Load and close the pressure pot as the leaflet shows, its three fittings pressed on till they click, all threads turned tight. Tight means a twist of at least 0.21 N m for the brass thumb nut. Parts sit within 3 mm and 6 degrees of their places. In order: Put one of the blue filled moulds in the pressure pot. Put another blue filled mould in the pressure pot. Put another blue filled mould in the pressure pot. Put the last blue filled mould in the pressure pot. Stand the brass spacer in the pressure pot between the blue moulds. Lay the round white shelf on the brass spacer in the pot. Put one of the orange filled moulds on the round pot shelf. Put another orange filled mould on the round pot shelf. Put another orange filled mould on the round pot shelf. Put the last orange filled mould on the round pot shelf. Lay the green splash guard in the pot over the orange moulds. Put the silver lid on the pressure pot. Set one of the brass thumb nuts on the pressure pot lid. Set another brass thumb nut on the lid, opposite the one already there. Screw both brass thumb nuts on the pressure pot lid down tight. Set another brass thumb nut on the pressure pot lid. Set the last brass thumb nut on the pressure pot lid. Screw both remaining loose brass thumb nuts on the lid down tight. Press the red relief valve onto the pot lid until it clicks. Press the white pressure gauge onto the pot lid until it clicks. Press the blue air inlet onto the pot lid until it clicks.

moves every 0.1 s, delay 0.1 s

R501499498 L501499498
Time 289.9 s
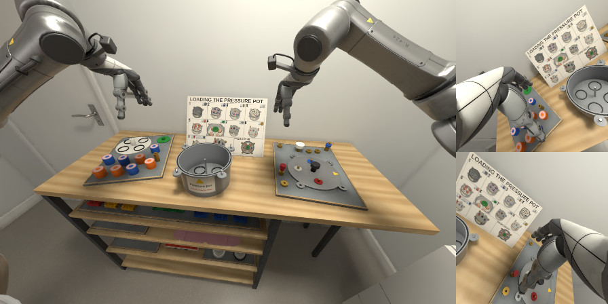C535 R546550373500600500512500599104t509490633i525612635m507613635r489613631e614531306 L429542368500600500488500401104t509510633i525388635m507387635r489387631e367544301

B501504500
B502514500
B504528501
B506541501
B507551501
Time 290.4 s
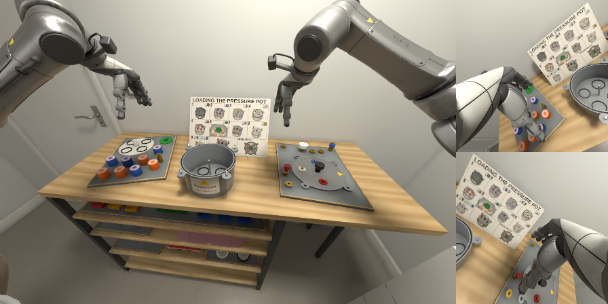C535 R545550373499600500512500599104t509490633i525612635m507613635r489613631e613531306 L429541368499600500488500401104t509510633i525388635m507387635r489387631e367544301

B508558502
R499499499 L499499499 B508561502
B508559502
B508554501
B507545501
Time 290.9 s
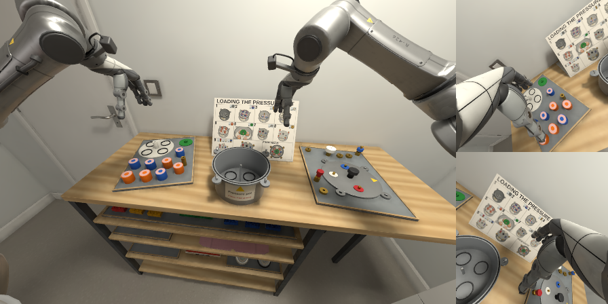C535 R546550373500600500512500599104t509490633i525612635m507613635r489613631e617531305 L429542368500600500488500401104t509510633i525388635m507387635r489387631e371544300

B505534501
B502520501
hold
hold
hold
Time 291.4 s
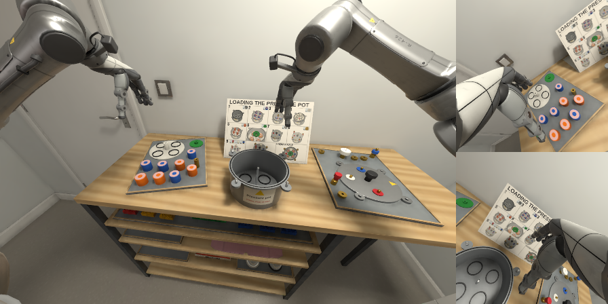C535 R547550372500600500512500599104t509490633i525612635m507613635r489613631e615531306 L430542368500600500488500401104t509510633i525388635m507387635r489387631e369544302

hold
hold
hold
hold
hold
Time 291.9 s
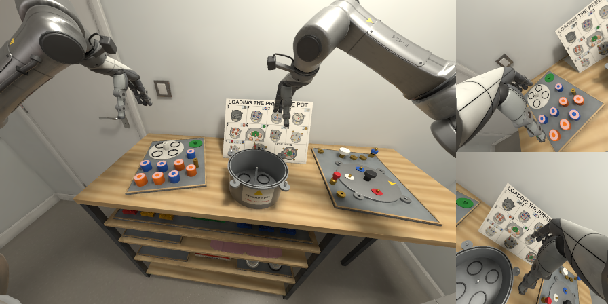C535 R546550373500600500512500599104t509490633i525612635m507613635r489613631e614531306 L429542368500600500488500401104t509510633i525388635m507387635r489387631e368544301

hold
hold
hold
Lr500501500
Lr499519501
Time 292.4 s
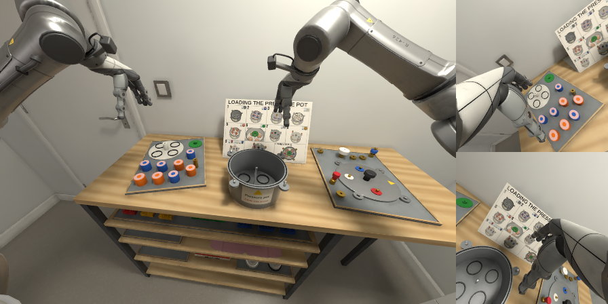C535 R546550373500600500512500599104t509490633i525612635m507613635r489613631e613531306 L429542368500600500488500401104t509510633i525388635m507387635r489387631e367544301

Lr499551488
Li501500500r500565456
Lr501544446
Lr502516460
Lr501502484
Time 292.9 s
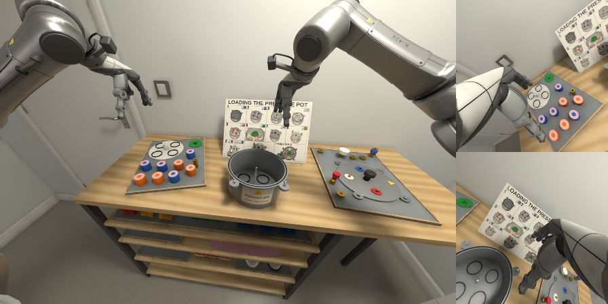C535 R546550373500600500512500599104t509490633i525612635m507613635r489613631e613531306 L429542368500600500488500401104t509510633i526388635m507387635r488456583e367544301

Lr501501493
R502499498 L501500499t500497501i500502501m500501500r500500495
R510500494 L504506504500502501500t501493501i500505501m500505500r500499497
R520502489 L508515510501505502500t501491501i500509501m500508500
R535505482 L515529520502509503500t502490500i500508499m500510500
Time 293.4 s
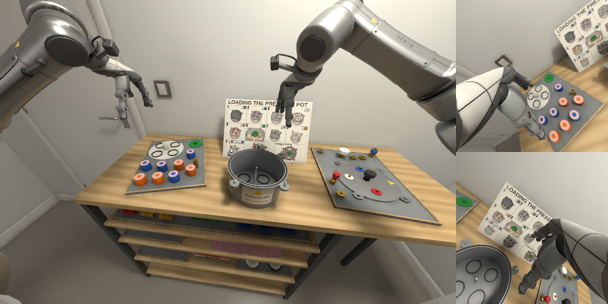C535 R548550371500600500512500599104t509490633i525612635m507613635r489613631e615531306 L430544370499600500486500401096t509505634i526394637m506391635r489457571e368545302

R549507476 L519541528502512504500t501491499i500503498m500511500
R558509471 L522548533502514505500t501491500m500511500
R561509469 L523551535503514505500t501491500i500503499m500511500
R561508468 L523552535503515505500t502490500i500507500m500510500
R560508469 L523552536503515505500t501491500i500510500m500505500
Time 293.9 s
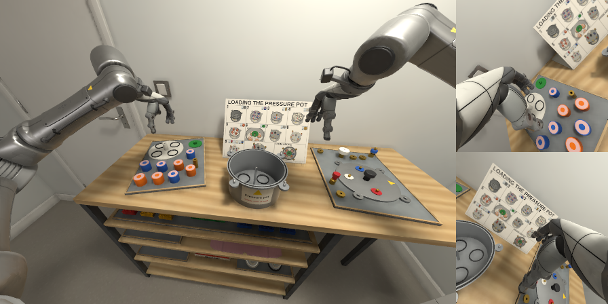C535 R575555358500600501512499599104t509490633i525612635m507613635r489613631e635535286 L439567386492600504464501407069t512490634i525402635m506408635r489456571e373557309

R557511471 L522552536503515505500t500497500i500510500m500505500
R551514474 L522552536504515505500t500498500i500505500m500504500
R534517482 L520551533504514505500i500505500
R516519491 L517550529503512504500t500494500m500503500r500500499
R503514497 L510542519502508502500t500501500i500501500m501500500r500501500
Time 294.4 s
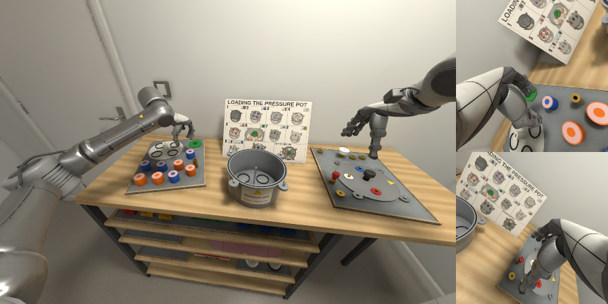C535 R599562346500600500512500599104t509490633i525612635m506613635r489613631e649537258 L450594405484598510441499420053t513484634i525414635m506415635r489456571e384572319

L504530508t500501500i500501500r500501500
R499499498 L500514501502501500500t500502500m500499500
Lr500499500
hold
hold
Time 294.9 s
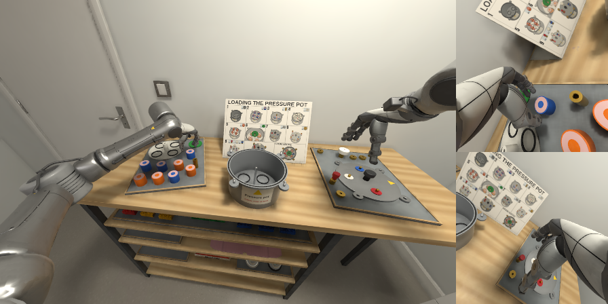C535 R599565346500600500512500599104t509490633i525612635m506613635r489613631e650537256 L453605409484598513436500423052t513483634i525415635m507415635r489457571e388579319

L499500500
hold
R498498499
L498498498
hold
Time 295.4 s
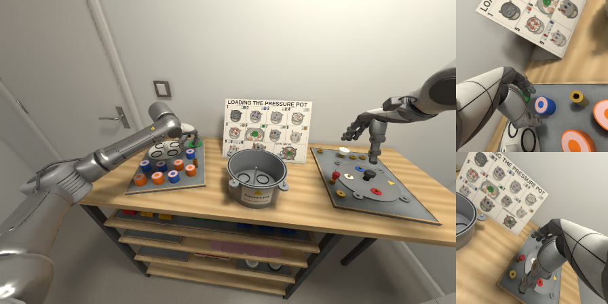C535 R599565346500600500512500599104t509490633i525612635m506613635r489613631e650537256 L453605409484598513436500423052t513483634i525415635m507415635r489456571e388579319

hold
hold
L500508499
L501517499
L501521499
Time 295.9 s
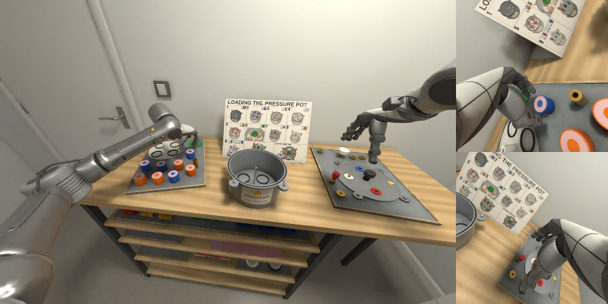C535 R599565346500600500512500599104t509490633i525612635m506613635r489613631e650537256 L452607409484598513436500423052t513483634i525415635m507415635r489456571e388579319

L500519499
L499511499
hold
hold
hold
hold
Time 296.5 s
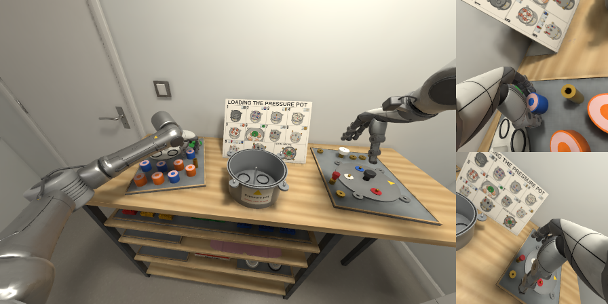C535 R599565346500600500512500599104t509490633i525612635m506613635r489613631e650537256 L453614409484598513436500423052t513483634i525415635m507415635r489456571e388583318

hold
L500499498
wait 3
Lt501497500i500504500m500504500
Lt501493500i500507500m500507500
Lt502490500i500510500m500510500
Lt501494500i500505500m500505500
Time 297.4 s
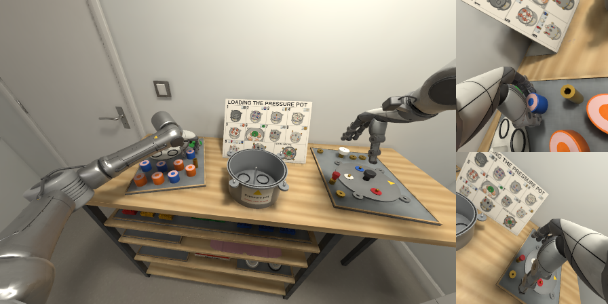C535 R599565346500600500512500599104t509490633i525612635m506613635r489613631e650537256 L453614409484598513437500423045t513481634i525419636m507419635r489456571e388583318

Lt500501500i500501500
Lt500495499i500503499m500502499r500500499
Lt501489498i499506499m500504499r500500497
Lt501484497i499507499m500506498
L501493498t501485497r500500497
L503483497t501485497i499509498m500507498r500500497
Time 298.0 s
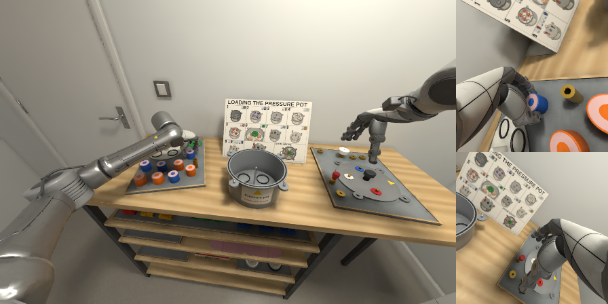C535 R599565346500600500512500599104t509490633i525612635m506613635r489613631e650537256 L453614409484598513437500423037t514476634i526423636m507424635r489456569e388583318

L512473492500501500500t501486497r500500497
L528466483500504500500t501486497r500500497
L540463475500505500500t501485497r500499497
R500499498 L547461472500506500500t501485497r500499497e517483516
L549462471500506500500t501485497r500499497
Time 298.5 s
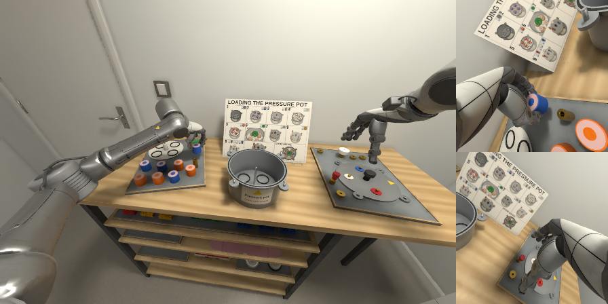C535 R599565346500600500512500599104t509490633i525612635m506613635r489613631e650537256 L466598401485598514433500426037t514476634i526423636m507424635r489455564e391578321

L549462470500506500500t501485497
L550462469499506500500t501485497r500499498
L551465469499506499500t501485497
L552472468500507499500t501485497r500499499
L555481466500507500500t501485497
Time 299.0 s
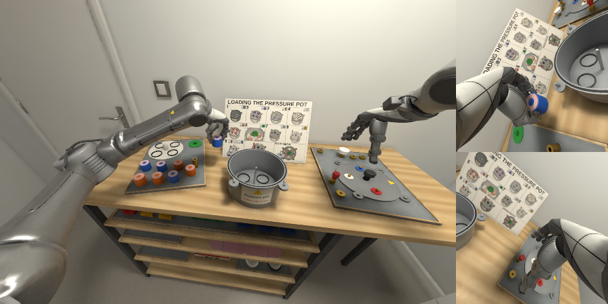C535 R599565346500600500512500599104t509490633i525612635m506613635r489613631e650537256 L492580385486598516425500434037t514476634i526423636m507424635r489454560e404569331

L555491466499507500500t501485497
L553499468499507500500t501485497
L540508475500505500500t501485497
L521515486500503499500t501485497
L506516494t501485497
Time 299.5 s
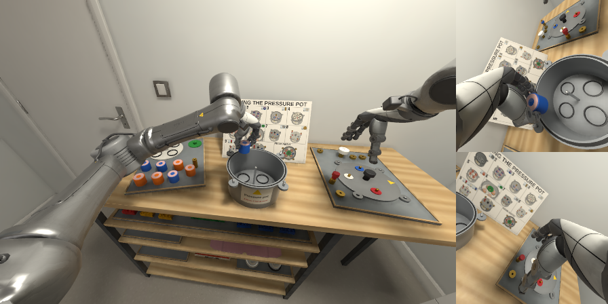C535 R599565346500600500512500599104t509490633i525612635m506613635r489613631e649537256 L518579371487598517418499443037t514476634i526423636m507424635r489454560e423566337

L499508498t501485497
Lt501485497
Lt501485497
Lt501485497
L498505499t501485497
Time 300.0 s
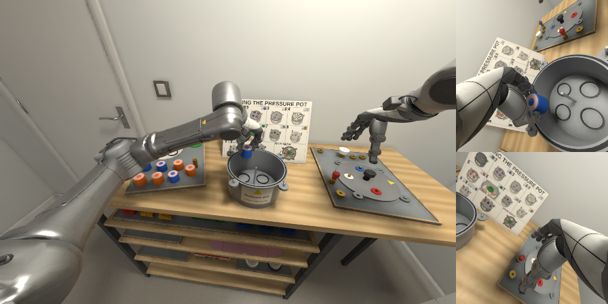C535 R599565346500600500512500599104t509490633i525612635m506613635r489613631e650537256 L519582370488598517418500443037t514476634i526423636m507424635r489454560e424569337

L497515499t501485497
L497527499t501485497
L498536499t501485497
L499542499t501485497
L499544499t501485497
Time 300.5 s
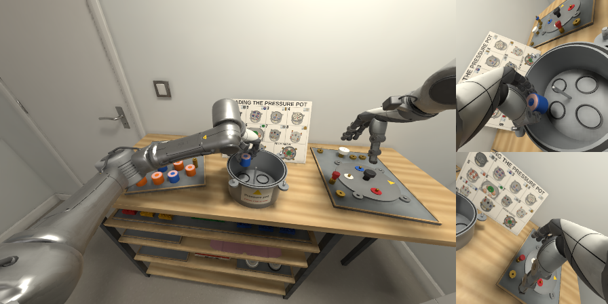C535 R599565346500600500512500599104t509490633i525612635m506613635r489613631e650537256 L518595370488598517418500443037t514476634i526423636m507424635r489454560e422576335

L499539499t501485497
L499530499500500499500t501485497
L499522498t501485497
L499514498t501485497
L499508499t501485497
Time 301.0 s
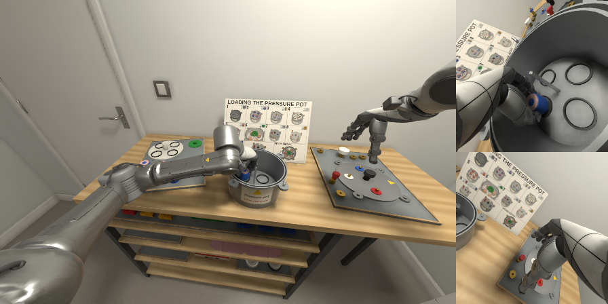C535 R599565346500600500512500599104t509490633i525612635m506613635r489613631e650537256 L518612370489598516418500443037t514476634i526423636m507424635r489454560e420588331

Lt501485497
Lt501485497
Lt501485497
Lt501485497
Lt500492499i500504499m500502499
Lt500499500i500500501m500500501
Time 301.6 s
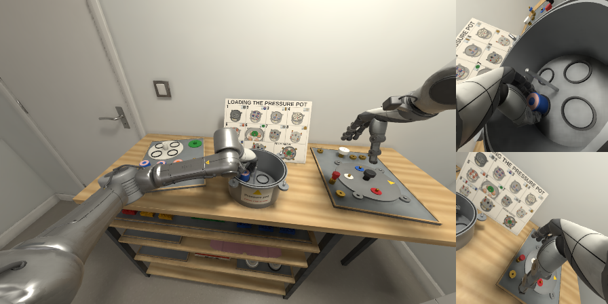C535 R599565346500600500512500599104t509490633i525612635m506613635r489613631e650537256 L518614370489598517418500443036t514476634i526423635m507425635r489454560e420590330

Lt500501500i500499500m500499500
hold
Lt500501499i500499499m500499499
Lt500501500m500499500
Lt499505500i500495500m500495500r500500501
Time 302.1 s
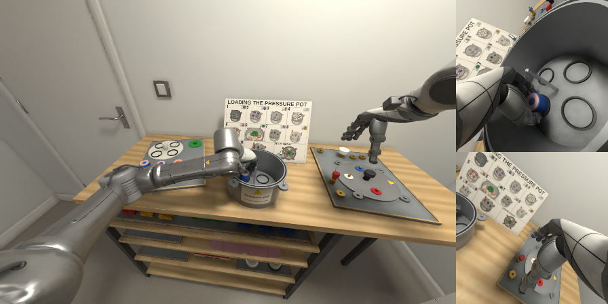C535 R599565346500600500512500599104t509490633i525612635m506613635r489613631e650537256 L518614370489598517418500443040t514479634i526421635m507424635r489454560e420590330

Lt499506500i500494500m500492500r500502505
Lt499504500r500503507
Lt500501500r500503507
Lr500501506
Lt500499500
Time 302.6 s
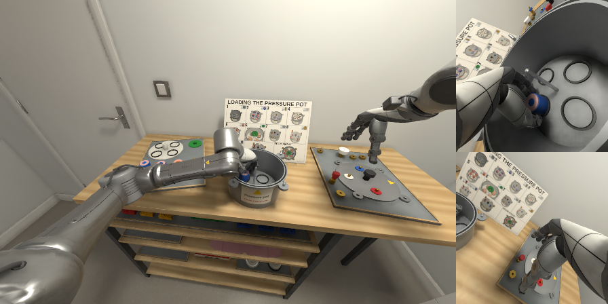C535 R599565346500600500512500599104t509490633i525612635m506613635r489613631e650537256 L518614370489598517418500443052t513484634i526415635m507415635r489457568e420590330

L498493499
L498483499r500500501
L499468499
L499453499e505469511
L495442500e503460512
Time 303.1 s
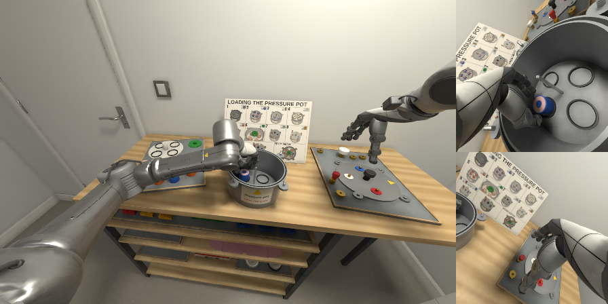C535 R599565346500600500512500599104t509490633i525612635m506613635r489613631e650537256 L518604370489598517418500443052t513483634i526415635m507415635r489457571e420586332

L486439501499500500500
L469450503498499499500
L450468506497498498500
L436485508496498497500
L431496509495498497500
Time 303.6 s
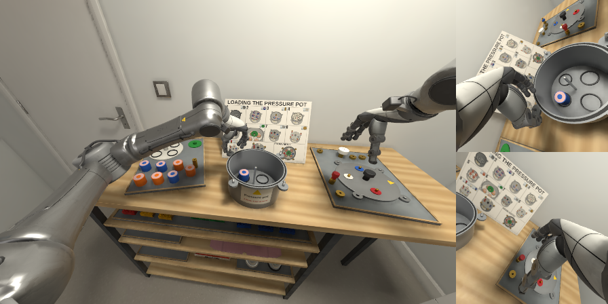C535 R599565346500600500512500599104t509490633i525612635m506613635r489613631e650537256 L503581372490599514419500442052t513483634i526415635m507415635r489457571e412570334

L431504509495497497500
L432510509496497497500
L433513509496497497500
L433514509496498498500
L433514509496498498500
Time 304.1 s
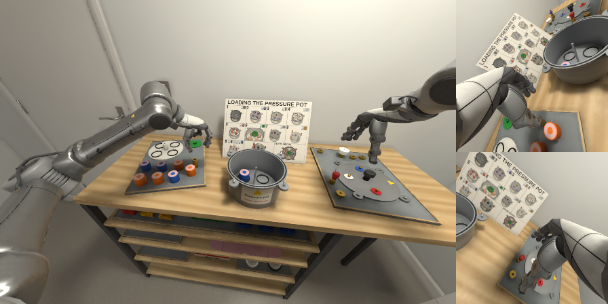C535 R599565346500600500512500599104t509490633i525612635m506613635r489613631e650537256 L469585377496600506421501438052t513483634i526415635m507415635r489457571e385572319

L433514509496497497500
L434513508496497497500
L434513508496497498500
L434513509496498498500
L434513509496498497500
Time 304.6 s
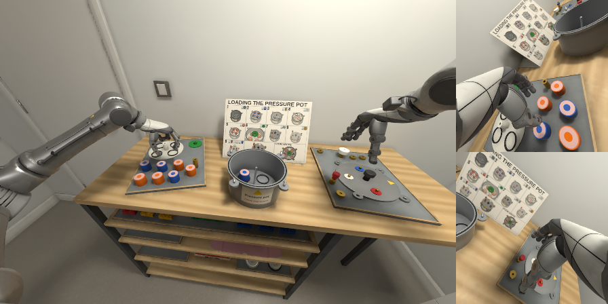C535 R599565346500600500512500599104t509490633i525612635m506613635r489613631e650537256 L434592382501600499424500435052t513483634i526415635m507415635r489457571e367572301

L437515508497497497500
L441517507497497498500
L455519505
L476520502499499500500
L493517500
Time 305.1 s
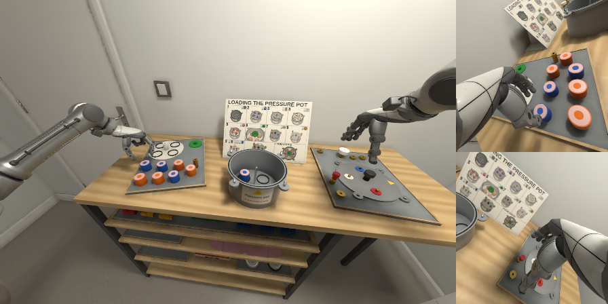C535 R599565346500600500512500599104t509490633i525612635m506613635r489613631e651537256 L406601386506600494426501432052t513483634i526415635m507415635r489457571e361572292

hold
hold
hold
L500499499
L500504499
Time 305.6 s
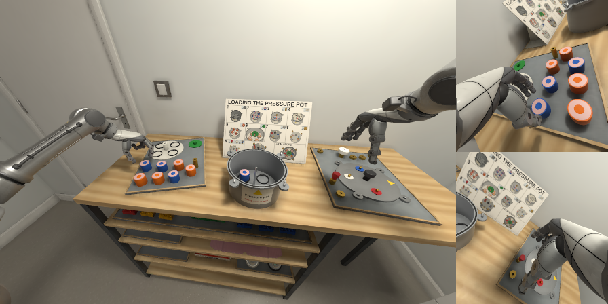C535 R599565346500600500512500599104t509490633i525612635m506613635r489613631e650537256 L405605386506600494427500432052t513483634i526415635m507415635r489457571e361573291

R500499499 L501513499
L502519499
L502520499
L501515499
L500507498
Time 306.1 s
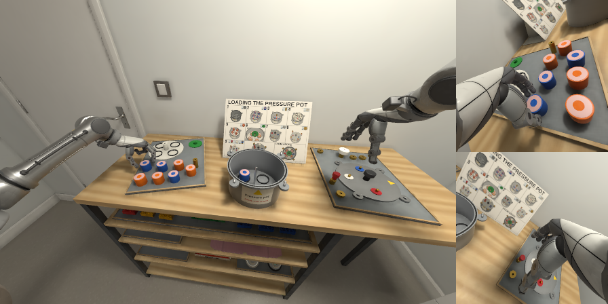C535 R599565346500600500512500599104t509490633i525612635m506613635r489613631e650537256 L405613386506600494427500432052t513483634i526415635m507415635r489457571e362577290

hold
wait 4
L501499499
hold
hold
hold
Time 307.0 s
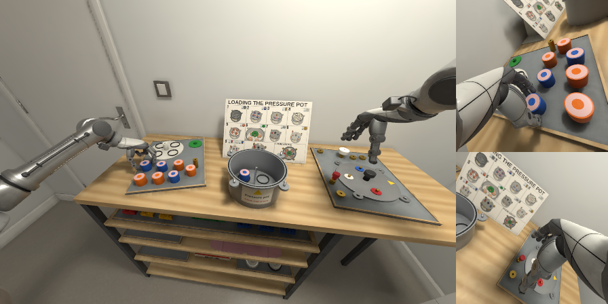C535 R599565346500600500512500599104t509490633i525612635m506613635r489613631e650537256 L405614386506600494427500432052t513483634i526415635m507415635r489457571e362578290

Lt501497500i500503500m500503500
Lt501493500i500507500m500507500
Lt502490500i500510500m500509500
Lt500499500i499500500m500500501
Lt500496499i499501499m500501499r500500499
Lt500490498i499503499m500504498r500500497
Lt501486497i500507499m500507498
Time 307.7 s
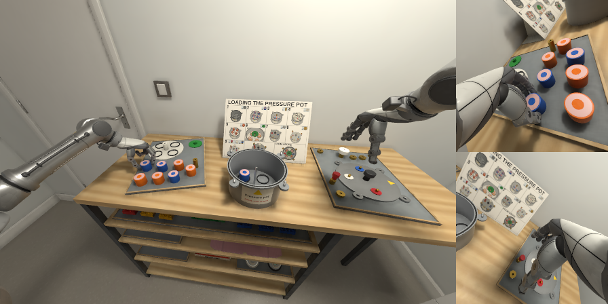C535 R599565346500600500512500599104t509490633i525612635m506613635r489613631e650537256 L405614386506600494427500432041t514477634i525421635m507420635r489457571e362578290

Lt501487498r500500497
L501493499t500488498i499507499m500507499r500500497
L503483498t500488498r500500497
L513472495t501487497r500500497
L529464490t501487497r500499497
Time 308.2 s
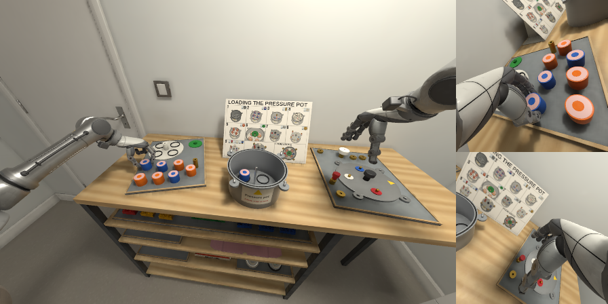C535 R599565346500600500512500599104t509490633i525612635m506613635r489613631e651537256 L406611386506600494427500432037t514475634i525422635m507422635r489457566e362577290

L545465486t501487497r500499497
L557473483t500487497
L562481482t500487497r500499498
L564483481t500487497
L564483481t500487497r500499499
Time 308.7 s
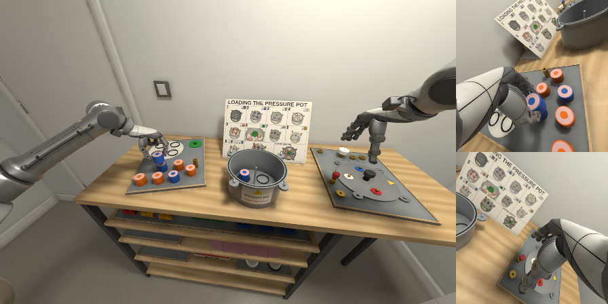C535 R599565346500600500512500599104t509490633i525612635m506613635r489613631e650537257 L429596379505600494427500432037t514475634i525422635m507422635r489456562e363573295

L564483481t500487497r500498499
L563483481t500487497
L563484481t500487497
L563484481t500487497
L563484481t500487497
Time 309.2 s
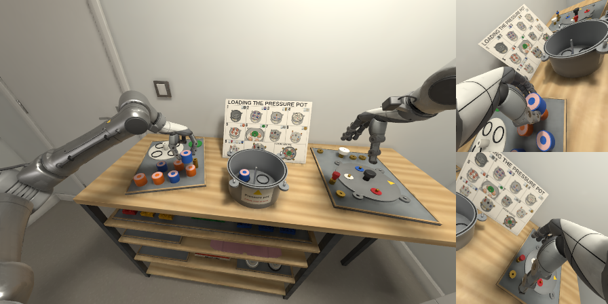C535 R599565346500600500512500599104t509490633i525612635m506613635r489613631e650537257 L463588370505600494427500432037t514475634i525422635m507422635r489453560e375574310

L564484481t500487497
L564485480t500487497
L564487480t500487497
L563489480t500487497
L563491481t500487497
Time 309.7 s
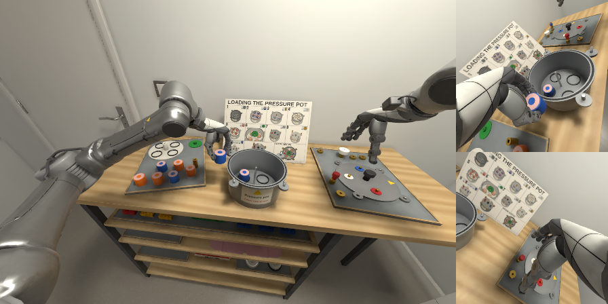C535 R599565346500600500512500599104t509490633i525612635m506613635r489613631e650537256 L497581360505600494427500432037t514475634i525422635m507422635r489453560e398571327

L564492481t500487497
L562493481t500487498
L558496481t500487498
L544504485t500487497
L524513492t500487497
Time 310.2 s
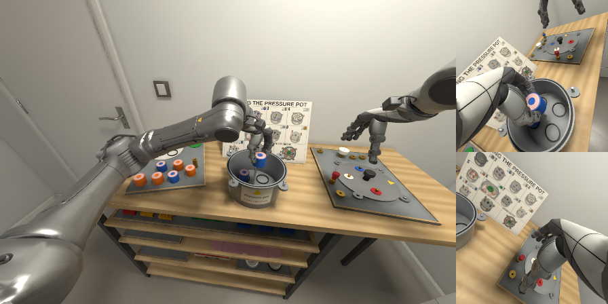C535 R599565346500600500512500599104t509490633i525612635m506613635r489613631e650537256 L530577350505600493427499432037t514475634i525422635m507422635r489453560e428567338

L507514497t500487497
L499508499t500487497
Lt500487497
Lt500487497
Lt500487497
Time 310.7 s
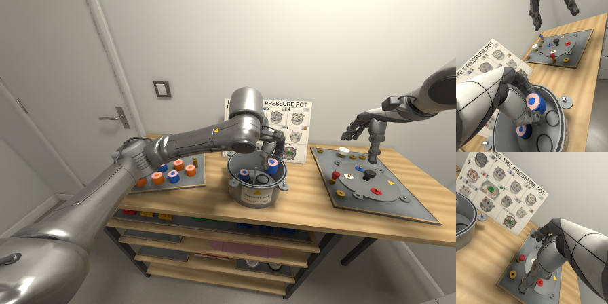C535 R599565346500600500512500599104t509490633i525612635m506613635r489613631e650537256 L537582348506600494427500432037t514475634i525422635m507422635r489453560e434570338

L499505499t500487497
L498515499500500501500t500487497
L497527498t500487497
L498536498t500487497
L499542498t500487497
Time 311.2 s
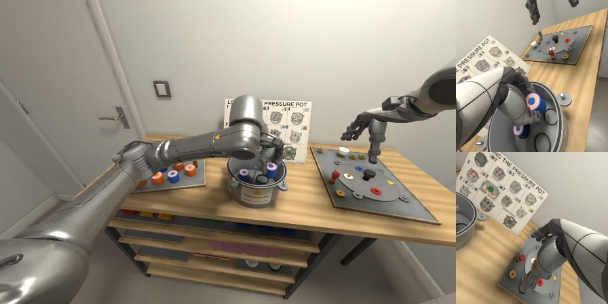C535 R599565346500600500512500599104t509490633i525612635m506613635r489613631e650537256 L536589348505600494427499432037t514475634i525422635m507422635r489453560e433574338

L499544499t500487497
L499539499t500487497
L498531499t500487497
L498522499t500487497
L499514499t500487497
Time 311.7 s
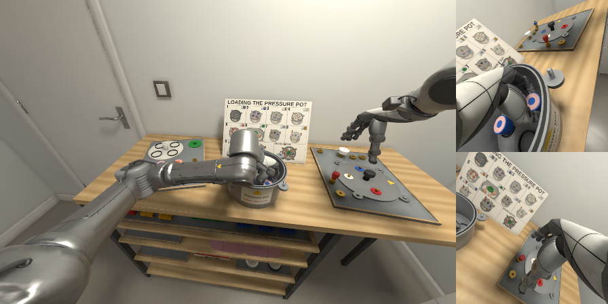C535 R599565346500600500512500599104t509490633i525612635m506613635r489613631e650537256 L536609348505600494427499432037t514475634i525422635m507422635r489453560e431588333

L499508499t500487497
Lt500487497
Lt500487497
Lt500487497
Lt499487497
Lt500494499i500503500m500503499
Lt500499500i500500501m500501500
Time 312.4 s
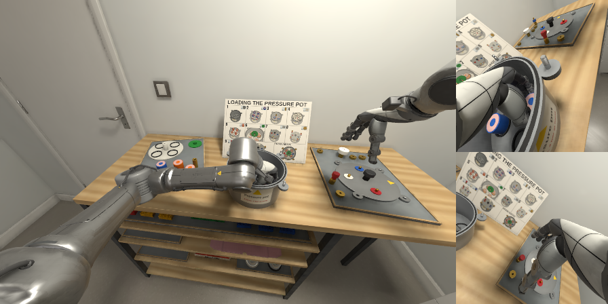C535 R599565346500600500512500599104t509490633i525612635m506613635r489613631e650537257 L536614348505600494427499432038t514476634i526422635m507422635r489453560e430591332

Lt500501500i500499500m500499500
hold
Lt500501500i500499499m500499500
Li500499500m500499500
Lt499505500i500495500m500495500
Lt499505500i500495500m500495500r500502505
hold
Lr500501506
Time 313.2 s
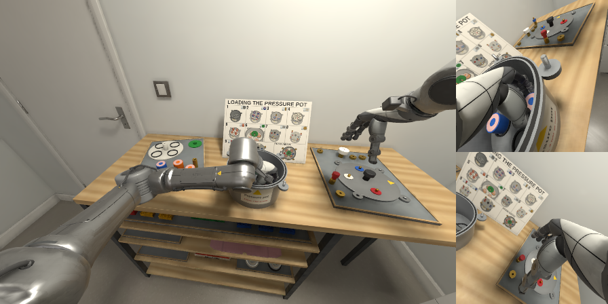C535 R599565346500600500512500599104t509490633i525612635m506613635r489613631e650537256 L536614348505600494427499432050t513482634i526416635m507416635r489455563e430591332

L499493499r500501506
L499483499r500501505
L499467499r500501504
L499451499
L494441501
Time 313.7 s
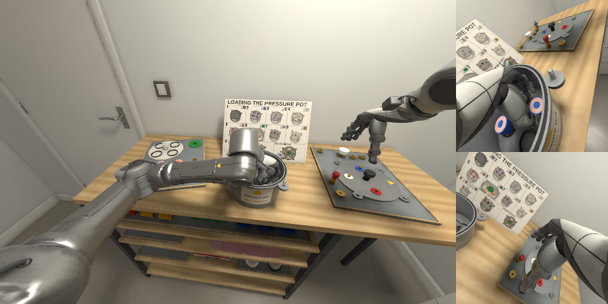C535 R599565346500600500512500599104t509490633i525612635m506613635r489613631e650537256 L536604348505600494427500432051t513483634i526415635m507415635r489456571e431587334

L485441503
L468454509
L449478515500499500500
L437496519
L433503521500499500500
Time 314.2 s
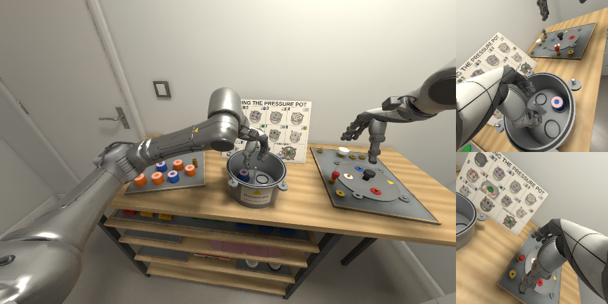C535 R599565346500600500512500599104t509490633i525612635m506613635r489613631e649537257 L521583353505600494427500431051t513483634i526415635m507415635r489456571e422572336

L433504521499499500500
L434504520499499500500
L435506519500499500500
L435509519500498501500
L434511520
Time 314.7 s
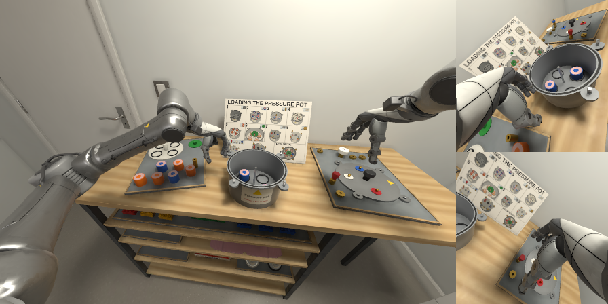C535 R599565346500600500512500599104t509490633i525612635m506613635r489613631e650537256 L487586364506600494428500430051t513483634i526415635m507415635r489456571e393574324

L435511520500499500500
L435512520500499500500
L435512520
L436512520500498500500
L436512520
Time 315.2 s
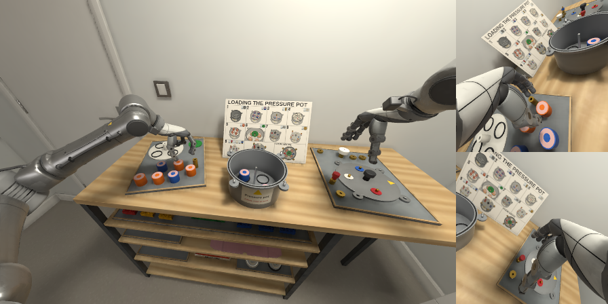C535 R599565346500600500512500599104t509490633i525612635m506613635r489613631e650537256 L453593375506600494430500429051t513483634i526415635m507415635r489456571e372573306

L438513519
L443515517500499501500
L457518513
L476520506500499501500
L491516501
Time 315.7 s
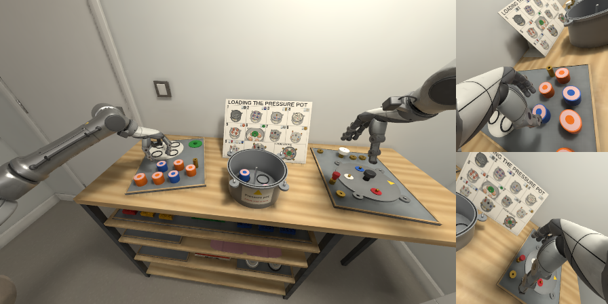C535 R599565346500600500512500599104t509490633i525612635m506613635r489613631e651537256 L426601384507600494431500428051t513483634i526415635m507415635r489456571e364573296

L498508499
hold
L501499499
hold
L500504499
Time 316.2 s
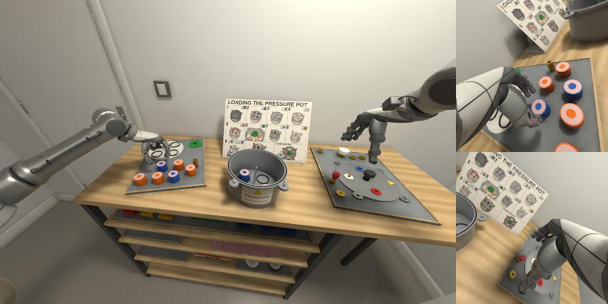C535 R599565346500600500512500599104t509490633i525612635m506613635r489613631e650537256 L424605385506600494431500427051t513483634i526415635m507415635r489456571e363574295

L500512499
L500519499
L501521499
L501516499
hold
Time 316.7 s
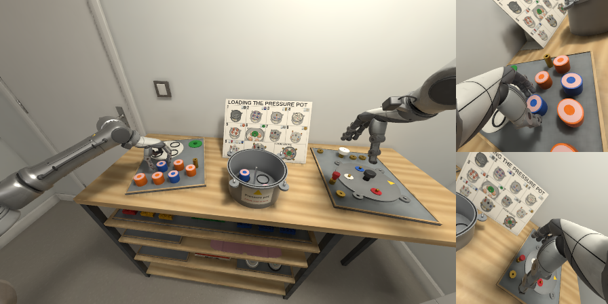C535 R599565346500600500512500599104t509490633i525612635m506613635r489613631e650537256 L425613385506600494431500427051t513483634i526415635m507415635r489456571e364578294

hold
hold
Lt501497500i500503500m500504500
Lt501493500i500507500m500507500
Lt502490500i500509500m500510500
Lt501496500i500509500m500505500
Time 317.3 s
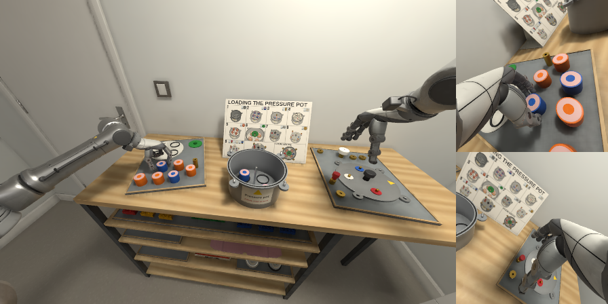C535 R599565346500600500512500599104t509490633i525612635m506613635r489613631e650537256 L425613385506600494431500427045t514480634i526418635m507419635r489456571e364579294

Lt500501500i500499500m500501499
Lt500495499i499500500m500503499r500500499
Lt501488497i499502499m500505498r500500497
Lt501484497i499506499m500507498
L500494499t501486498r500500497
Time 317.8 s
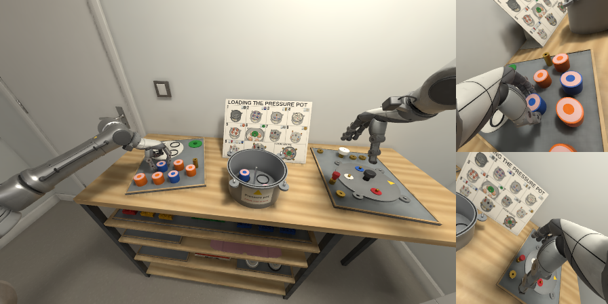C535 R599565346500600500512500599104t509490633i525612635m506613635r489613631e650537256 L425613385506600494431500427039t514477634i525422635m507422635r489456570e364579294

L500484499t501487498i500507499m499508498r500500497
L507472496500504500500t501487498r500500497
L520465491500510500500t501487497r500500497
L536465486500518500500t501486497r500499497
L550472482500525500500t501486497m500507498r500499497
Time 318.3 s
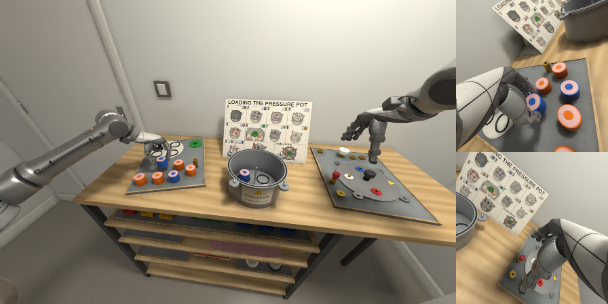C535 R599565346500600500512500599104t509490633i525612635m506613635r489613631e651537256 L428604383506600494427500432037t514476634i526423635m506423635r489456565e365575296

L558477479500530500500t501486497r500499497
L561480477499532499500t501486497
L562480476499532499500t501486497r500499498
L561480476499532500500t500486497
L562479476500532500500t500486497r499498499
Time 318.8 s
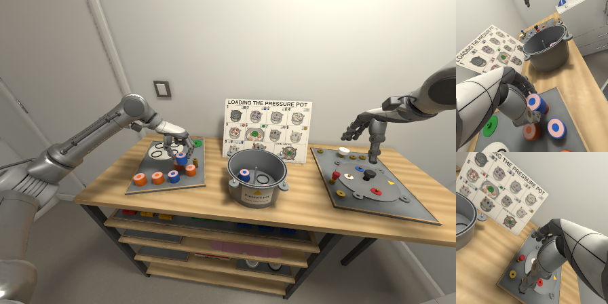C535 R599565346500600500512500599104t509490633i525612635m506613635r489613631e650537256 L457592373502600492403500477037t514476634i526423635m506423635r489455561e377573312

L562480476500532499500t500486497
L561480476499532499500t500486497
L561481476499532500500t500486497
L561483476500532500500t500486497
L560485476500531499500t500486497
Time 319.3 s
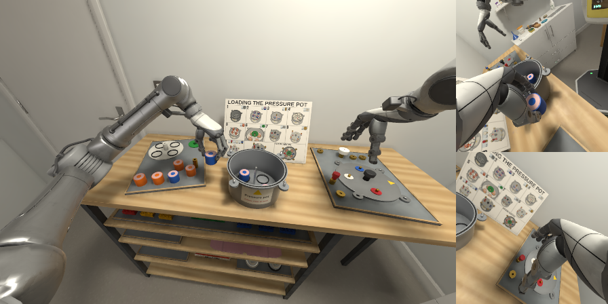C535 R599565346500600500512500599104t509490633i525612635m506613635r489613631e650537256 L489582360497600492406500534037t514476634i526423635m506423635r488453560e404569331

L555489477500529499500t500486497e561481519
L547493481500524500500t500486497e551476513
L532501486500517500500t500486497e536486507
L516512492500509499500t500486497i499507499e518502502
L504515497t500486497
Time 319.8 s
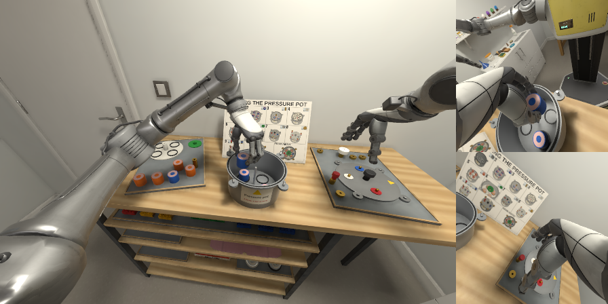C535 R599565346500600500512500599104t509490633i525612635m506613635r489613631e649537256 L515578350493600494432499574037t514476634i526423635m506423635r488453560e432561339

L499508499500501499500t500486497
Lt500486497
Lt500486497
Lt500486497
L499504498t500486497
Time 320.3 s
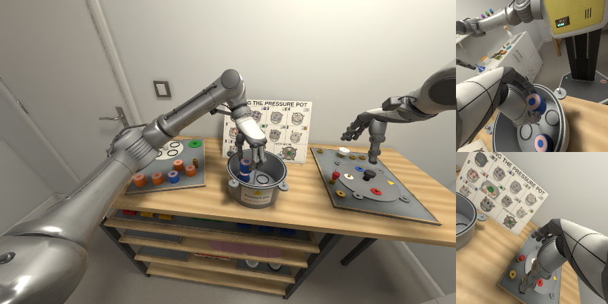C535 R599565346500600500512500599104t509490633i525612635m506613635r489613631e650537256 L516582350493600494435500576037t514476634i526423635m506423635r488453560e433563339

L498515498t500486497
L498527499t500486497
L499536499t500486497
L499542499t500486497
L499543499500500500500t500486497
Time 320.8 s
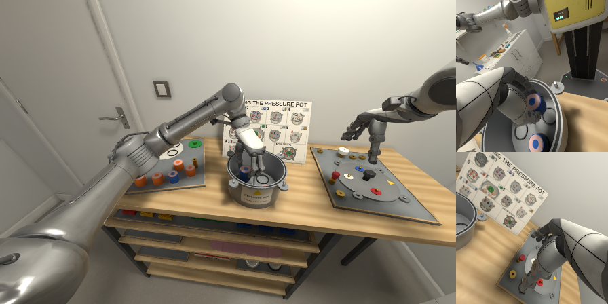C535 R599565346500600500512500599104t509490633i525612635m506613635r489613631e650537256 L517593350493600494435500576037t514476634i526423635m506423635r488453560e432570338

L498539499t500486497
L499530499t500486497
L499521498t500486497
L499514498t500486497
L499507499t500486497
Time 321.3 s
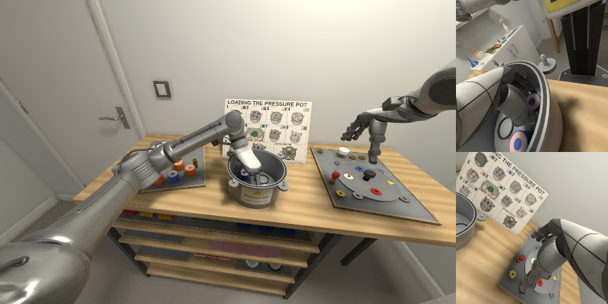C535 R599565346500600500512500599104t509490633i525612635m506613635r489613631e650537256 L516612349493600494435500576037t514476634i526423635m506423635r488453560e431581335

Lt499486497m501507498
Lt499486497
Lt499486497
Lt499486497
Lt499486497
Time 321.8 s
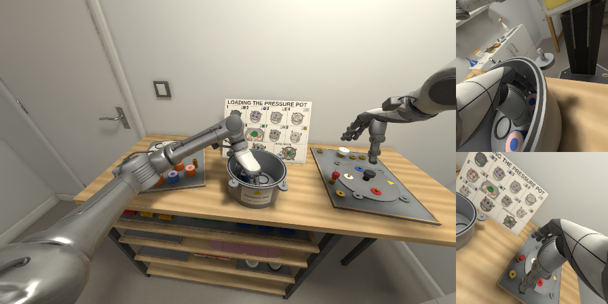C535 R599565346500600500512500599104t509490633i525612635m506613635r489613631e650537256 L516614350493600494435500576037t514476634i526423635m508423635r488453560e431582335

Lt499486497
L497500499t500486497
Lt500486497
Lt500486497
Lt500486497
Lt500486497
Lt500490498i499505499m499505499
Lt500497500i500502500m500502500
Lt500501500i500499500m500499500
hold
Li500499500m500499500
Lt500501500i500499500m500499500
Lt500503500i500497500m500497500
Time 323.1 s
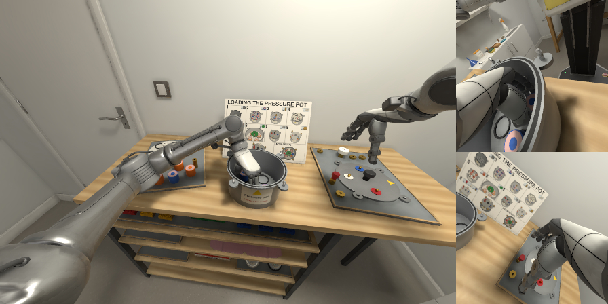C535 R599565346500600500512500599104t509490633i525612635m506613635r489613631e650537256 L516614350493600494435500576041t514478634i526421636m507421636r488453560e431582335

Lt499506500i500494500m500493500r500502503
Lt499504500m500495500r500501505
Lr500501506
L499497499r501501506
L499488499m499500500r501501505
L499475499r500502504
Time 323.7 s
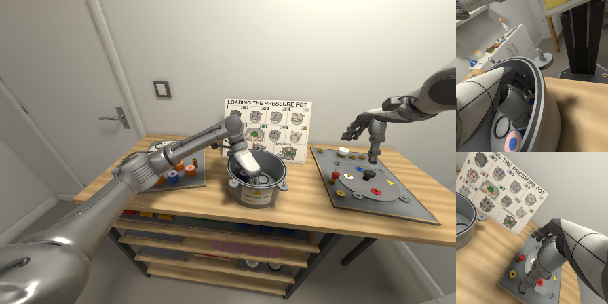C535 R599565346500600500512500599104t509490633i525612635m506613635r489613631e650537256 L516614350493600494435500576052t513483634i526415636m507415636r489455567e431582335

L499457499
L497443499e503466508
L488439501501499500500r500500501e497462507
L476445504502497499500e483469502
L457467509503494496500e461487494
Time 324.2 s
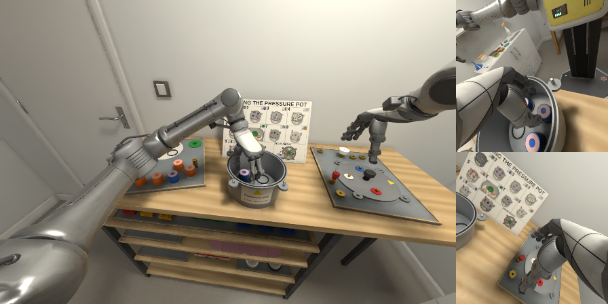C535 R599565346500600500512500599104t509490633i525612635m506613635r489613631e650537256 L514591350493600495435499576052t513483634i526415636m507415636r489457571e430568338

L439491513504492495500
L431508514504491495500
L431516514505491495500
L433519514506491495500
L433519513506491496500
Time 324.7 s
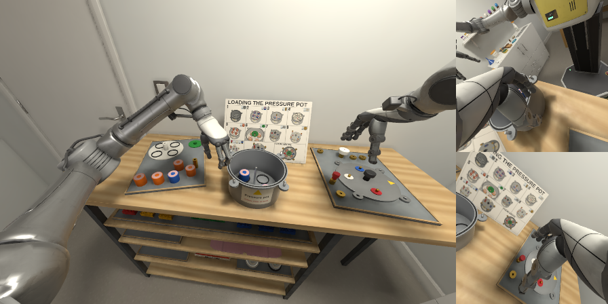C535 R599565346500600500512500599104t509490633i525612635m506613635r489613631e650537256 L486586357502600503425500566052t513483634i526415636m507415636r489457571e403569330

L433518513506491496500
L434519513506492496500
L438521513505492497500e463506466
L445522511505493498500e470503470
L464522507504495499500e482507479
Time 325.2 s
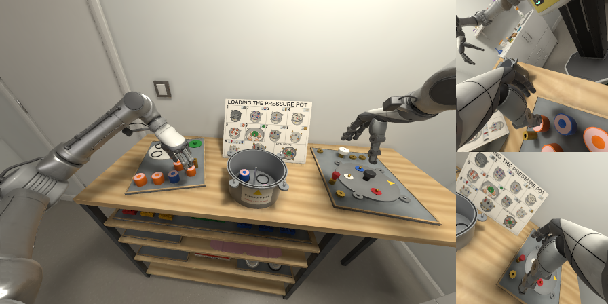C535 R599565346500600500512500599104t509490633i525612635m506613635r489613631e650537256 L452596365510598514415501553052t513483634i526415636m507415636r489457571e377575311

L484521503e493510489
L496514500
L500505499500500500500
hold
hold
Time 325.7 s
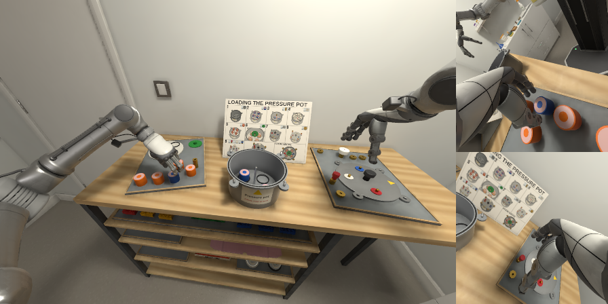C535 R599565346500600500512500599104t509490633i525612635m506613635r489613631e650537256 L442605368510598518413500549052t513483634i526415636m507415636r489457571e371577304

hold
hold
L501499499
hold
L501499499
hold
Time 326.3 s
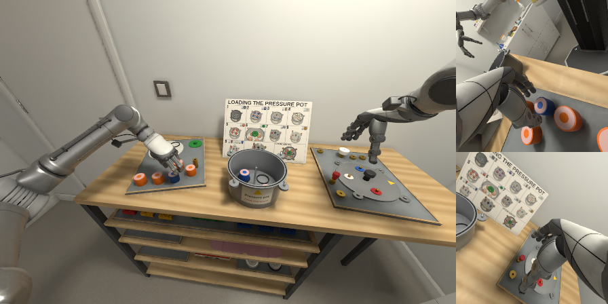C535 R599565346500600500512500599104t509490633i525612635m506613635r489613631e650537256 L443605368510598518413500549052t513483634i526415636m507415636r489457571e372577304

hold
hold
L500508499
L500517499
L500521499
L500519499
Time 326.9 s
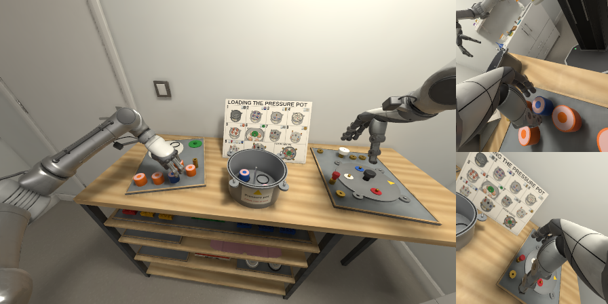C535 R599565346500600500512500599104t509490633i525612635m506613635r489613631e650537256 L443608368510598518413500549052t513483634i526415636m507415636r489457571e372579304

L500511499
hold
hold
Lt500498500i499502500m500502500
Lt501495500i499506500m500506500
Lt501492500i500509500m500509500
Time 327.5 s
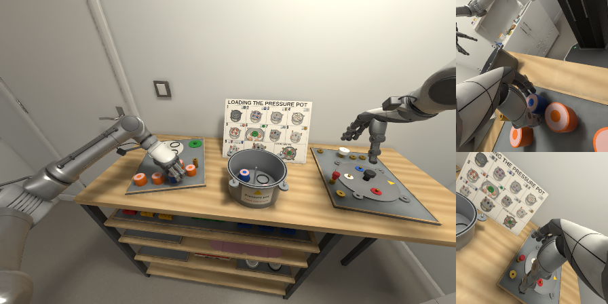C535 R599565346500600500512500599104t509490633i525612635m506613635r489613631e650537256 L443613368510598518413500549051t513483634i526415636m507415636r489457571e372582303

Lt502490500i500506500m500506500
Lt501496500i500506500m500506500
Lt500498499i500503499m500502499
Lt500492498i499505499m500505498r500500498
Lt501485497i499506499m500506498r500500497
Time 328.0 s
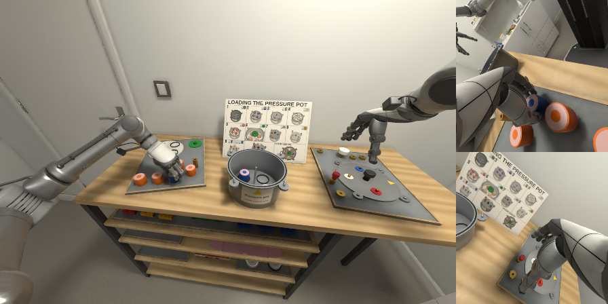C535 R599565346500600500512500599104t509490633i525612635m506613635r489613631e650537256 L443613368510598518413500549039t514478634i526423636m507423636r489457571e372582303

L500498499t501485497i499506499m500506498r500500497
L500490499t501485497i499508498m500507498r500500497
L502479499t501485497i499509498r500500497
L513468499500502500500t501485497r500500497
L527463499500503500500t501485497r500499497
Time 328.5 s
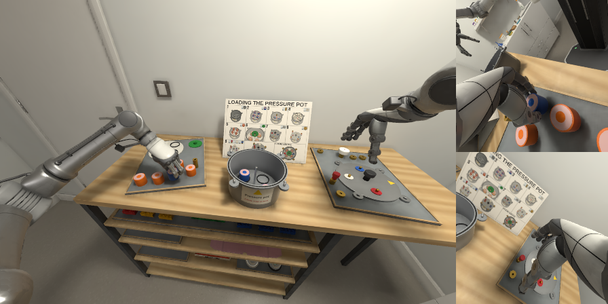C535 R599565346500600500512500599104t509490633i525612635m506613635r489613631e650537256 L444608368510598518413500549037t514477634i526423635m507424635r489456566e372580304

L543465499500505500500t501485497r500499497
L553469499500507500500t501485497r500499497
L558472500500508500500t501485497r500499497
L558473500500507500500t501485497
L558472499500507500500t501485497r500499498
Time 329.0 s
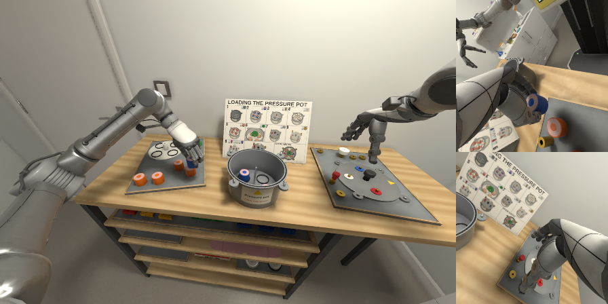C535 R599565346500600500512500599104t509490633i525612635m506613635r489613631e650537256 L469591368512598517419500559037t514477634i526423635m507424635r489455561e386575319

L558472499500507499500t501485497r500499499
L559475499501507499500t501485497e549483527
L559478499501507499500t501485497
L560482499501508499500t501485497
L561486500500508499500t501485497
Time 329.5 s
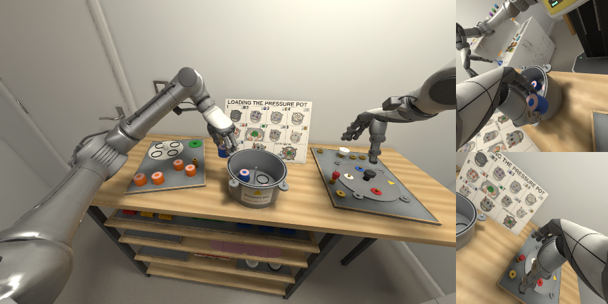C535 R599565346500600500512500599104t509490633i525612635m506613635r489613631e650537256 L500579368514598515428500569037t514477634i526423635m507424635r489454560e411566334

L562492500500508499500t501485497
L562497500501508499500t501485497
L558502499501507499500t501485497
L549506499501506499500t501485497
L531513499501504499500t501485497
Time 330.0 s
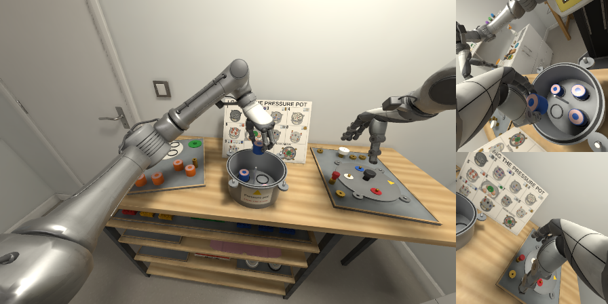C535 R599565346500600500512500599104t509490633i525612635m506613635r489613631e650537256 L532577368516598512438501579037t514477634i526423635m507424635r489454560e442560340

L512517500t501485497
L500512500t501485497
Lt501485497
Lt501485497
Lt501485497
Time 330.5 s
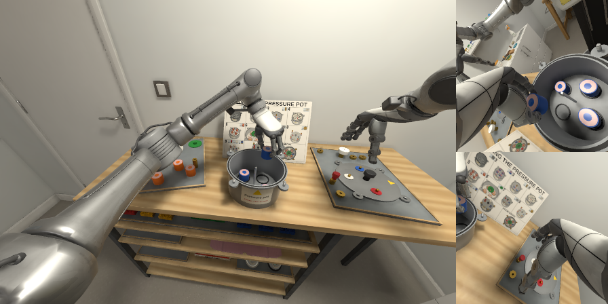C535 R599565346500600500512500599104t509490633i525612635m506613635r489613631e650537256 L538582368517598512440500580037t514477634i526423635m507424635r489454560e450562339

L499501499t501485497
L499510499t501485497
L498520500t500485497e499510499
L498531500t500485497e499515499
L498539499500500500500t500485497
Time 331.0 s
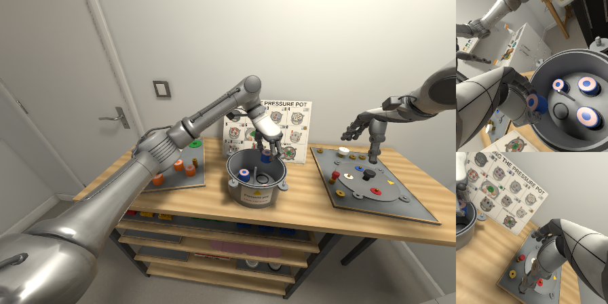C535 R599565346500600500512500599104t509490633i525612635m506613635r489613631e650537256 L538588368517598512440500580037t514477634i526423635m507424635r489454560e449565339

L499544498t500485497
L499542499t500485497
L499535498t500485497
L499526498t500485497
L499517499t500485497
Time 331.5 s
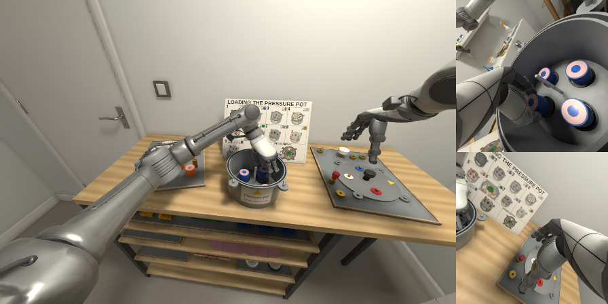C535 R599565346500600500512500599104t509490633i525612635m506613635r489613631e650537256 L538609368516598512440500580037t514477634i526423635m507424635r489454560e448577337

L498510499t500485497
L499504499t500485497
Lt500485497
Lt500485497
Lt500485497
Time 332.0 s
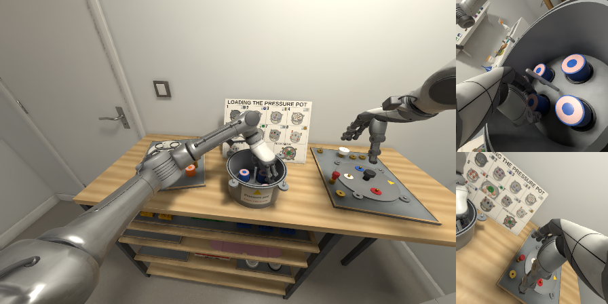C535 R599565346500600500512500599104t509490633i525612635m506613635r489613631e650537256 L538614368516598512440500580037t514477634i526423635m507424635r489454560e448580336

Lt500489498i499506499m500505499
Lt500496500i500502500m500502500
Lt500501500i500499500m500499500
hold
Lt500501500i500499500m500499500
Li500499500m500499500
Lt500503500i500497500m500497500
Lt499505500i500494500m500493500r500501503
Lt499504500r500502506
Lr500503507
Lr500501507
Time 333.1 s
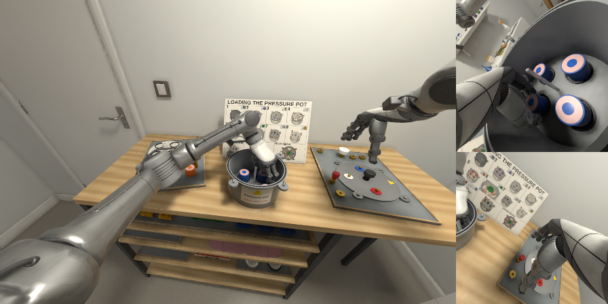C535 R599565346500600500512500599104t509490633i525612635m506613635r489613631e650537256 L538614368516598512440500580050t513483634i526416636m507416636r489455563e448580336

hold
L498497499r500500503
L498489499
L499478498
L499461498
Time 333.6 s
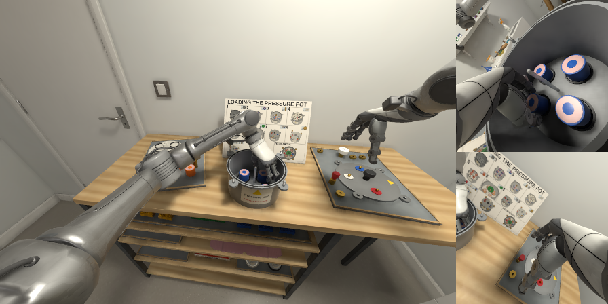C535 R599565346500600500512500599104t509490633i525612635m506613635r489613631e650537256 L538612368516598512440500580052t513483634i526415636m507415636r489457571e448579336

L498448499e505467507
L492441501500498501500
L483443503499496501500
L464460509498491502500
L447478514497486503500
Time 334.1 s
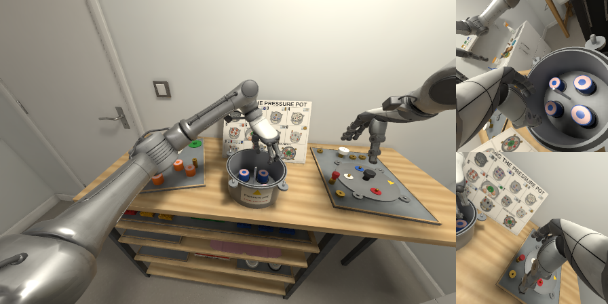C535 R599565346500600500512500599104t509490633i525612635m506613635r489613631e649537256 L535587369515598512438500578052t513483634i526415636m507415636r489457571e446565339

L437491517496484503500
L436495516496484503500
L437497516496484503500e456498493
L438498516496484503500e458497491
L439505516495484503500e461500489
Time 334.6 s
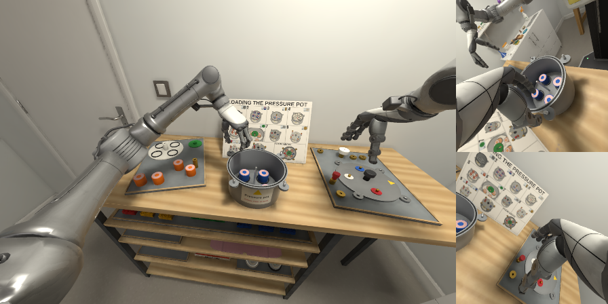C535 R599565346500600500512500599104t509490633i525612635m506613635r489613631e650537256 L505581377507599510419500558052t513483634i526415636m507415636r489457571e423563337

L440515515495484503500
L443524515496485502500
L446530515496486502500
L451533513497487502500
L458532510498489501500
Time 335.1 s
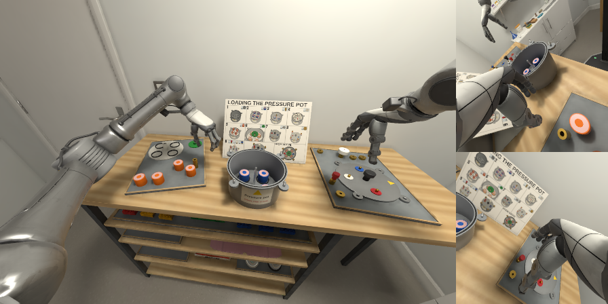C535 R599565346500600500512500599104t509490633i525612635m506613635r489613631e650537256 L474590386502600502406501533052t513483634i526415636m507415636r489457571e403567330

L473528505499494501500
L488522502499497501500
L498513500
hold
hold
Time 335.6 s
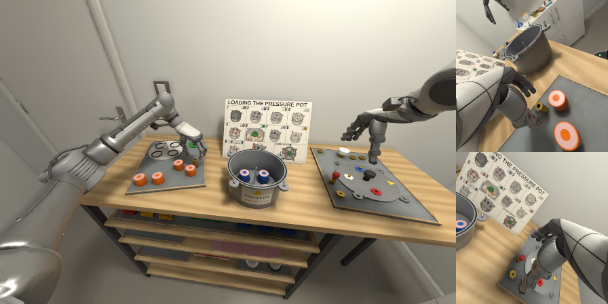C535 R599565346500600500512500599104t509490633i525612635m506613635r489613631e650537256 L462603389500600499403500523052t513483634i526415636m507415636r489457571e396573326

hold
hold
hold
L499508499t501496500i500504500m500504500
L500517499t501493500i500508500m500508500
L499521499t502490500i500506500m500506500
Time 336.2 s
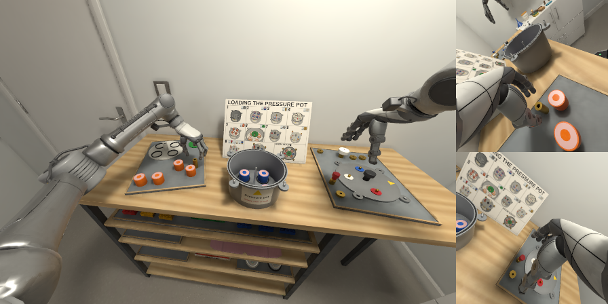C535 R599565346500600500512500599104t509490633i525612635m506613635r489613631e650537256 L462605389500600500403500523050t513483634i526416636m507416636r489457571e396574326

L499518499t501495500i500506500m500506500
L499511499t501496500i500504500m500505500
L500504499i500502499m500502499
Lt501493499i499504499m500504499r500500499
Lt500499500i500501500m500501500r500500501
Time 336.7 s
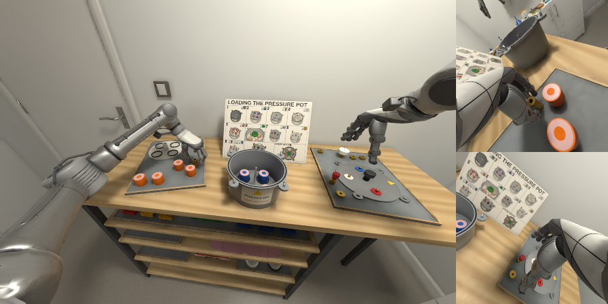C535 R599565346500600500512500599104t509490633i525612635m506613635r489613631e650537256 L462613389500600500403500523032t515474634i526426635m507426635r489457571e396578325

Lt500497499i500502500m500502500r501500500
Lt500499500m500501500r500500501
Lt501496500i500504500m500505500
Lt501493500i500507500m500508500
Lt501492500i500510500
Lt500500501i500504500m500505500
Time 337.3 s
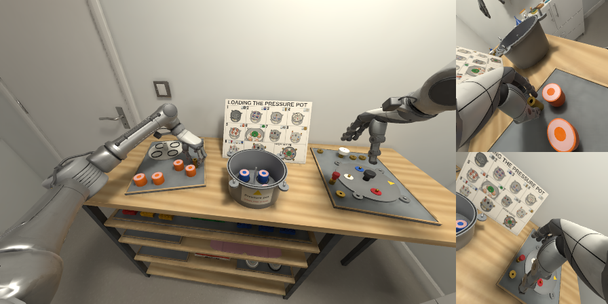C535 R599565346500600500512500599104t509490633i525612635m506613635r489613631e650537256 L462613389500600500403500523019t516467634i526431635m507432635r489457571e396578325

Lt500499500i499500500m500501500
Lt501493498i499501499m500503499r500500498
Lt501487495i499504498m500504497r500500497
Lt501486495i499506498m500506497r500500497
L500497498t501487496i499508498m500507497r500500497
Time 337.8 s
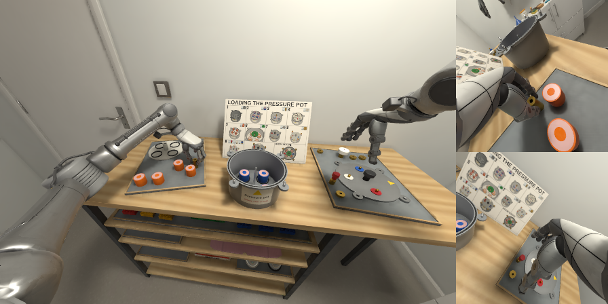C535 R599565346500600500512500599104t509490633i525612635m506613635r489613631e650537256 L462613389500600500403500523014t516465634i525433635m507435635r489457570e396578325

L500488498t501488497r500500497
L501475498t501488497r500500497e501486504
L508460495t501487497r500499497e503478507
L518450490500498500500t501487496m499506498r500499497
L535452483500497500500t501487496r500499497
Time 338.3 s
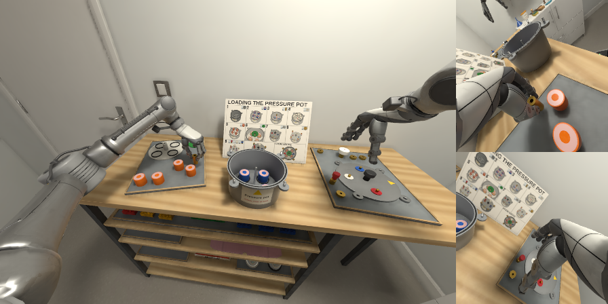C535 R599565346500600500512500599104t509490633i525612635m506613635r489613631e650537256 L464603389500600500403500523013t516465634i525434635m507436635r489456565e396573326

L548460477500496500500t501487496r500499497
L554465474500495500500t501487496
L554466474500495499500t501487496r500499499
L554468473500495499500t501487496r500498499
L555472473500495499500t501487496
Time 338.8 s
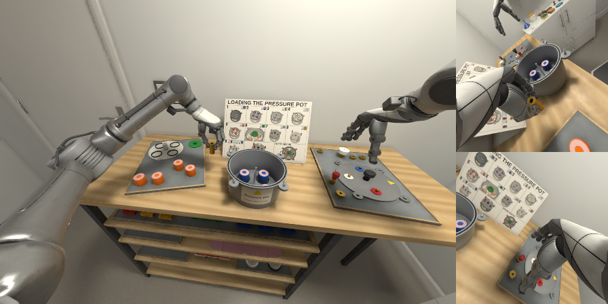C535 R599565346500600500512500599104t509490633i525612635m506613635r489613631e650537256 L488582378499600500401499515013t516464634i526434635m506436635r489455561e404565331

L558484472500494499500t501487496
L560497471500494499500t500487496
L558506471500495499500t500487496e532501509
L551510474500496499500t500487496e530504507
L532515483500497499500t500487496
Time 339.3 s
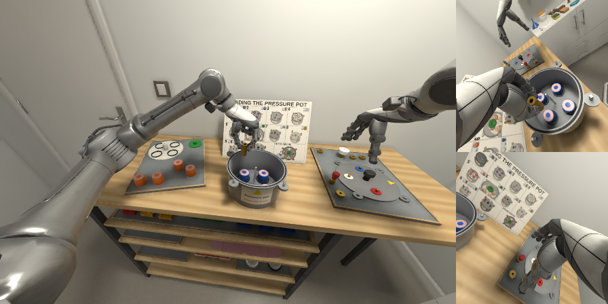C535 R599565346500600500512500599104t509490633i525612635m506613635r489613631e650537256 L518576363499600500400499505013t516464634i526434635m506436635r489453560e420561337

L514519491t500487496
L502513498t500487496
L498505499t500487496
Lt500487496
Lt500487496
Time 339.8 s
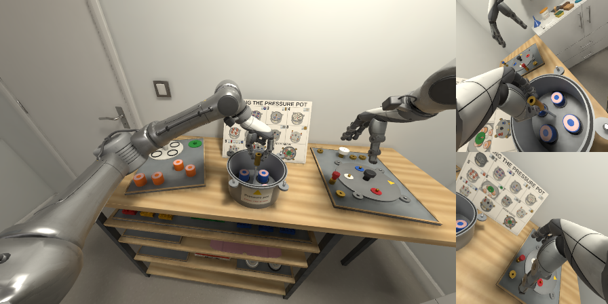C535 R599565346500600500512500599104t509490633i525612635m506613635r489613631e650537256 L528583359500600499400500503013t516464634i526434635m506436635r489453560e425565338

L499499499t500487496
L498505500t500487496
L497511500499500499500t500487496m500505498
L498514500t500487496
L498514499t500487496
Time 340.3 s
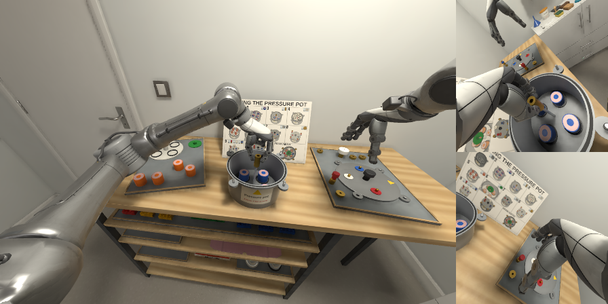C535 R599565346500600500512500599104t509490633i525612635m506613635r489613631e650537256 L527585359500600499400500503013t516464634i526434635m506436635r489453560e424567337

L499519499t500487496
L499526499t500487496
L499533499t500487496
L499535499t500487496
L499534499t500487496
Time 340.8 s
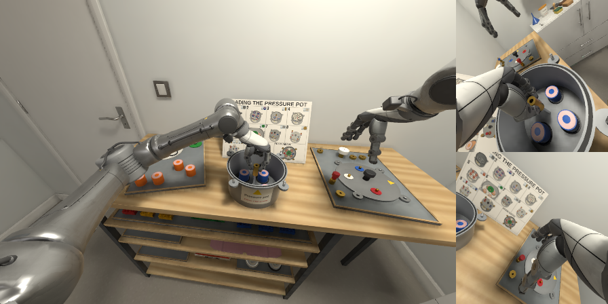C535 R599565346500600500512500599104t509490633i525612635m506613635r489613631e650537256 L527598359501600499400501503013t516464634i526434635m507436635r489453560e423575336

L499530499t500487496
L499522498t500487496
L499514499t499487496
L499506499t499487496
Lt499487496
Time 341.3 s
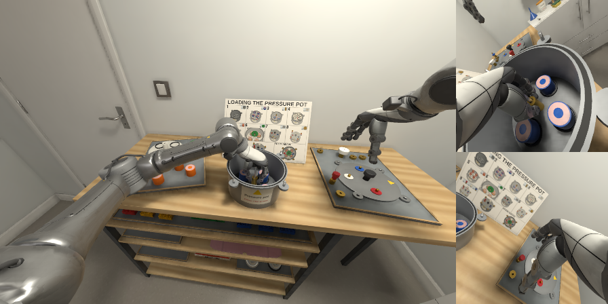C535 R599565346500600500512500599104t509490633i525612635m506613635r489613631e650537256 L527612359501600498400501503013t516464634i526434635m507436635r489453560e422583333

Lt499487496
Lt499487496
Lt499490497i499505498m500504498
Lt500497499i500502499m500501499
Lt500501500i500499500m500499500
hold
Li500499500m500499500
Lt500501500i500499500m500499500
Lt500503500i500497500m500497500
Lt499507500i500494500m500492500r500502503
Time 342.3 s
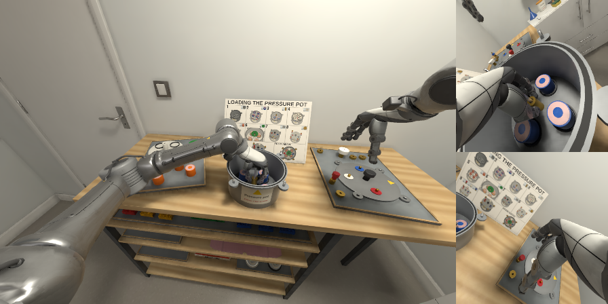C535 R599565346500600500512500599104t509490633i525612635m506613635r489613631e650537256 L527612359501600499400501503018t516467634i526432635m507434635r489453560e422583333

Li500494500m500492500r500503507
Lr500503507
Lr500501506
Lr500500504
L499497499r500500503
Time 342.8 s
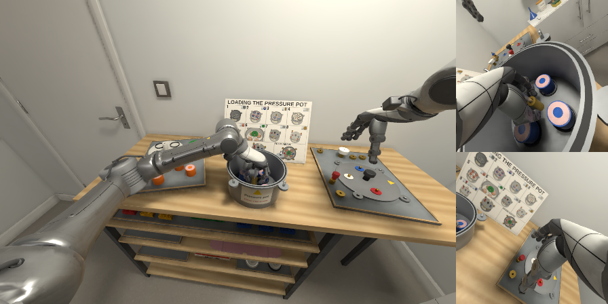C535 R599565346500600500512500599104t509490633i525612635m506613635r489613631e650537256 L527612359501600499400501503032t515473634i526426635m507426635r489456569e422583333

L499488499
L498475499
L496457500500499500500r500500501
L491445504500498500500
L475448513500494500500
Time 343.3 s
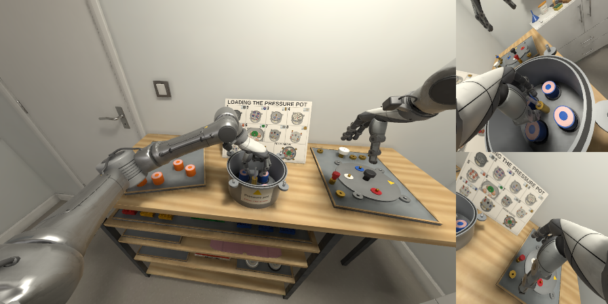C535 R599565346500600500512500599104t509490633i525612635m506613635r489613631e650537256 L526599360501600499400501502032t515473634i526426635m507425635r489456571e422578335

L458458523500490500500
L446469529499488500500
L441476532499487500500
L440486534500487500500
L440495534500486501500
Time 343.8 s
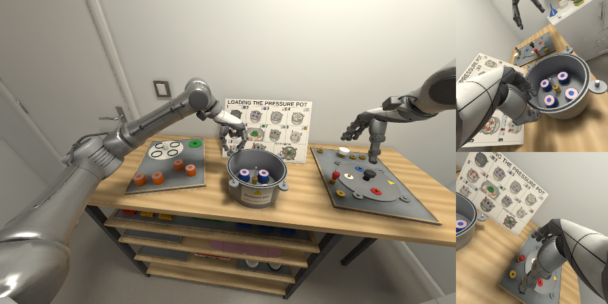C535 R599565346500600500512500599104t509490633i525612635m506613635r489613631e650537256 L503581374501600499402501483032t515474634i526426635m507425635r489456572e409566333

L439504534500486501500
L439509534501486501500e470498484
L439512533501486501500e474499485
L439512533501486501500
L440512533500486501500
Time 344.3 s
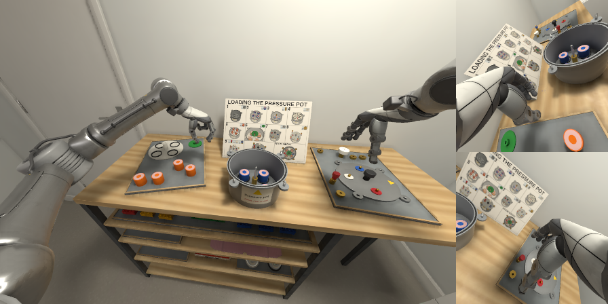C535 R599565346500600500512500599104t509490633i525612635m506613635r489613631e650537256 L471585392501600499409500458032t515474634i526426635m507425635r489456572e392564325

L440513534500486501500
L441512534501486501500
L440512534501486501500
L440512534501486501500
L441512533501486501500
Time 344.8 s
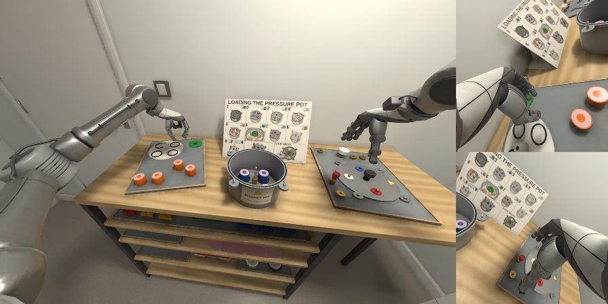C535 R599565346500600500512500599104t509490633i525612635m506613635r489613631e650537256 L440592411501600499423500437032t515474634i526426635m507425635r489456572e385565320

L444514532502487501500
L450516528502488501500
L468519518501492501500
L486520508501496501500
L497513502
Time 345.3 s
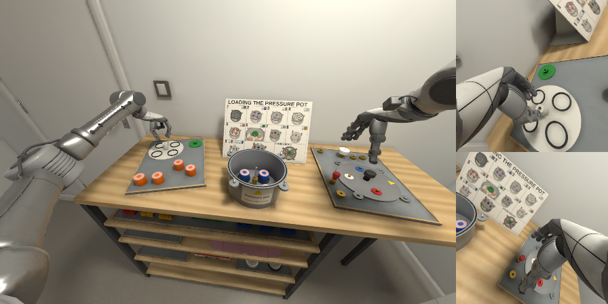C535 R599565346500600500512500599104t509490633i525612635m506613635r489613631e650537256 L416601424501600499436500423032t515474634i526426635m507425635r489456572e388566321

L500504499
hold
hold
L500508500
L500517500e504505502
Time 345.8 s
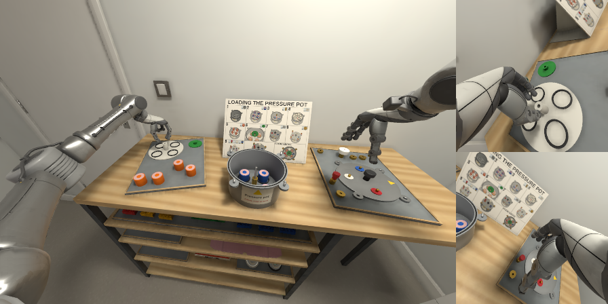C535 R599565346500600500512500599104t509490633i525612635m506613635r489613631e650537256 L416603425500600500437500423032t515474634i526426635m507425635r489456572e388568321

L500522499
L500519499
L500511498
hold
hold
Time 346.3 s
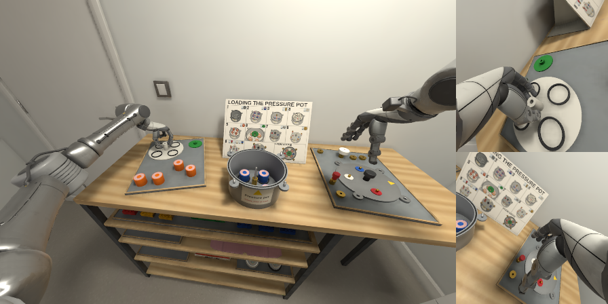C535 R599565346500600500512500599104t509490633i525612635m506613635r489613631e650537256 L416612425500600500437500423032t515474634i526426635m507425635r489456572e388571321

hold
Lt500498500i500502500m500501500
Lt501495500i500505500m500505500
Lt501492500i500508500m500508500
Lt502490500i500505500m500510500
Lt501496500i500505500m500505500
Lt500500499i500501500m500500499
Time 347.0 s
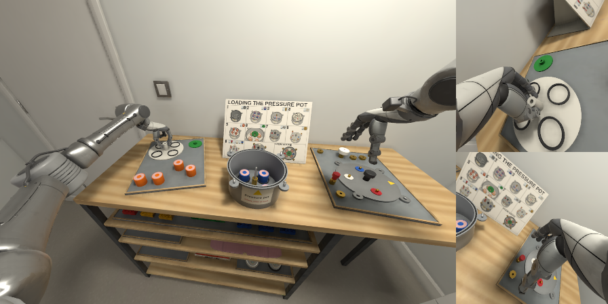C535 R599565346500600500512500599104t509490633i525612635m506613635r489613631e650537256 L416612425500600500437500423018t516467635i526432636m507433635r489456572e388571321

L501500499t500493498i499504499m500503498r500500499
Lt501486496i499507498m500506498r500500497
L500498498t501485496i499507498m500506498
L502489497t501488496i499505498m500504498r500500497
L506480495t501489497i499506498r500500497
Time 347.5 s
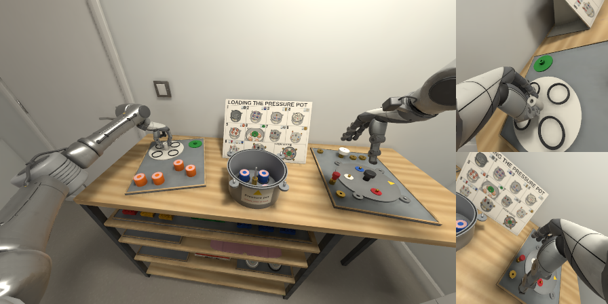C535 R599565346500600500512500599104t509490633i525612635m506613635r489613631e650537256 L416612425500600500437500423016t516466634i526433636m507434635r489456569e388571321

L521472487500501500500t501489497m500505498r500500497
L536469477500502500500t501488497i499508498r500500497
L546469471500503500500t501486496m499507498r500499497
L550470469500503500500t501484495i498509497m499507497r500499497
L552472469499503499500t501484495r500499497e500492501
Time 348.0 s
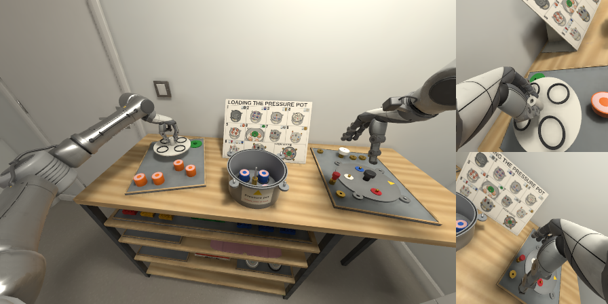C535 R599565346500600500512500599104t509490633i525612635m506613635r489613631e650537256 L432598416499600501434500425015t516465634i526433636m507434635r489456564e384569318

L552472469499503499500t501483495i498510497m500508497
L552472468499504499500t501483495r500499498
L552472468t501483495
L553473468499503500500t501483495r500499499
L553473468500504500500t501483495
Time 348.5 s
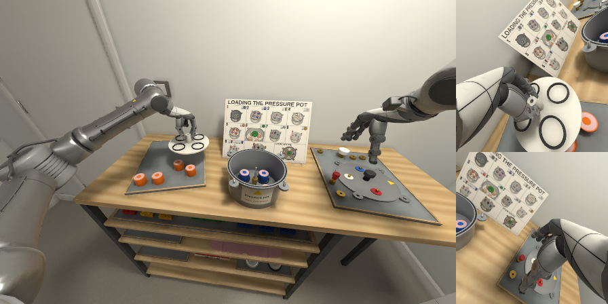C535 R599565346500600500512500599104t509490633i525612635m506613635r489613631e650537256 L459584400500600500431500428015t516465634i526433636m507435635r489454561e385564320

L554477468500504499500t501483495
L554482467499503499500t501483495
L555487467499503500500t501483495
L556491466500504500500t501483495
L556496466500504499500t501483495
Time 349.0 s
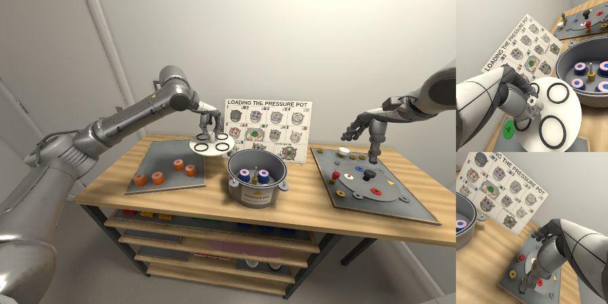C535 R599565346500600500512500599104t509490633i525612635m506613635r489613631e650537256 L487575383499600500426500432015t516465634i526433636m507435635r489454560e396561327

L556498465500504499500t501483495
L555498466500503500500t501483495
L555499466499503500500t501483495
L552502468499503499500t501483495
L545505472500503499500t501483495
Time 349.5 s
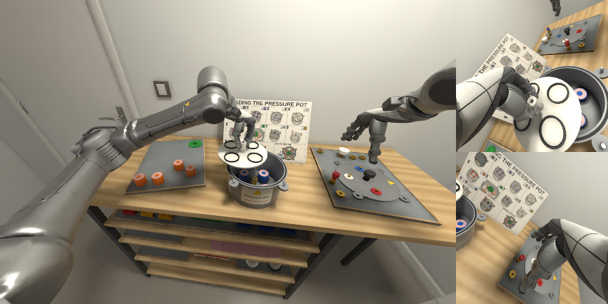C535 R599565346500600500512500599104t509490633i525612635m506613635r489613631e650537256 L517575365499600500422499437015t516465634i526433636m507435635r489454560e415560336

L528512481t501483495e520506504
L511515490t501483495
L501511497t501483495
Lt501483494
Lt501483494
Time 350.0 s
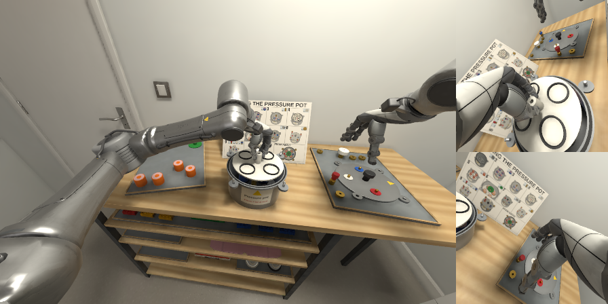C535 R599566346500600500512500599104t509490633i525612635m506613635r489613631e650538256 L528581359500600500421500438015t516465634i526433636m507435635r489454560e425564338

Lt501483495
Lt500484495
Lt500484495
L497499499t500483495
L497499499t500483495
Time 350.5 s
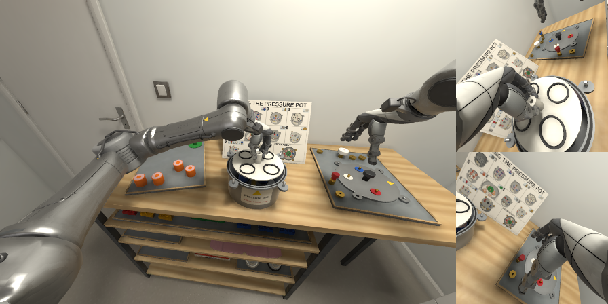C535 R599566346500600500512500599104t509490633i525612635m506613635r489613631e650538256 L528581359500600500421500438015t516465634i526433636m507435635r489454560e425564338

Lt500483495
L498498499t500483495
Lt500483495
Lt500483494
L499503499500502500500t500483494
L498511499501505499500t500483494
L498515498501505499500t500484495
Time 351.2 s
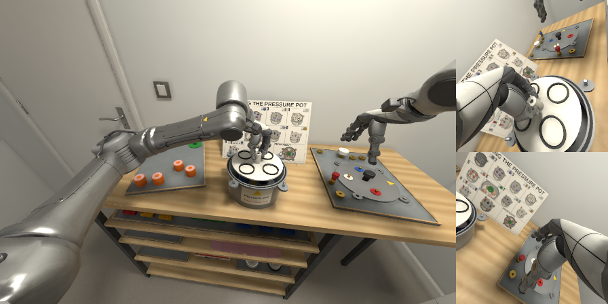C535 R599566346500600500512500599104t509490633i525612635m506613635r489613631e650538256 L527582359500600500421500439015t516465634i526433636m507435635r489454560e424564338

L498514498500503499500t500484495
L498514499t500484495
L499517499t500484495
L499522499t500484495
L499526499t500484495
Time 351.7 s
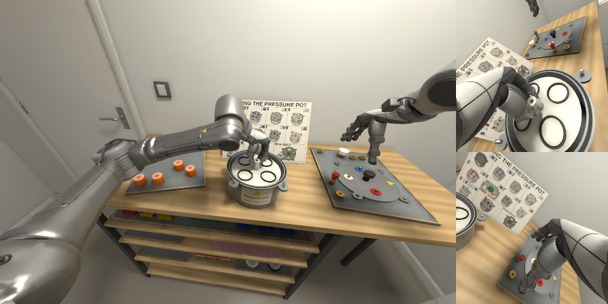C535 R599566346500600500512500599104t509490633i525612635m506613635r489613631e650538256 L527591359501600500418501443015t516465634i526433636m507435635r489454560e422571336

L499524499t500484495
L499517498t500484495
L498508499t500484495m500507497
L499502499t500484495
Lt500484495
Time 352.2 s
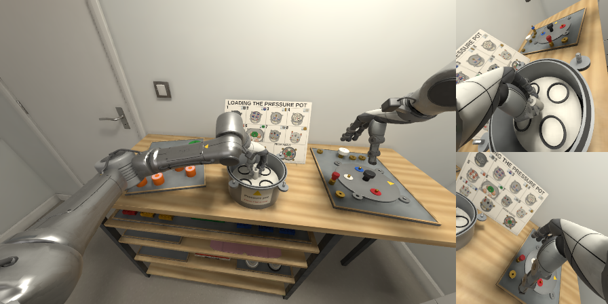C535 R599566346500600500512500599104t509490633i525612635m506613635r489613631e650538256 L527601359501600500418501443015t516465634i526433636m507435635r489454560e421578334

Lt500484495
Lt500484495
L498499499t500492498i499505499m500504499
Lt500499500i500501500m500501500
Lt500501500i500499500m500499500
hold
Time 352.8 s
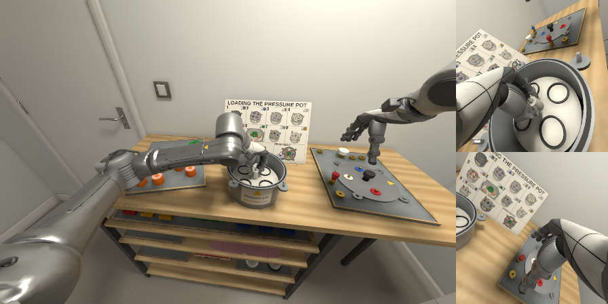C535 R599566346500600500512500599104t509490633i525612635m506613635r489613631e650538256 L527601359501600500418501443016t516466635i526433636m507434636r489454560e421578335

Lt500500499i500499500m500499500
Lt500501500i500499500m500499500
Lt499505500i500495500m500494500r500500501
Lt499508500i500492499m500490499r500502505
Lt498509500i500490500m500489500r500501506
Lt498510500i500490500m500490500r500501506
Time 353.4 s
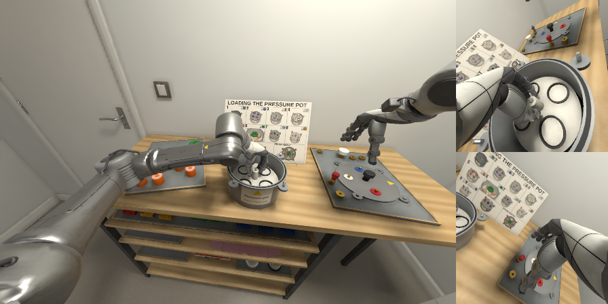C535 R599566346500600500512500599104t509490633i525612635m506613635r489613631e650538256 L527601359501600500418501443032t515473634i526425635m507425635r489455563e421578334

Lt499508500i500492500m500492500r500501506
hold
Lr500501503
Lt500501500
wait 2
L499494499
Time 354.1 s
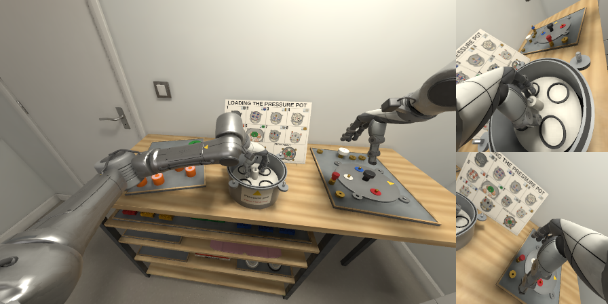C535 R599566346500600500512500599104t509490633i525612635m506613635r489613631e650538256 L527601359501600500418501443051t513483634i526416636m507416635r489457571e421578334

L499484499
L491472501501500501500
L478462504502500502500
L462463508503500502500
L447472512503500502500
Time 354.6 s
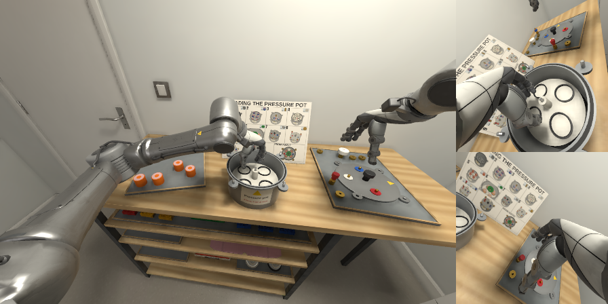C535 R599566346500600500512500599104t509490633i525612635m506613635r489613631e650538256 L521589360499600502418501443051t513483634i526416636m507415635r489457571e418571335

L439481515504500503500
L436486516504500504500
L437497515504500504500
L439512515504500504500
L440524515504500504500
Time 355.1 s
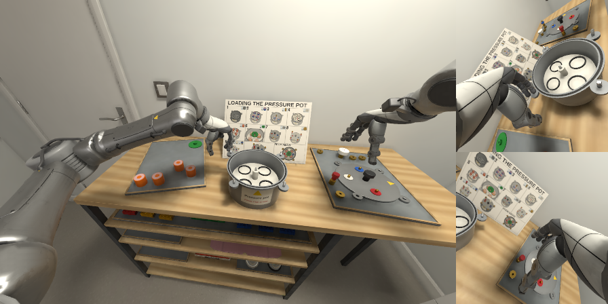C535 R599566346500600500512500599104t509490633i525612635m506613635r489613631e650538256 L490583369494599510418501443051t513483634i526416636m507415635r489457571e395564327

L441529514504500503500
L446532513503500503500
L451533511503499503500
L463531508503499503500
L480526504
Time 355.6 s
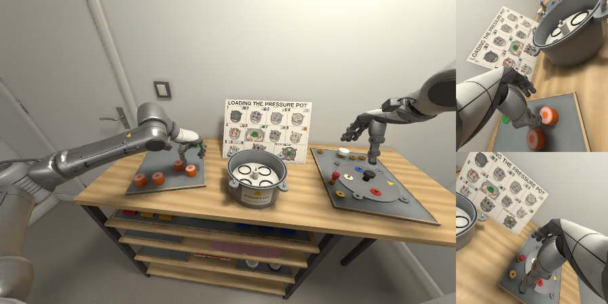C535 R599565346500600500512500599104t509490633i525612635m506613635r489613631e650538256 L462599377489598516418500443051t513483634i526416636m507415635r489457571e375569311

L494518501
L499508499
hold
L500499499
hold
L500504499
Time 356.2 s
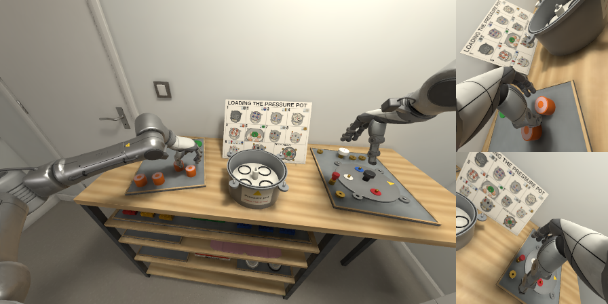C535 R599566346500600500512500599104t509490633i525612635m506613635r489613631e650538256 L459605377488598517418500443051t513483634i526416636m507415635r489457571e372573307

L499512499
L499519499
L500521499
L500516499
L500507499
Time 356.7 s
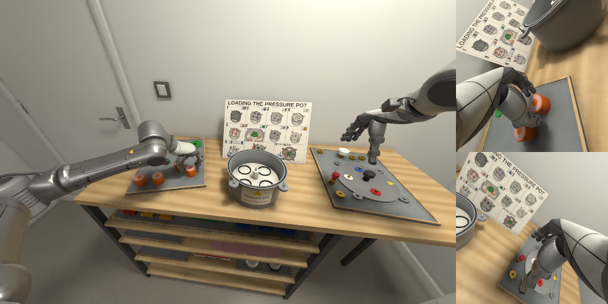C535 R599566346500600500512500599104t509490633i525612635m506613635r489613631e650538256 L459612378488598517418500443051t513483634i526416636m507415635r489457571e373577306

hold
hold
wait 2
L500499499
L501499499
hold
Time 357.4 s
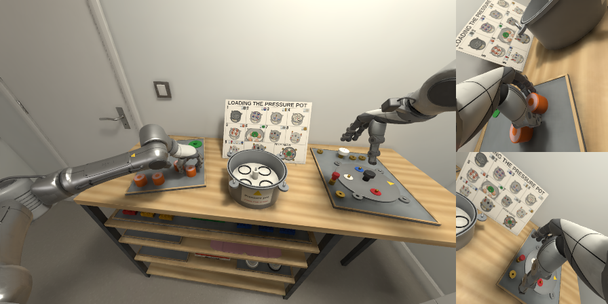C535 R599566346500600500512500599104t509490633i525612635m506613635r489613631e650538256 L459614378488598517418500443051t513483634i526416636m507415635r489457571e373578306

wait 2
Lt501496500i500504500m500503500
Lt501493500i500507500m500507500
Lt502490500i500510500m500510500
Lt501496500i500506500m500505500
Lt500499500i499501500m499500500
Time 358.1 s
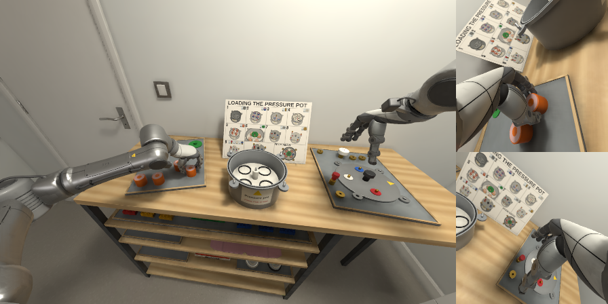C535 R599566346500600500512500599104t509490633i525612635m506613635r489613631e650538256 L459614378488598517418500443039t514477635i526422636m507422636r489457571e373578306

Lt500493498i499503499m500501499r500500499
Lt501487497i499505498m500504498r500500497
Lt501485497i499507498m500506498
L501494499t501486497i499508498r500500497
L503483498t501486497m500507498r500500497
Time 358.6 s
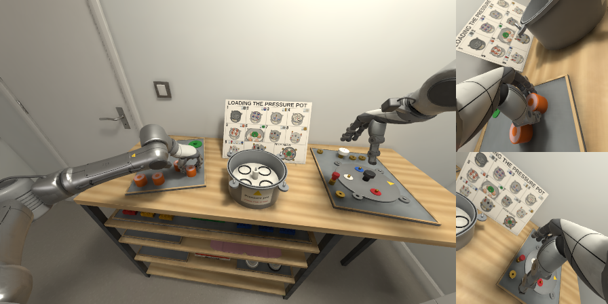C535 R599566346500600500512500599104t509490633i525612635m506613635r489613631e650538256 L459614378488598517418500443037t514476634i526422635m507422635r489457568e373578306

L513470497t501486497r500500497
L528460495t500486498r500499497
L541455494t500486498i499508499r500499497
L548453494t500486497m500506499r500499497
L550453493t500486497r500499497e538476535
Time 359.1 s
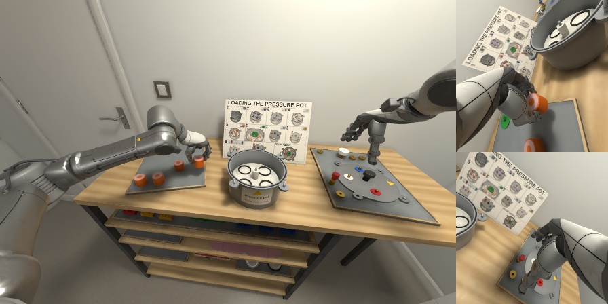C535 R599566346500600500512500599104t509490633i525612635m506613635r489613631e650538256 L473597376488598517418500443037t514476634i526422635m507423635r489456563e380572314

L550452492t500486497e543475534
L553459492t500487497r500499498e548478532
L559471491t500486497r500498499
L562486491t500486497
L561497491t500486497
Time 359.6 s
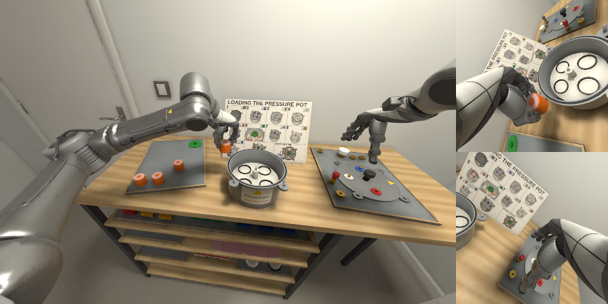C535 R599565346500600500512500599104t509490633i525612635m506613635r489613631e650537256 L502577372488598517418499443037t514476634i526422636m507423635r489454560e403560331

L547508493t500486497
L525516495t500486497
L508516498t500486497
Lt500486497
Lt500486497
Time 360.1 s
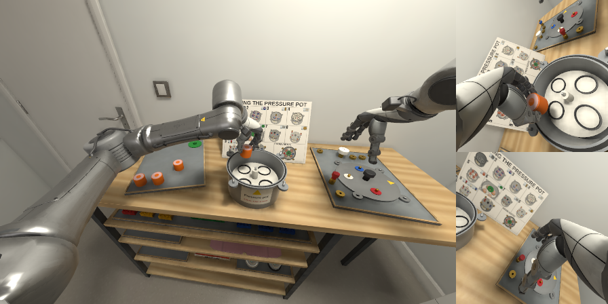C535 R599565346500600500512500599104t509490633i525612635m506613635r489613631e650537256 L518582370487598517418499443037t514476634i526422636m507423635r489453560e421562337

Lt500486497
Lt500486497
L498504499500500498500t500486497
L497513499499500497500t500486497
L496523499499500497500t500486497
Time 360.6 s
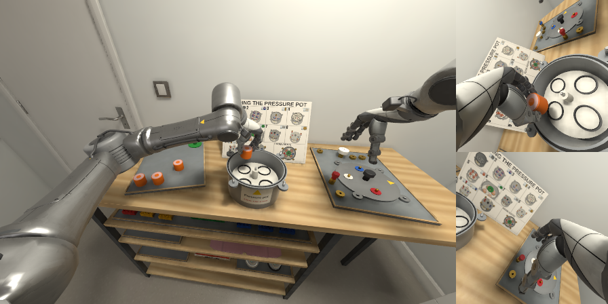C535 R599565346500600500512500599104t509490633i525612635m506613635r489613631e650537256 L518584370489598517418501443037t514476634i526422636m507423635r489453560e420563337

L497532499t500486497
L498533499500500499500t499486497
L499526499500500499500t499486497
L499517499t499486497
L499511498t499486497m500506498
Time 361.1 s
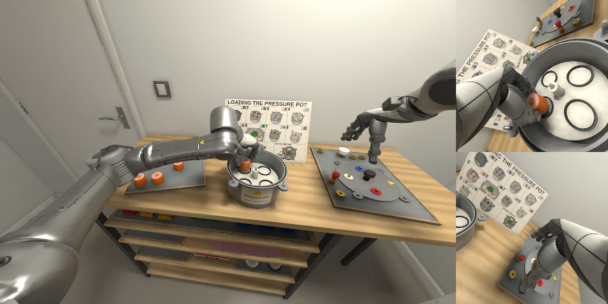C535 R599565346500600500512500599104t509490633i525612635m506613635r489613631e650537256 L518598370492598516418502443037t514476634i526422636m507423635r489453560e417574334

L499506498t499486497
L499502499t499486497
Lt499486497
Lt499486497
Lt499486497
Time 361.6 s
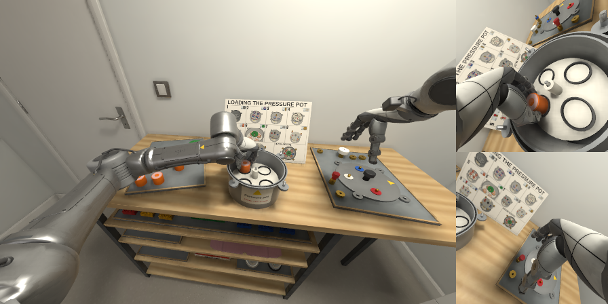C535 R599565346500600500512500599104t509490633i525612635m506613635r489613631e650537256 L518601370492598516418502443037t514476634i526422636m507423635r489453560e417576334

Lt499493498i499504499m500503499
Lt500500501i500501500m500501500
Lt500501500i500499500m500499500
hold
Lt500500499i500498500m500499500
Lm500499500
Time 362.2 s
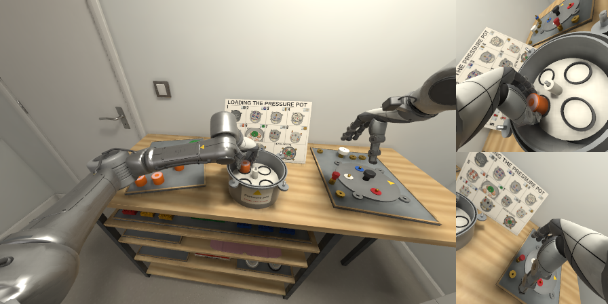C535 R599565346500600500512500599104t509490633i525612635m506613635r489613631e650537256 L518601370492598516418502443040t514478634i526421636m507422635r489453560e417576334

Lt499505500i500495500m500495500
Lt499506500i500495500m500494500r500502505
Lt499504500
Lr500501506
Lr500501506
hold
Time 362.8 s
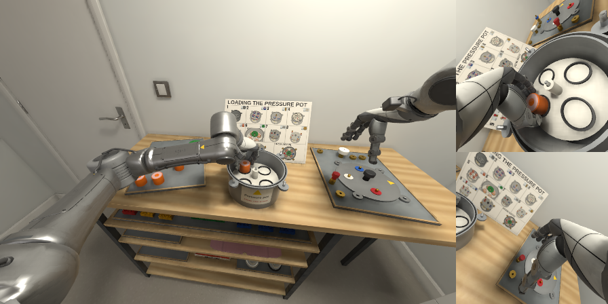C535 R599565346500600500512500599104t509490633i525612635m506613635r489613631e650537256 L518601370492598516418502443051t513483634i526416636m507415635r489455566e417576334

L499494499r500501504
L499485499
L497471499
L493456500
L479456504498499499500
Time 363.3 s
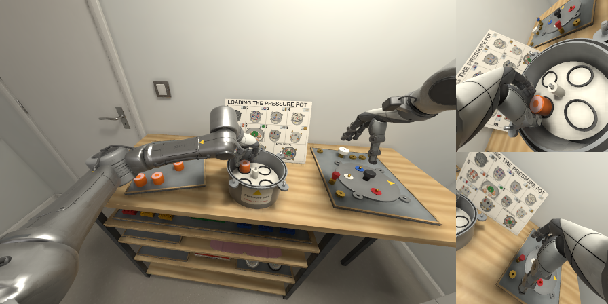C535 R599565346500600500512500599104t509490633i525612635m506613635r489613631e650537256 L518595370492598516418502443052t513483634i526415636m507415635r489456571e417573335

L458467509496498498500
L442482513495497497500e454489484
L436492514494497496500
L436501514494497496500
L438511514495497497500
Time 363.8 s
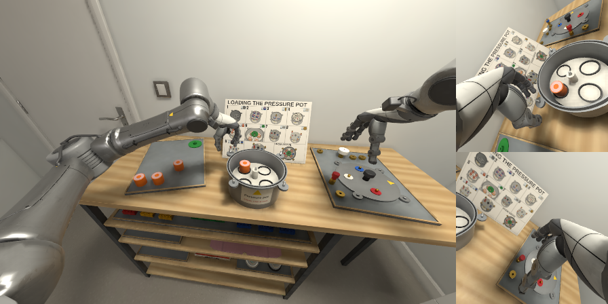C535 R599565346500600500512500599104t509490633i525612635m506613635r489613631e650537256 L497581375496599509420502440052t513483634i526415636m507415635r489456571e400564329

L439518514495496497500
L440522513495496497500
L440523513495497497500
L440522513495497497500
L444523512495497497500
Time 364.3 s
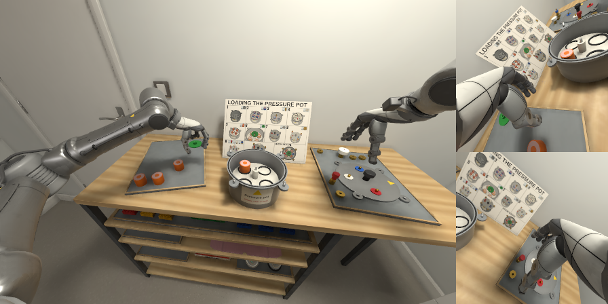C535 R599565346500600500512500599104t509490633i525612635m506613635r489613631e650537256 L465590382502600500424501435052t513483634i526415636m507415635r489456571e379568315

L449525511496497498500
L463525508497498499500
L480522503
L493516500
L499507499500500500500
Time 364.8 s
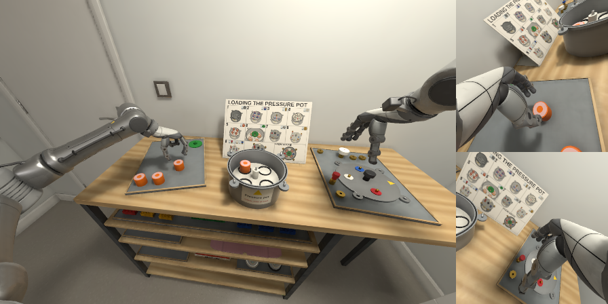C535 R599565346500600500512500599104t509490633i525612635m506613635r489613631e651537256 L444603387506600494426500432052t513483634i526415636m507415635r489456571e371571305

hold
hold
hold
hold
L500508499
L500517499
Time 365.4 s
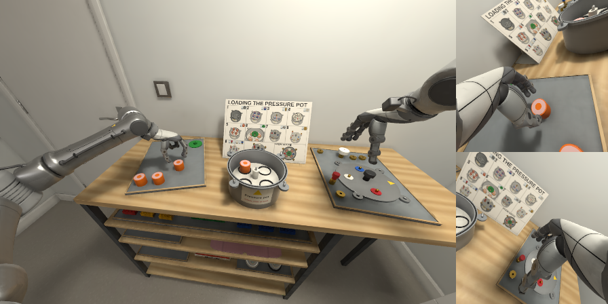C535 R599565346500600500512500599104t509490633i525612635m506613635r489613631e650537256 L443605387506600493426500432052t513483634i526415636m507415635r489456571e370572305

L500521499
L500519499
L500512499
hold
hold
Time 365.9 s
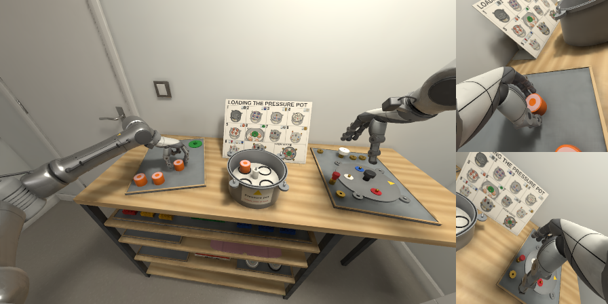C535 R599565346500600500512500599104t509490633i525612635m506613635r489613631e650537256 L444614387506600493426500433052t513483634i526415636m507415635r489456571e371577304

hold
Lt501496500i499504500m500504500
Lt501493500i499508500m500507500
Lt502490500i500510500m500510500
Lt501496500i500506500m500505500
Lt500501500i500501500m500501500
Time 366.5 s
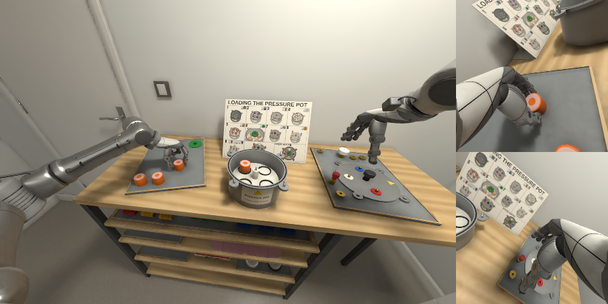C535 R599565346500600500512500599104t509490633i525612635m506613635r489613631e650537256 L443614387506600493426500432039t514478634i525422636m507422636r489456571e371577304

Lt500495499i499503499m500502499r500500499
Lt501488498i499506499m500505498r500500497
Lt501484497i499507498m500506498
L501494498t501485497r500500497
L503485497t501485497i499509498m500507498r500500497
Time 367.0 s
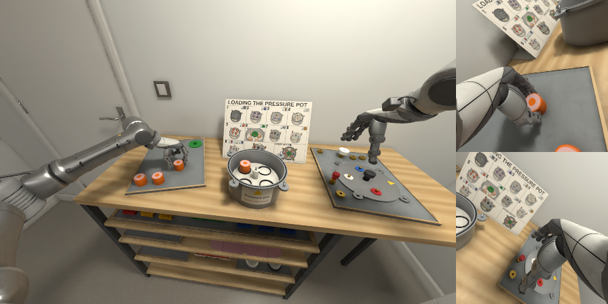C535 R599565346500600500512500599104t509490633i525612635m506613635r489613631e650537256 L443614387506600493426500432037t514477634i525423636m507423635r489456569e371577304

L513476493t501485497r500500497
L529471487t501485497r500500497
L543469482t501485497r500499497
L551469479t501485497r500499497
L554470477t501485497r500499497
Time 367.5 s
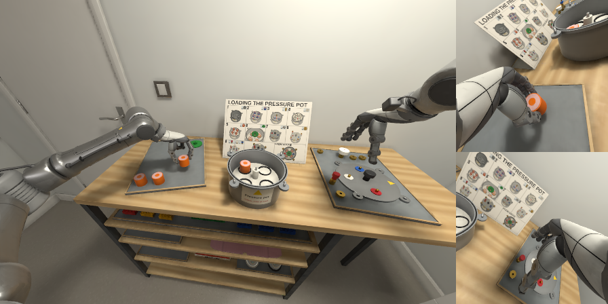C535 R599565346500600500512500599104t509490633i525612635m506613635r489613631e650537256 L454603383506600494426500432037t514477634i526424635m507423635r489456564e373573307

L554470476t501485497
L553470476t501485497r500499498
L554471476t501485497e532488528
L555474476t501485497r500499499
L556478475t501485497
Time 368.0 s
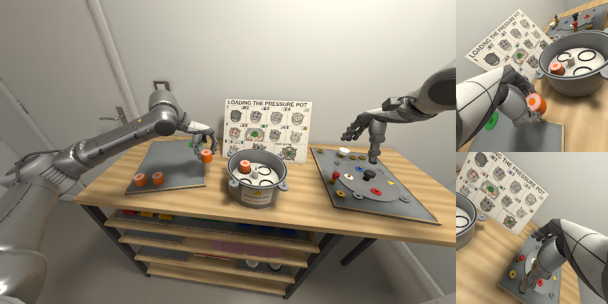C535 R599565346500600500512500599104t509490633i525612635m506613635r489613631e650537256 L483587371506600494426500432037t514477634i526424635m507424635r489454561e386568320

L557482475t501485497
L558486475500500499500t501485497
L558489475t501485497
L558491474t501485497
L556494474t501485497
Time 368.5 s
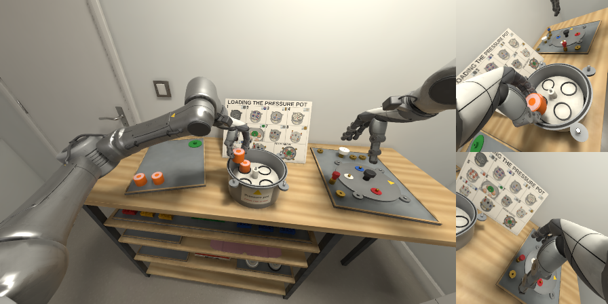C535 R599565346500600500512500599104t509490633i525612635m506613635r489613631e650537256 L513579358506600493427500432037t514477634i526424635m507424635r489454560e410564334

L553497476t501485497
L540504482t501485497
L521512490t501485497
L505514496t501485497
L498508498t501485497
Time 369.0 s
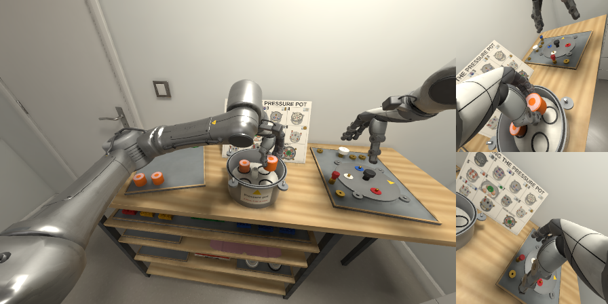C535 R599565346500600500512500599104t509490633i525612635m506613635r489613631e649537257 L536580348506600493426500432037t514477634i526424635m507424635r489454560e431563339

Lt501485497
Lt501485497
Lt501485497
L499503499t501485497
L499512499t501485497
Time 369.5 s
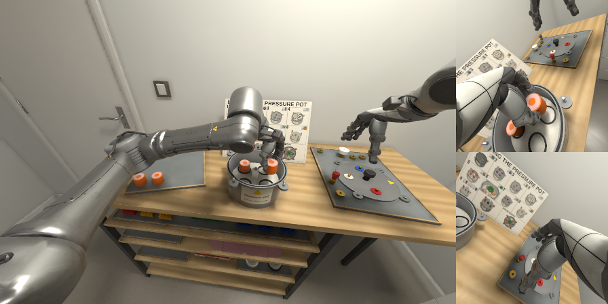C535 R599565346500600500512500599104t509490633i525612635m506613635r489613631e650537256 L537582348506600493426500432037t514477634i526424635m507424635r489454560e431565339

L498523499500500501500t501485497
L498533499t501485497
L499533499t501485497
L499526499t501485497
L499517499t501485497i499508499
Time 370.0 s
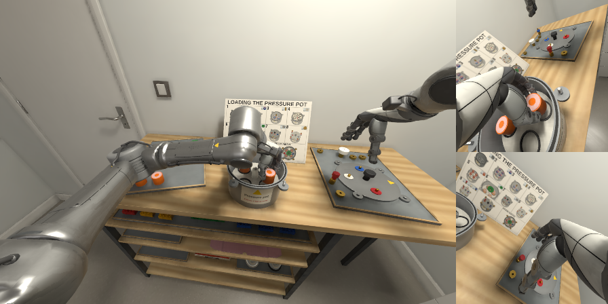C535 R599565346500600500512500599104t509490633i525612635m506613635r489613631e650537256 L536595348505600493426499432037t514477634i526424635m507424635r489454560e430573337

L499511498t501485497
L499507498t501485497
Lt501485497i499508498
Lt501485497
Lt501485497
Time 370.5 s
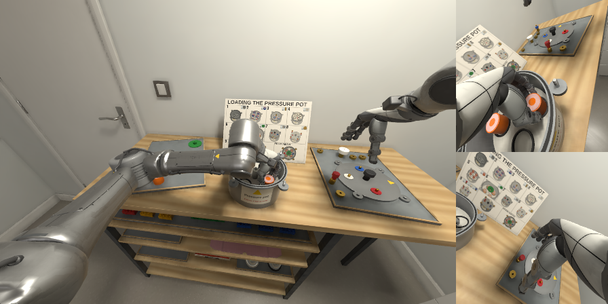C535 R599565346500600500512500599104t509490633i525612635m506613635r489613631e650537256 L537601348505600493426499432037t514477634i526424636m507424635r489454560e430577336

Lt501485497
Lt500492499i500504499m500503499
Lt500501500i500500501m500501500
Li500499500m500499500
hold
Lt500500499i500499500m500499500
Lt500501500i500499500m500499500
Lt499505500i500495500m500494500r500500501
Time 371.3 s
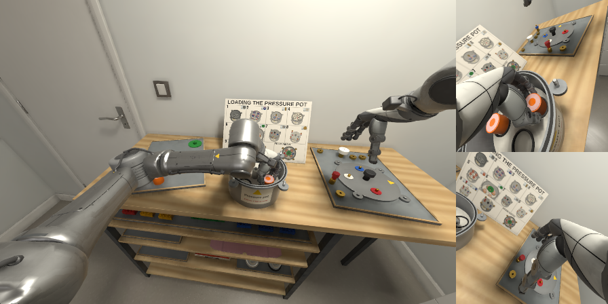C535 R599565346500600500512500599104t509490633i525612635m506613635r489613631e650537256 L537601348505600493426499432041t514479634i526422636m507422635r489454560e430577336

Lt499505500i500493499m500493500r500502505
Lt499503500m500495500r500501506
Li500498500r500501506
L498493499r500501506
L498483499
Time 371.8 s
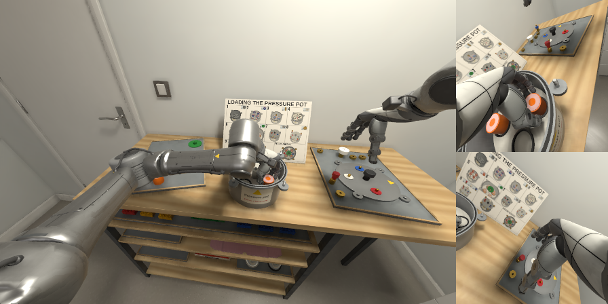C535 R599565346500600500512500599104t509490633i525612635m506613635r489613631e650537256 L536601348505600493426499432052t513484634i526415635m507415635r489455567e430577336

L495469501r500501503
L489455503
L474457508500499500500
L453475515500497500500
L439491521500497500500
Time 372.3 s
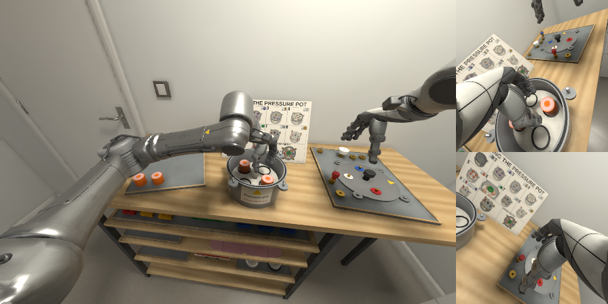C535 R599565346500600500512500599104t509490633i525612635m506613635r489613631e649537256 L529584351505600494427500431052t513484634i526416636m507415635r489457571e426567338

L434498523500497500500e443498482
L434501521500497500500
L434503519500497500500
L434505515500497500500
L434507512500497500500
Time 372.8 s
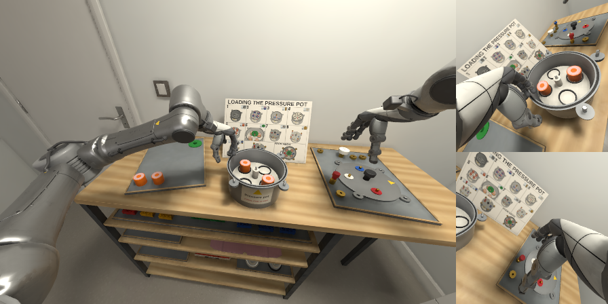C535 R599565346500600500512500599104t509490633i525612635m506613635r489613631e650537256 L495584362507600495431501428052t513484634i526416636m507415635r489457571e397566327

L433509510499496501500
L432510509499496501500
L433511506500497500500
L432511504500497500500
L432511500500497501500
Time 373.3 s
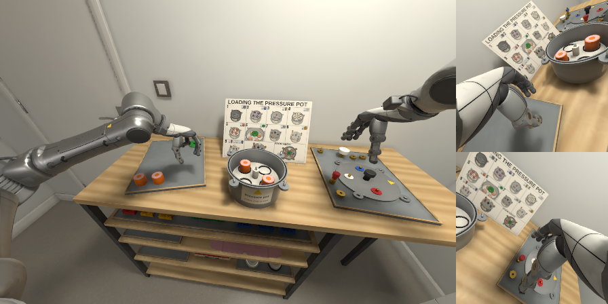C535 R599565346500600500512500599104t509490633i525612635m506613635r489613631e650537256 L461589367507600495435501424052t513484634i526416636m507415635r489457571e371565307

L433511497500497501500
L434512495500497500500
L433512493499496500500
L435512492
L440514492500497501500e488471463
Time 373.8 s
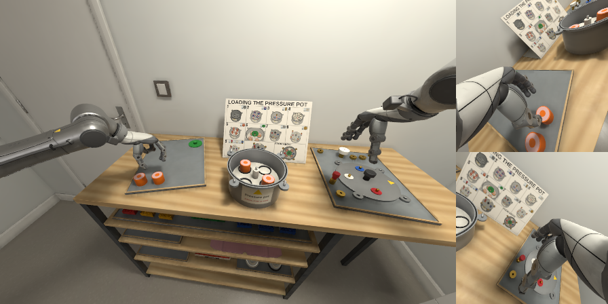C535 R599564346500600500512500599104t509490633i525612635m506613635r489613631e650537257 L425595366508600495440500420052t513484634i526416636m507415635r489457571e354556281

L455517494
L475520497
L491517498
L498509499
hold
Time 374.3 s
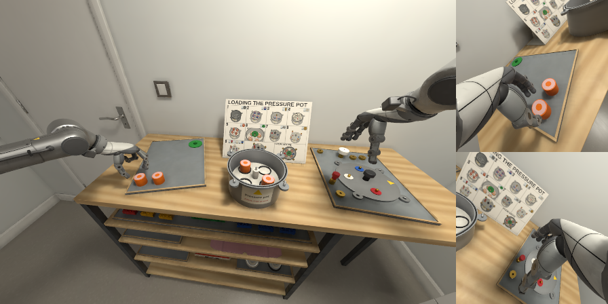C535 R599565346500600500512500599104t509490633i525612635m506613635r489613631e650538257 L409605364507600495442500419052t513484634i526416636m507415635r489457571e350548268

L501499498500499500500
hold
hold
hold
L500508500
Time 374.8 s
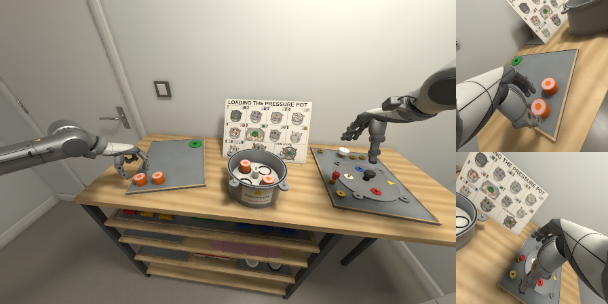C535 R599565346500600500512500599104t509490633i525612635m506613635r489613631e650538257 L409605364507600495442500418052t513484634i526416636m507415635r489457571e350549268

L500517499
L500521499
L500518499
L500511498
hold
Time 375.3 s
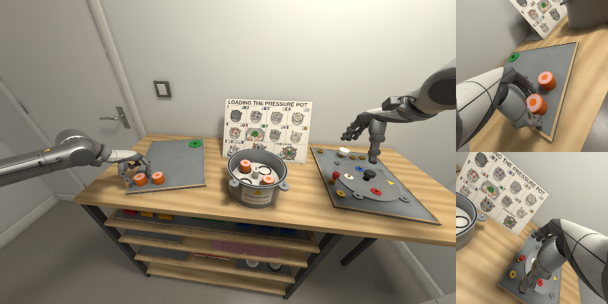C535 R599565346500600500512500599104t509490633i525612635m506613635r489613631e651538257 L409613364507600495442500418052t513484634i526416636m507415635r489457571e350553269

hold
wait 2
Lt500498500i500502500m500502500
Lt501495500i500506500m500505500
Lt501492500i500509500m500509500
Lt502490500i500506500m500505500
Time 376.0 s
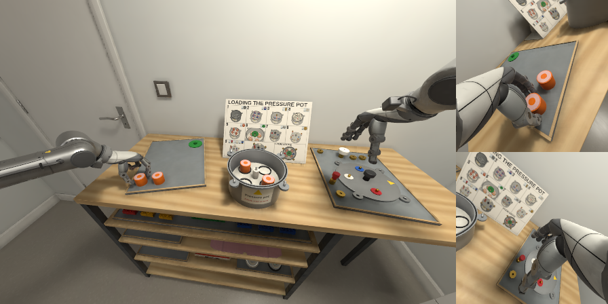C535 R599565346500600500512500599104t509490633i525612635m506613635r489613631e650538257 L409614364507600495442500418045t513480634i526420636m507419635r489457571e350553269

Lt501496500i500506500m500505500
Lt500499499i499503499m500502499
Lt500493499i499505499m499505499r500500498
Lt501486497i499506498m499506498r500500497
L500498499t501485497i499506499r500500497
L500489499t501484497i499508499m500507498r500500497
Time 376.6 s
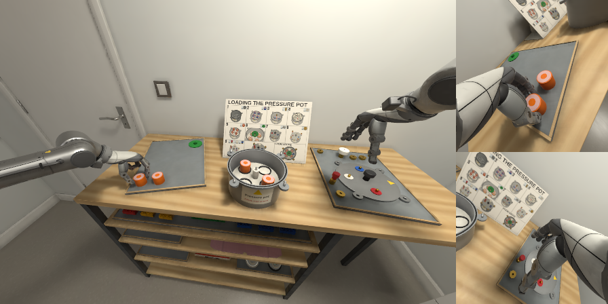C535 R599565346500600500512500599104t509490633i525612635m506613635r489613631e650538257 L409614364507600495442500418037t514478634i526424635m506424635r489457569e350553269

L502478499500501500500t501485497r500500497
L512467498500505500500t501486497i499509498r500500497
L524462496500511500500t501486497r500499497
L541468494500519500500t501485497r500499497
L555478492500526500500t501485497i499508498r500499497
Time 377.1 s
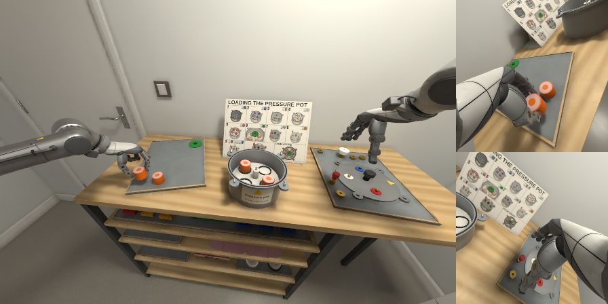C535 R599565346500600500512500599104t509490633i525612635m506613635r489613631e651538257 L414602364507600495436500423037t514477634i526425636m507424635r489456565e351550271

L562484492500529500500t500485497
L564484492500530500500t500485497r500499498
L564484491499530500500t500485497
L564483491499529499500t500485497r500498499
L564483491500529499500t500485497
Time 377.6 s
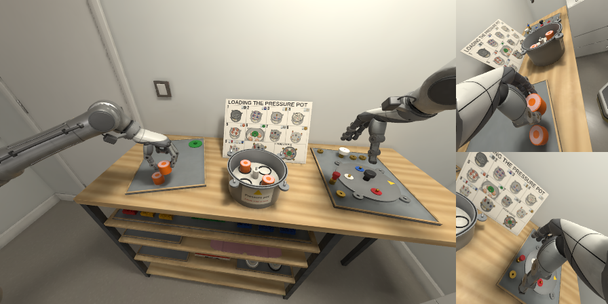C535 R599565346500600500512500599104t509490633i525612635m506613635r489613631e650537257 L445593359502600492407499463037t514477634i526425635m507424635r489455561e361563294

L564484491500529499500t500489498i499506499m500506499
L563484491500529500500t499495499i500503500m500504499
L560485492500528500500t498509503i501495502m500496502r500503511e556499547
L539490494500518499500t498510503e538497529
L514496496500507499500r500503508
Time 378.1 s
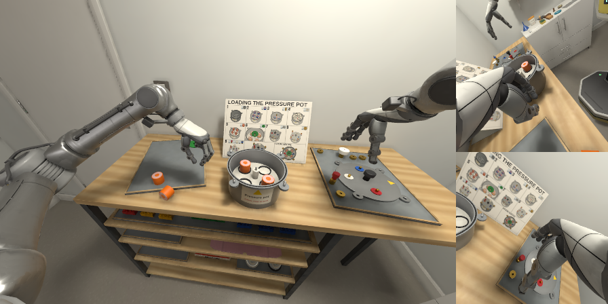C535 R599565346500600500512500599104t509490633i525612635m506613635r489613631e650537256 L477585355498600491401499515015t516463632i525433634m506432634r489454563e387566321

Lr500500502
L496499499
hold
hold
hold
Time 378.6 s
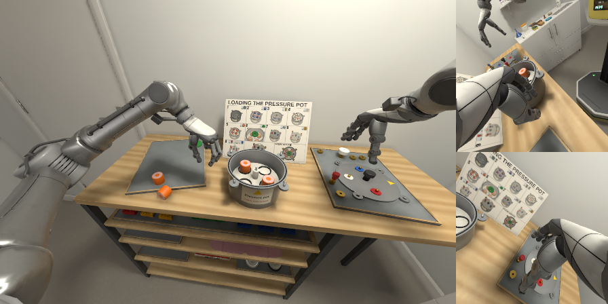C535 R599565346500600500512500599104t509490633i525612635m506613635r489613631e650537256 L481584355498600491402500522028t515472634i526428636m506427635r489456571e391566324

hold
L496501508504501499500
L492503519508501498500t500503500i500496500m500497500
L488507534514502496500t499507500i500493500m500493500
L484510547520503495500t498509500i500490500m500490500
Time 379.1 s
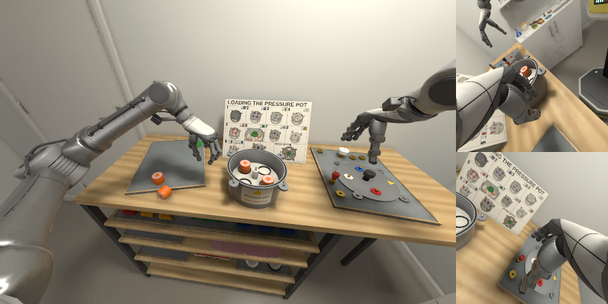C535 R599565346500600500512500599104t509490633i525612635m506613635r489613631e650537256 L480585359499600497403500522029t515472634i526427636m506426635r489456571e390566323

L481512555524504494500t498511500i500489500m500489500
L476513555526505493500t499507500m500493500
L464514539528505493500
L451515517529504492500
L446516486529504491500
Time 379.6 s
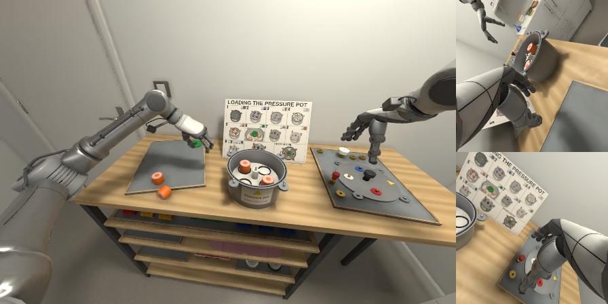C535 R599565346500600500512500599104t509490633i525612635m506613635r489613631e650537256 L469591386512593536405501530055t513484634i526413636m507413635r489456571e385574318

L449516461528505490500
L460515446525505490500e446516414
L470515442522504491500e455507413
L476515442521504491500
L477515442521504491500e479516413
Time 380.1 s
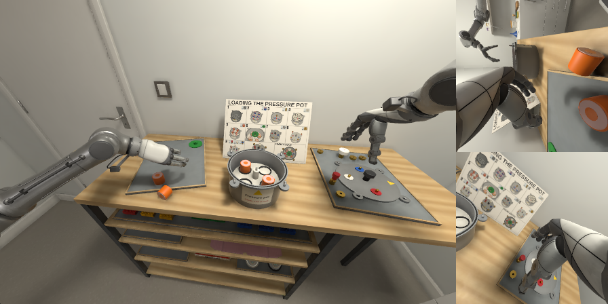C535 R599565346500600500512500599104t509490633i525612635m506613635r489613631e651538256 L447598370530563572407501537055t513485634i526413636m507413635r489456571e357584278

L476516443521504491500e492528411
L476518444520504491500
L480521454517503493500
L488523473510502496500
L496519490504501498500
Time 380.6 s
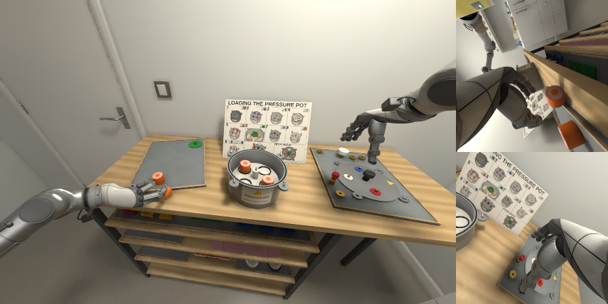C535 R599565346500600500512500599104t509490633i525612635m506613635r489613631e651538257 L435606343542528587410500543055t513485634i526413636m507413635r489456571e356602233

L500511498
hold
hold
hold
hold
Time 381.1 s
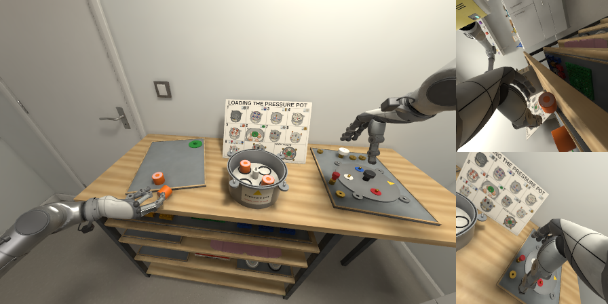C535 R599565346500600500512500599104t509490633i525612635m506613635r489613631e650538257 L434611340543524587410500544055t513485634i526413636m507413635r489456571e359607228

hold
hold
hold
hold
L503506502500499500500
L506512506500498500500e500503506
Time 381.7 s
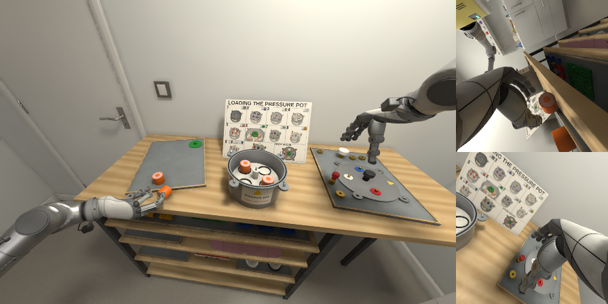C535 R599565346500600500512500599104t509490633i525612635m506613635r489613631e650538257 L434611340543524587410500544055t513485634i526413636m507413635r489456571e359607228

L508514509500497500500
L507513509500497500500
L506511509
L505507508
L503503505
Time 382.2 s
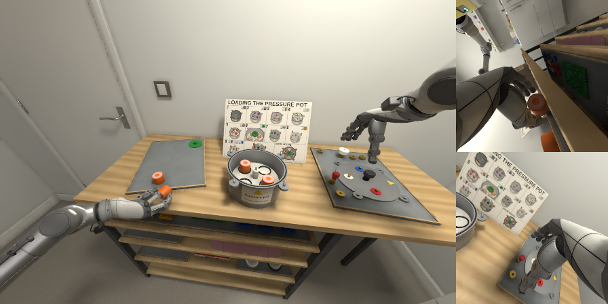C535 R599565346500600500512500599104t509490633i525612635m506613635r489613631e650538257 L438617345540524589409500541055t513485634i526413636m507413635r489456571e361610232

hold
hold
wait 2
Lt501496500i500502500m500502500
Lt501492500i500506500m500505500
Lt502490500i500509500m500509500
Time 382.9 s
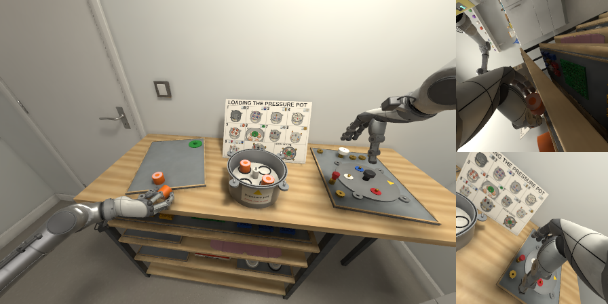C535 R599565346500600500512500599104t509490633i525612635m506613635r489613631e650538257 L438618346539524589409500541054t513484634i526414636m507414635r489456571e361611234

Lt501495500i500510500m500510500
Lt501496500i500506500m500505500
Lt500498499i500502499m500500499
Lt501490498i499502499m500501499r500500499
Lt501485497i499505499m500505498r500500497
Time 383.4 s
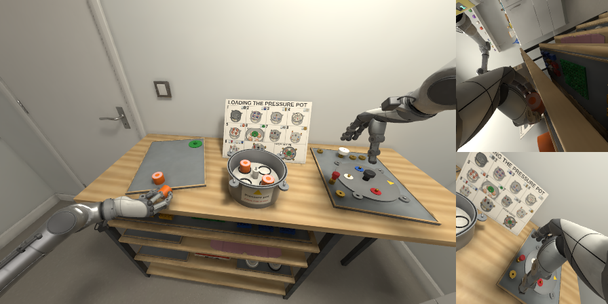C535 R599565346500600500512500599104t509490633i525612635m506613635r489613631e650538257 L438618346539524589409500541039t514478635i526423636m506422636r489456571e361611234

L499498499t501485497i499507499m500506498
L499490499t501486497i499509498m500507498r500500497
L500480500t501486497m500508498r500500497
L503471508t501486497r500500497
L506466517499500501500t501486497r500500497e489481531
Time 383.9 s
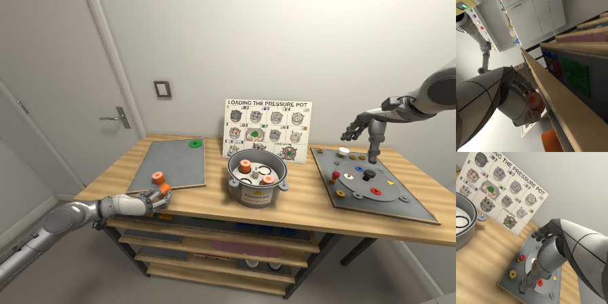C535 R599565346500600500512500599104t509490633i525612635m506613635r489613631e650538257 L438614347539524589409500541037t514475634i526422635m507422635r489456567e360609234

L513464520496501503500t501486497i499508499m500506499r500499497e485469543
L521466518492503506500t501486497r500499497
L529471511486504510500t501486497r500499497
L535476505482505514500t501486497m500507498r500499498
L537478502479506516500t501486497
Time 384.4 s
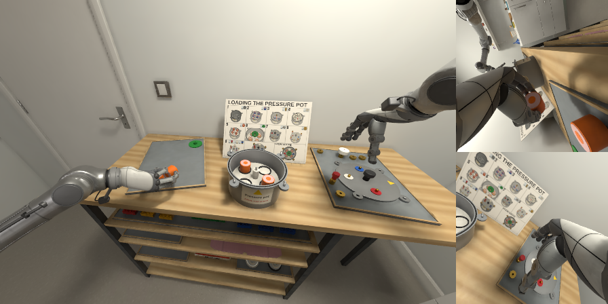C535 R599565346500600500512500599104t509490633i525612635m506613635r489613631e650538257 L447598355540538583410497544037t514475634i526422636m507422635r489455562e353591258

L538478502478506516500t501486497r500499499
L539478502478506516500t501486497
L540478503478506515500t501486497
L540478503478506515500t501486497
L540478503478507516500t501486497
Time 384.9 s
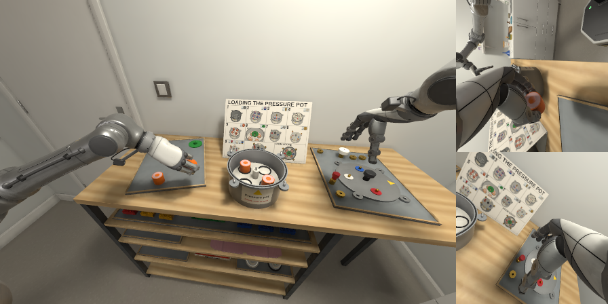C535 R599565346500600500512500599104t509490633i525612635m506613635r489613631e650538257 L467589356530577557417491555037t514475634i526422636m507422635r489454560e364572296

L541479503478507516500t501486497
L543480502478506516500t501486497
L546483500479506516500t501486497
L548487497480505515500t501486497
L551492494482505514500t501486497
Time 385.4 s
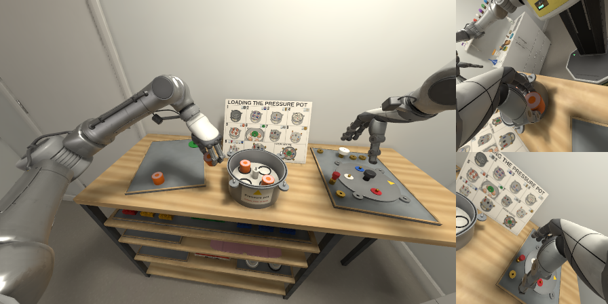C535 R599565346500600500512500599104t509490633i525612635m506613635r489613631e650537256 L488581356508598519427493568037t514475634i526422636m507422635r489454560e397560328

L551496492483505513500t501486497
L549498491485504511500t501486497
L543500491487503509500t501486497
L528505493491502507500t501486497
L514510496496501503500t501486497
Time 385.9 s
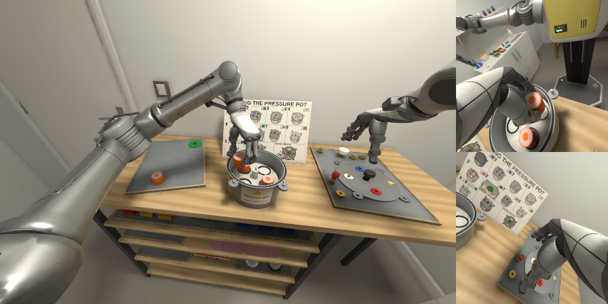C535 R599565346500600500512500599104t509490633i525612635m506613635r489613631e650537256 L513579351485598488434499575037t514475634i526422636m507422635r489454560e432554339

L503509498499501501500t501486497
L499503499t501486497
Lt501486497
Lt501486497
L499500499500499499500t501486497
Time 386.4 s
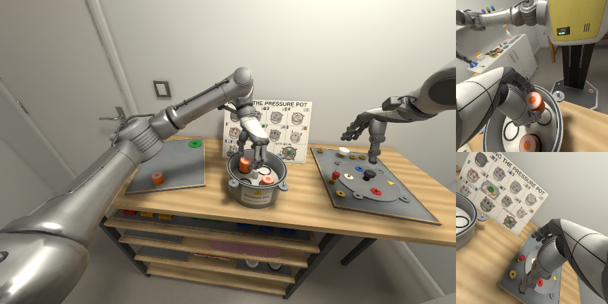C535 R599565346500600500512500599104t509490633i525612635m506613635r489613631e650537256 L517582350481597484435500576037t514475634i526422636m507422635r489454560e439555340

L498508499t501486497e499503500
L497519499499500499500t501486497
L497529499t501486497
L498535500499500499500t501486497
L499531499t501486497
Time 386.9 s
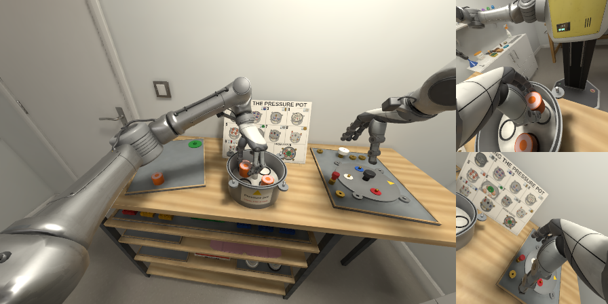C535 R599565346500600500512500599104t509490633i525612635m506613635r489613631e650537256 L516590350482597483435501576037t514475634i526422636m507422635r489454560e437560340

L499523499t501486497
L499514498t501486497
L499509498t501486497
L499504499t501486497
Lt501486497
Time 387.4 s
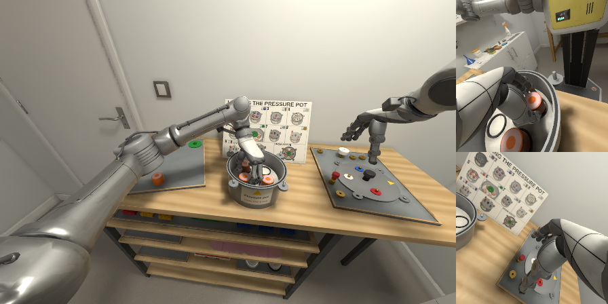C535 R599565346500600500512500599104t509490633i525612635m506613635r489613631e650537256 L516602350483597483435502576037t514475634i526422636m507422635r489454560e436567339

Lt501486497
Lt501486497
Lt501486497
Lt501486497
L498498498t501486497
Lt501486497
L498499499t501486497
L498499499t501486497
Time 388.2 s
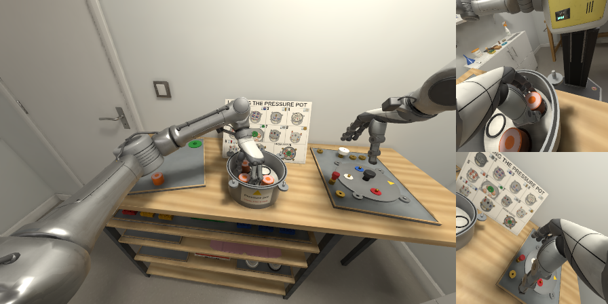C535 R599565346500600500512500599104t509490633i525612635m506613635r489613631e650537256 L516602350483597483435502576037t514475634i526422636m507422635r489454560e436567339

Lt501486497
Lt501486497
Lt500493499i500504499m500503499
Lt500499500i500501500m500501500
Lt500501500i500499500m500499500
hold
Lt500500499i500499500m500499500
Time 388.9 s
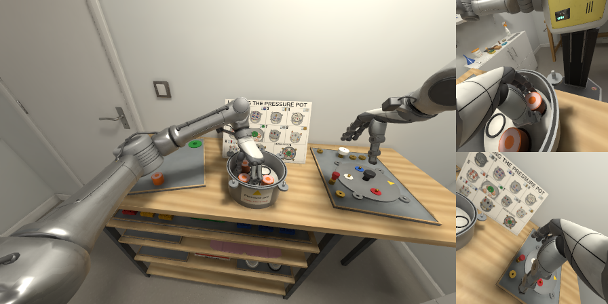C535 R599565346500600500512500599104t509490633i525612635m506613635r489613631e650537256 L516602350483597483435502576039t514477634i526422636m507421636r489454560e436567339

Lt500501500i500499500m500499500
Lt499505500i500495500m500495500r500500501
Lt499506500i499494500m500494500r500502505
Lt499504500i499496500m500496500r500501506
Lr500501506
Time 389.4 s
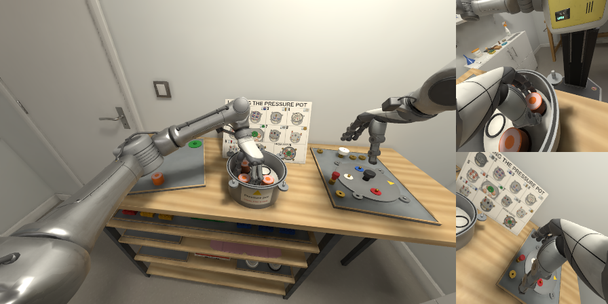C535 R599565346500600500512500599104t509490633i525612635m506613635r489613631e650537256 L516602350483597483435502576049t513481634i526416636m507416636r489454562e436567339

Lr500501506
hold
L499493499r500501503
L499482499
L495467500e500480502
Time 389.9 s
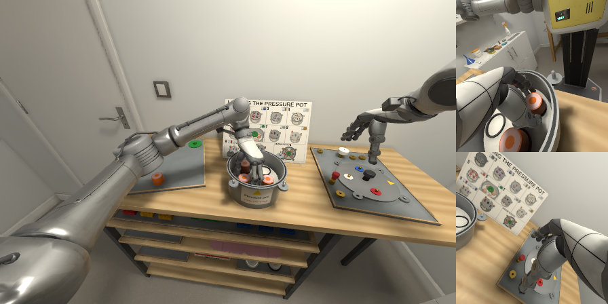C535 R599565346500600500512500599104t509490633i525612635m506613635r489613631e650537256 L516601350483597483435502576052t513483634i525415636m507415636r489456571e436567339

L488452501501498499500e492470502
L472455503503493497500
L449473506506487495500
L432494508507483495500
L427507509508481496500
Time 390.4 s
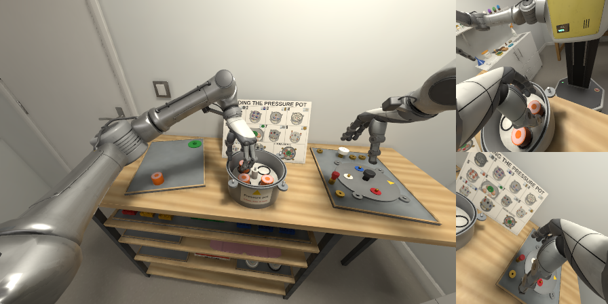C535 R599565346500600500512500599104t509490633i525612635m506613635r489613631e649537256 L505583352488598486428501569052t513483634i525415636m507415636r489457571e422557338

L429514510509481496500
L431515509509482497500e431506461
L431515508509482497500e436502456
L431514508509482497500e440499451
L431515509509482497500
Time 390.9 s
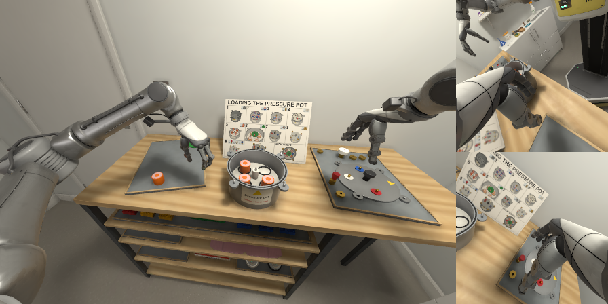C535 R599565346500600500512500599104t509490633i525612635m506613635r489613631e650537256 L469589358498600500409498541052t513483634i525415636m507415636r489457571e383560319

L431515509510482497500
L433516509510482497500
L437517508509484498500
L452519506507488499500
L474522503504493499500
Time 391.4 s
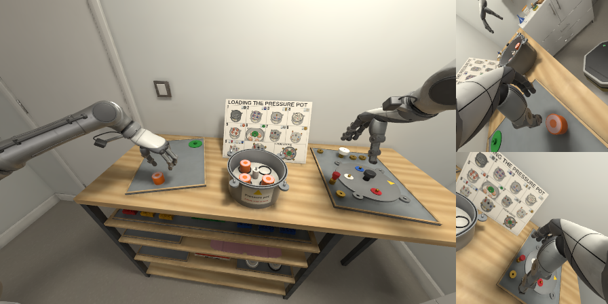C535 R599565346500600500512500599104t509490633i525612635m506613635r489613631e651537256 L434597364501598517400500509052t513483634i525415636m507415636r489457571e359557291

L491519501
L498509500
hold
hold
hold
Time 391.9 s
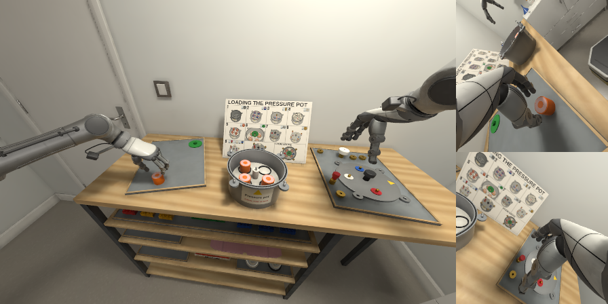C535 R599565346500600500512500599104t509490633i525612635m506613635r489613631e650537256 L427605366501598521400500503052t513483634i525415636m507415636r489457571e356558285

hold
L501500499
L502500499
hold
hold
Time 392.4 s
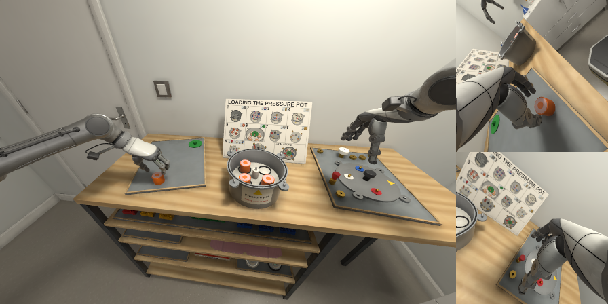C535 R599565346500600500512500599104t509490633i525612635m506613635r489613631e650537257 L427605366501598521400500503052t513483634i525415636m507415636r489457571e356558285

L500499499
hold
L500501499
L500508499e501501502
L500516499
L500520499
L500519498
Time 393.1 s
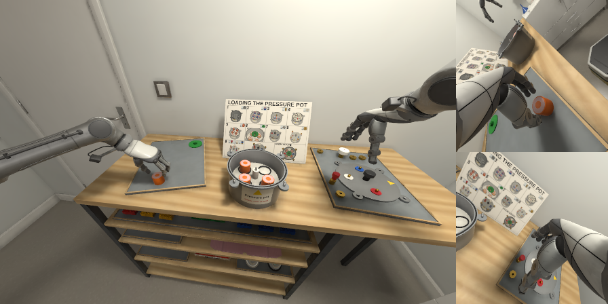C535 R599565346500600500512500599104t509490633i525612635m506613635r489613631e650538257 L427608366501598521400500503052t513483634i525415636m507415636r489457571e356559285

L500511499
hold
hold
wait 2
Lt500498500i500503500m500502500
Lt501495500i500506500m500506500
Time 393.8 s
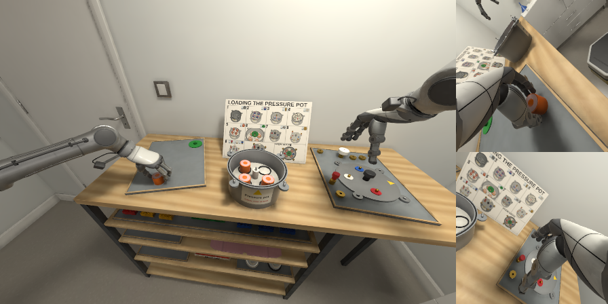C535 R599565346500600500512500599104t509490633i525612635m506613635r489613631e650538257 L427614366501598521400500503052t513483634i525415636m507415636r489457571e356562285

Lt501492500i500509500m500509500
Lt502490500m500506500
Lt501496500i500506500m500506500
Lt500498499i500503499m500502499
Lt500492498i500506498m500505498r500500498
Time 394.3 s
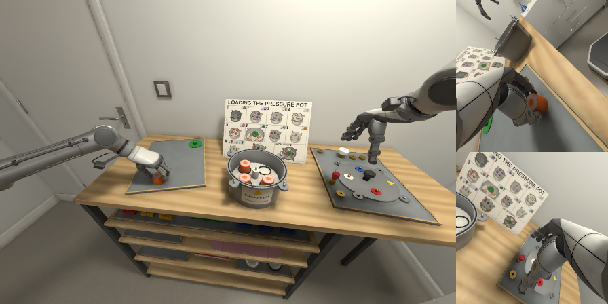C535 R599565346500600500512500599104t509490633i525612635m506613635r489613631e650538257 L427614366501598521400500503039t514477635i526422636m507422636r489457571e356561285

Lt501485497i499507498m500506498r500500497
L501497499t501484497r500500497
L503489499t501484497i499508499m499506498r500500497
L509479499500502500500t501485497r500500497
L527473499500506500500t501485497i499509498m500507498r500500497
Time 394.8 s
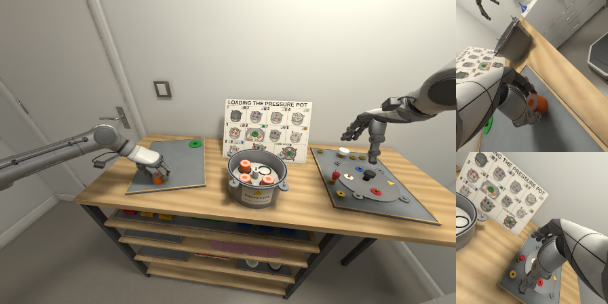C535 R599565346500600500512500599104t509490633i525612635m506613635r489613631e650538256 L428612366501598521400500503037t514477634i526423636m507424635r489457567e356561285

L547472500500510500500t501485497r500499497
L559473501500512500500t501485497r500499497
L563473502500513500500t501485497r500499497
L564473501500514500500t501485497e539503549
L564473500500514500500t501485497r500499498e543499548
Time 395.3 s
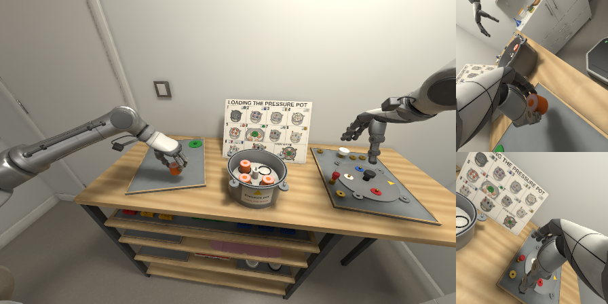C535 R599565346500600500512500599104t509490633i525612635m506613635r489613631e650538256 L451599366504598520402500520037t514477634i526424636m507424635r489456562e367564302

L564472500501514499500t501485497e546498545
L564473501501514499500t501485497r500498499e551498543
L564475501500514499500t501485497e556495541
L565478501500514499500t501485497e559493537
L566482500500514499500t501485497e563492533
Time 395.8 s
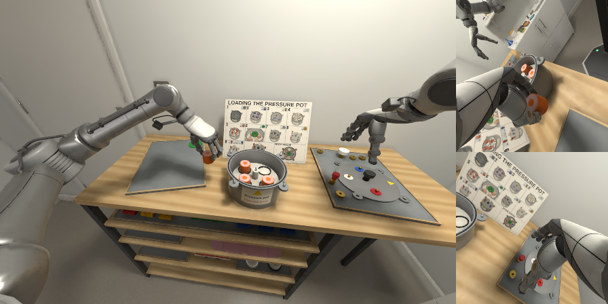C535 R599565346500600500512500599104t509490633i525612635m506613635r489613631e650538256 L485586367509598518410500545037t514477634i526424636m507424635r489453560e392562325

L566485500501514500500t501485497e567490529
L567488501501515500500t501485497e571490524
L566490501501515499500t501485497e571490518
L563493501501514499500t501485497
L556498501501512499500t501485497
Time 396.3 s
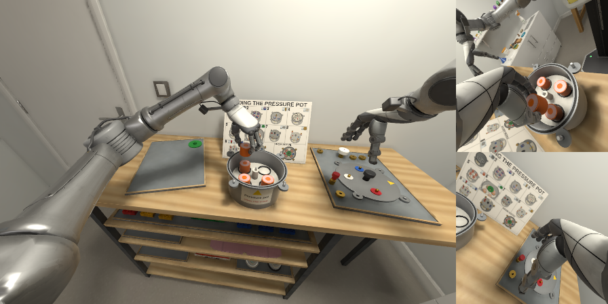C535 R599565346500600500512500599104t509490633i525612635m506613635r489613631e650537256 L521578368513598515426500567037t514477634i526424636m507424635r489453560e427556339

L537508500501508499500t501485497
L516515499t501485497
L502512500t501485497
L498504500t501485497
Lt501485497
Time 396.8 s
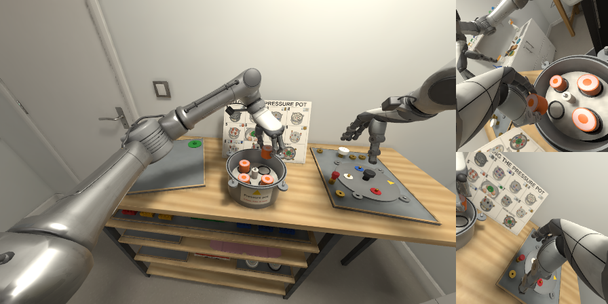C535 R599565346500600500512500599104t509490633i525612635m506613635r489613631e649537256 L538582368515598513435500576037t514477634i526424636m507424635r489453560e445556340

Lt501485497
L499501498t501485497
L498508499500500500500t501485497
L498517499499500501500t501485497
L498528499
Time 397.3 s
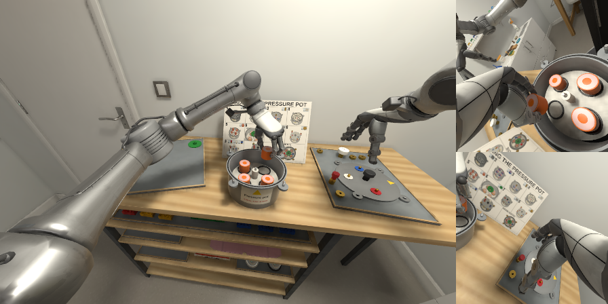C535 R599565346500600500512500599104t509490633i525612635m506613635r489613631e650537256 L538584368516598514435500576037t514477634i526424636m507424635r489453560e445557340

L499534499e501518499
L499530499e500515499
L498521499
L498514498
L498508498
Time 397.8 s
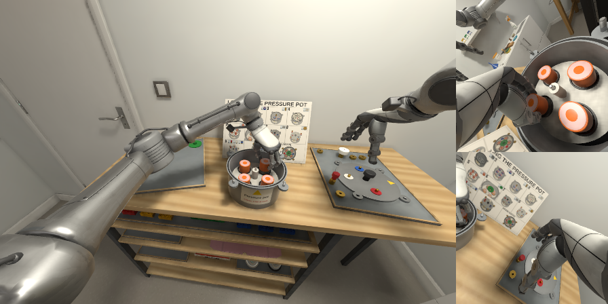C535 R599565346500600500512500599104t509490633i525612635m506613635r489613631e650537256 L538599368515598513435500576037t514477634i526424636m507424635r489453560e444565339

L499504499
hold
hold
hold
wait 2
L497499498
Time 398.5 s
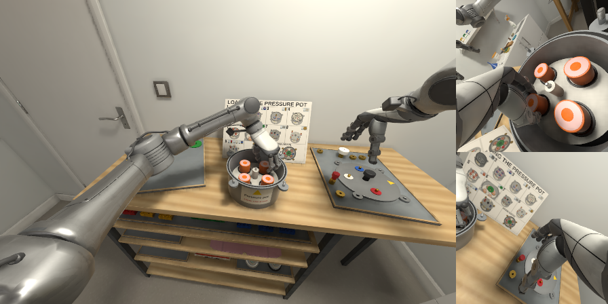C535 R599565346500600500512500599104t509490633i525612635m506613635r489613631e650537256 L538601368515598513435500576037t514477634i526424635m507424635r489453560e444567339

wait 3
Lt501492499i499504499m500503499
Lt500501500i500501500m500501500
Li500499500m500499500
hold
Lt500500499i500499500m500499500
Lt500501500i500499500m500499500
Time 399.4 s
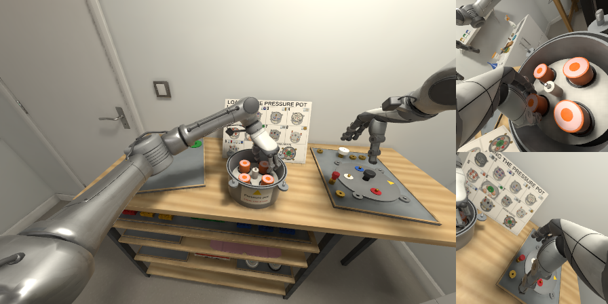C535 R599565346500600500512500599104t509490633i525612635m506613635r489613631e650537256 L538601368515598513435500576041t514479634i526422636m507422635r489453560e443567339

Lt499505500i500495500m500494500
Lt499506500i500493500m500493500r500502505
L499499499t499503500r500503507
Lr500503507
Lt500499500r500501506
hold
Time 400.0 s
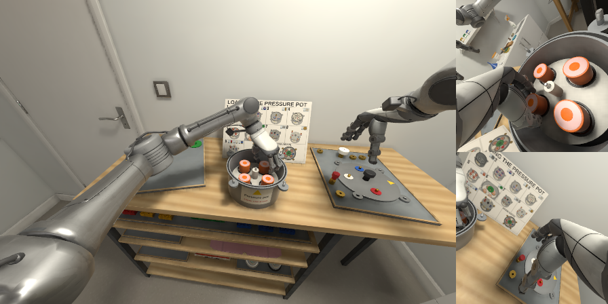C535 R599565346500600500512500599104t509490633i525612635m506613635r489613631e650537256 L538601368515598513435500576052t513484634i526415636m507415636r489457568e443567339

L499493499
L499482499r500500501
L495467501500498500500
L489453503500494500500
L475455510499487501500
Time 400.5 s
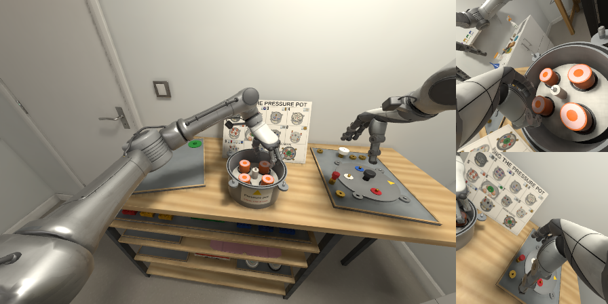C535 R599565346500600500512500599104t509490633i525612635m506613635r489613631e650537256 L537592368514598513433500574052t513483634i526415636m507415636r489457571e443563339

L458472518498477502500e461484498
L444489525497469502500
L438496528497466501500
L439501532497465501500
L444508537497465500500
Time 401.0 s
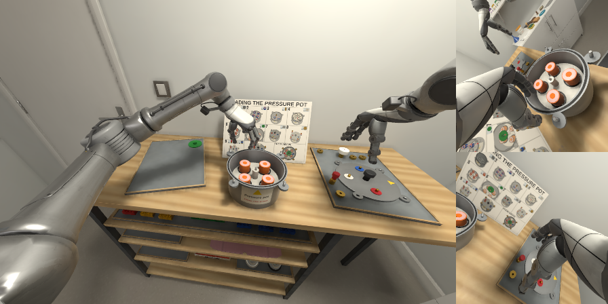C535 R599565346500600500512500599104t509490633i525612635m506613635r489613631e650537256 L512581380505599514406500534052t513483634i526415636m507415636r489457571e422556338

L448513540497466500500
L448516543497466500500e474504490
L448517545497465500500e479503491
L449518546497465499500e485504493
L451518548498465499500e493505497
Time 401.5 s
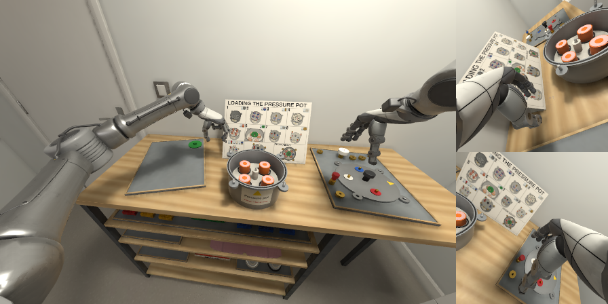C535 R599565346500600500512500599104t509490633i525612635m506613635r489613631e650537256 L485590403498600507404500471052t513483634i526415636m507415636r489457571e404559332

L454517550499465499500
L456517551499466499500
L457517552499466498500
L461516548499468498500
L466517541500472499500
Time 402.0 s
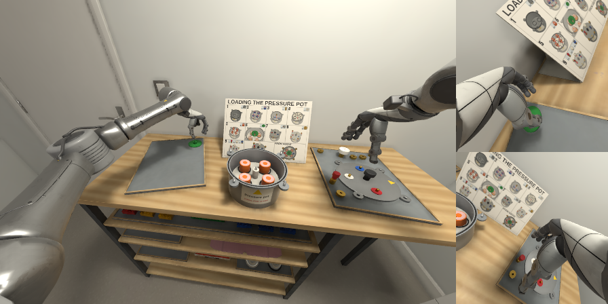C535 R599564346500600500512500599104t509490633i525612635m506613635r489613631e650537256 L461598430500600500439500421052t513483634i526415636m507415635r489457571e405560332

L476518529500480500500
L487522515501489501500
L496518505
L499510500
hold
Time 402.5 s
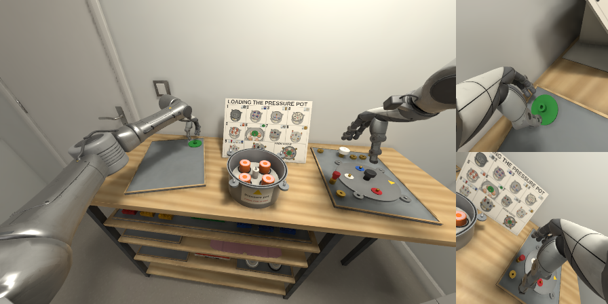C535 R599564346500600500512500599104t509490633i525612635m506613635r489613631e650537256 L452607441500600500461500408052t513483634i526415636m507415635r489457571e413564334

hold
L500499498500500500500
L500504498t501497500i500504500m500504500
L500513498t501493500i500508500m500507500
L500519499t502490501i500506500m500505500
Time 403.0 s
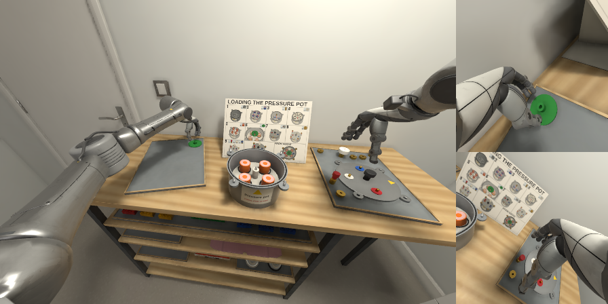C535 R599564346500600500512500599104t509490633i525612635m506613635r489613631e650537256 L453609441500600500460500408048t513482634i526417636m507418636r489457571e413564334

L499521499t501496500i500506500m500505500
L499516498t501497500i500505500m500505500
L500507498i500502500m500502500
Lt500493499i499503499m500502499r500500499
Lt501487497i499506498m499505498r500500497
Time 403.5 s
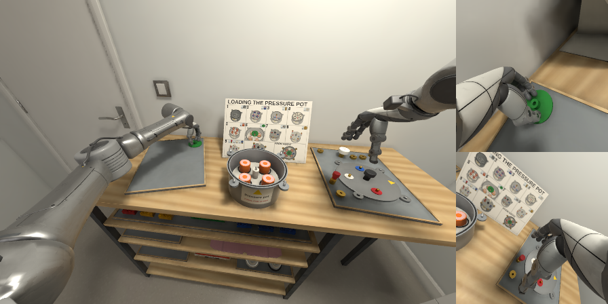C535 R599564346500600500512500599104t509490633i525612635m506613635r489613631e650537256 L453616441500600500461500408033t514474634i526425636m507425635r489457571e413569334

Lt501486497i499507498m499506498
Lt500490498m500505499r500500497
Lt500494499i500503500m500503500r500500497
L500494497t499497499r500500497e502493501
L502484495t499500500i500502500m500500501r500500497e500490501
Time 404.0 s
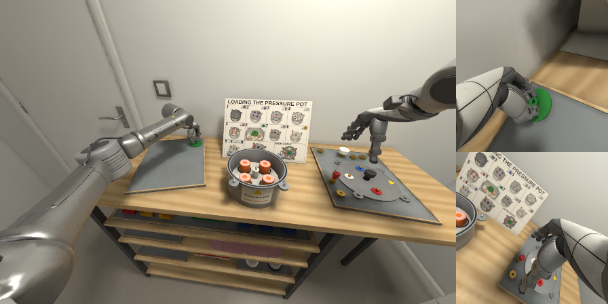C535 R599564346500600500512500599104t509490633i525612635m506613635r489613631e650537256 L453617441500600500460500408016t517463632i525431634m506431634r489456566e414569334

L511473485t499501501r500499497
L525469471t499501501i500502500
L535468460t500498500m500501500
L540468454t500496499i500502500m500502499r500499499
L542469452t500494498i500503499r500499498
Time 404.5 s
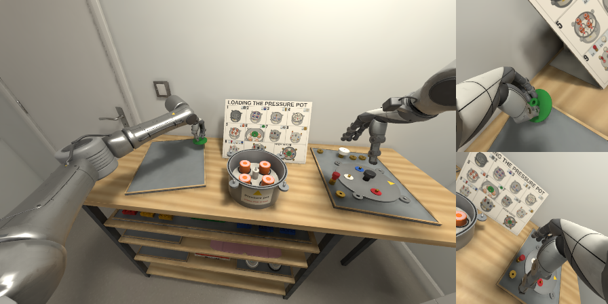C535 R599565346500600500512500599104t509490633i525612635m506613635r489613631e650537256 L464604428500600501461501408017t516464633i525432635m506431635r489455563e406565332

L542469452t500494498m500502499e497487500
L543469453t500493498i499504499m500503499r500499498
L543468453t500492498i499505499
L543470452t500492498
L544472451t500491497i499507498m500504499
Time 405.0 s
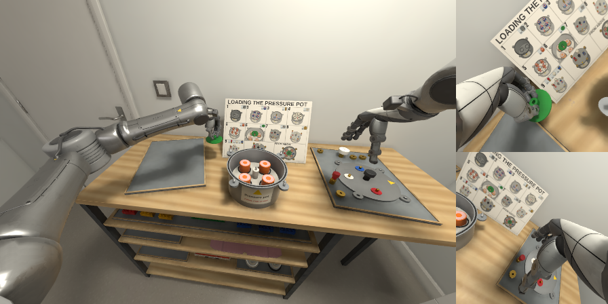C535 R599565346500600500512500599104t509490633i525612635m506613635r489613631e650537256 L487587404500600501461501408014t517462633i525432635m506432634r489454560e403559331

L545478450t500491497
L546485448t500491497
L547493448t500491497m500504499
L547498447t500491497e534495511
L546502448t500491497
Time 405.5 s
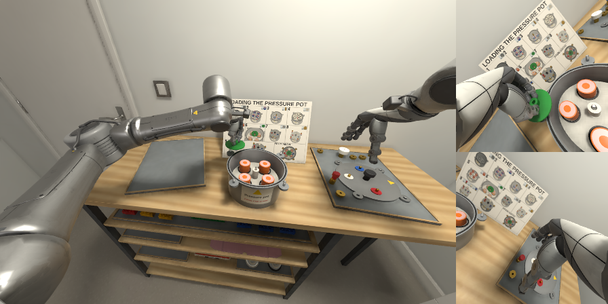C535 R599565346500600500512500599104t509490633i525612635m506613635r489613631e650537256 L511580377500600501461501408013t517462633i526433635m507433634r489454560e414555336

L543507451t500491498
L533513462t501491497
L518518479t501490497
L505517492
L499509498
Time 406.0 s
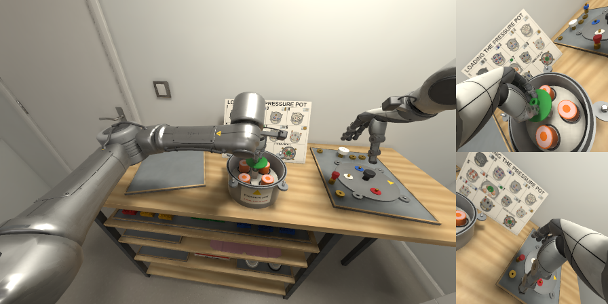C535 R599565346500600500512500599104t509490633i525612635m506613635r489613631e649537257 L527586359500600500461500408013t517462633i526433635m507433634r489454560e429557339

hold
hold
hold
hold
L498504498
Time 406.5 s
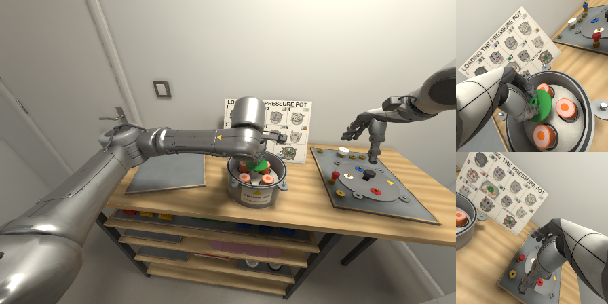C535 R599565346500600500512500599104t509490633i525612635m506613635r489613631e650537256 L527588359500600500460500408013t517462633i526433635m507433634r489454560e430559339

L497509497
L498511497501500500500
L499510498
L499509499t501490497i499508498
L499506499
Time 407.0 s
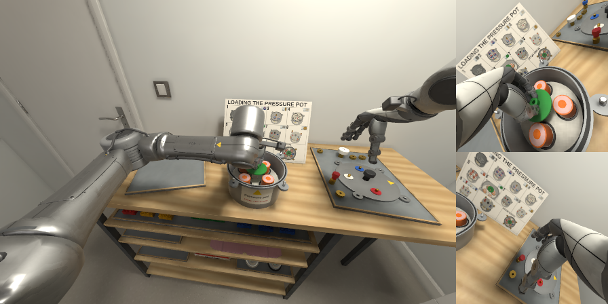C535 R599565346500600500512500599104t509490633i525612635m506613635r489613631e650537256 L527593358500600501460500408013t517462633i526433635m507433634r489454560e429562339

L499503499
Lt501491498i499506499m500502500
Lt501493498i499505499m500501500
Lt501493498
Lt501495499i499504499
Lt500498500i500501500m500501500
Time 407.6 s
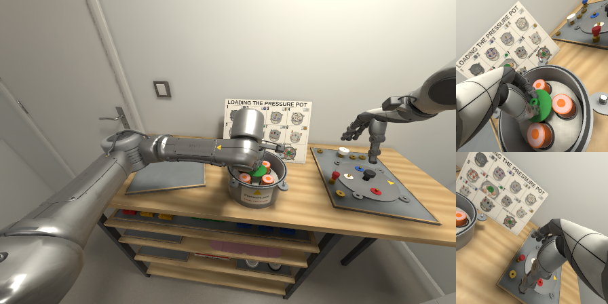C535 R599565346500600500512500599104t509490633i525612635m506613635r489613631e650537256 L527594358500600501460501408014t516463633i526433635m507433635r489454560e429563339

Lt500501500i500499500m500499500
L498500499
Li500499500m500499500
Lt500501500i500499500m500498500
Lt500503500i500497500m500497500
Lt499508500i500492500m500493500r500501503
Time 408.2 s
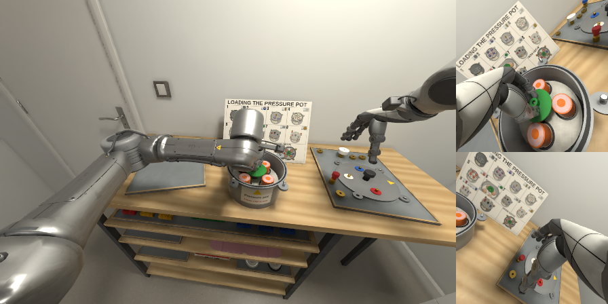C535 R599565346500600500512500599104t509490633i525612635m506613635r489613631e650537256 L527594358500600501460500408018t516465634i526431635m507431635r489454560e429563339

Lt499508500i500491500r500502506
Lt499507500i499492499r500502508
Li499495499r500501506
Li500499500r500501505
L499497499i500502501
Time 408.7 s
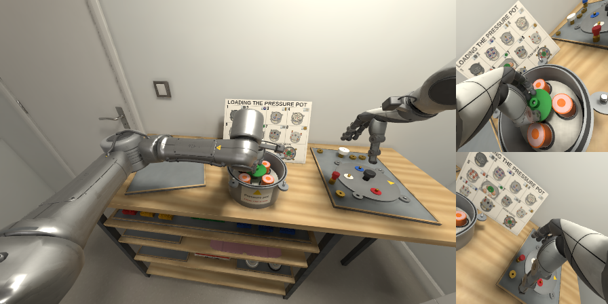C535 R599565346500600500512500599104t509490633i525612635m506613635r489613631e650537256 L527594358500600501460500408035t515474634i525421634m507424635r489456569e429563339

L498489499t500499500i500498501
L494478501t500493499i500501500m500503499r500500499
L480470507500501500500t501488498i500503499m500505498r500500497
L463467513500502500500t500502501i501500500m500499501r500500501
L448471518500502500500i500501500m500497501e453484489
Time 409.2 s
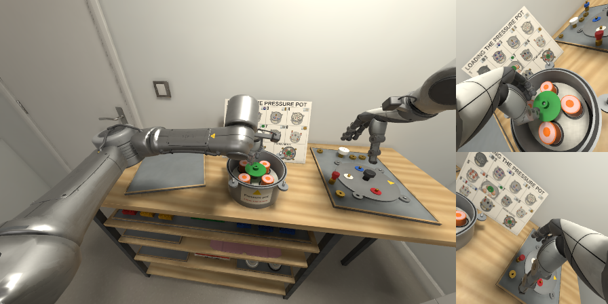C535 R599565346500600500512500599104t509490633i525612635m506613635r489613631e649537256 L521585360500600501460500409025t516466633i525423635m507428634r489457569e426559339

L440477521500503500500e446486484
L437481523499503500500i500502500
L438481523499503500500
L439481522500503500500
L439481522500503500500
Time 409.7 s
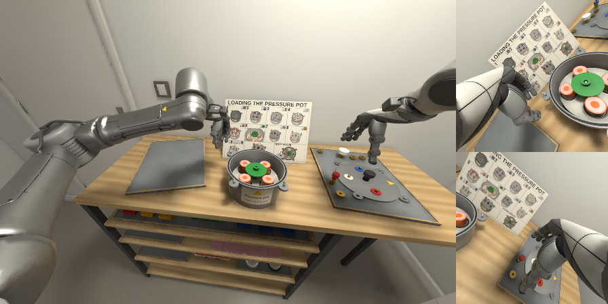C535 R599565346500600500512500599104t509490633i525612635m506613635r489613631e650537256 L491574372500600500455500411034t514474634i526424635m507424635r489457571e400553330

L437481523500503500500
L437481523500503500500
L438482522500502500500
L439482522500502500500
L441484522500503500500
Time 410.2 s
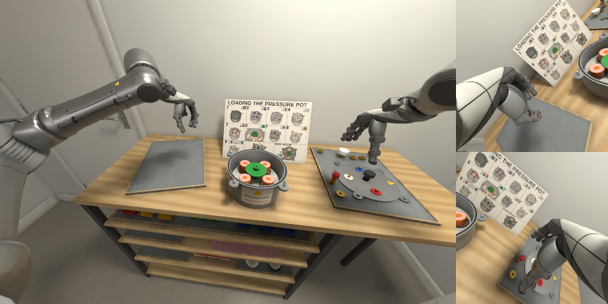C535 R599565346500600500512500599104t509490633i525612635m506613635r489613631e650538256 L459565385500600500450500413034t514474634i526424635m507424635r489457571e380548316

L447489519
L465502512500501501500
L483513505
L496512501
hold
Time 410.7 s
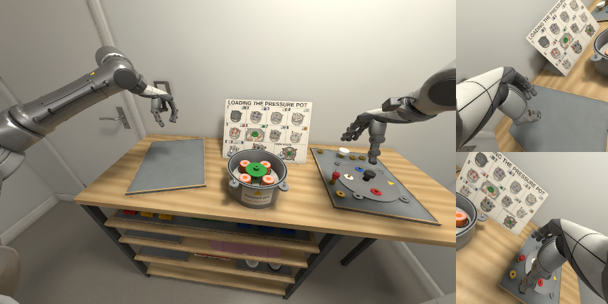C535 R599565346500600500512500599104t509490633i525612635m506613635r489613631e650538256 L440565392500600499447500415034t514474634i526424635m507424635r489457571e373547309

hold
hold
hold
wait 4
L500499499 B499498501
B497491506
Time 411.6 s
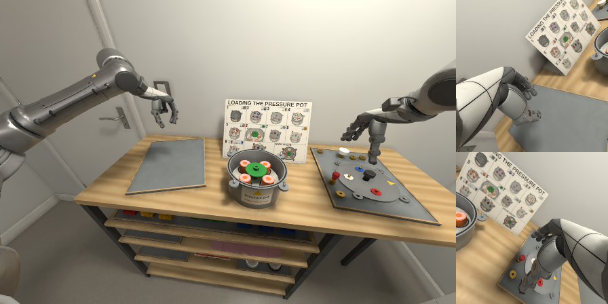C535 R599565346500600500512500599104t509490633i525612635m506613635r489613631e650538256 L440565392500600500447500415034t514474634i526424635m507424635r489457571e373548309

B494481513
B491470520
B488461525
B485452531
B483445536
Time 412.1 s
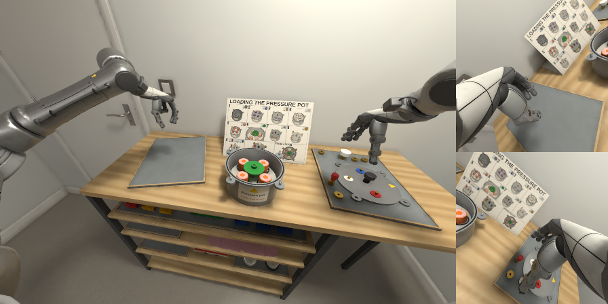C535 R599565346500600500512500599104t509490633i525612635m506613635r489613631e651537255 L441565392500600500447500415034t514474634i526424635m507424635r489457571e374548309

B482440540
L501499499 B481436542
Le502498502 B480434544
B480433544
B481434543
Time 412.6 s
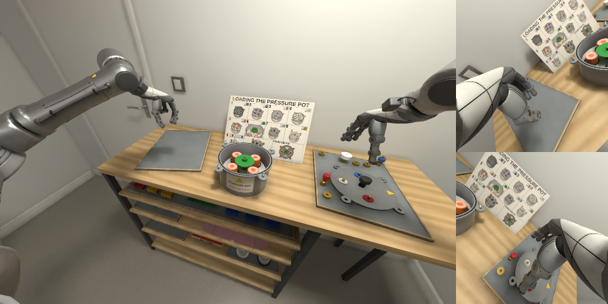C535 R599565346500600500512500599104t509490633i525612635m506613635r489613631e651538256 L441565392500600500447500415034t514474634i526424635m507424635r489457571e373547309

B482437541
B483442538
B484449534
B486456529
B489465523
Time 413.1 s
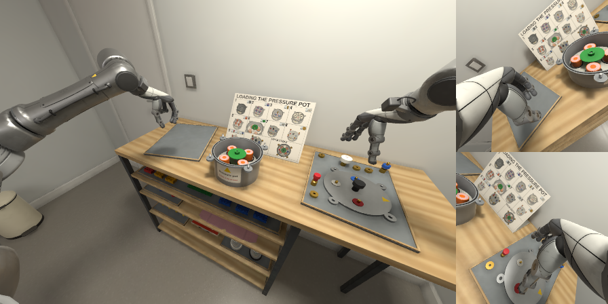C535 R599565346500600500512500599104t509490633i525612635m506613635r489613631e650538257 L441565393500600500448500415034t514474634i526424635m507424635r489457571e372547309

B492475517
B495486510
hold
hold
hold
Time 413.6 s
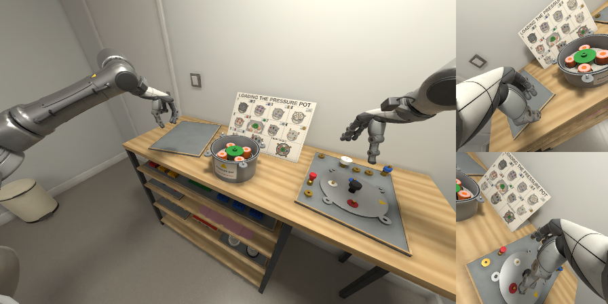C535 R599565346500600500512500599104t509490633i525612635m506613635r489613631e649538257 L440565393500600500448500415034t514474634i526424635m507424635r489457571e372547309

hold
hold
hold
hold
hold
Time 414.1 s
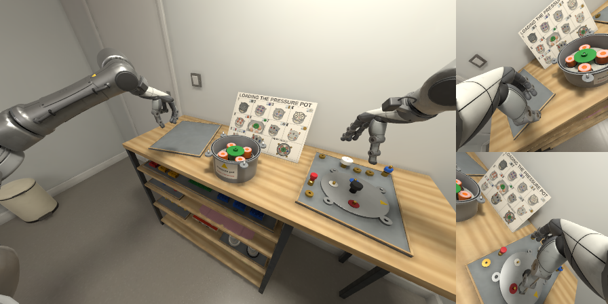C535 R599565346500600500512500599104t509490633i525612635m506613635r489613631e650538256 L441565392500600500447500415034t514474634i526424635m507424635r489457571e373547309

hold
hold
Rr499483501
Rr499454491
Ri501500500r500435460
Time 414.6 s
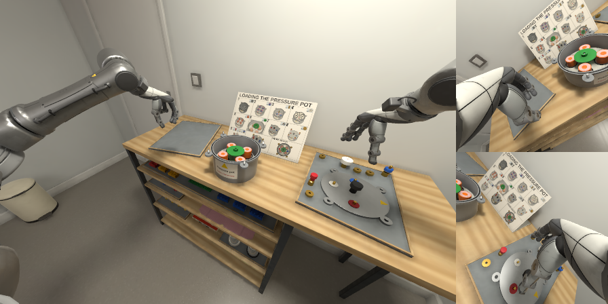C535 R599565346500600500512500599104t509490633i525612635m506613635r488609632e650538256 L441565392500600500447500415034t514474634i526424635m507424635r489457571e373547309

Rr501453443
Rr502481454
hold
Rr500500494
Rr500500498
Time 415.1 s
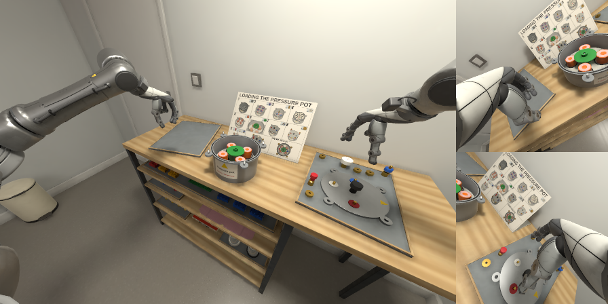C535 R599565346500600500512500599104t509490633i526612635m506613635r489544573e650537256 L441565392500600500447500415034t514474634i526424635m507424635r489457571e373547309

R499499498
R496500497499500502500
R491502496499499506500
R485503495498499509500
R481504492496499512500e500502501
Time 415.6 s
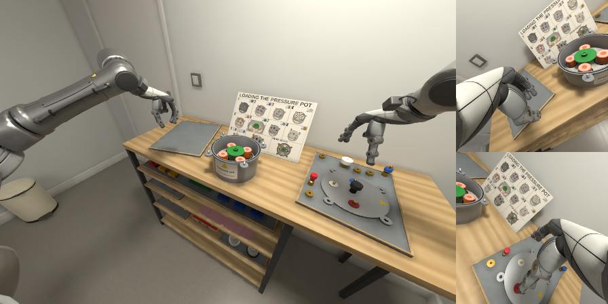C535 R596566345495600499511502599104t509490633i526612635m506613635r489544571e651538256 L441565392500600500447500415034t514474634i526424635m507424635r489457571e373547309

R476503490495500515500e500500500
R471502489494501519500e501502499
R467500487493501523500e500505501
R465496486491502527500e501506499
R464492486489504530500e501506499
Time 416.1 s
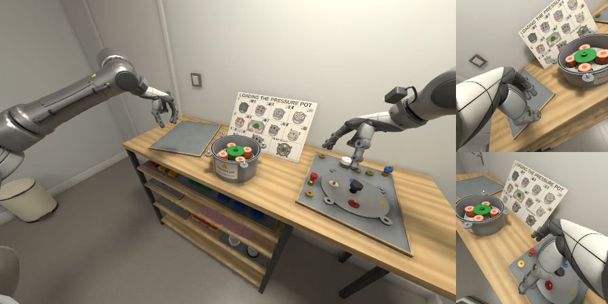C535 R580567339463592488509516598104t509490633i526612635m506613635r489544571e651539255 L441565392500600500447500415034t514474634i526424635m507424635r489457571e373547309

R464486487487506532500e502506498
R466479489485508535500e501505498
R470474494482510538500e502507497
R476469500479513540500e502508497
R484465507477516541500e502509497
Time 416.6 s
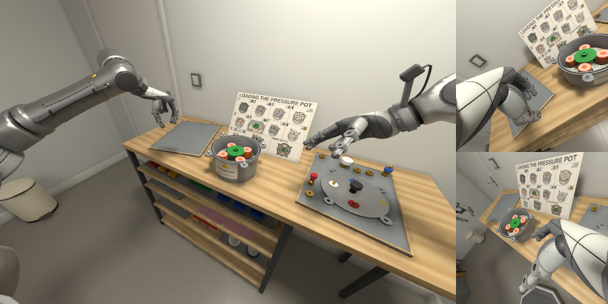C535 R561555335416549478503546589104t509490633i526612635m506613635r489544571e652541253 L441565392500600500447500415034t514474634i526424635m507424635r489457571e373547309

R492464514475518542500e502510497
R500466521472519543500e502509497
R509473529470520543500e501510499
R519481538466522543500e501514501
R530489547461524544500e501514502
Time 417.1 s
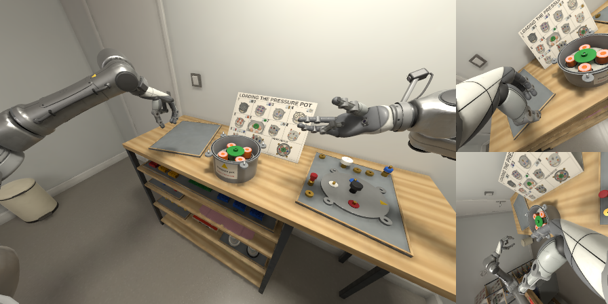C535 R560536347404472505481578559104t509490633i526612635m506613635r489544571e653544251 L441565392500600500447500415034t514474634i526424635m507424635r489457571e373547309

R539498555454525548500e500516506
R545509560446525553500e499516510
R548523559441524557500e498516512
R546540553439522558500e497518514
R540556543438520559500e497518514
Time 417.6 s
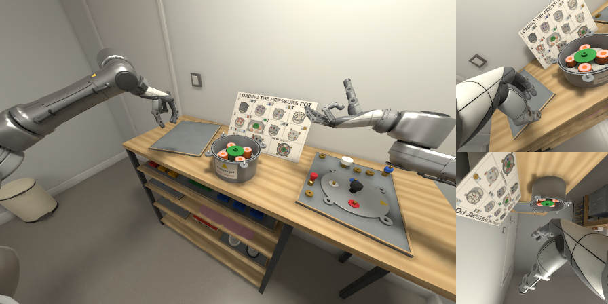C535 R584539379467451581422562506104t509490633i526612635m506613635r489544571e652550254 L441565392500600500447500415034t514474634i526424635m507424635r489457571e373547309

R534564532440520558500
R530565520442521554500
R530554509447523547500e498502508
R536538498453524536500e499494502
R542523488459523525500e500488499
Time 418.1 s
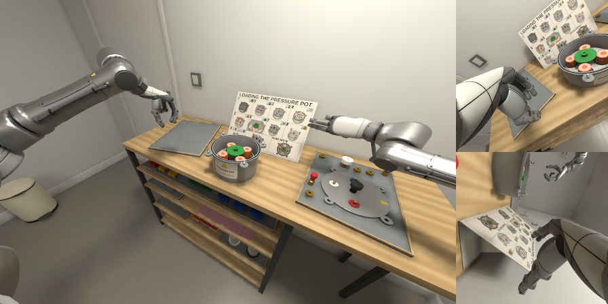C535 R604573393511541590405477522104t509490633i526612635m506613635r489544571e651555259 L441565392500600500447500415034t514474634i526424635m507424635r489457571e373547309

R543513478465519515500e501483495
R538508471469513508500e501484494
R531506465472507505500e501487494
R521502462475502504500e501490493
R513498461478498504500
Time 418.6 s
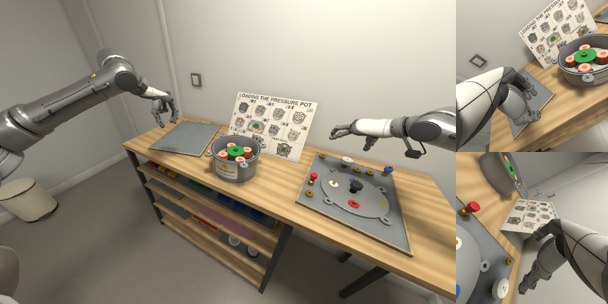C535 R624583378515586549421481558104t509490633i526612635m506613635r489544571e652548254 L441565392500600500447500415034t514474634i526424635m507424635r489457571e373547309

R506494462481495504500
R502490464484493505500
R499490467486493505500
R498489470488492505500
R497490475491493504500
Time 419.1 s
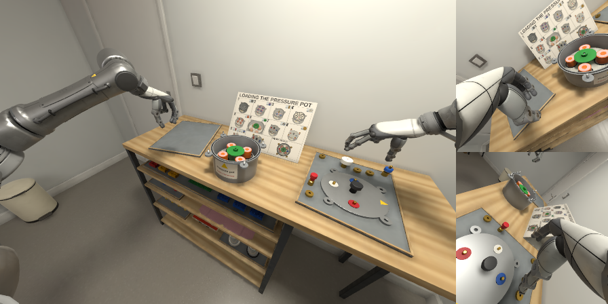C535 R625580358504597522416491554104t509490633i526612635m506613635r489544571e653543249 L441565392500600500447500415034t514474634i526424635m507424635r489457571e373547309

R497490480493494504500
R498492485495495503500
R498495491497497502500
R499497496
hold
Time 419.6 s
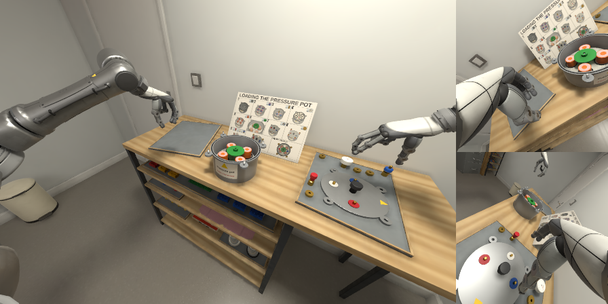C535 R624576350497599514412491547104t509490633i526612635m506613635r489544571e653541248 L441565392500600500447500415034t514474634i526424635m507424635r489457571e373547309

hold
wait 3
R500499498
hold
hold
R499507499t500503501i500499500m500499500
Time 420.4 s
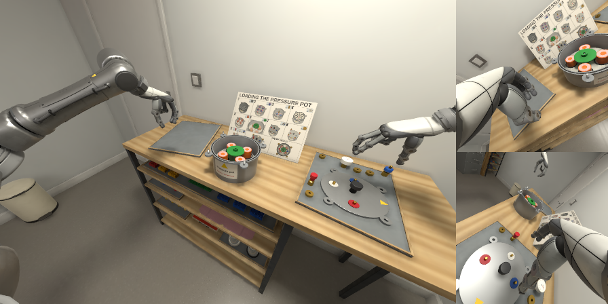C535 R624576349497599513412491547104t509490633i526612635m506613635r489544571e653541248 L441565392500600500447500415034t514474634i526424635m507424635r489457571e373547309

R499517499t501506501i500495501m500496500
R499530498t501509500i500492500m500492500
R500539498t502510500i500491500m500490500
R500544498t502509500i500491500m500490500
R500542498t502510500i500490500m500490500
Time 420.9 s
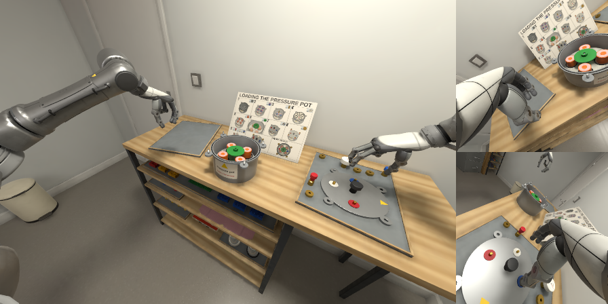C535 R624590349497599513412491547085t511501634i526602635m506603635r489544571e653544247 L441565392500600500447500415034t514474634i526424635m507424635r489457571e373547309

R499532499t502510500i500489500m500489500
R499520499t502511500i500489500m500489500
R499510498t502510500i500490500m500489500
Rt501503500i500495500m500495500
Rt500502500i500495500m500495500
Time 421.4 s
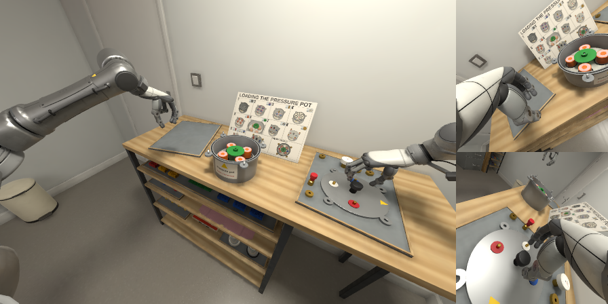C535 R624603349497599513412491547053t513517634i526585636m506586635r489544571e654549246 L441565392500600500447500415034t514474634i526424635m507424635r489457571e373547309

Rt500503500m500496500
Rt500504500m500497500
R499500499t500499500
R499506499t500501500i500499500m500499500
R498513500i500500499
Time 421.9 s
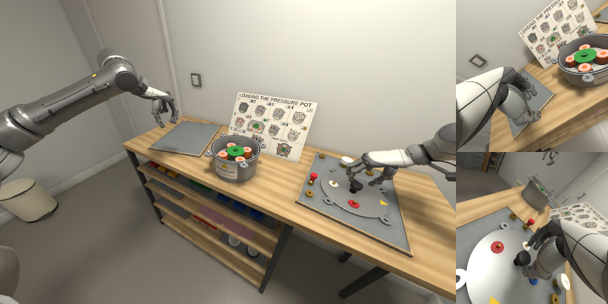C535 R624604349497599513412491547047t513518634i526582636m506582635r489544571e654549246 L441565392500600500447500415034t514474634i526424635m507424635r489457571e373547309

R499518500i500500499e499506504
R499520499i500501500
R499519499
R499515499
R500509498
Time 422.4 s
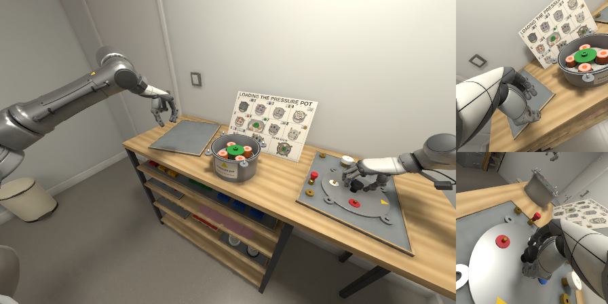C535 R624612349497599513412491547046t514520634i526582635m506581635r489544571e654551247 L441564392500600500448500415034t514474634i526424635m507424635r489457571e373547309

hold
hold
hold
Rt500503500i500497500m501497500
Rt501505500i500495500m501495500
Ri500495500m500495500
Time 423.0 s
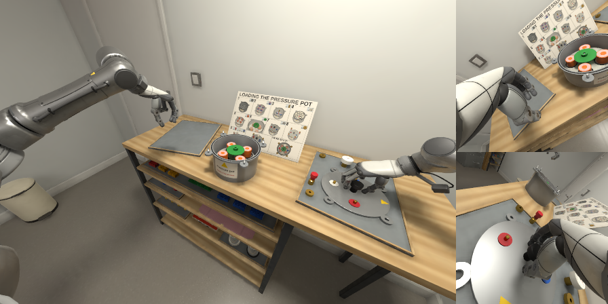C535 R624614349497599513412491547042t514521634i526580635m507579635r489544571e654552247 L441564392500600500447500415034t514474634i526424635m507424635r489457571e373547309

Rt501504500i500495500m500495500
Rt501503500i500495500m500495500
Rt501503500i500495500m500495500
Rt501504500i500495500m500495500
Ri500495500m500495500
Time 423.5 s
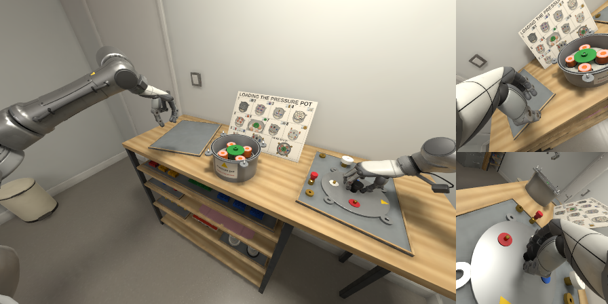C535 R624614349497599513412491547028t515527634i526572635m507571635r489544571e654552247 L441564392500600500447500415034t514474634i526424635m507424635r489457571e373547309

Rt501504500i500495500m500495500
Rt501504500i500495500m500495500
Rt501504500i499500500m500500499
Rt501504500i500501499m500501499
R500499499t500503499i499496499m500496499
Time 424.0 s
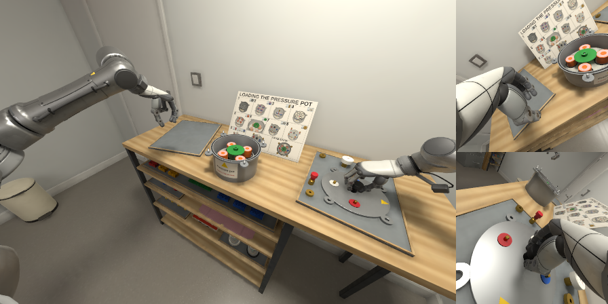C535 R624614349497599513412491547020t516532634i525568636m507568635r489544571e654552247 L441564392500600500447500415034t514474634i526424635m507424635r489457571e373547309

Rt501511497i499490498m499490498r500500498
Rt502520493i498486496m499486495r500500497
Rt502523492i498486496m499486494r500500497
R500494499t502524492i498487496r500500497
R500485499t502523492r500500497
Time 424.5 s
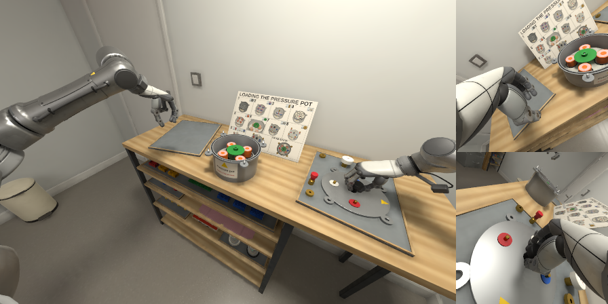C535 R624614349497599513412491547014t516535633i526565635m506565635r489544568e654552247 L441564392500600500447500415034t514474634i526424635m507424635r489457571e373547309

R499471499t502523492r500500497
R497456499t502523491r500500497
R485447502500504499500t501523491r500501497
R467449509500511499500t501523492r500501497
R450458516500518500500t501523492r500501497
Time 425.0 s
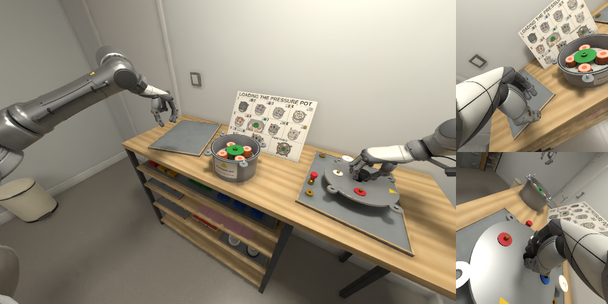C535 R620597350498599513414492551014t516534633i526565635m506564635r489544563e653547246 L440564392500600500447500415034t514474634i526424635m507424635r489457571e372547309

R440468520500521500500t501523492r500501498
R435474521501522500500t501523492r500501499
R433475521502523501500t501523492r500502499e489503539
R433475520502523501500t501523492e484505548
R433476520501523500500t501523492
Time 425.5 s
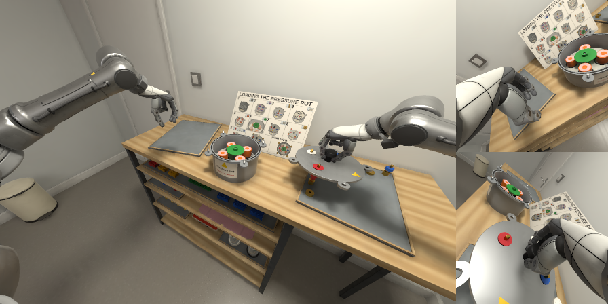C535 R590584361503599512440492580014t516534633i526565635m506564635r489547560e650545258 L441564392500600500447499415034t514474634i526424635m507424635r489457571e373547309

R433478521501523500500t501523492
R432481522502523500500t501523492
R431484522502523500500t501523492
R431486522501524500500t501523492
R432488522501524500500t501523492
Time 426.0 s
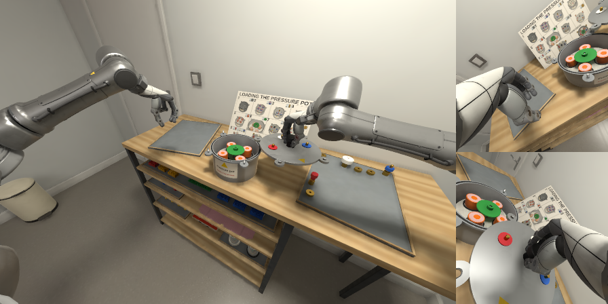C535 R556576373508599510478492597014t516534633i526565635m506564635r489547560e633548291 L441564392500600500448499415034t514474634i526424635m507424635r489457571e373546309

R432489522501524499500t500523492e426493557
R432490521501523499500t500523492e420489549
R433490521501523499500t500523492e414489541
R440493519501521499500t500523492e419491530
R450499515501518499500t500523492e429496520
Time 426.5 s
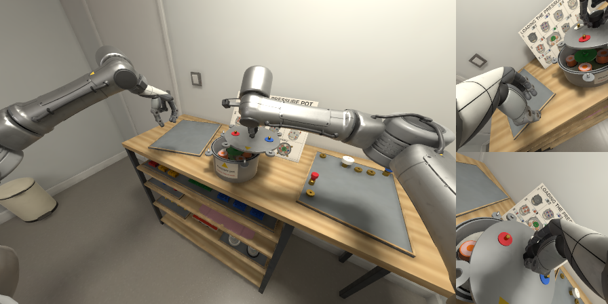C535 R522572385512599505520493598014t516534633i526565635m506564635r489547560e595544318 L441564392500600500448500415034t514474634i526424635m507424635r489457571e373546308

R466505509502513500500t500523492e451500511
R483511504502507500500t500523492e475507505
R496509500501502500500t500523492e491508502
R501504499t500523492e496505501
Rt500523492e498500500
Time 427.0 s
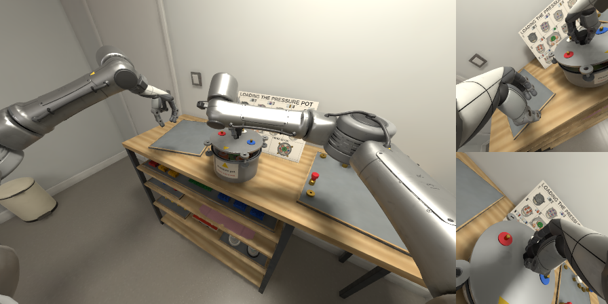C535 R510577389513599504535492593014t516534633i526565635m506564636r489547560e574545324 L441564392500600500447500415034t514474634i526424635m507424635r489457571e374546308

Rt500523492
Rt500523492
R501496498t500523492
R501499498501499498500t499523492
R501502498501499497500t499523492
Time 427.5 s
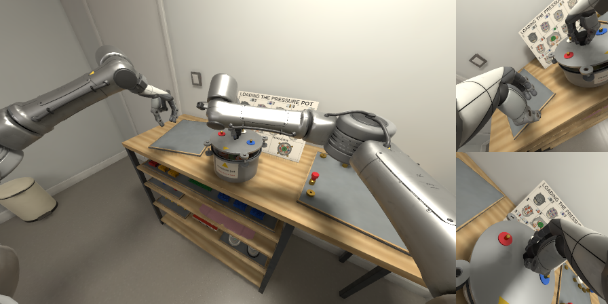C535 R510578390513599504535491593014t516534633i526565635m506564636r489547560e574545324 L441564392500600500448500415034t514474634i526424635m507424635r489457571e374546308

R500503498501499498500t499523492
R500502498500499499500t499523492
R501502498t499523492
R501503498t499523492
R501503498t499523492
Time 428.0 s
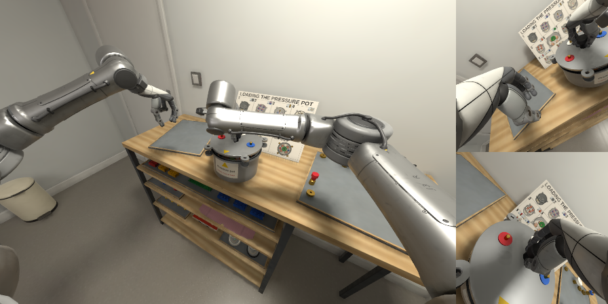C535 R510581390516599505533490594014t516534633i526565635m506564635r489547560e574546324 L441564392500600500447500415034t514474634i526424635m507424635r489457571e374546308

R501504498t499523492
R501505498t499523492
R501505498t499523492
R501505498t499523492
R501503498t499523492
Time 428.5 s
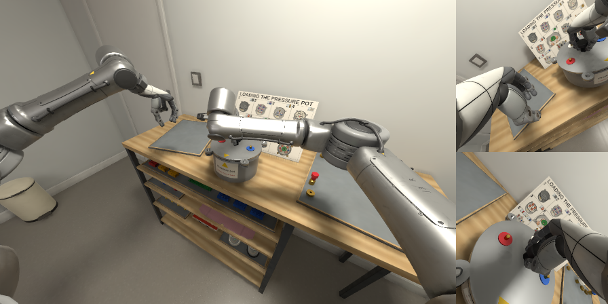C535 R510586390516599505533490594014t516534633i526565635m506564635r489547560e574549324 L441564392500600500447500415034t514474634i526424635m507424635r489457571e374546308

Rt498523492
Rt498522492
R500501498500500500500t498522492
Rt498522492
R501496499t498522492
Rt498522492
Rt498522492
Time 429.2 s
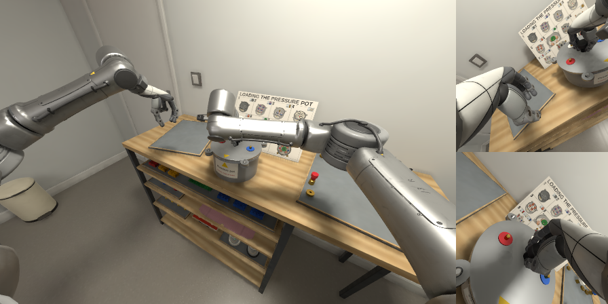C535 R510586390516599505533490594014t516535633i526565635m506564635r489547560e574550325 L441564392500600500447500415034t514474634i526424635m507424635r489457571e374546309

Rt498523492
R501496498t498523492
Rt498523492
Rt498523492
Rt497523492
Rt497523492
Rt497523492
Rt497523492
Rt497523492
R501499498t497518494i498491497m500490496
Rt499507498i499496499m500496498
Rt500499500i500501500m500501500
hold
Rt500499500
Ri500501500m500501500
Rt500498500i500502500m500502500
Rt499493500i499508499m500508499r500499503
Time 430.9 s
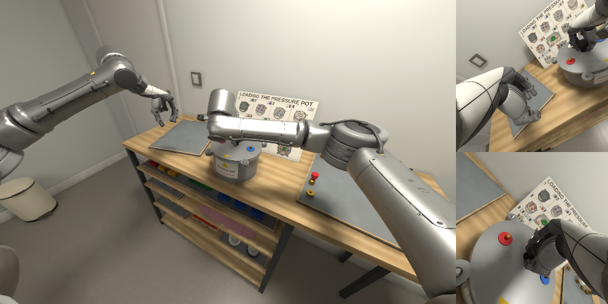C535 R510586390516599505533490594018t516532633i526567636m506566636r489547560e574550325 L441564392500600500447500415034t514474634i526424635m507424635r489457571e374546309

Rt498490500i500512499m500512499r500499505
Rt498488501i499513500m500512500r500499506
Rt499492500m500508500r500499506
Rt499497500i500503500r500499505
Rr500498504
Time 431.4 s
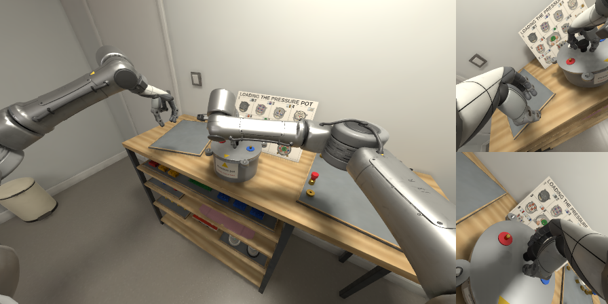C535 R510586390516599505533490594044t514520634i525582635m506581635r489545567e574550325 L441564392500600500447500415034t514474634i526424635m507424635r489457571e374546309

hold
R501498499
R501492499r500500501
R502483498
R507468497
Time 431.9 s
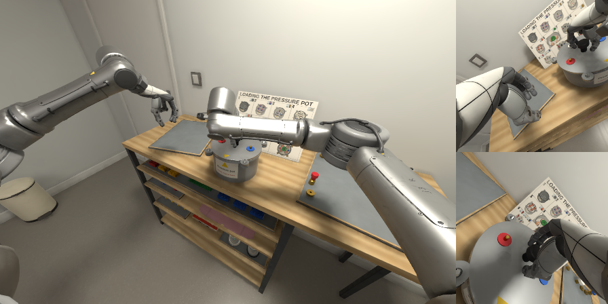C535 R510584390516599505533490594046t513519634i526582635m506582635r489544571e574549325 L441564392500600500447500415034t514474634i526424635m507424635r489457571e374546309

R515458495500498500500e512467495
R534471491500496501500e537471489
R553494486499494502500e558493484
R564511486498493503500e567510479
R566516488498492503500
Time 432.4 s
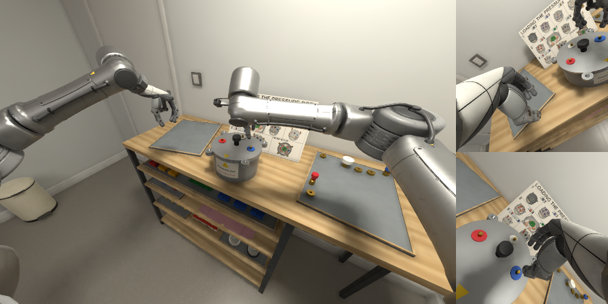C535 R526573386514599506527490596046t513519634i526582635m506582635r489544571e589539321 L441564392500600500447500415034t514474634i526424635m507424635r489457571e374547309

R565517491498492503500
R564517493498493503500
R564517497498493503500
R565516500498493503500
R565516504498493503500
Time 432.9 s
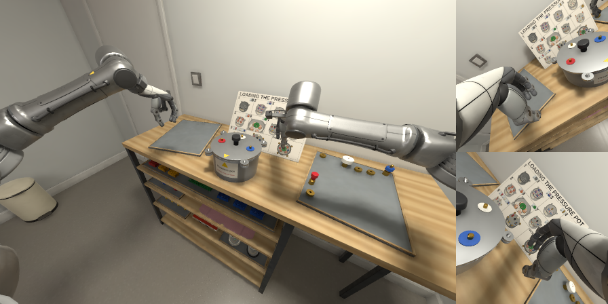C535 R559582383508600505513494599046t513519634i526582635m506582635r489544571e621547304 L441564392500600500447500415034t514474634i526424635m507424635r489457571e373546309

R565516506498492502500
R563516508498492502500
R563516510499493503500
R563516513499493503500
R562516515499493502500
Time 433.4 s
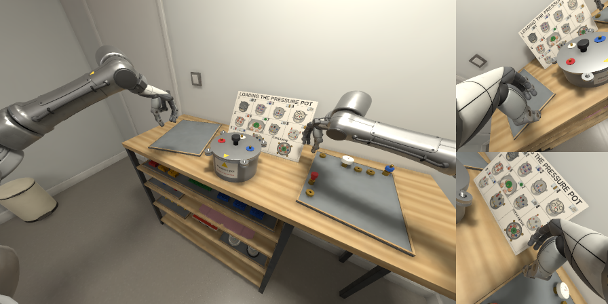C535 R592591388503600502500498600046t513519634i526582635m506582635r489544571e637552286 L441564392500600500447500415034t514474634i526424635m507424635r489457571e373546309

R560516519499494502500
R556517524499495502500
R545519532500496501500
R532521536e476511533
R517521527e479510526
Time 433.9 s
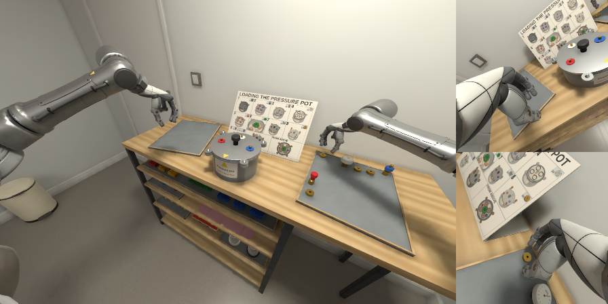C535 R620601401499600500489500599046t513519634i526582635m506582635r489544571e637556286 L441564392500600500448500415034t514474634i526424635m507424635r489457571e373547309

R506519512
R500512503
hold
hold
hold
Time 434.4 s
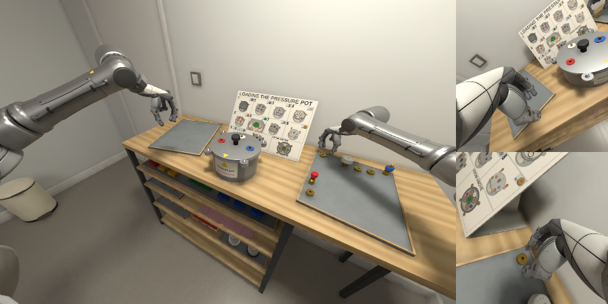C535 R624607406500600500489500599046t513519634i526582635m506582635r489544571e632559293 L441563392500600500447500415034t514474634i526424635m507424635r489457571e373546309

R499500499
hold
R499503498t500503500i500498500m500497500
R499511498t501505500i500496500m500496500
R498518498m500496500
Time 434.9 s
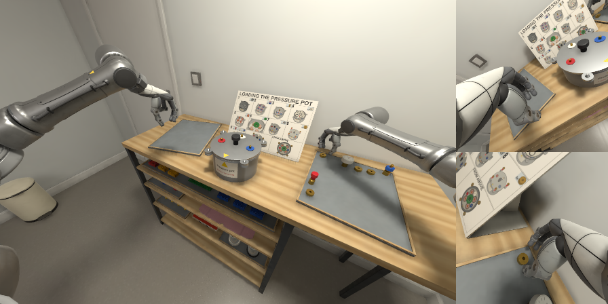C535 R623609406500600500490500599043t514521634i526581635m506580635r489544571e632559292 L441563392500600500447500415034t514474634i526424635m507424635r489457571e373546309

R499520499t500502500i500500501m500499500
R499516499t500509499i499497500m500496499r500500498
R499508498500500500500t500501500i500499500m500499500r500499500
Rt500505499i500496499m500497499r500500499
Rt499496501i500500501m500501501r500500501
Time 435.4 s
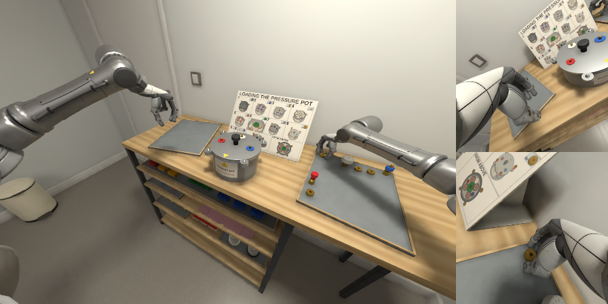C535 R623616406500600500490500599033t515528634i526577635m506576635r489543571e632563292 L441563392500600500447500415034t514474634i526424635m507424635r489457571e373546309

R500499499i500501501
hold
Rt500503500i500497500m500498500
Rt501507500i500493500m500494500
Rt501506500m500491500
Rt501505500i500493500m500495500
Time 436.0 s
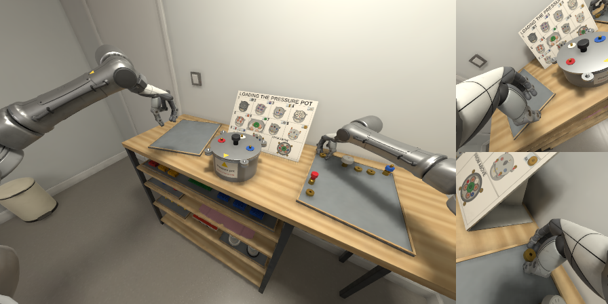C535 R623616406500600500490500599030t515528634i526574636m506574635r489543571e632563292 L441563392500600500447500415034t514474634i526424635m507424635r489457571e373546309

Rt500500499
Rt500506499i499496499m500498499r500500499
Rt501512497i499494498m500496498r500500497
Rt501516496i499492497m500494497
R499494497t501515496r500500497
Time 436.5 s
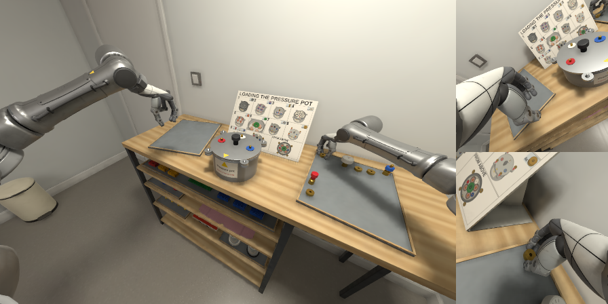C535 R623616406500600500490500599023t515531634i526570636m506570635r489544570e632563292 L441563392500600500447500415034t514474634i526424635m507424635r489457571e373546309

R498484494t501515496i499491498m500493498r500500497
R492475484t501515496r500500497
R481472467t501515496r500500497
R468472456t501515496i498491497r500501497e522483471
R456471458t501515496r500501497
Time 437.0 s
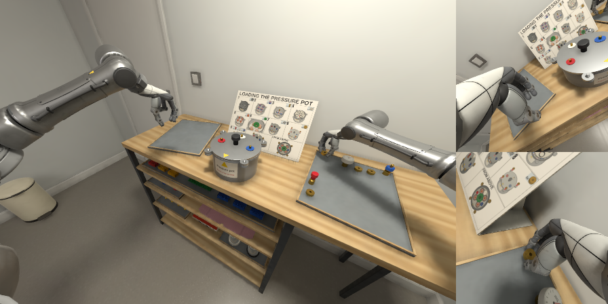C535 R619608399500600500490500599022t515531634i526570636m506569635r489544565e637559286 L441563392500600500447500415034t514474634i526424635m507424635r489457571e373546308

R446472470t501515496r500501497
R438474486t501515496i499492498
R433474498t501515496r500501498
R432474501t501515496e476492533 Le502500502
R432473502t501515496r500502499e472490535
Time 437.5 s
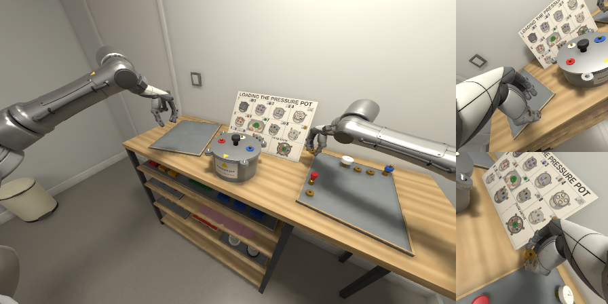C535 R591595388500600501490499599022t515531634i526569636m506569635r489545561e638554285 L441564392500600500447500415034t514474634i526424635m507424635r489457571e373547309

R433473504t501515496
R435475507t501515496
R435476512t501515496
R435479515t501515496
R433483516t501515496e448491536
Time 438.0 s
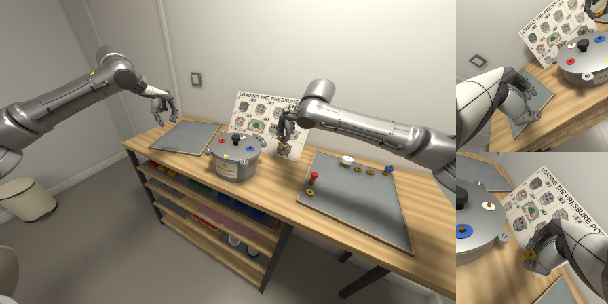C535 R556582392500600500490500599022t515531634i526569636m506569635r489547560e621549304 L441564392500600500448500415034t514474634i526424635m507424635r489457571e373546309

R433487518t501515496e444491533
R435490521t501515496e438492531
R437492526t501515496e435494526
R439493530t501515496e430493522
R441494531t501515496
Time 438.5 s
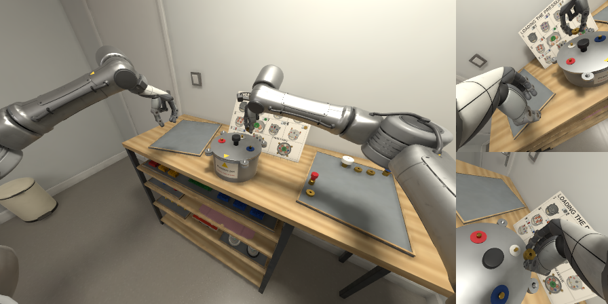C535 R522576403500600499490501599022t515531634i526569636m506569635r489547560e591544320 L441564392500600500448500415034t514474634i526424635m507424635r489457571e373546309

R444495530t501515496
R455503524t501515496
R474512514t501515496
R492516506t501515496
R502509501t501515496
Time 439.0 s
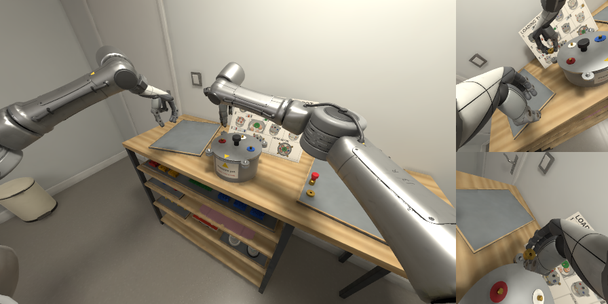C535 R496577417501600498490502599022t515531634i526569636m506569635r489547560e559543325 L441564392500600500448500415034t514474634i526424635m507424635r489457571e374546308

Rt501515496
Rt501515496
Rt501515496
R500502499t501515496
R502507499t501515496
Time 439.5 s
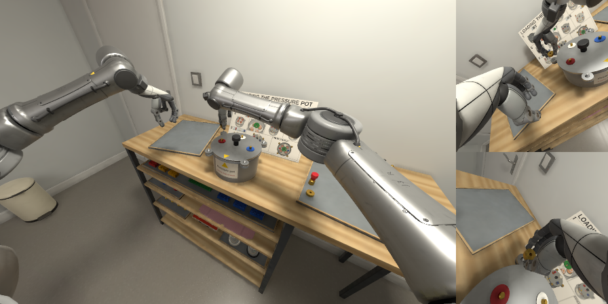C535 R496580417500600500490500599022t515531634i526569636m506569635r489547560e558545326 L441564392500600500447500415034t514474634i526424635m507424635r489457571e374546309

R503510498t501515496
R503509498t501515496
R501508498t501515496
R501507498t501515496
R501505498499503500500t501515496
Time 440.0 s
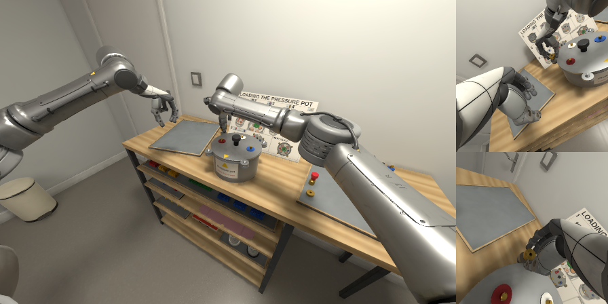C535 R496584418500600500490500599022t515531634i526569636m506569635r489547560e559547326 L441564392500600500447500415034t514474634i526424635m507424635r489457571e373546309

R501502499500510500500t501515496
R501500499500518500500t501515496e481497499
R500500498500524500500t502515496
R500501498500527500500t502515496
R500500498500527500500t502515496
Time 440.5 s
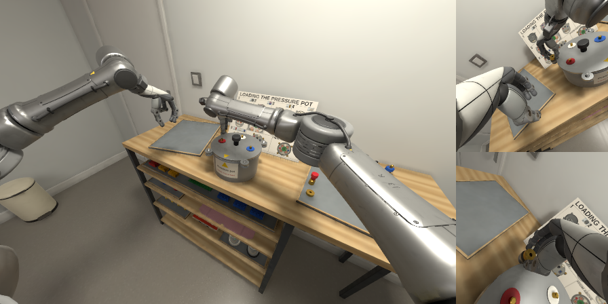C535 R496585418500600500512501599022t515531634i526569636m506569635r489547560e554547326 L441564392500600500447500415034t514474634i526424635m507424635r489457571e374546309

R501500498500521500500
R501500498500511500500t502515496
hold
hold
Rt501509498i499496499m500497499
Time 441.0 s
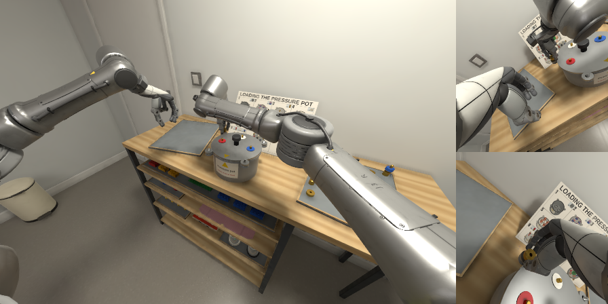C535 R496585418499600500541501591022t515531634i526569636m506568635r489547560e544546325 L441564392500600500447500415034t514474634i526424635m507424635r489457571e374546309

Rt500501500i500499500m500499500
Rt500499500i500501500m500501500
hold
Rt500500499i500501500m500501500
Rt500499500i500501500m500501500
Rt499496500i500505500m500505500
R501499498t499494500i500507500m500508500r500498505
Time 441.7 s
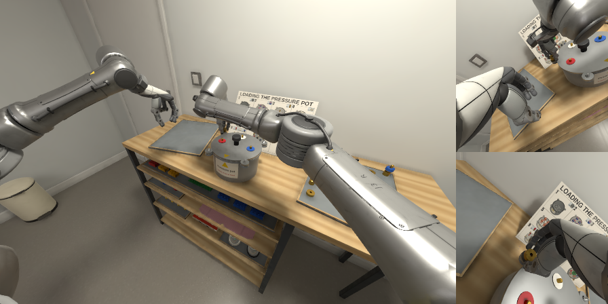C535 R496586417499600500541501591027t515528634i526571636m506571635r489547560e544546324 L441564392500600500447500415034t514474634i526424635m507424635r489457571e374546309

Rt499496500i499506500m500506500r500497507
Rt500499500r500497507
Rr500499506
hold
R502494498r500500503
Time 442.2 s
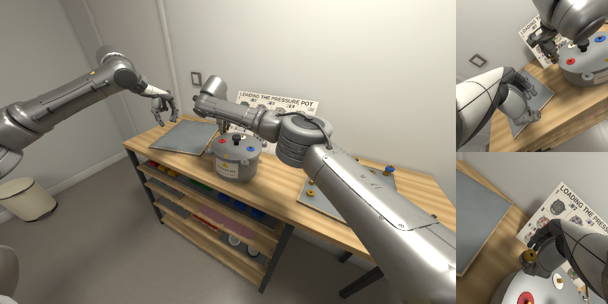C535 R496586417499600500541501591037t514524634i526577636m506578635r489544569e544546324 L441564392500600500447500415034t514474634i526424635m507424635r489457571e374546309

R502484497
R512476495
R531474490500499500500e536487503
R552480486500498500500e561491504
R565492483500498500500e571501501
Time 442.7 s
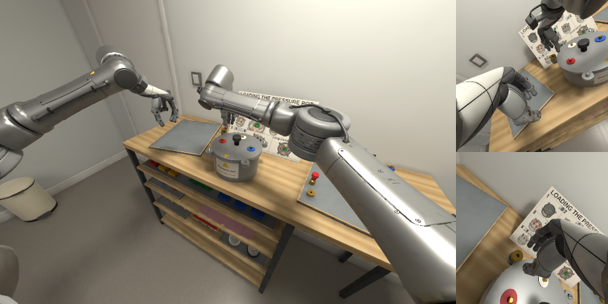C535 R504577415500600500540500592037t514524634i526578636m506578635r489543571e552542325 L441564392500600500447500415034t514474634i526424635m507424635r489457571e374546309

R569502482499498500500e573508494
R569507481499497500500e569510490
R569508481499497500500e567510484
R569509481499497500500e562510480
R570510481498497500500e558509476
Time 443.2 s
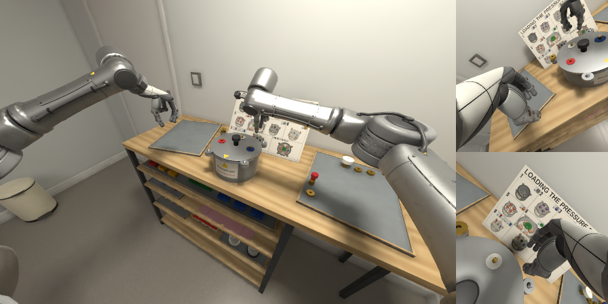C535 R538579406500600501535499594037t514524634i525578636m506578635r489543571e590545321 L441564392500600500447500415034t514474634i526424635m507424635r489457571e373546308

R569511482498497500500e554511473
R569511482499497500500e551508470
R568512482499497501500
R568513481499498501500
R568512481500498500500
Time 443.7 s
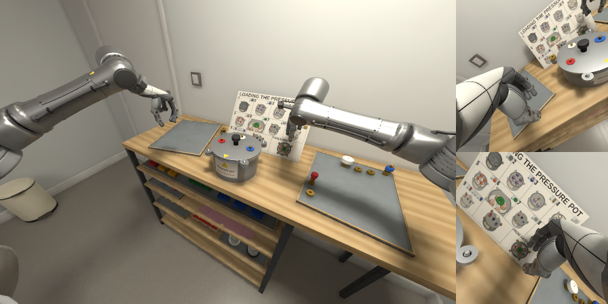C535 R574585397500600500530500595037t514524634i525578636m506578635r489543571e619549305 L441564392500600500447500415034t514474634i526424635m507424635r489457571e373546309

R568512482500497500500
R568512482500497500500e532502463
R567512482500497500500e528498463 Le504503505
R566512482500497500500
R566513482500498500500
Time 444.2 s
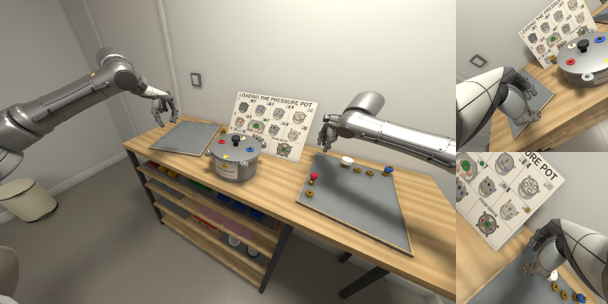C535 R609592388500600500525500597037t514524634i525578636m506578635r489543571e639551284 L441564392500600500447500415034t514474634i526424635m507424635r489457571e373546309

R567511483500498500500
R567512482500497500500
R566511482500497500500
R564512482500498500500e508496481
R560514483500498500500
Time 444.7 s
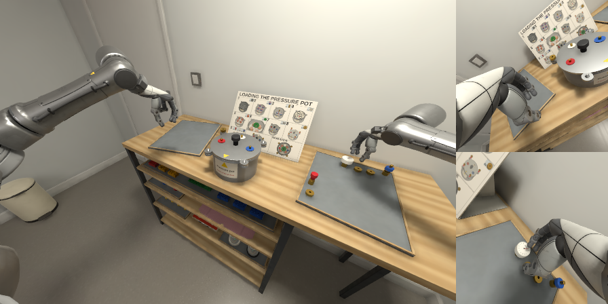C535 R644598379499600499520501598037t514524634i525578636m506578635r489543571e648551267 L441564392500600500447500415034t514474634i526424635m507424635r489457571e373547309

R548517487
R528520492501499499500
R510517496
R501509498
hold
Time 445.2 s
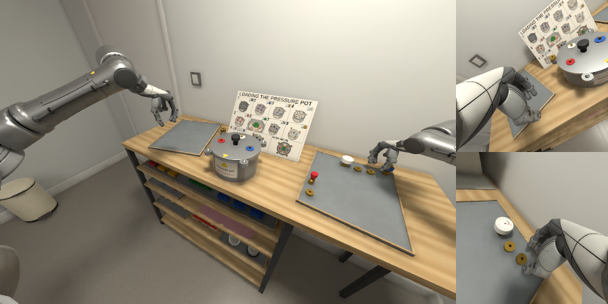C535 R661607375500600500517500599037t514524634i525578636m506578635r489543571e650551261 L441563392500600500447500415034t514474634i526424635m507424635r489457571e373547309

hold
hold
R499508499
R498517499
R497521499
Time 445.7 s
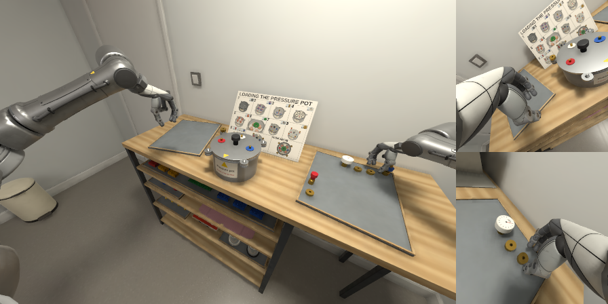C535 R661610375500600500517500598037t514524634i525578636m506578635r489543571e650552261 L441563392500600500447500415034t514474634i526424635m507424635r489457571e373547309

R498518499
R499511499
hold
R499499498
hold
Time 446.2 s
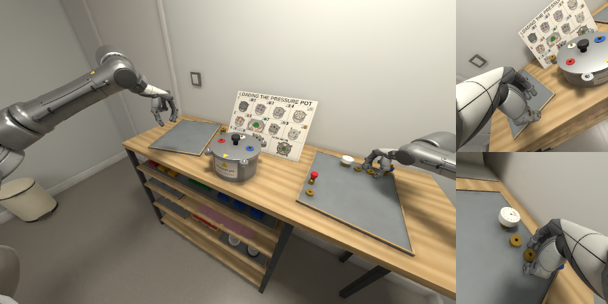C535 R660616375500600500517500598037t514524634i525577636m506578635r489543571e650556261 L441563392500600500447500415034t514474634i526424635m507424635r489457571e373547309

R499499499t500503500i500497500m500498500
Rt501506500i500493500m500495500
Rt501509500i500490500m500491500
Rt501505500m500490500
Rt500502500i500497499m500495500
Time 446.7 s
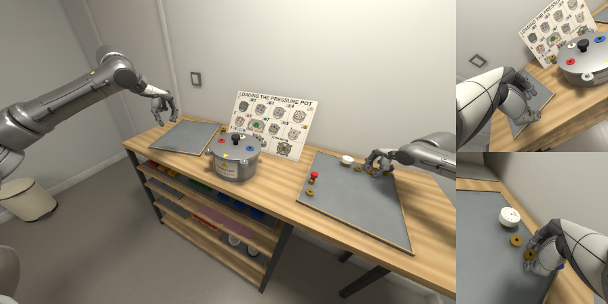C535 R660616375500600500517500598025t515530635i526571636m506571636r489543571e650556261 L441563392500600500447500415034t514474634i526424635m507424635r489457571e373547309

Rt500503499i500495499m500499499
Rt501510497i499494498m500498498r500500498
Rt501515496i499491498m500495498r500500497
R499497499t502516496m500494498r500500497 L501499499
R499489499t501515496i498490497r500500497 L509500503500497500500
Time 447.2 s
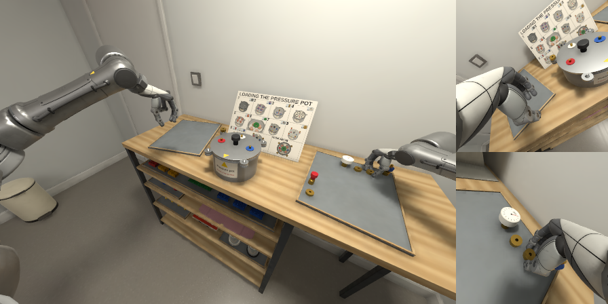C535 R660616375500600500517500598022t515531634i526570636m506569635r489544569e650556261 L441563392500600500447500415034t514474634i526424635m507424635r489457571e373547309

R496478499t501515496r500500497 L520502509500494500500
R483468497500497500500t501515496r500500497 L536505516500489500500
R466464495500493500500t501515496r500500497 L549507522500486500500
R451468494500490500500t501515496r500501497 L558507526501484500500
R440476493499488500500t501515496r500501497e499490501 L561507527501482500500
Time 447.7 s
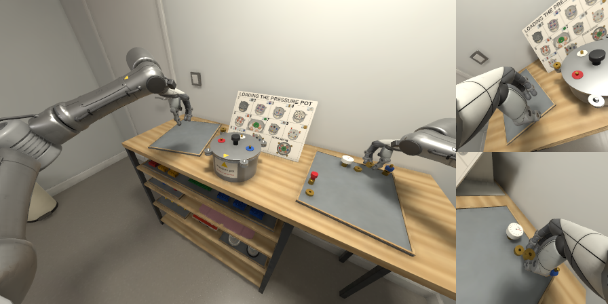C535 R651603374500600501511499599022t515531634i526570636m506568635r489544564e651551259 L458566400500600499463499407034t514474634i526424635m507424635r489457571e384548320

R435482492499487500500t501515496e498491504 L562507527501482500500
R434484492500486501500t501515496r500501498 L560508527502482500500
R434485491500486501500t501515496 L557510526502483501500
R433485492499486501500t501515496r500501499 L551513523502485501500e563499518
R433485492499487501500t501515496r499501499 L534517514502490500500
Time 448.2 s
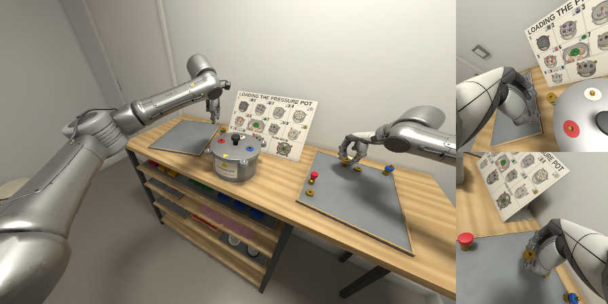C535 R618595370501600501488499599022t515531634i526570636m506568635r489545561e650547260 L489571415500600499493499400034t514474634i526424635m507424635r489457571e417549336

R432484492500487501500t501515496 L514519506502495500500
R431484491500486500500t501515496 L501514500
R431483492500486500500t501515496 L498504499
R434485492499487501500t501515496
R436485492499487501500t501515496e482499533
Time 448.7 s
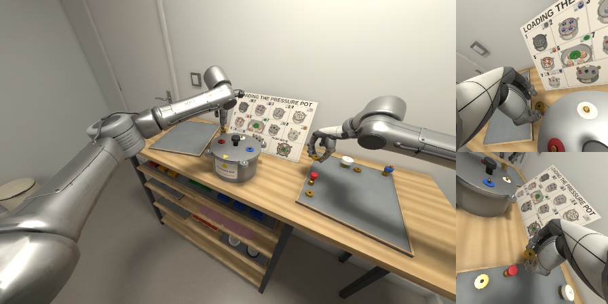C535 R583589367501600500464500593022t515531634i526570636m506568635r488546560e646548270 L496578418500600500500500400034t514474634i526424635m507424635r489457571e427552338

R435485492500487501500t501515496e479499535
R434485492500487500500t501515496e477499536
R434485492500487500500t501515496e473499538
R434485492500486501500t501515496e471498537
R435485492500486501500t501515496
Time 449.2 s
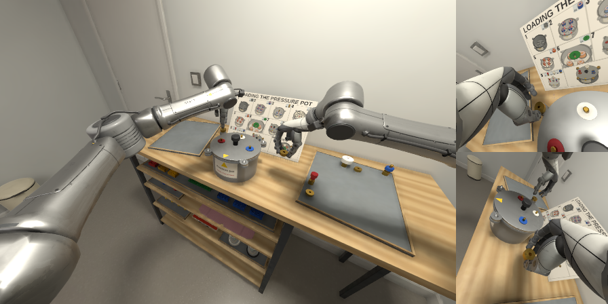C535 R549581363501600500443500582022t515531634i526570636m506568635r488546560e635546288 L496577418500600500500500400034t514474634i526424635m507424635r489457571e427551338

R436485492500487500500t501515496
R438488492500488500500t501515496
R445493493500489501500t501515496
R464504495500493501500t501515496
R484513496500497501500t501515496
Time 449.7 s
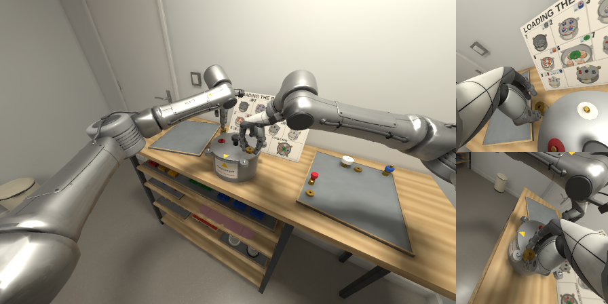C535 R518576360501600499426501568022t515531634i526570636m506568635r488546560e617544306 L496578418500600500500500400034t514474634i526424635m507424635r489457571e428551338

R497511498t501515496
R500505498t501515496
R500500499t501515496
Rt501515496
Rt501515496
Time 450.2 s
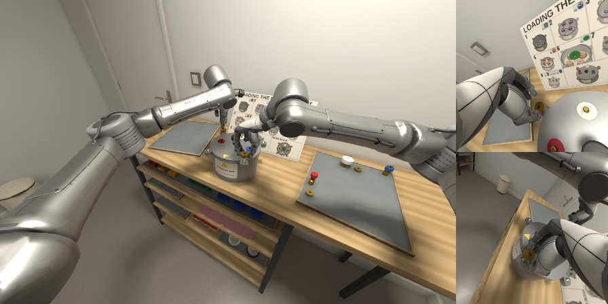C535 R516580359500600499426500567022t515531634i526570636m506568635r488546560e615547308 L496578418500600500500500400034t514474634i526424635m507424635r489457571e427551338

Rt501515496
R501502499t501515496 L500502499
R501507499500500501500t501515496 L500507499
R501510499t501515496 L500511498
R500509499500500501500t501515496 L499513498
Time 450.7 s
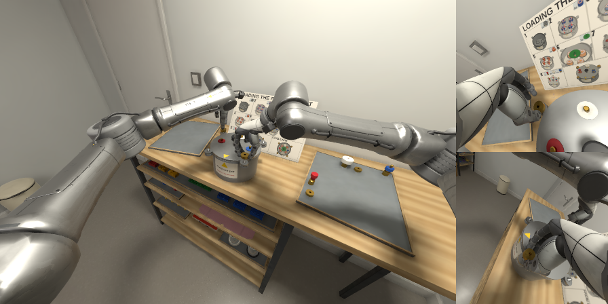C535 R516582360499600499426500567022t515531634i526570636m506568635r488546560e615548308 L496580418500600500500500400034t514474634i526424635m507424635r489457571e427552338

R500507499t501515496 L499512499
R500506499t501515496 L499511499
R500505499500504500500t501515496 L500508498
R500502498500511500500t500515496
R500500498500518500500t500514496
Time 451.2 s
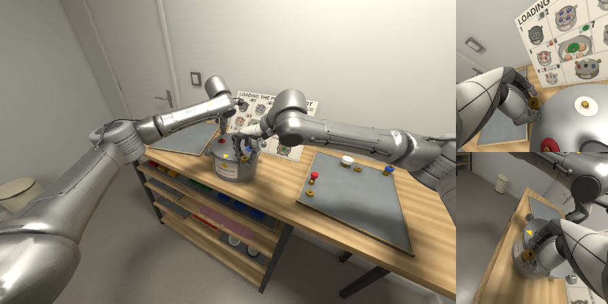C535 R516586360498600499429499570022t515531634i526570636m507568635r488546560e616551307 L496586417500600500500500400034t514474634i526424635m507424635r489457571e426556338

R500500498500524500500t500514496e492497505 L500499499
R500500498500527500500t500515496
R499500498500527500500t500514496 L499499499
R499500498500520499500t500514496
R499500498500510499500t500514496
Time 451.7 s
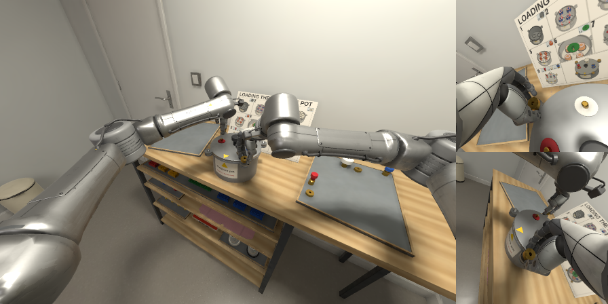C535 R517586360498600500464499593022t515531634i526570636m506568635r488546560e612550310 L496586418500600500500500400034t514474634i526424635m507424635r489457571e426557338

Rt500514496
Rt500515496
Rt500514496
Rt500514496
Rt500514496
Rt500514496
Rt500514496 L499498498
Rt500514496
Rt500514496
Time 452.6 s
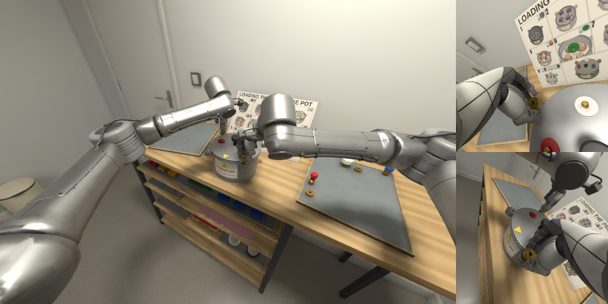C535 R516586359498600500469499595022t515531634i526570636m506568635r488546560e611550311 L495586417500600500500500400034t514474634i526424635m507424635r489457571e426557338

Rt500514496
R500499499t500514496
Rt500514496
Rt500514496
Rt500514496
Rt500512497i499491498m500496499
Rt500505499i500496499m500498499
Rt500499500i499500500m500501500
Ri499501500
Rm500501500
Rt500499500i500501500m500501500
Rt500498500i500502500m500502500
Rt499494500i500507499m500507500r500499502
Rt499496500i500505499m500506500r500499506
Rt500498500i500502500
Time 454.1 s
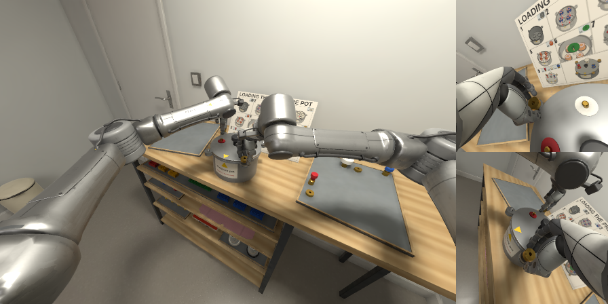C535 R517586360498600500469500595033t514526634i526576636m506574635r488546561e611550311 L495586417500600500500500400034t514474634i526424635m507424635r489457571e426556338

R498499498r501499506 L501499499
R485499493500497499500i500499500r501499505 L514499499
R471499487500494499500r501499504 L530499499
R483500486500493499500r500499503 L521500503
R509500489500492499500 L496500509
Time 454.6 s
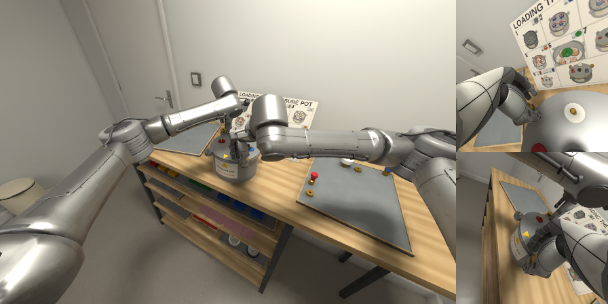C535 R509586356500600500464500593035t514525634i526576636m506577635r490544570e607550313 L503586418500600500500500400034t514474634i526424635m507424635r489457571e432556339

R529499499500492500500 L473499508
R537499511500492500500 L462498501
R532500520500493500500m499493499 L461499495
R520500525500493500500m500492498 L470500490t501493499e471502493
R501499519500492500500i498493499m500498500 L491500484t500498499
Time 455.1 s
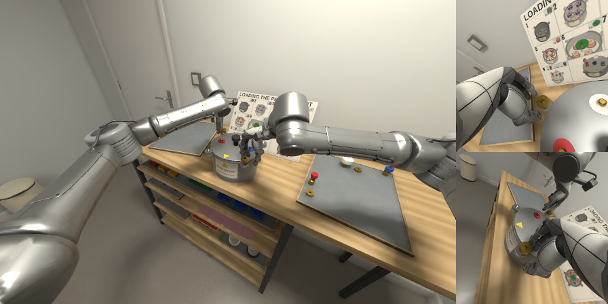C535 R522586361500600500451500587037t514525634i526579636m507577635r489543571e617550307 L489586419500600501500501400035t514475634i526424635m507424635r489457571e424557338

R484499508500492500500i500498500 L510499482
R471499492500493500500i501500500m500501500 L527499486499500500500t500501500
R467499480500493500500i500501500m500501500 L538498494
R474499472501492500500 L540499502
R486499471501492501500t502509499e497500501 L532499509i500507499
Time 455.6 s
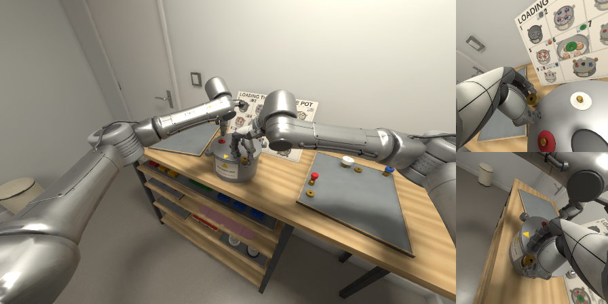C535 R512586359500600499439501579041t513519635i526576635m507576635r489543571e612551310 L498586414500600500501500400039t514475634i526422635m506418636r489457571e425558337

R505499480500492501500t501504500 L511498513i500501500m501506499
R520500492499492500500t500501500 L491499514m500501500
R528500509499492500500 L472500509
R529499524500492500500 L461500503
R523500531m499492499 L461500496e467501494
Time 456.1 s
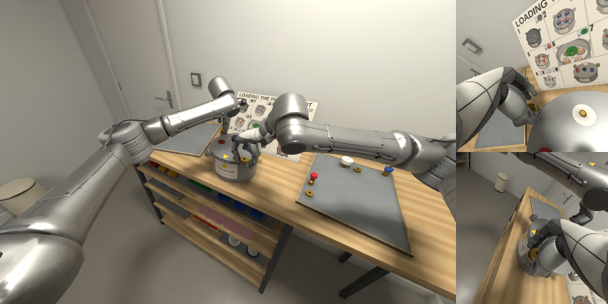C535 R517586356500600500427500569039t514526634i526577636m508584637r489543571e617551307 L497586420500600500500500400039t514480634i526424635m507424635r489457571e431557339

R513501530500499500500m499492498 L471500490t501494499
R496500517i499494499m500498499 L492499484t500498500
R483498501i500499500m500501500 L511498481
R474499484 L528498486
R472499473 L538499494
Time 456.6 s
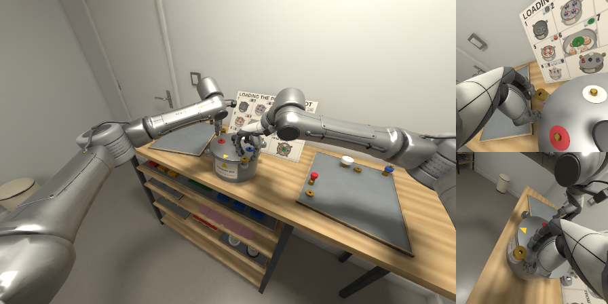C535 R517586365500600500425500567034t514525634i525576635m507576635r489543571e615551308 L490586414500600500500500400036t514474634i525421636m507424635r489457571e419558336

R479499469500500500500 L540499502
R489499470t502509499 L532499509i500507499
R505499481e509498494 L511498513i500501500m501506499
R519499495t500501500 L490499514m500501500
R527499512 L472499510
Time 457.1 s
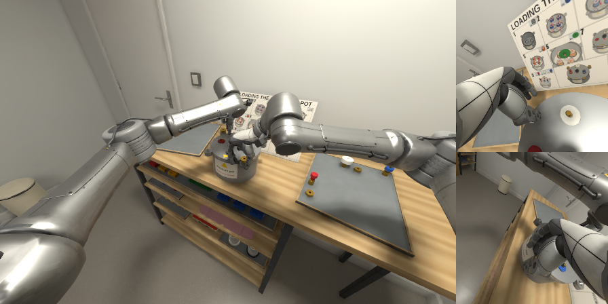C535 R512586353500600500425500567034t515526634i525576635m507576635r489543571e613550309 L503586419499600499500499400034t514474634i526425635m507424635r489457571e433556339

R528500525t500499500 L461500503e472502496
R522501531m498492498 L461500496e467501494
R512501530m499491498 L470500490t501494499
R496500517i499493499m500498500 L492500484t500499500
R482498501i500499500m500501500 L511498481
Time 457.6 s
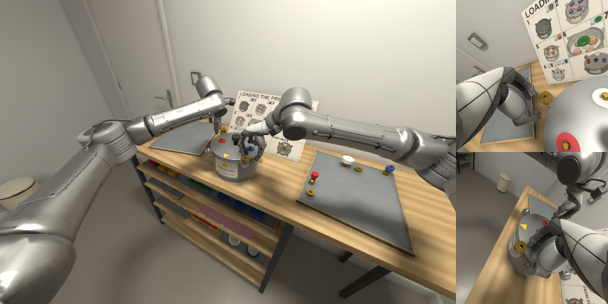C535 R522586365500600499425500566034t514525634i526577636m506575635r489543571e618550306 L487585418500600500500500400034t514474634i526424635m506424635r489457571e420556337

R474498484 L528499486
R472499473m500501500 L538498494
R479500469 L540499502
R489499470t502509499 L532499509i500507499m501504499
R506499481 L511499513i500501500m501506499
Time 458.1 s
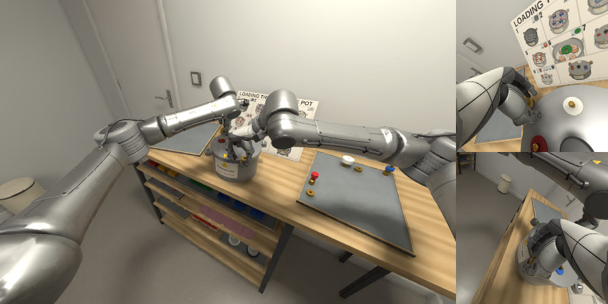C535 R510586356500600500425500567037t514523634i526576636m507576635r489543571e612550310 L502586415500600499500499400036t514475634i526424635m506422636r489457571e429556338

R519499495t500501500 L490499514m500501500
R526500512 L471499510
R527500525e513496490 L461500503e472500496
R522501531m499492499e506498496 L462499496
R512501530m499492498 L471500490t501494499
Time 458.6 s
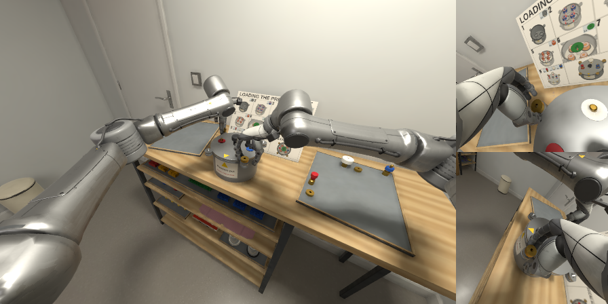C535 R520586360500600500425500566039t514525634i527583636m507579636r489543571e619550306 L492586420500600500500500400037t514478635i526424636m507424636r489457571e427557339

R496500516i499494499m500498500 L493500484t500498500
R483499501i500499500m500501500 L511499481
R474498485 L527498486
R472499473 L537498494
R479499468 L540499502
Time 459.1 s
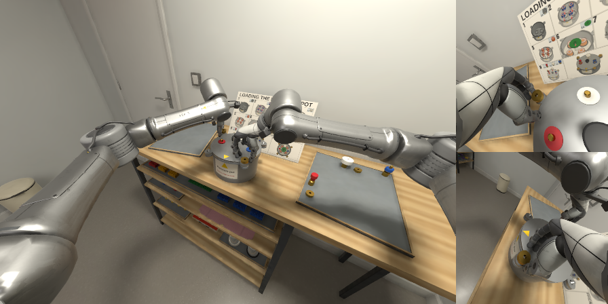C535 R515587362500600500426501567041t513519635i526576636m507576635r489543571e614551309 L494587414500600500501500400038t514474635i526417636m506424636r489457571e421558337

R489499470t502509499 L532499509i500507499
R506499482 L511499513i500501499m501506498
R519499496t500501500 L490499514m500501500
R526499512 L472499510i500499500
R527500524 L461499503
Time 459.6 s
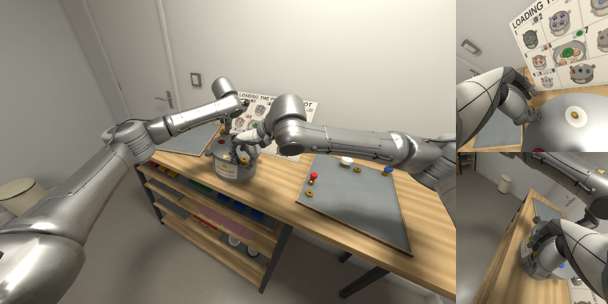C535 R515587354500600500425500566036t515526634i526576636m507580636r489543571e615551308 L500587420500600499500499400034t514474635i526424635m507424635r489457571e433557339

R522501530m499492498 L461500496
R512501530i498494499m499492498 L471500490t501494499e472502494
R496500517i498493499m500498500 L492500484t500499499e485499497
R483499501i500499499m500501500e484497511 L510498482
R474498484 L527498486t500501500
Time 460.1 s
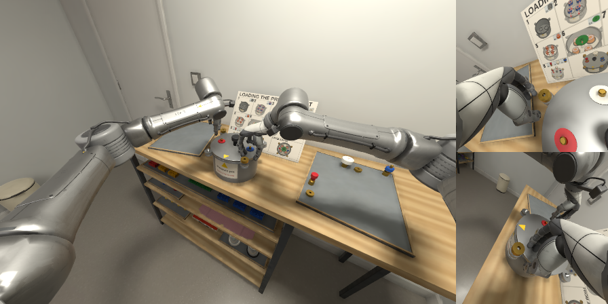C535 R520586366500600499425500567033t514526634i525575635m507575635r489543571e617551307 L488586416500600500500500400034t515474634i526424635m506424636r489457571e419557336

R472498473i500501500m500501500 L538498494
R479499468 L540499502
R489499470t501509499 L532499509i500507499
R506499482 L511499513i500501500m501506498
R519500495t500501500 L490499514m500501499
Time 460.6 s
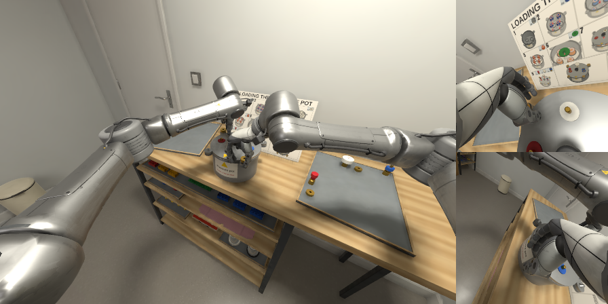C535 R510586353500600500425500567034t514526634i525576635m507576635r489543571e612549310 L504586417500600499500499400035t514475634i526425635m506424636r489457571e432556339

R526500512t500499500 L472500510
R527500524 L461500503m500499500
R522500531m499492499 L462500496e467502493
R512501530m499491498 L471500490t501494499
R496500517i499493499m500498500 L492499484t500498500
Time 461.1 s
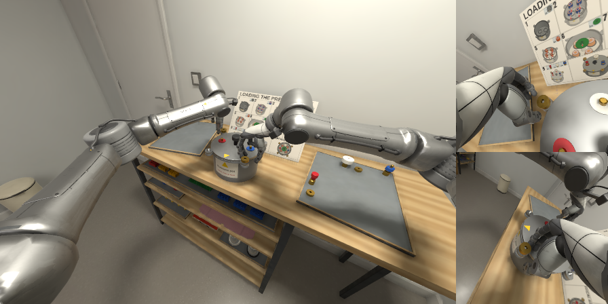C535 R522586363500600500425500566036t514525634i526578636m507576635r489543571e619550305 L489586419500600500500500400036t514476634i526424635m507424635r489457571e424557338

R483499501i500499500m500501500 L510499481
R474498485 L527498486
R472499473 L538498494
R479499468 L540499502
R489499470t502509499 L533499508i500507499
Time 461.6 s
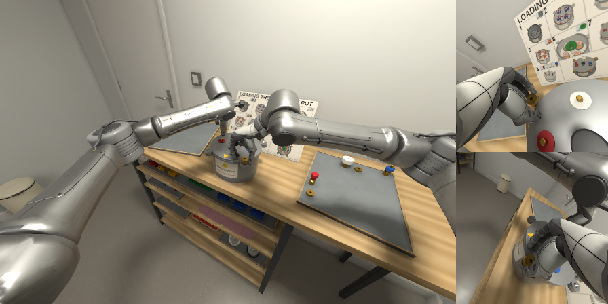C535 R512586359500600500425500567041t513519634i525576635m507576635r489543571e613550309 L498586414500600500501500400038t514474634i526422636m506418636r489457571e425557337

R496499480t501504500 L518498508i500501500m500506499
Rt500501500 L506499504m500501500
hold
L499500500
R501499499 L499499500
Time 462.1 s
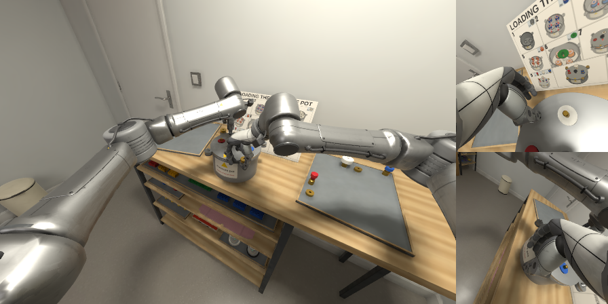C535 R510586353500600500425500567034t514526634i525576635m507576635r489543571e613550310 L505586417500600500500500400034t514475634i526424635m507424635r489457571e434556339

R510499500 L493499504
R520499502 L484498509
R526500512 L472499507e483498498
R528499524e513496490 L462499502
R522500530m499492499 L461500495
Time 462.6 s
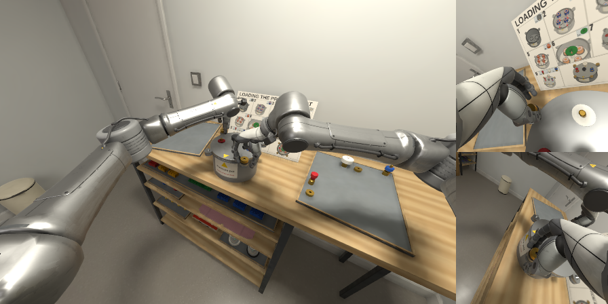C535 R518586356499600500425499566039t514526634i526577636m508585637r489543571e617550307 L497586420500600500500500400039t514479635i526424635m507424635r489457571e430556339

R511501530m499491498 L471500490t501494499
R495500517i499492499m500498500 L492500484t500499500
R482499501i500498500m500501500 L511498482
R475498484 L527498486
R472499473i500501500 L538498493
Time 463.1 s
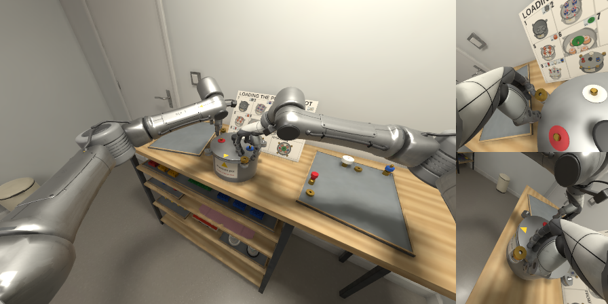C535 R517586365500600499425500567034t514525634i526575635m507576635r489543571e615549308 L490586414500600500500500400036t514475634i526421636m507424635r489457571e419557336

R479499468 L539499502i500506499
R489499470t501508499 L532499509i499507499
R506499482 L510499513i500501500m500506499
R519500495t500501500 L490499514m500501500
R526500511 L472500510e485499498
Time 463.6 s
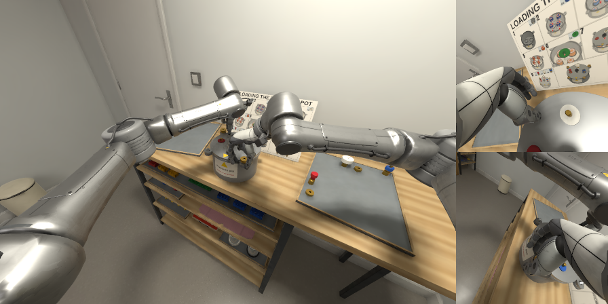C535 R512586353500600500425500567034t514525634i526576635m507576635r489543571e614549309 L502586419499600499500499400034t514475634i526425635m507424635r489457571e433556339

R527500524 L462500503
R522500531m498492499 L461499496
R512501530m499491498 L471500490t501494499
R496500517i498493499m500498499 L493499484t500498500
R482499501i500499500 L511499481
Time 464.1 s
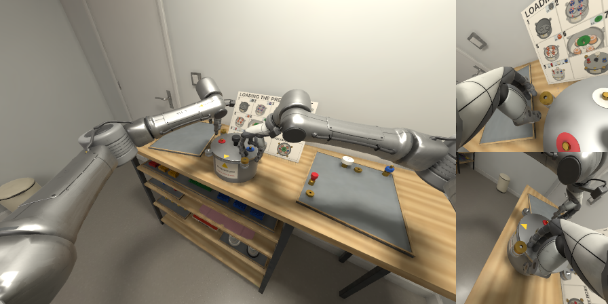C535 R522587365500600499425500567034t514525634i526576635m507575635r489543571e618550305 L487587418500600500500500400034t514475634i526424635m507424635r489457571e420558337

R474498485m500501500 L527498486
R472499473 L537499494
R479499468m500501501 L540500502
R489499470t502509499 L532499509i500507499e536494506
R506499482 L511499513i500501500m501506499
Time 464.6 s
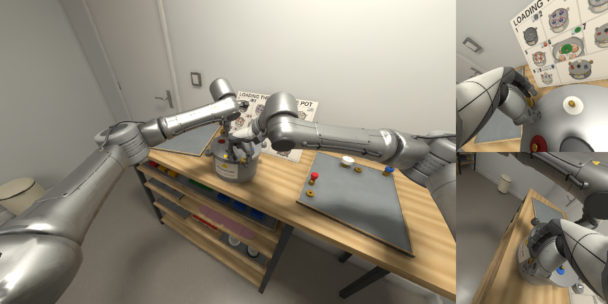C535 R510587356500600500425500567036t514524634i526576635m507576635r489543571e612551310 L502587415500600499500499400036t514474635i526424636m507422636r489457571e429558338

R519500496t500501500e515498489 L490499514m500501500
R526500512t500499500 L472499510
R527499524 L462499503
R522500531m498492498 L462499496
R513501531m499491497 L471501490t501494499
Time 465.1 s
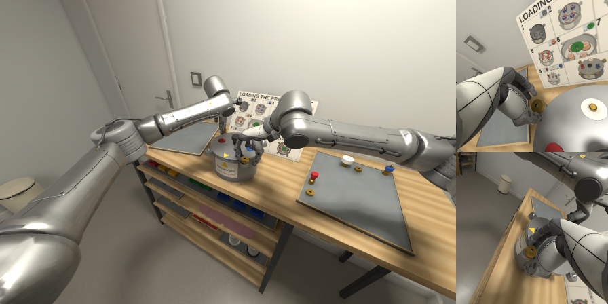C535 R520586360500600500425500566040t514525634i528583636m507580636r489543571e619549306 L492586420500600500500500400037t514477635i526424636m507424636r489457571e428556339

R497500517i498493499m500498499 L492500484t500499499e484500496
R483499501 L511499481
R474499484m500501501 L528498486
R472499473i500501500m500501501 L538499494
R479499469 L540499503
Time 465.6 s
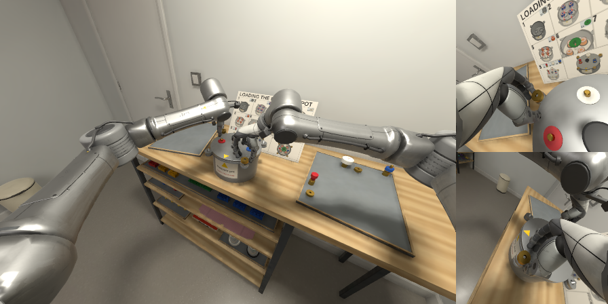C535 R515587362500600500425500567040t513519634i525574635m507576635r489543571e615550308 L494587414500600500501500400038t514475634i526417636m507424636r489457571e421558337

R489499470t502509499 L533499509i500507499m501503499
R506499481t501504500i500501500 L511498513i500502499m501506498
R519500495 L490499514i499500500m500501500
R526500512 L471499510i500499500
R527499525t500499500 L461500503e472501496
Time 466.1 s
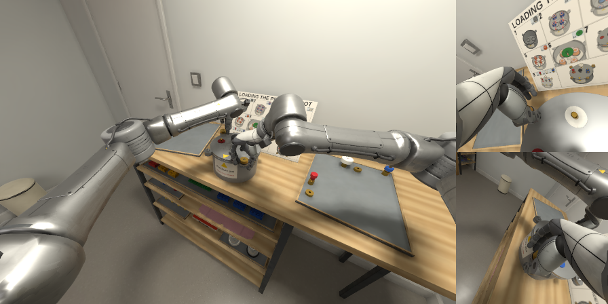C535 R515587354500600500425499566036t515526634i525576635m508579636r489543571e616550308 L500587420500600499500499400034t514475634i525425635m507424635r489457571e433556339

R523500532m498493498 L461500496
R514501532m498490498 L472500490t501495500
R497500518i499494499m500498499 L494499484
R482499501i500498500e485498511 L511498481
R474499484m500502500 L527498486
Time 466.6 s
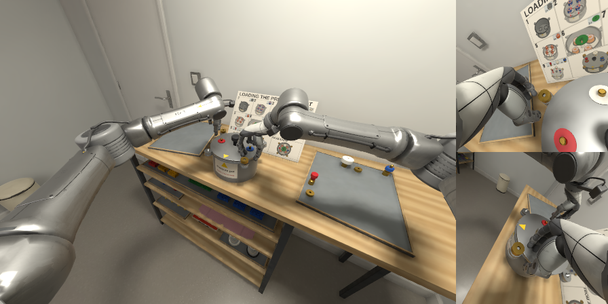C535 R520587366500600499425500566034t514525634i525575635m507575635r489543571e617550306 L488587416500600500500500400034t514474634i526424635m507424636r489457571e419557336

R472499472m500501501 L538499494t500501500
R480499468i500501500 L541499502
R489499470t502509499 L534499509i500507499
R506499482t501504500 L512498513i500501500m501506498
R519499495t500501500 L490499514m500501499
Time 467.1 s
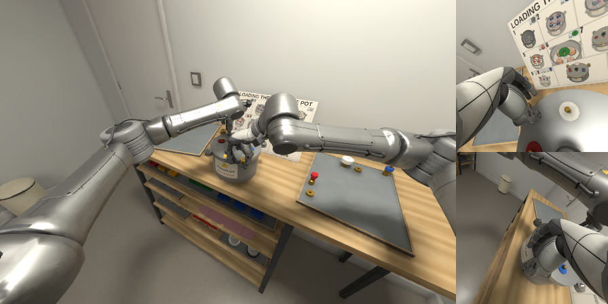C535 R510587353500600500425500567035t514525634i526576635m507576636r489543571e612550310 L504587417500600499500499400035t514475634i526425635m507423636r489457571e432557339

R526500512 L471499510e485500498
R527500524 L461500503e471501495
R522500531m498492498 L462500496e468502494
R513501532m498490497 L472501490t501494499
R497500518i498493499 L493499485t500498500
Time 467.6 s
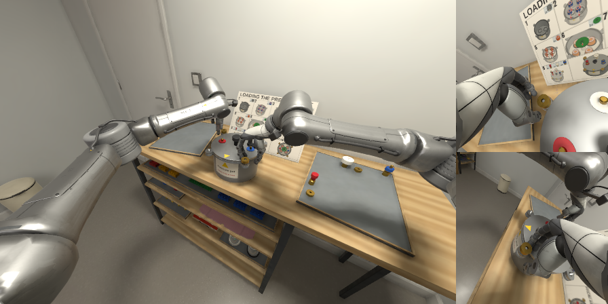C535 R522587363500600500425500566036t514525634i526579635m507576635r489543571e620550305 L489587419500600500500500400035t514476634i526424635m507424635r489457571e424557338

R483499501i500498500m500499500 L511499481
R474498484m501502501 L527498485t500501500
R472499474 L537499493
R489499479i500501500 L526499503t500501500
R509499492t502509499 L504498508i500504499m501501500
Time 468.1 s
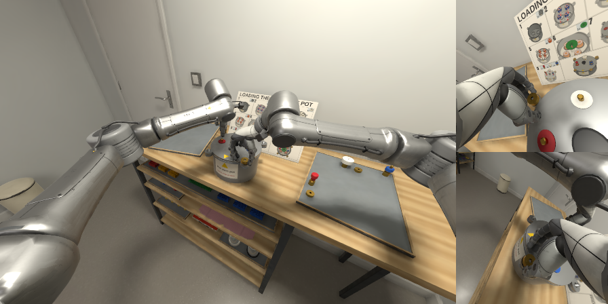C535 R512587359500600500425500566041t513518635i526575635m507576635r489543571e613550309 L497587414500600500501500400039t514475634i526421636m505418636r489457571e425558337

R515499501t501507499 L491499508t500494499i499500499m501506498r500500499
L493499504t501488498i499503499m500507498r500500497
Rt500500501 Lt501486497i499505499m500507498r500500497
Lt499505501i500500501m500499501r500500501
R500499499t500499500 Lt499507501
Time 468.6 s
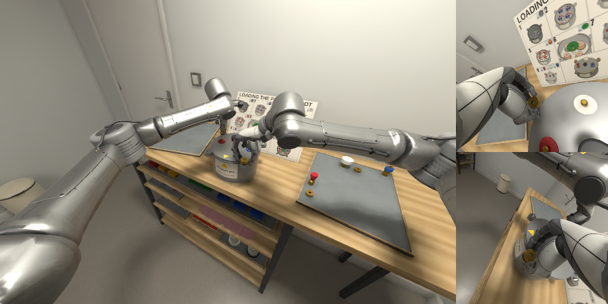C535 R516587360500600500425500567034t515526634i526576635m507576635r489543571e616551308 L496587417500600500500500400025t515469633i525426634m507428634r489457569e426558338

Lt499508501
Lt499503500
hold
Lt500499500
hold
Lt500499500
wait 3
Rt500502500i500498500m500497500 Lt500497500i500503500m500503500
Rt501505500i500494500m500494500 Lt501494500i500507500m500506500
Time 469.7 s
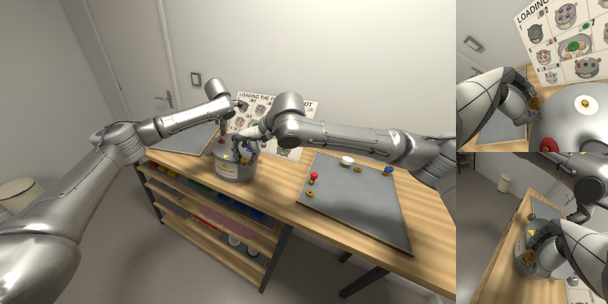C535 R516587360500600500425500567034t514526634i526576635m507576635r489543571e616550308 L495587417500600500500500400035t514475634i525424636m507424635r489457571e426558338

Rt501508500i500491500m500491500 Lt501491500i500510500m500509500
Rt502510500i500490500m500490500 Lt502490500i500511500m500510500
Rt500502500i500494500m500498500 Lt500497499i500502499m500501499
Rt501516495i499494497m499493496r500500498 Lt501483494i499508496m500506496r500499498
Rt503530488i497488495m499487493r500500497 Lt503469488i497514494m499513493r500500497
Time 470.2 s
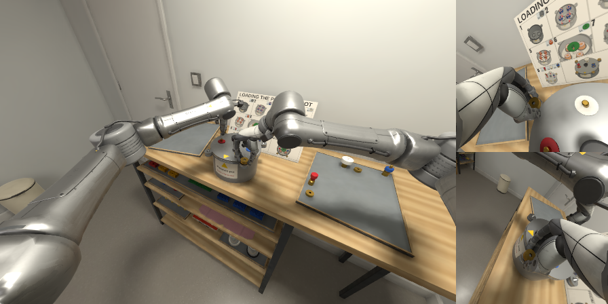C535 R516587360500600500425500567024t515529635i526569636m507569636r489543571e616550308 L495587417500600500500500400023t515470635i526431637m507431636r489457571e426558338

Rt504537484i497484493m499483491r500500497 Lt504463484i497518493m499516492r500500497
Rt504535485m499484492r500500497 Lt504464485m499516493r500500497
Rt504536485i497482494m499482492r500500497 Lt504464485i497519494m499516493r500500497
R499499499500502500500t504536485r500500497 L500498499500502500500t504464485r500500497
R499499499500507500500t504536484r500500497 L500498499500507500500t504464484i497519493m500516493r500499497
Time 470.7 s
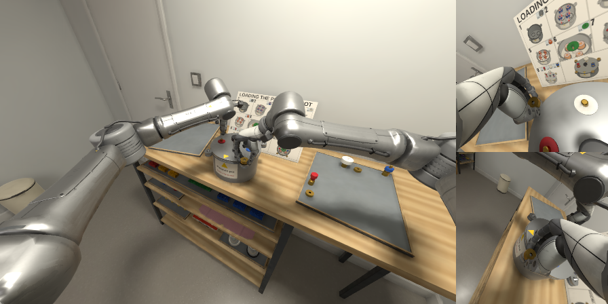C535 R516587359500600500425500567020t516532634i526569635m506568635r489543567e616551308 L495587417500600500500500400020t516468634i526431635m506432634r489456566e426558338

R500499499500514500500t504536484r500501497 L500499499500513500500t504464484r500499497
R500499499500521500500t504536484r500501497 L499499499500521500500t504464484r500499497e490499498
R499499499500527500500t504536484 L500499499500527499500t504464484r500499497
R499499499500531499500t503535485i497482493r500501498e485496510 L500499499500531499500t504464484
R499499499500534499500t503536485 L500498499500534499500t504464484r500499499
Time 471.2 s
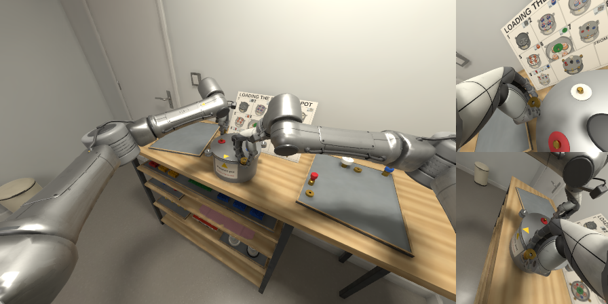C535 R516587360499600500448500585020t516532634i526568635m506568635r489544562e614551309 L496587417500600500472499404020t516468634i525432635m506432634r489455562e421557337

R500499499500536499500t503536485r500501499 L500498499500535500500t503464485r500499499
R500499499501535499500t503536485r500502499 L500498499500534500500t503464485
R501499499501532499500t503536485 L500498499500532499500t503464484
R502499500500526499500t503536484i497485494m499480491 L501498498500526499500t503465484i497521492
R504499499500515499500t503536484i498487495 L503498497500515499500t503466485i497523491m500513494
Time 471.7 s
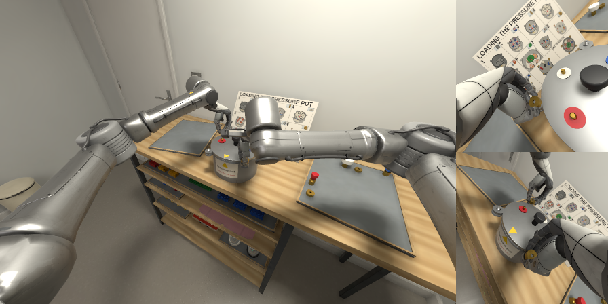C535 R516587359499600500504500600019t516532634i525565634m506570635r489547560e603548315 L495587418500600500423500436019t516467634i526429636m506434634r489454560e421556337

Rt503536484i498489496m499479491 Lt502467485
Rt503536484 Lt502467486m500511495
Rt503536484m500478490 Lt502467486i496525491
R502499498500500500500t503536484 L502498498500500500500t502467486
Rt502536484 Lt502467486
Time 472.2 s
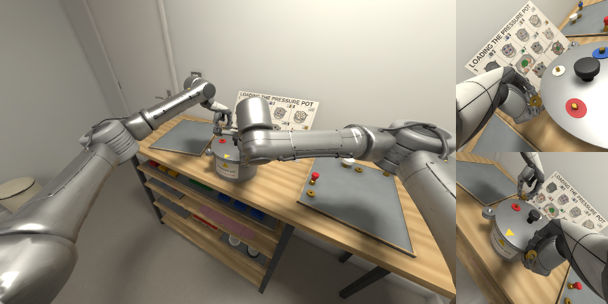C535 R516587359500600500516500599019t516532634i526564634m506571636r489547560e600547317 L496587418501600500416501446018t516466633i526429636m506435634r489454560e423556337

Rt502535485 Lt502466485i497524491
Rt502535485 Lt502466485
Rt502535485 Lt502466485
R501499498500500500500t502535485 L501499498500500500500t502466485
Rt502535485 Lt502466485
Rt502535485 Lt502466485
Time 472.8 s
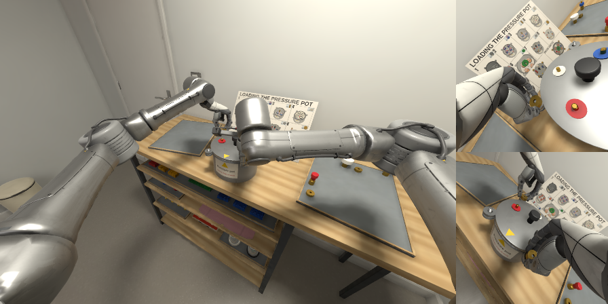C535 R515587359500600501516499599019t516533634i525564634m508571636r489547560e599548317 L495587418501600500416501445018t516467633i526429636m506435634r489454560e422556337

R502499499t502535485 Lt502466485
R501499499500500500500t502535485 L501499498500500500500t502466485
Rt502535484 Lt502466485
Rt502535484i498490496m498477489 Lt502466485m500510495
Rt502535484 Lt501466485
Rt501525491i499493498m499483493 Lt501476491i498518494m500507497
Rt500507498i500498499m500495498 Lt500493498i499505499m500502499
Rt500499500i500501500m501500500 Lt500501500i499500500m500499500
Rm501500500 Li500499500
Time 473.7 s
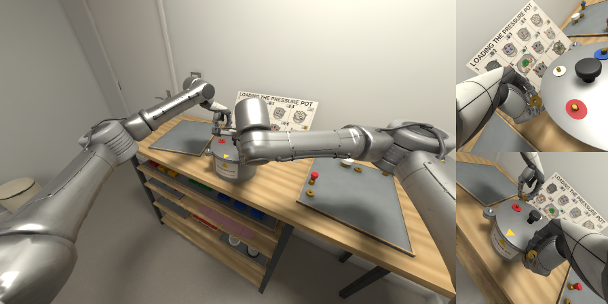C535 R515587359500600501516499599019t516532634i526564634m507571636r489547560e598548317 L495587418501600500417501445019t516467634i526428636m506435634r489454560e421557337

Rt500500499i499501500m500501500
Ri500501500m500501500 Lt500500499i500499500m500499500
Rt500498500i500504500m500503500 Lt500503500i500497500m500497500
Rt499494500i500509500m500507499r500498504 Lt499507500i500494499m500491500r500501504
Rt499494501i500510501r500499505 Li500496499m500489500r500503506
Rt499497501i500506501m499503500r500499506 Lt499503501i500499500m501493501r500503507
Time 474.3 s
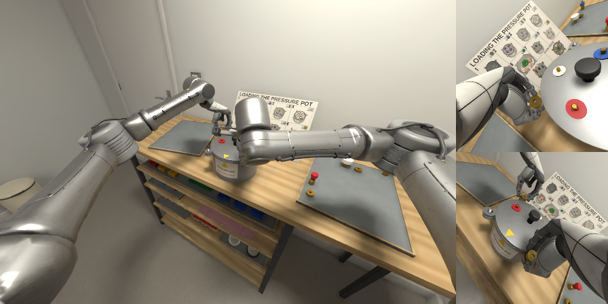C535 R515587359500600501516499599029t515528633i526570634m507576636r489546561e598548317 L495587418501600500416501445029t515472634i526424636m506430634r489454561e421557337

R501499498500499500500m500498501r500499506 L500499498500499501500i500502500m501498501r500501506
R503499499499492500500t500501500m500497500r500499505 L502498497500493501500r500500505
R505500499499482500500r500498504 L503498496500482501500m500501500
R504500499499468500500r500499502 L503499496500468501500r500500502
R502500498500457500500 L502499498500457500500
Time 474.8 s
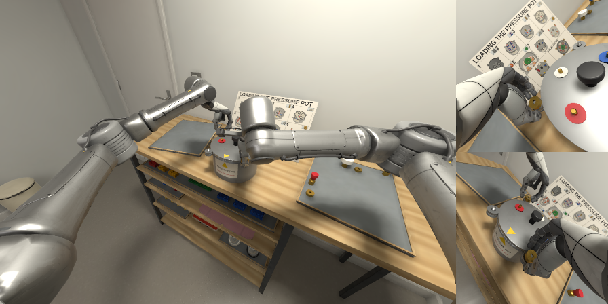C535 R516587359500600500503500600035t514525634i526576635m507576635r489544570e602548316 L495587418500600500424500435036t514475635i526423635m507423635r489457570e420557337

R501500499500452501500 L501499499500452500500
R501500499500454501500 L501499499501454500500
R501500500500463501500e515501490 L500499499501464501500
R500499499500475501500 L500499499500476501500
R499499499500488501500 L499499499500488501500
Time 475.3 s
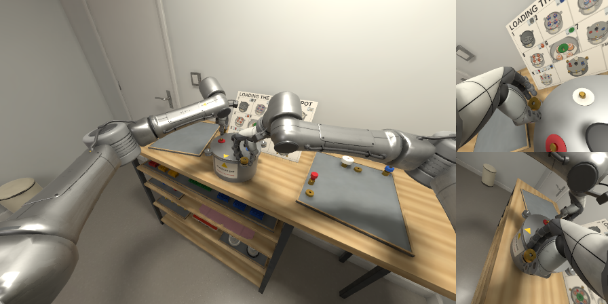C535 R516587360501600500433501574035t514525634i525576635m507576635r489543571e614550308 L495586418501600500489500401035t514475635i526423635m507423635r489457571e423557338

R499499499500496501500i500501500
L499499498
hold
R500499499
hold
R501499499 L500499499
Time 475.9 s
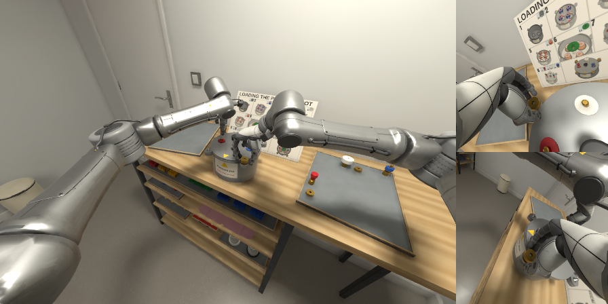C535 R516587360500600500425500567035t514525634i525577635m507576635r489543571e616550308 L495586417500600500500500400035t514475635i526423635m507423635r489457571e426557338

hold
hold
hold
L500499499
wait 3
Rt501503500i500497500m500497500 Lt501495500i500503500m500503500
Rt501507500i500494500m500493500 Lt501492500i500507500m500507500
Rt502510500i500491500m500491500 Lt502490500i500509500m500510500
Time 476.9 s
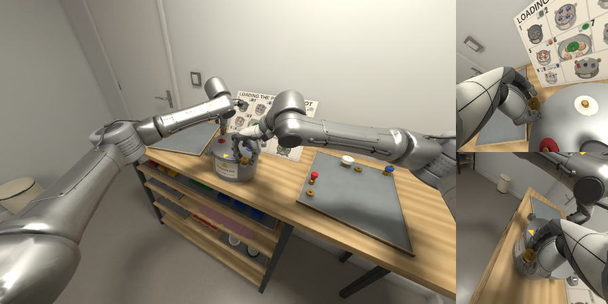C535 R516586360500600500425500567034t514525634i525576635m507576635r489543571e616550307 L496586418500600500500500400034t514474635i526424635m507424635r489457571e426557338

Rt502511500i500490500m500490500 Lt500499499i500510500m500511500
Rt500500499i500497500m500499500 Lt501492498i499502499m500502499
Rt501514496i499495498m499494497r500500499 L500500499t502477493i498507497m499507496r500500498
Rt503529489i498489495m499488493r500500497 Lt504463486i497512495m499513493r500500497
Rt504537484i497484494m499483492 Lt505460483i498515494m499516492r500500497
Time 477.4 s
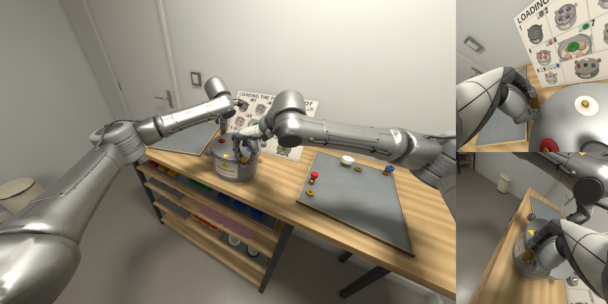C535 R516586360500600500425500567023t515530634i526570636m507569636r489544571e616550307 L496586418500600500500500400022t515470635i525432635m507431635r489457571e426557338

Rt504536484r500500497 Lt505461483i498517494m499517492r500500497
Rt504536484i497482494m499482492r500500497 Lt504462483r500500497
R499499499500502500500t504536485r500500497 L500499500500502500500t504462483r500500497
R499499499500506500500t504535484r500500497 L500499500500506500500t504462483r500499497
R499499499500512500500t504536484r500501497 L500499500500511500500t504462483r500499497
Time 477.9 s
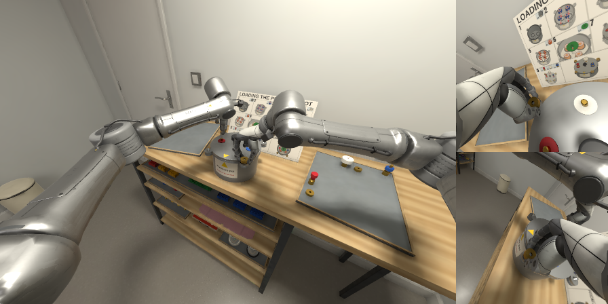C535 R516587360500600500426500567020t516533634i526569635m506569635r489544566e616550308 L496586418500600500499500400020t515468634i526432635m506432635r489456566e426557338

R499499500500517500500t504536484r500501497 L499499500500516500500t504462483r500499497
R499499499500522500500t504536484 L499499500500521499500t504462483r500499497e490499498
R499499499500525500500t504536484r500501498 L499499500500524499500t504462483
R500500500500527499500t504536484 L499499500501526499500t504462484r500499499
R498500499500527499500t504536484i496481493m500485493r500501499 L499499500501527499500t504462484r500499499
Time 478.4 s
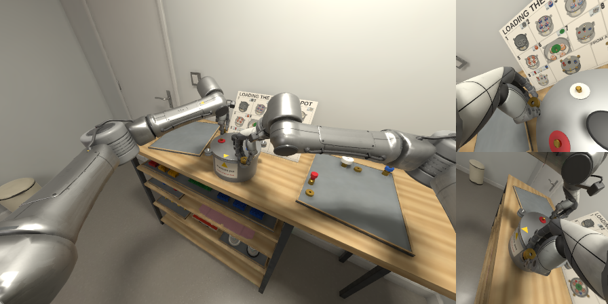C535 R517587360499600500450500587020t516532634i527570635m506567634r489545562e613550309 L496587417500600499469499405020t516468634i526432635m505432635r489455561e421557337

R497500498500526499500t504536484r500501499 L499499500500527499500t504462483
R498500499500524500500t504537484 L501499500500525500500t503463483i496518493m501514493
R500499499500518500500t504537484 L503499499500519500500t503463484i495520493
Rt504537484i497483494 Lt503463483m501512494
Rt504537484m500483493 Lt503463483i496521492
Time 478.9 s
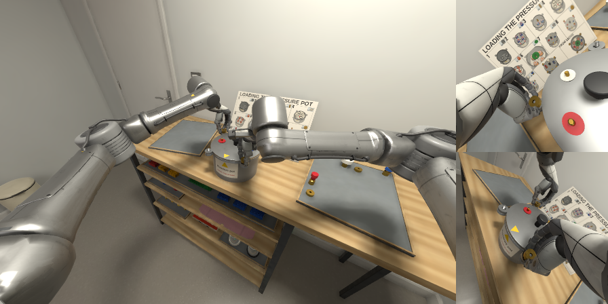C535 R516587360499600500489500599020t515532634i526568635m506568635r489546560e607549314 L495587418500600500434499425019t516467634i526430635m504435634r489454560e419557337

R500499499500502500500t504537484 Lt503463484
Rt504537484i496484494 Lt503463484
Rt504537484 Lt502463484m501511495
R501499499500500500500t504537484 L501499498500500500500t502463484
Rt504537484 Lt502463484
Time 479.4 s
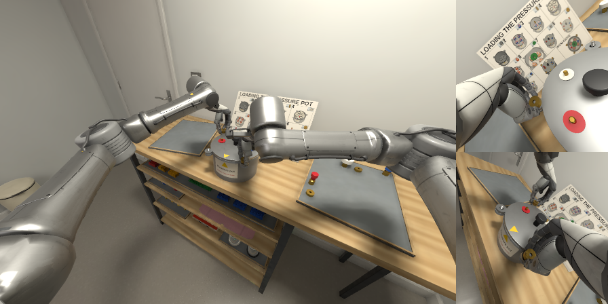C535 R516587359500600500491500600020t515532634i527568635m507569635r489546560e606549314 L495587418500600500432500427019t516467634i526430635m505435634r489454560e419557337

Rt504537483 Lt502463484i497522492
Rt504537483 L502499498t502464484m501511495
R501499499500500500500t504537484 L501499498t501464484
Rt504537484 L501499498t501464484i496523492
Rt504537484 Lt501464484m501510495
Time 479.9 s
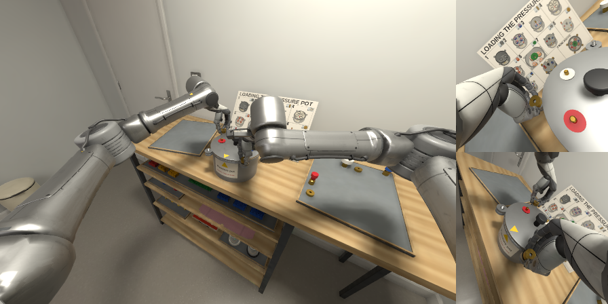C535 R516587359500600500489500599020t515532634i527568635m507569635r489546560e606549314 L495587418500600500432500427018t516466634i527429635m505436634r489454560e419557336

Rt504537483 Lt501465484i495523491
Rt504537483 Lt501465484m500509496
Rt502520494i498491498m499491497 Lt500481494i497512496m500505498
Rt500500501i500499500m500499500 Lt500500501i501500500m499500500
Rt500499500i500501500m500501500 Lt500501500
Li500499500m500500499
Rt500500499i499501500m500501500 Lt500500499m501499499
Rm500501500 Li500499500
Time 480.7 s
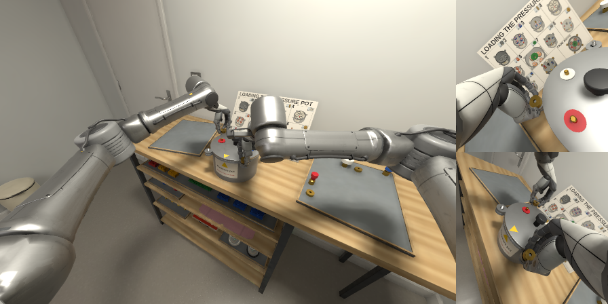C535 R517586359500600500489500599025t515529635i528570635m507570635r489546560e606549314 L494587418500600500432500427022t515469634i528427636m505434634r489454560e419557336

R500499498t499496499i500505499m500505499r500500501 Lt499504499i500496500m500495500r500500501
Rt499494500i499508500m500507500r500498505 Lt499508500i499493500m500491501r500502505
Rt499496500i499507500m500505500r500499506 Li498496500m501490501r500501506
Rt500499500i499502500m500501500r500499506 Lt499503500i498500500m501495501r500501506
Rt500501500r500499506 Li499503500r500501506
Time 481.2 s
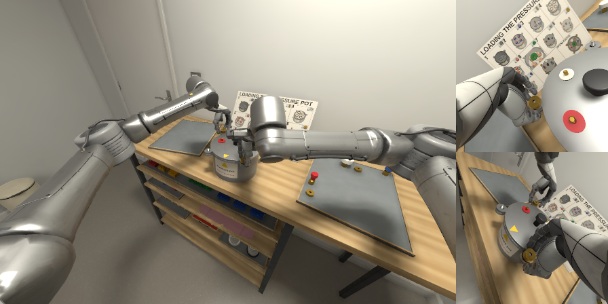C535 R516586359500600500489500599037t514524634i526577635m507577635r489545564e606549314 L495587418500600499432499427036t514475634i527421636m506425634r489455564e419557337

Li499502500
Rr500499503 Lt500499501r500501503
hold
Lt500499500r500500501
R500494499500501500500t500499500m500501500 L501493498
R501486499500502500500 L502483497501501500500
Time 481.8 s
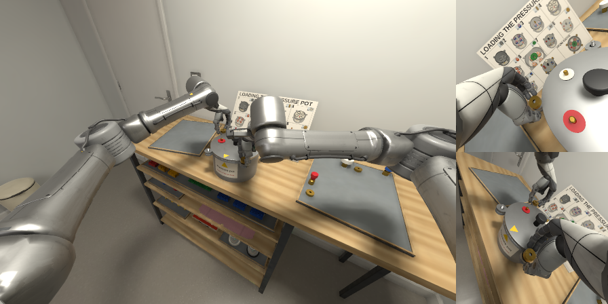C535 R516586359500600500489500599035t514525634i526577635m507576635r489543571e606549314 L495587418500600499432499427035t514475634i525424636m507424635r489457571e419557336

R511480501500499500500 L494472494
R527480503500493500500 L477466488
R543488506500487500500 L461466482
R555502507500484500500 L449472477
R560513505500482500500 L442478475
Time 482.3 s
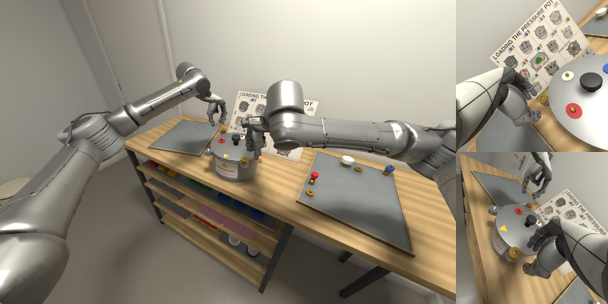C535 R526579361500600500481500598037t514524634i526577635m507577635r489543571e615545308 L486574414500600501431501427035t514475634i525424636m507424635r489456571e411551334

R559519500500482500500e548511454 L440481475e453490476
R557521494500483501500e544508452 L440481474
R556524487500483501500e538505451 L439480474
R554525480500483500500 L441483474
R552525475500483500500 L444486476498500500500
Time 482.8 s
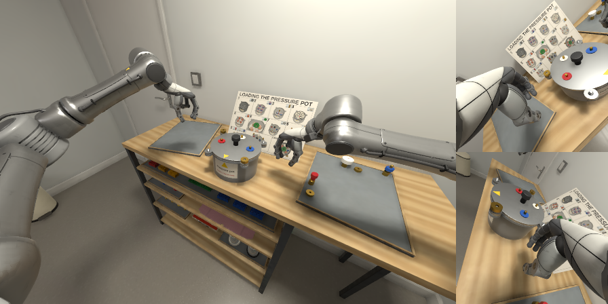C535 R557589360500600500451500587037t514524634i526577635m507577635r489543571e639550283 L456563401500600502431501427035t514475634i525424636m507424635r489456571e386546320

R546526472500484500500 L456495481
R539528472500485500500 L475509489
R528527478500489500500 L490514496
R515524488
R505517495499498500500 L499502500
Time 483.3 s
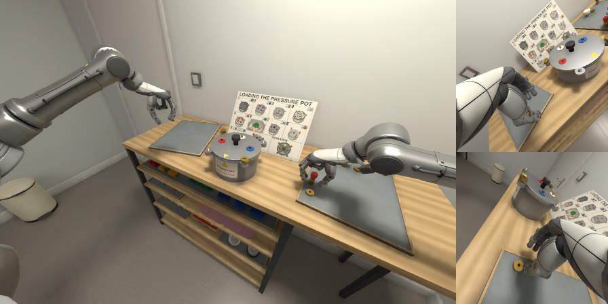C535 R579603348500600501429499571037t514524634i526577635m507577635r489543571e651549260 L438563394500600500431500427035t514475634i525424636m507424635r489456571e373546310

hold
R499501499
hold
R500499499
R500504499
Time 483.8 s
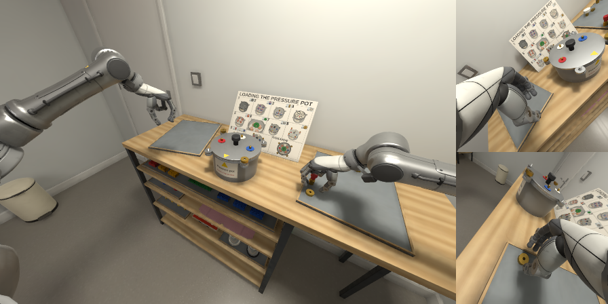C535 R580608346500600500428500569037t514524634i526577635m507577635r489543571e651551259 L437564394500600500431500427035t514475634i525424636m507424635r489456571e373546309

R500512499
R499519499
R500520499
R500516499
hold
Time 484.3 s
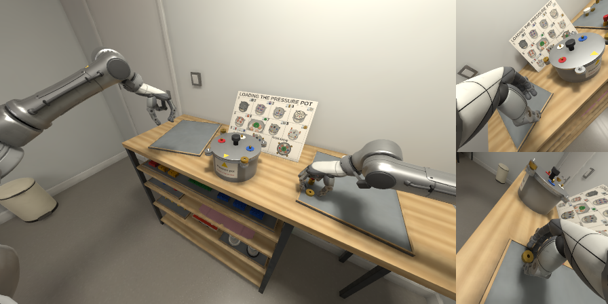C535 R580615346500600500428500569037t514524634i526577635m507577635r489543571e651554259 L437564394500600500431500427035t514475634i525424636m507424635r489456571e373546309

L500499498
hold
Ri500501501
Rt501503500i500498500m500497500
Rt501507500i500495500m500494500
Rt502510500i500491500m500491500
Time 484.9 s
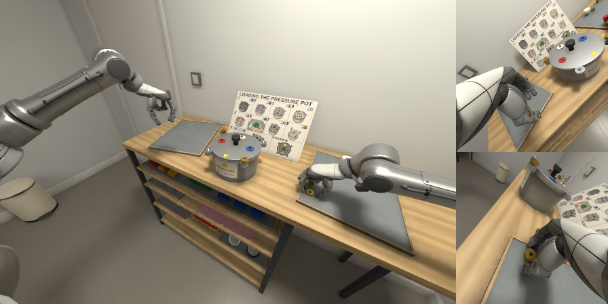C535 R580616347500600500428500569034t514526634i526575635m507575635r489543571e651555259 L437564394500600500431500427035t514475634i525424636m507424635r489456571e373546309

Rt500502500i500499500m500499500
Rt500503499i499499499m500499499r500500499
Rt500509497i499497498m499497498r500500497
Rt501513496i499494498m499495498
Rt500511497r500500497
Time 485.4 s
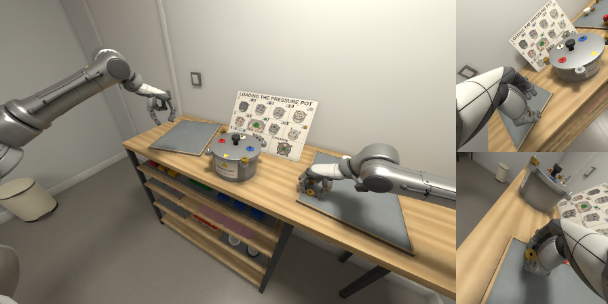C535 R580617346500600500428500569023t516532633i525571635m507571634r489543569e651555259 L437564394500600500431500427035t514475634i525424636m507424635r489456571e373546309

R499493499t500510498i499494499m500494499r500500497
R497483499t500510498r500500497
R488473503t500511497i499493499m500494498r500500497
R472465508t500512497i499493499m500494498r500501497
R457461513t500512497r500501497e485495537
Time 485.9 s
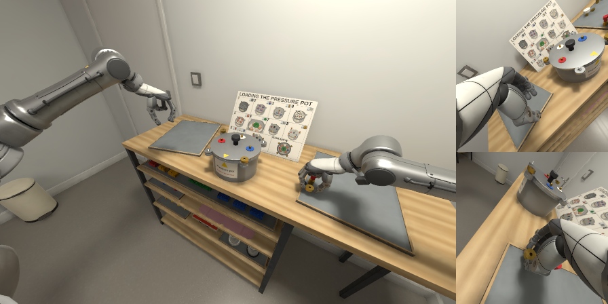C535 R577609348500600500428500570022t516532634i525571635m506570635r489543564e651553261 L437563394500600500431500427035t514475634i525424636m507424635r489456571e373546309

R448462515t500512497i499493498m500494498
R444464516t500513497r500501498
R443465517t500513497
R444465516t500513496r500501499
R444465516t500513496r499502499
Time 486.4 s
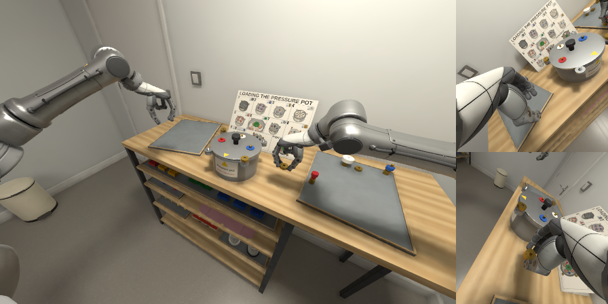C535 R549589356500600500428500569022t515532634i525570635m506570635r489545561e639550283 L437563394500600500431500427035t514475634i525424636m507424635r489456571e374545309

R443469517t500513496
R440476518t499513496
R438483518t499513496e448490542
R437488518t499513496
R437491519t499513497
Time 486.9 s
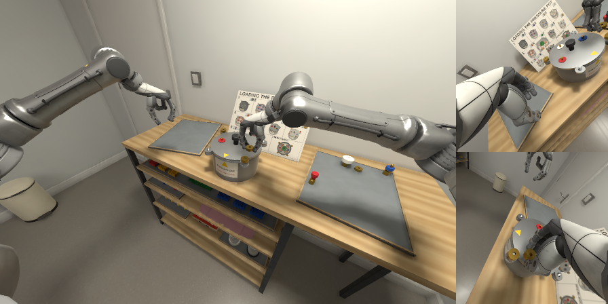C535 R518577366500600499428501569022t516532634i525570635m506570635r488547560e616545307 L437564394500600500431500427035t514475634i525424636m507424635r489456571e374546309

R436493519t499513497
R438494519t499513497
R442497518t499513496
R456504513t499513496
R476513507t499513496e477505506
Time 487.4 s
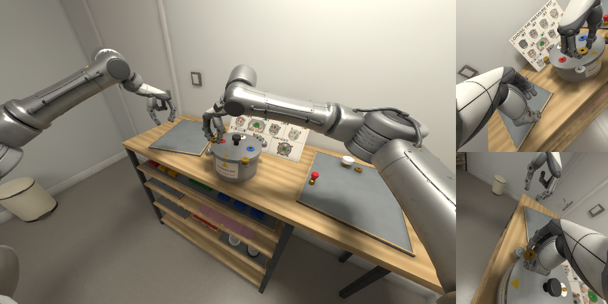C535 R486575377500600499428501569022t515532634i525570635m506570635r488547560e586543322 L438564394500600500431500427035t514475634i525424636m507424635r489456571e374546309

R493515502t499513496e491508503
Rt499513496
R503502499t498512496
Rt498512496
Rt498512497
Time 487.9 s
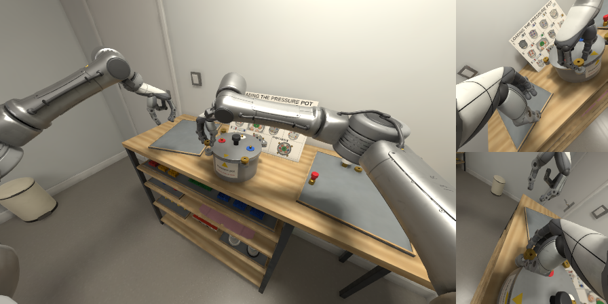C535 R481579378500600500428500569022t516532634i525570635m506570635r488547560e580544323 L438563394500600500431500427035t514475634i525424636m507424635r489456571e374546309

R501502499t498513497
R502507499499500501500t498513497
R502510498t498513496
R502510498t498513496
R501508498t498513496
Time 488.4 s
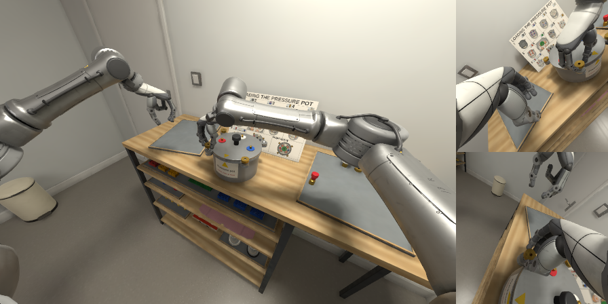C535 R482583378499600499428500569022t515532634i525570635m506570635r488547560e580546324 L438564394500600500431500427035t514475634i525424636m507424635r489456571e374546309

R501506499t498513496
R501504499500504500500t498513496
R501502499500511500500t497512497
R501501498500518500500t497513496
R501501498500524500500t497513497
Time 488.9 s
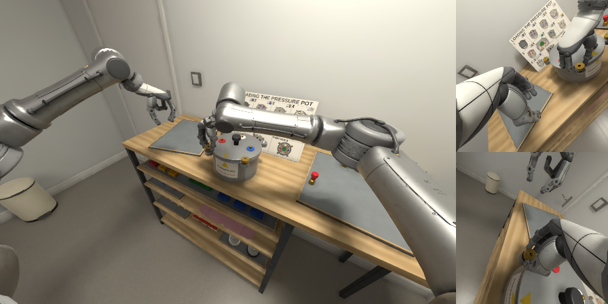C535 R482585378499600499436500576022t515532634i525570635m506570635r488547560e580548324 L438563394500600500431500427035t514475634i525424636m507424635r489456571e374546309

R501501498500527500500t497513496
R501501498500527499500t497513497
R501501498500521499500t497513496
Rt497512496
R501501498500503500500t497513496
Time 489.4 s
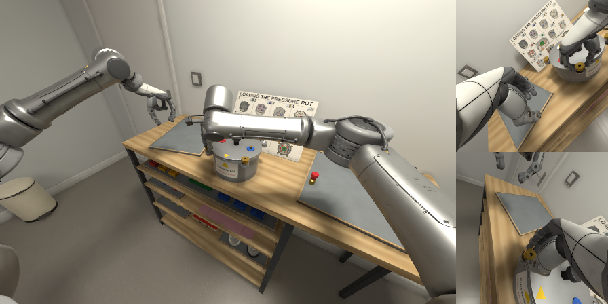C535 R482585378498600500472500596022t515532634i525570635m506570635r488547560e575547325 L438564394500600500431500427035t514475634i525424636m507424635r489456571e374546309

Rt497512497
Rt497512497
R501499499t496512497
Rt496512497
Rt496513496
Rt496513496
R501499499t496513496
Rt496513497
Rt496513497
Rt496513497
Rt497509498i500496499m500496499
Rt499503499i500499500m500499500
Rt500500499i500501500m500501500
Rt500499500
Ri500501500m500501500
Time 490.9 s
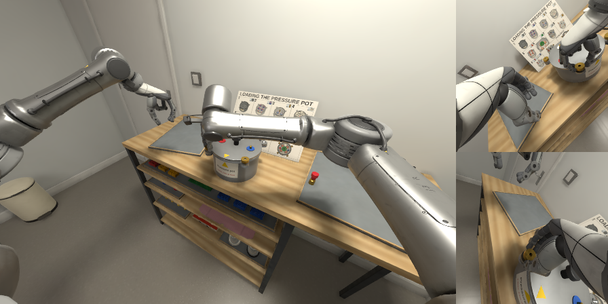C535 R482585378498600500472500596025t515530634i526571635m506570635r488547560e574547325 L438564394500600500431500427035t514475634i525424636m507424635r489456571e374546309

Rt500499500i500501500m500501500
Rt500497500i500504500m500504500
Rt499495500i500505500m500505500r500498504
Rm500505500r500499505
Rr501499506
R501497498i500501500r501499506
R502488498r500499505
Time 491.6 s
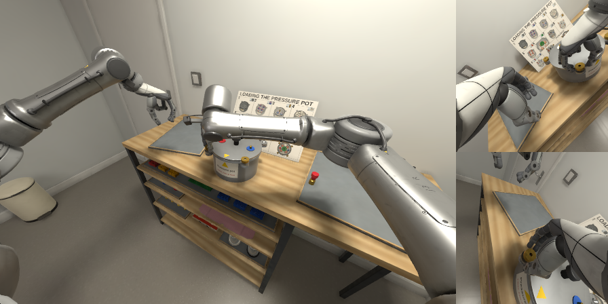C535 R482585378498600500472500596036t514524634i526576635m507577635r489546565e574547325 L438564394500600500431500427035t514475634i525424636m507424635r489456571e374546309

R507478498r500498504
R524471499500503500500
R543471499500505499500
R559479500500507500500
R568490500500507500500e549497485
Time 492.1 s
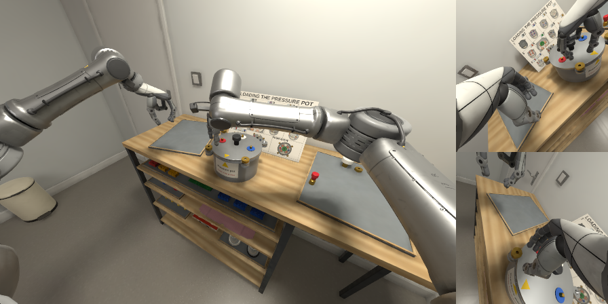C535 R491575378499600500476500597037t514524634i526577635m507577635r489543571e582542323 L438564394500600500431500427035t514475634i525424636m507424635r489456571e374546309

R571497500499508500500e552500481
R571500500499508499500e550500478
R570506499499508499500
R570510499500508499500
R570513500500508499500
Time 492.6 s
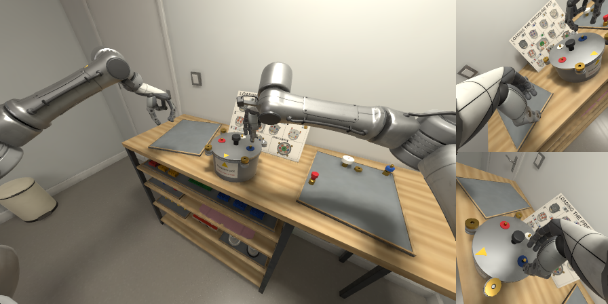C535 R526573378499600500489500599037t514524634i526577635m507577635r489543571e608542312 L437563394500600500431500427035t514475634i525424636m507424635r489456571e374546309

R570513500499508499500
R569513500499508500500
R569512500500508500500e535504467
R569512500500508499500
R569512499500508499500
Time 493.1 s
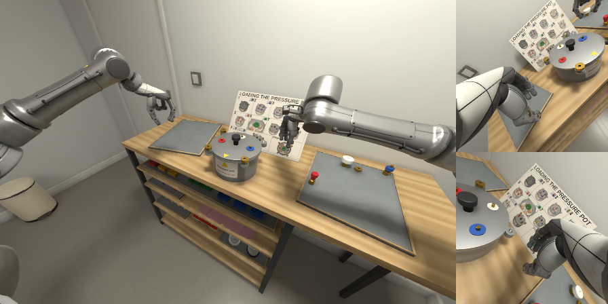C535 R562580379499600500504500600037t514524634i526577635m507577635r489543571e629546295 L437563394500600500431500427035t514475634i525424636m507424635r489456571e373546309

R568513500500508500500
R569513500500508500500
R568512500500508499500e518501472
R568512500500508499500e515500475
R568511500500508499500e512500478
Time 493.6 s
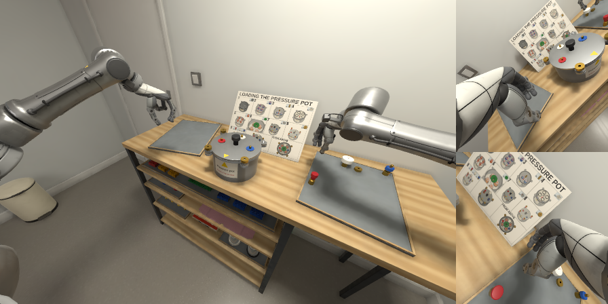C535 R598587379499600500518500598037t514524634i526577635m507577635r489543571e642548278 L437563394500600500431500427035t514475634i525424636m507424635r489456571e373546309

R568512499500508500500
R568512499500508500500
R567512500500508499500
R563514500501507499500
R554517500501506499500
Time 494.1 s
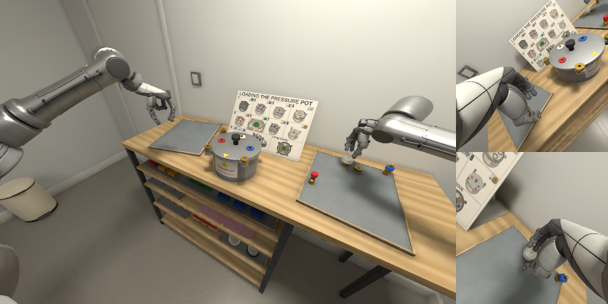C535 R634593380499600499532501595037t514524634i526577635m507577635r489543571e647548268 L437563394500600500431500427035t514475634i525424636m507424635r489456571e373546309

R534520499
R514520499500502499500
R502513499
hold
hold
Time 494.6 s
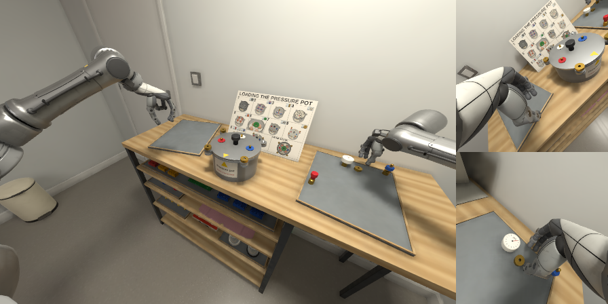C535 R650603380500600499538501593037t514524634i526577635m507577635r489543571e648552266 L437563394500600500431500427035t514475634i525424636m507424635r489456571e373546309

hold
hold
hold
R498499500
hold
hold
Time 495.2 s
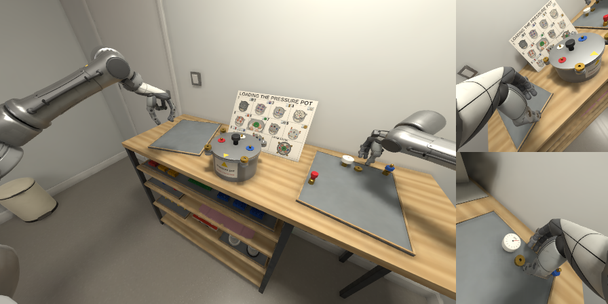C535 R650603380500600499538501593037t514524634i526577635m507577635r489543571e648552266 L437563394500600500431500427035t514475634i525424636m507424635r489456571e373546309

hold
R499506499e499500502
R499515499
R500521499
R500524498
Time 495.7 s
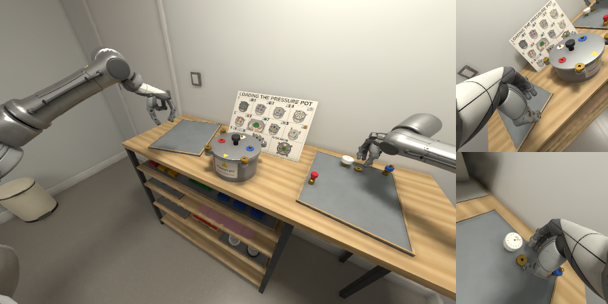C535 R650606380500600500538500593037t514524634i526577635m507577635r489543571e648553267 L437563394500600500431500427035t514475634i525424636m507424635r489456571e373546309

R500521499501500500500
R499517499
R499509499
hold
hold
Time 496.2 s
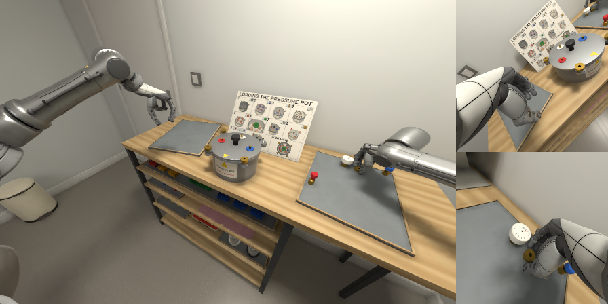C535 R650616380500600500538500593037t514524634i526577635m507577635r489543571e648557267 L437563394500600500431500427035t514475634i525424636m507424635r489456571e373546309

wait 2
Rt500502500i500499500m500499500
Rt501505500i500496500m500496500
Rt501508500i500492500m500492500
Rt502510500i500490500m500490500
Rt500502500i500499500m500499500
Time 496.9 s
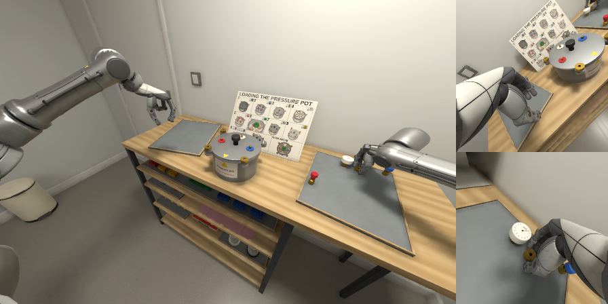C535 R650617380500600500538500593028t515529634i526573635m507573635r489543571e648558267 L437563394500600500431500427035t514475634i525424636m507424635r489456571e373546309

Rt500506498i499499499m500500499r500501498
Rt501512496i499496498m500497498r500500497
Rt501512496i499494498m500495498r500500497
R499497499t501512497i499492498m500493498r500500497 L501499498
R499488499t500511497r500500497 L510501495500501500500
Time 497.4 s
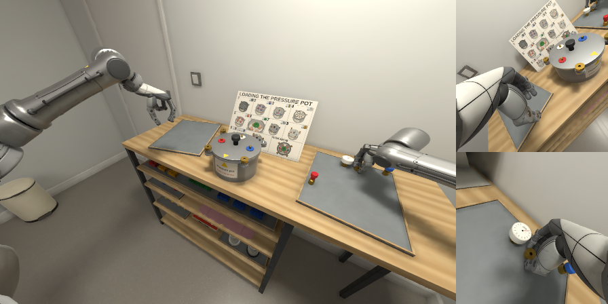C535 R650617380500600500538500593022t516533633i526572635m507571635r489543568e648558267 L437564394500600500431500427035t514475634i525424636m507424635r489456571e373546309

R499476499t500511497m500494498r500500497 L521503491500503500500
R493462500500497500500t500512497r500501497 L538506486500505500500
R483452501500493500500t500512497r500501497 L551508481500506500500
R465459503500485500500t500512497r500501497 L559509478500507500500
R447472505500477500500t500512497e494490513 L562510477500508499500
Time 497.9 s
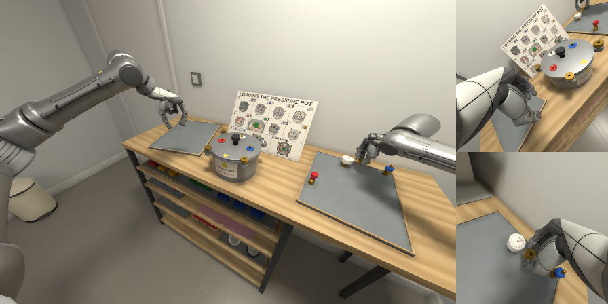C535 R647603380500600500533500594022t516532634i526571635m507570635r489544563e648552266 L452566389499600500427499432035t514475634i525424636m507424635r489456571e377548313

R438481507500473500500t500512497r500501498e492494517 L560513478500508499500
R436482508500472500500t500512497e490495520 L553515481500506499500
R435483507499472501500t500512497r500502499 L533519487500504499500
R433483507499472501500t500512496 L514519493
R433483507500472501500t500512496 L502513496
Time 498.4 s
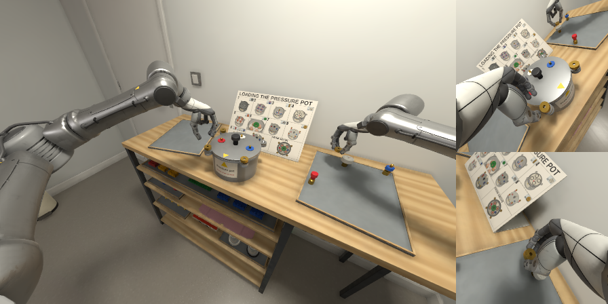C535 R616591384500600500488500599022t516532634i526571635m507570635r489546560e644547274 L480573379500600500420500441035t514475634i525424636m507424635r489456571e387553322

R433482507500472500500t500512497 L499504498
R434483507500472501500t500512497
R435483507500472501500t500512497
R435484507500472501500t500512497e467496539
R435483508500473500500t500512497
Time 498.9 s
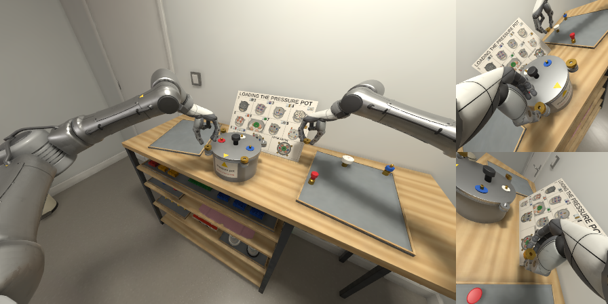C535 R582583388500600500441500580022t516532634i526571635m507570635r489547560e634548290 L481577378500600500419500441035t514475634i525424636m507424635r489456571e388555322

R435483507500473500500t500512497
R436484506500473501500t500512497
R442487506500475501500t500512497
R451493505501479500500t500512497
R469505502501487500500t500512497
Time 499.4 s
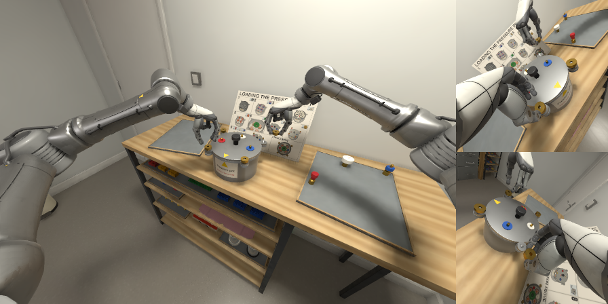C535 R549575393500600500409500542022t516532634i526571635m507570635r489547560e613545309 L481577378500600500419500441035t514475634i525424636m507424635r489456571e388555322

R487513500500494501500t500512497
R498511499t500512497
R501504498t500512497
Rt500512496
Rt500512496
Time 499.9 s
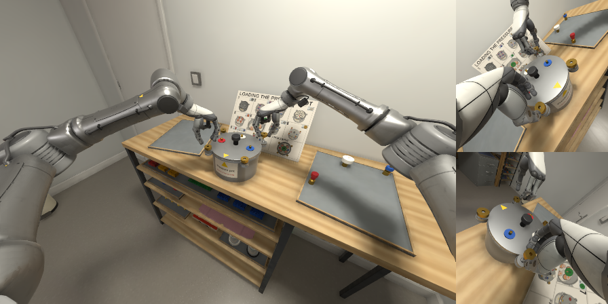C535 R540579394499600500405500531022t516532634i526571635m507570635r489547560e606548314 L481577378500600500419500441035t514475634i525424636m507424635r489456571e388555322

Rt500512497i499494499
Rt500512497
Rt500512497
R502499498t500512497
Rt499512497i499493498
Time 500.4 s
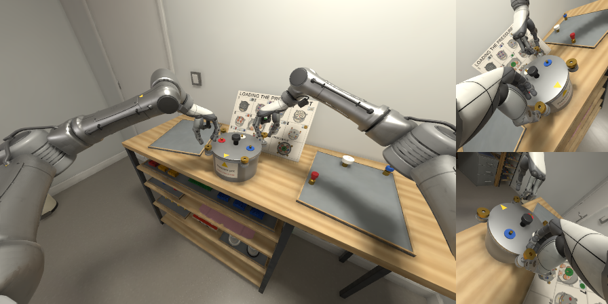C535 R541579394499600500405500531022t516532634i526571635m507570635r489547560e606548314 L481577378500600500419500441035t514475634i525424636m507424635r489456571e388555322

Rt499512497
Rt499512497
Rt499512497
R500502499t499512497i499494498e496499503 L500502499
R501507499499500500500t499512497e497502501 L500507499
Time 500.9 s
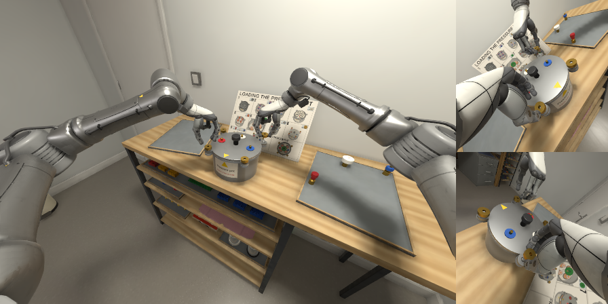C535 R541579394499600500405500531022t516532634i526570635m507570635r489547560e606548313 L481577378500600500419500441035t514475634i525424636m507424635r489456571e388555322

R502510499t499512496e497505502 L500511498
R501510499t499512496 L500513499
R501508499t499512496 L501512499
R500506499t499512497 L501511498
R500505498500504500500t499511497 L500508498
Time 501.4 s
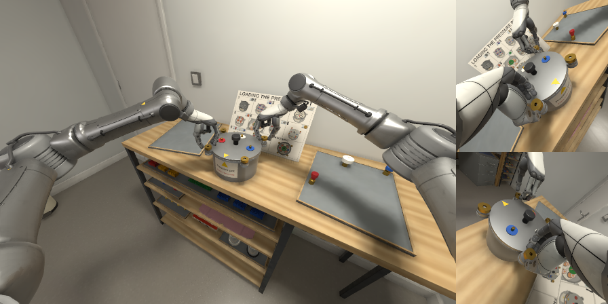C535 R541584394499600499405500531022t516532633i526571635m507570635r489547560e607550313 L481582378501600500419500441035t514475634i525424636m507424635r489456571e387558321

R501502498500511500500t499511497 L500504499
R501501498500518500500t499512497
R501501498500524500500t499512497
R501501498500527500500t499512497
R501501498500527500500t499512497
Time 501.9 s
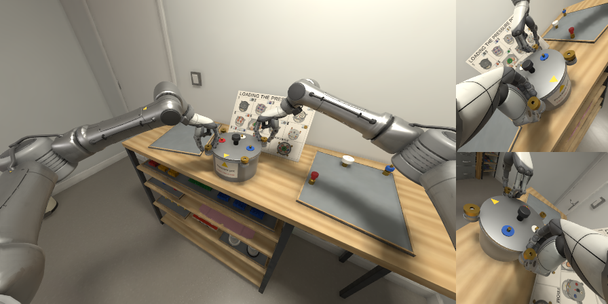C535 R541585394499600499415500552022t516532634i526570635m507570634r489547560e611550311 L481585378501600500419500441035t514475634i525424636m507424635r489456571e387559321

R501500498501521501500t499512497e508496494
Rt499512497 Le501497501
R501501499500503500500t499512497
Rt499512497
Rt499512497
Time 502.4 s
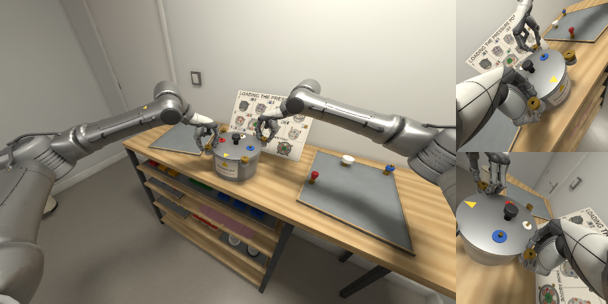C535 R541585394498600500433499574022t516532634i526571635m507570634r489547560e615548308 L481585378500600500419500441035t514475634i525424636m507424635r489456571e387558321

R500499499t499512497
Rt499512497
Rt499512497
Rt499512497
Rt499512497
Rt499512497
Rt499512497
Rt499512497
Rt499509498i499496499m500497499
Rt500502500i500499500m500499500
Rt500499500i500501500m500501500
hold
Rt500499500i500501500m500501500
Ri500501500m500501500
Rt500497500i500504500m500504500
Ri500503500m500503500
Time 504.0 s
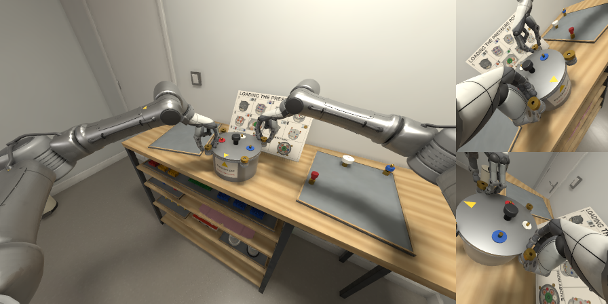C535 R541585394499600499433500574026t515530634i526572635m507572635r489547560e615547308 L481585378500600500419500441035t514475634i525424636m507424635r489456571e387558321

Rt500497500r500499502
Rm500501500r500498505
R497499496500499500500t500498500i499500500r500499506 L498499502
R486499485500496499500i499501500m500501500r500499506 L489499514
R480499477501494499500r500499505 L481499521
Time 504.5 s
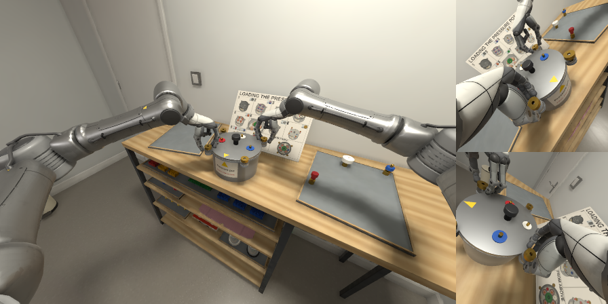C535 R541585393499600499433500574033t515526634i526575635m507575635r489545565e615547308 L481585379500600500419500441035t514475634i525424636m507424635r489456571e386558321

R496499484501492499500r500498504 L485499505
R518499497500492500500r500499503 L496499482
R529498515500492500500 L512499468
R529499527500492500500m500499500 L523499467
R519500531500493500500m499493499 L528500474i501510498
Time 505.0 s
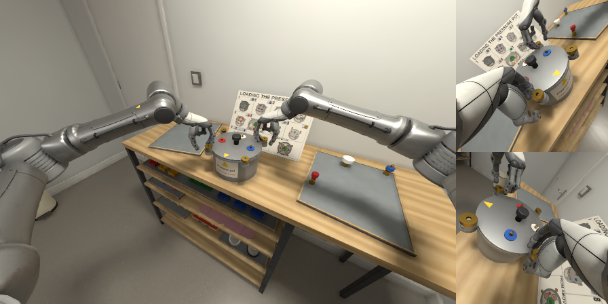C535 R542585390500600500423500564038t514525634i525576635m508582636r489544571e617548307 L477584378501600500420501440039t514475634i525415636m507424635r489456571e384558319

R505500526500493500500i499494500 L526500486i500506499m501508499
R488499511500492500500 L516499504i500501500
R478499495500492499500m500501500 L502499519m500501500
R475499477501492499500m500501500e499499501 L488500528
R479498466501492500500e510499494 L478499530
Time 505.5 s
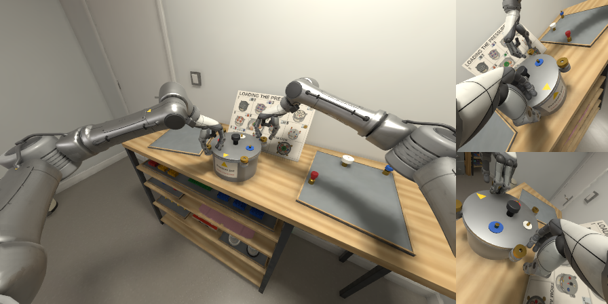C535 R541585399500600499415500552034t514525634i526576636m507576635r489544571e607549313 L486585375500600500419500441034t514475634i526425635m507424635r489456571e389559323

R490499464500492501500 L474499524
R502500473499493500500t501506499 L477500511t501494500
R515500490499493500500t500502500 L486500492t500498500
R522499506499492501500 L497499477
R522499523499492501500 L511499468t500501500
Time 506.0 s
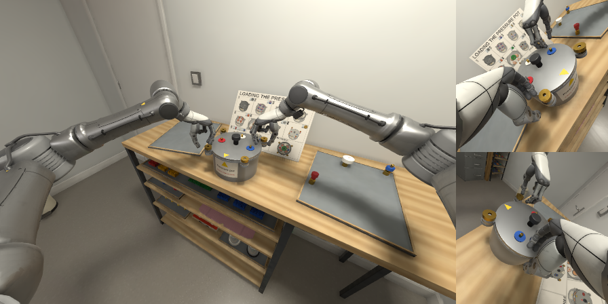C535 R539585386501600501408500540034t514526634i526576636m507576635r489544571e614549309 L476585383501600499419500441034t515474634i526424635m507424635r489456571e385558320

R516499535500493500500 L522499467
R507500535500496499500m499492499 L527500474i501510499
R497500525i498494499 L526500486i500505499
R487499505m500499500 L516499504i500501500m500505499
R482498488m500501500 L503499519i500499500m500501500
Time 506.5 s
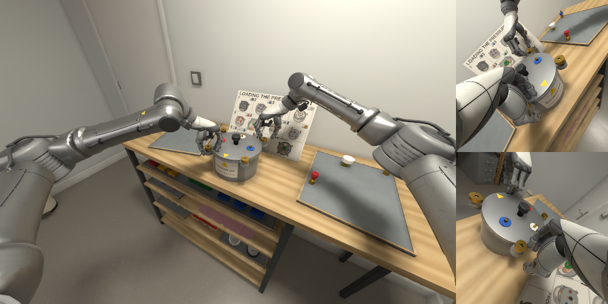C535 R544585401500600499405500530034t514526634i526576636m507576636r489544571e601549316 L485585371500600500420500441034t514475634i526425635m507423635r489456571e387559321

R482498472e516500492 L489499528
R487499463 L479499530m500499500
R495500463 L474499524t501494499
R504500473t501506499 L476500511t501493499
R514499492t500501500 L485499492t500498500
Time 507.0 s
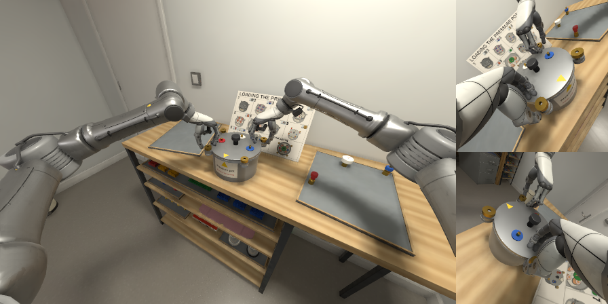C535 R537585389501600500405501531036t514524634i525576635m507576636r489544571e609550312 L479585384500600499419500441036t514476634i526424635m507424635r489456571e388559322

R520499509 L497499477e489496492
R520499525 L511499468e496497497
R515499535 L522500467
R506500535m498492498 L527500474i500510499
R497500525m499496499 L526500486m501508499
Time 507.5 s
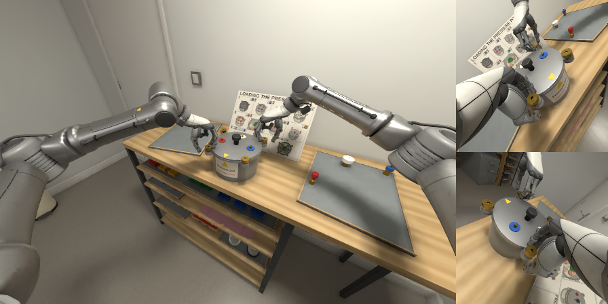C535 R544585395500600499405500530039t514525634i527582636m507579636r489544571e608550313 L480585375501600500420501440040t514474634i526420636m506417637r489456571e384558319

R487499505m500499500 L516498504i500501500m500505499
R482498488 L503499519i500499500m500501500
R482499472e516500492 L489500528
R487499463 L479499530m500499500
R495500463 L474499525
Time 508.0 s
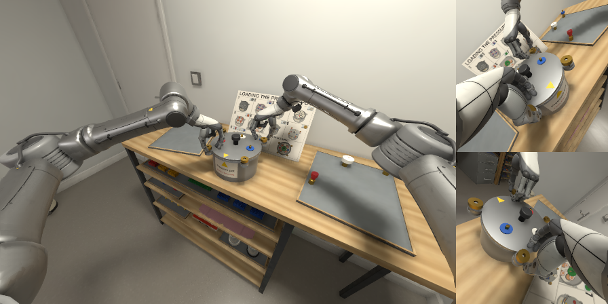C535 R539585396501600500405501531037t514522635i525576636m507576635r489544571e603549315 L485585378500600499419500441040t513480635i526424635m507424635r489456571e389559323

R504500474t501506499 L477500512t501494499
R514499491t500501500 L485500492t500499500
R520498508 L496498476
R520499525 L511498467
R515500536 L522500467
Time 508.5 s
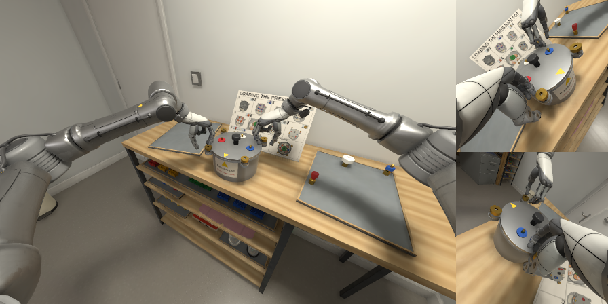C535 R542585388500600500405500531036t514525634i525576636m507578636r489544571e613550310 L476585381501600500419501441035t514475634i525422635m507424635r489456571e384558319

R506501535m499492498 L528501474i500510499
R497500525 L526500486m501508499
R487498505 L516498504i500501500m500505499
R481498488e500498499 L503498519m500501500
R482499472m500501500 L489499528e507497505
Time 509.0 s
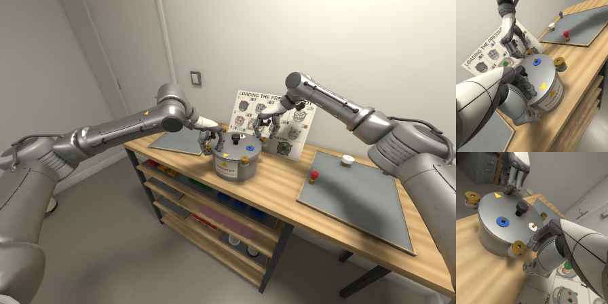C535 R542585401500600499405500530035t514525635i525576636m507576635r489544571e600549317 L486585373500600500420500441034t514475634i525425635m507424635r489456571e388559322

R487499463 L479500530
R495499463 L474499525t501494499
R504500473t501506499 L476500511t501493499
R515500491t500502499 L485499492t500498500
R520499509 L497499477
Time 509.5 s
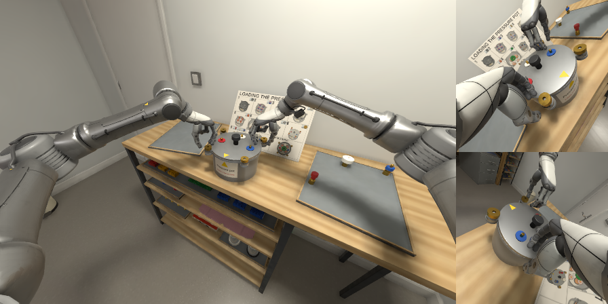C535 R538585386501600500405501531035t514525635i525576636m507577635r489544571e612549310 L477585385501600499419500441034t514475634i526424635m507424635r489456571e387558321

R519499526 L511499468t500501500
R514500535 L521500467
R506500534m499492499 L527500474i501510499
R497500524 L527500485m501508498
R487499505m500499500 L517498504i500501500m500505499
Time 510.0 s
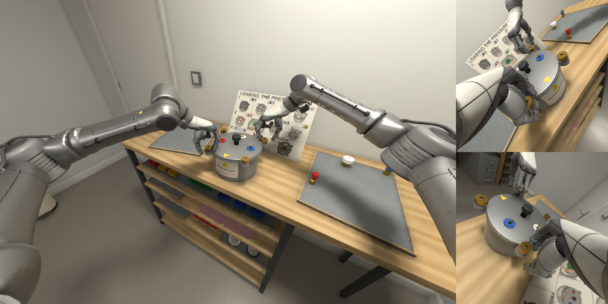C535 R545586399500600499405500530036t515526634i526578636m507577635r489544571e604549315 L483586372500600500420500440037t514475634i526424635m507420636r489456571e385558319

R482498488 L503499519i500499500m500501500
R482499472e515501493 L488500529
R487499464e524500487 L478500530m500499500
R495499464 L474499524501500500500
R504500473 L477499511t501494500
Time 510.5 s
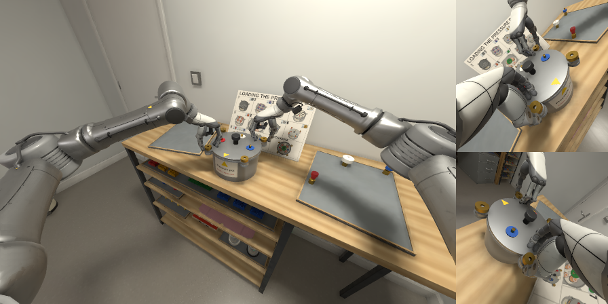C535 R537585392501600500405501531039t514521634i525576636m507576635r489544571e607549314 L482585382500600499419500441039t514480635i526424635m507424635r489456571e389559323

R515501491 L485500492t500498500
R520499509 L497498477
R519499525 L511499468
R515499535 L522500467t500501500i500502500
R506500535m498492498 L527500474i500510499
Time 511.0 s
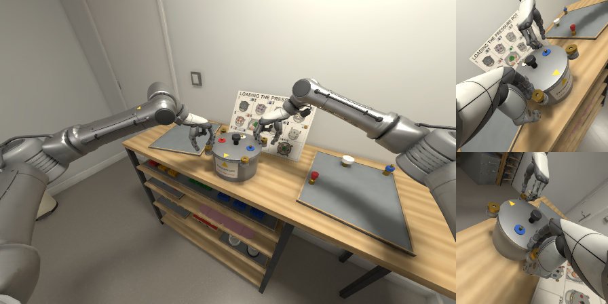C535 R543585391500600500405500530038t514525634i525576636m508583637r489544571e611550311 L477585378501600500420501440038t514474634i526415636m507424635r489456571e384559319

R497500525 L527500486m501508498
R487499505 L517499504i500501500m500505499
R482498488m500501500 L503499519i500499500m500501500e511497508
R482498472e516500492 L488499528e505498504
R487499463e524501487 L478499530e499499499
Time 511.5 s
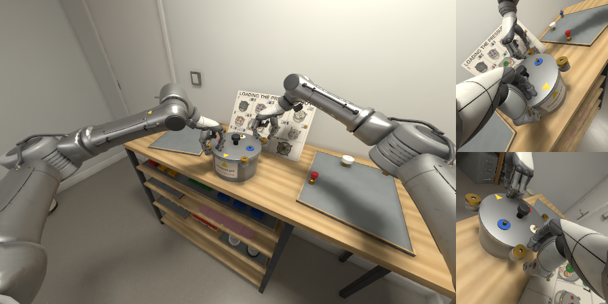C535 R540586399500600499405500530034t514526634i525576636m506576635r489544571e601549316 L486586375500600500419500441034t514475634i526425635m507424635r489456571e389559323

R495500464e524502487 L474498524t501494499
R502500472t501505500 L477499514t501494499
R504499484t500501500 L486499505t500498500
hold
L500499499
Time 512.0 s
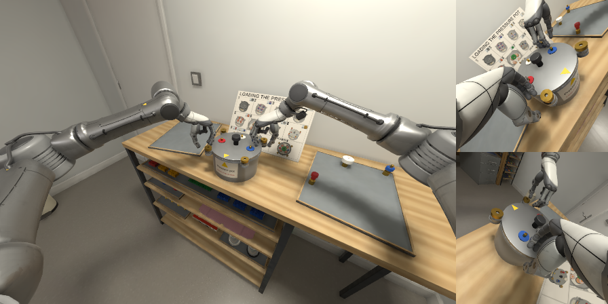C535 R538586385501600500405500531035t514526634i525576636m506577635r489544571e613550310 L476586386500600500419500441034t514474634i526424635m507424635r489456571e386558321

hold
R502499500 L500499496
R511499505 L500499485
R519499513 L502499475
R519499526 L511499468
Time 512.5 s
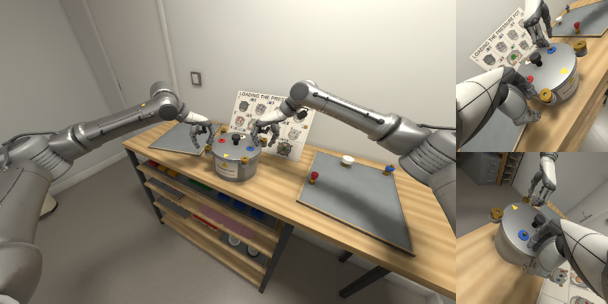C535 R540586386500600500405500531035t514525634i525576636m506577635r489544571e613550309 L476586383500600500419500441034t514474634i526424635m507424635r489456571e385558320

R514499535m500497500 L521499467
R506500534m499491498 L527500474i500510499
R497500524 L527500486i500506499
R486499505m500499500 L517499504i500501500m500505499
R481498488m500501501 L503499519m500501500
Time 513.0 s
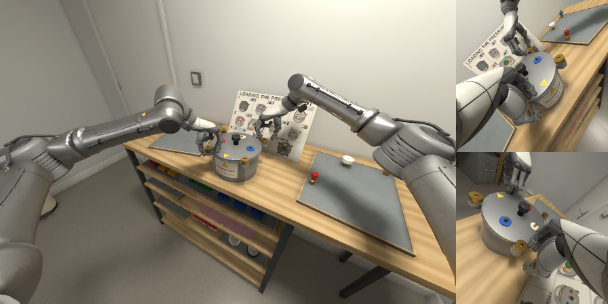C535 R544586401500600499405500530034t514525634i525576636m507575635r489544571e601549316 L485586371500600500420500441034t514474634i526425635m507423635r489456571e386558321

R482498472e515500493 L488499528
R487499463m500501500e525500486 L479499530
R495500463 L474498525
R504500474t501506500 L477499512t501494499
R515499491t500501500 L485500492t500499500
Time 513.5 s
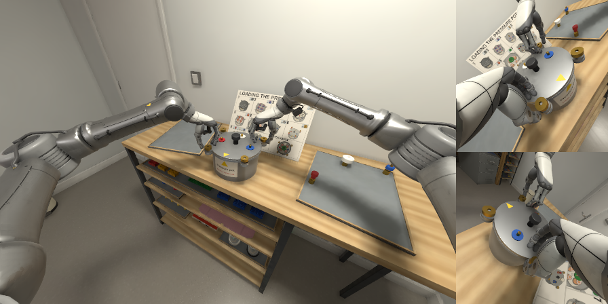C535 R537585389501600501405501531036t514524634i525576636m507576635r489544571e610548312 L479585384500600499419500441035t514476634i526424635m507424635r489456571e388558322

R520499508 L496499476
R519499525 L510499468
R514499535 L522499467
R506500535m499492498 L528500474i500510499
R497500525 L527500486i500506499m501508498
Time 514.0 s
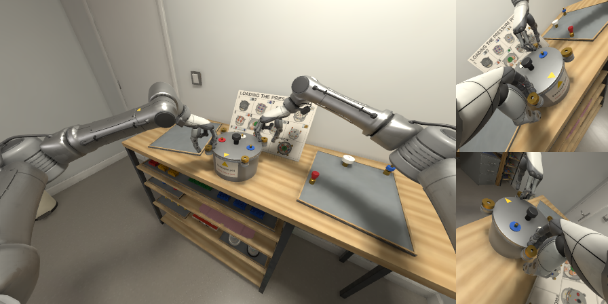C535 R544585395500600499405500530039t514525634i527582636m507579636r489544571e608549313 L480585375501600501420501440040t514475634i526420636m506416637r489456571e384558319

R487499505m500499500 L516499504i500501500m501505499
R482498488e500498500 L502499519i500499500m500501500
R482499472e516500492 L488499528
R487499463e525501486 L479499530m500499500
R495500463 L475499524t501494499m500499500
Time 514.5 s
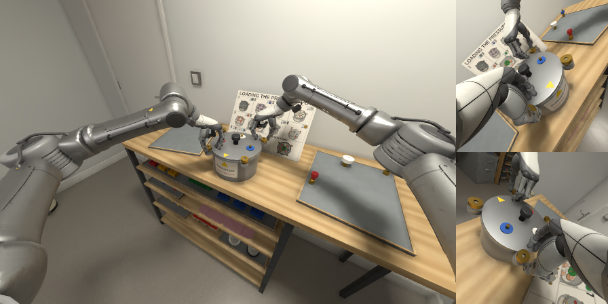C535 R539586396501600500405501531038t514522634i525576636m507576635r489544571e604549315 L485586378500600499419500441040t513480635i526424635m507425635r489456571e389559323

R504500474t501506499 L477500511t501494499e490497493
R515499492t500502500 L485499492t500499500
R520499509 L496499477
R519499525 L511499468
R514500535 L522500467
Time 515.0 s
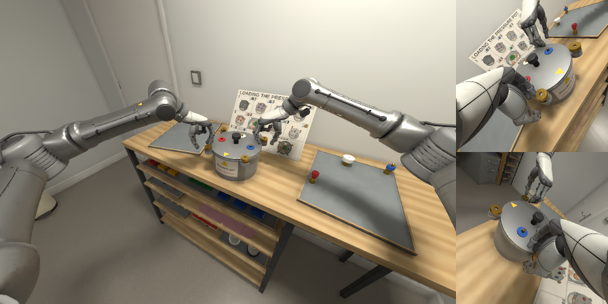C535 R542584388500600500405500531035t514526634i525576635m507578636r489544571e613548310 L476584381500600500419500441036t514475634i525422636m507424635r489456571e384556319

R507500535m499492498 L529500473i501511499
R498500524i499494499m500497499 L528500485i500508499m501508498
R487498505m500499500e483495508 L516500504i500501500m501506499
R481499488m500501500 L503499519m500501500
R482499472 L488499529
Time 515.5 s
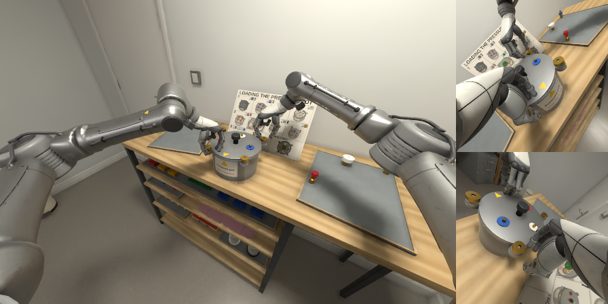C535 R542585401500600499405500530034t514526634i526576635m507575635r489544571e600548317 L486585373500600500419500441034t514475635i526426635m507424635r489456571e388557322

R487500463i500501500m500501500 L479500530
R495499465i500501500 L473499525m500499500
R504500474t501505499 L477500511t501494499
R514499491t500501499 L485499492t500498499
R520499508 L497498477
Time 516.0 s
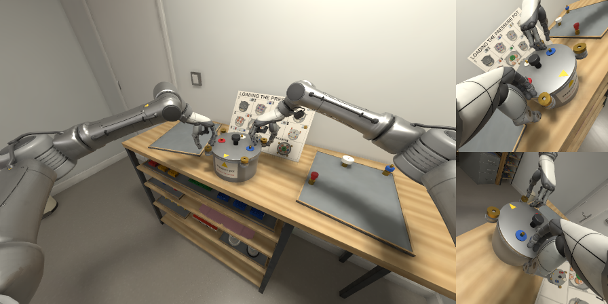C535 R538586386501600500405501531035t514525634i526576635m507576635r489544571e612550310 L477586385501600499419500441035t514475634i526424635m507424635r489456571e386558321

R520499525t500499500 L511498468
R515499535 L522499467t500501500
R506500534m499492499 L528500473i501510498
R497499524i498493500 L529500483i500509499m501508499
R487499505i499497500m500499500e481496510 L517499503i500501500m501506499
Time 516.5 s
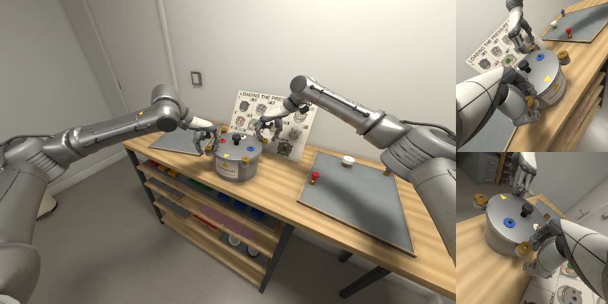C535 R545586398500600499405500530036t514525634i526578635m507577635r489544571e604550314 L483586372500600500420501440037t514475634i526423635m506420636r489456571e385558319

R481499488i500499500 L503499520m500501500
R482498473m500501500 L488499529
R487499464i501502500 L479499530
R495500464 L474499525t501494500i500499500m500499500
R504500473t501506500 L476500512t501493500
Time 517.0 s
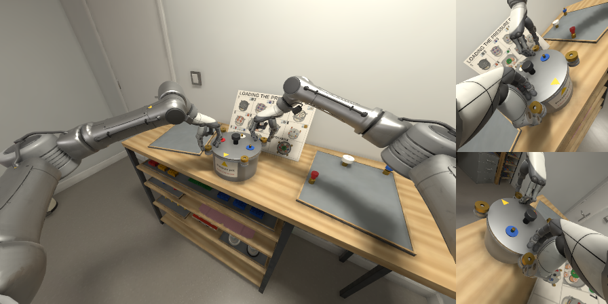C535 R537585392501600500405501531039t514521634i526576635m507576635r489544571e607548314 L482585382500600499419500441039t514480634i526424635m507425635r489456571e389558323

R515499491t500502500 L485499492t500498500
R520499508 L497499476
R519499525e483499511 L511499468t500501500
R514499536t500499500e471496516 L521499467
R507500535m498492498 L528500473i501510499
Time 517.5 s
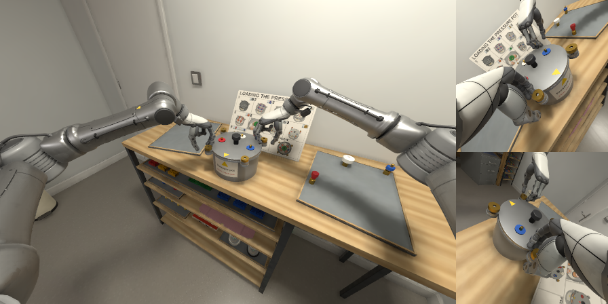C535 R543585391500600500405500530038t515526634i526576635m508583637r489544571e611549311 L477585378501600500420501440039t514474634i525415636m507424635r489456571e384558319

R497500524i498494499m499497499 L528500484i500508499
R487498505i499497500 L517499503i500502500m501506499
R481498488i500499500 L503499520i500499500m500501500
R482499472 L488499529
R488499467 L481499527
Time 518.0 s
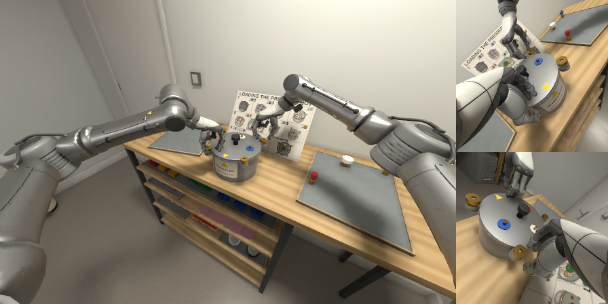C535 R540586399500600500405500531035t514525634i526576635m506576635r489544571e601549316 L486586375500600500419500441034t514475634i526425635m507425635r489456571e389559323

R501499483 L485499509t501494499m500499500
R511500502t501506499 L496500489t501493499
R511500507 L500500486t500497500
R505499502t500501500 Lt500499500
Lt500501500
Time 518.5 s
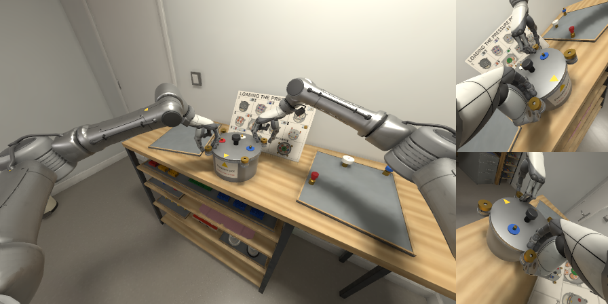C535 R541586393500600500405500531034t515526634i526576635m506576635r489544571e607550313 L481586379500600500419500441034t515474634i526424635m507424635r489456571e387559321

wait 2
Rt500501500i500498500m500499500 Lt500498500i500501500m500502500
Rt501505500i500495500m500495500 Lt501495500i500505500m500505500
Rt501508500i500492500m500492500 Lt501492500i500508500m500508500
Rt502510500i500490500m500490500 Lt502490500i500510500m500510500
Rt500502500i500497500 Lt500502500i500511500m500510500
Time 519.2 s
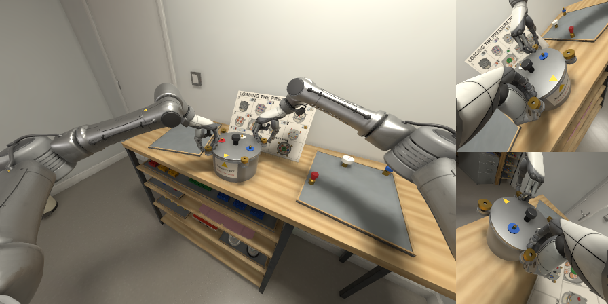C535 R541586394500600500405500531026t515530634i526571635m506571635r489544571e607550313 L481586378500600500419500441027t515471634i526428635m507429635r489456571e386559321

Rt501514496i498494498m500495498r500500498 Lt501486496i499505498m500506497r500500499
Rt503528489i497488495m500490494r500500497 Lt503471489i497510495m499511493r500500497
Rt504537484i497482493m499485492r500500497 Lt505461483i497514493m499514491
Rt504535485r500500497 Lt504463484r500500497
Rt504536484i497480493m500483492r500500497 Lt504463485i498518494m500516493r500500497
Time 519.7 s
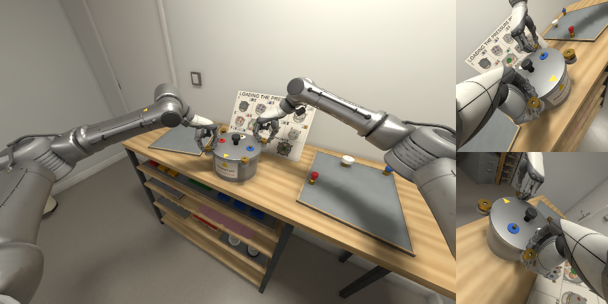C535 R541586394500600500405500531021t516532634i526570635m506569635r489544569e607550313 L481586378500600500419500441021t515469634i525431635m506432634r489456569e386559321

R500499498500501500500t504536485r500500497 L502498499500502500500t504464485i497518494r500500497
R499499498500506500500t504536485r500500497e501497499 L502498498500506500500t504464485r500500497
R500499498500513500500t504536484r500501497 L502498498500512500500t504464485r500499497
R500499498500520500500t504536484m499484493r500501497 L502499498500520500500t504464485r500499497
R500499497501526500500t504536484r500501497 L502499497500526500500t504464484r500499497
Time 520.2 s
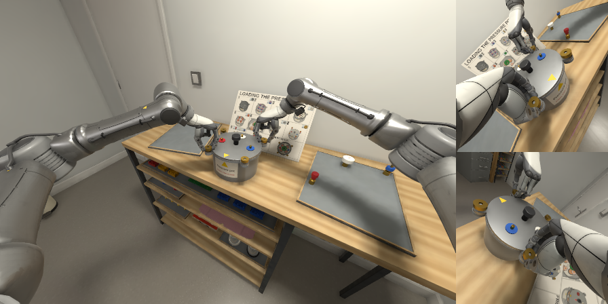C535 R541586394500600500408501539020t516532634i527569635m507568634r489544564e609548312 L481586378500600500415500448021t515468634i526431635m507432634r489456564e387558321

R499499497501531500500t504536484r500501498 L502499497500531500500t504464484
R499499497500534501500t504536484r500501499 L501499497500534500500t504464484i498519493r500499498
R500499498500535501500t504536484r500502499 L501499498500536500500t504464484
R500499499501534500500t504537484i496483494 L502499497500536500500t504465485r500498499
R500499499501532499500t504537484e496495502 L502499495499533500500t503466486i497521493
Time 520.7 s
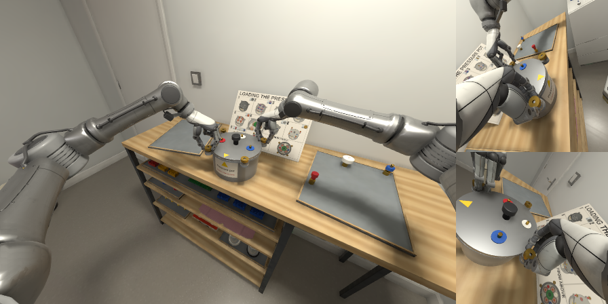C535 R541586393500600499441501581020t516532634i527568635m507569635r489546561e615545307 L481586379500600500400500499019t516467633i526430635m507434634r489454560e393559325

R500499498501528500500t504537484 L501499494499528501500t503466485m499511494
R497499497501517500500t504537484i495481493m499489495 L501499493499518501500t504465485i497520493m499511494
Rt505537484m499491496 Lt504465485
Rt505537484i496479492m499496499 L499499493500502500500t504465485m500507496
Rt504537484 Lt504465485m501507496
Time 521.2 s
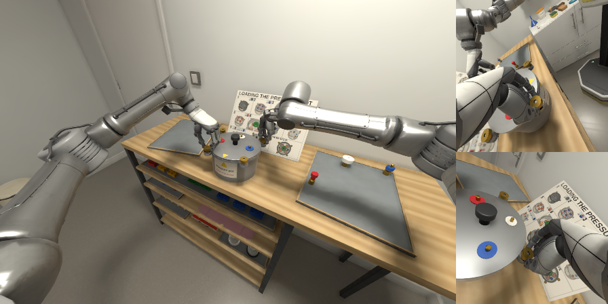C535 R541586393500600500476500597016t516533634i525570636m506560632r489547560e614544307 L481586379500600500407500537016t516467633i525430635m505440632r489453560e401559329

Rt504537484 Lt504465485
R498498498t504536483m500497498 L498499497500500500500t504465485
Rt504536483 L498498497t504465485m500508496
Rt504535484i496477491 Lt504466485
R497498498t504534485m500498499 Lt504466485
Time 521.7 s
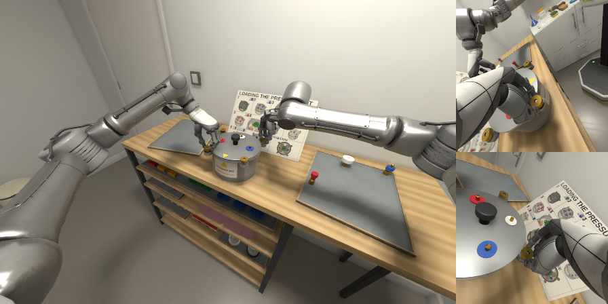C535 R542586393500600500476500597015t516534633i526571636m506560632r489547560e614544307 L481586379501600500407500536016t516466633i525429635m506440632r489453560e401559330

Rt503528488i497480493 Lt503472489i499517495m499507496
Rt501511497i499492498m500499500 Lt501489497i500506499m500503499
Rt500499500i501500500m500501500 Lt500501500i499500500m501500500
Ri500501500 L498499496i499500500m501499500
Li500500499m500499500
Rt500501500i499501500m500501500 Lt500500499i500499500m500499500
Rt500499499i500502500m500503500 Lt500502500i500498500m500497500
Rt499495499i500506499m500510501r500499503 Lt499506500i500494500m501490501r500501503
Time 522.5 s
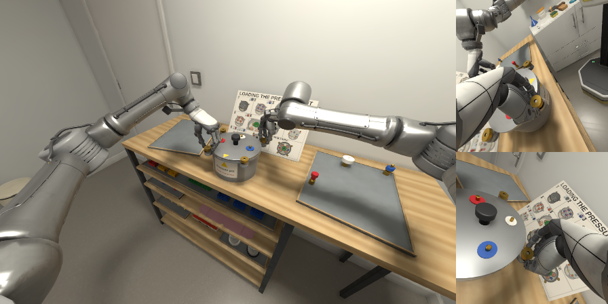C535 R542586393500600501476499597020t515531634i527573636m506562632r489547560e614544307 L481586379501600500407500536020t515469633i525426636m506438633r489453560e402559330

Rt499493500m501514503r500499505 Lt499506500i501493499m501485501r500501505
Rt499494501i499502500m501513503r500499506 Lt499504501i501495500m501484502r500501506
R500499499500499500500t500498501i499499500m501506502r500499506 L500499499500499500500i501500500m500493502r500501506
R498500500499492500500m500501500r500498505 L501500498500493500500i500503500m500500501r500501505
R496500499499483500500m500499500r500498504 L500500496500484501500i500504500r500502504
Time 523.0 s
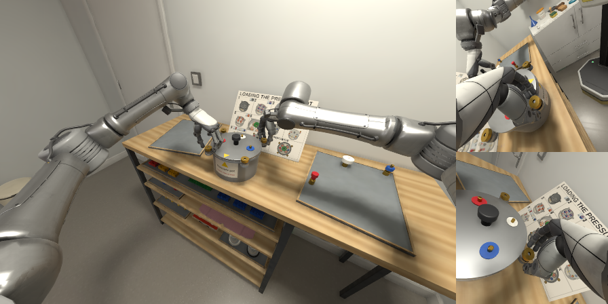C535 R542586394500600501475499597037t514524634i526578635m507577635r489545567e614544308 L481586379501600500407500536039t514475634i526420635m507421635r489454567e402559330

R497500498500470500500i500499500 L499499495500470500500m500502500
R500499498500459500500 L499499497500459500500i500502500r500501502
R500499498500453500500r500500501 L500500498500453500500
R500499499500452501500 L501499499501453499500
R500499500500461501500 L501499499501462499500
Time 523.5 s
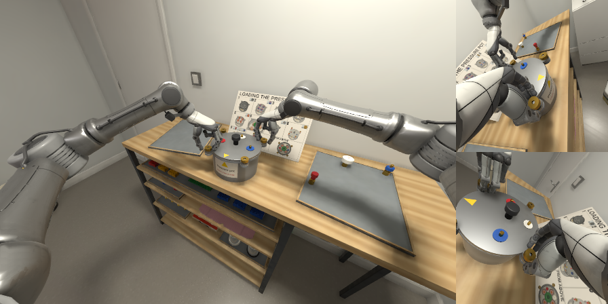C535 R541586394501600500426501568035t514525634i526576635m507576635r489543571e614545309 L481586378499600499402499480035t514475634i526424635m507424635r489457571e390559324

R500499499500473501500 L501499499501473499500
R500499498499486501500 L501500498501485499500
R501499498499495500500
L500499498
hold
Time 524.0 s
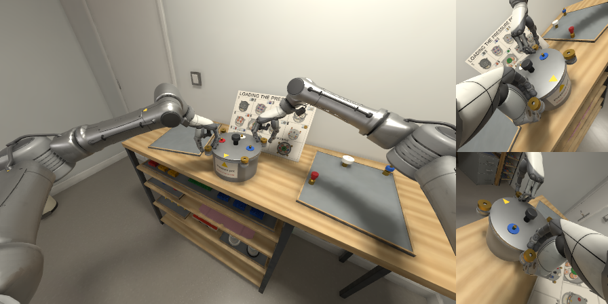C535 R540586394500600500405500530035t514525634i526576635m507576635r489544571e607548313 L481586378501600500420501441035t514475634i526424635m507424635r489456572e386559321

hold
Rt500501500i500499500m500499500 Lt500498500i500501500m500502500
Rt501505500i500496500m500495500 Lt501495500i500505500m500505500
Rt501508500i500492500m500492500 Lt501491500i500508500m500508500
Rt502510500i500490500m500490500 Lt502490500i500510500m500510500
Ri500489500m500490500 Lt500500499i500510500m500510500
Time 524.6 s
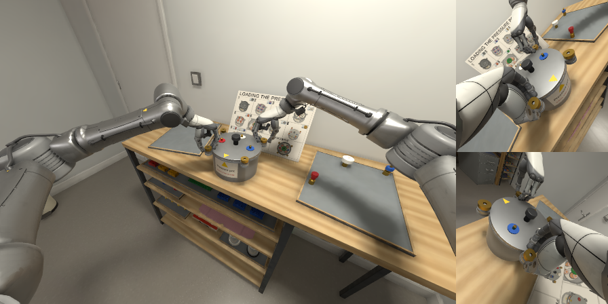C535 R541586394500600500405500531026t515529634i526572635m507572635r489544571e607548313 L481586378501600500419501441026t515471635i526429635m507428635r489456572e386559321

Rt501511496i499496498m500496497r500500499 Lt501487496i499505498m500505497r500500499
Rt503526490i498490495m499490494r500500497 Lt503472490i498511495m499510494r500500497
Rt504538483i497484493m499485491 Lt505460483i497515493m499515491
Rt504535485r500500497 Lt505462484i497516494r500500497
Rt504536485i497482494m500483493r500500497 Lt505462484i497518493m499516492r500500497
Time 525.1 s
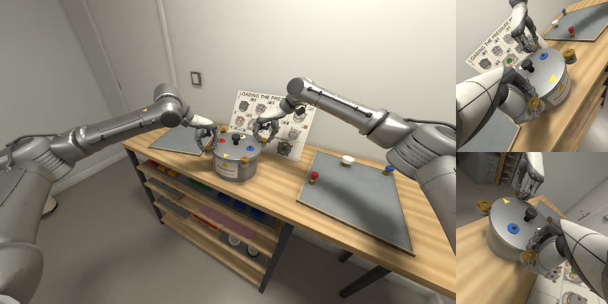C535 R541586394500600500405500531020t516532634i526569635m506569635r489544569e607548313 L481586378501600500419501441021t515469634i526431635m507432635r489456569e386559321

Rt504535485r500500497 Lt504463484r500500497
R499499498501505500500t504535485r500500497 L501499498500504501500t504462484m499516493r500500497
R500499498500511500500t504536484m499483492r500501497 L501498498500508501500t504462484r500499497
R500499498500518500500t504536484r500501497 L502499498500514500500t504463484i496519493r500499497
R500499498500525500500t504536484r500501497e511493493 L502499498500519500500t504463484r500499497
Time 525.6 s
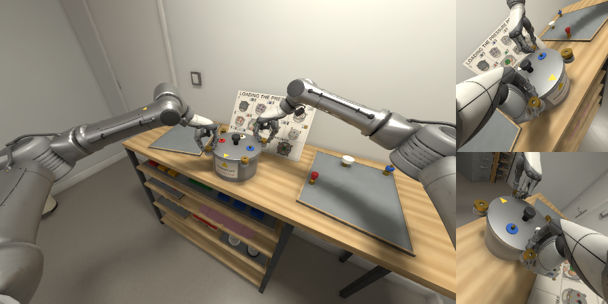C535 R541586394500600500407500538020t516532634i527568635m507568635r489544564e609548312 L481586378500600500416500446020t516468634i526431635m506433634r489456564e386558321

R500499498501530500500t504536484 L501499498500523500500t504463484i497520493m500514494
R500499498501534500500t504537484r500501498 L501499497500525500500t504463484r500499498
R499499497500535500500t504536484i495482493m500487494 L502499496500526500500t504463484m501512494
R499499497500535500500t504537484r500502499 L502499497500527500500t504463484i497522492r500498499
R500499499501533500500t504536484m499484493 L501499498499526500500t503464484i497521492m501514493
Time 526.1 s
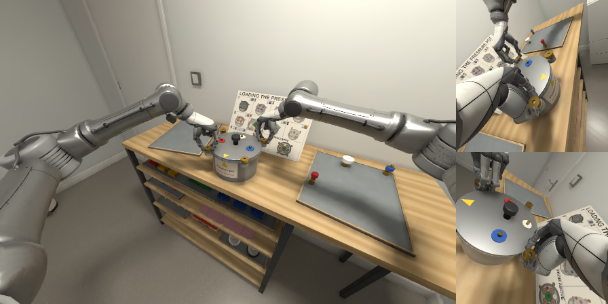C535 R541586394500600499439501579020t516532634i527568635m507568634r489546561e615544308 L481586378500600501402500481020t516468634i526430635m505434635r489454561e389559323

R500499499501530500500t505537484 L502499496499523500500t503464485
R500499499501520500500t505537484 L502499495500515501500t503465485m500512495
Rt505537484m500488495 Lt503464485i497522492m500510496
Rt505537484m500489495 Lt503464484m500509496
Rt505537484i496481493 Lt503464484
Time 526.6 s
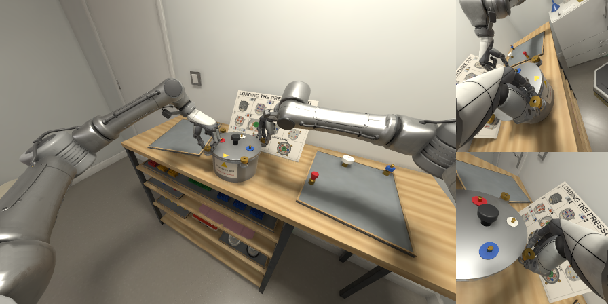C535 R541586393500600500475500597019t515531634i527569635m506565634r489547560e614543308 L481586379500600501401500511018t516468634i525430635m506437634r489453560e395559326

R499498498500500500500t505537484 L499499498500500500500t503464484
Rt505537484 Lt503464484
R499499498t505537484 Lt502464484
Rt505537484 L500499497t502465485i498524491
R500499498500500500500t505537484 L499499498500500500500t502465485
Rt505537484 Lt502465485
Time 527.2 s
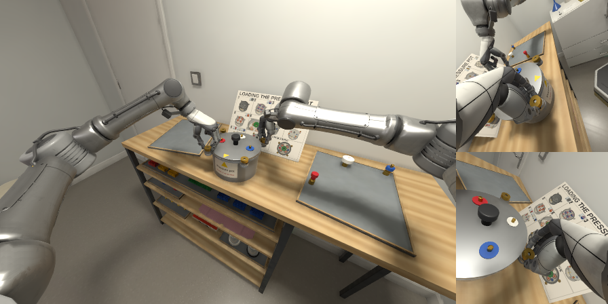C535 R541586394500600500474500597019t515532634i527569635m507565634r489547560e614543308 L481586379500600500401500510018t516467634i525429636m506436634r489453560e395559326

Rt505537484 Lt502465485
Rt505536484 Lt502466485
Rt505536484m499489495 Lt502466485i495524491
Rt502519494i498490497m500494498 Lt500482494i497512496m500505498
Rt500499500i500499500m500499500 Lt500499500i501500500m500501500
R499499499i500501500m501500500 L500499498t500501500m500500499
Rm500500499 Li501500500m500500499
Rt500501500i500501500m500501500 Lt500500499m500499500
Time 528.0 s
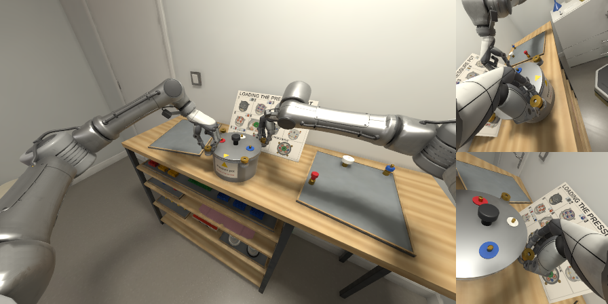C535 R541586394500600500474500596023t515529634i527571636m507567635r489547560e614543308 L481586379501600500400500510021t515468634i528427636m507435634r489453560e395559326

Rt500500499i500501500m500501500 Lt500500499i500499500m500499500
Rt499496500i500505500m500505500 Lt499504500i500495500m500495500
Rt499494499i499506499m500509500r500498505 Lt499508500i499493499m500489500r500502505
Rt499495500i499504500m499509501 Lt499506501m500488501
Rt500499500i499501500m500504501r500499506 Lt500503501i499499500m500494501r500501506
Rr500499506 Li499503500r500501506
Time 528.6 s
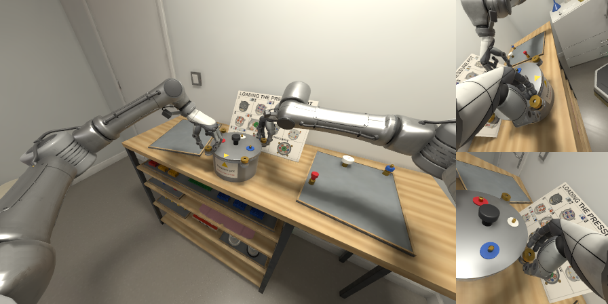C535 R541586394500600500474500597037t514524634i526577635m507577635r489545565e614543308 L481586379500600500401500510038t514476634i527420635m507423635r489455565e396559327

Ri500499500r500499505 Lt500499500m500502500
Rr500499504 Lr500501504
Rr500499502 Li500501500
hold
R500494498500501500500t500501500i500499500m500499500 L500494497500501500500
R499485498t500506499i499497499m500497499r500500499 L501484495500503500500
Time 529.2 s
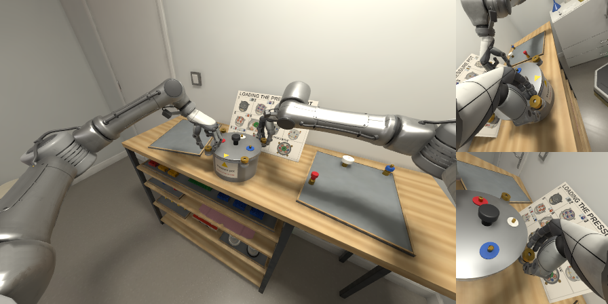C535 R541586394500600500474500597035t514525634i526576635m507576635r489543571e614543308 L481586379500600500401500510035t514475634i526424635m507424635r489456571e396559327

R507479492500501500500t500501500i500499500m500499500r499500500 L493472498500502500500
R522478483i500501500m500501500r500500501 L479463504500499500500
R537485474r500500501 L464462511500497500500
R546499467 L452468515500497500500
R550511465e540502461 L446474518499497501500
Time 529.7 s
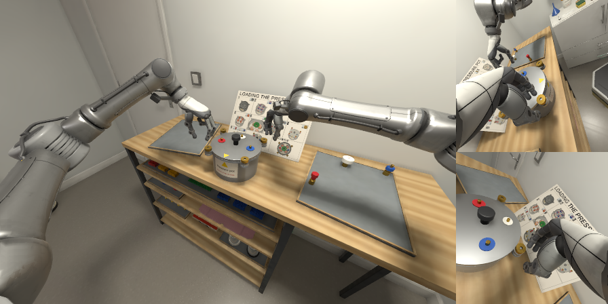C535 R549578388500600501475499597033t515526634i526576635m507576635r489543572e621539302 L472572381501600501401501511035t514475634i526424635m507424635r489456571e394552326

R551517465 L443476519499496501500
R551519465 L443477519500496501500e496482496
R550519465 L446481517500497501500e499483497
R548520466 L458491513500498501500
R543522470499501500500 L477507507
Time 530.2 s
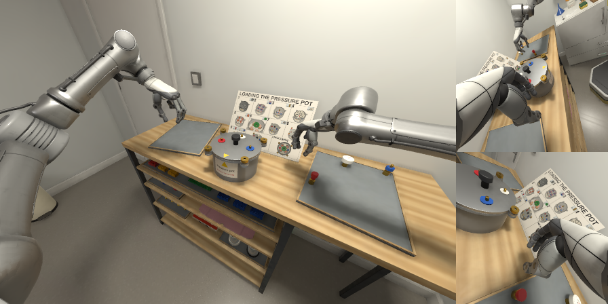C535 R575586370500600501475499597034t515526634i526576635m507576635r489543572e641540278 L443560392501600500400501505035t514475634i526424635m507424635r489456571e389544322

R531524478 L491513503501499501500
R516522488 L498509500
R506516496 L499502499
R501507498
hold
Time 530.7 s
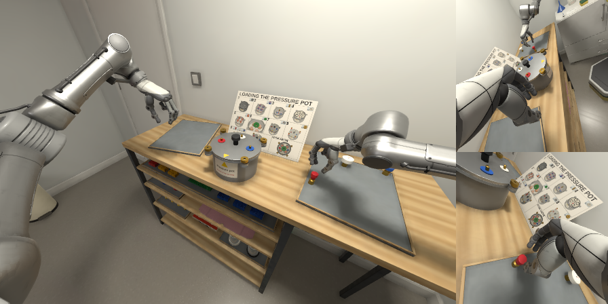C535 R588597361500600500476500597034t515526634i526576635m507576635r489543572e648543264 L437563394500600500400500503035t514475634i526424635m507424635r489456571e387545322

hold
R499499499
R499504499
R500513499
R500519499
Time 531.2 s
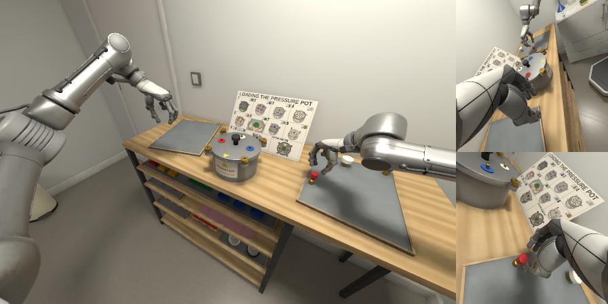C535 R588598361500600500476500597034t515526634i526576635m507576635r489543572e648543265 L437563394500600500400500503035t514475634i526424635m507424635r489456571e388545322

R500521499
R500516499
hold
hold
hold
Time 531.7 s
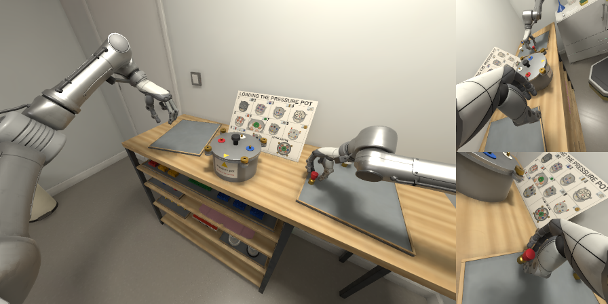C535 R588607361500600500476500597034t515526634i526576635m507576635r489543572e649548265 L437563394500600500400500503035t514475634i526424635m507424635r489456571e387545322

hold
hold
R499499499
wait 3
Rt500503500i500497500m500497500
Rt501506500i500494500m500493500
Rt501509500i500491500m500491500
Rt500504500i500495500m500496500
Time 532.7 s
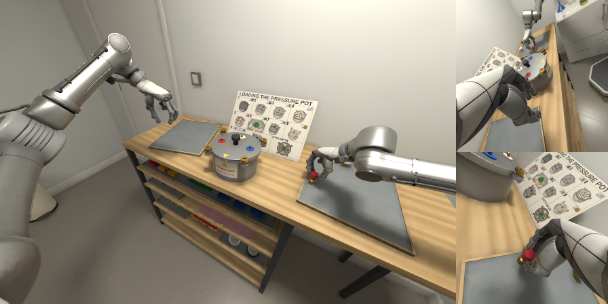C535 R588606361500600500476500597025t515530634i526572635m507571635r489543572e649548265 L437563394500600500400500503035t514475634i526424635m507424635r489456571e387545322

Rt500503499i500499499r500500499
Rt500508497i499498498m499497498r500500497
Rt501513496i499495498m499495497
Rt501511497r500500497
R498493500t500510497i499494499m500495498r500500497
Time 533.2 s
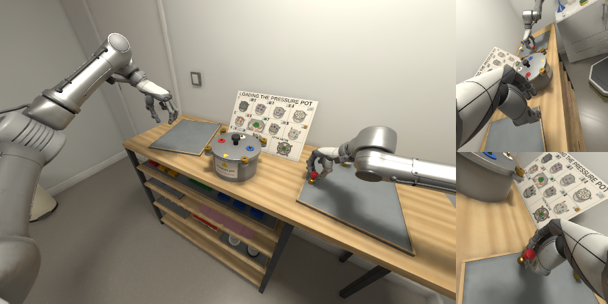C535 R588606361500600500476500597019t516534633i526569634m506569634r489543569e649548265 L437563394500600500400500503035t514475634i526424635m507424635r489456571e387545322

R496484501t500510498r500500497e498491504
R486474505t500510498r500500497
R469468510t500511497r500501497
R455466515t500512497i499493499m500494499r500501497
R448466519t500512497r500501497
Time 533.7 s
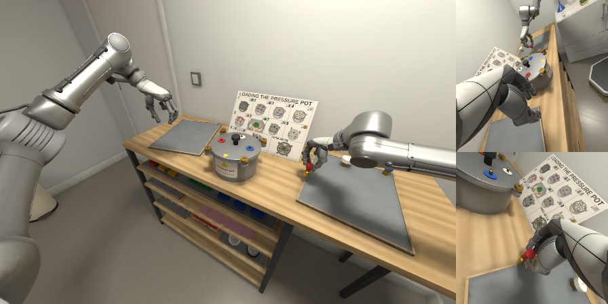C535 R579596365500600500476500597019t516534634i525569635m507569634r489544564e646544270 L437563394500600500400500503035t514475634i526424635m507424635r489456571e387545322

R446465520t500512497i499493498r500501497
R445465519t500512497e465487546
R445465519t500512496r500501499e461484544
R445466519t500512496r500501499
R446467519t500512496
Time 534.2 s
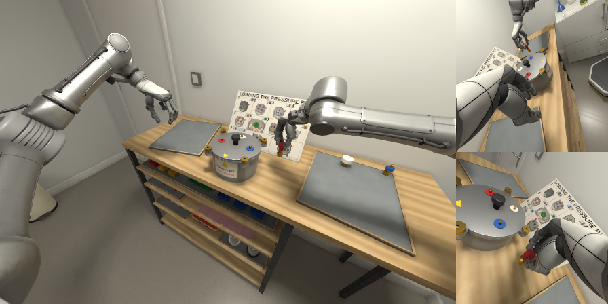C535 R551578375500600499476500597018t516534634i526568635m507568635r489546561e630538293 L437563394500600500400500503035t514475634i526424635m507424635r489456571e388545321

R445468519t500512496
R444471520t500512496
R443475520t499512496e444485531
R441481521t499512496e442487527
R440488521t499512497
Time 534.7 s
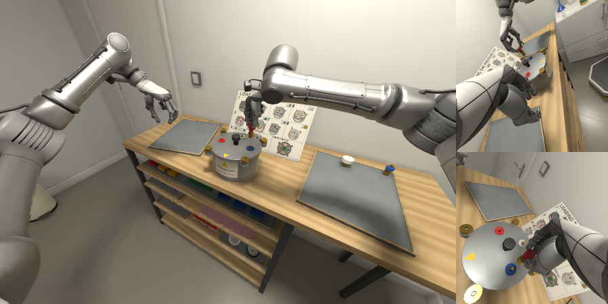C535 R521563387500600499476501597018t516534633i526568635m507568635r489546560e604530312 L437563394500600500400500503035t514475634i526424635m507424635r489456571e388545321

R441496521t499512497
R445504520t499512497
R460512514t499512496
R481518506t499512496
R498517501t499512496
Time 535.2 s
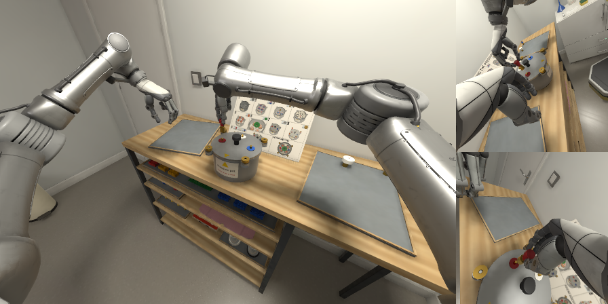C535 R495565396501600499476501597018t516534634i526568635m507568635r489546560e576529322 L437563394500600500400500503035t514475634i526424635m507424635r489456571e388545321

R504509499t499512497
Rt499512497
Rt499512497
R500499499t499512496m500494497
R501502499t499512496
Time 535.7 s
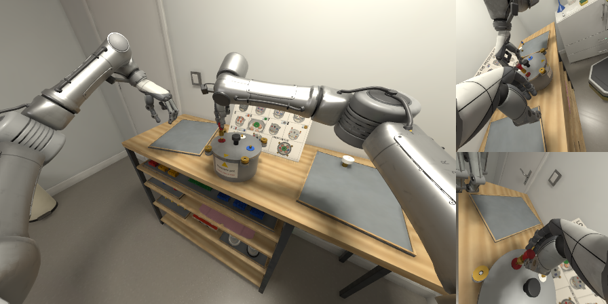C535 R494569397500600500476500597018t516534634i526568635m507568635r489546560e575532322 L437563394500600500400500503035t514475634i526424635m507424635r489456571e388545321

R503506498501500501500t498512496e503503500
R503509498502500501500t498512497
R502508498t498512497m500495498
R501507498t498513496
R500506498t498513496
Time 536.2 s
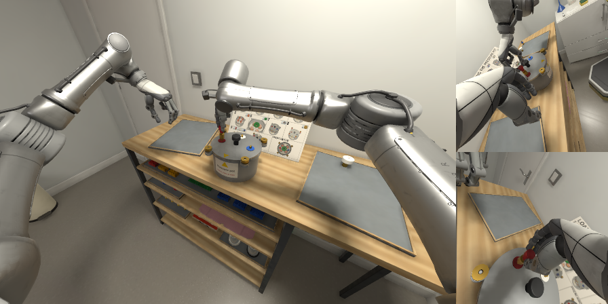C535 R495573397499600502476498597018t516533634i526568635m507568635r489546560e577534322 L437563394500600500400500503035t514475634i526424635m507424635r489456571e388545321

R501505498t498513496
Rt498512497
Rt498512497
R501499499t498512496
Rt498513496
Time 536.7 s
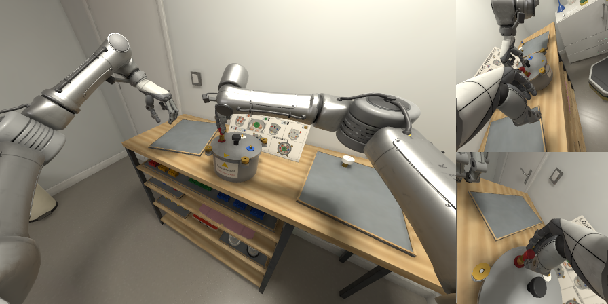C535 R495575397499600502476498597018t516533634i526568635m507568635r489546560e577535323 L437563394500600500400500503035t514475634i526424635m507424635r489456571e388545321

R501500499t499522492i498490497m499490496r500500501
R501502499t501534485i498483494m499484493
R501504499t502535484i497482493m499483492
R501505498t501535484
R501506498t501534484i497482493r500500499
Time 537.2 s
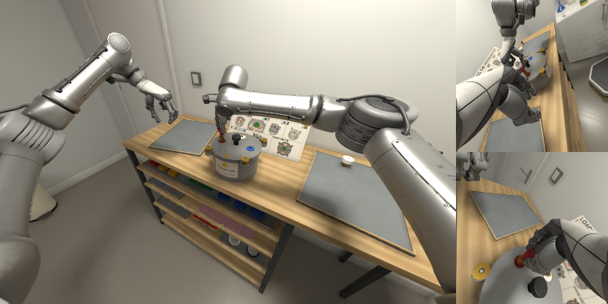C535 R495575397499600502476498597016t516535633i526568635m506567635r489546561e577536323 L437563394500600500400500503035t514475634i526424635m507424635r489456571e388545321

R501508499t501534484
R501510500t501534484i497481493
R501512500t501534485
Rt504535484
R501512500t504535484
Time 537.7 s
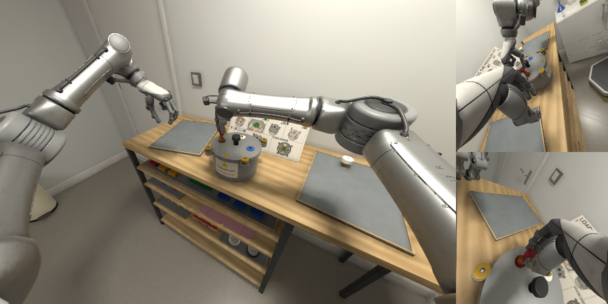C535 R494576397499600502476497597016t516535633i526567635m506567634r489546560e577537324 L437563394500600500400500503035t514475634i526424635m507424635r489456571e388545322

Rt504535484i497482494
R501511500t504535484
Rt504535484
R501509500t504535484
R501505500t504535484
R501501500t504535484
R501497500t504535484
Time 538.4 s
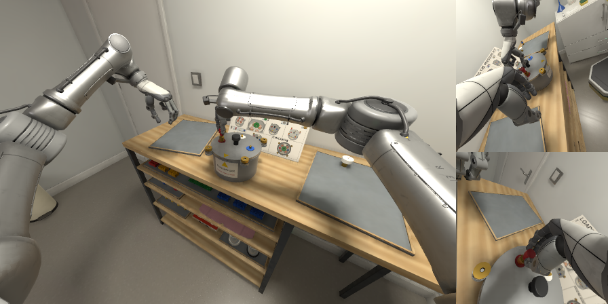C535 R495576397499600502476498597016t516535633i526567635m506567634r489546560e577537324 L437563394500600500400500503035t514475634i526424635m507424635r489456571e388545322

R501495500t504536484
Rt504536483
Rt504537483
Rt504537483
Rt504537483
R501499498t504537483
Rt504537483
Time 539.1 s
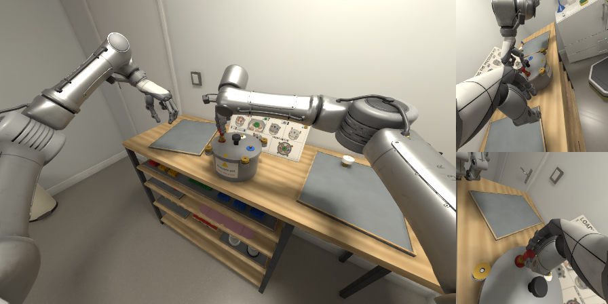C535 R495575397499600501476499597016t516534633i525567635m506566634r489546560e577536323 L437563394500600500400500503035t514475634i526424635m507424635r489456571e388545321

Rt504536483
Rt504536483
Rt502523492i498489497m500490496
Rt500504499i500498499m500498499
Rt500499500i500501500m500501500
hold
Ri500501500
Rt500500499m500501500
Rt500497500i500504500m500504500
Rt499492500i499508500m500509500r500498504
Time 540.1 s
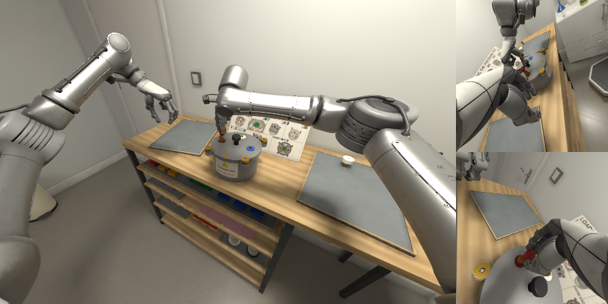C535 R495575396499600502476498597021t516532634i526570635m506569635r489546560e577536323 L437563394500600500400500503035t514475634i526424635m507424635r489456571e388545321

Rt498489501i500511500m500512500r500499506
Rt498489500i500511500m500511500r500499506
Rt498491500i500509500m501509500r500499506
Ri500504500r500499505
Rr500499504
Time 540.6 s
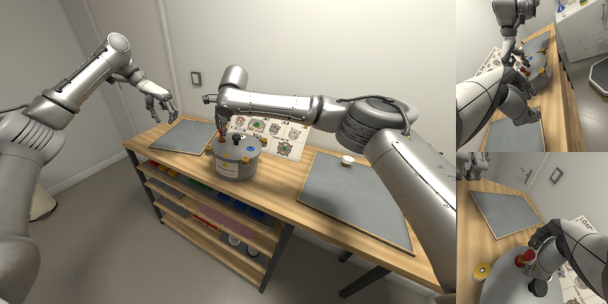C535 R495575396499600502476498597049t513519634i526584635m506584635r489544567e577536323 L437563394500600500400500503035t514475634i526424635m507424635r489456571e388545321

hold
R502494499
R503484499
R510477499500504500500
R528479497500511500500
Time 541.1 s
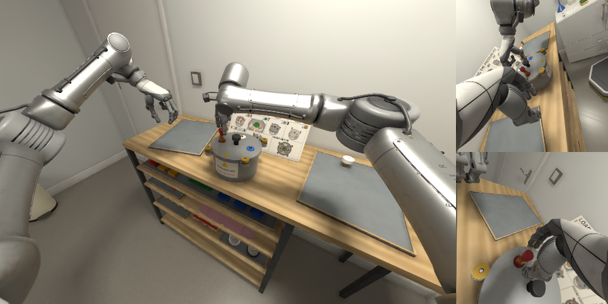C535 R495573397499600502476498597053t513516634i526585635m507586635r489543571e577535322 L437563394500600500400500503035t514475634i526424635m507424635r489456571e388545321

R547488496500517500500
R560500496500522500500e532498491
R565509496499524500500e533501490
R566513496499525500500e533504489
R566513495499526500500e531506489
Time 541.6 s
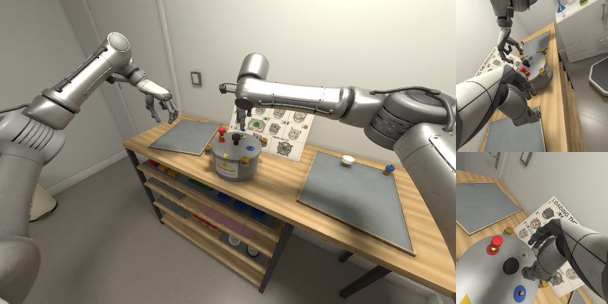C535 R518569395499600502507498600053t513516634i526585635m507586635r489543571e591531318 L437563394500600500400500503035t514475634i526424635m507424635r489456571e388545321

R566513495499526499500e528507489
R566514495499525499500e527507488
R566513496499525499500e524505488
R567513495499525500500
R567513495499525500500
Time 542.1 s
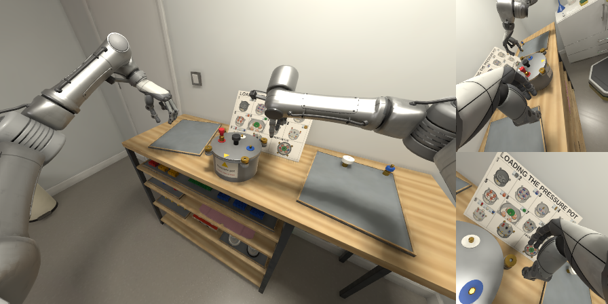C535 R552576394499600501551499586053t513516634i526585635m507586635r489543571e608534311 L437563394500600500400500503035t514475634i526424635m507424635r489456571e388545321

R567514495499525499500
R567514496499526499500e516508490
R566513496500526499500e514505490
R566512495500525499500
R566513495500525499500
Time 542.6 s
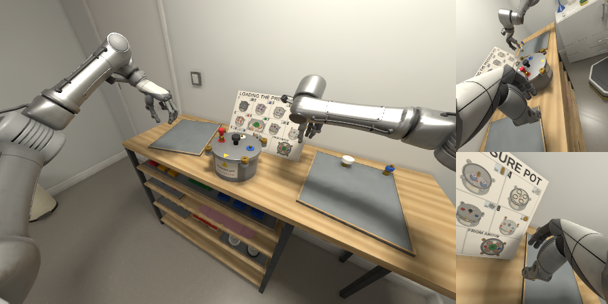C535 R586583392499600501584500555053t513516634i526585635m507586635r489543571e619537304 L437563394500600500400500503035t514475634i526424635m507424635r489456571e388545321

R565513495499525500500
R565513495499525500500e504507498
R565513496500525499500
R563513496500525499500
R558516495500523499500
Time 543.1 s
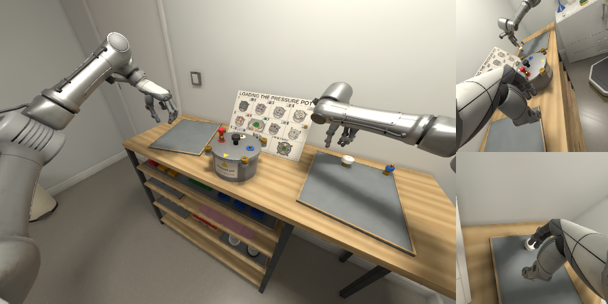C535 R621590390499600500599501512053t513516634i526585635m507586635r489543571e624541300 L437563394500600500400500503035t514475634i526424635m507424635r489456571e387545321

R546519496500518499500
R527520497500510499500
R510518498
R502510499
R500502499501500499500
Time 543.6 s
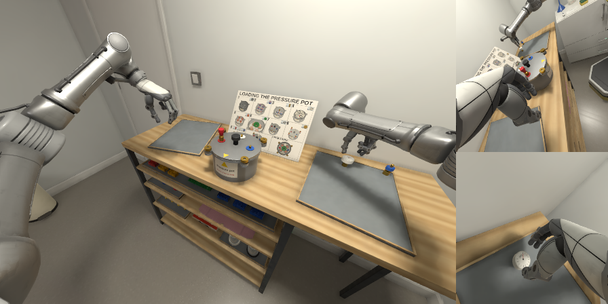C535 R640599388499600499599501486053t513516634i526585635m507586635r489543571e623548301 L437563394500600500400500503035t514475634i526424635m507424635r489456571e387545321

hold
hold
R499509498
R499518498e496508504
R499522499e495508505
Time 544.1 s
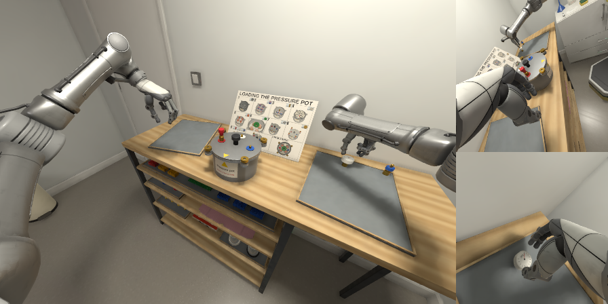C535 R640601388500600500599500486053t513516634i526585635m507586635r489543571e623549302 L437563394500600500400500503035t514475634i526424635m507424635r489456571e387545321

R500517499e496510504
R500510498e497508503
R500504498
hold
hold
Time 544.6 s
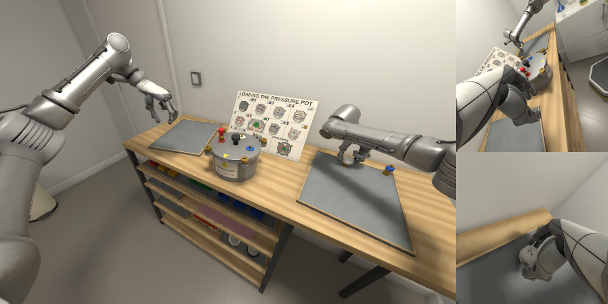C535 R640610388500600500599500486053t513516634i526585635m507586635r489543571e623552302 L437563394500600500400500503035t514475634i526424635m507424635r489456571e387545321

Rt500502500i500498500m500499500
Rt501506500i500495500m500495500
R500499498t501509500i500492500m500492500
Rt502509500i500495500m500490500
Rt500498500i500495500m500495500
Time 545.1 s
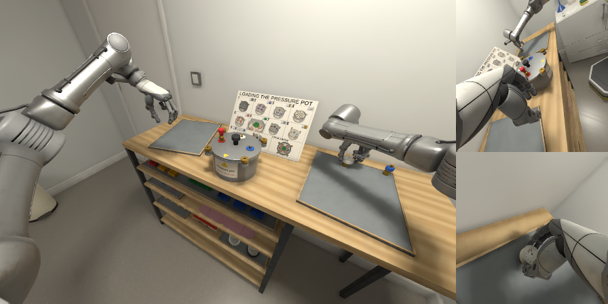C535 R640609388500600500599500486042t514522634i526579636m507580635r489543571e623552302 L437563394500600500400500503035t514475634i526424635m507424635r489456571e387545321

Rt500501500i500498500m499500500
Rt500508499i499496499m500498499r500500498
Rt501515498i499496499m500496499r500500497
R499498499t501516497i499495499m500494498r500500497
R498489499500499500500t501515497i499492499m500493498r500500497
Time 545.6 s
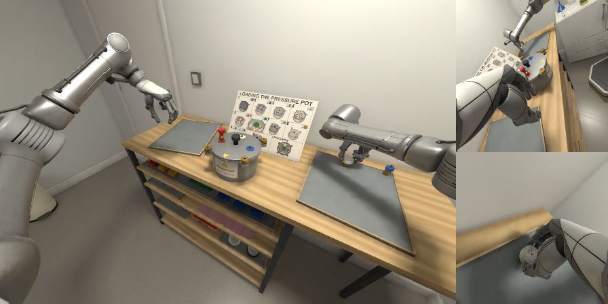C535 R640609388500600500599500486040t514523634i526578635m507579635r489543569e623552302 L437563394500600500400500503035t514475634i526424635m507424635r489456571e387545321

R494479499500496500500t501515497m500492498r500500497
R484477500500489500500t501514497r500500497
R473481501500481500500t501514497r500501497
R464483503500473500500t501514497r500501497
R457483505500469500500t501515497r500501497e506489492
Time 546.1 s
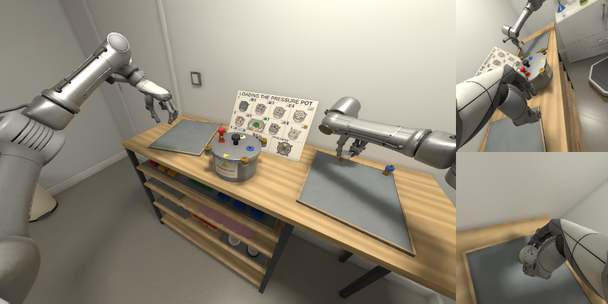C535 R632601389500600500600500506039t514523634i526578636m507578635r489544564e625548299 L437563394500600500400500503035t514475634i526424635m507424635r489456571e387545321

R454482505500467501500t501515497e505488493
R453482505500466501500t501515497r500501498e504490494
R453482505500465501500t501515497e501492498
R453482505500465501500t501515497r500502499e500494499
R453481505500466501500t501515497e498494501
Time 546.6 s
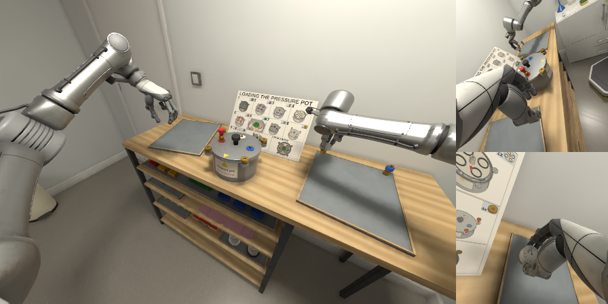C535 R608592393501600499578500563039t514523634i526578636m507578635r489545561e629542296 L437563394500600500400500503035t514475634i526424635m507424635r489456571e387545321

R454481505500466501500t501515497e497494502
R453482505501465501500t501515497e496495503
R453482504501465501500t501515497e494495505
R453482505500466501500t501515497
R454481505500466501500t501515497
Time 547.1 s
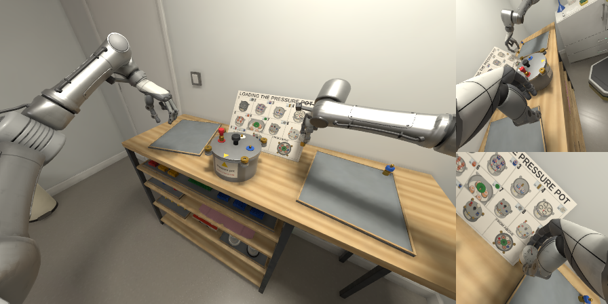C535 R583583396501600500526500597039t514523634i526578636m507578635r489547560e628538296 L437563394500600500400500503035t514475634i526424635m507424635r489456571e387545321

R453481505500465501500t501515497
R453481505500465501500t501515497m499493498
R453481505500466502500t501515497
R454482505500466502500t501515497
R453484506501466501500t501515497e469498523
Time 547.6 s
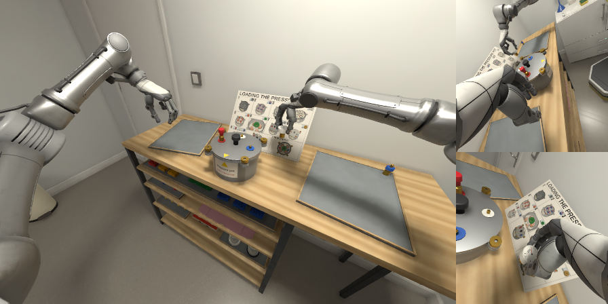C535 R559575399501600499465501594039t514523634i525578636m506578635r489547560e620536302 L437563394500600500400500503035t514475634i526424635m507424635r489456571e388545321

R453485506501466501500t501515497e463499526
R453487505500466501500t501515497e457501527
R454489504500466501500t501515497
R454491504500466500500t501515497
R456492504500467500500t501515497
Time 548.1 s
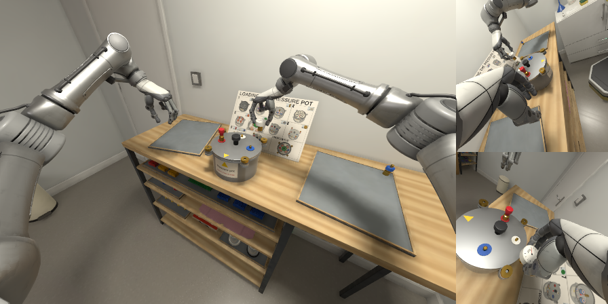C535 R534568403500600500417500555039t514523634i525578636m506578635r489547560e601535314 L437563394500600500400500503035t514475634i526424635m507424635r489456571e388545321

R461494504501471501500t500515497
R469499502501477501500t500515497
R482508500500486500500t500515497
R492516498500494500500t500515497
R500512498t500515497
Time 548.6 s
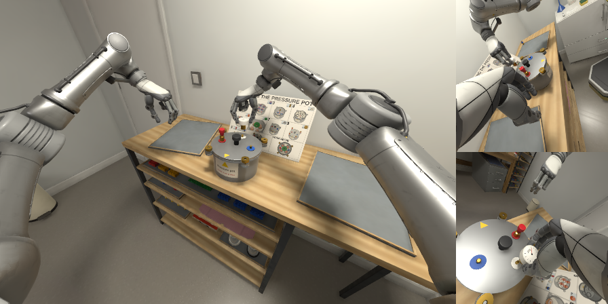C535 R518569405500600499401500517039t514523634i525578636m506578635r489547560e574536323 L437563394500600500400500503035t514475634i526424635m507424635r489456571e388545321

R502504498501500500500t500515497
Rt500515497
Rt500515497
Rt500515497
R501499497t500515497
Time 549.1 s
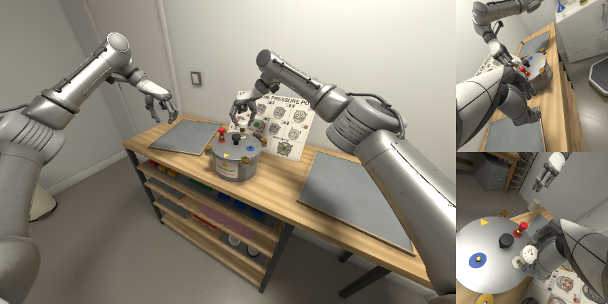C535 R518572405500600500401500517039t514523634i525578636m506578635r489547560e574538324 L437563394500600500400500503035t514475634i526424635m507424635r489456571e388545321

R502501497500499500500t500515497
R502505497499496501500t500515497i500492498
R501508497499496502500t500515497
R500509497t500515497
R501508497500499500500t500515497
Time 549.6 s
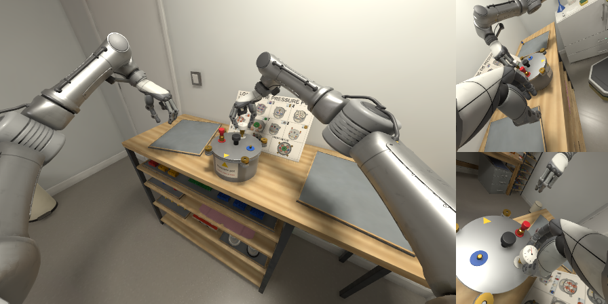C535 R518575405498600499401498513039t514523634i526577635m506578635r489547560e572539324 L437563394500600500400500503035t514475634i526424635m507424635r489456571e388545321

R502507497t500515497
R501505497t500515497
Rt500515497
Rt500515497
Rt500515497
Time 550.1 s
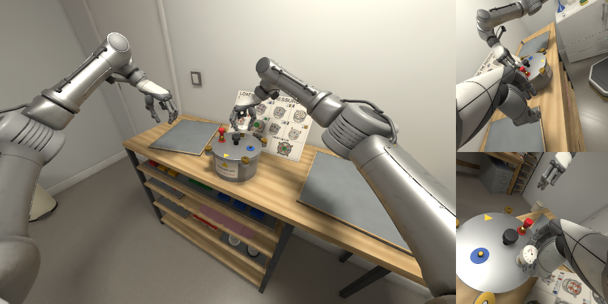C535 R518578405499600499401499512039t514523634i526577635m506578635r489547560e573541324 L437563394500600500400500503035t514475634i526424635m507424635r489456571e388545321

Rt500515497
Rt500515497
Rt500515497
R502499496t500515497
Rt500515497
R502499496t500515497m501494498
Rt500515497
Rt500515497
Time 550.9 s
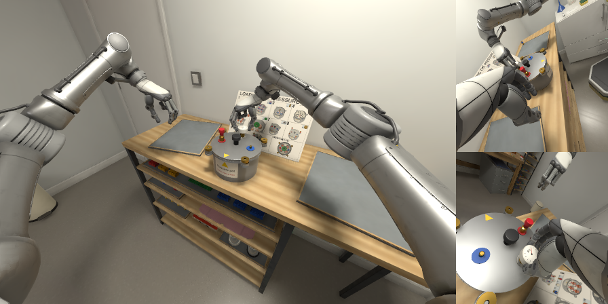C535 R518578404499600499401499512039t514523634i527577635m507578635r489547560e574542324 L437563394500600500400500503035t514475634i526424635m507424635r489456571e388545321

Rt500519496i498490498m500492498
R501500497t502531491i497484496m499486496r500499501
R501503497t503539486i497480494m499482493
R501504497t503539486m499482494
R501506497t503539486i497479494m500481493r500501499
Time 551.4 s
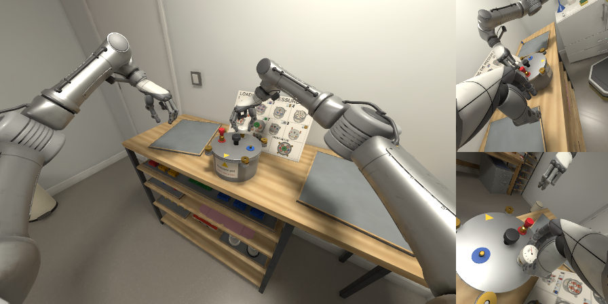C535 R518578404498600499401499512037t514524634i526577635m507578635r489546561e574542324 L437563394500600500400500503035t514475634i526424635m507424635r489456571e388545321

R501508497t503539486e495502502
R501509498t503538486
R501511498499500500500t503539486m499481494
R501512498t504539485m499481493
R501512498t504539485
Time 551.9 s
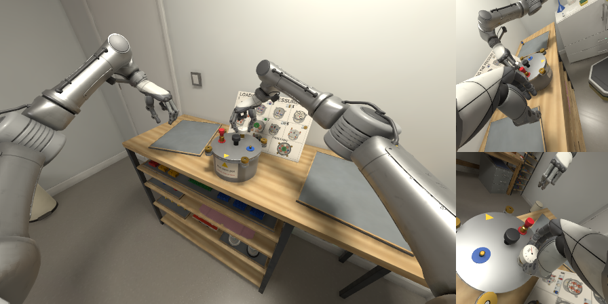C535 R518579405498600499401498512037t514524634i526577635m506578635r489547560e574542325 L437563394500600500400500503035t514475634i526424635m507424635r489456571e388545322

Rt504539486
Rt504539486
Rt504539486
Rt504539486
R501507497t504539486
R501503497t504539486
R501499497t504539486
R501496497t504539486
R501495497t504539486
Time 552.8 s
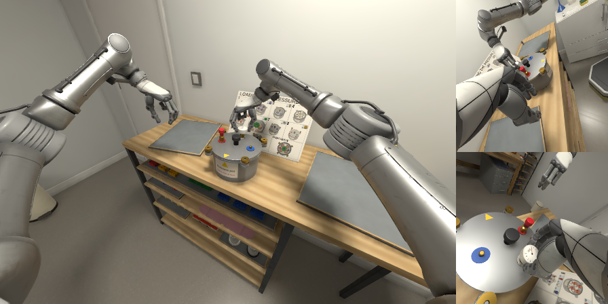C535 R518579404499600499401499512037t514524634i526577635m506577635r489547560e574542324 L437564394500600500400500503035t514475634i526424635m507424635r489456571e388545321

Rt504539486
Rt504539486
Rt504539486
R501498496500500500500t504539486
Rt504539486
Rt504539486
Rt504539486
Rt504539486
Rt504539486
Rt504539486
Rt504539486
Rt504537487m500482494
R501499496t502519496i499490498m500491498
Rt500499500i500500501m500499500
Ri500501500m500501500
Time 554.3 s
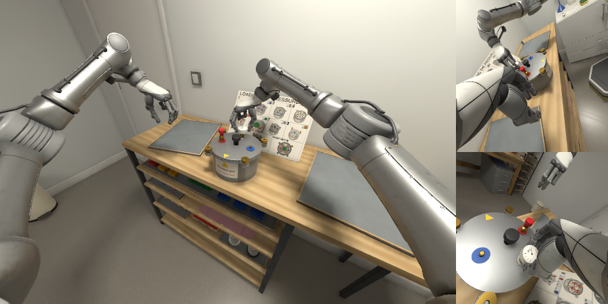C535 R518579404499600498401499512038t514524634i526577635m506578635r489547560e574541324 L437563393500600500400500503035t514475634i526424635m507424635r489456571e388545321

hold
Rt500500499i500501499m500501499
Ri500501500
Rt499495500i500505500m500505500r500499501
Rt499492500i500507500m501509500r500498505
Rt499494501i500505500r500497507
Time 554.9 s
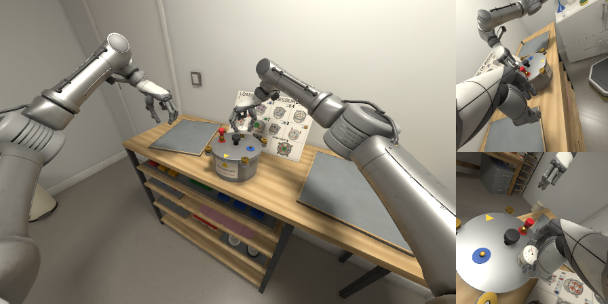C535 R518579404499600498401499512045t514520633i526581635m506581635r489547560e574542324 L437563394500600500400500503035t514475634i526424635m507424635r489456571e388545321

R501499498t500498500m501502500r500498507
R502492498t500501500m500498500r500499506
R503480497501501501500
R515475495501504501500
R534477491500509500500r500500501
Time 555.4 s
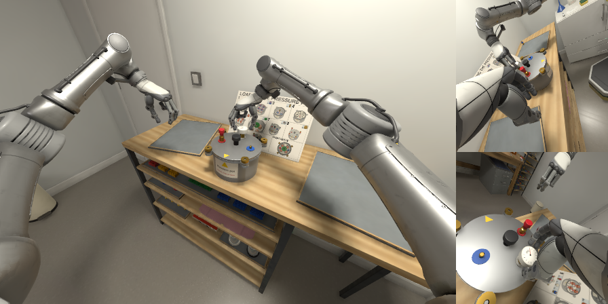C535 R518575404498600498401498512055t513515634i526586635m507586635r489543570e574540324 L437564394500600500400500503035t514475634i526424635m507424635r489456571e388545321

R553487488500513500500e554499487
R563500486500516500500e563505481
R566508486500517500500e562509475
R565511486500517500500e555509474
R564511486499517500500e549508471
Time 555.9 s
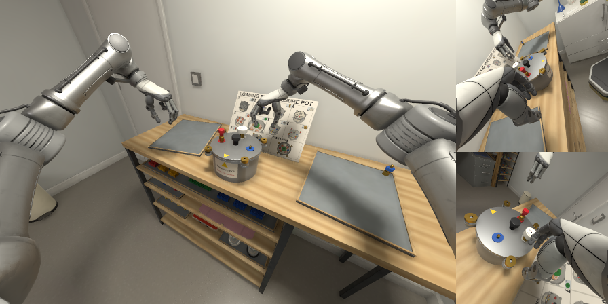C535 R544571399499600500406499535054t513516634i526586635m507586635r489543571e602540315 L437563394500600500400500503035t514475634i526424635m507424635r489456571e387545321

R565511486499517500500e544507470
R566511486500517500500e540505470
R566511486500517500500e536505469
R565510486500517500500e532504468
R565510487499517500500e527504469
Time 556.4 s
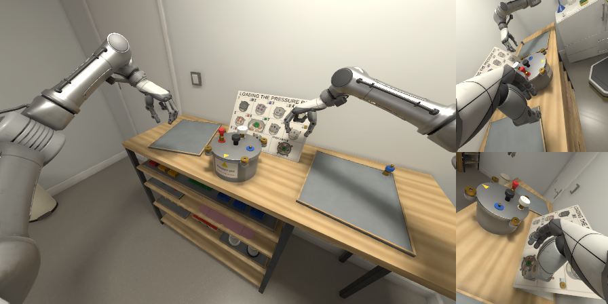C535 R578577393499600500422499563054t513516634i526586635m507586635r489543571e627543297 L437563394500600500400500503035t514475634i526424635m507424635r489456571e387545321

R565511487499517500500e523502472
R564511487500517500500
R564510487500517499500
R565510487500517499500
R564510486500518499500
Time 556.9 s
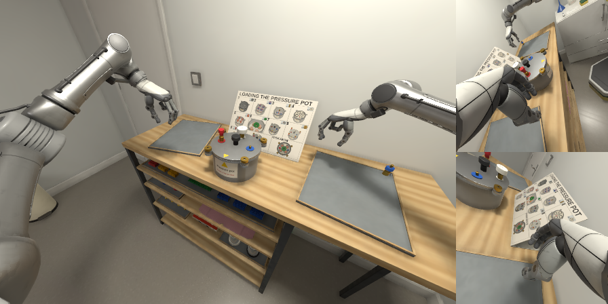C535 R612583386498600500445499584054t513516634i526586635m507586635r489543571e641544280 L437563394500600500400500503035t514475634i526424635m507424635r489456571e387545321

R564511486500518499500e511500480
R564510487500517499500e508499484
R563510487500517499500e506501488
R564511487500517499500e504503491
R564510487500517499500
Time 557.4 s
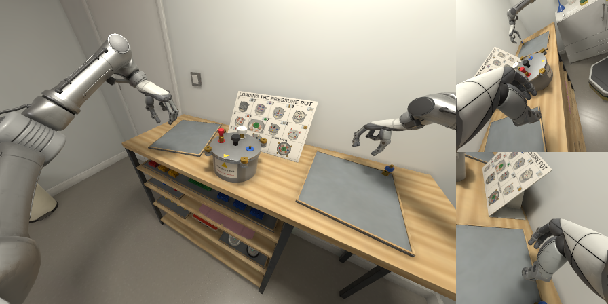C535 R646589380499600500475500597054t513516634i526586635m507586635r489543571e647544268 L437564394500600500400500503035t514475634i526424635m507424635r489456571e387545321

R561511487500517499500
R556514488500515499500
R541518491500511499500
R520520495500506499500
R505516498
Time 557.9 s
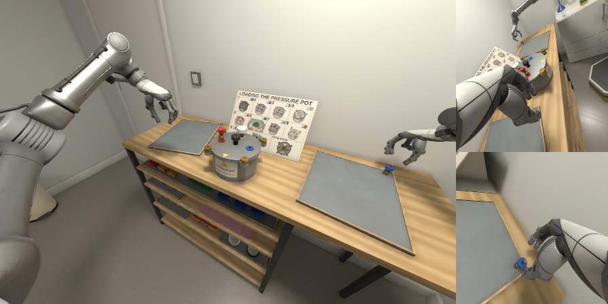C535 R676596374499600500502500600054t513516634i526586635m507586635r489543571e648546266 L437563394500600500400500503035t514475634i526424635m507424635r489456571e387545322

hold
hold
hold
hold
hold
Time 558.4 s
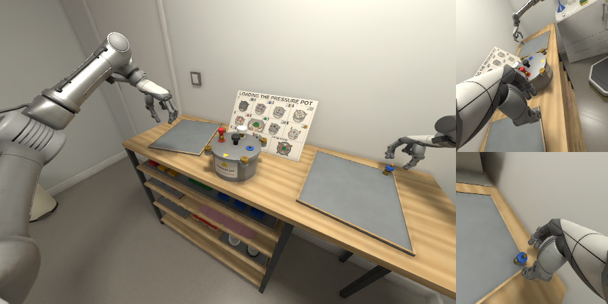C535 R678601373500600500504500600054t513516634i526586635m507586635r489543571e648548265 L437563394500600500400500503035t514475634i526424635m507424635r489456571e387545322

R498499500
R497499501
R497498501
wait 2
R499500499
R498508499t501503500i500496500m500497500
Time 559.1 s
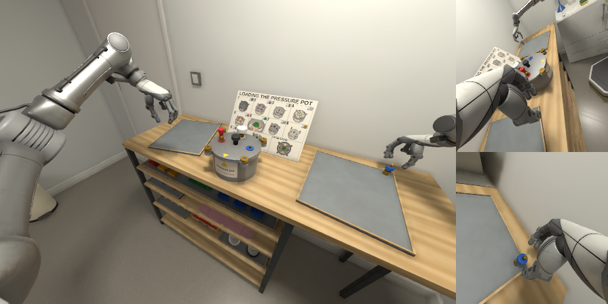C535 R677601374500600500503500600054t513516634i526586635m507586635r489543571e648548266 L437563394500600500400500503035t514475634i526424635m507424635r489456571e387545322

R497516499t501505500i500495500m500496500
R498520499i500495500m500496500
R499518499t501504500i500495500m500496500
R499511499t500503501i500495500m500496501
Rt500503501m500496501
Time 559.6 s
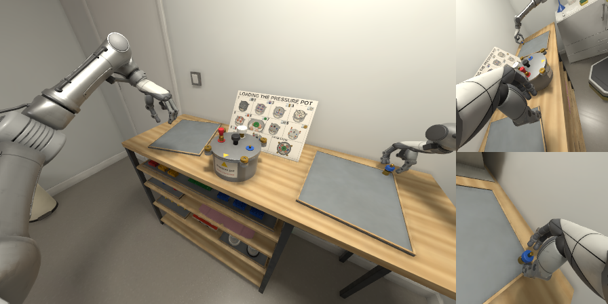C535 R677609374500600500503501600044t514521634i526580635m507581635r489543571e648551266 L437563394500600500400500503035t514475634i526424635m507424635r489456571e387545322

Rt500499500i500499500m501500500
Rt501507498i499496499m500496498r500500499
Rt500503500i500498500m500497500r500500501
Rt501505500i500495500m500494500r500500501
Rt501506501i500493501m500492501
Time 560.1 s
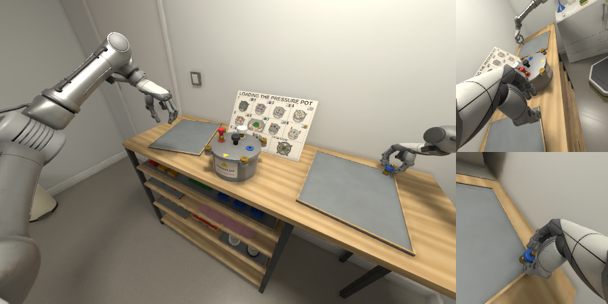C535 R677610374500600500503500600033t515526633i525574635m507576635r489543571e648552266 L437563394500600500400500503035t514475634i526424635m507424635r489456571e387545322

Rt501509500i500495500m500490500
Rt501504500i500495500m500495500r500500499
Rt500501499i500497499m500499499
Rt500506498i499495498m500498498r500500498
Rt501512497i499493498m500495498r500500497
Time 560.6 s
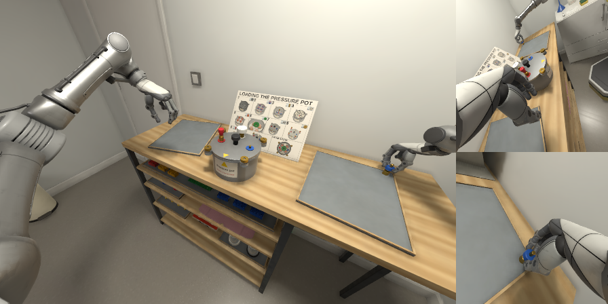C535 R677610374500600500503500600022t515530634i526568636m507568636r489543571e648552266 L437563394500600500400500503035t514475634i526424635m507424635r489456571e387545322

R498497498t501511498i499495499m500496499r500500497
R495488499t501510498r500500497e498492502
R489479499t501509498r500500497e499489499
R471476500t501510497i499493498r500500497e501488494
R451478500t501510497m499495498r500500497
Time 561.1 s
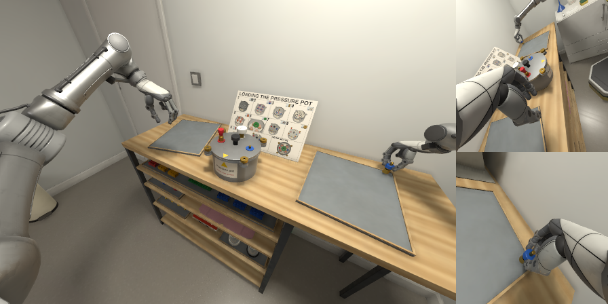C535 R675606374500600500503500600020t515531634i526568636m507568635r489544567e648549265 L437563394500600500400500503035t514475634i526424635m507424635r489456571e387545321

R438480502t501512497r500501497
R434481502t501513496i498492497m499494497r500501497
R433483502500500500500t501513497
R434482502t501514496i499491498m500494498r500501498
R434482502t501514496e494494514
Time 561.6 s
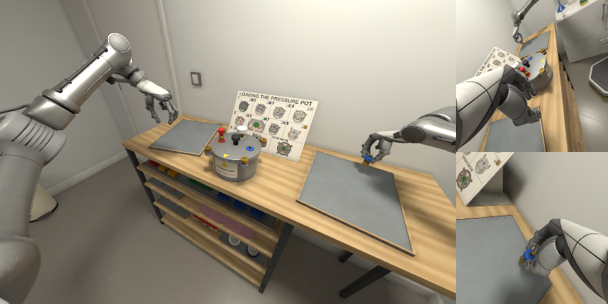C535 R645596376501600500504500600020t515532634i525568635m506567635r489545562e650544261 L437563394500600500400500503035t514475634i526424635m507424635r489456571e387545322

R433482501t501514496r500501499
R433482502t501514496r500501499
R433483502t501514496
R433482502t501514496
R434483502t501514496e482499534
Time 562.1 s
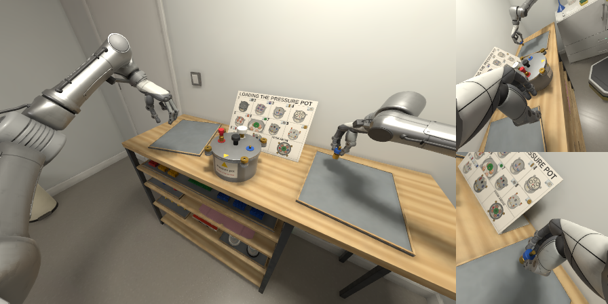C535 R610588377500600500504500600019t515532634i526567636m507567635r489546560e646542270 L437563394500600500400500503035t514475634i526424635m507424635r489456571e387545322

R434482502t501514496e478496537
R434482501t501514496e476495537
R434482501t501514496e472496539
R433483501t501514496e468496540
R434483502t501514496e463492540
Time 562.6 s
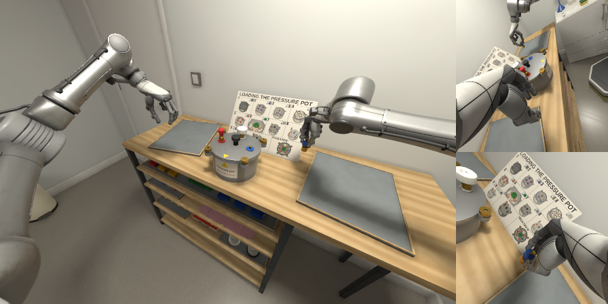C535 R576579379500600500504500600019t515532634i526567636m507567635r489546560e635540287 L437564394500600500400500503035t514475634i526424635m507424635r489456571e387545321

R434482502t501514496
R434482502t501514496
R434482501t501514496
R438485501t501514496i498491497
R444491500t501514496e457492525
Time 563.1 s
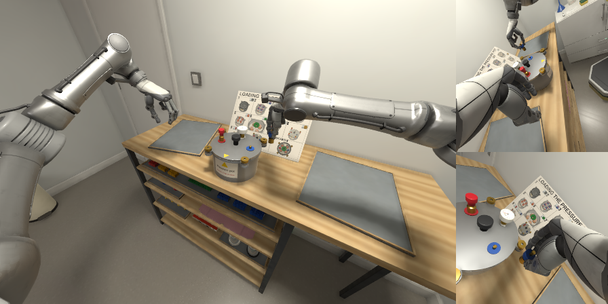C535 R541571380500600500504500600019t515532634i526567636m507567635r489546560e615535306 L437563394500600500400500503035t514475634i526424635m507424635r489456571e388545321

R463503500t500514496
R484512499t500514496m500495498
R498512498t500514496
R502504499t500514496
Rt500514496
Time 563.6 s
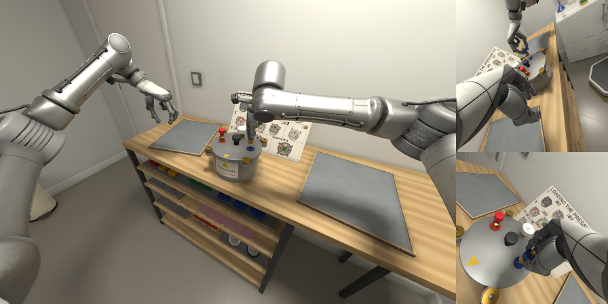C535 R524572381500600500504500600019t515531634i526567636m507567635r489546560e603535314 L437564394500600500400500503035t514475634i526424635m507424635r489456571e388545321

Rt500514496
Rt500514496
Rt500514496
R503499498t500514496
R504499498t500514496
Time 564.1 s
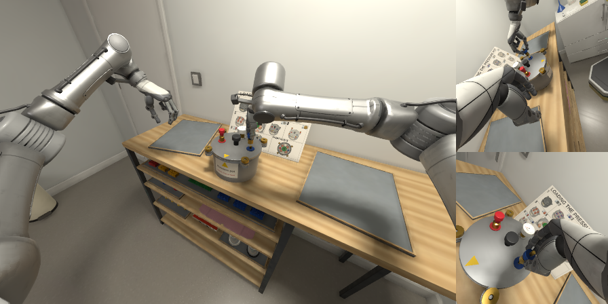C535 R524573381500600500504500600019t515531634i526567636m507567635r489546560e603535314 L437564394500600500400500503035t514475634i526424635m507424635r489456571e388545321

R503499498t500514496
Rt500514496
Rt500514496
Rt500514496
R501501499t500514496
R502505498501500502500t500514496
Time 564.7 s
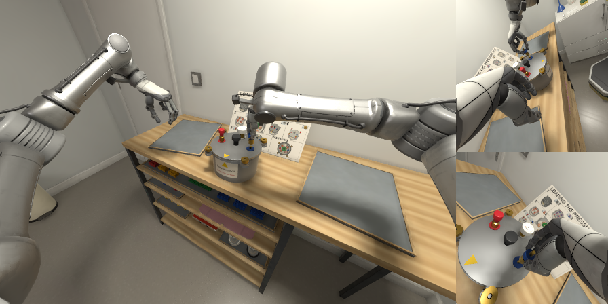C535 R525573381500600500504500600019t515531634i526567636m507567635r489546560e603535314 L437564394500600500400500503035t514475634i526424635m507424635r489456571e388545321

R502508498502500502500t500514496
R502509499t500514496
R501508499t500514496
R500507499t500514496
R500505498500500501500t500514496
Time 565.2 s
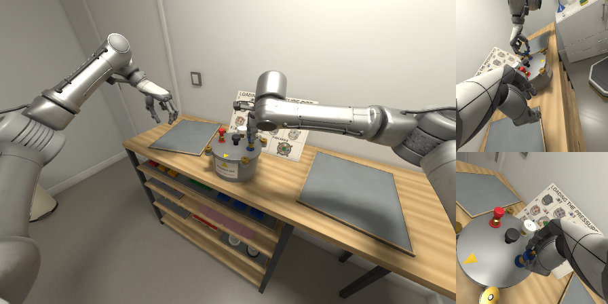C535 R525577381498600502504499600019t515531634i526567636m507567635r489546560e604539314 L437564394500600500400500503035t514475634i526424635m507424635r489456571e388545321

Rt500514496
Rt500514496
R501499499t500514496
R501499499t500514496
R501500499t501521494i498487496m500492497r500500501
R501502498t503533487i497481493m499486494
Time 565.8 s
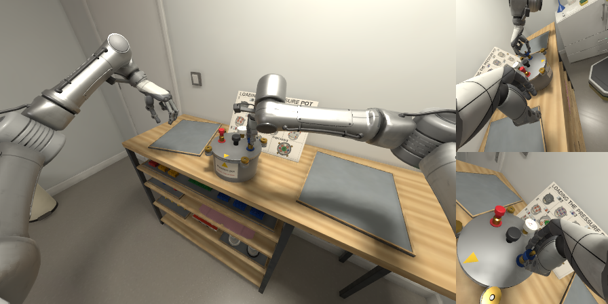C535 R525578381498600501504499600019t515531634i526567636m507567635r489546560e605540314 L437564394500600500400500503035t514475634i526424635m507424635r489456571e388545321

R501503498t503538483i496479491m499484492
R501504499t503538483i496478491m499483492
R501506499t503537484r500500499
R501508499t503537484
R501510499t503537484
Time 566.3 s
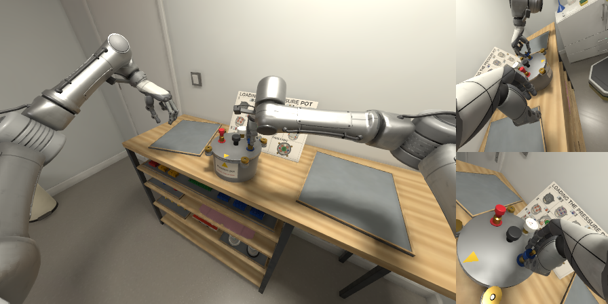C535 R525579381497600502504498600017t516533634i527567636m506566635r489546561e605541314 L437563394500600500400500503035t514475634i526424635m507424635r489456571e388545322

R501511499t503537483
R501512499t504538483i495479492m499482492
Rt504537483
Rt504537484
Rt504537484
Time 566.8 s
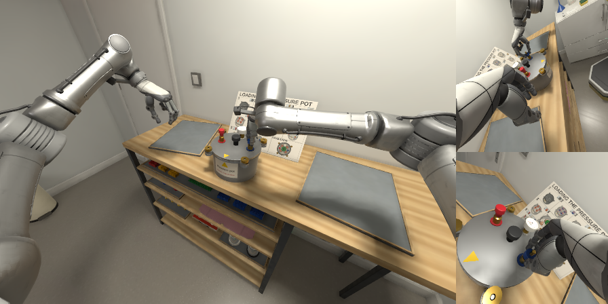C535 R525580382497600502503498600017t516533634i526567636m505565634r489546560e605541314 L437564394500600500400500503035t514475634i526424635m507424635r489456571e388545322

Rt504537484
R501510499t504537484
R501506499t504537484
R501501499t504537484
R501498499t504537483
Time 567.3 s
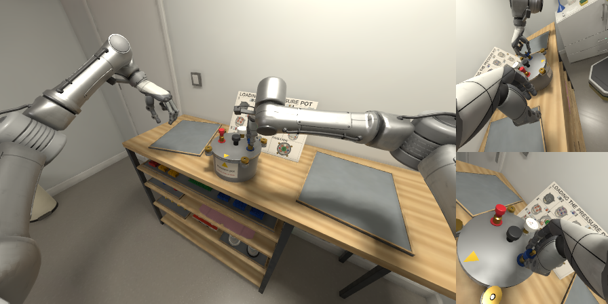C535 R525580382497600502503498600017t516533634i525567636m505565635r489546560e605541314 L437564394500600500400500503035t514475634i526424635m507424635r489456571e388545322

R501495499t504538483
Rt505538483
Rt505538483
Rt505538483
Rt505538483
R501499498t505538483
Rt505538483
Rt505538483
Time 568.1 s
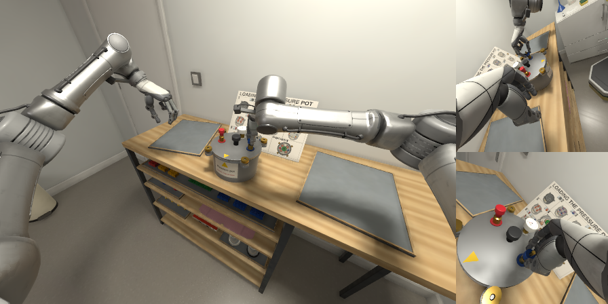C535 R525579381498600501503499600017t516533634i525567636m505565635r489546560e605541313 L437563394500600500400500503035t514475634i526424635m507424635r489456571e388545321

Rt505538483
Rt505538483
Rt505538483
Rt505538483
Rt505538483
Rt503531488i498483494m501486493
Rt501512497i499493498m500494498
Rt500499500i499500500m499500500
Ri499501500m499500500
Rm500501500
Rt500500499i500501500
Rt500498499i500502499m500502499
Rt499495500i500506499m500507499r500499503
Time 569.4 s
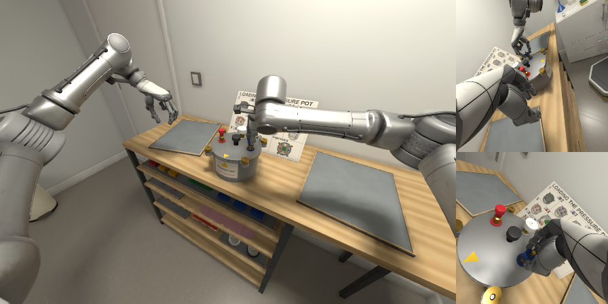C535 R525579381498600501504499600022t515530634i525570636m505568636r489546560e605541314 L437564394500600500400500503035t514475634i526424635m507424635r489456571e388545321

Rt499493500i500509499m501511499r500499506
Rt499496501i500505500m502507500r500499506
R501498499r500499506
R501489499r500499505
R502478499i500499500r500499504
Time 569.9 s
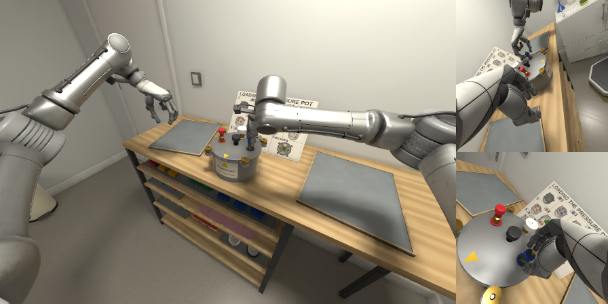C535 R525579381498600501504499600037t514524634i525577635m506577635r489545567e605541314 L437564394500600500400500503035t514475634i526424635m507424635r489456571e388545321

R511467498500498500500
R523461497500496499500
R540468495500493499500
R555481494500491500500e539494472
R563490494499489500500
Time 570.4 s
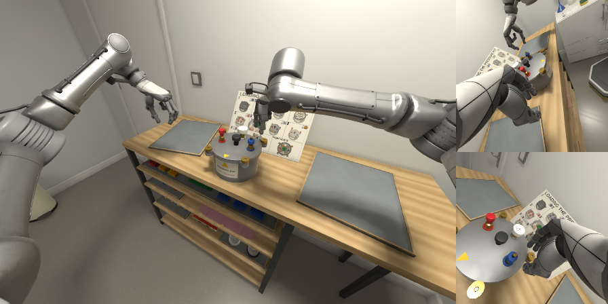C535 R534564380499600501498499600036t514524634i525577635m507577635r489544571e611533309 L437564394500600500400500503035t514475634i526424635m507424635r489456571e388545321

R565491494499489499500
R563491494500489499500
R562491494500489500500
R558495494499490500500
R553499495499491499500
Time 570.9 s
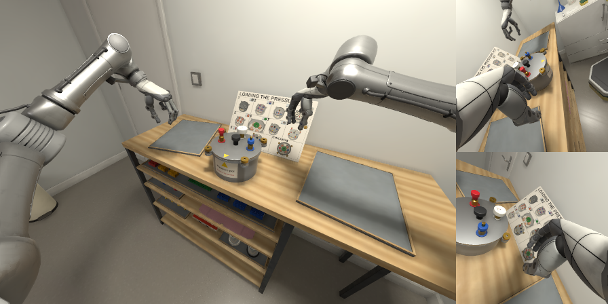C535 R566559378499600501478499598036t514524634i525577635m507577635r489544571e632534290 L437563394500600500400500503035t514475634i526424635m507424635r489456571e387545321

R535507496500494499500e513503483
R516514498
R503512499
hold
R499500498
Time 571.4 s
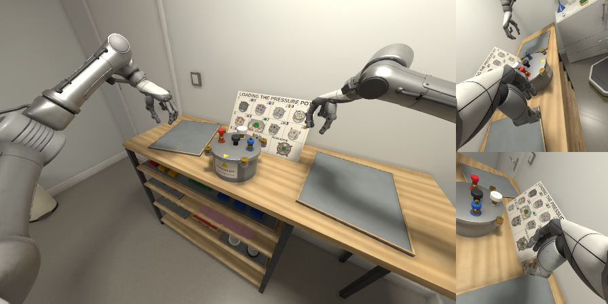C535 R582563376500600500469500595036t514524634i525577635m507577635r489544571e639536281 L437564394500600500400500503035t514475634i526424635m507424635r489456571e387545321

hold
hold
hold
hold
R499499499
hold
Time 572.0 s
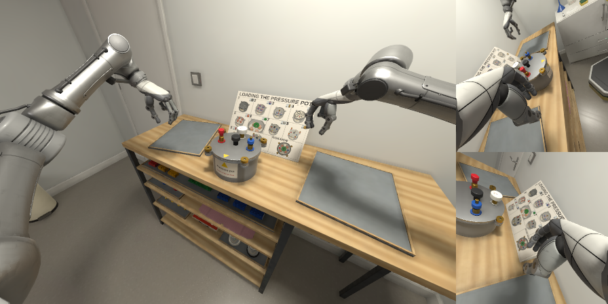C535 R581564376500600500469500595036t514524634i525577635m507577635r489544571e639536281 L437564394500600500400500503035t514475634i526424635m507424635r489456571e387545321

hold
hold
hold
hold
hold
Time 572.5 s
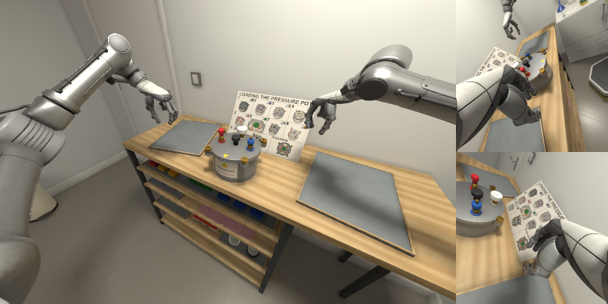C535 R581564376500600500469500595036t514524634i525577635m507577635r489544571e639536281 L437564394500600500400500503035t514475634i526424635m507424635r489456571e387545321

hold
hold
hold
hold
hold
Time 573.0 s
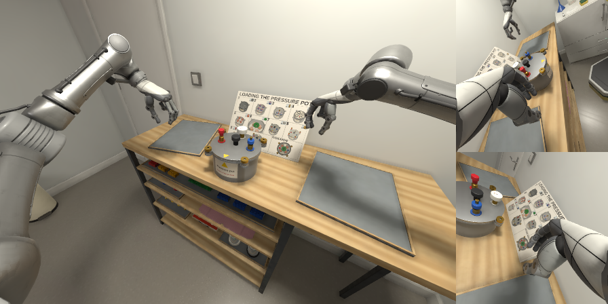C535 R581564376500600500469500595036t514524634i525577635m507577635r489544571e639536281 L437564394500600500400500503035t514475634i526424635m507424635r489456571e387545321

done
